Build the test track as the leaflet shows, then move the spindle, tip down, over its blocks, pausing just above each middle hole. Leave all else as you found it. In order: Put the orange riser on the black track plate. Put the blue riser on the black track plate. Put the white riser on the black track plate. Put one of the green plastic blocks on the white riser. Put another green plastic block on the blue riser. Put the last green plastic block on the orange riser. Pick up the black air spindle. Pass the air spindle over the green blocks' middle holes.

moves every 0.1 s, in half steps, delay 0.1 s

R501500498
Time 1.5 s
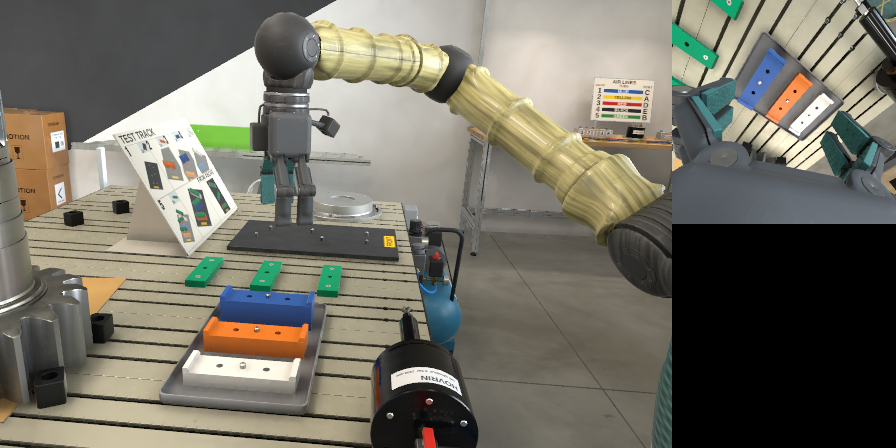C517 R482551428501600500529499404112e556498523

R500498497
R499498494 B500500499
B500500497
R501500496 B500500496
R499500494500498500500 B500500495
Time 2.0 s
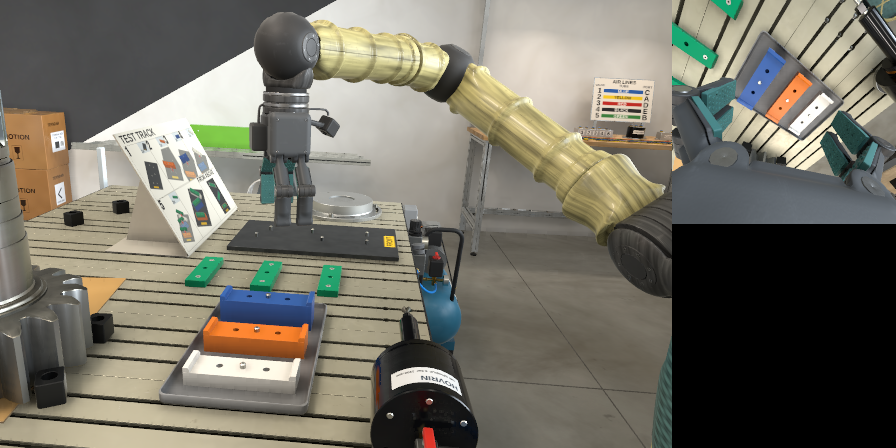C517 R482551429501600500529499404112e557498523

R498500490 B500500493
R497498487500498500500 B500500492
R498498483500498500500 B500500491
R496500479500496500500 B500500490
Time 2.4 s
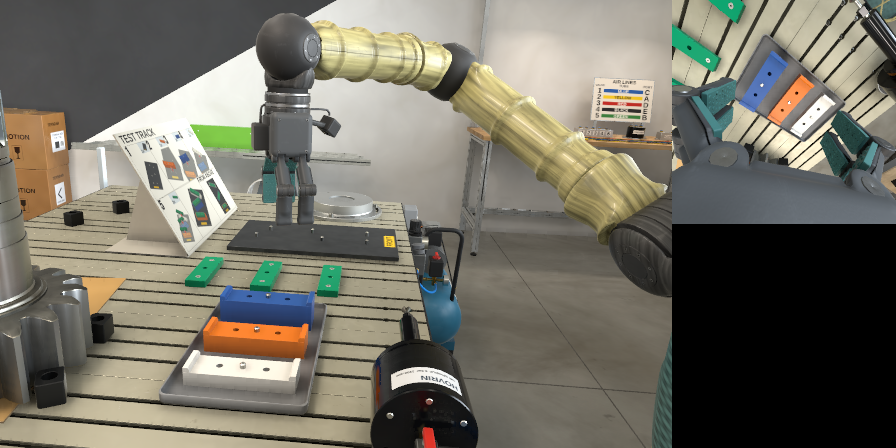C517 R482551430501600500528499404112e558496523

R493500477500496500500 B500500488
R495500475500496500500 B500500487
R494498472500496500500 B500500487
R492498468500496500500 B500500486
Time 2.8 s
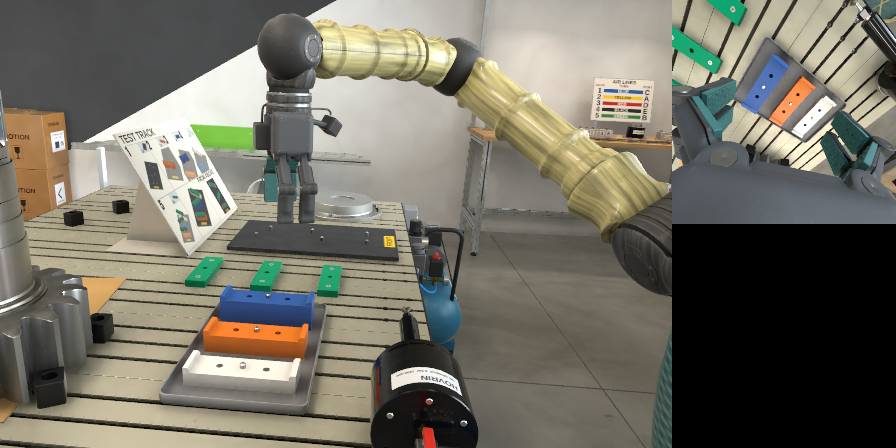C517 R483551432501600500528499404112e561493523

R489498466500494500500 B500500484
R491500464499494502500e479492478 B500500483
R492500462499494502500e478494477 B500500482
R490500458500494500500e476488473 B500500481
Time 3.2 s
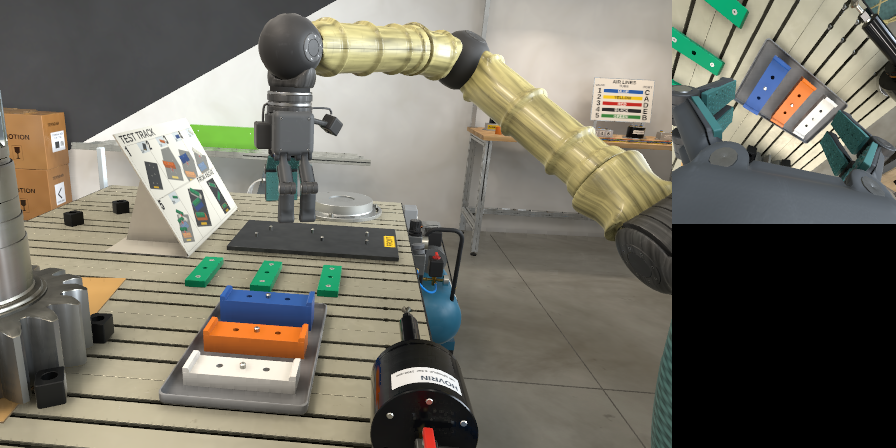C517 R483551433501600499527499404112e563490522

R490500456500492500500 B500500481
R487498453500492500500 B500500480
R487498453500492500500 B500500479
R486500450500492500500 B500500478
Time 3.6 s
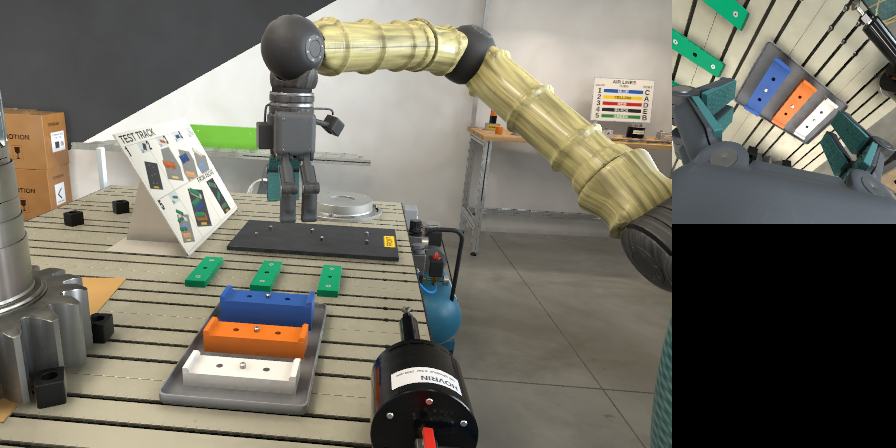C517 R483551434501600500526500404112e566486520

R488500449499492502500e471490466 B500500478
R487498446499492502500e471492466 B500500477
R486500445500492500500e468490463 B500500476
R484500443500492500500 B500500476
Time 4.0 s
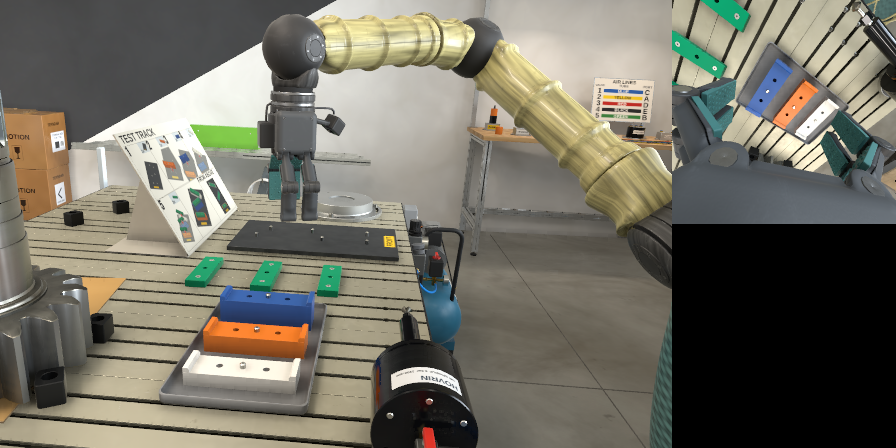C517 R484551435501600500526500403112e569484519

R483500442499490502500 B500500476
R484500441499490502500 B500500475
R484500441500490500500e466492459 B500500475
R484500438500490500500e463494460 B500500475
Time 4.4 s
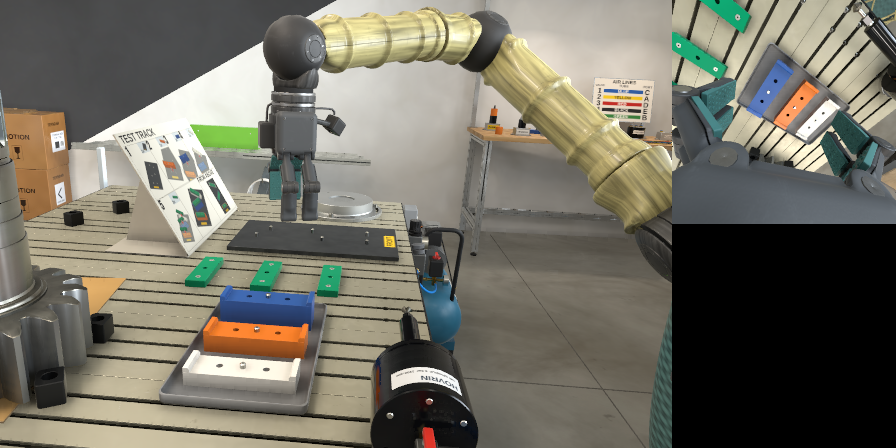C517 R484551435501600500525500403112e571481516

R484500438500490500500e466492459 B500500475
R482498439500490500500e466492459 B500500475
R484498438499490502500 B500500475
R484500438499490502500 B500500475
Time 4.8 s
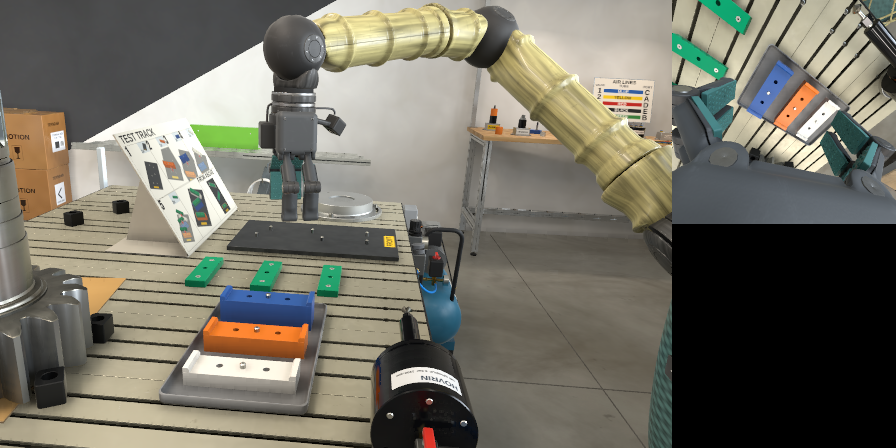C517 R484551435501600500526500403112e574479514

R484500438500490500500 B500500475
R482500439500490500500e465498461 B500500476
R481500438500490500500e465502464 B500500476
R482502439499490502500e466500462 B500500476
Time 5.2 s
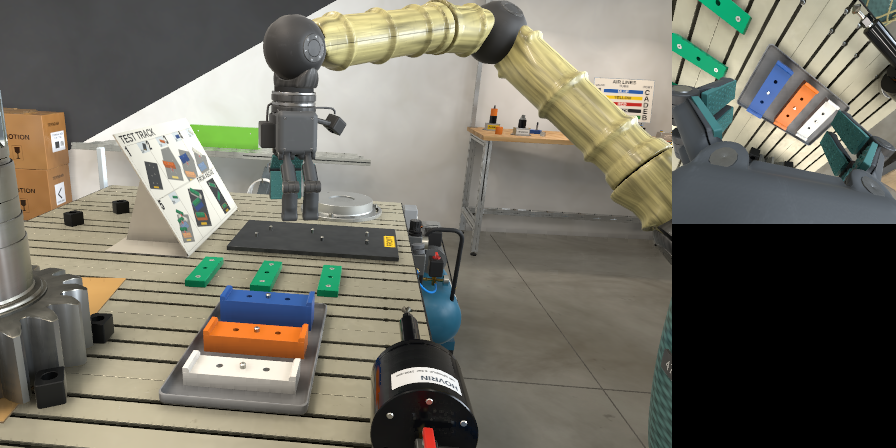C517 R484551435501600500526500403112e575478511

R484500441499492502500e469496462 B500500476
R486498442500492500500e469498462 B500500477
R486500442500490500500 B500500477
R484502443500490500500 B500500478
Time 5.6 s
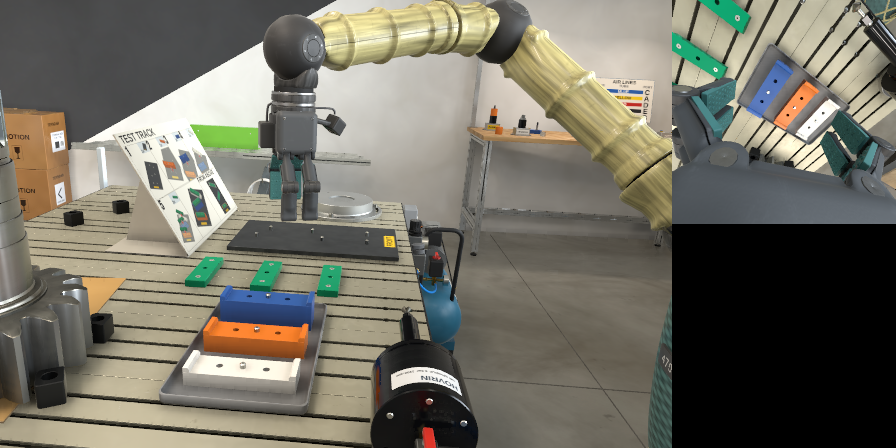C517 R484551435501600500526500403112e577478508

R484498443499490502500 B500500479
R484498443499492502500e470502468 B500500480
R485500446500492500500e470504468 B500500480
R486502450500492500500e472502467 B500500481
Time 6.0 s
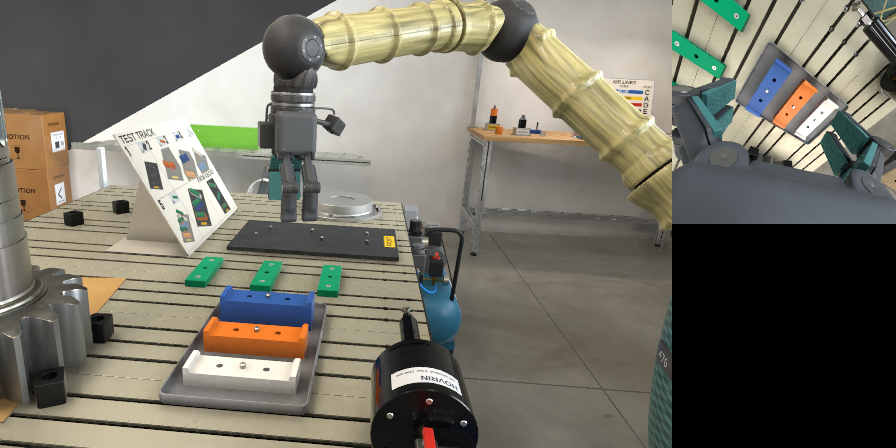C517 R483551434500600500526500403112e579477505

R488500451500492500500e476502470 B500500482
R487498453500492500500 B500500483
R487500456500492500500 B500500483
R489500457499494502500 B500500484
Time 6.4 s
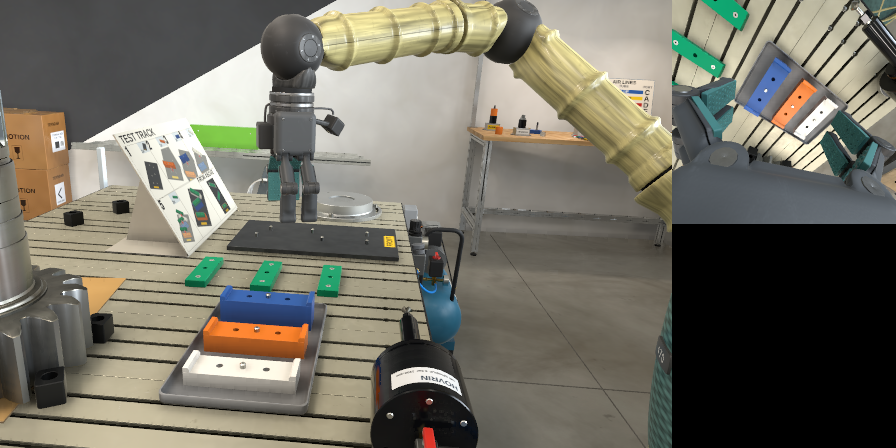C517 R483551433501600500527500404112e580477502

R489500460499494502500 B500500486
R490500461500494500500e479504478 B500500487
R490500461500494500500e478506479 B500500488
R491500467500494500500 B500500490
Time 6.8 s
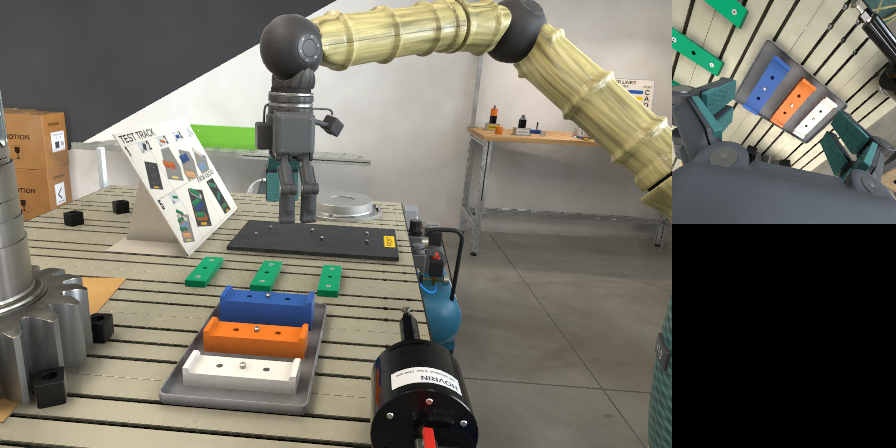C517 R483551432501600500527500404112e580478500

R493500471500496500500 B500500491
R493500474500496500500 B500500492
R495500475500496500500 B500500493
R495500478500496500500 B500500494
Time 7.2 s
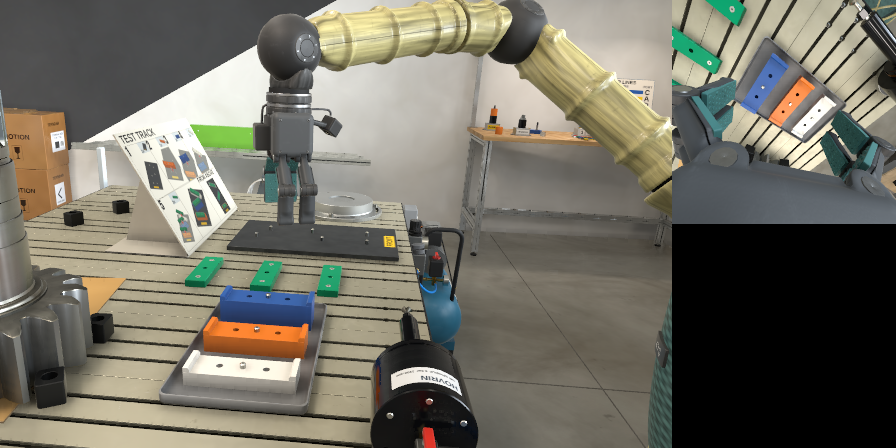C517 R482551431501600500528500404112e580478498

R495500483 B500500495
R496500486499498502500 B500500497
R497498487 B500500498
R497498487500498500500
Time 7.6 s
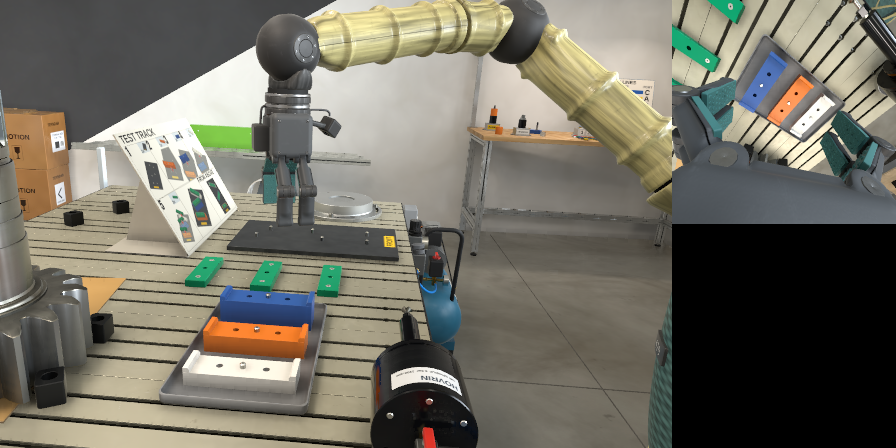C517 R482551430500600499528499404112e580478497

R498498490
R498500493
hold
hold
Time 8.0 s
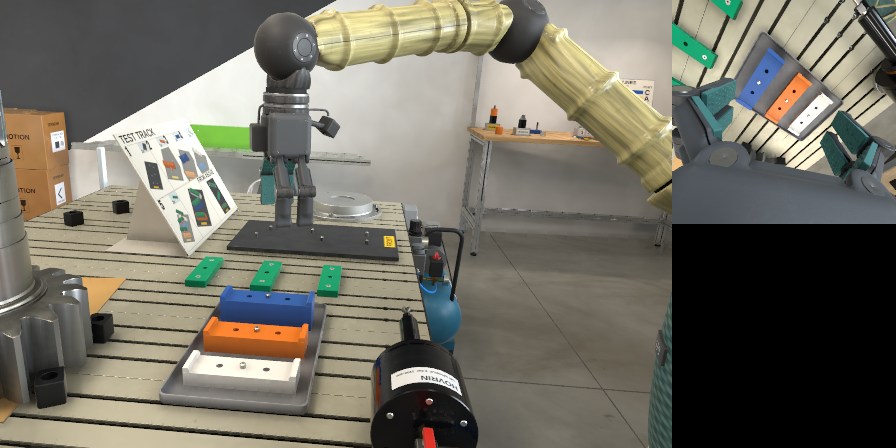C517 R482551428501600500529499404112e579478496

R497510497500504500460
R494524492500508500460
R487546487500514500460
R483566483500522500461e474518484
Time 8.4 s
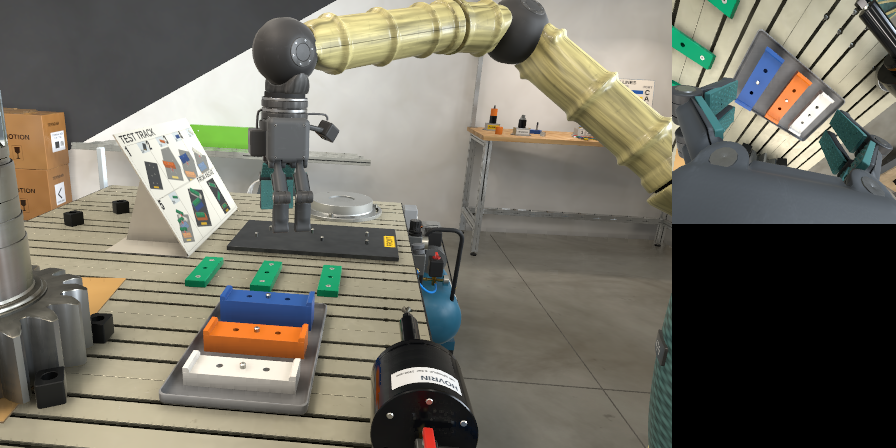C517 R481554427501600499525499403091e577479494

R478582479500528500500e466526478
R476590475502530501500e463528472
R476586475500530503500
R481574479499526502500
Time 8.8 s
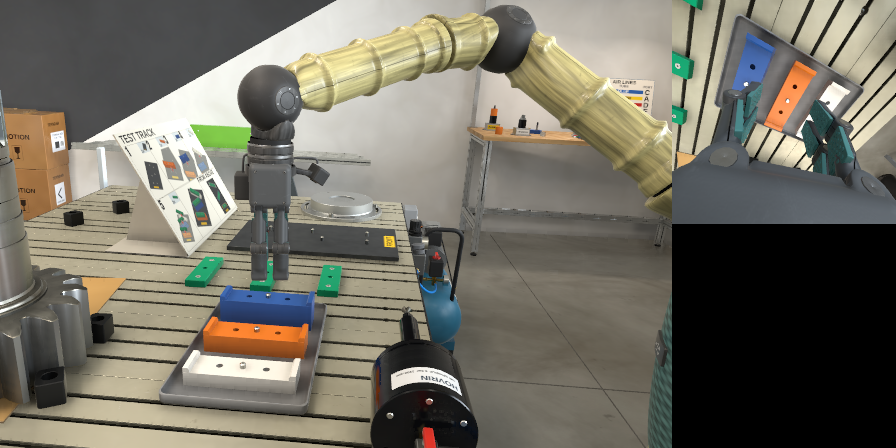C517 R476572422501600500505500400063e570484488

R486552486499518502500
R491530492500510503500
R498514496502504501500
R501504498500502500500
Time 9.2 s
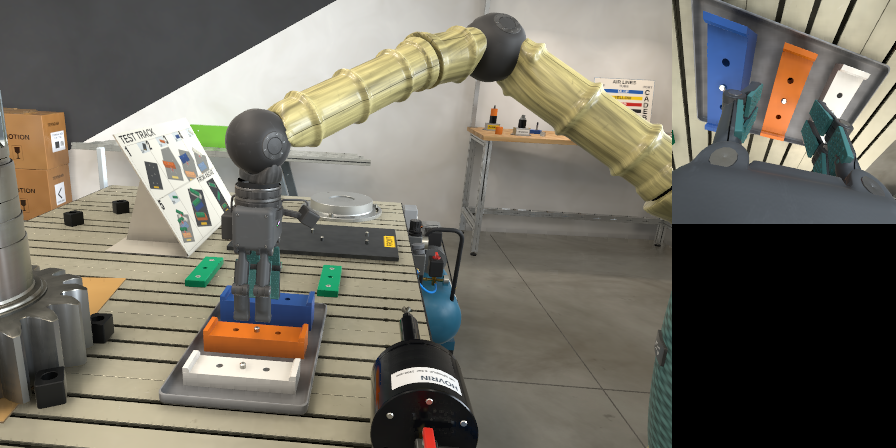C517 R473582420500600500493500400064e567486485

hold
hold
R498510499e495510503
R498524499e492514504
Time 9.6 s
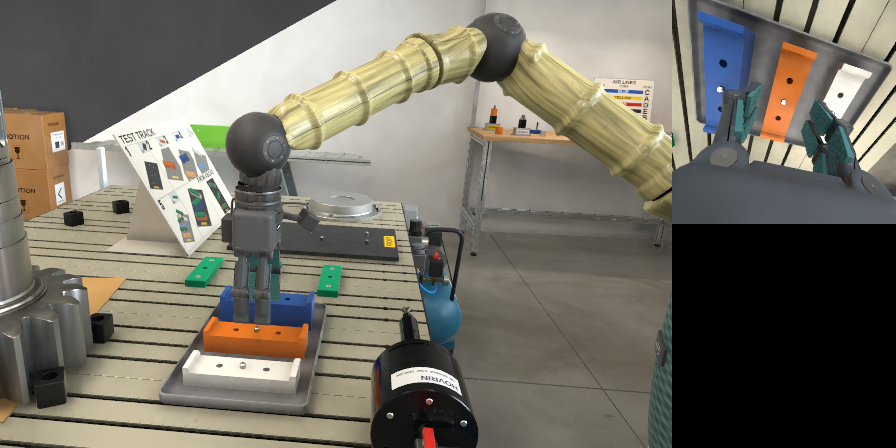C517 R473583420500600500492500400063e566487485

R497544500e487520503
R497554500e484522500
R500548500e487520500
R500532500e492514501
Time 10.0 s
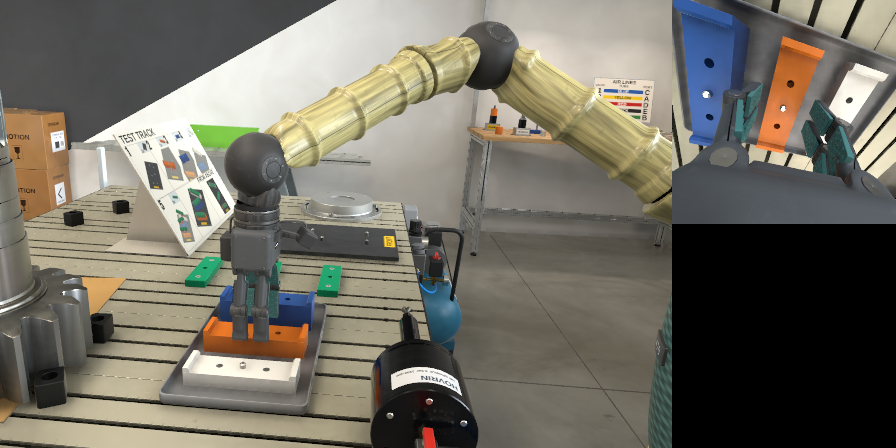C517 R473592420500600500492500400063e563492485

R500512500
R500502500
hold
R500500500500500500467
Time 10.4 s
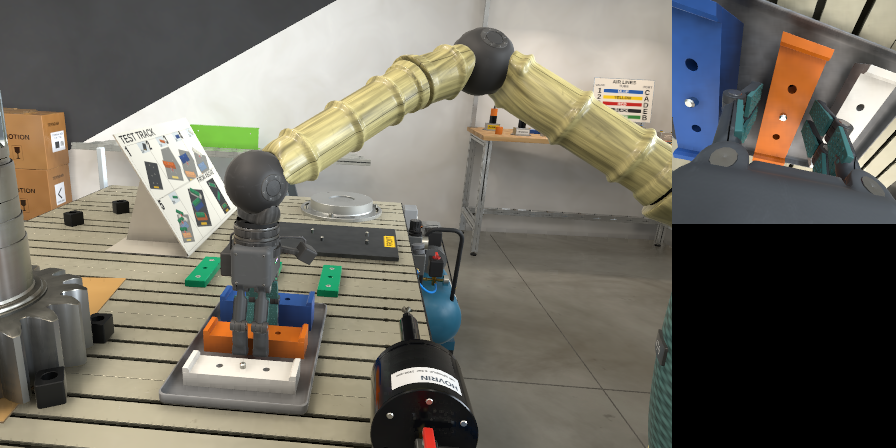C517 R473595420500600500492500400064e563492485

hold
hold
hold
hold
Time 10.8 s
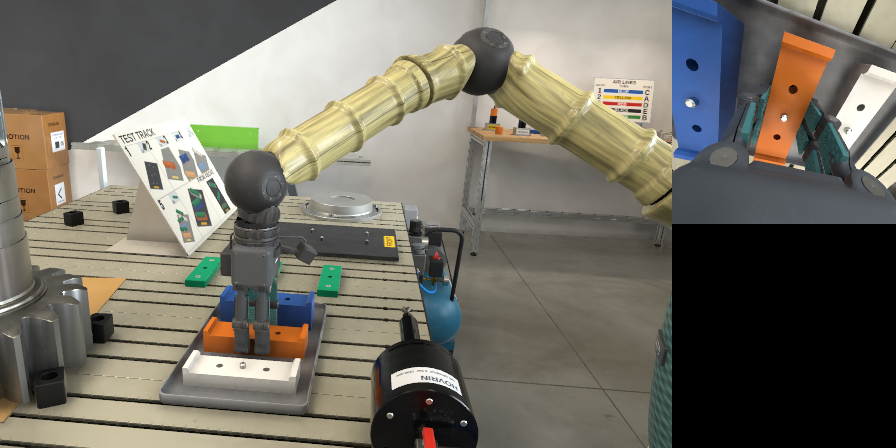C517 R473595420500600500492500400044e563492485

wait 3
R500486500
R500468500
R503438503
R507416511500498500500e527468511
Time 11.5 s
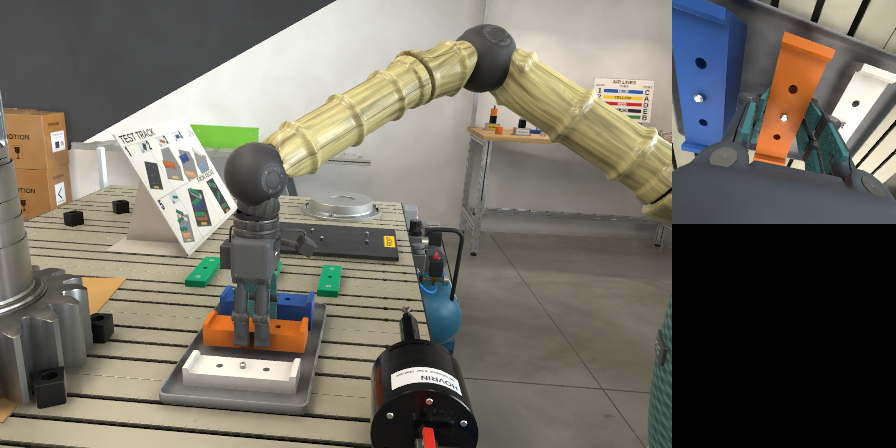C517 R473589420500600500492500400044e565489485

R515416538500488500500e538472536
R527434568500478500500e547478559
R535464590500470500500e551492577
R539486601500466500500e551504586
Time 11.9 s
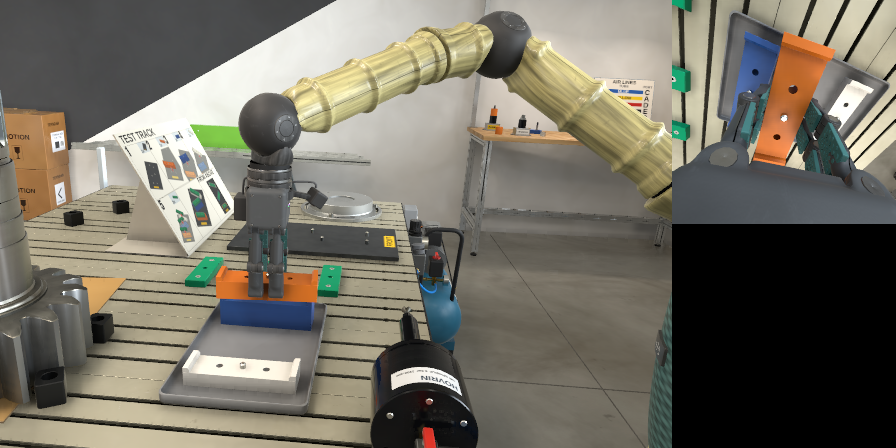C517 R478575433499600500507500400044e575484497

R541498605501464498500e553512587
R541500605501464498500e555514584
R542498604501462498500e558516581
R542498604501462498500e561518578
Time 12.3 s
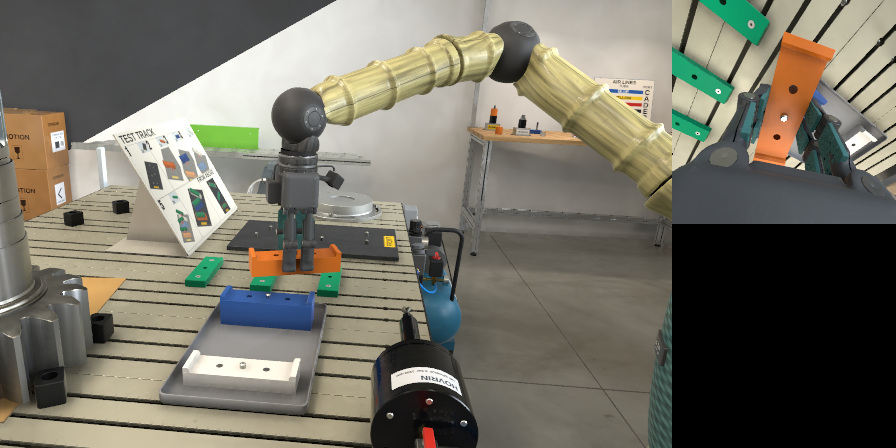C517 R487575455499600500534500406044e587487516

R541498605501462498500e560522575
R539498604500462500500e561524571
R540498603500462500500e564524567
R540498603501462498500e565526563
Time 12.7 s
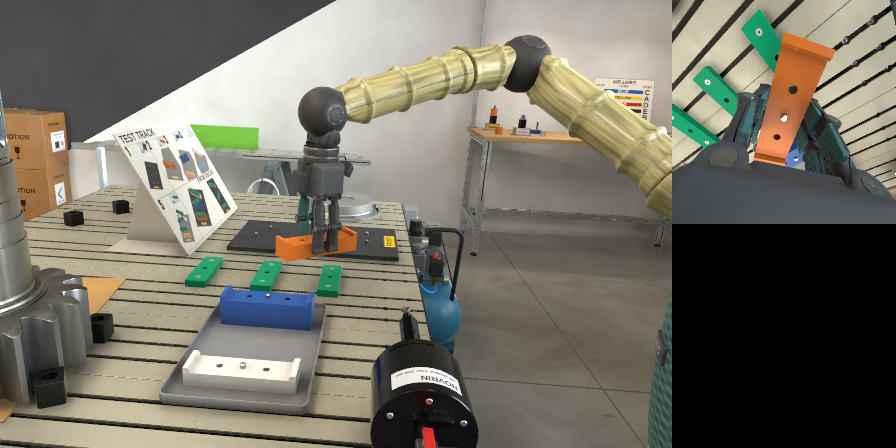C517 R495575478499600499559500419044e601493532

R540498603501462498500e564528557
R540500603501462498500e565528553
R540498603500462500500e565528550
R540496603500462500500e565528547
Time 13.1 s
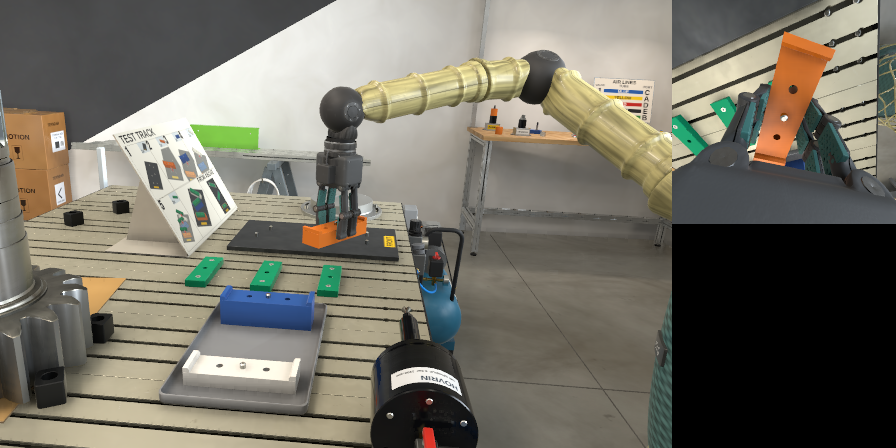C517 R504575501499600499580500440044e615499544

R539498604501462498500e563530543
R540498603501462498500e561530539
R540498603501464498500e562528535
R540498603502464501500e560528531
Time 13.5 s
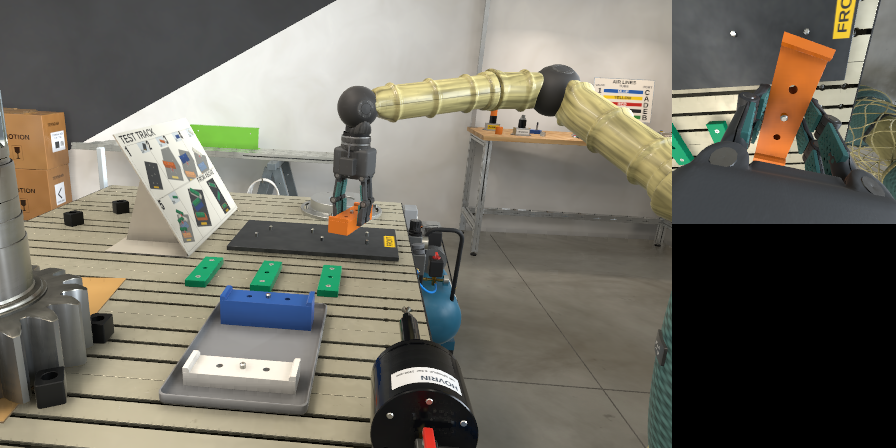C517 R513575524500600499594500465044e629506553

R539498601502466501500e557528528
R537500597501468498500e549528525
R531510579501474498500
R520524555500482500500
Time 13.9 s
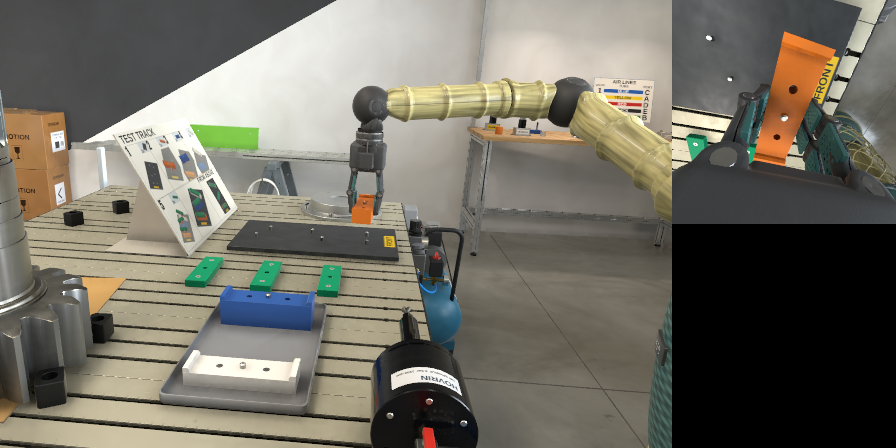C517 R521576544500600499599500488044e640512559

R512532530500490500500
R506538512503494500500
R502534504
R500526500500500500500
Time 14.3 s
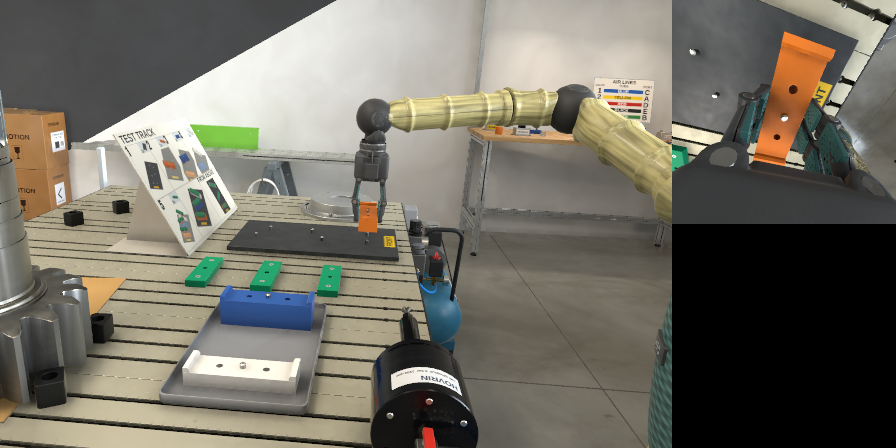C517 R522585549500600500600500494044e641515560

R501514498
hold
hold
hold
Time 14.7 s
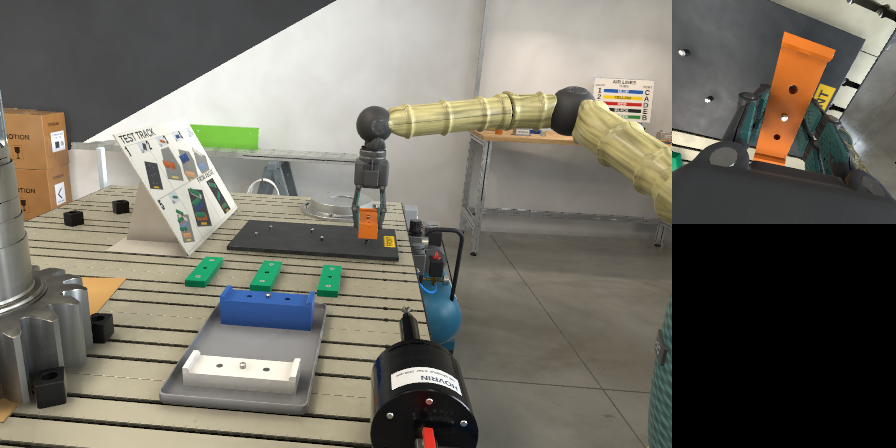C517 R523586549500600499600500493044e641516561

hold
hold
R500496497
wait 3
R499504494
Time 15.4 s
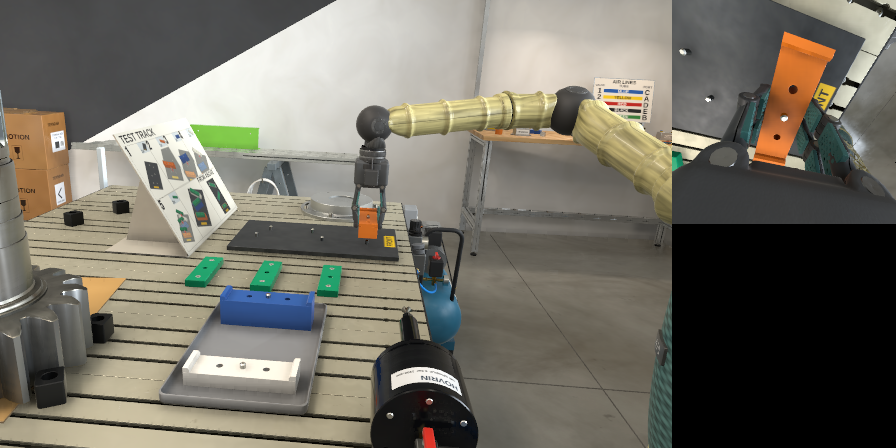C517 R522586548500600499600500493044e641515561

R499512492e497510503
R501518493
R501518496
R500516497
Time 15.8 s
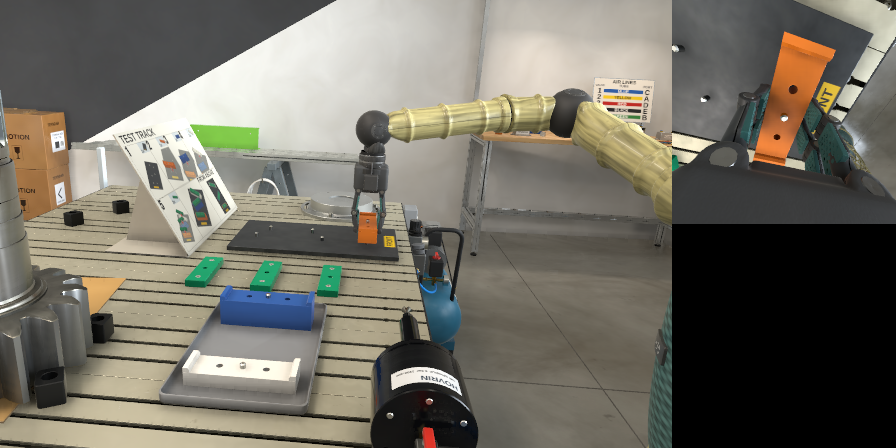C517 R522590547500600499600500493044e641517561

R500514497
R500514497500500500500
R500512497
R500506497
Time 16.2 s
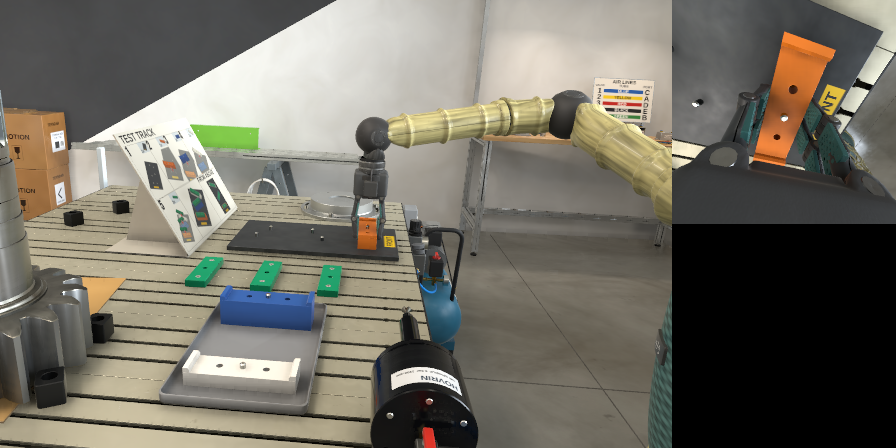C517 R522593548500600499600500493044e640518561

hold
hold
R500504497500500500520
hold
hold
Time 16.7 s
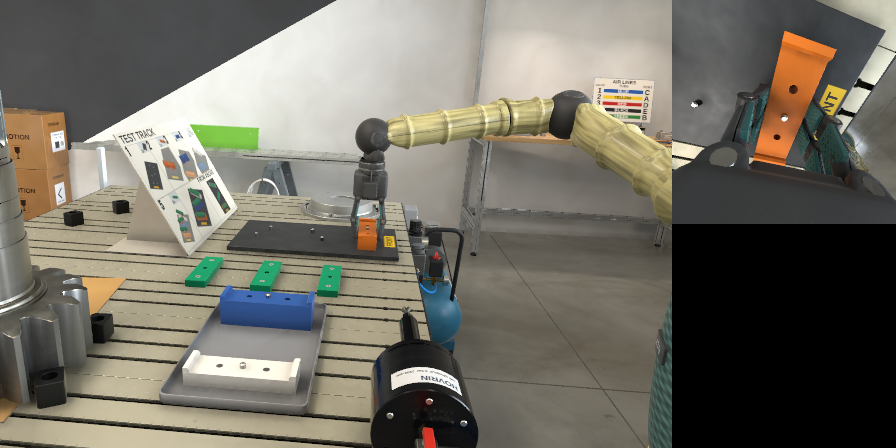C517 R522594547500600499600500493064e640518561

R501498498
hold
hold
hold
R500486500
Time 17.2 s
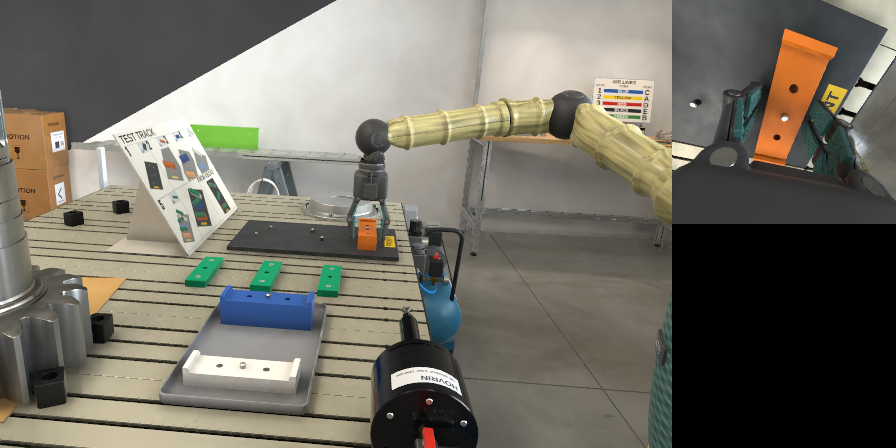C517 R522594547500600499600500493064e640518561

R500470497
R496446489500504500500e499484494
R491430477500508500500e493474489
R478436451500518500500e475466483
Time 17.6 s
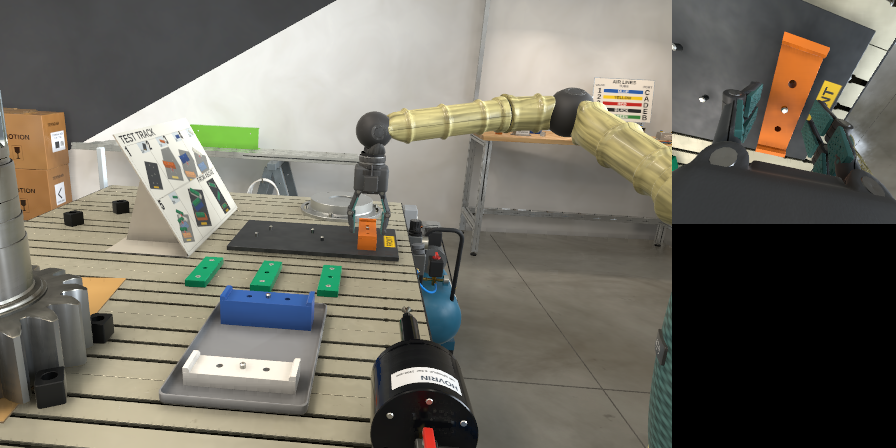C517 R522586546500600499600500491064e640514560

R465456425501530498500e458464476
R460480410501536498500e446468474
R458494409500536500500e445472473
R461500412499536502500e443476472
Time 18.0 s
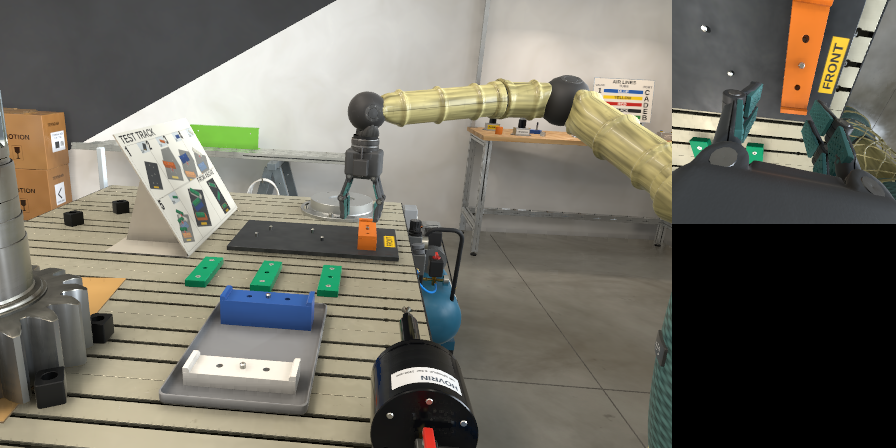C517 R515578530500600500595500470064e630507555

R461502412500538500500e444476470
R461500412500538500500e443474466
R460500413499536502500e444476465
R463500416499536502500e445476463
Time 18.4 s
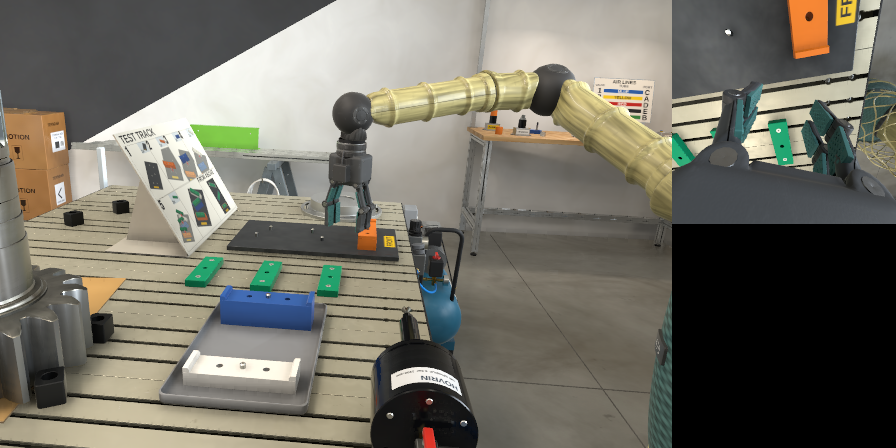C517 R505578509500600500581500441064e617502547

R463500418499536502500e445476460
R462500417500538500500e444478457
R463502416500538500500e444480455
R463502416499536502500e444478452
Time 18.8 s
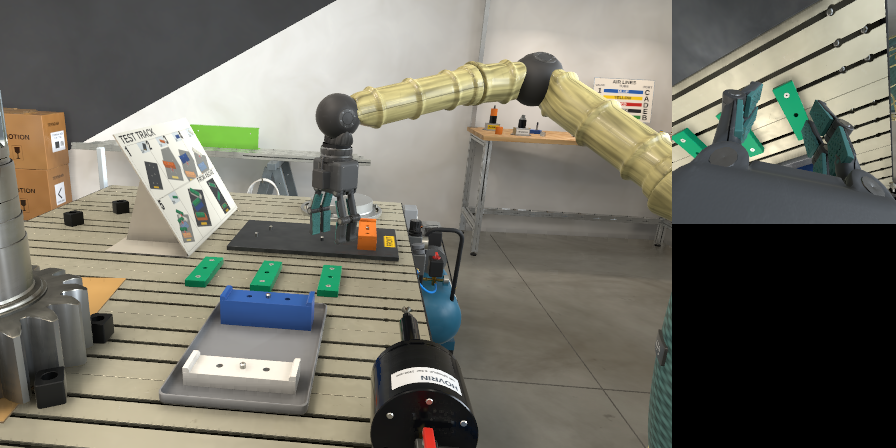C517 R498578493500600500564500423064e605497538

R463500416499536502500e445478450
R461500414499536502500e445480447
R461502414500536500500e445482445
R461500414500538500500e446484440
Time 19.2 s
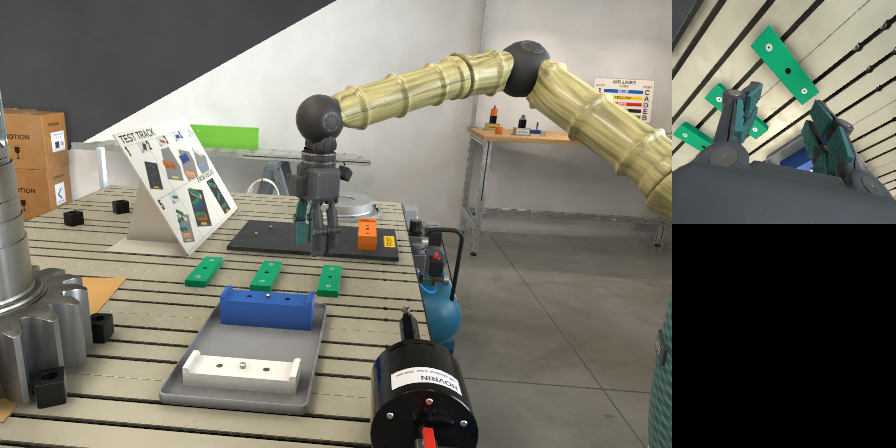C517 R490579475500600500541500409064e593492526

R461500412499538502500e447484436
R460500413499536502500e448484434
R461500412500536500500e448486431
R463502416500534500500e452490432
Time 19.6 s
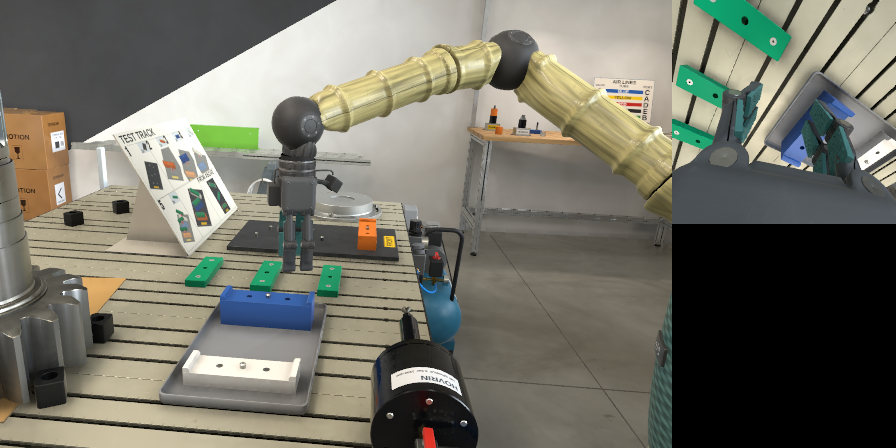C517 R480579454500600500510500401064e581489511

R467502424499530502500e458492437
R475500446500522503500e471496456
R485500467500512503500
R494500485500506500500
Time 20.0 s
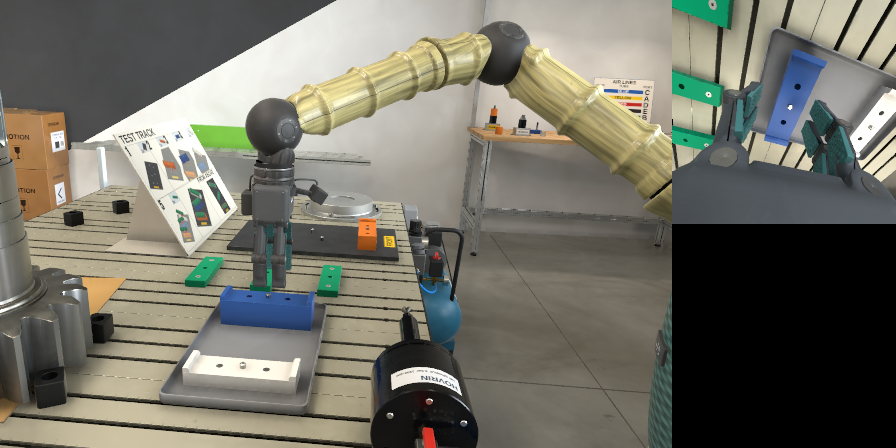C517 R475579442500600500493500400064e574488501

hold
hold
hold
hold
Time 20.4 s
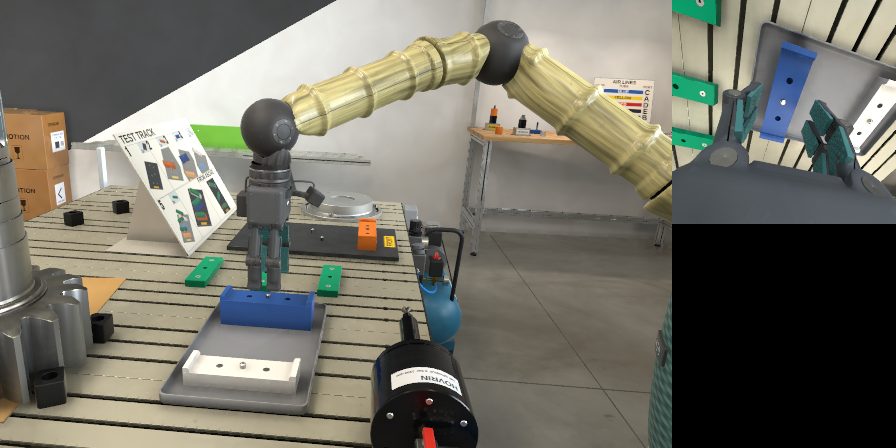C517 R475579441500600500492500400064e574488500

hold
R500500500
hold
R500502500
hold
R500500500
hold
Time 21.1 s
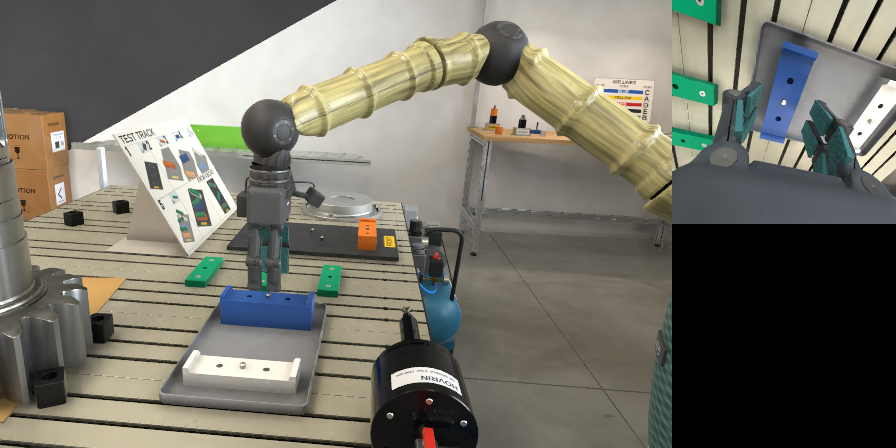C517 R475579441500600500492500400064e574488500

R500504500
R500514500
R499532502
R497548500
R498550499
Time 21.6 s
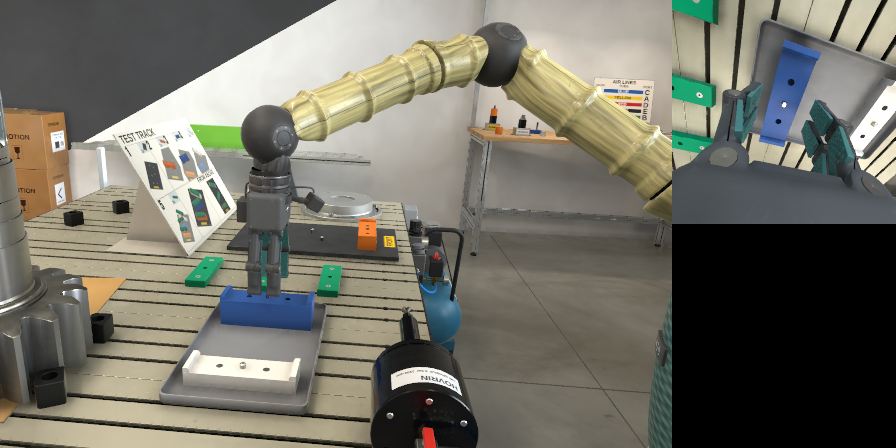C517 R474584441500600500492500400064e572490500

R501538498e491518505
R501520498
R500508500
hold
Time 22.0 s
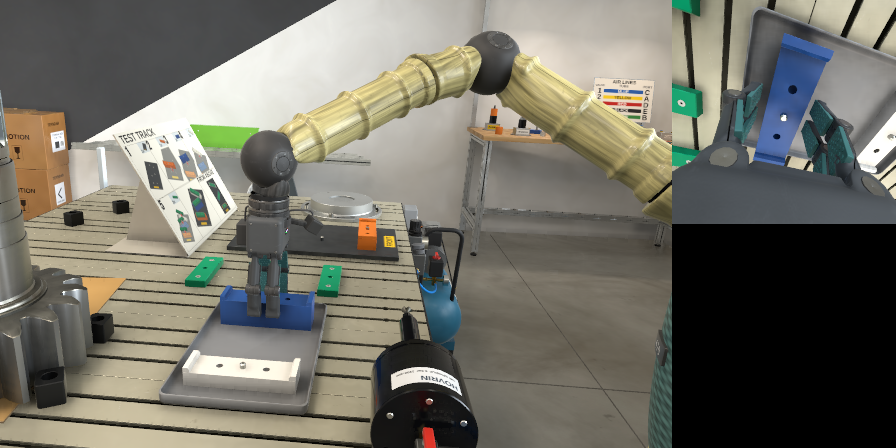C517 R474591441500600500492500400064e571493500

R500498500500500500467
hold
hold
hold
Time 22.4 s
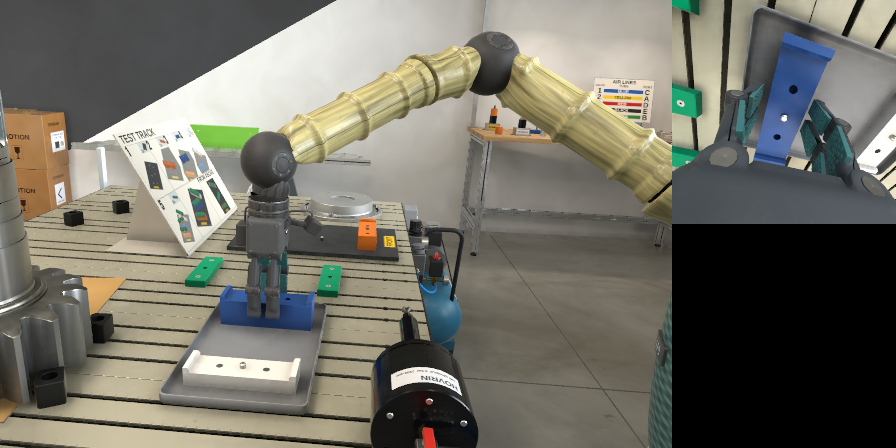C517 R474591441500600500492500400043e571493500

hold
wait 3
R500488500
R500470500
R500442503499498502500
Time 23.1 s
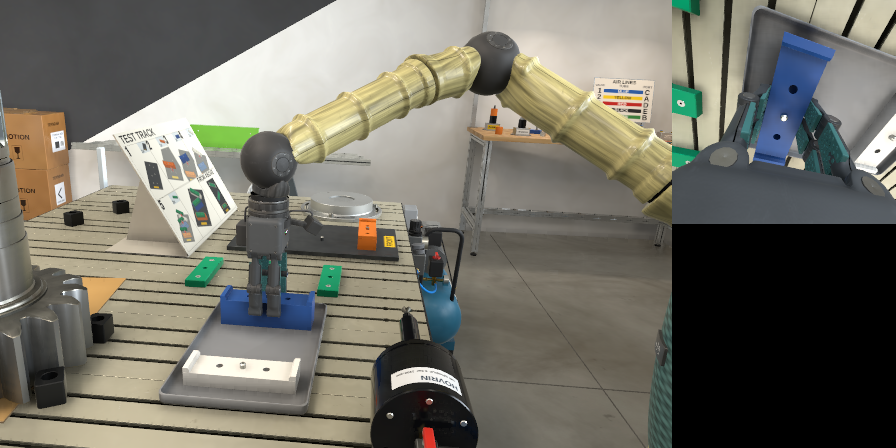C517 R474590441500600500492500400044e571491500

R504418508499494502500e524474509
R508420532500484500500e529482524
R509440556500474500500e534492538
R510468570500468500500e532506549
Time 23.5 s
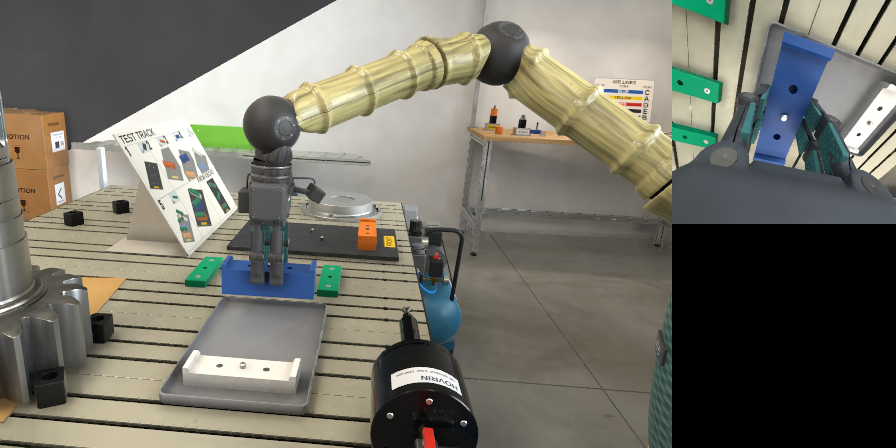C517 R475575446500600500501500400044e578487505

R513488573501464498500e528516551
R512498571501464498500
R510498570500464500500
R511496569500462500500
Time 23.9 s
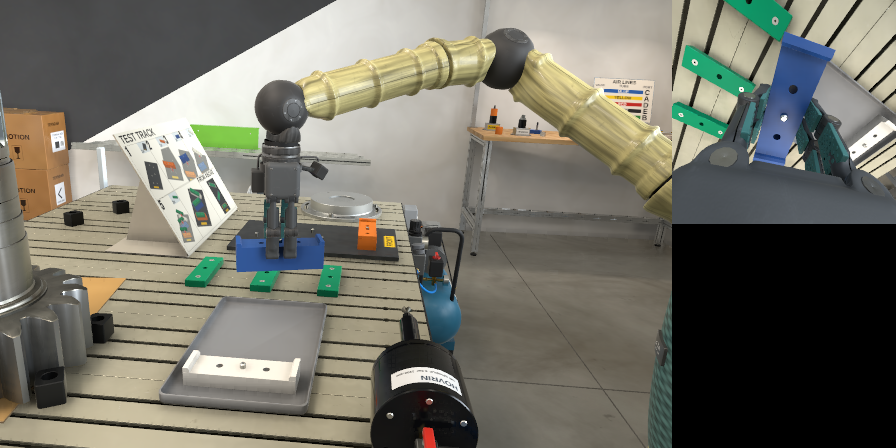C517 R477573462500600500527500404044e584491516

R511496566500462500500e526522544
R511496563500464500500e524524543
R511498563500464500500e525522539
R511498563500464500500e525520536
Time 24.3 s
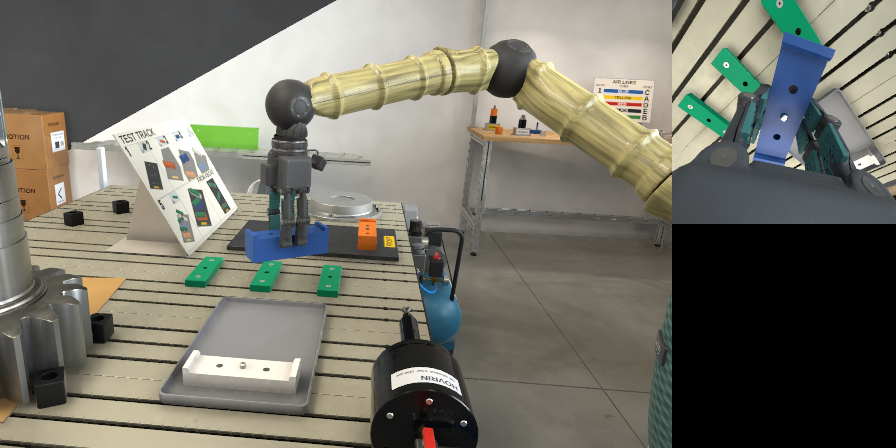C517 R480573476500600499553499415044e589496525

R511496563501464498500e525518533
R509496562503464500500e523518532
R510496560500462500500
R510496560500462500500
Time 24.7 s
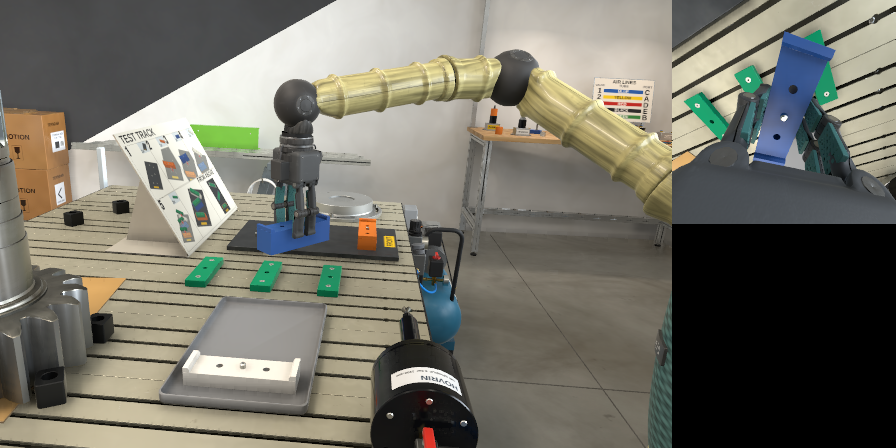C517 R482573490500600500575500433044e594500532

R509496562500464500500
R510498560500464500500
R510498560500464500500e523520526
R512496561502464501500e523522526
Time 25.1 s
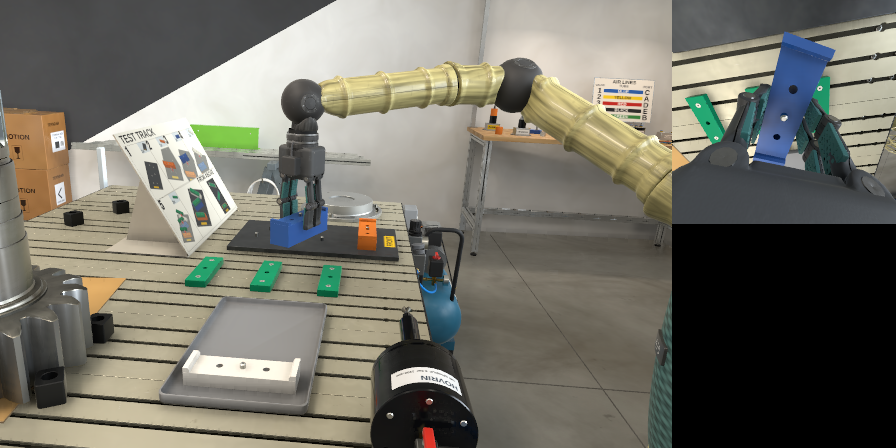C517 R484573503500600499590499457044e599504538

R511496563502464501500e521520525
R509496562500462500500e519518521
R511496563501462498500e518516520
R509498564501464498500
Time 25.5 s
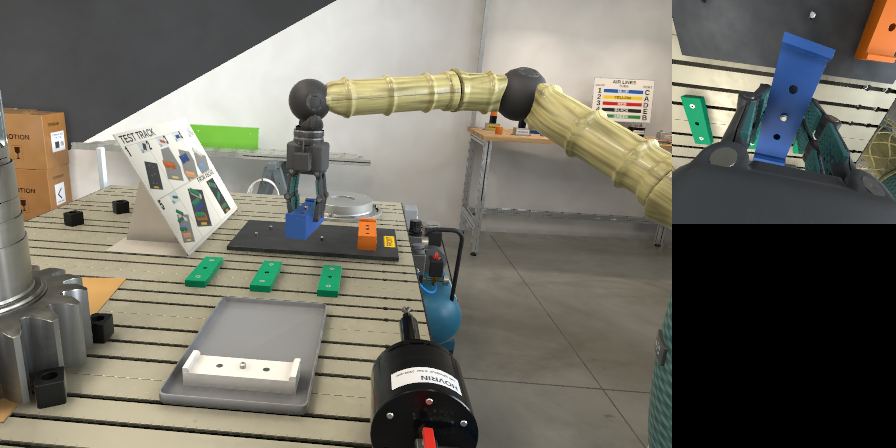C517 R486573519500600499599500487044e604508543

R511496566500464500500
R513496567500464500500
R511496569502464501500e519520518
R510496570502464501500
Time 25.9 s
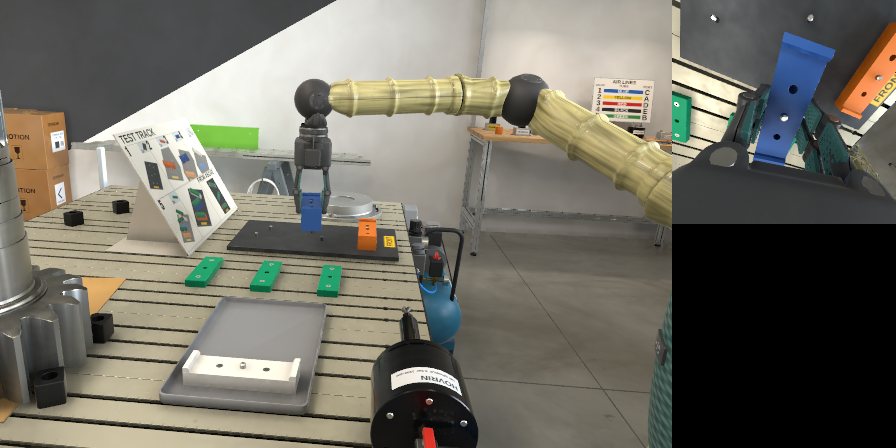C517 R489573534500600499599500515044e608512547

R512498571500464500500
R512502561500468500500
R509512549500476500500
R505526532501484498500e502522510
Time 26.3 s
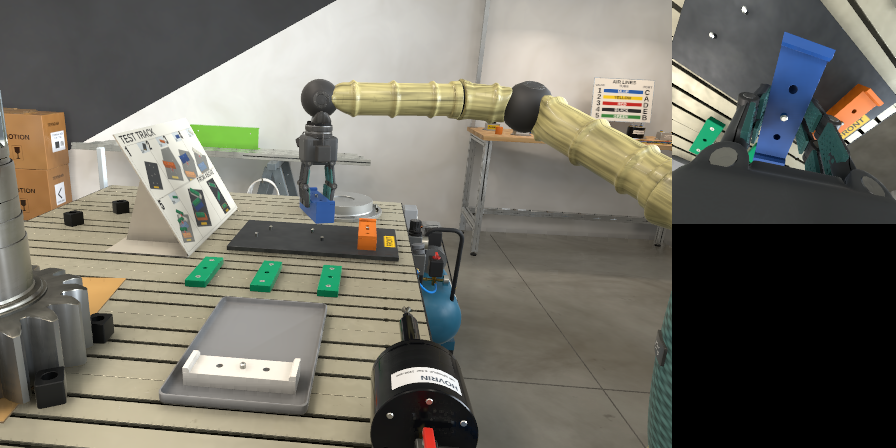C517 R491574546500600499593500536044e611515550

R501534514
R500534503502498501500
R501524498
R501510498
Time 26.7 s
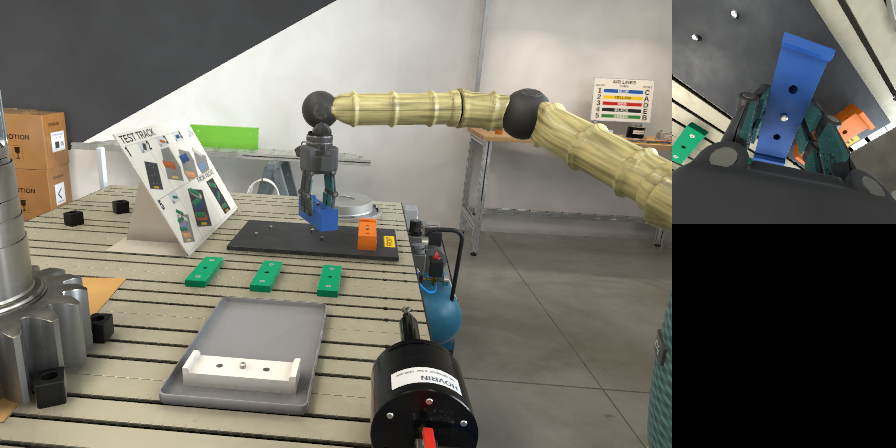C517 R491581550501600499591500541044e611519551

hold
hold
hold
R501496498
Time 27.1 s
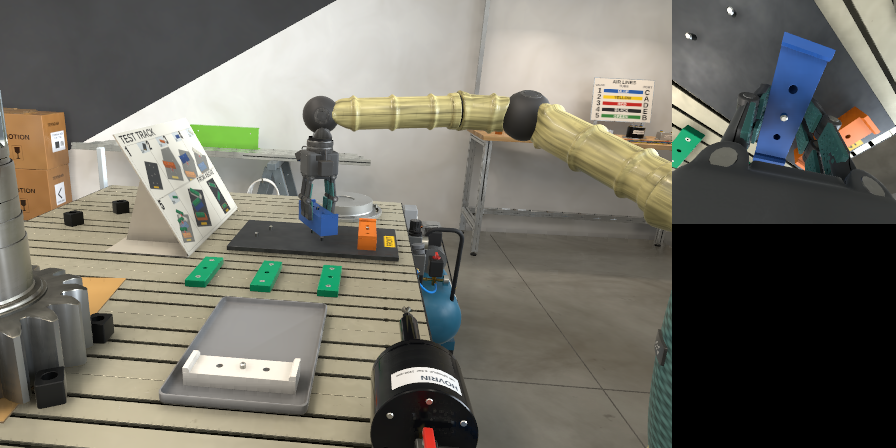C517 R491582550500600499591500541044e611519551

hold
hold
R500494497
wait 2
R501496498
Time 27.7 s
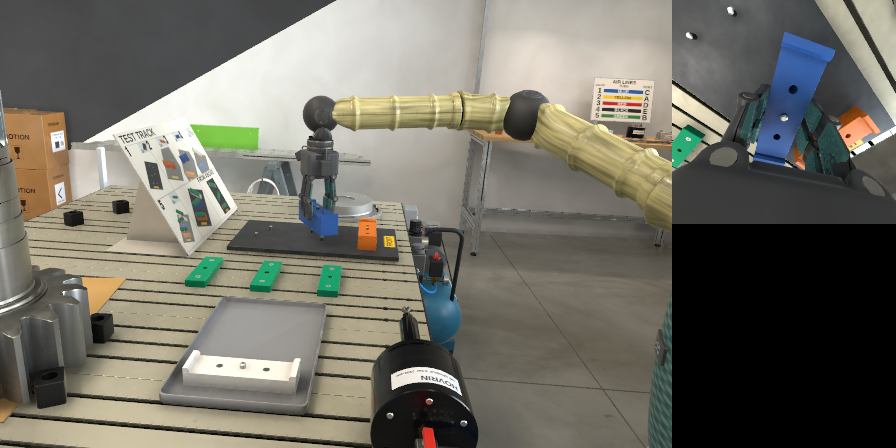C517 R491582550500600499591500541044e611519551

R501498498
R501504498
R501512498
R500516500
R500516500
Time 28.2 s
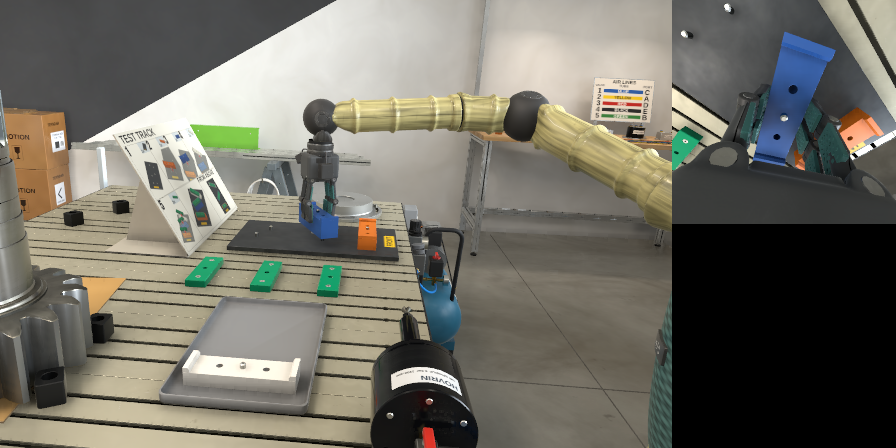C517 R491585550500600499591500541044e611520551

R501514498
R501514498
R501516498
R500520497
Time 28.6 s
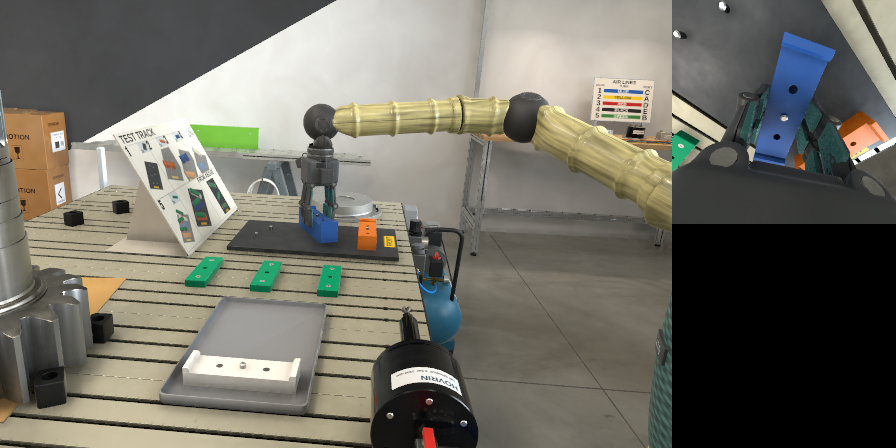C517 R491589550500600500591500541044e611521552

R500508497500500500500
hold
hold
R501504498500500500520
hold
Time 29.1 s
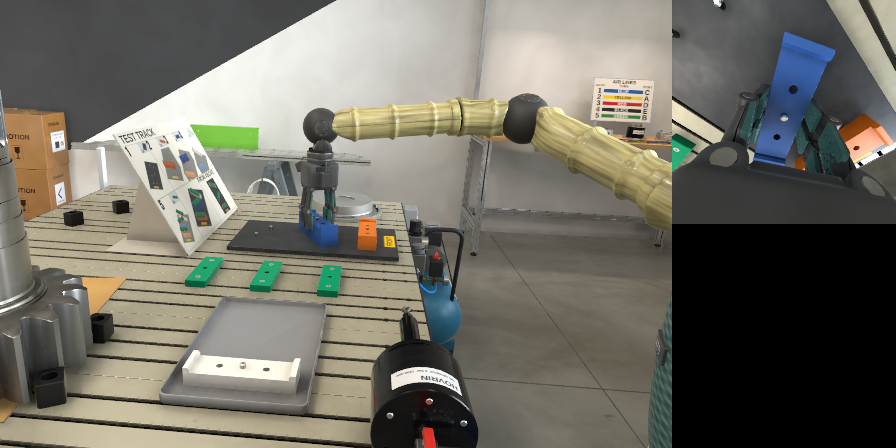C517 R491589550500600500591500541044e611521552

hold
R500500497
Re499506502
hold
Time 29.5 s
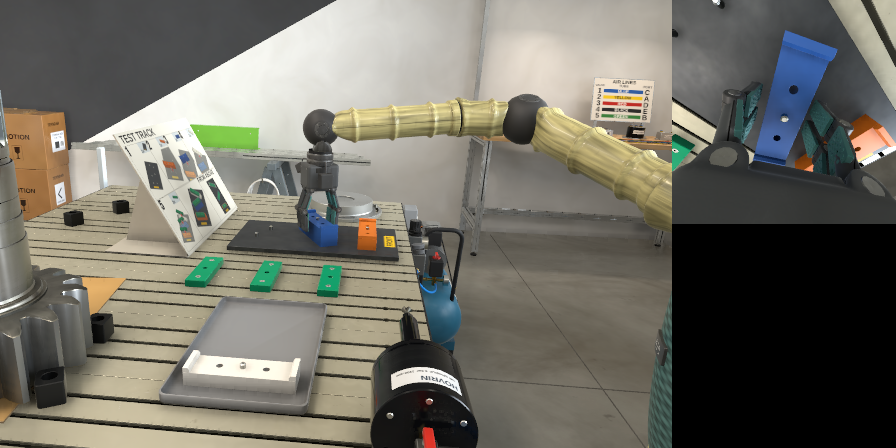C517 R491590550500600500591500541064e611522552

hold
hold
hold
hold
R500486500
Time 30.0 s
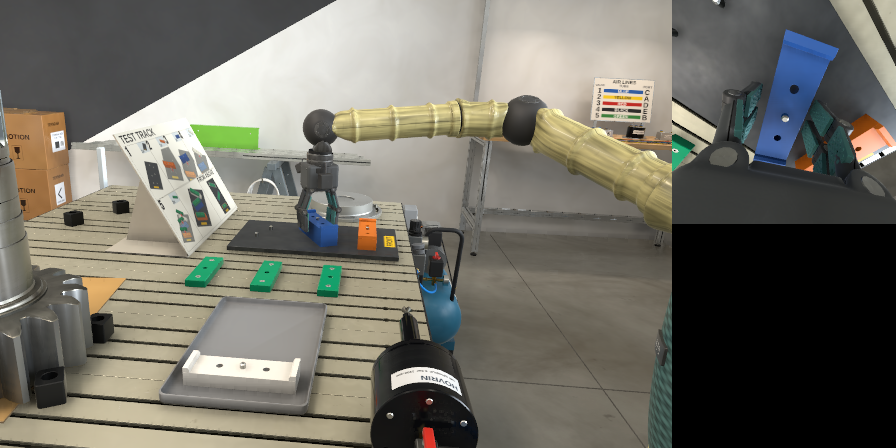C517 R491590550500600500591500541064e611522552

R500468497
R500442484500504500500
R497430469500512500500e499470489
R492442440502522501500e493472487
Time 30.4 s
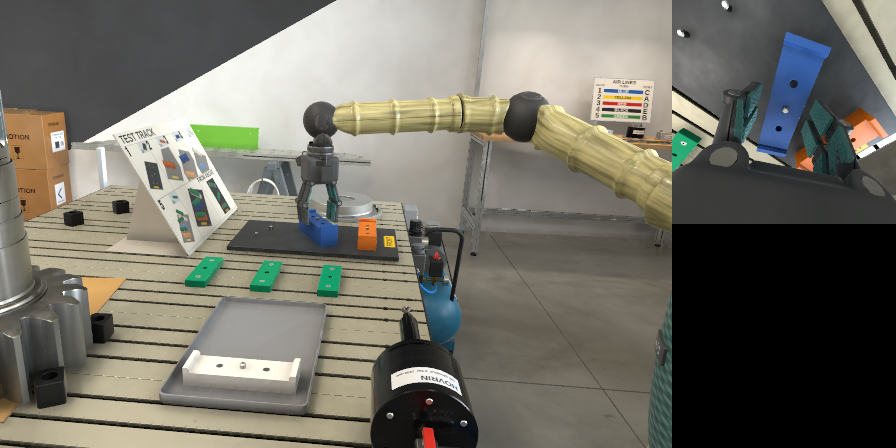C517 R491579547500600500593500537064e611517551

R488470413500532500500e484474482
R486488403500538500500e476474478
R487498402500538500500e476476478
R489502406500538500500e474480479
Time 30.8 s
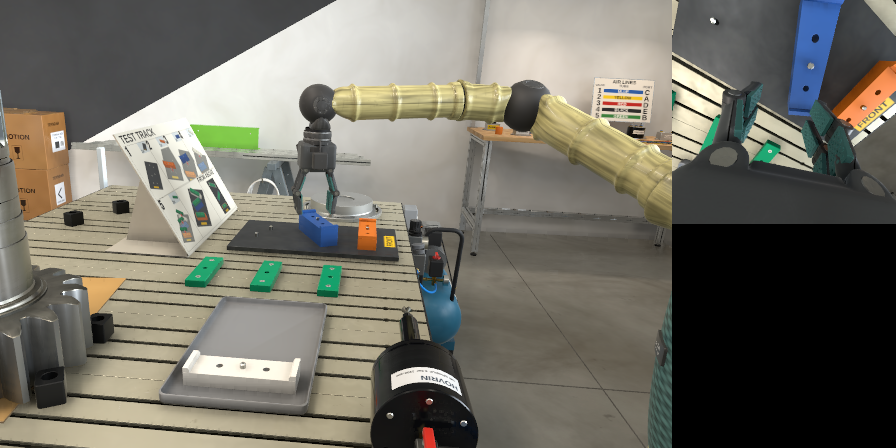C517 R489575530500600500599500515064e607511546

R489502409498538499500e472484477
R490500412498538499500e472482474
R490502412500538500500e472480472
R490502414500538500500e472480472
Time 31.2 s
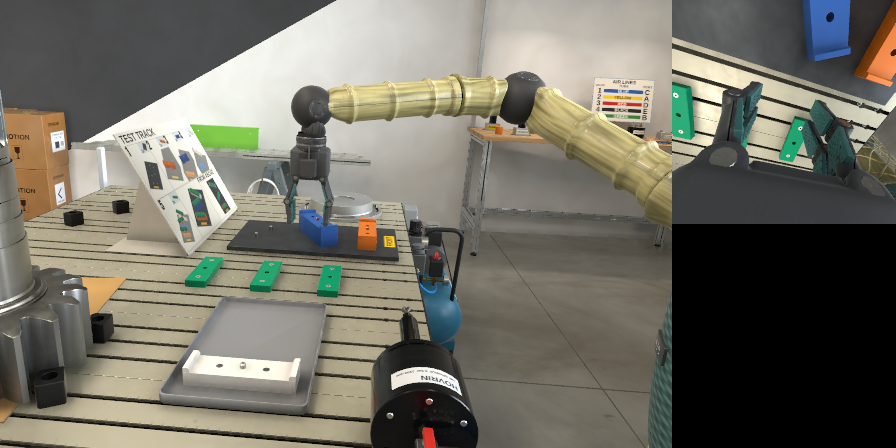C517 R486576508500600501598500482064e601507541

R489502416499538502500e472480472
R487500417499538502500e471478469
R490500417500538500500e468480466
R490502417498538499500e468480463
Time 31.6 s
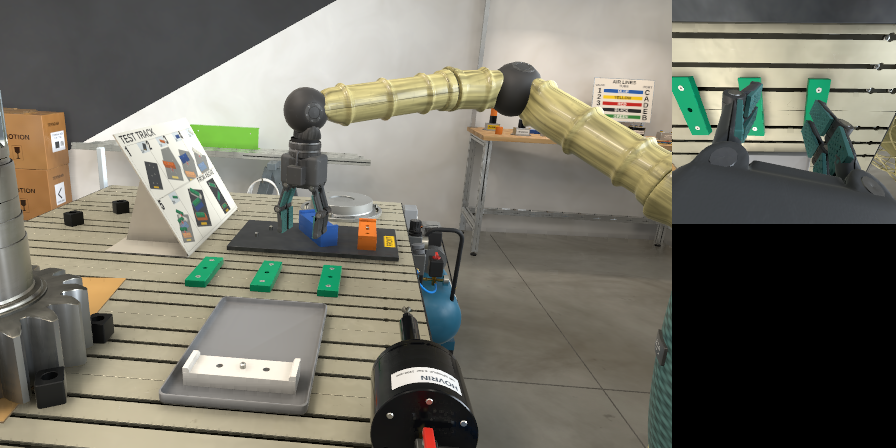C517 R484576492500600501591500458064e594502534

R490502417497538500500e468480463
R489502419499538502500e469480462
R490500417500538500500e467480458
R490502417500538500500e467480455
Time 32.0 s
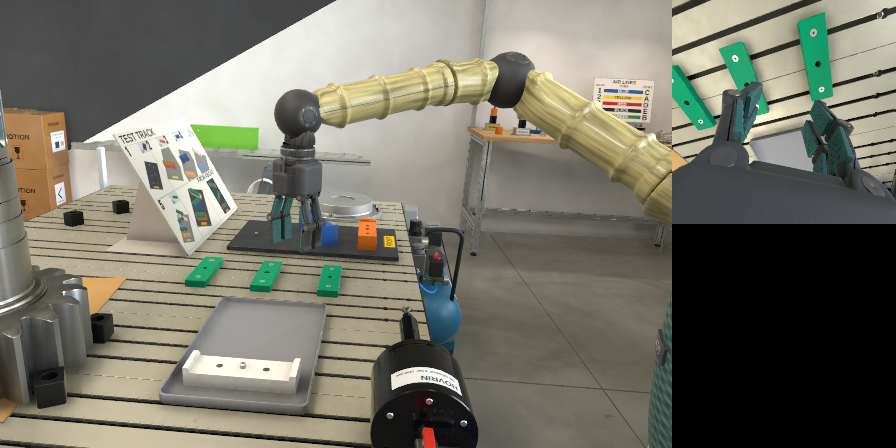C517 R482577474500600500575500434064e587498525

R490502417500538500500e468480453
R490502417499538502500e468480451
R490502414499538502500e468480448
R488500413500538500500e466480444
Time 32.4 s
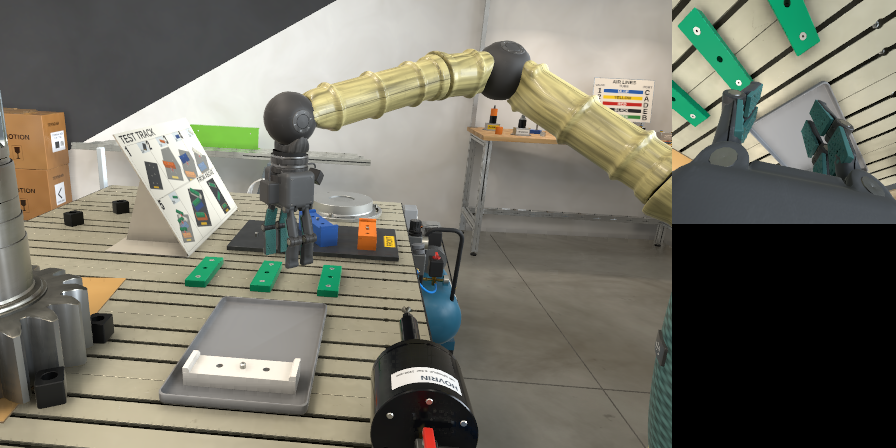C517 R480577456500600500553500415064e580493514

R488500410500538500500e466480441
R488502410499538502500e467482439
R489504409499538502500e468482435
R489502406500538500500e467484429
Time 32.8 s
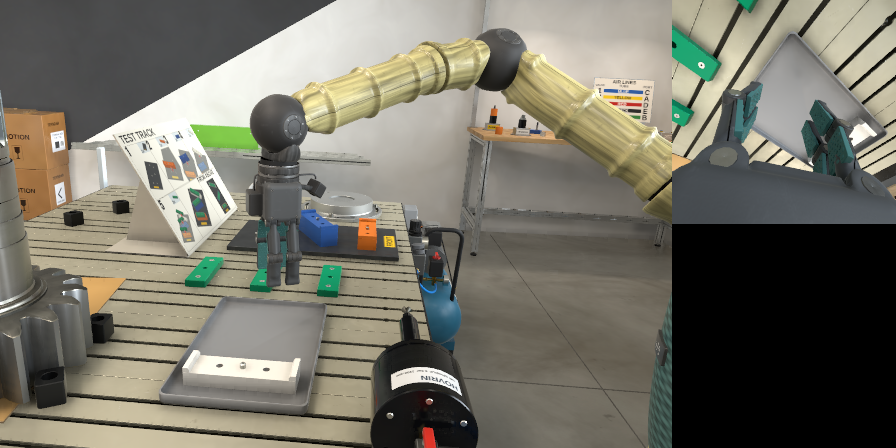C517 R477578437500600500527500404064e573489500

R488504400500536500500e465486425
R487510396499532502500e465490423
R487518396499526502500e464498421
R487526402500518500500e463508426
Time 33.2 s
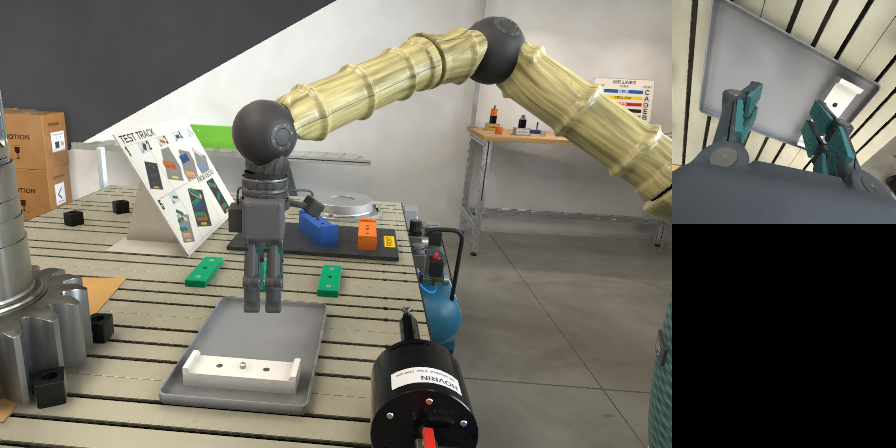C517 R475579415500600500501500400064e565487483

R490530412500510500500e467514437
R492524437499504502500e477512455
R496516463
R499506486
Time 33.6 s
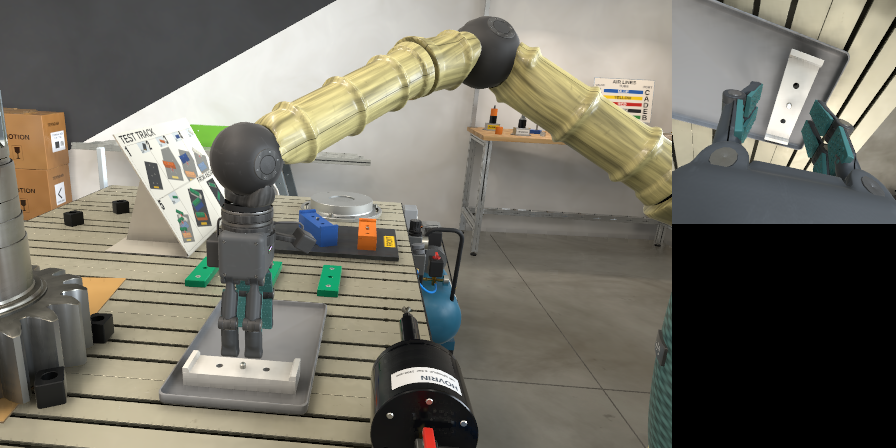C517 R473585399500600501494501400064e560490472

hold
R501500498
hold
R500502500
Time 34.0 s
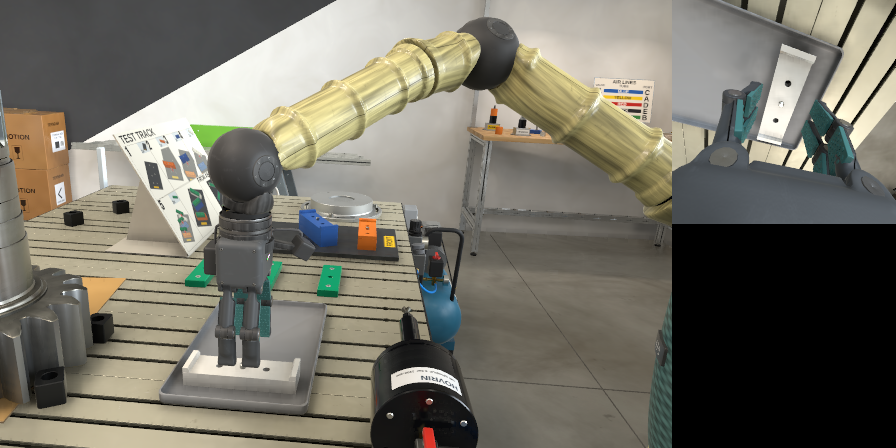C517 R473585398500600500494500400064e559490472

R496510502500502500500
R495520503
R495538503500502500500
R495550503
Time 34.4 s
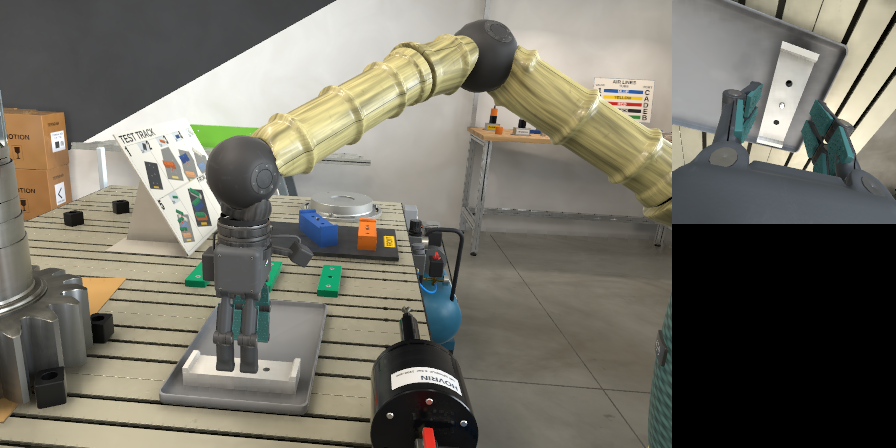C517 R472590398500600500493500400064e558492471

R497544500e487524503
R500528500
R502512501
R500504500
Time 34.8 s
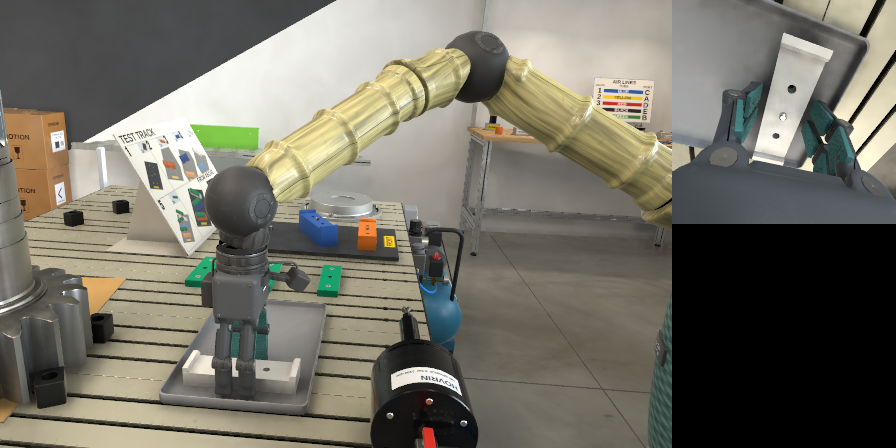C517 R471597399500600500493500400064e556495471

hold
R500500500500500500467
hold
hold
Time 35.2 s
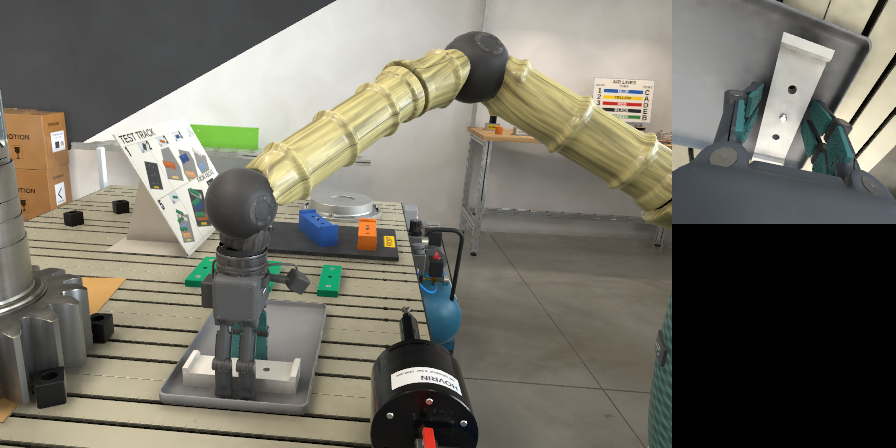C517 R471597399500600500493500400043e556495471

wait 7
R499500502
hold
hold
hold
R500486500
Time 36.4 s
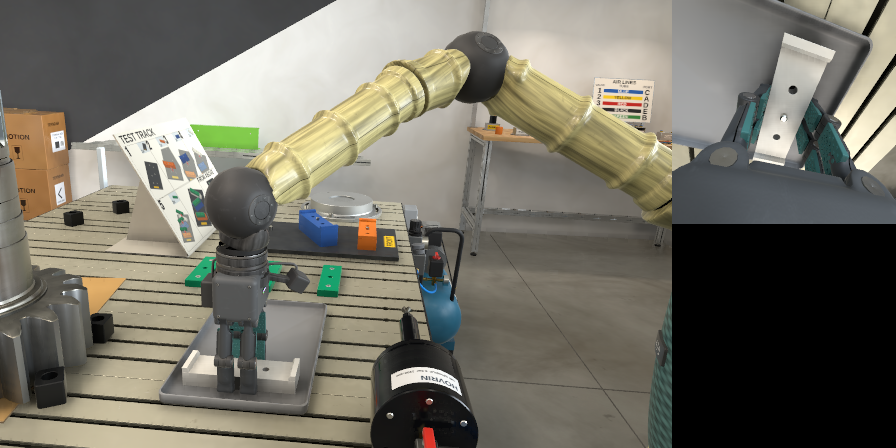C517 R471597399500600500493500400043e556495471

R500470500
R500440500
R501418506e519470508
R499410530500494500500
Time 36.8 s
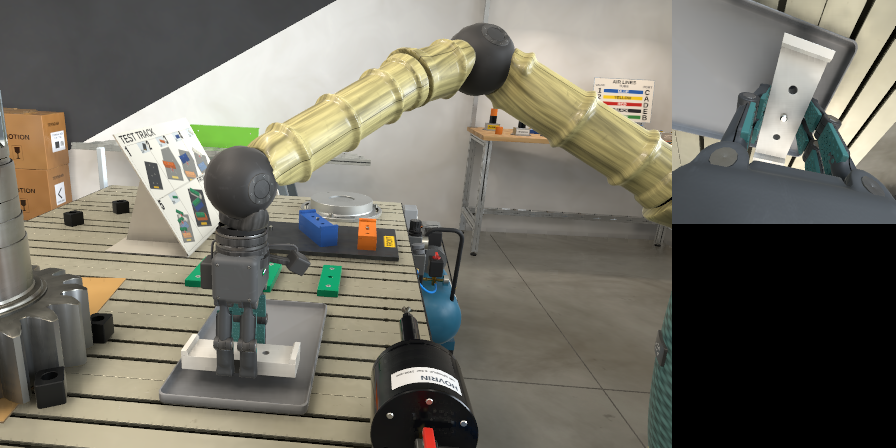C517 R471583400499600500493500400043e559490472

R496422559498488499500
R492452586498482499500e526496560
R491480603500478500500e523510570
R490496610501476498500e522516572
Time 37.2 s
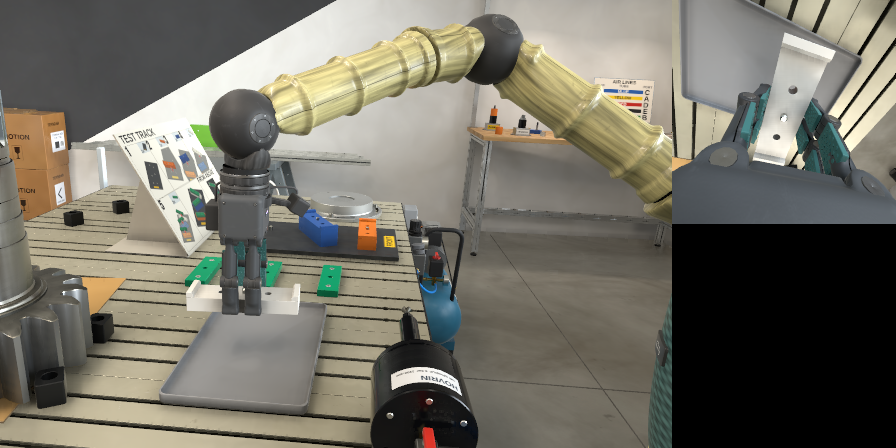C517 R470575416500600499505499400043e565489484

R491498609501476498500e521518569
R491498609500476500500e522518565
R492500612502474501500e523518563
R491498609502474501500e523520560
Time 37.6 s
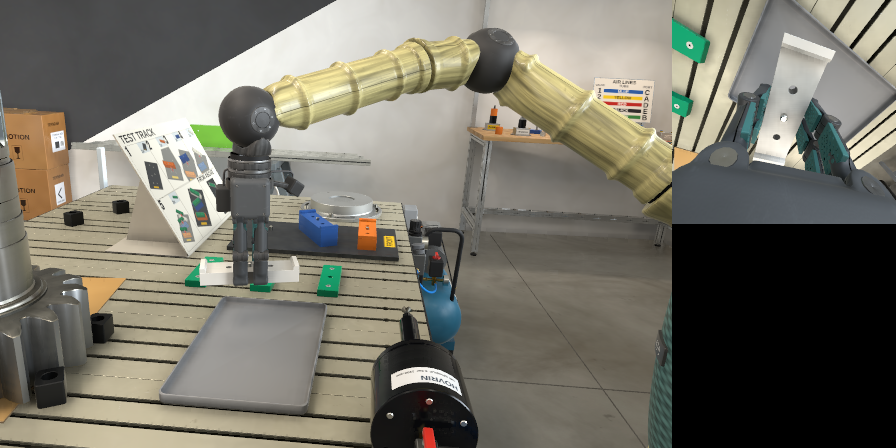C517 R468575440500600499524500403043e570493499

R491498609502476501500e523520555
R491498609501476498500e522524552
R490498610501476498500e522524549
R490498610500476500500e522524546
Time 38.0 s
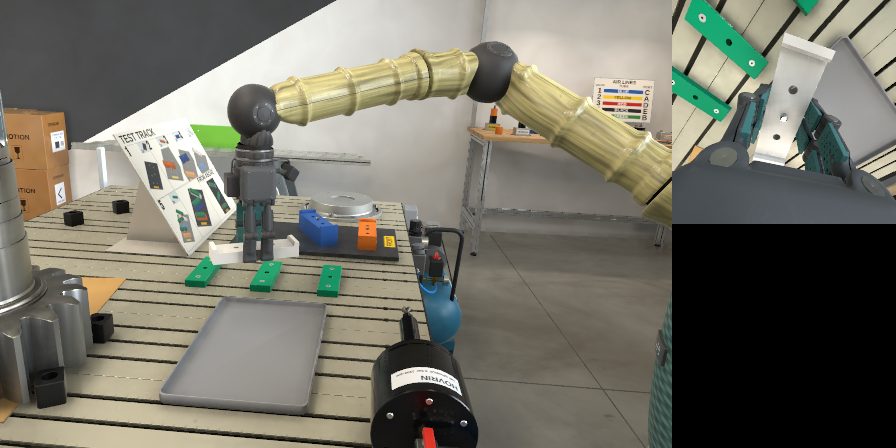C517 R465575464500600500542500409043e575498511

R491498609502474501500e521524543
R491498609502474501500e520524539
R491496609500476500500e515524535
R491498609500476500500e513524531
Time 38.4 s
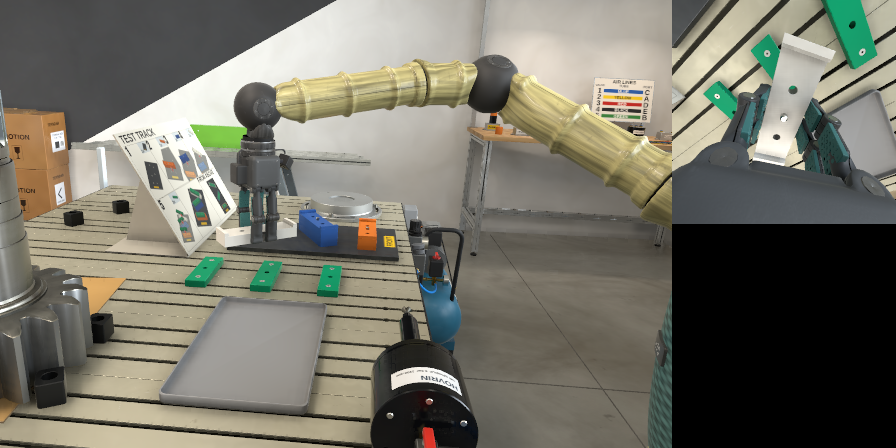C517 R463574491500600499560499420043e579503520

R491498609502474501500e511522527
R491498609503474500500e508528525
R490496610502476501500
R490500608502476501500
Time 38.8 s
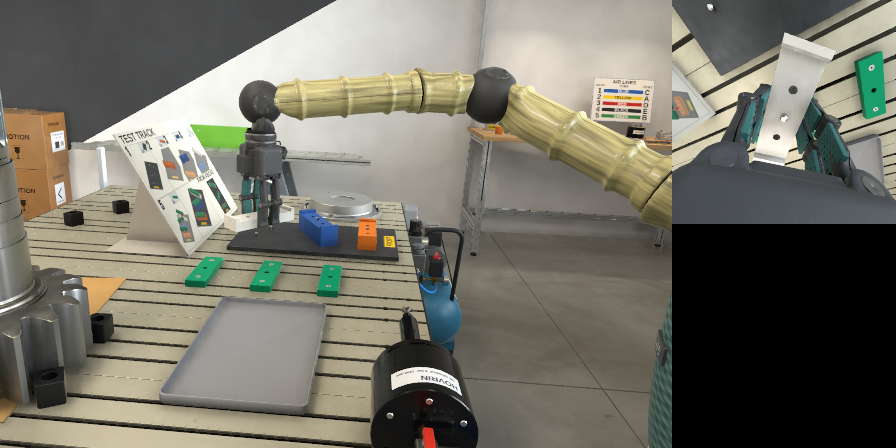C517 R461575512500600499573500431043e581509525

R491498609502476501500
R491498609503476500500e494530508
R490500608503476500500e487534503
R489506602502478501500e483534499
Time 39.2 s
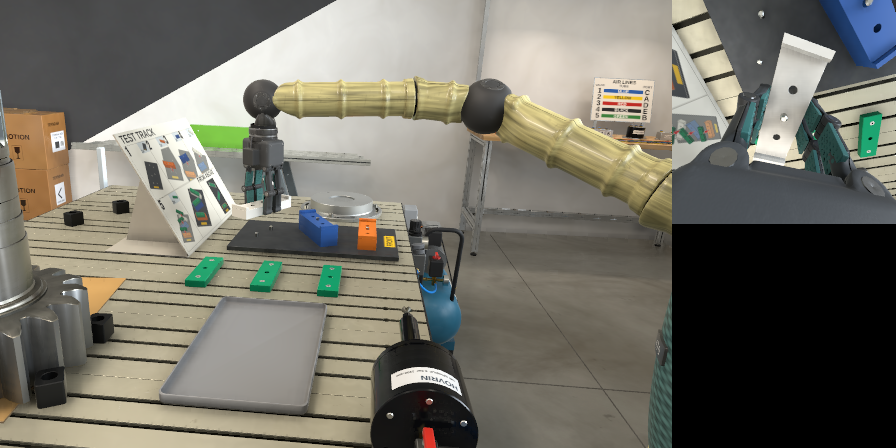C517 R459575539500600499585500448043e579516527

R492510589502482501500e483532496
R495520563502486501500
R495530537502492501500
R496538517503496500500
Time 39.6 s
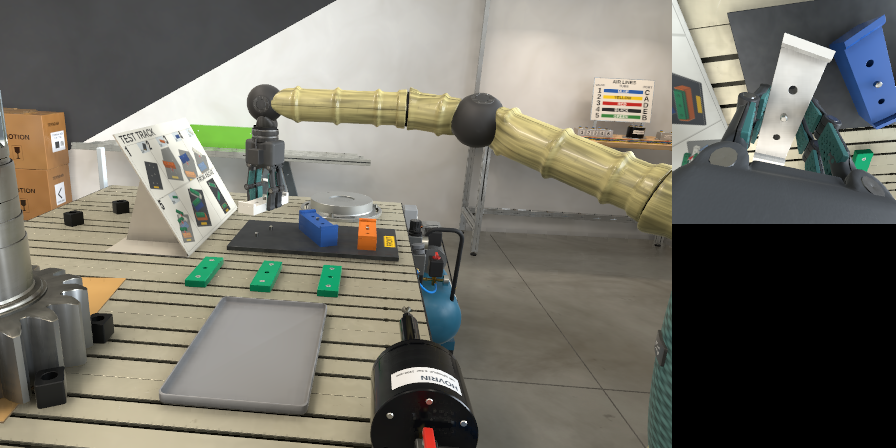C517 R458579551499600499590500456043e576522527

R498540509
R499536502
R500528500
R500514497
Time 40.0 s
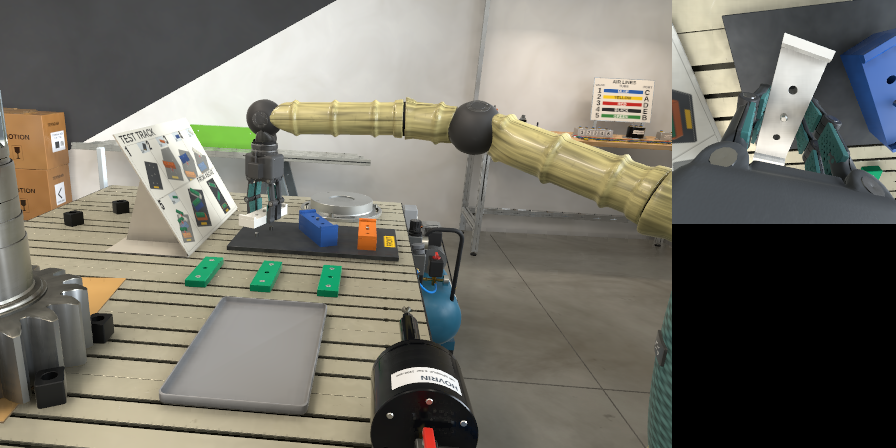C517 R458588553500600500590500456043e575526527

hold
hold
hold
hold
R500506500
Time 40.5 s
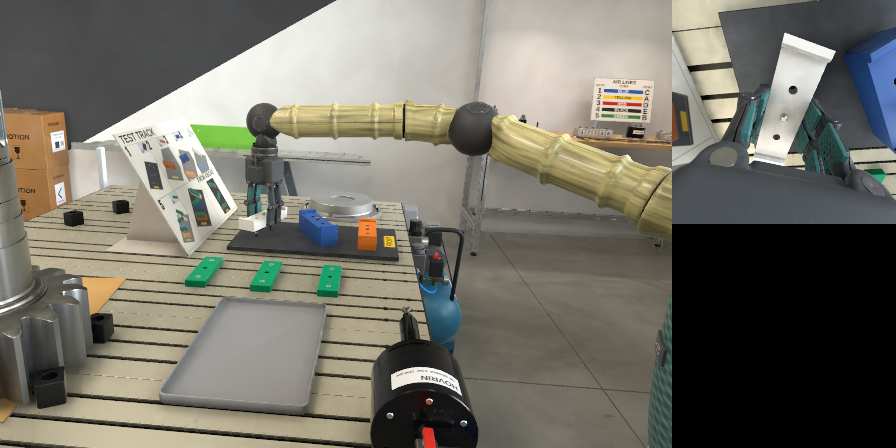C517 R458588552500600500590500456043e575526527

R501514498
R501518498
R502516501499498502500
R500514500
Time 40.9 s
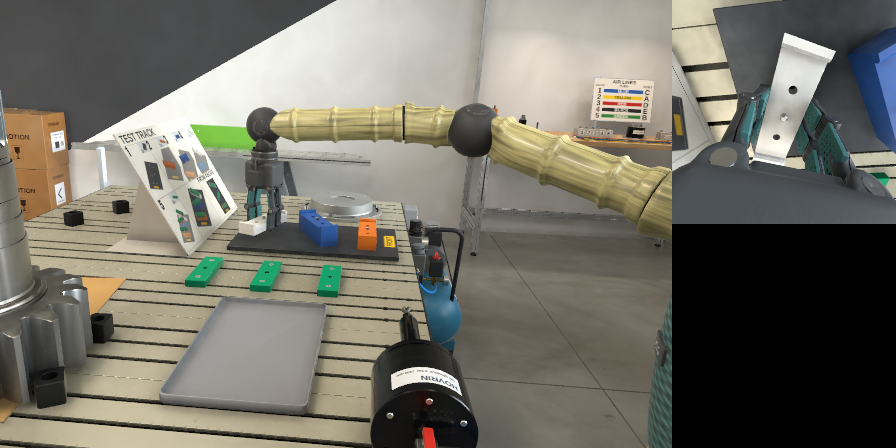C517 R458592552500600500590500456043e576527528

R500514500500500500500
R501514498
R501514498
R501506498
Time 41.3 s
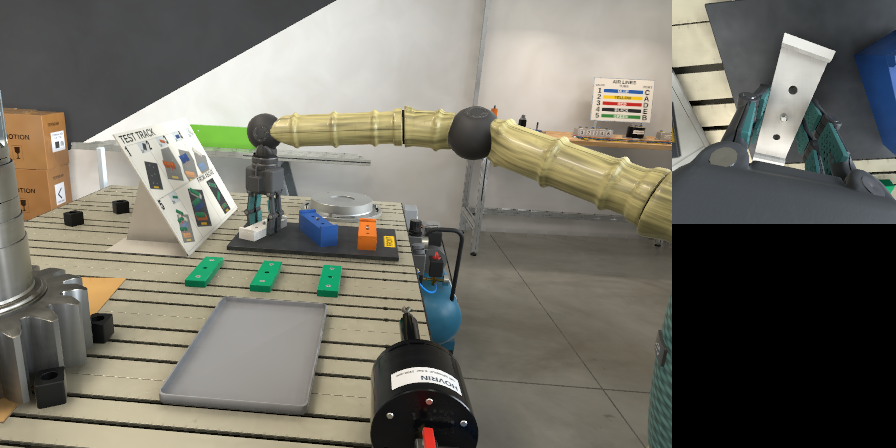C517 R458595553499600500590500457043e576529529

hold
hold
R501504498500500500520
Re503508505
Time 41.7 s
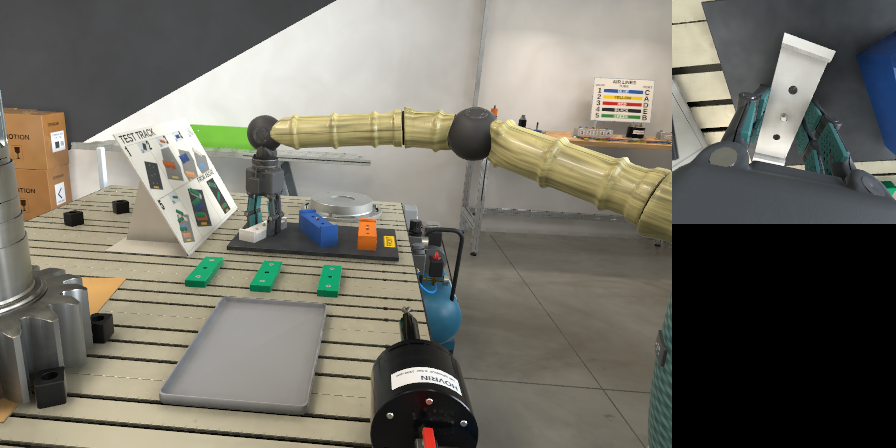C517 R458596553499600500590500456059e576529528

hold
hold
hold
R498498499
hold
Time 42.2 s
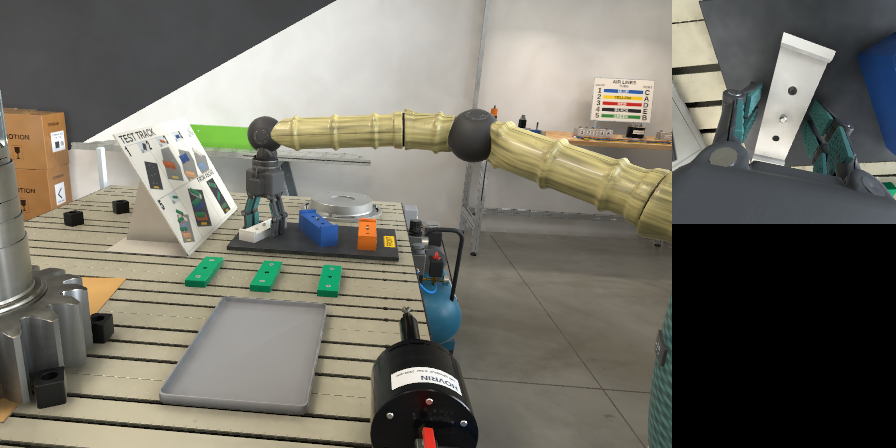C517 R458596553499600500590500456064e576530529

hold
hold
R501486498
R501470498
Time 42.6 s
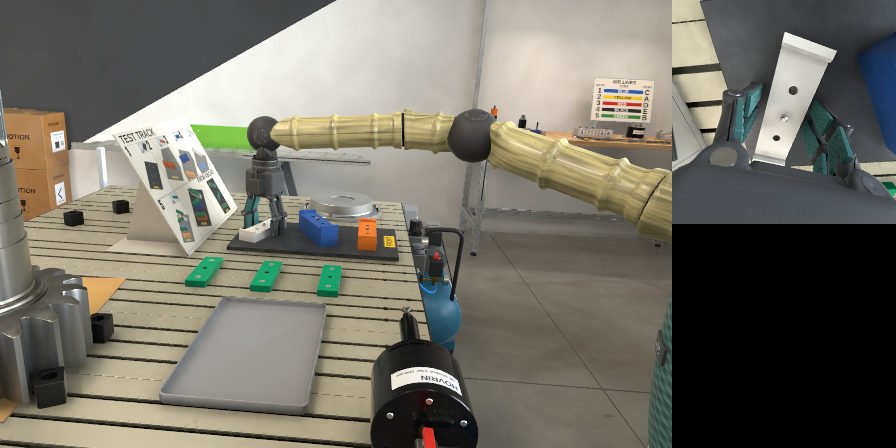C517 R458595553499600500590500456064e576529529

R500442497
R496424489500498500500
R488422461500492500500
R477436433501486498500e483474470
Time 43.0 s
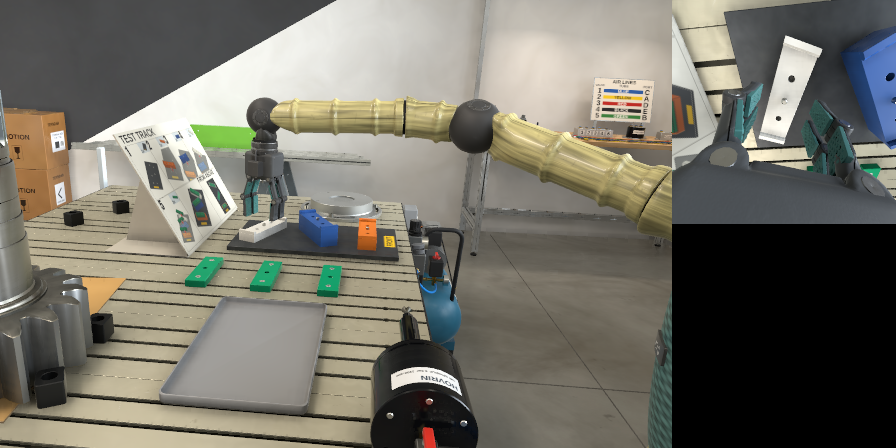C517 R457581549499600499591501459064e575522526

R468464412501480498500e477486468
R464492401500478500500e472492467
R465506397500478500500e469496465
R465506397500478500500e466500462
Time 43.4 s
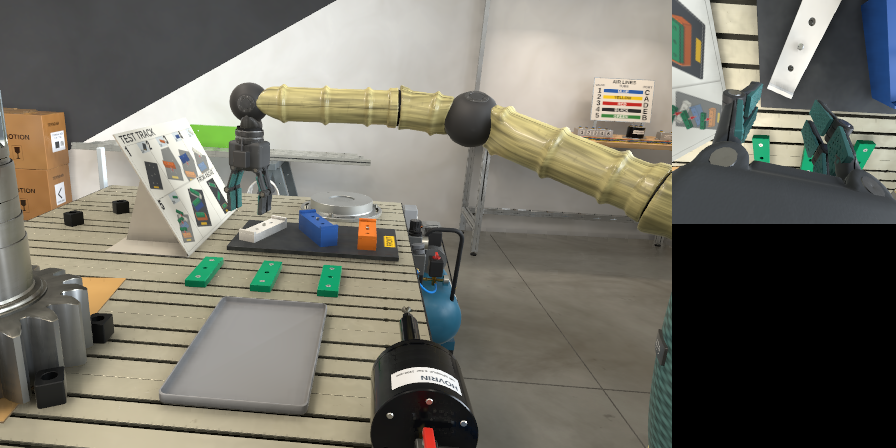C517 R449577526500600500597500475064e570520519

R464506396500476500500e464502458
R463510397500478500500e461504453
R464518398500482500500e464508453
R466526403500486500500e465512454
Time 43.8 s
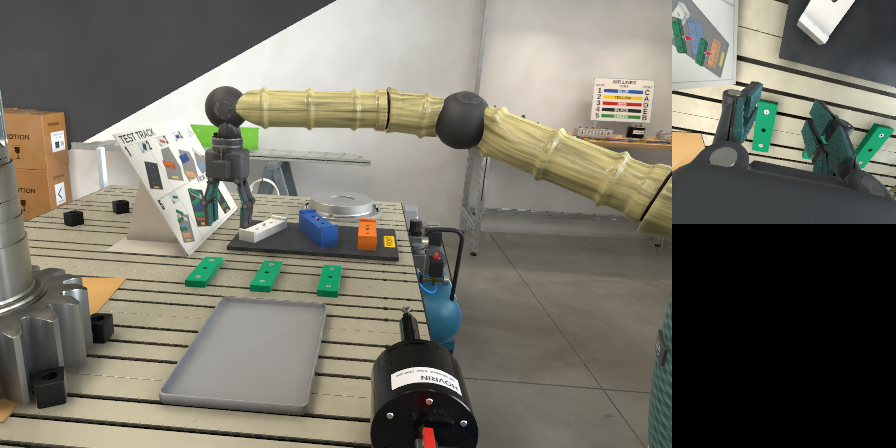C517 R442579507500600500599500489064e562521509

R468532412500492500500e469516456
R474534424500496500500e472518462
R482530446
R490520468
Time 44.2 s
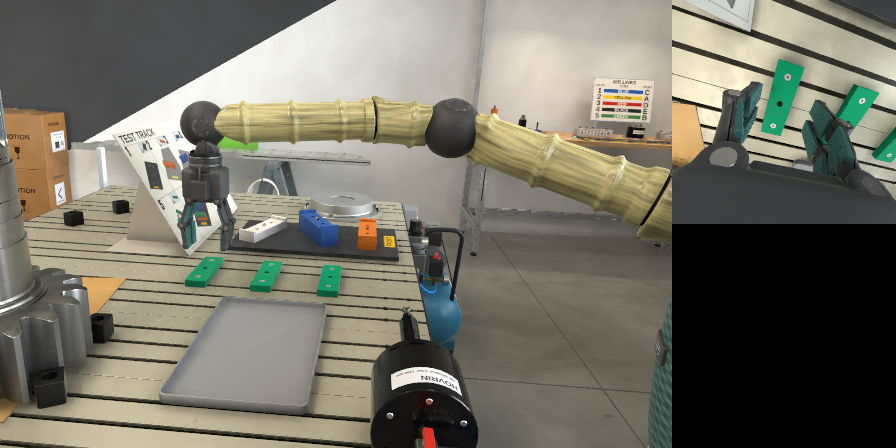C517 R436586491501600500600499493064e556525500

R496508486
hold
hold
hold
R500508503
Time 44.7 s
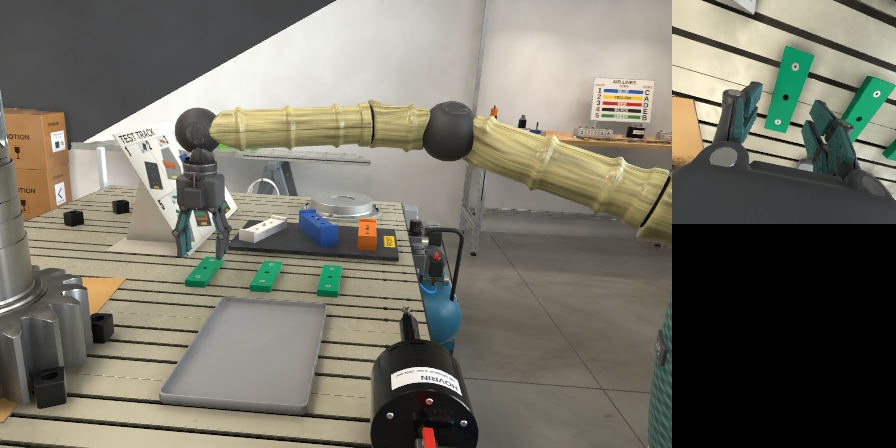C517 R436588489500600500600500493064e555525499

R501520506
R501536506
R502546504
R502542501
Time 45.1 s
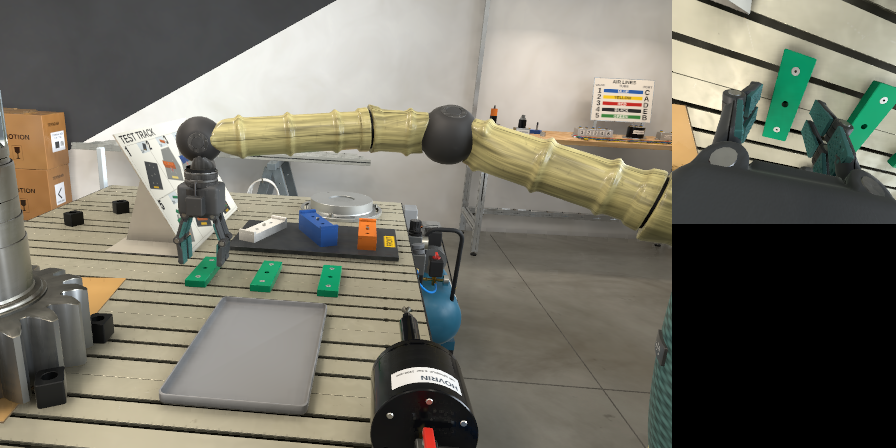C517 R436596490500600500600500493064e555528500

R500528500
R500512500
hold
hold
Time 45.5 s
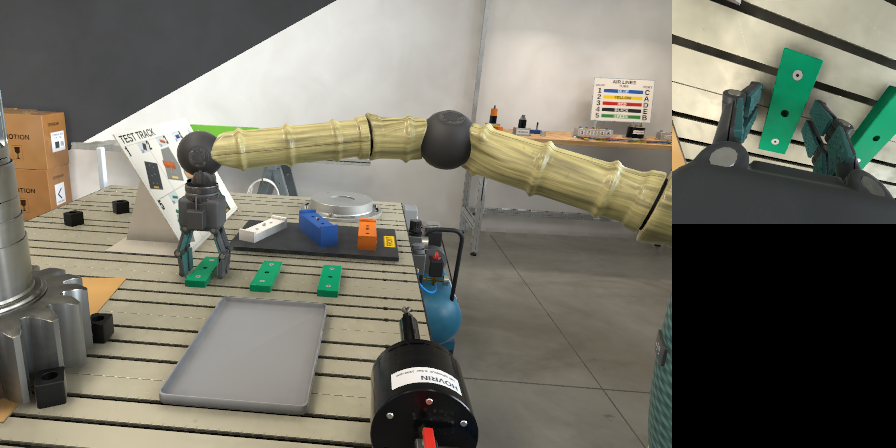C517 R436598490500600500600500493064e555529501

R500498500499500502463
hold
R500498500500500500500
hold
hold
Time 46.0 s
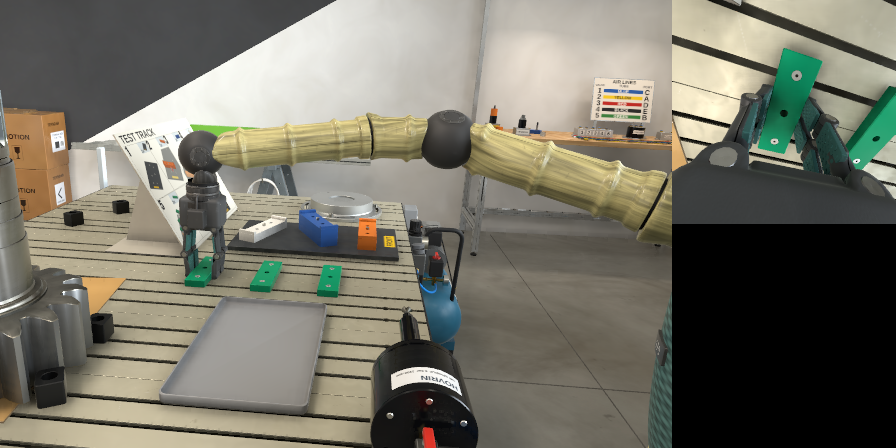C517 R436598490500600500600500493039e555529501

hold
R500488500
R500472500e503492500
R501446498e503482497
R502424501e504470493
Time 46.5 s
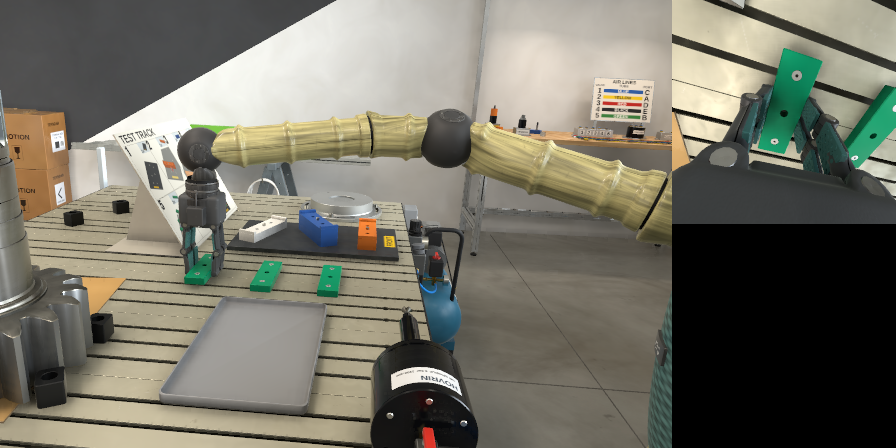C517 R436594490500600500600500493039e556527501

R506410515500502500500e509460495
R513412531500506500500e512462504
R523438560500512500500
R531466585500516500500
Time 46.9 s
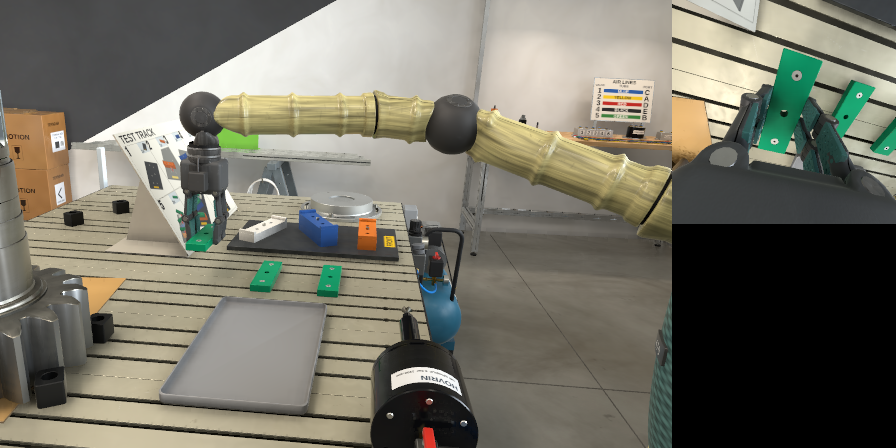C517 R438576495499600500599500490039e559519503

R534486597498516499500
R536496599498516499500e532502549
R535500596500518500500e534506551
R536500599500518500500e533504545
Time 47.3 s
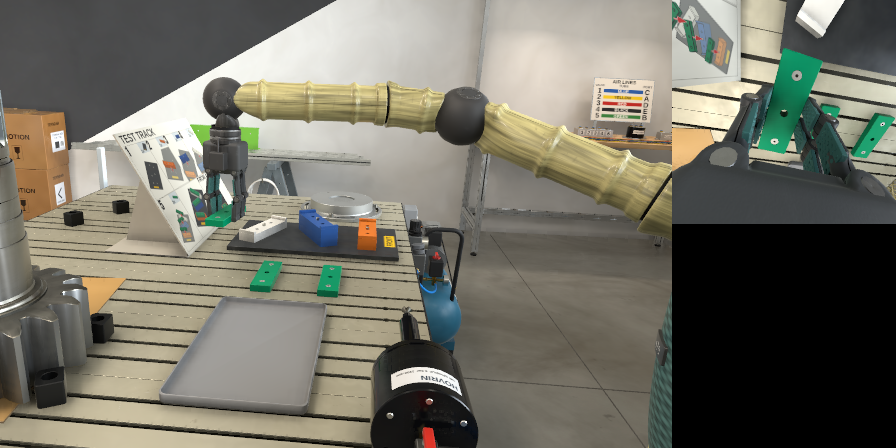C517 R445574516500600499597500478039e566519514

R536498599500518500500e530502540
R534498597501518498500e531504535
R534498595503518500500e528506533
R532502591502516501500
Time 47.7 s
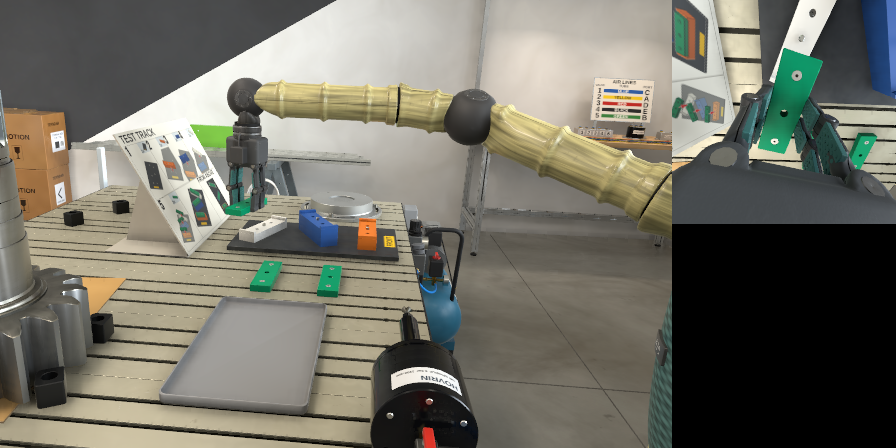C517 R452574537500600499594500465039e572520522

R527512571500512500500
R518524548500508500500
R510534526501506498500
R506536512
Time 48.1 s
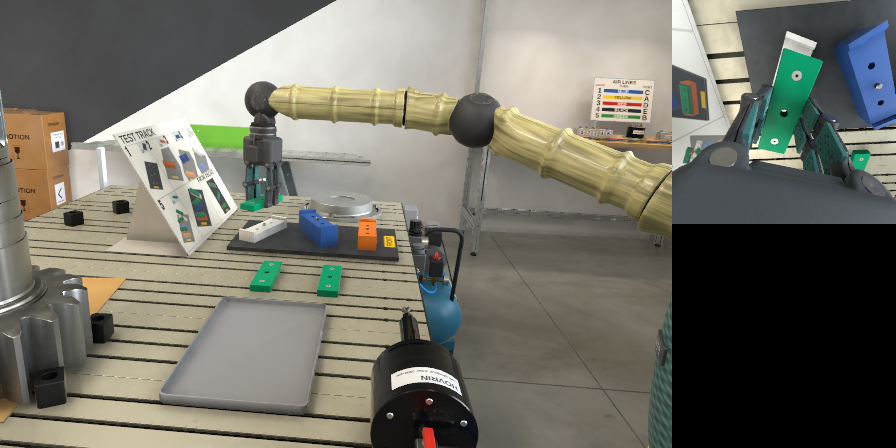C517 R458579552500600499590500456039e575522526

R500532503
R500526500
R501514498
hold
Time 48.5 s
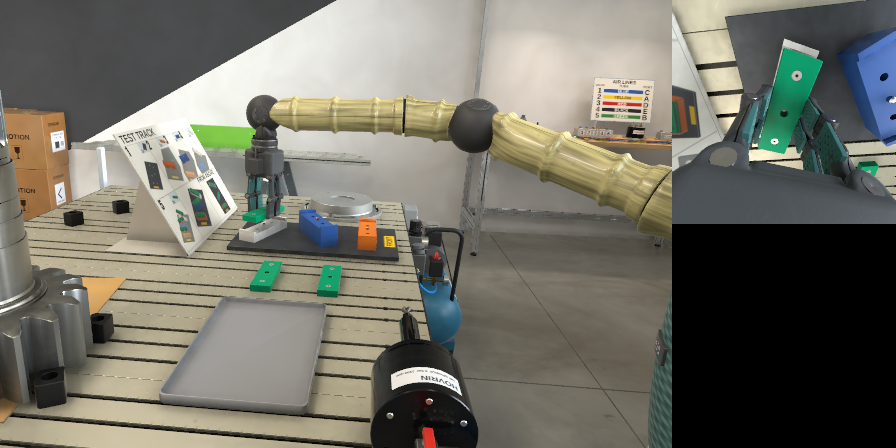C517 R458585552500600500590500456039e575524527

hold
hold
hold
R498508499
R498516499
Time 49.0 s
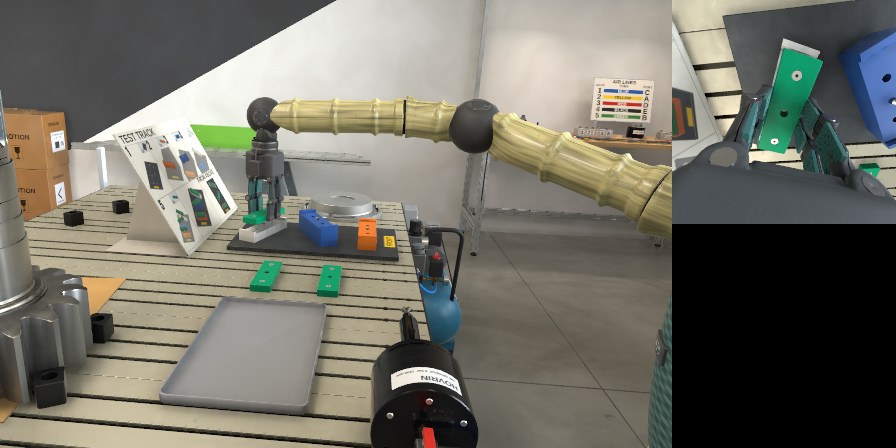C517 R458585552500600500590500456039e575525527

R498522499
R500518500499500502500
R500516500
R501514498e502512507
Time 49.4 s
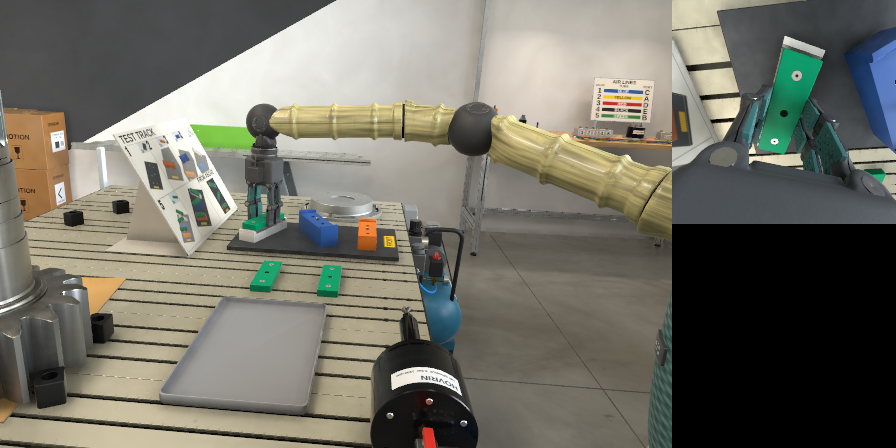C517 R458589552499600499590500456039e575527528

hold
hold
hold
R500506500500500500524
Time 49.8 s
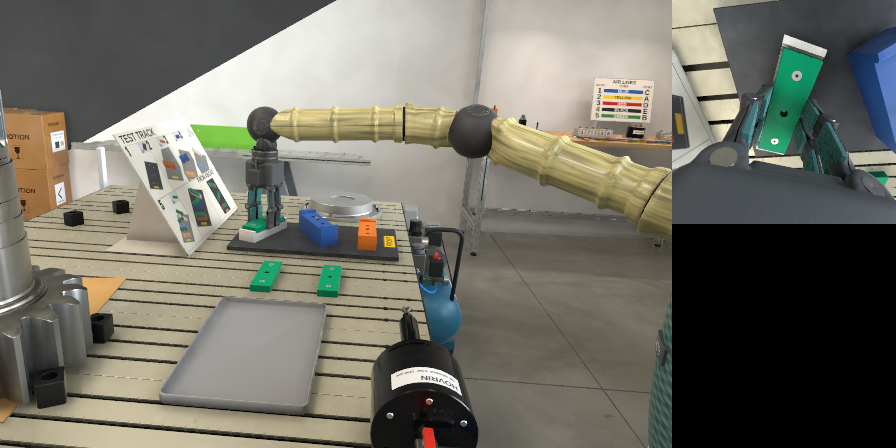C517 R458590552499600499590500456039e576527528

hold
hold
hold
hold
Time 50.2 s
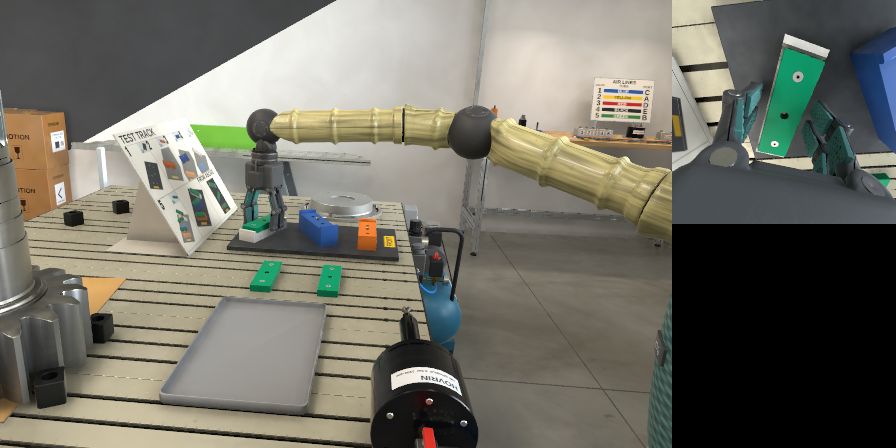C517 R458591552499600499590500456063e576528528

hold
hold
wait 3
R500488500
R500472497
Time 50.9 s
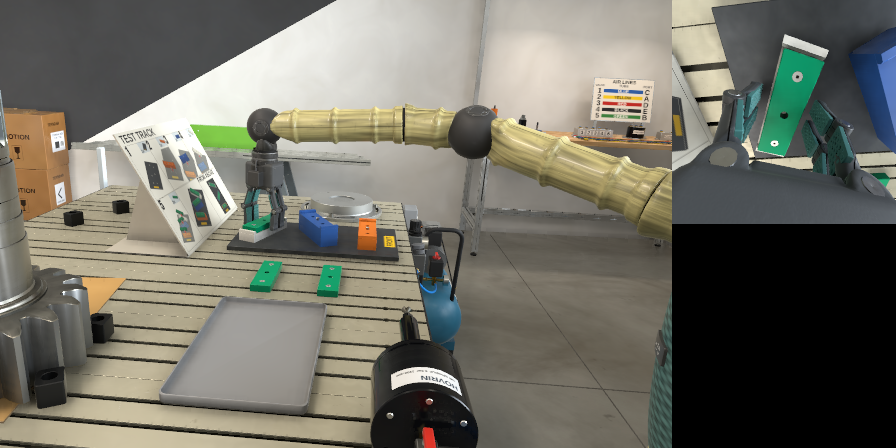C517 R458590553499600499590500456063e576527528

R502450488
R503436477500496500500
R508442449500490500500
R512458422501484498500e526466509
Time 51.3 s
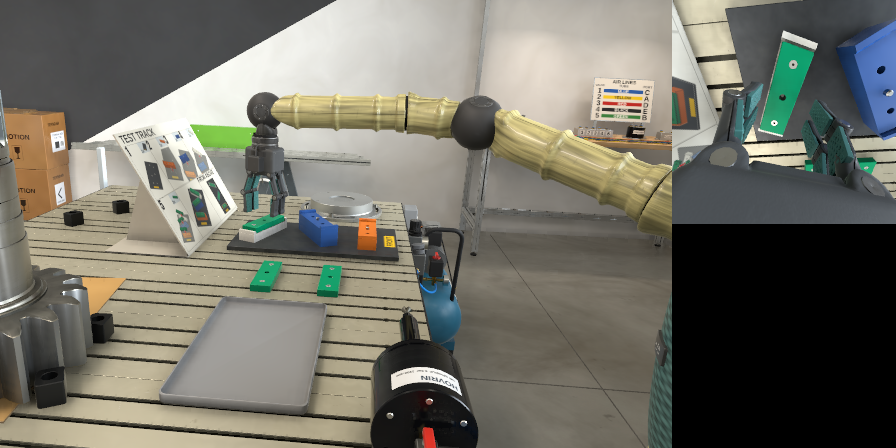C517 R458579547499600499591501459063e578520527

R516480405501480498500
R517496400500478500500
R515506396500478500500
R515506396498478499500e509486502
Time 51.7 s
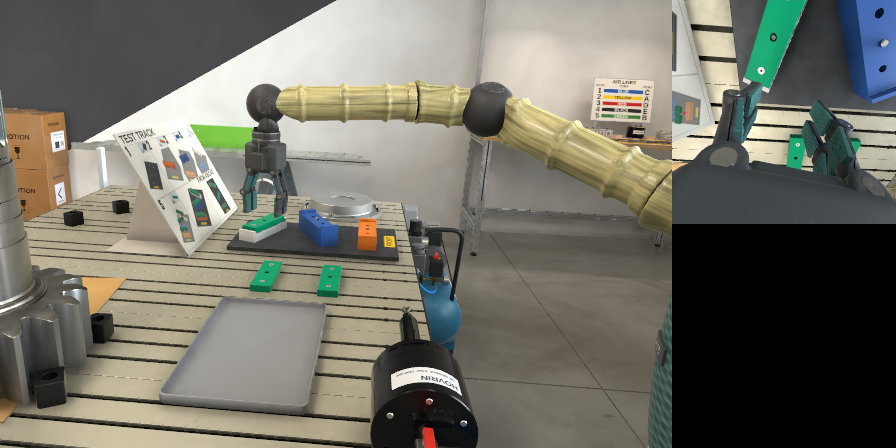C517 R462577523499600501597501476063e582514529

R515508396498480499500e503492500
R515512399498482499500e501492496
R515520399498484499500e496492492
R514526403498488499500e494496492
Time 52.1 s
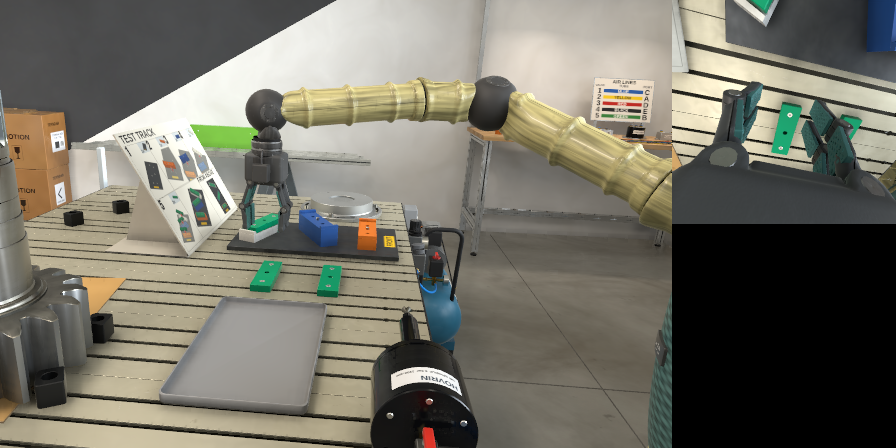C517 R465580504500600500599500487063e583512528

R513534415498492499500e491502492
R510536428e489506491
R506528448500498500500e492506494
R505516468
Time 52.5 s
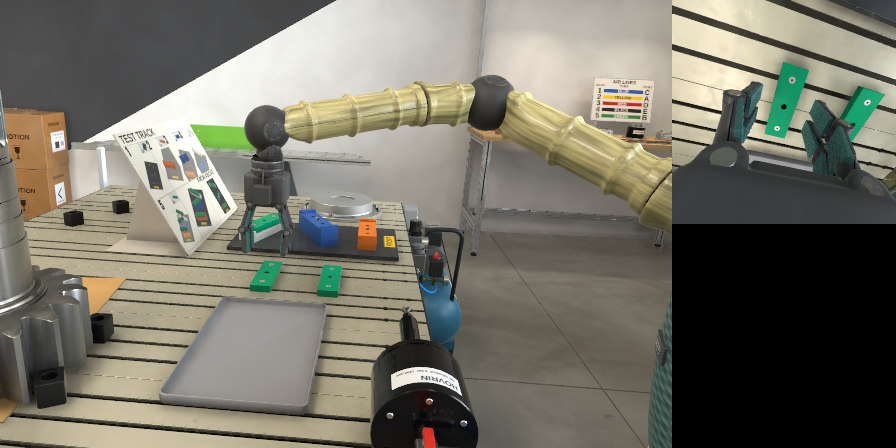C517 R468587488500600501600500492063e580512526

R504506485
hold
hold
hold
R499508502
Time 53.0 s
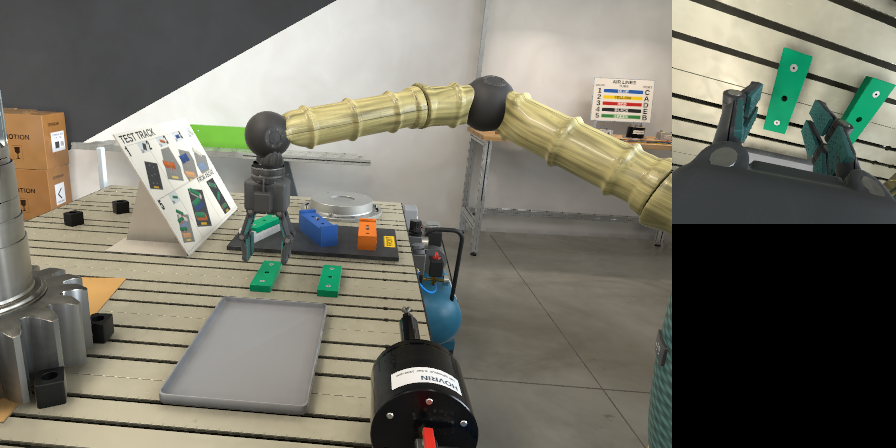C517 R468587487500600500600500491063e580512526

R500520503
R500538503
R499548502
R499542502
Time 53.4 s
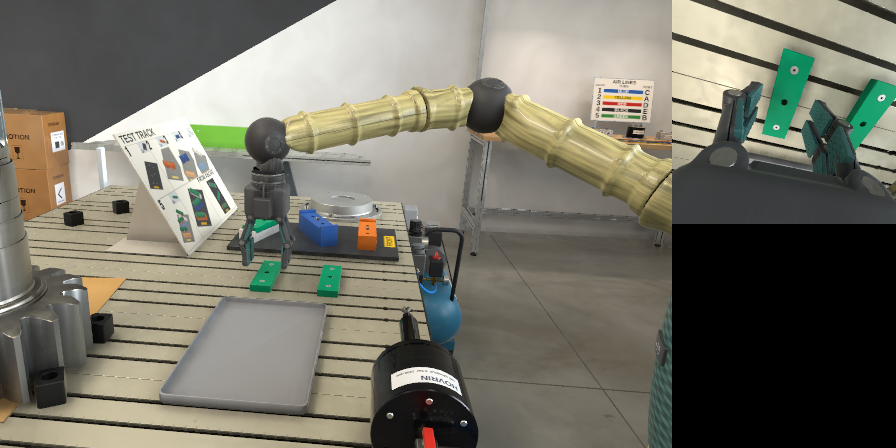C517 R468595488500600500600500491063e579515527

R500528500e498518506
R500510500499498502500
hold
R500500500500500500500
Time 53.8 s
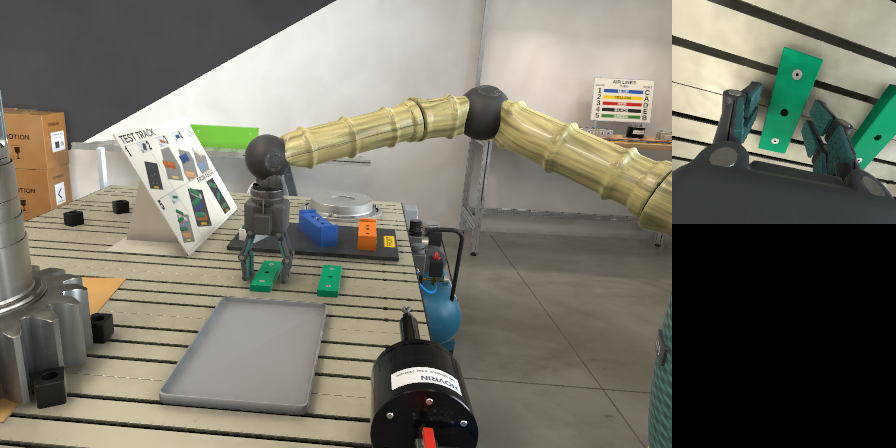C517 R468598488500600500600500492063e579517528

R501500498500500500464
hold
hold
hold
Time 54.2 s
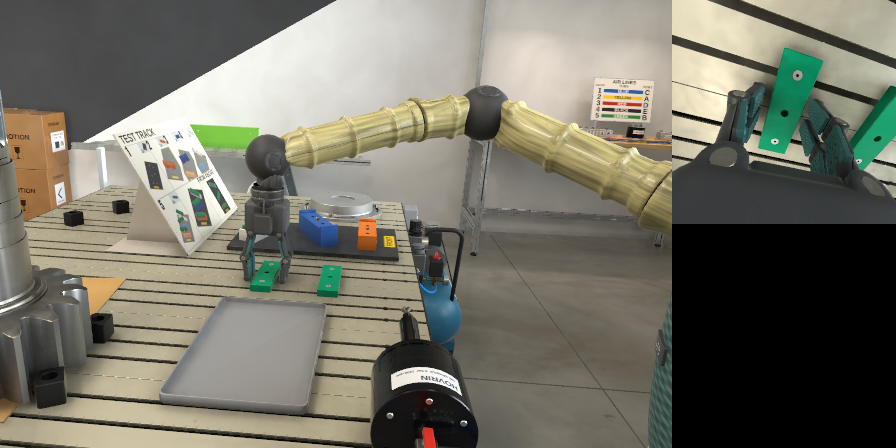C517 R468598488499600500600501492039e579517528

hold
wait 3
R500486500
R500470500
R501440498
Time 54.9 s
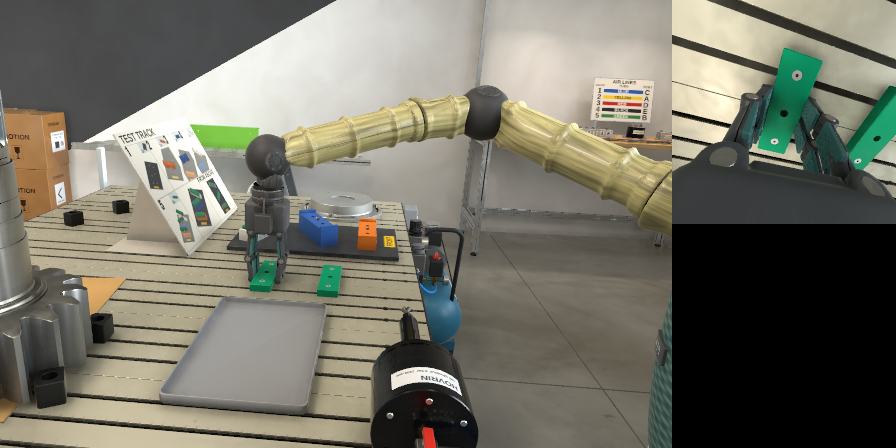C517 R468596488500600500600500492039e579516527

R500416500e509466492
R502400504e512462492
R507398513501498498500e517462495
R517416542501490498500
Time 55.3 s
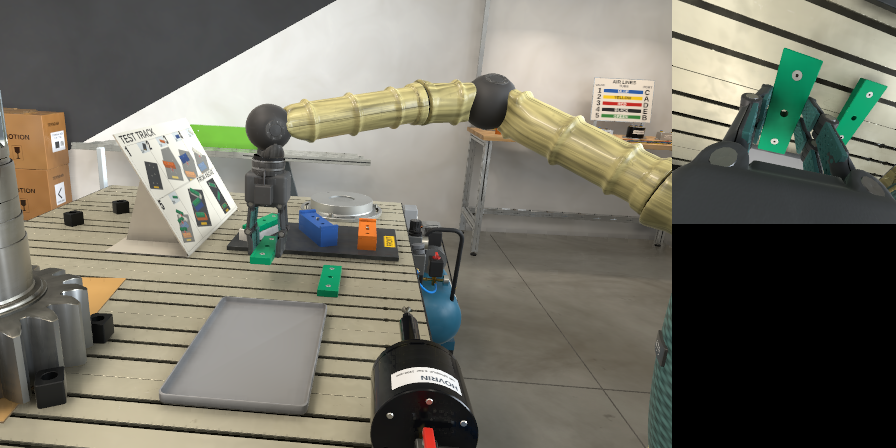C517 R468579489499600500600501493039e583508526

R529440572500482500500
R535472593498478499500e550502543
R539490601498478499500e550514549
R539500601501476498500e552516547
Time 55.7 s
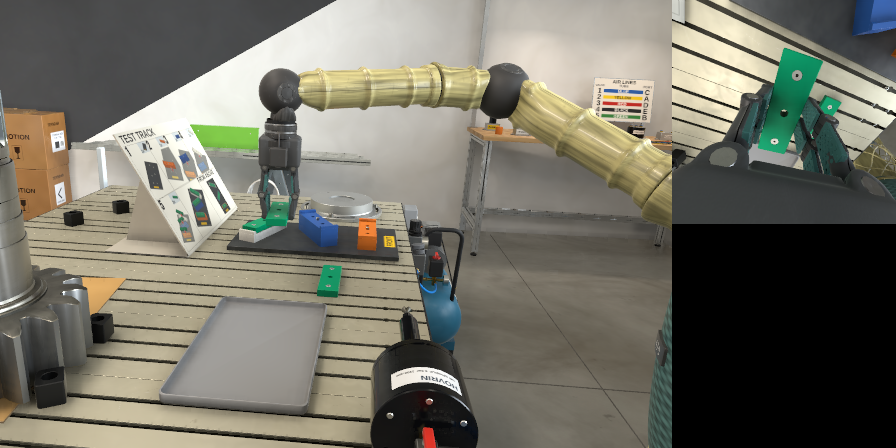C517 R474568505500600499600500506039e593507535

R540498603501476498500e550516543
R540498603500476500500e550514540
R540500603500476500500e549514538
R539498601500476500500e545516534
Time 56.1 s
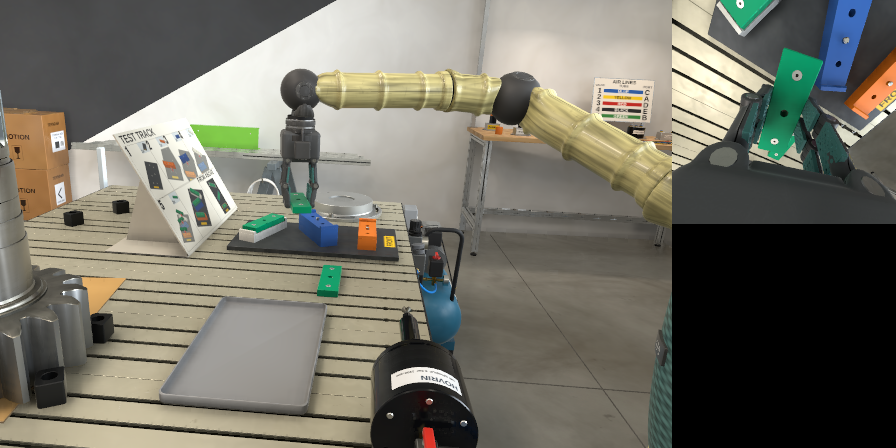C517 R483568527500600499597500524039e604510544

R538500596503478500500e540516530
R531510579503482500500e532516524
R521522556501488498500e522518518
R512534533500492500500
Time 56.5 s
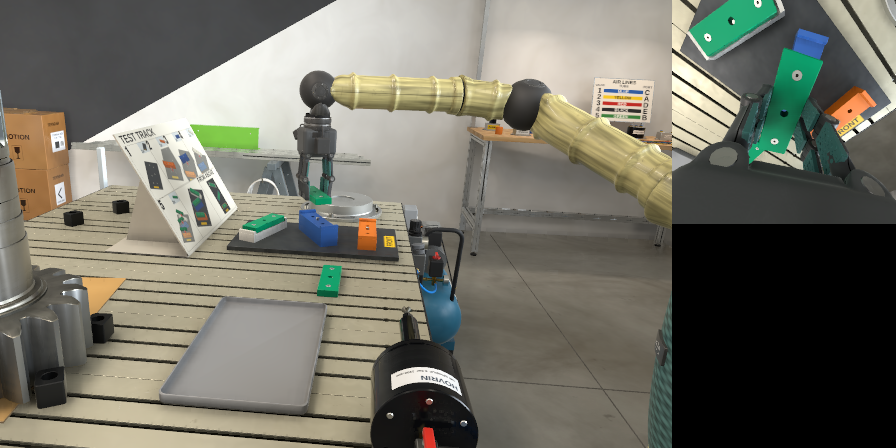C517 R491570547500600499592500539039e611514549

R507538513
R503536503
R500526500
R500516500
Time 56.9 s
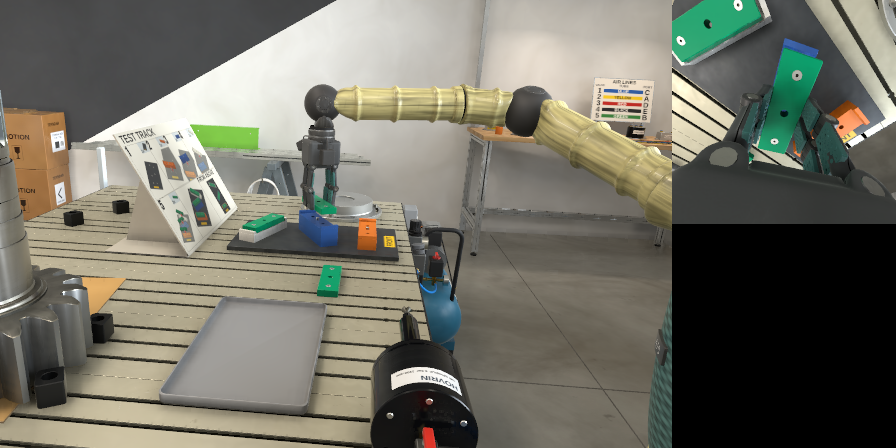C517 R492578549500600499591500541039e612517551

R501504498
hold
hold
R498498499
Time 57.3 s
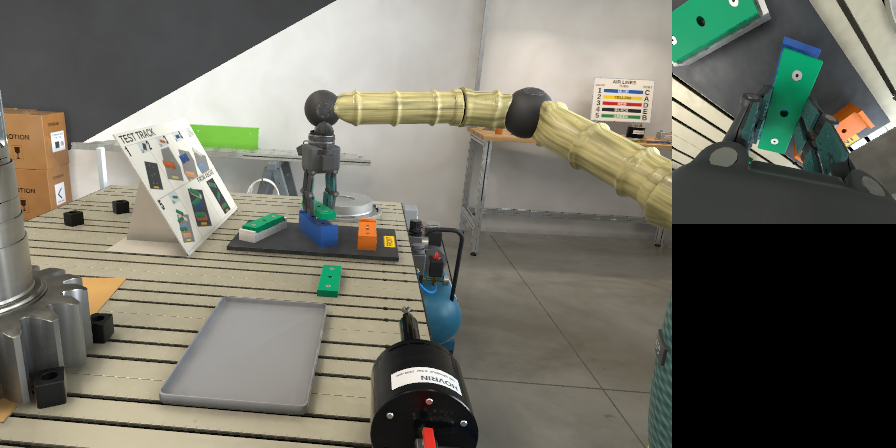C517 R492579549500600499591500540039e612517551

hold
hold
hold
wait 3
R500506500
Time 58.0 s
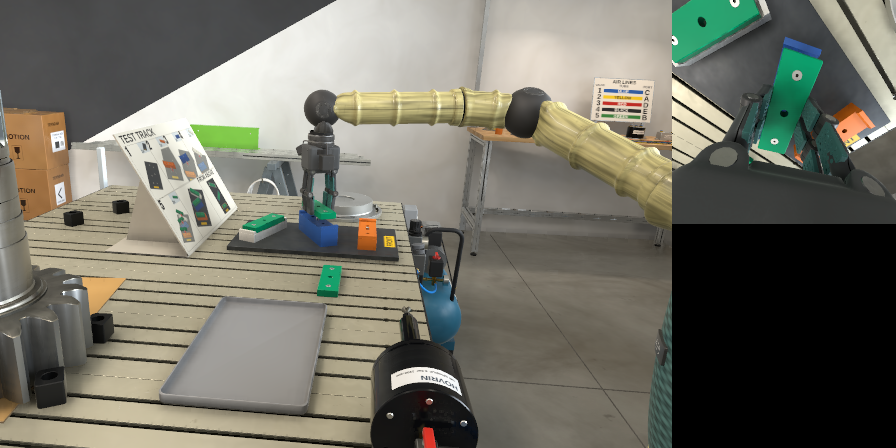C517 R492579549500600499591500540039e612517551

R500514500503498500500
R500520500
R498518499
R498516499
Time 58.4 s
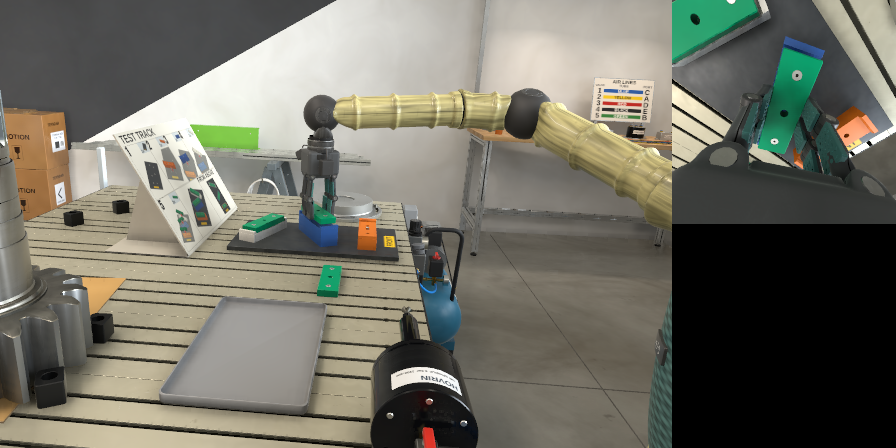C517 R491583550500600500591500541039e611518551

R500512500e502512504
R500506500
hold
hold
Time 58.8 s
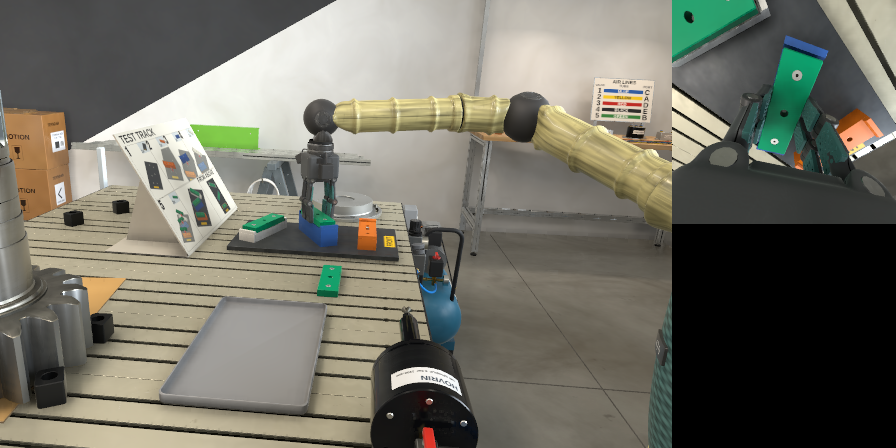C517 R491584550500600500591500541039e611520552

R501504498502500501524
hold
hold
hold
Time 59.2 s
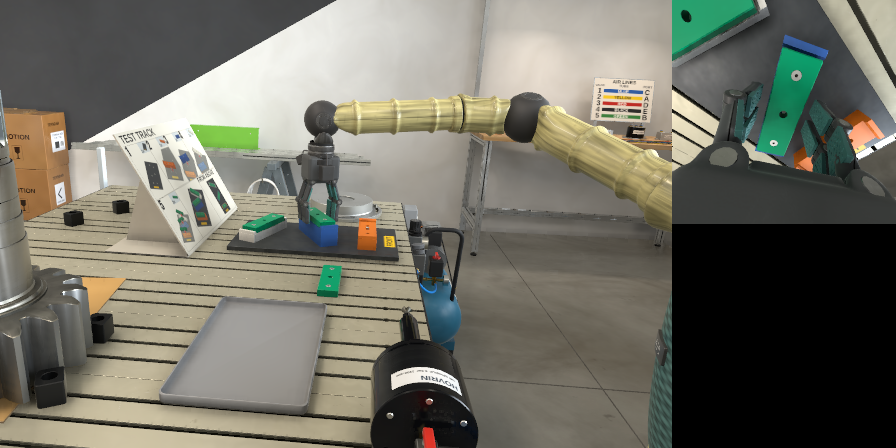C517 R491585550499600500591501541063e612520552

hold
hold
hold
R498488499
R500472497
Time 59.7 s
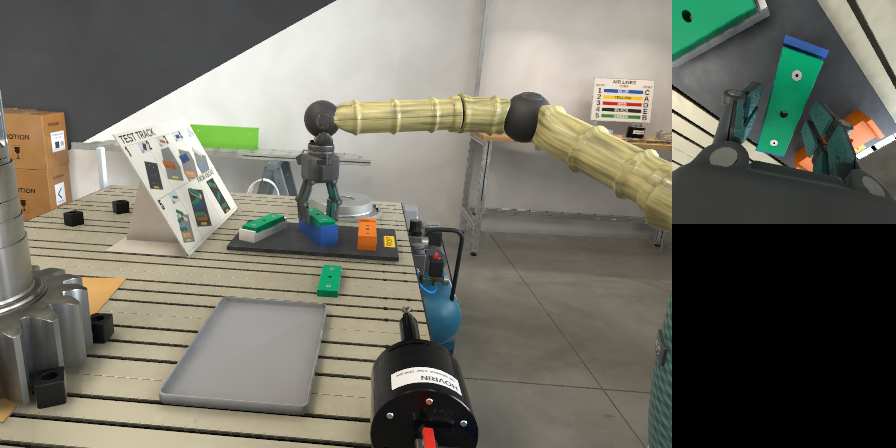C517 R491584550499600500591501541063e612520552

R502450488500504500500
R505436475500508500500
R507446444500514500500e502472491
R511468416500522500500e505478494
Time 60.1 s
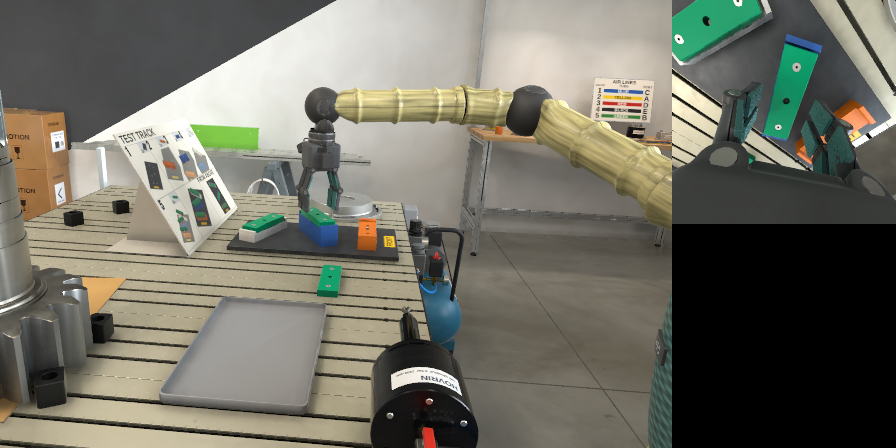C517 R492573544499600500593501536063e613514550

R513494402500528497500e499480492
R512506399498528499500e496482492
R514512398498528499500e495484491
R514514398498528499500e492484488
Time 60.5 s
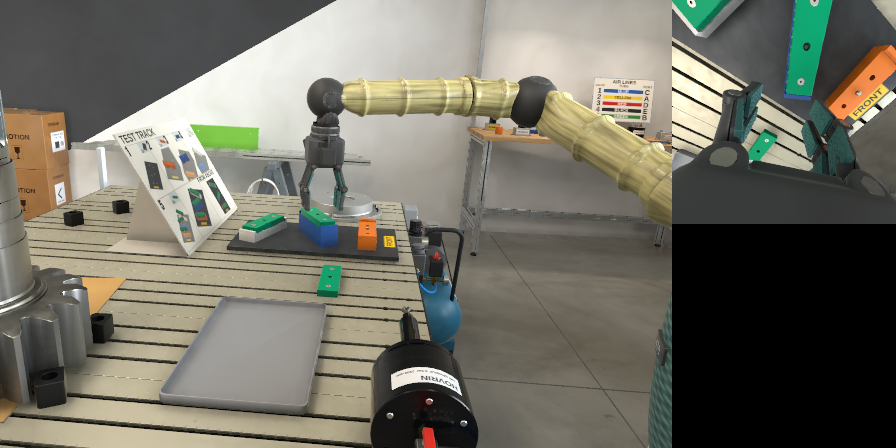C517 R495573525499600500598500518063e612510548

R514516398498528499500e486486486
R514520398500524500500e483488486
R514530400500520500500
R513538405497514500500
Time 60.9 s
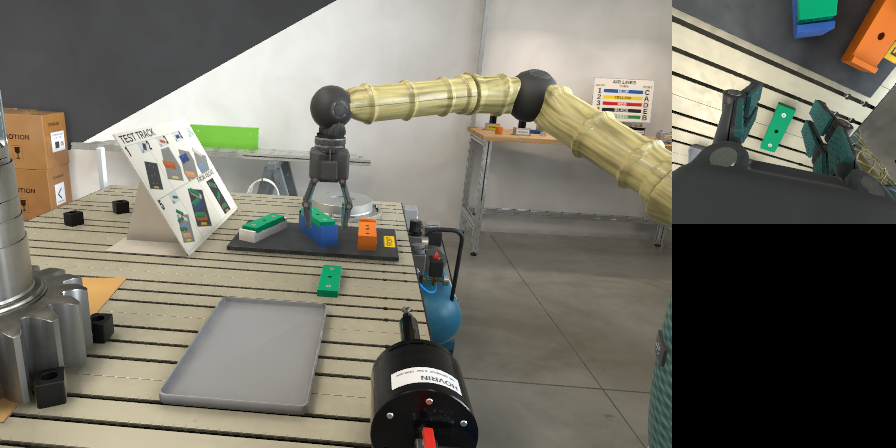C517 R498577503500600501600500499063e609506545

R510542418497508500500
R509542432498504499500e475508490
R506534451498502499500
R504522470
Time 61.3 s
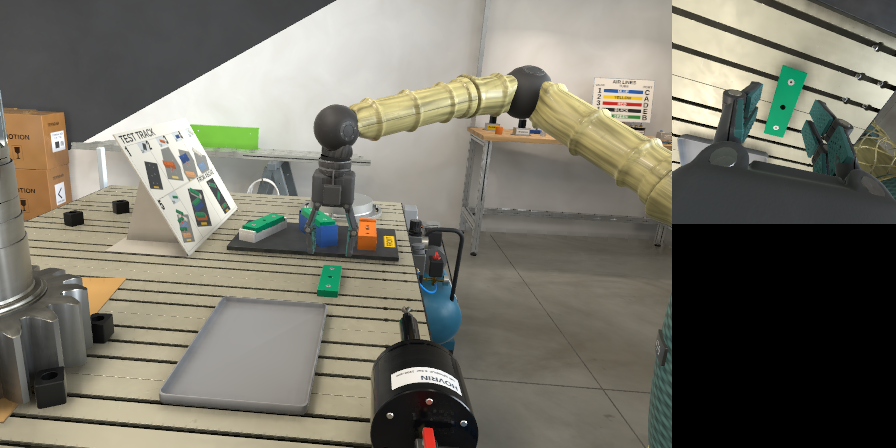C517 R500586486500600500600500493063e604507542

R503508487
hold
hold
hold
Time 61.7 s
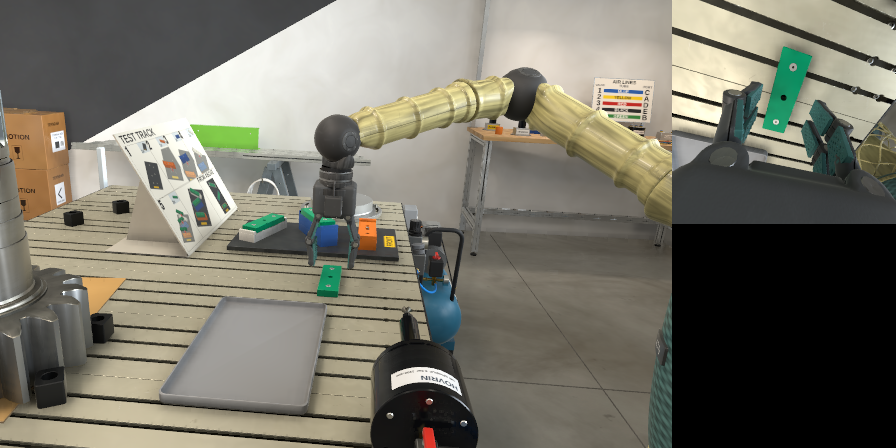C517 R500587484500600500600500493063e603507542

hold
R499508502
R497520503
R497538503
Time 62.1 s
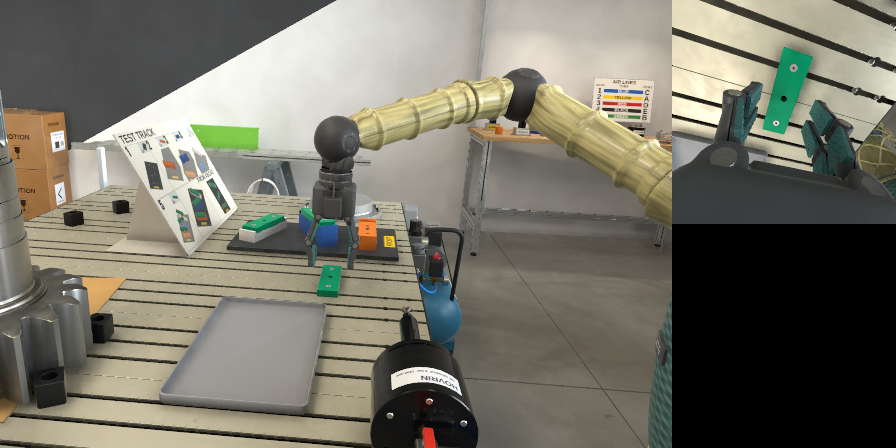C517 R500589485500600500600500493063e603508542

R497546503e495522506
R499540502e493522505
R500528500e495516503
hold
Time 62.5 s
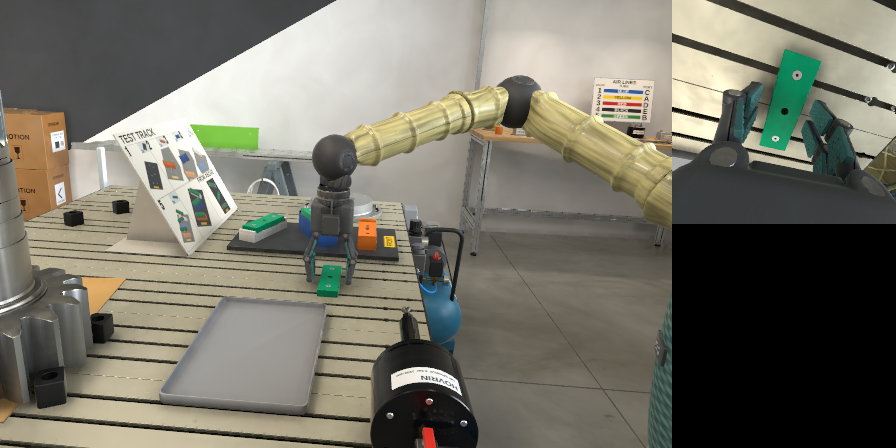C517 R500598485500600500600500493063e601512543

R501504498
hold
R500500500500500500464
hold
hold
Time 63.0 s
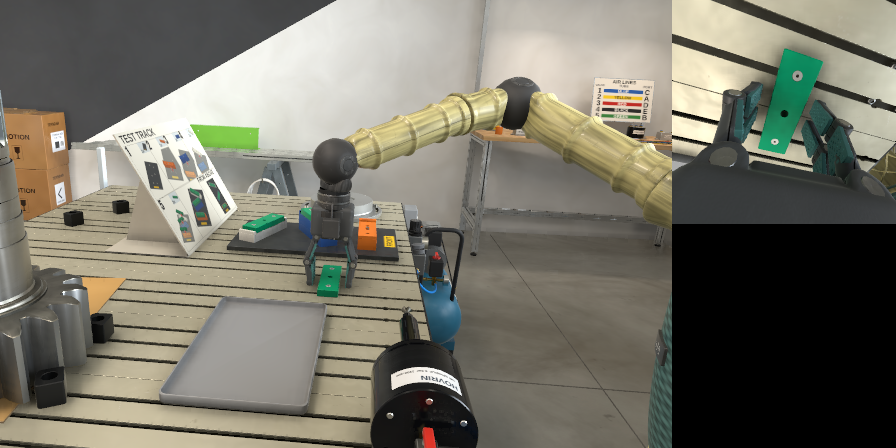C517 R500598485500600500600500493059e601512543

hold
hold
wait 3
R500488500
R501472498
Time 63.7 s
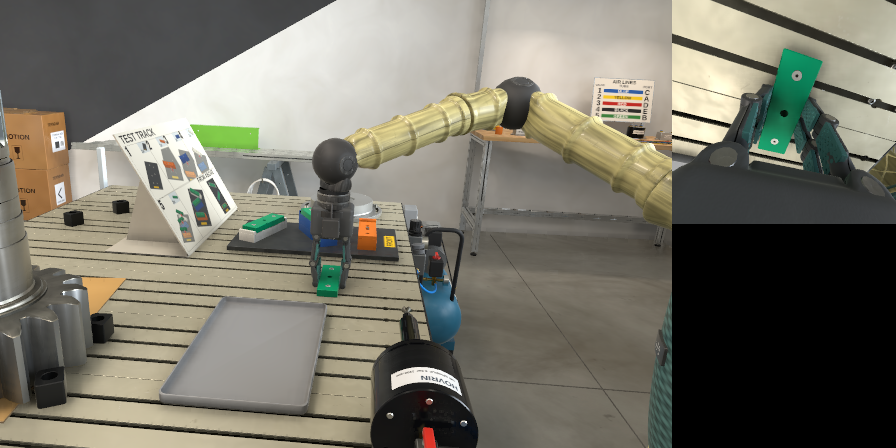C517 R500597485500600500600500493039e601512543

R501444498
R500420500e514472496
R504404511e523468498
R510408526e532468502
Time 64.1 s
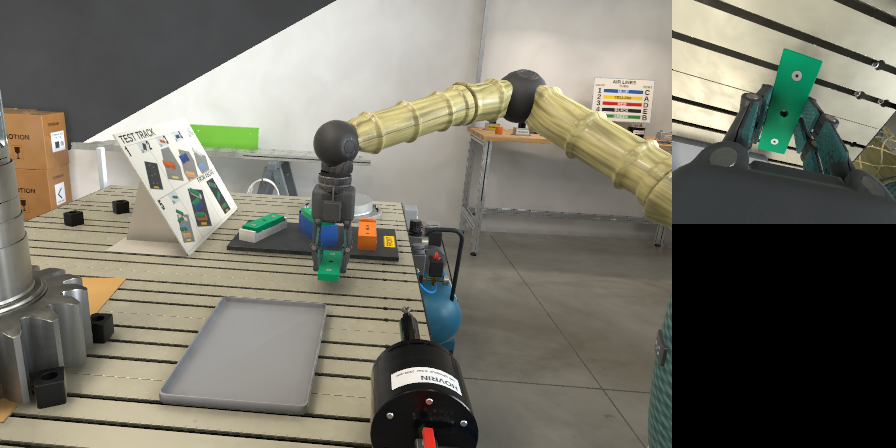C517 R500585485500600500600500493039e605506542

R521430553e546480517
R530458581e558498530
R535484596e563512536
R537494600e563516536
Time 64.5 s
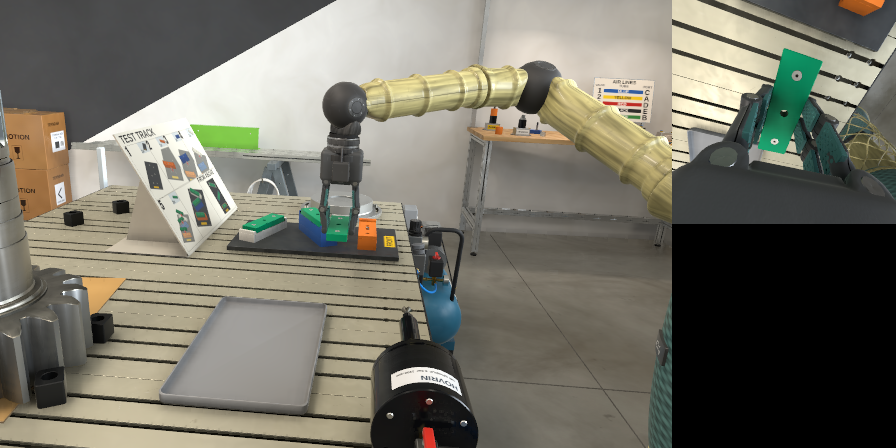C517 R505572499500600499600500493039e617504548

R536498599e562518535
R536498599e560518531
R537500600e560520528
R538500598e557520525
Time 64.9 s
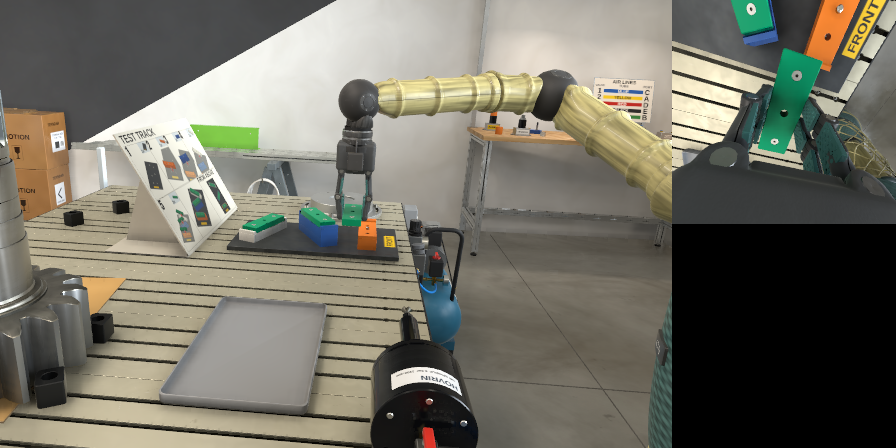C517 R513572521500600499600500493039e630509555

R537500597e554520523
R534500592e549518519
R526512573e537518515
R519524549e524518512
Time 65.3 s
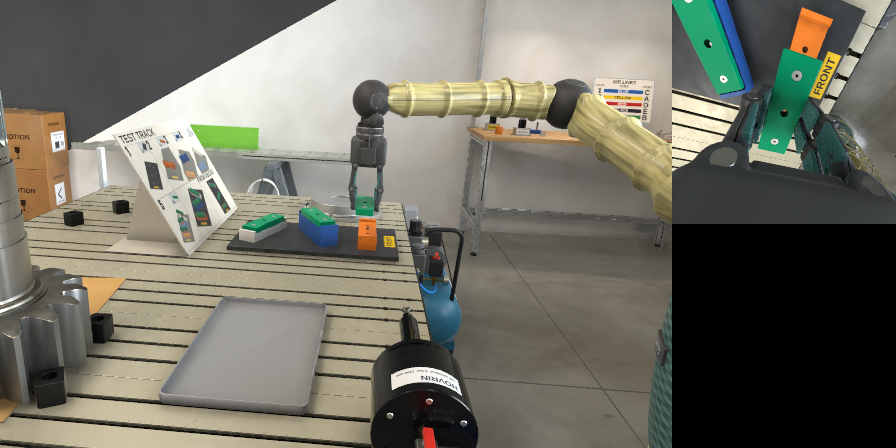C517 R521573543500600499600500493039e640513560

R510532526e511518509
R506536512
R502534504
R500526500
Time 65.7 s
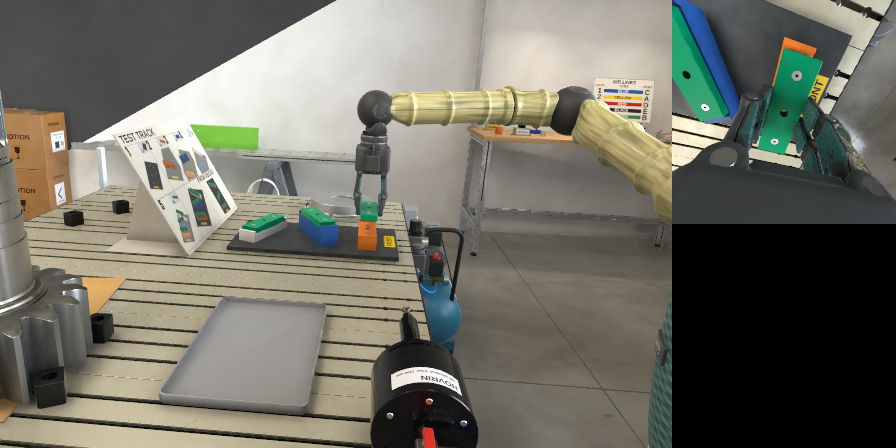C517 R523580547500600500600500493039e642516561

R498514499
hold
hold
hold
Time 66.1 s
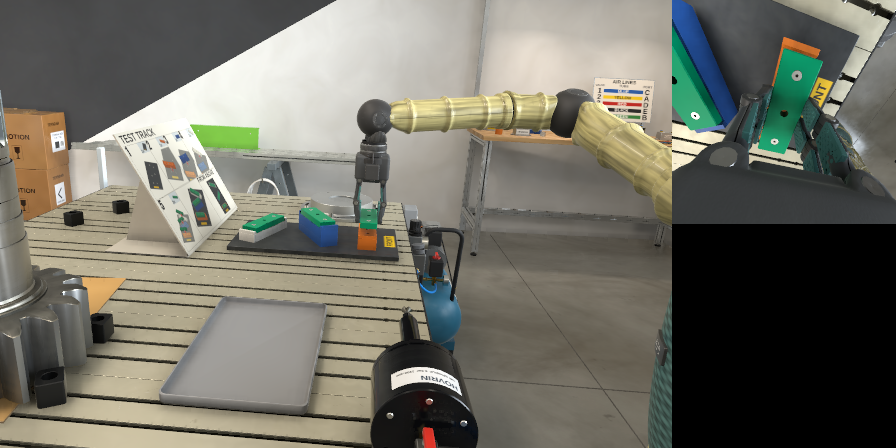C517 R523583547500600500600500493039e642517561

R500508500
R497516503
R496520502
R497518500
R500516497
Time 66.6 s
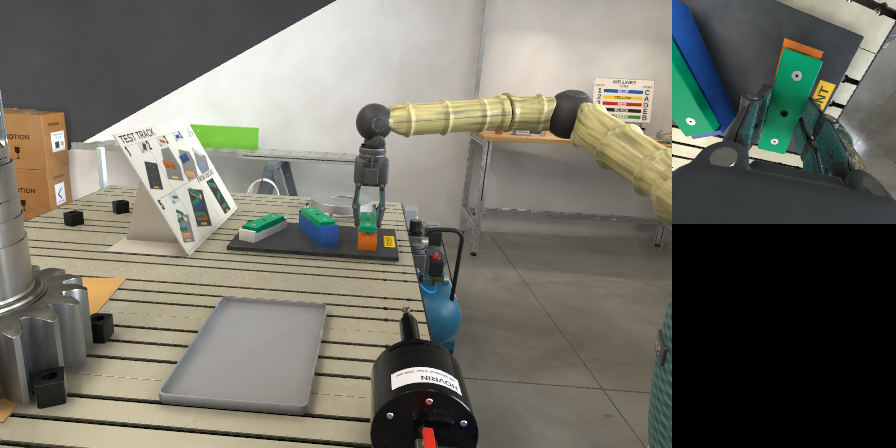C517 R522587548500600500600500493039e641518561

R500514497
R500508500
R500504500
hold
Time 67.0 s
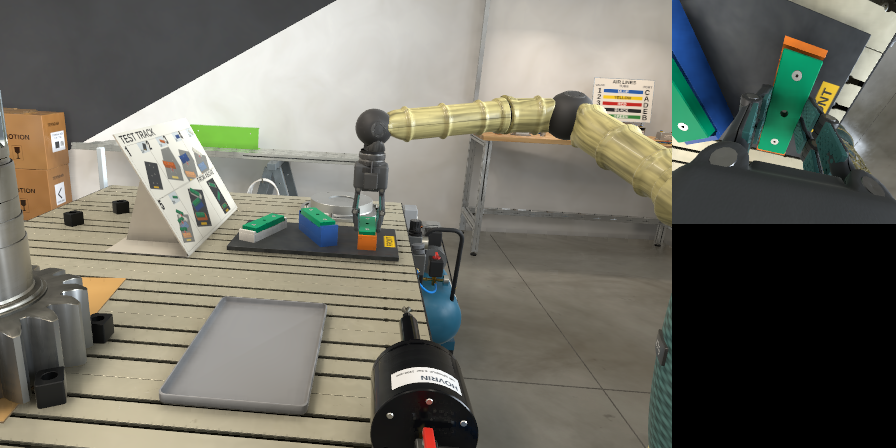C517 R522588547500600500600500493039e641518561

hold
R500506500500500500524
hold
hold
hold
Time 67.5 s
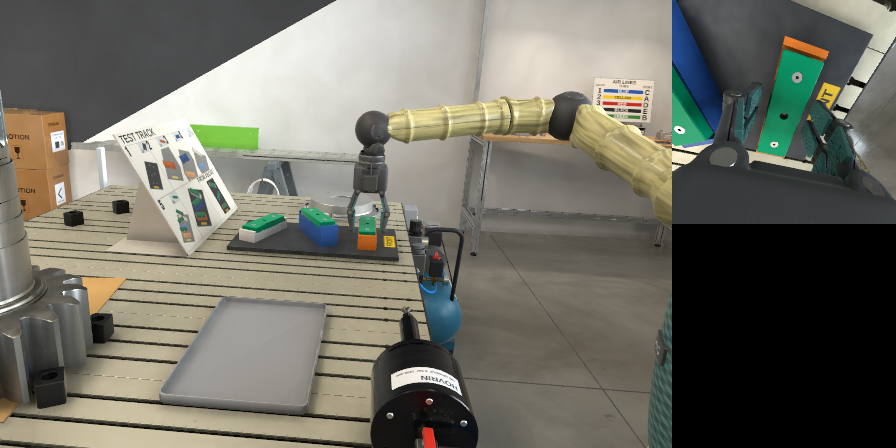C517 R522589548500600500600500493063e641519561

R500496497
hold
hold
R498486499
R500470497e501496498
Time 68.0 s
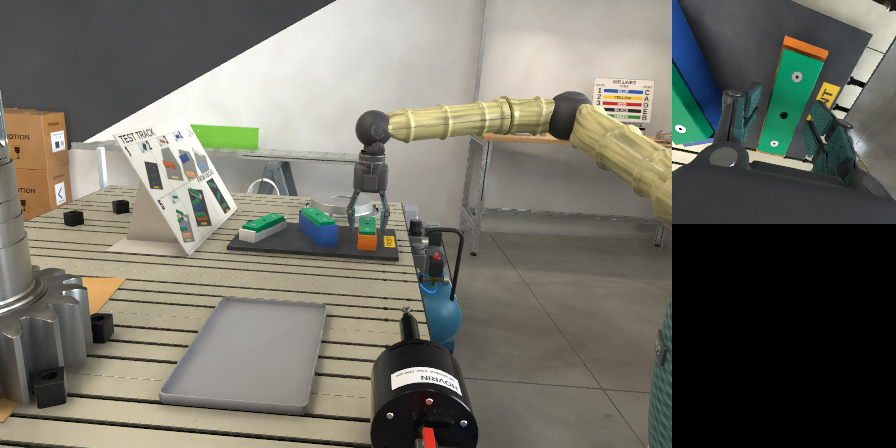C517 R522588548500600500600500493063e641518561

R500446497e503488497
R501426493500500500517e504476493
R501418467e499466489
R504428438e497466487
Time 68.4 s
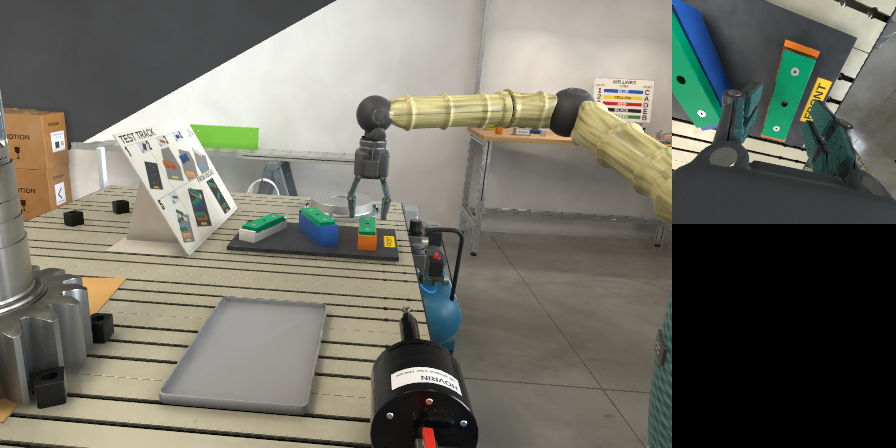C517 R522576546500600500600500493075e641514560

R503454414e490470487
R502482399e482478488
R502498393e477480487
R502500393e476480485
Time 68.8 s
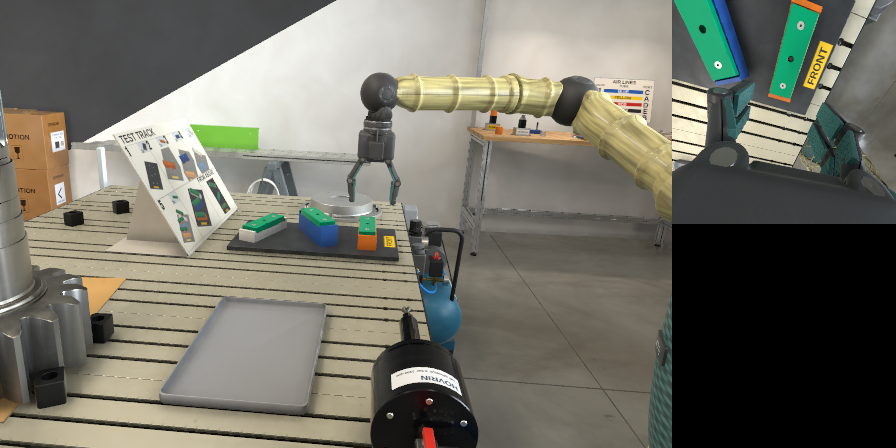C517 R523568527500600500600500493080e638508557

R503500392e471480484
R503500392e465480482
R503500392e464478481
R503500392e462476477
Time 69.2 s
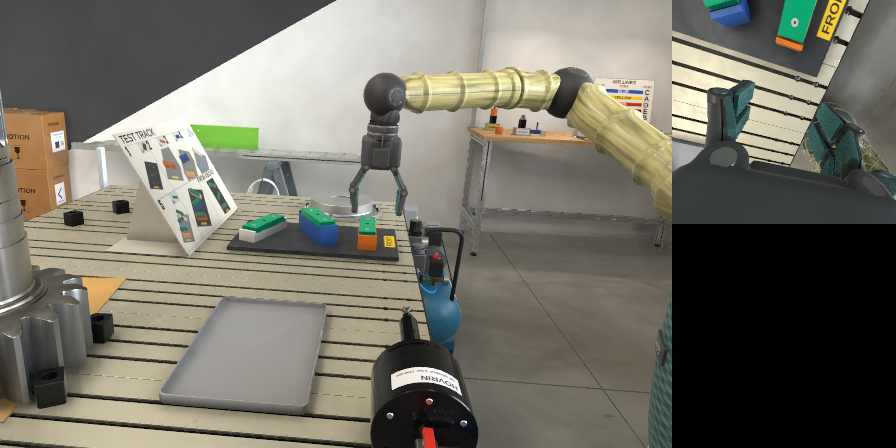C517 R524568504500600500600500493080e632503553

R503500392e457476473
R503502392500498500500e456476472
R503502392e451476468
R503500392e450476467
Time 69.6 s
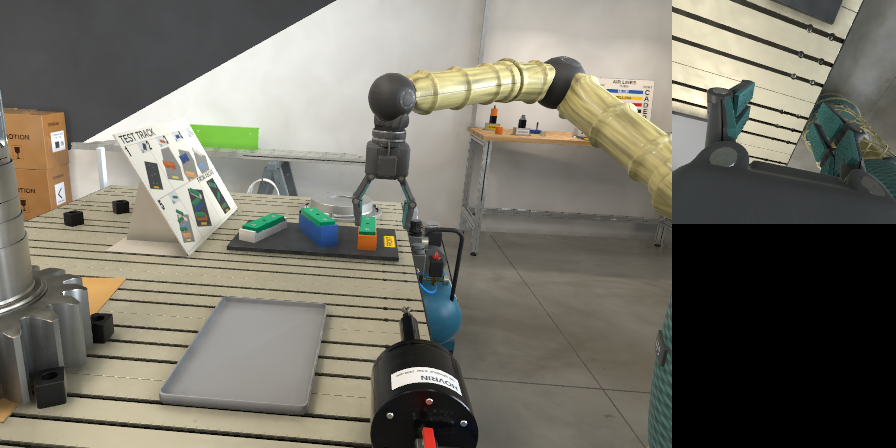C517 R525568478500600501600500494080e622497547

R503500392
R503500392
R503502392e446476456
R502500393e444480455
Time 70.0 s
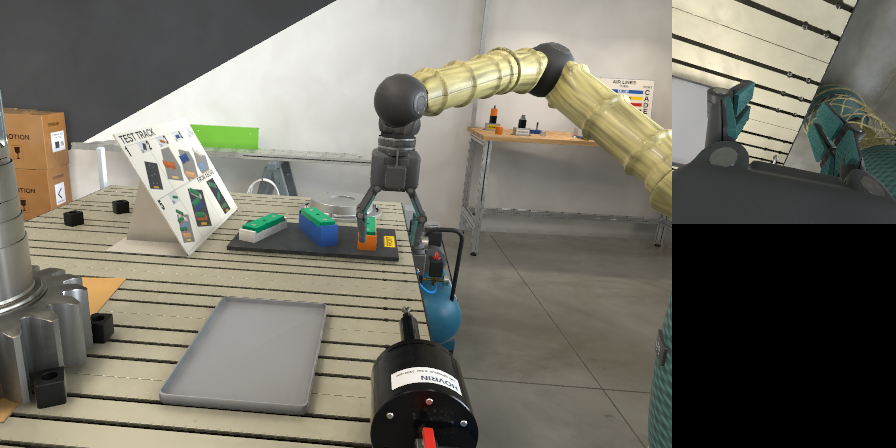C517 R525568455500600501600500494080e610491537

R502500393497500500500e444478449
R503500392e443474443
R504500390e444476439
R503500392e444478436
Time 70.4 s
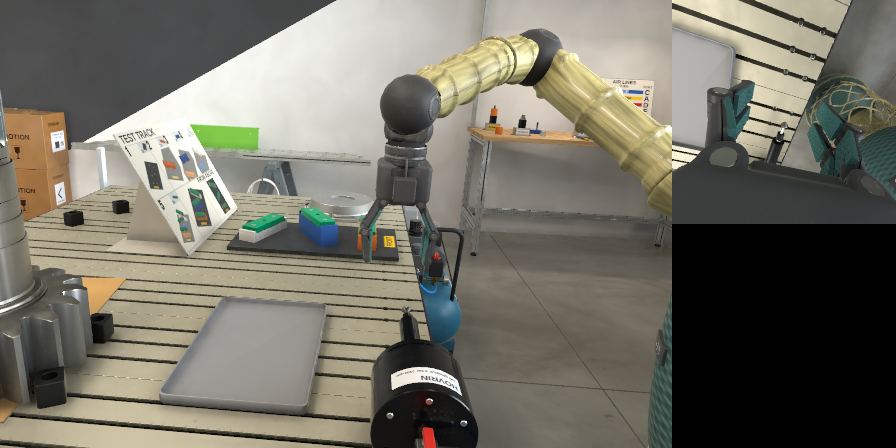C517 R526568432500600501600500494080e598485524

R502500393e445480432
R502498393e447480429
R505500393e448482427
R503500394e450482426
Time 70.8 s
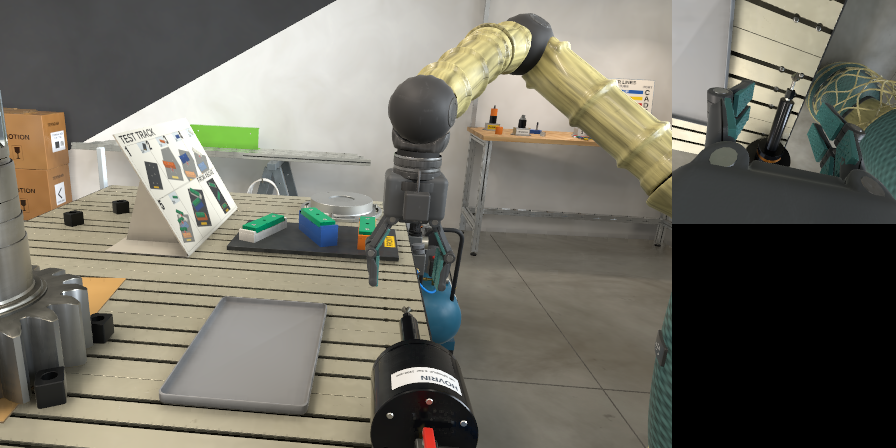C517 R527568412500600501600500494080e586481509

R503500402e456486428
R501500413e463490434
R502500437
R500500462497498500500
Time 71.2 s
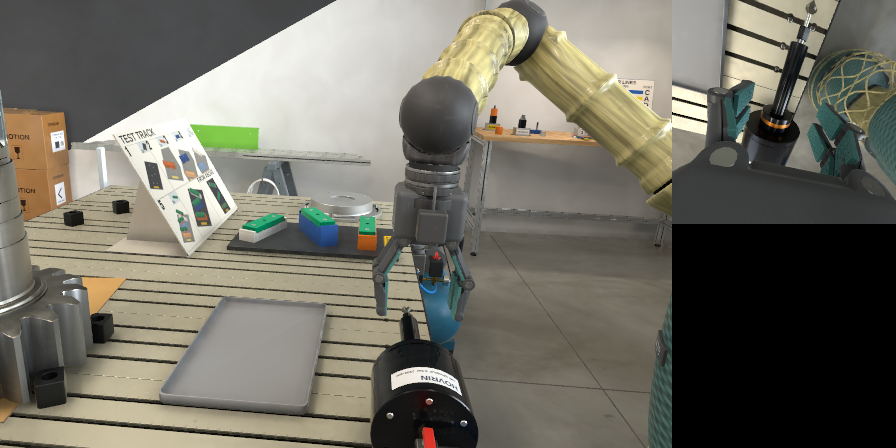C517 R528568392500600501600500494080e578478494

R500500484
hold
R500500500500500500500
hold
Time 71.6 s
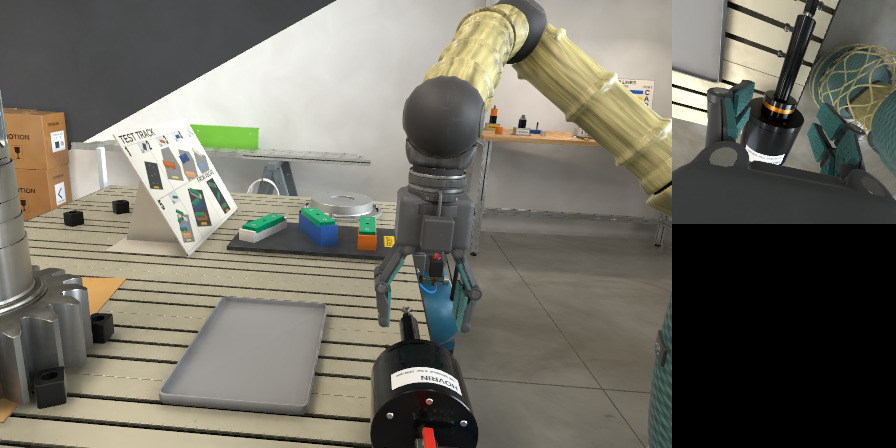C517 R528568389500600500600500495080e577478493

hold
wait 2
R500502500
hold
hold
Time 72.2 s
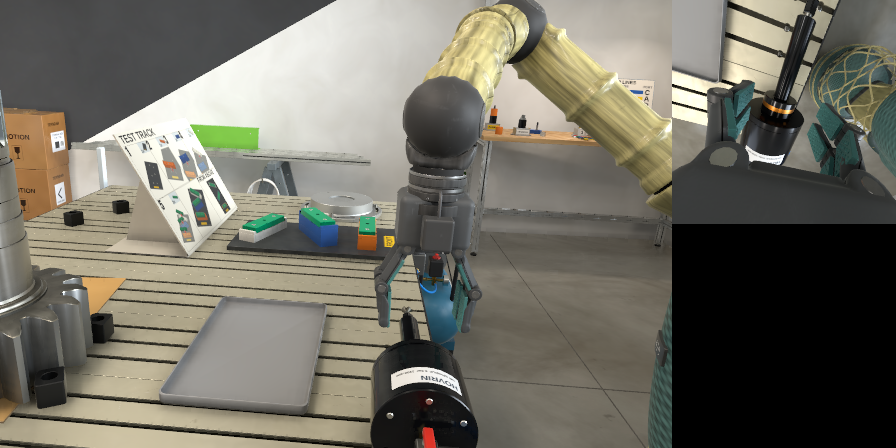C517 R528568389500600500600500495080e577478493

hold
R500508503500502500500
R498520506
R495538506500504500500e487514503
R495552506500504500500e483520502
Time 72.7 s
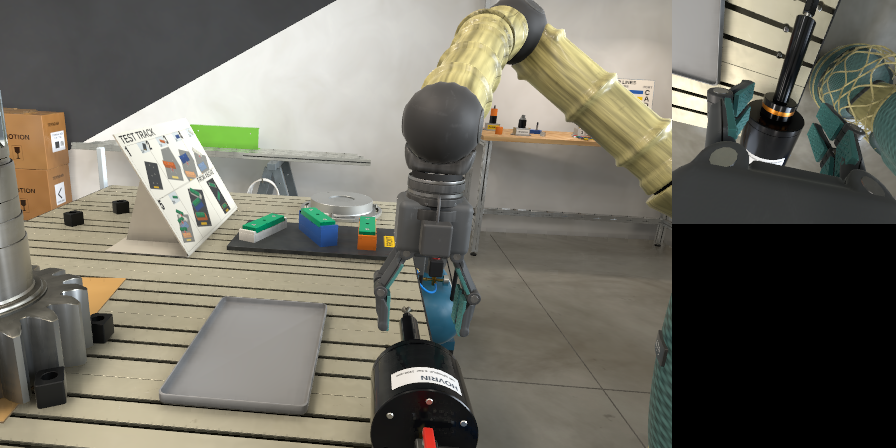C517 R527573390500600500600500493080e576479493

R497562503e481522498
R499564502e478524495
R500562497e477524494
R500560497e479522491
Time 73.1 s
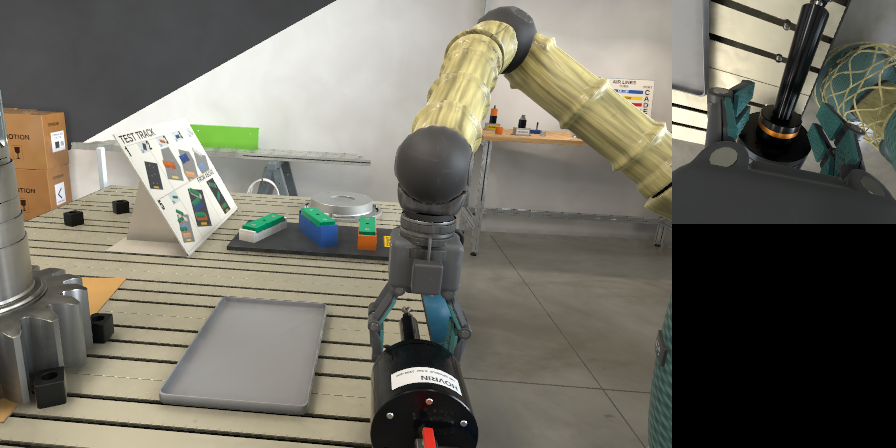C517 R527585390500600500600500492080e571485492

R499546494e482516490
R501530493e486510491
R499512489e490504490
R500504487e495502491
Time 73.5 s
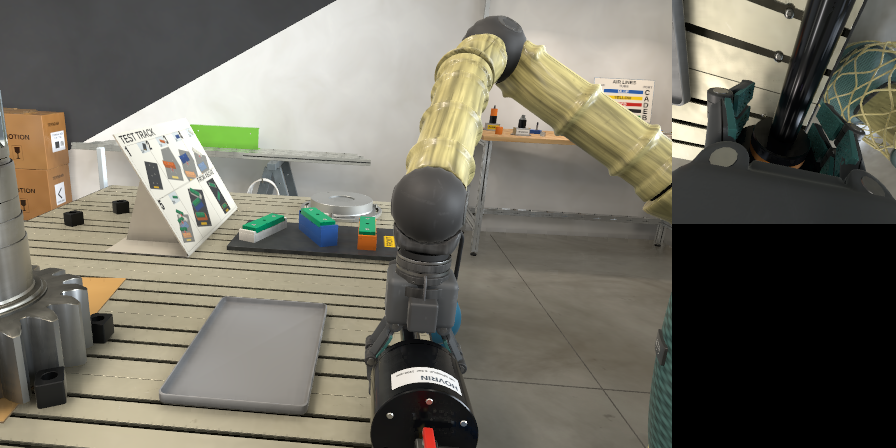C517 R527594389500600500600500492080e568487490

R499500492
hold
hold
R500498500500500500460
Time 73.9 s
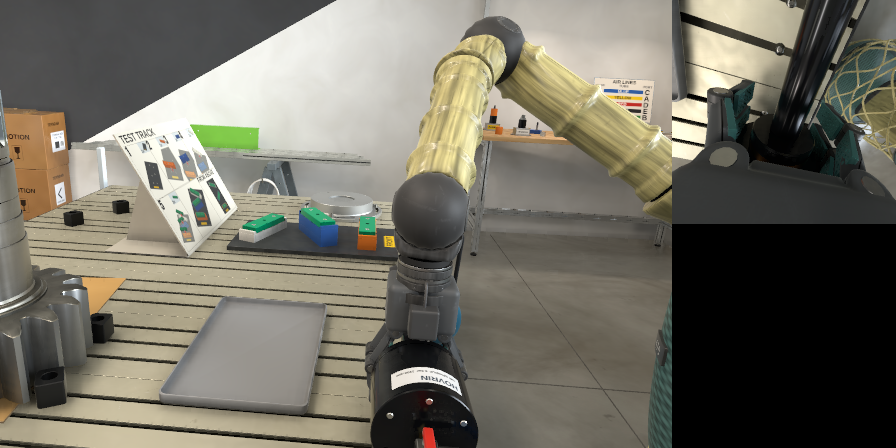C517 R526594387500600500600500492080e568487489

R500498500500500500460
R500500500500500500460
R501500498500500500460
R498498499500500500490
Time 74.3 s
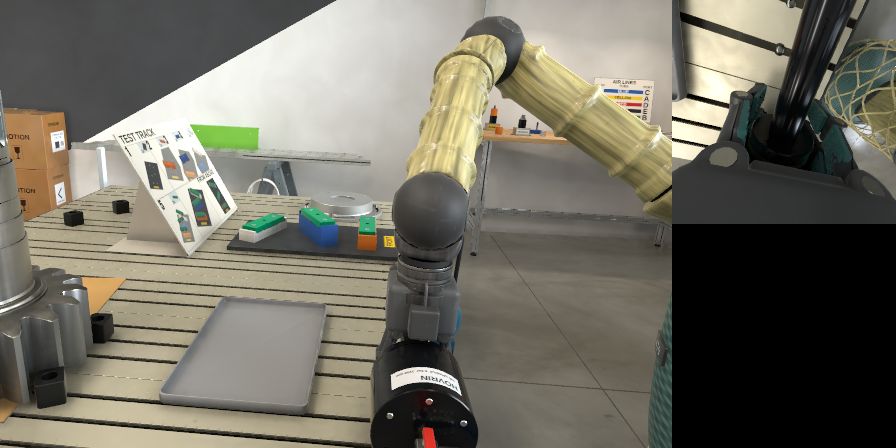C517 R527594387500600500600500492052e568487489

R498494499500500500490
R498494499499502502490
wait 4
R500494500496502502500
R500494500493502502500
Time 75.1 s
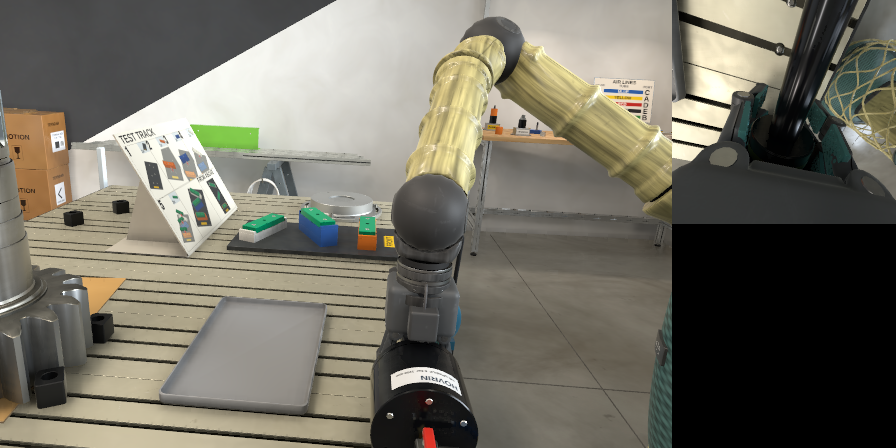C517 R526594387500600500600500492052e568488489

R500494503490502502500
R499494504486500501500
R501494506483500502500
R501492506480502502500
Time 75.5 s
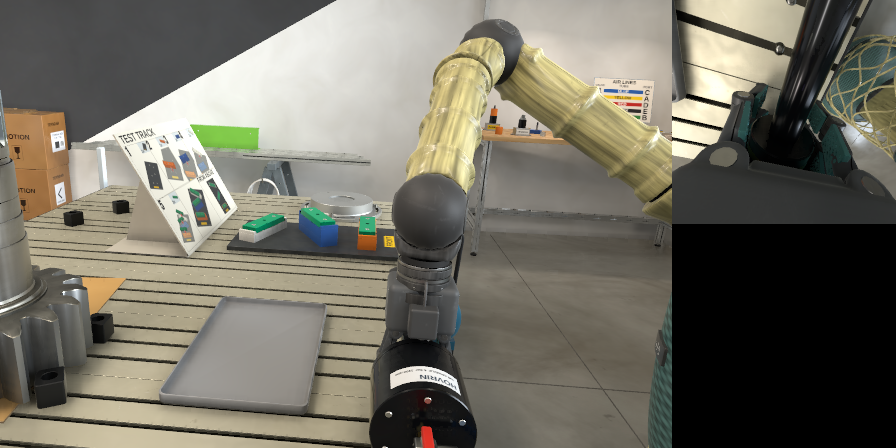C517 R526595388500600495600500492052e569489493

R501492506480502502500
R500488503482500503500e512528551
R500482503480500502500e515528554
R500472503477500502500e522526559
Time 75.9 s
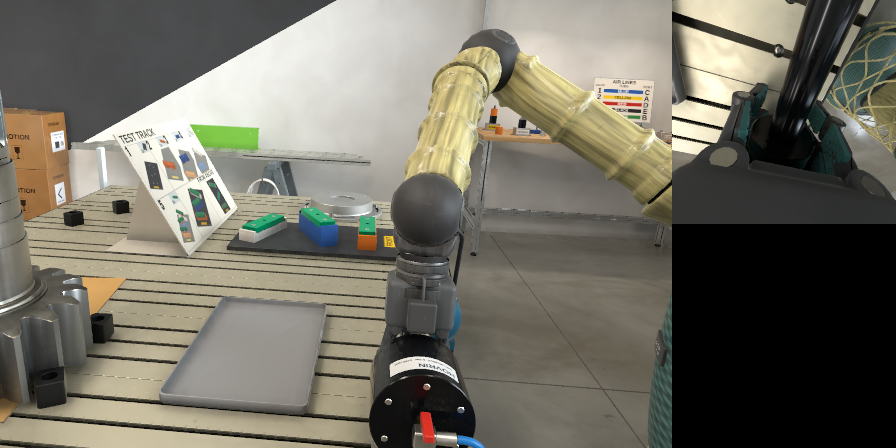C517 R527595389499599487600500491052e570493500

R500458510472500503500
R499448520469502503500
R493444541469504503500
R488430562468506505500
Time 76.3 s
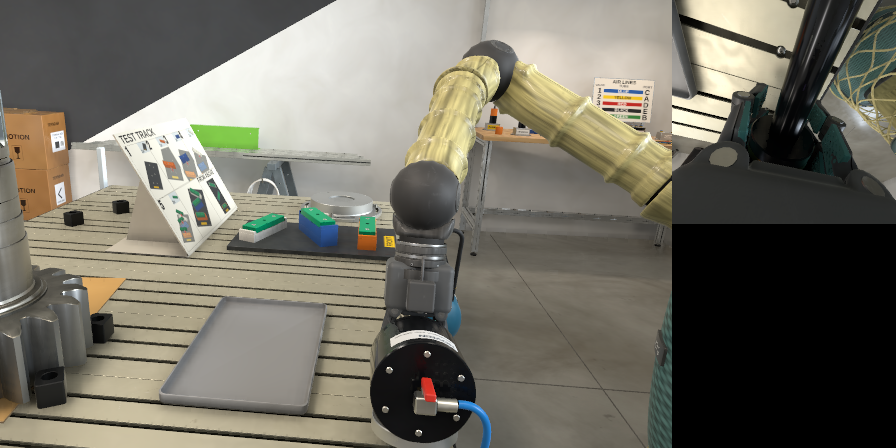C517 R526589392497596473600500491051e577498514

R481428583468508505500e582554618
R480430594469510506500e587564618
R479438599469512506500e590562605
R479438596469512506500
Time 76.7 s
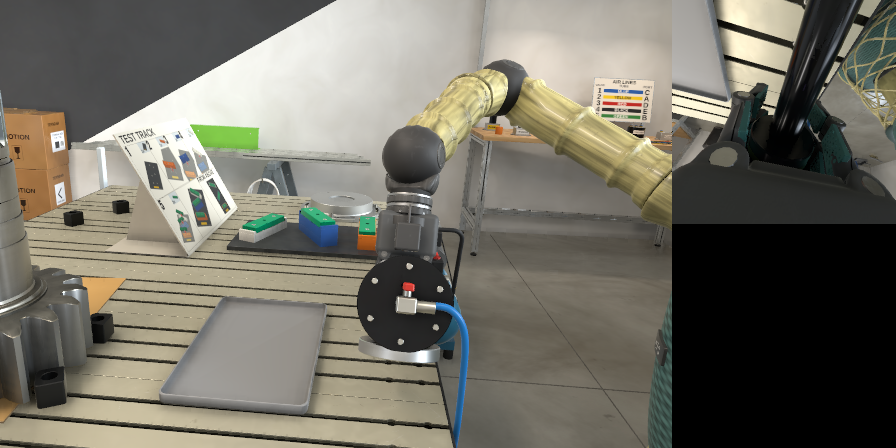C517 R521576412491588454599502485052e594508536

R479436596469510506500
R477436598469510506500
R476436599469512506500e581568566
R477436598469512506500e575566556
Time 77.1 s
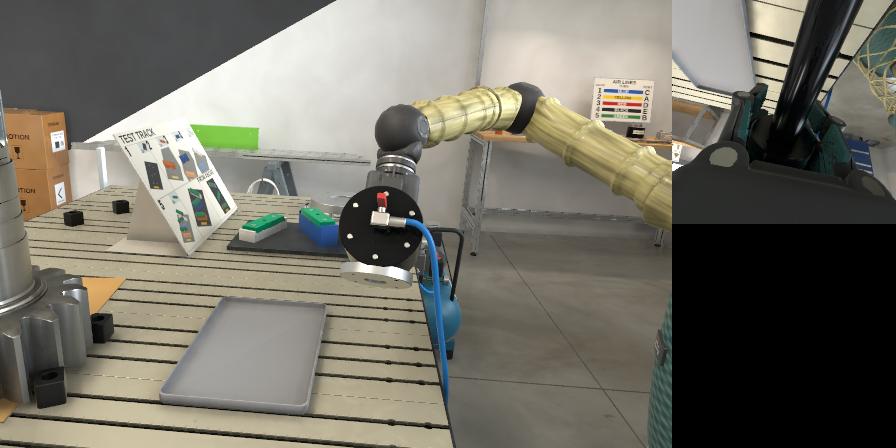C517 R517567430485579441598503478052e611520552

R479438599469510506500
R482440599471510507500
R486442600472512506500
R490446600474512507500e569552533
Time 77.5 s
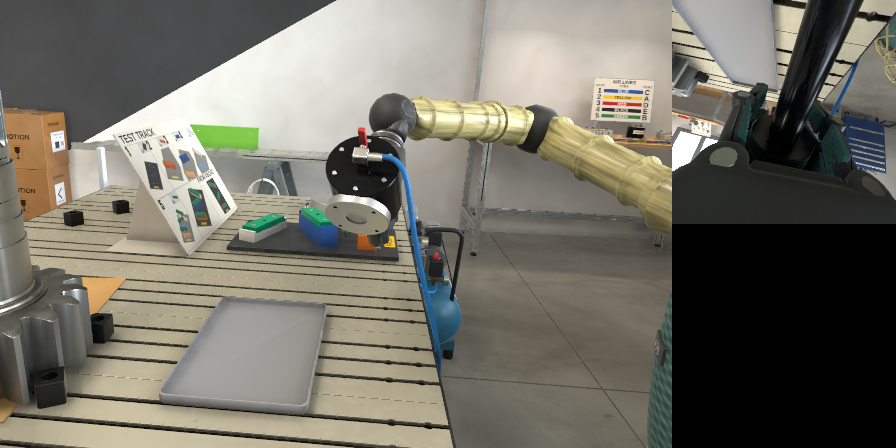C517 R512555455476564427595502470052e627530561

R495450604472510508500e568556530
R498456607474510510500
R504460606474510510500
R509462606474510510500
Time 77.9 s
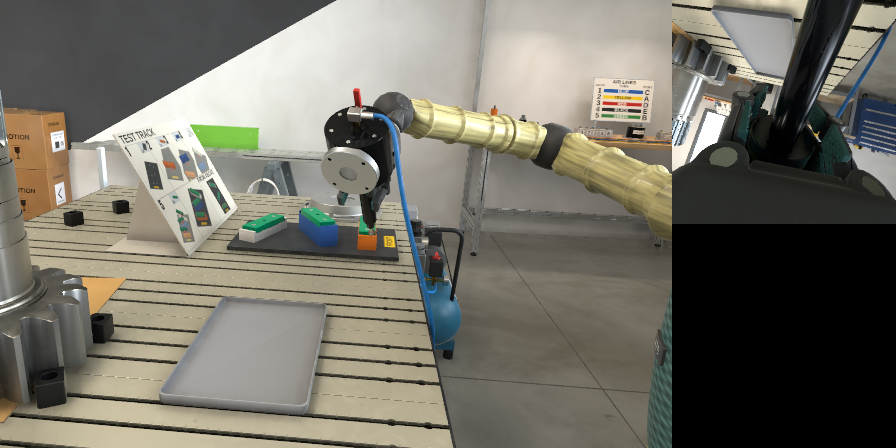C517 R511549475467550420593502463052e641541566

R511466607477510509500
R514468607477510509500e558540511
R515470605478510511500
R515470605478512511500
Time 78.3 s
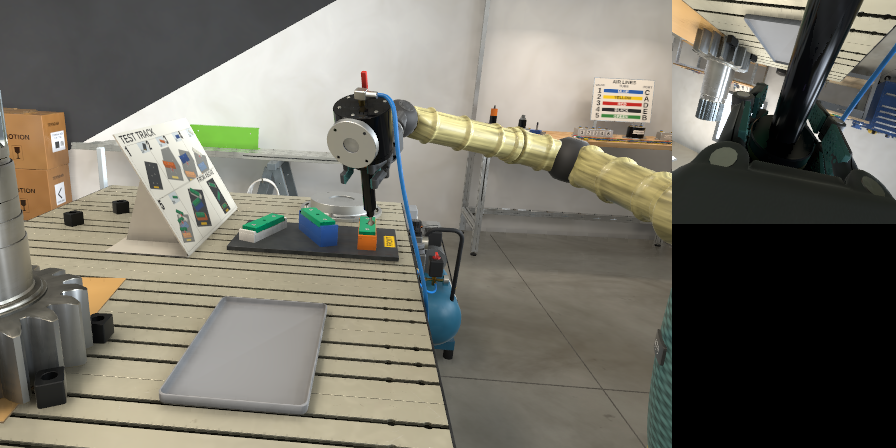C517 R513545498458533415590502457052e654550569

R515468605478510511500
R515468605477510509500
R513468601480510509500
R513470595481508508500e524518502
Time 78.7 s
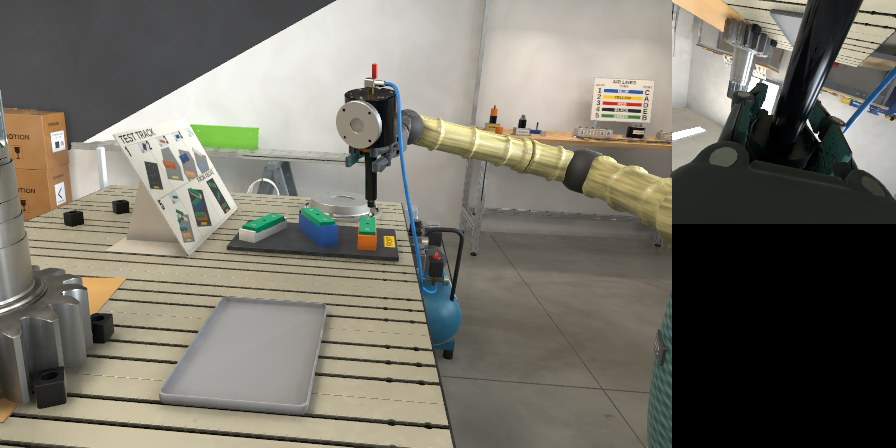C517 R516541522449514415586502449052e664555570

R511472581484508507500e518516500
R509474564487506507500e511514499
R508476540492504506500e507504501
R505480519497502500500e503496500
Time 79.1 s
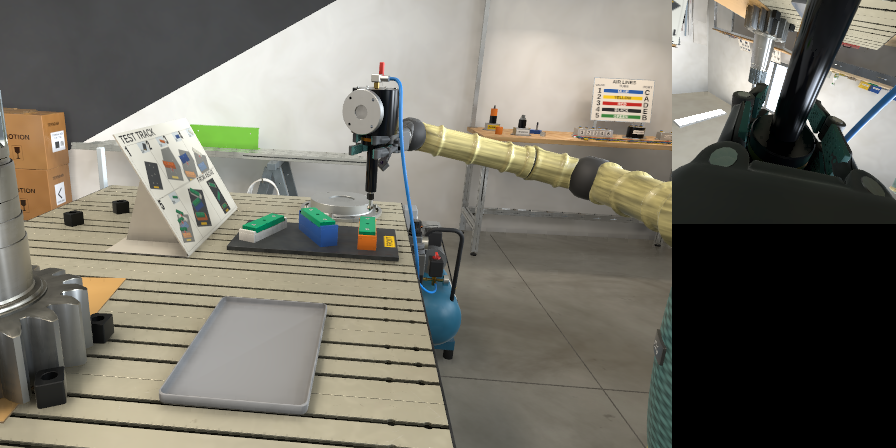C517 R518539541444499417583500444051e667558570

R502480501
R499482492
hold
R499486489503500500500
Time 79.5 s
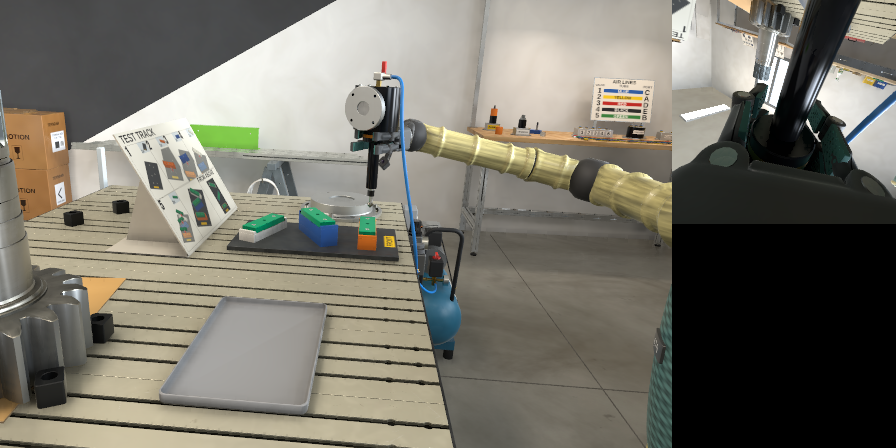C517 R519538543444499417583500444051e667558570

hold
hold
hold
hold
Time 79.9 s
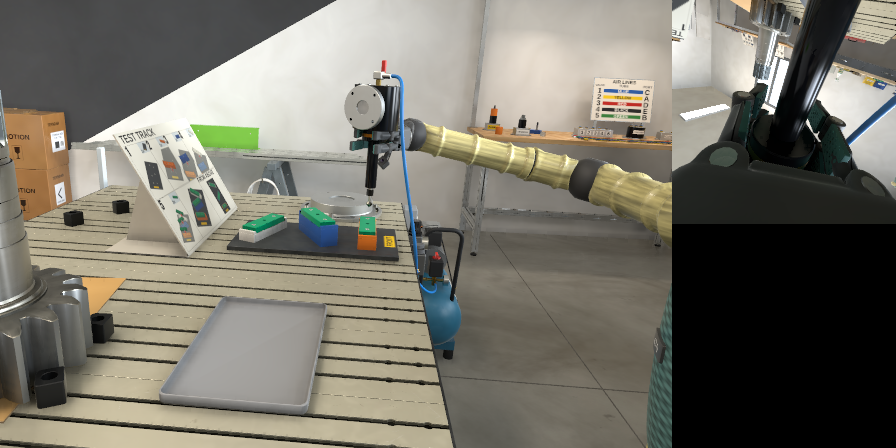C517 R518537542444499417583500444051e667558570

R504490498
R507488498
R507488498
hold
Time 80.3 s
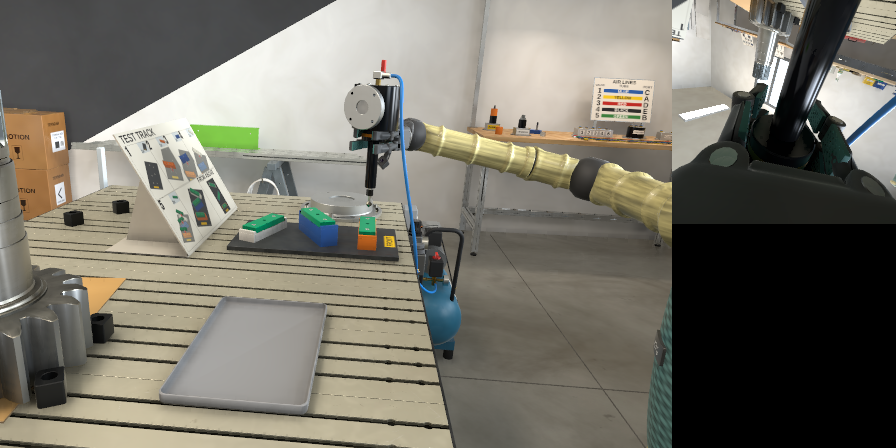C517 R518537541444499417583500444051e667558570

hold
hold
hold
hold
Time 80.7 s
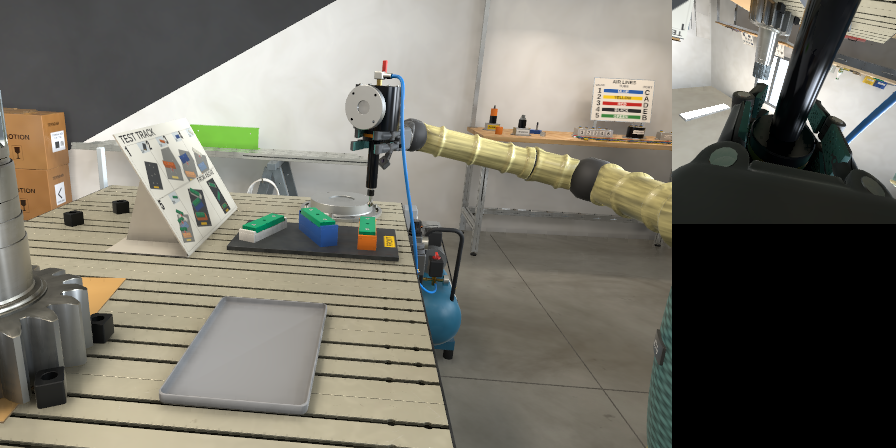C517 R519537542444498417583500444051e667558570

hold
hold
hold
hold
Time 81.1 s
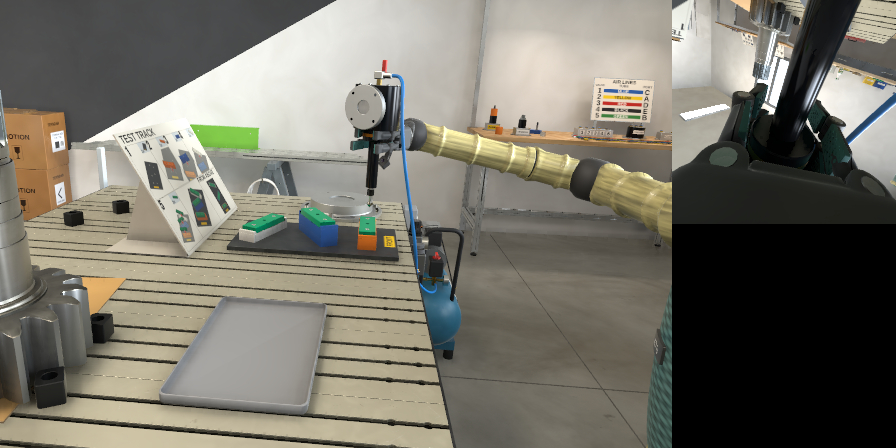C517 R519537542444499417583500444051e667558570

hold
R503498497
R504508498
R504522498
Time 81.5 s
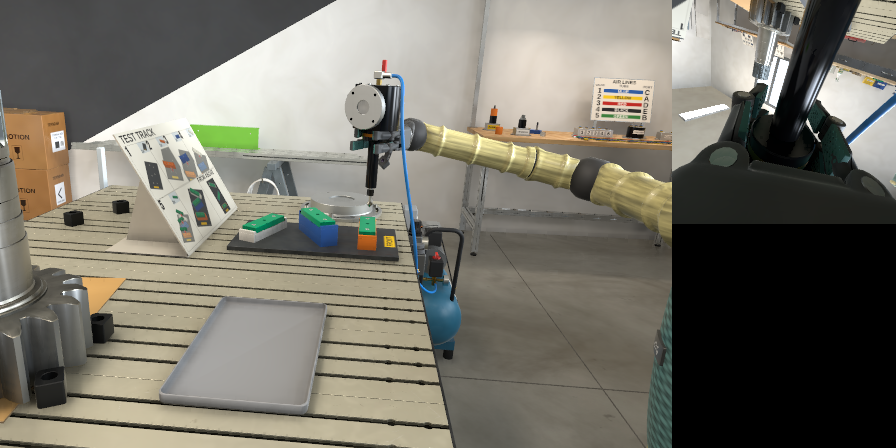C517 R518538541444499417583500444051e668558570

R504528498503500497500
R501524496
R499510494
R501498493
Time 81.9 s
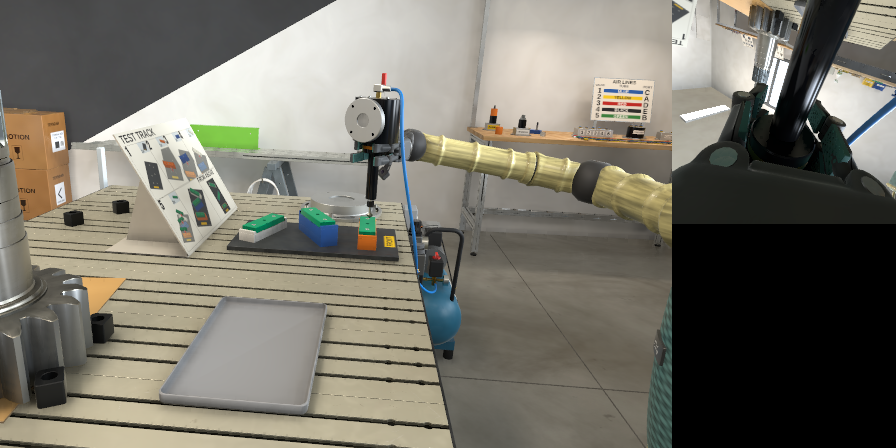C517 R519546542444499417583500444051e669560570

hold
hold
R501486493504500498500
hold
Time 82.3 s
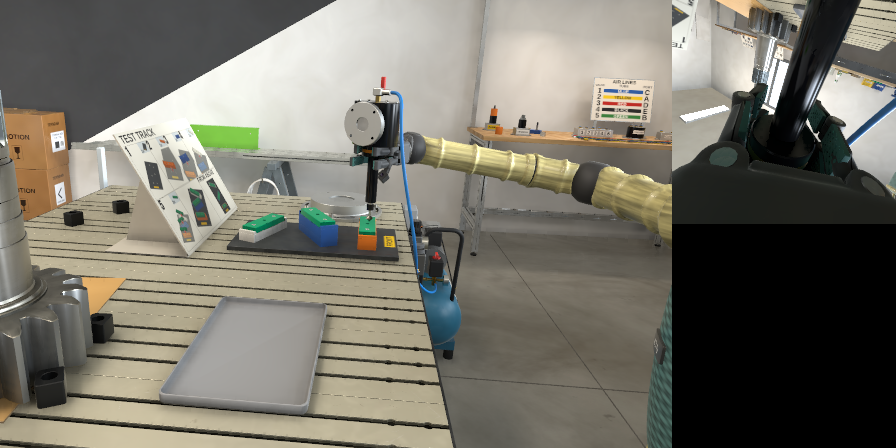C517 R519546542444499417583500444051e668560570

hold
hold
hold
hold
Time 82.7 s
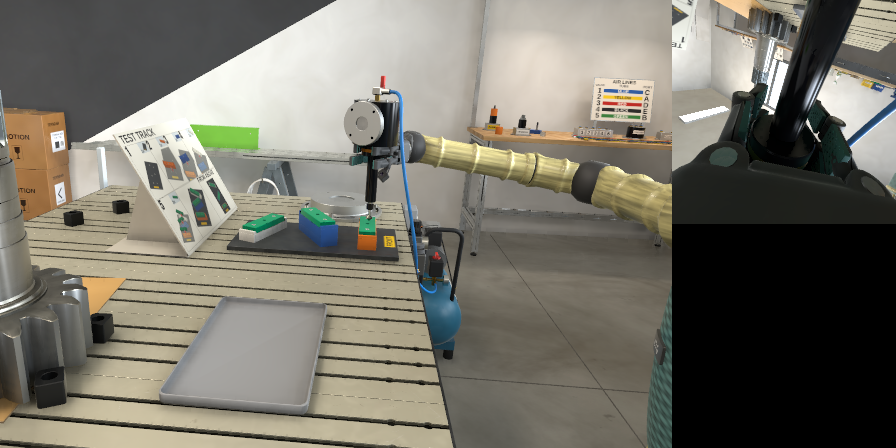C517 R518546541444500417583500444051e668560570

hold
hold
hold
hold
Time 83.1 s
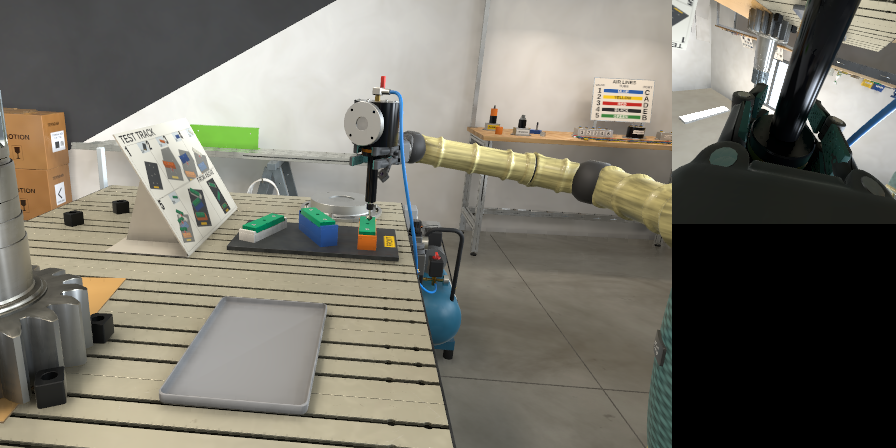C517 R519546542444500417583500444051e669560570

hold
hold
hold
hold
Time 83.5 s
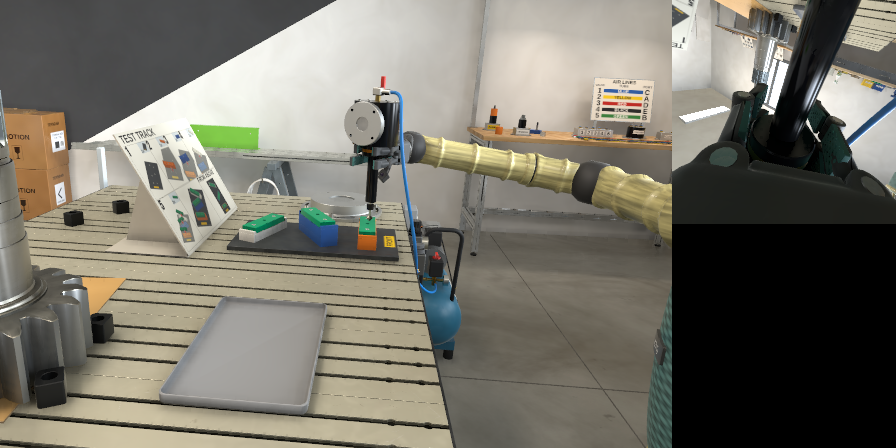C517 R519546542444500417583500444051e668560570

hold
hold
hold
R503490497
hold
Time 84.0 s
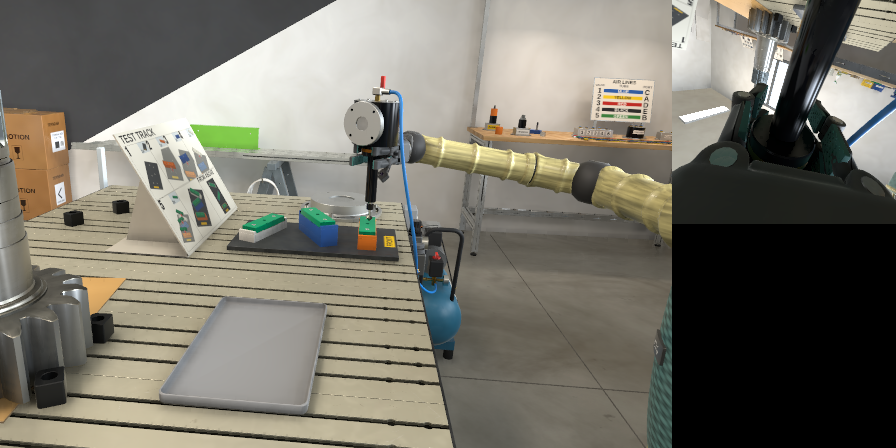C517 R519546541444500417583500444051e669560570

R503488497
R503480497
R503470497
R501452496504500498500
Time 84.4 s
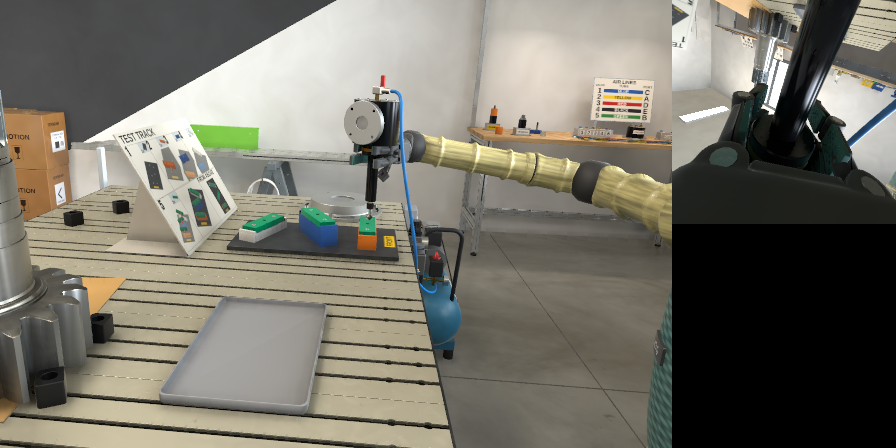C517 R519544542444500417583499444051e668559570

R492438494
R461444494
R427460497
R403478499
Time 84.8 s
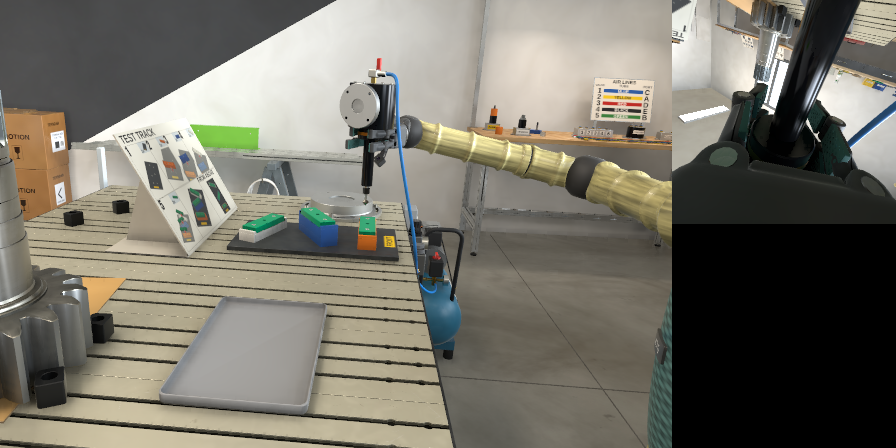C517 R508535543444500417583500444051e659556570

R399486498e398504492
R410490496e410508486
R424496498e429504486
R452508499e456504490
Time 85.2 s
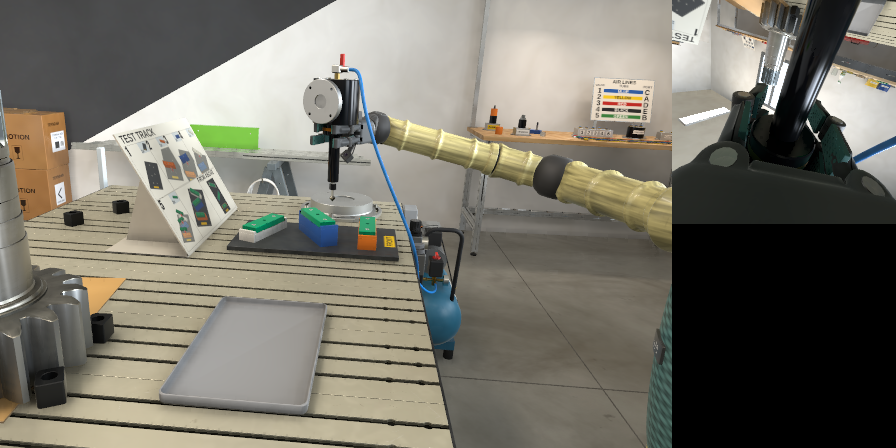C517 R491536543444501417583500444051e639557567

R476520504
R496522507
R502514501
R502500494
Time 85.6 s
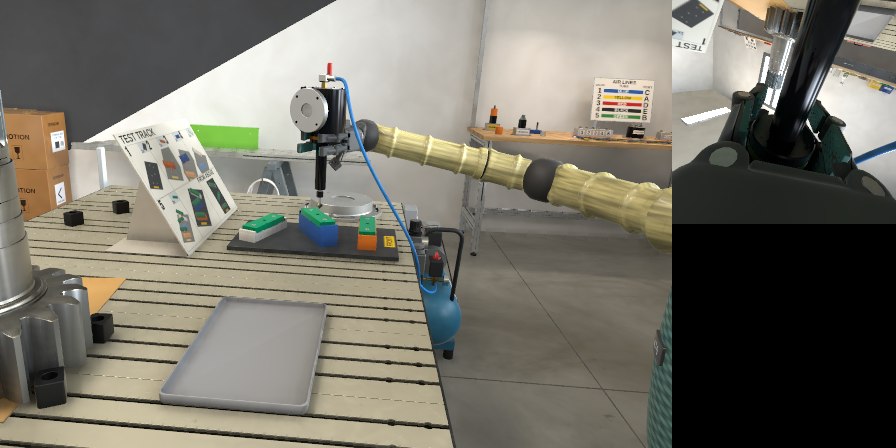C517 R488542544444500417583500444051e636560566

hold
hold
hold
hold
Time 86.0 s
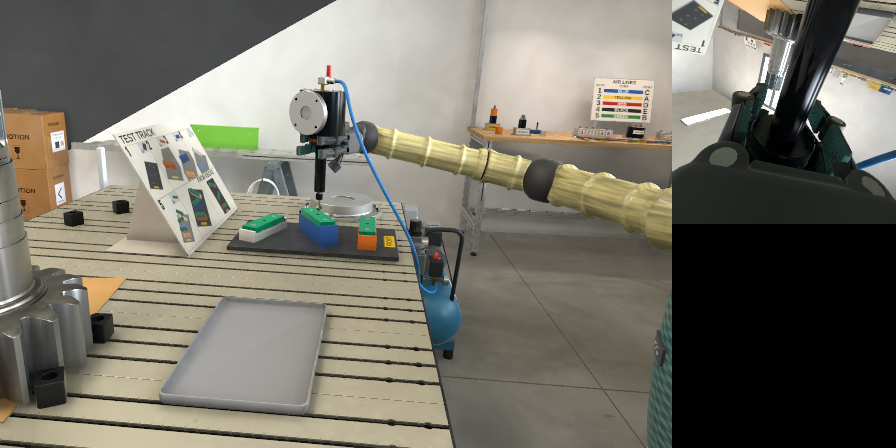C517 R487542544444500417583500444051e636560566

hold
R502488494
hold
hold
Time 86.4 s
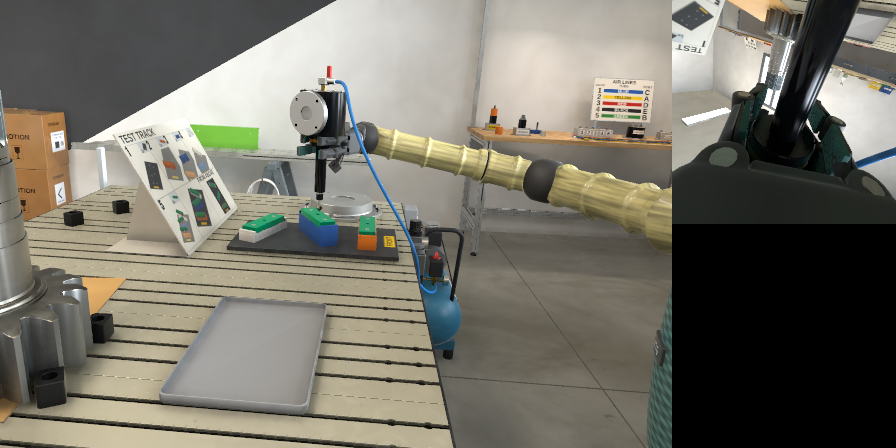C517 R487542544444500417583500444051e636560566

hold
hold
hold
hold
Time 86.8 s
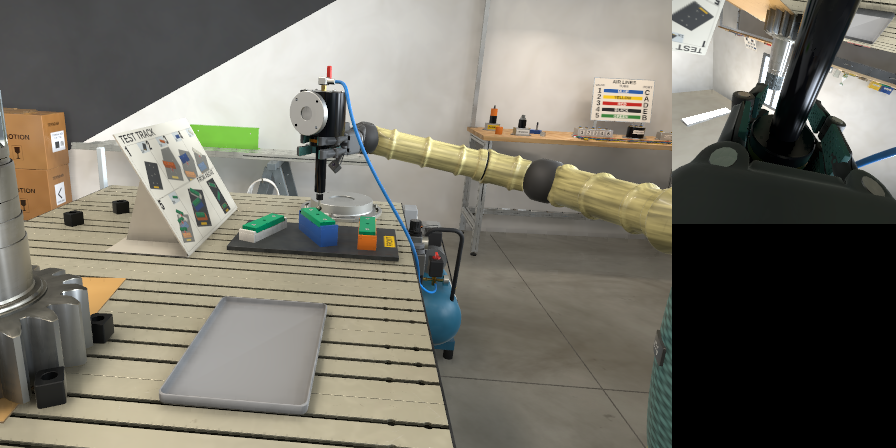C517 R487542544444500417583500444051e636560566

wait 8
R502486494
hold
R502486494
hold
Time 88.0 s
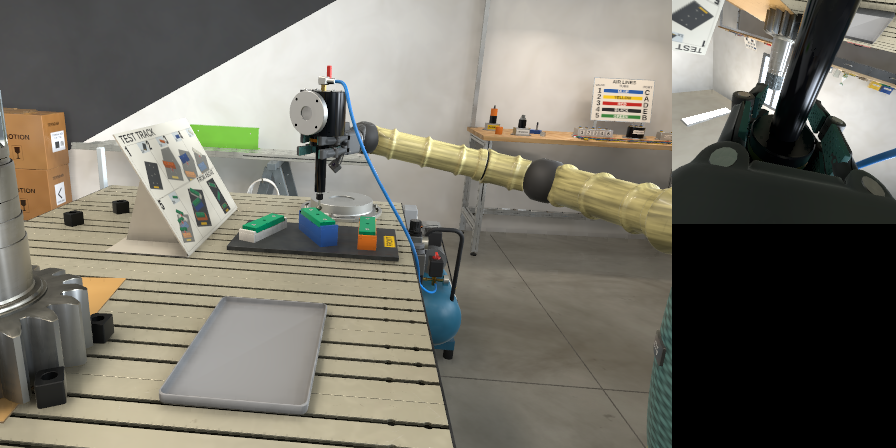C517 R487542544444500417583500444051e636560566

hold
R502478494
R499468494
R487456497
R468452498
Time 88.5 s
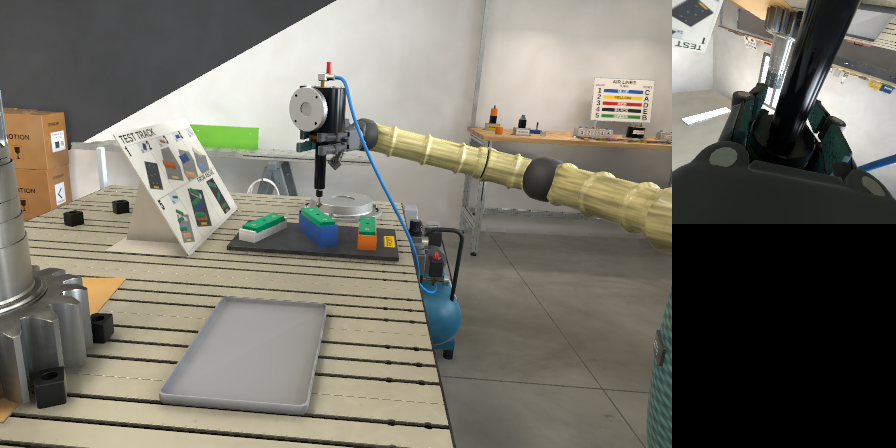C517 R486538544444500417583500444051e634558566

R439462499
R413478499
R398488499
R399490500
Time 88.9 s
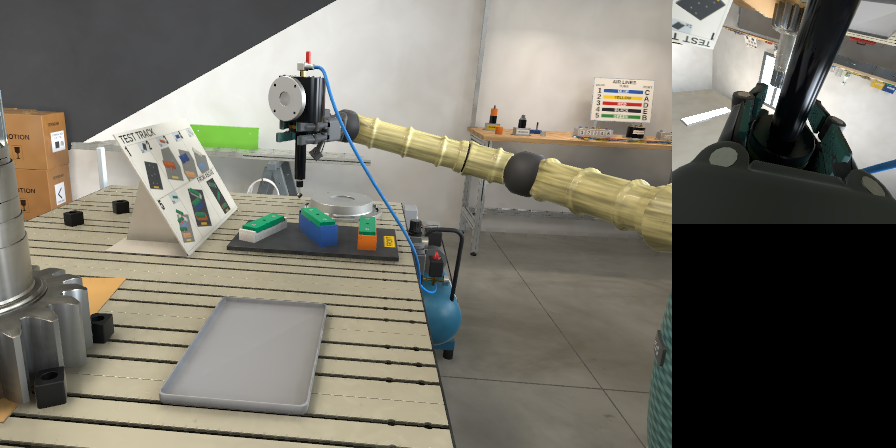C517 R466535545445500417583500445051e615554559

R416490499
R436498497
R461510497
R481522498
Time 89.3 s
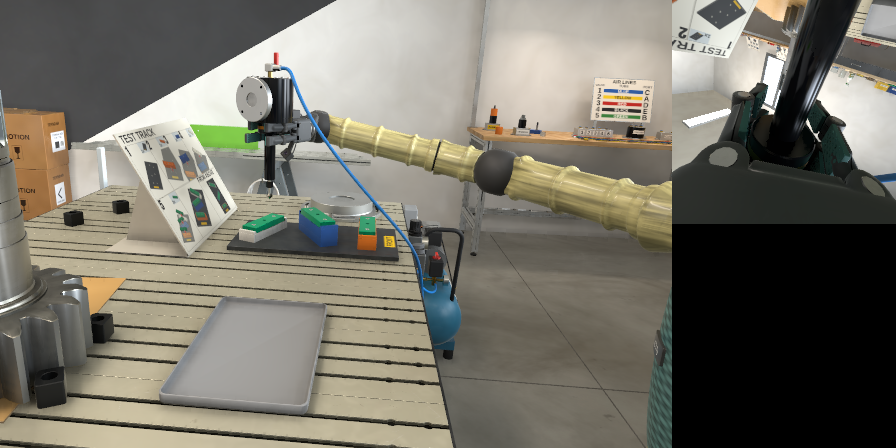C517 R454539546444500417583500444051e598553550

R495528496
R503530497
R504522495
R504510495
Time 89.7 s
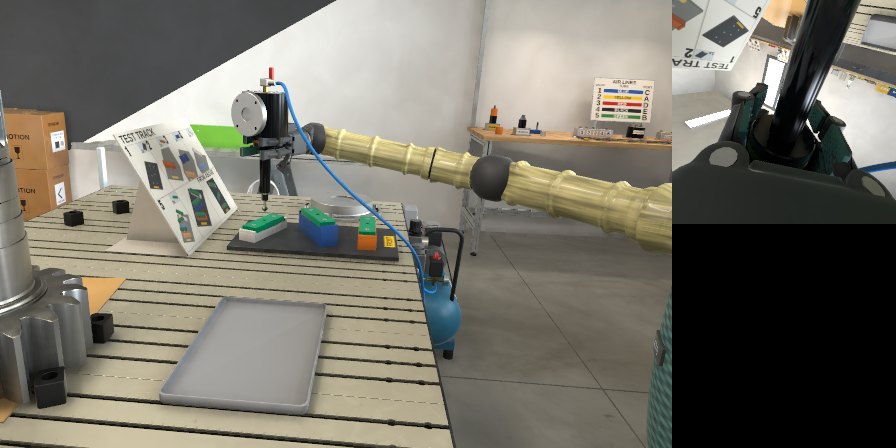C517 R454546546444500417583500444051e598557550

R504498495
hold
hold
hold
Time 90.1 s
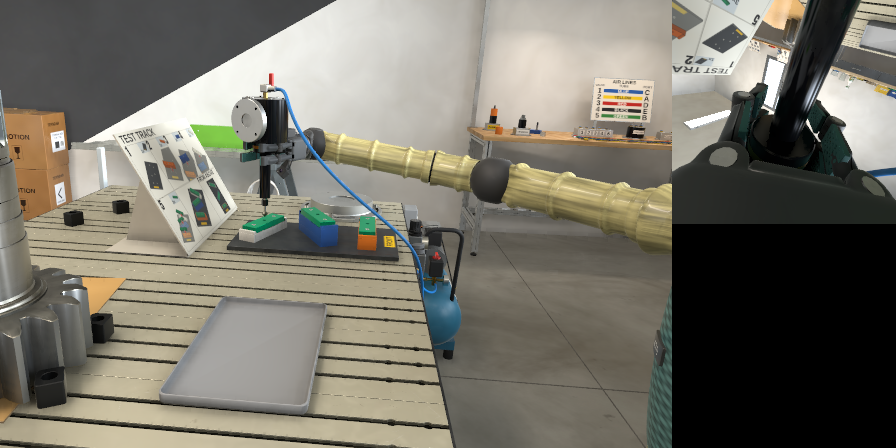C517 R454548546444500417583500444051e598558550

hold
hold
hold
hold
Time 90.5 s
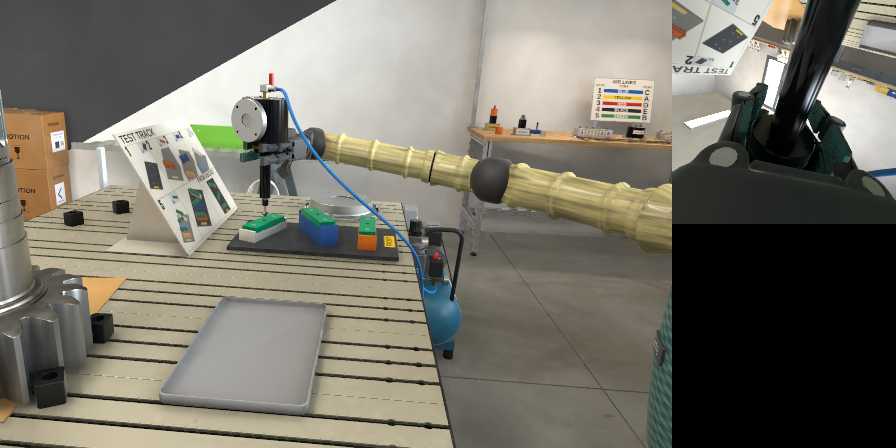C517 R454548546444500417583500444051e598558550

hold
hold
hold
hold
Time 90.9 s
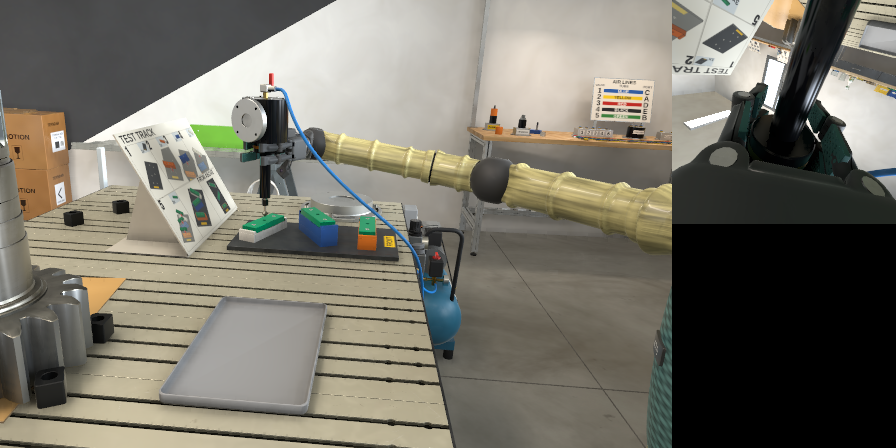C517 R454548546444500417583500444051e598558550

hold
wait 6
R502478494
R502466494
R504444493e497486497
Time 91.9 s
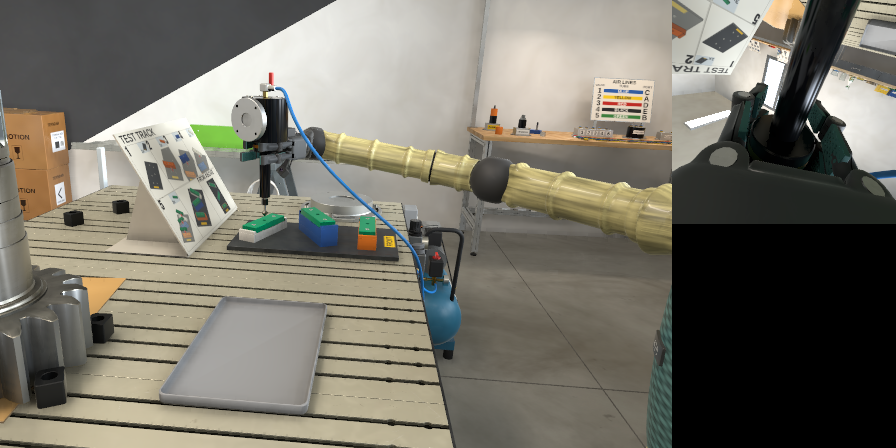C517 R454545546444500417583500444051e598557550

R507430488504500498500
R518436458510496498500
R529452426515494494500
R536474403520492491500
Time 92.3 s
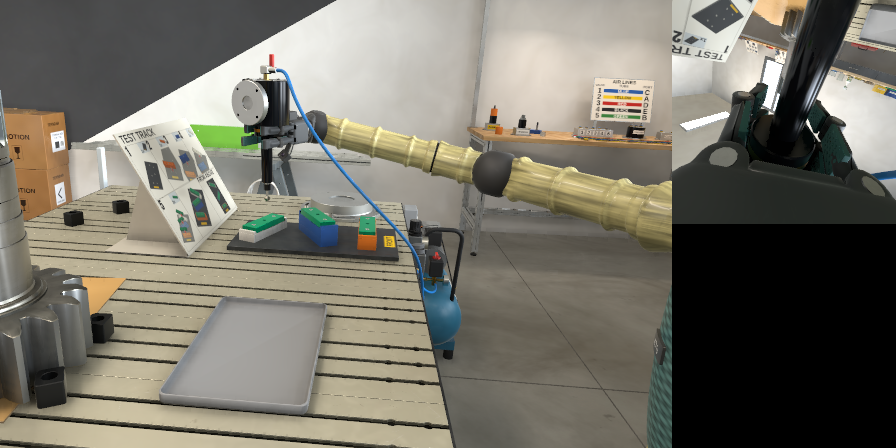C517 R456536538446506416584500446051e601552552

R541490396520492491500
R543500396520490491500
R545502397519490490500
R543500396519490490500
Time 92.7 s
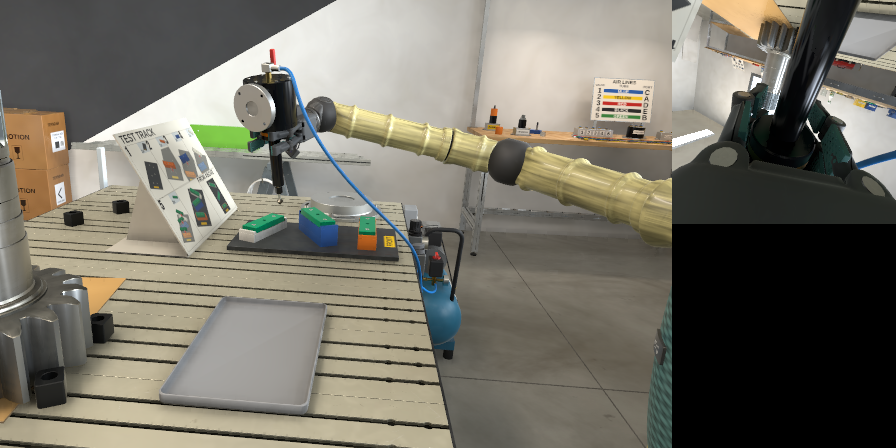C517 R464538516452523415587502451051e610545556

R542500395520490491500
R542500395520490491500
R544500399518490491500
R544500399518490491500e503478497
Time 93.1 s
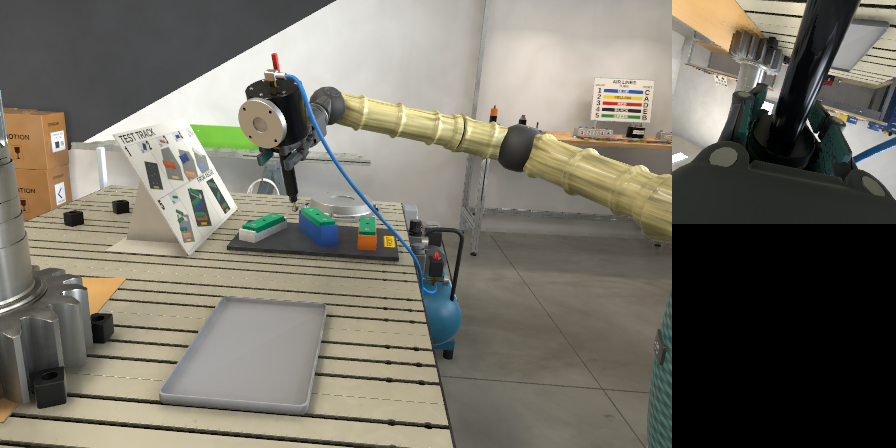C517 R472541494460540417590502457051e613536557

R542502400518490491500e499476494
R542506400516490493500e501466493
R544506402516490493500e498460490
R547512401516490493500e494462488
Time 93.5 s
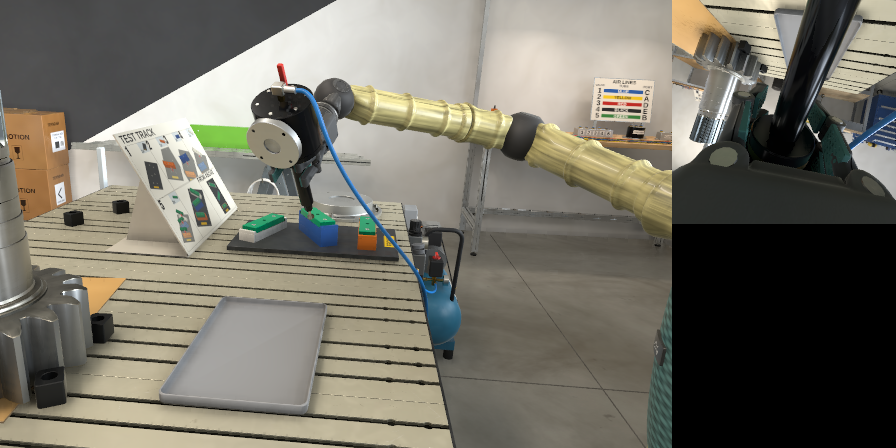C517 R482545470470556423594501465051e612529555

R547518404516490493500e493464487
R549522408517492495500e493464487
R548522410517492495500e485466483
R549524411515490497500e484468482
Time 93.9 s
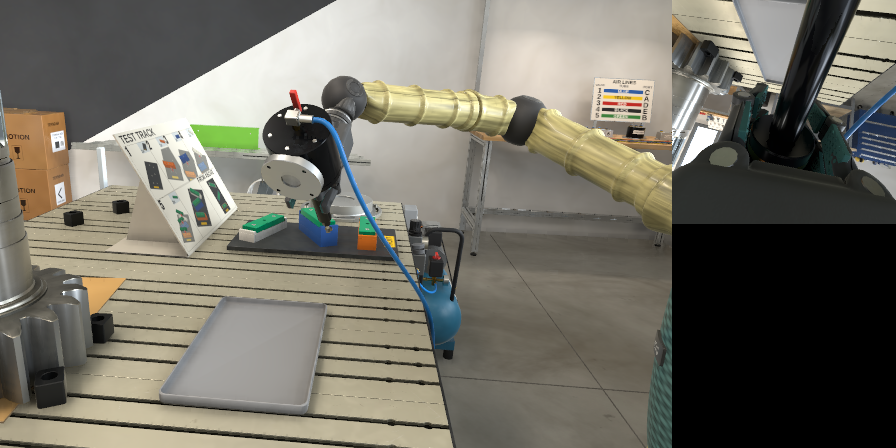C517 R491552452477568430595501470051e609519550

R549530414514490496500e484466479
R550532417514492496500e481466476
R551532418515492497500e477466474
R551534418515490497500e474464469
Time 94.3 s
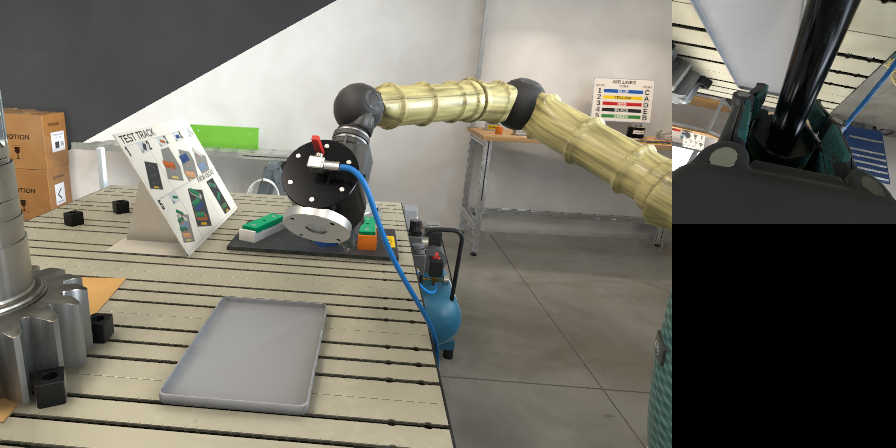C517 R501562433484579441597502476051e603510543

R553534416513490497500e471464463
R550534417513492497500e467464458
R551534418513492497500e462462451
R550534417513490497500e459462446
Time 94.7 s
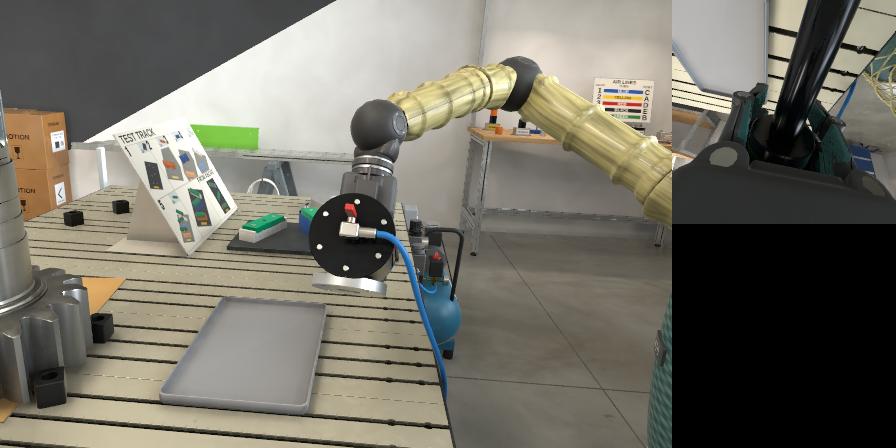C517 R512573415490588454598501482051e594498531

R550530417513490497500e457464439
R551532418511492496500e456468433
R549530421510492498500e459470430
R542528433510492498500e462476433
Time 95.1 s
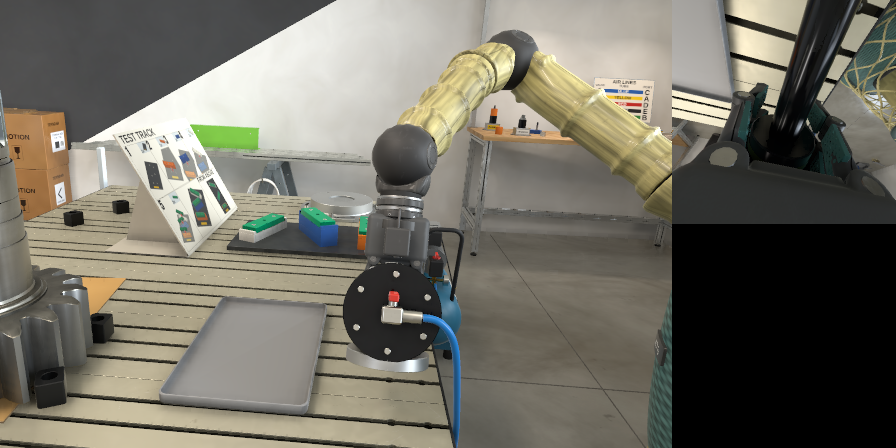C517 R522583397496595469599501488051e583487512

R530524447508494496500e467484442
R519524467507496498500e474490453
R508520484508498499500e482492462
R504510493506500499500e489496476
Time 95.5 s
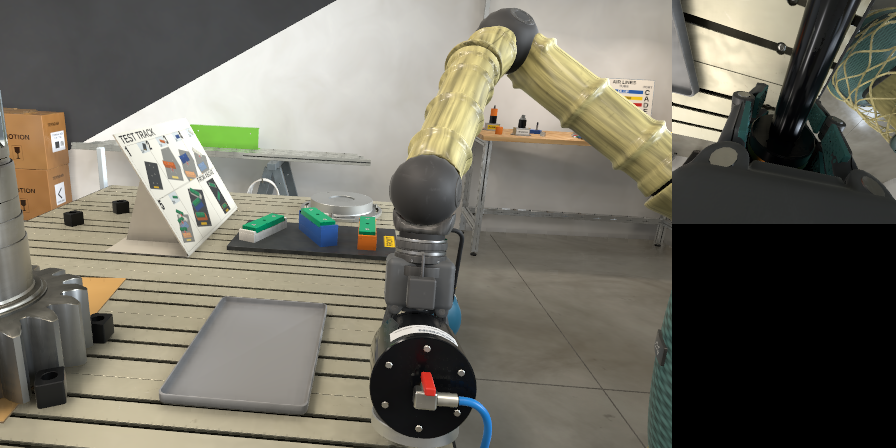C517 R526592389499599483600500491051e575481495

R502502494503500500500e494498485
R503494497503500500500e498496490
R501488496503498500500e499496492
R499486494502498501500e501494493
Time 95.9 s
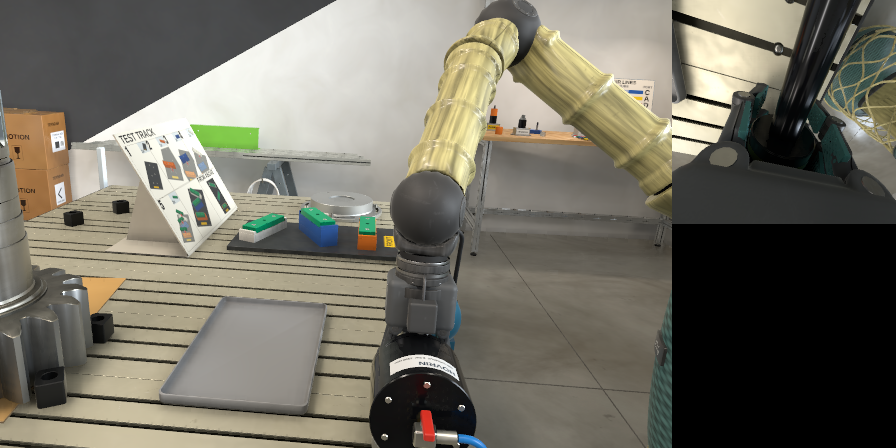C517 R526594388500600493600499491051e573479486

R501488496502500501500e502494491
R501488496502500501500e502494491
R501488496501500498500e501496493
R501490496500500500500e501498496
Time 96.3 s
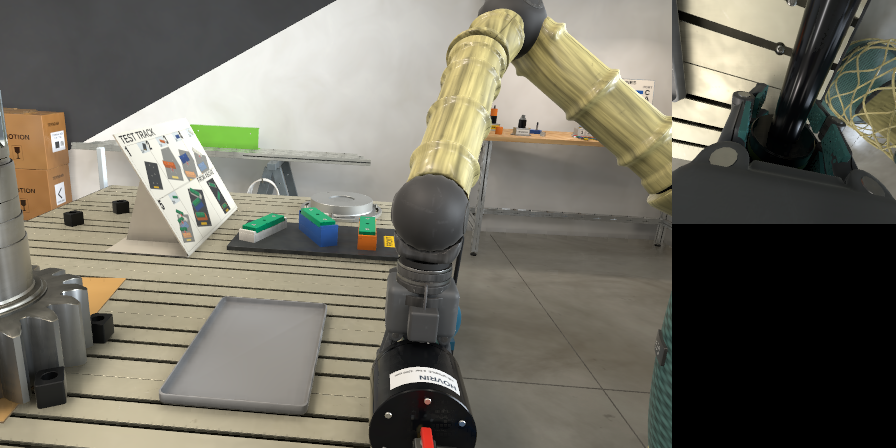C517 R526594387500600500600500492051e572476480

R503492497503502500500e501498493
Re499498494
hold
hold
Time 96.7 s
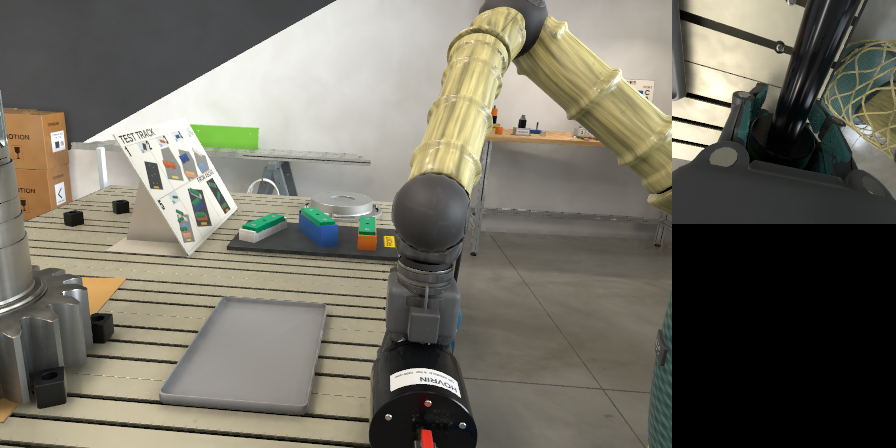C517 R526594387500600501600500491051e572476479

R501494498500500500500
R501494498
R501508498499500502524
R501504498
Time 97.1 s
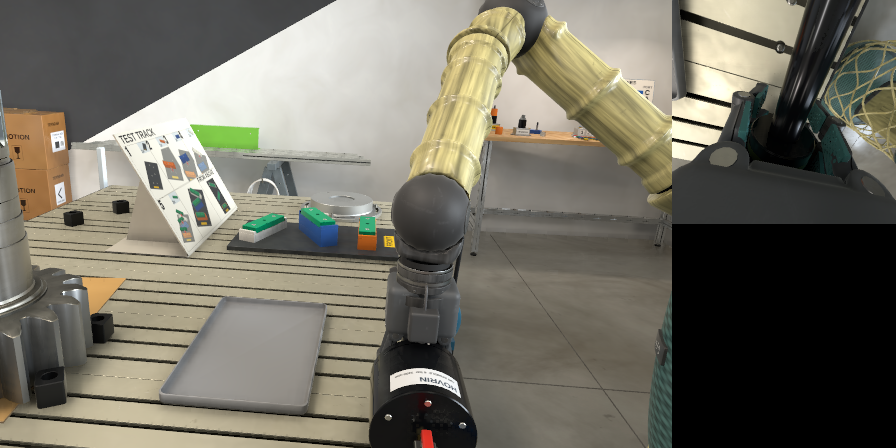C517 R526594386500600500600500492052e572476480

R502494501
R502490501
hold
R501498506
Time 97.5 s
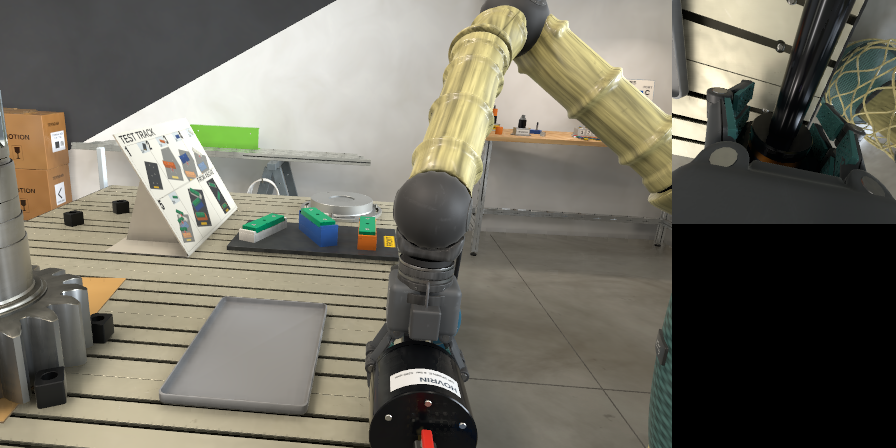C517 R527593386500600500600500492081e572475480

R503496513
R501482514
R501464511
R501442506
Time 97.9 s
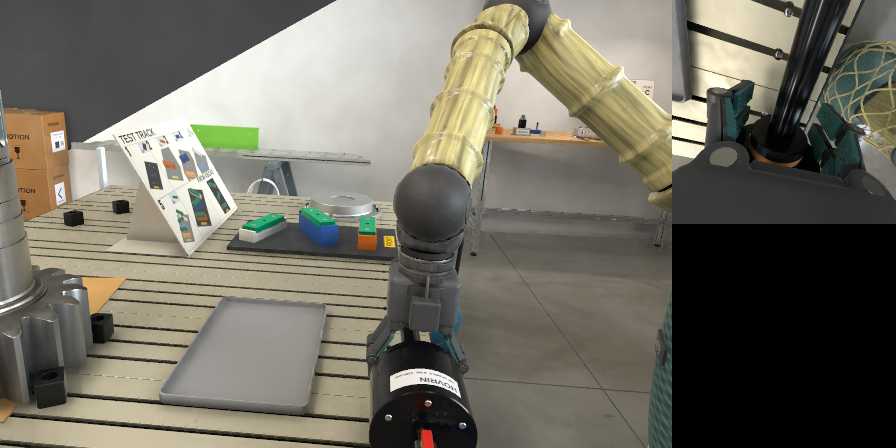C517 R527589389500600500600500491081e575474482

R500422503500500500531
R501408508e539474524
R503404518e543476530
R504406529e546478535
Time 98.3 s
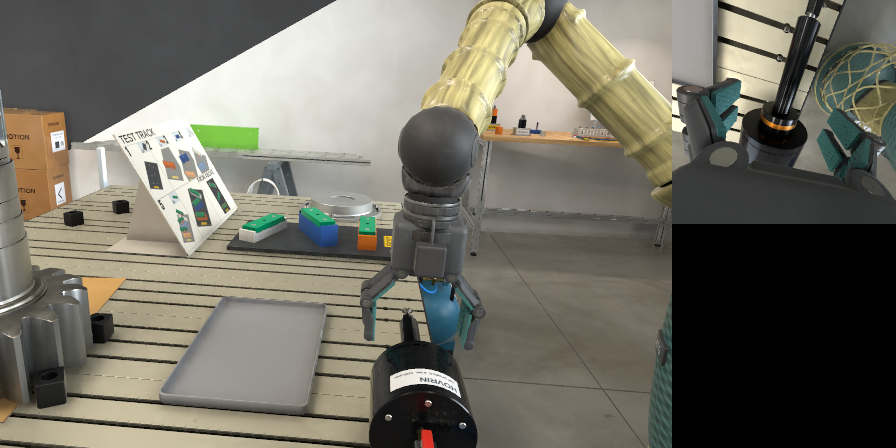C517 R527568392499600500600501492112e584468487

R504408537e548478536
R502416538e545482534
R502426535e538486529
R503446525e529490521
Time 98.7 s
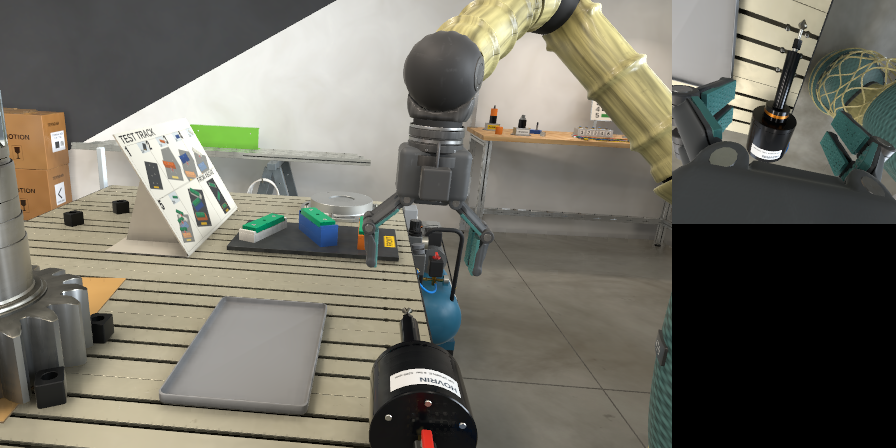C517 R528552399499600500600501492112e594464495

R502464517e518494512
R501484508
R500494503
hold
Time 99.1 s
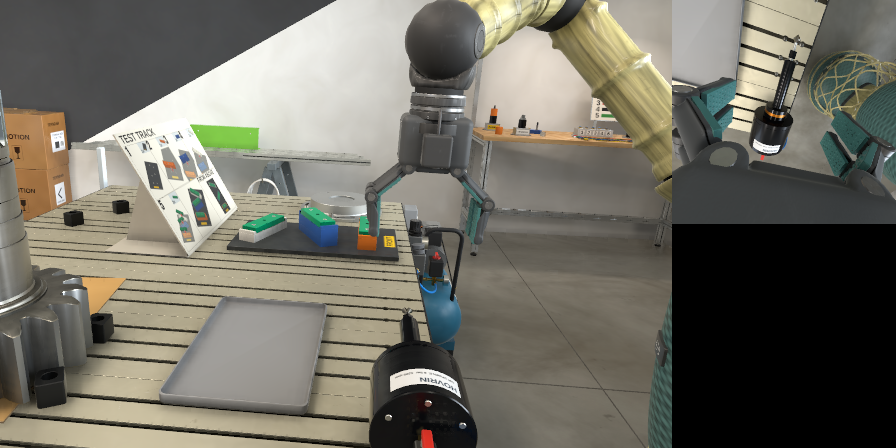C517 R528547402500600500600500492112e596463497

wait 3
R499502502
R497504503
R497504503
hold
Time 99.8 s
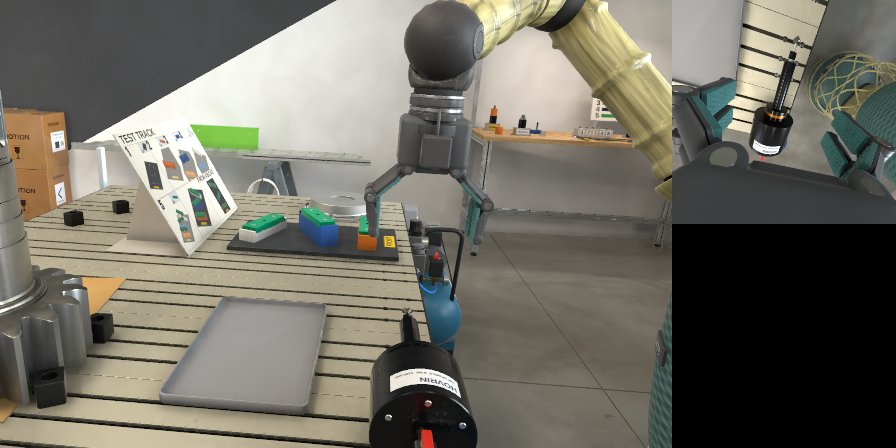C517 R528548402500600500600500492112e596463497

hold
hold
hold
hold
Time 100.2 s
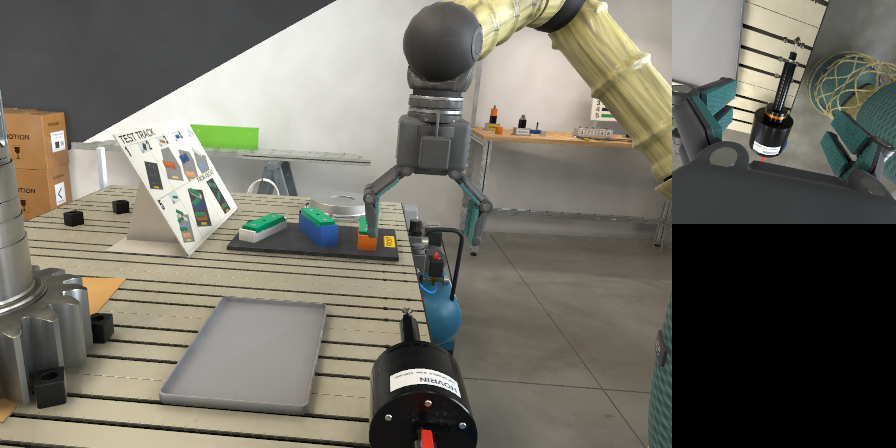C517 R528548402500600500600500492112e596463497

hold
hold
hold
hold
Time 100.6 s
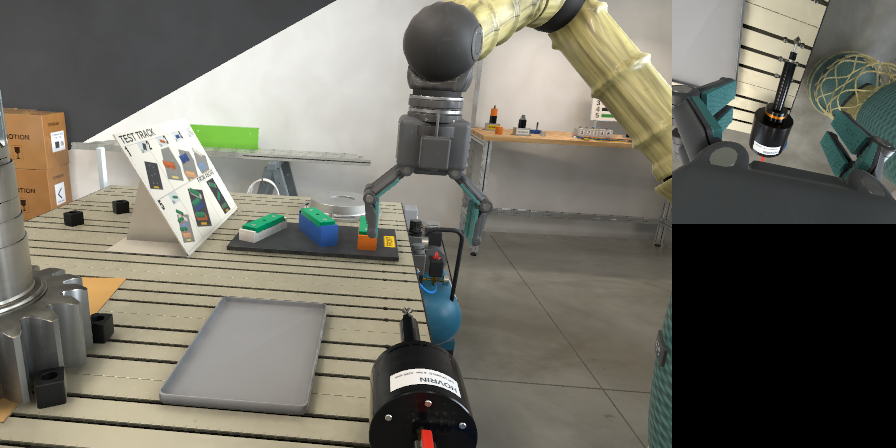C517 R528548402500600500600500492112e596463497

done
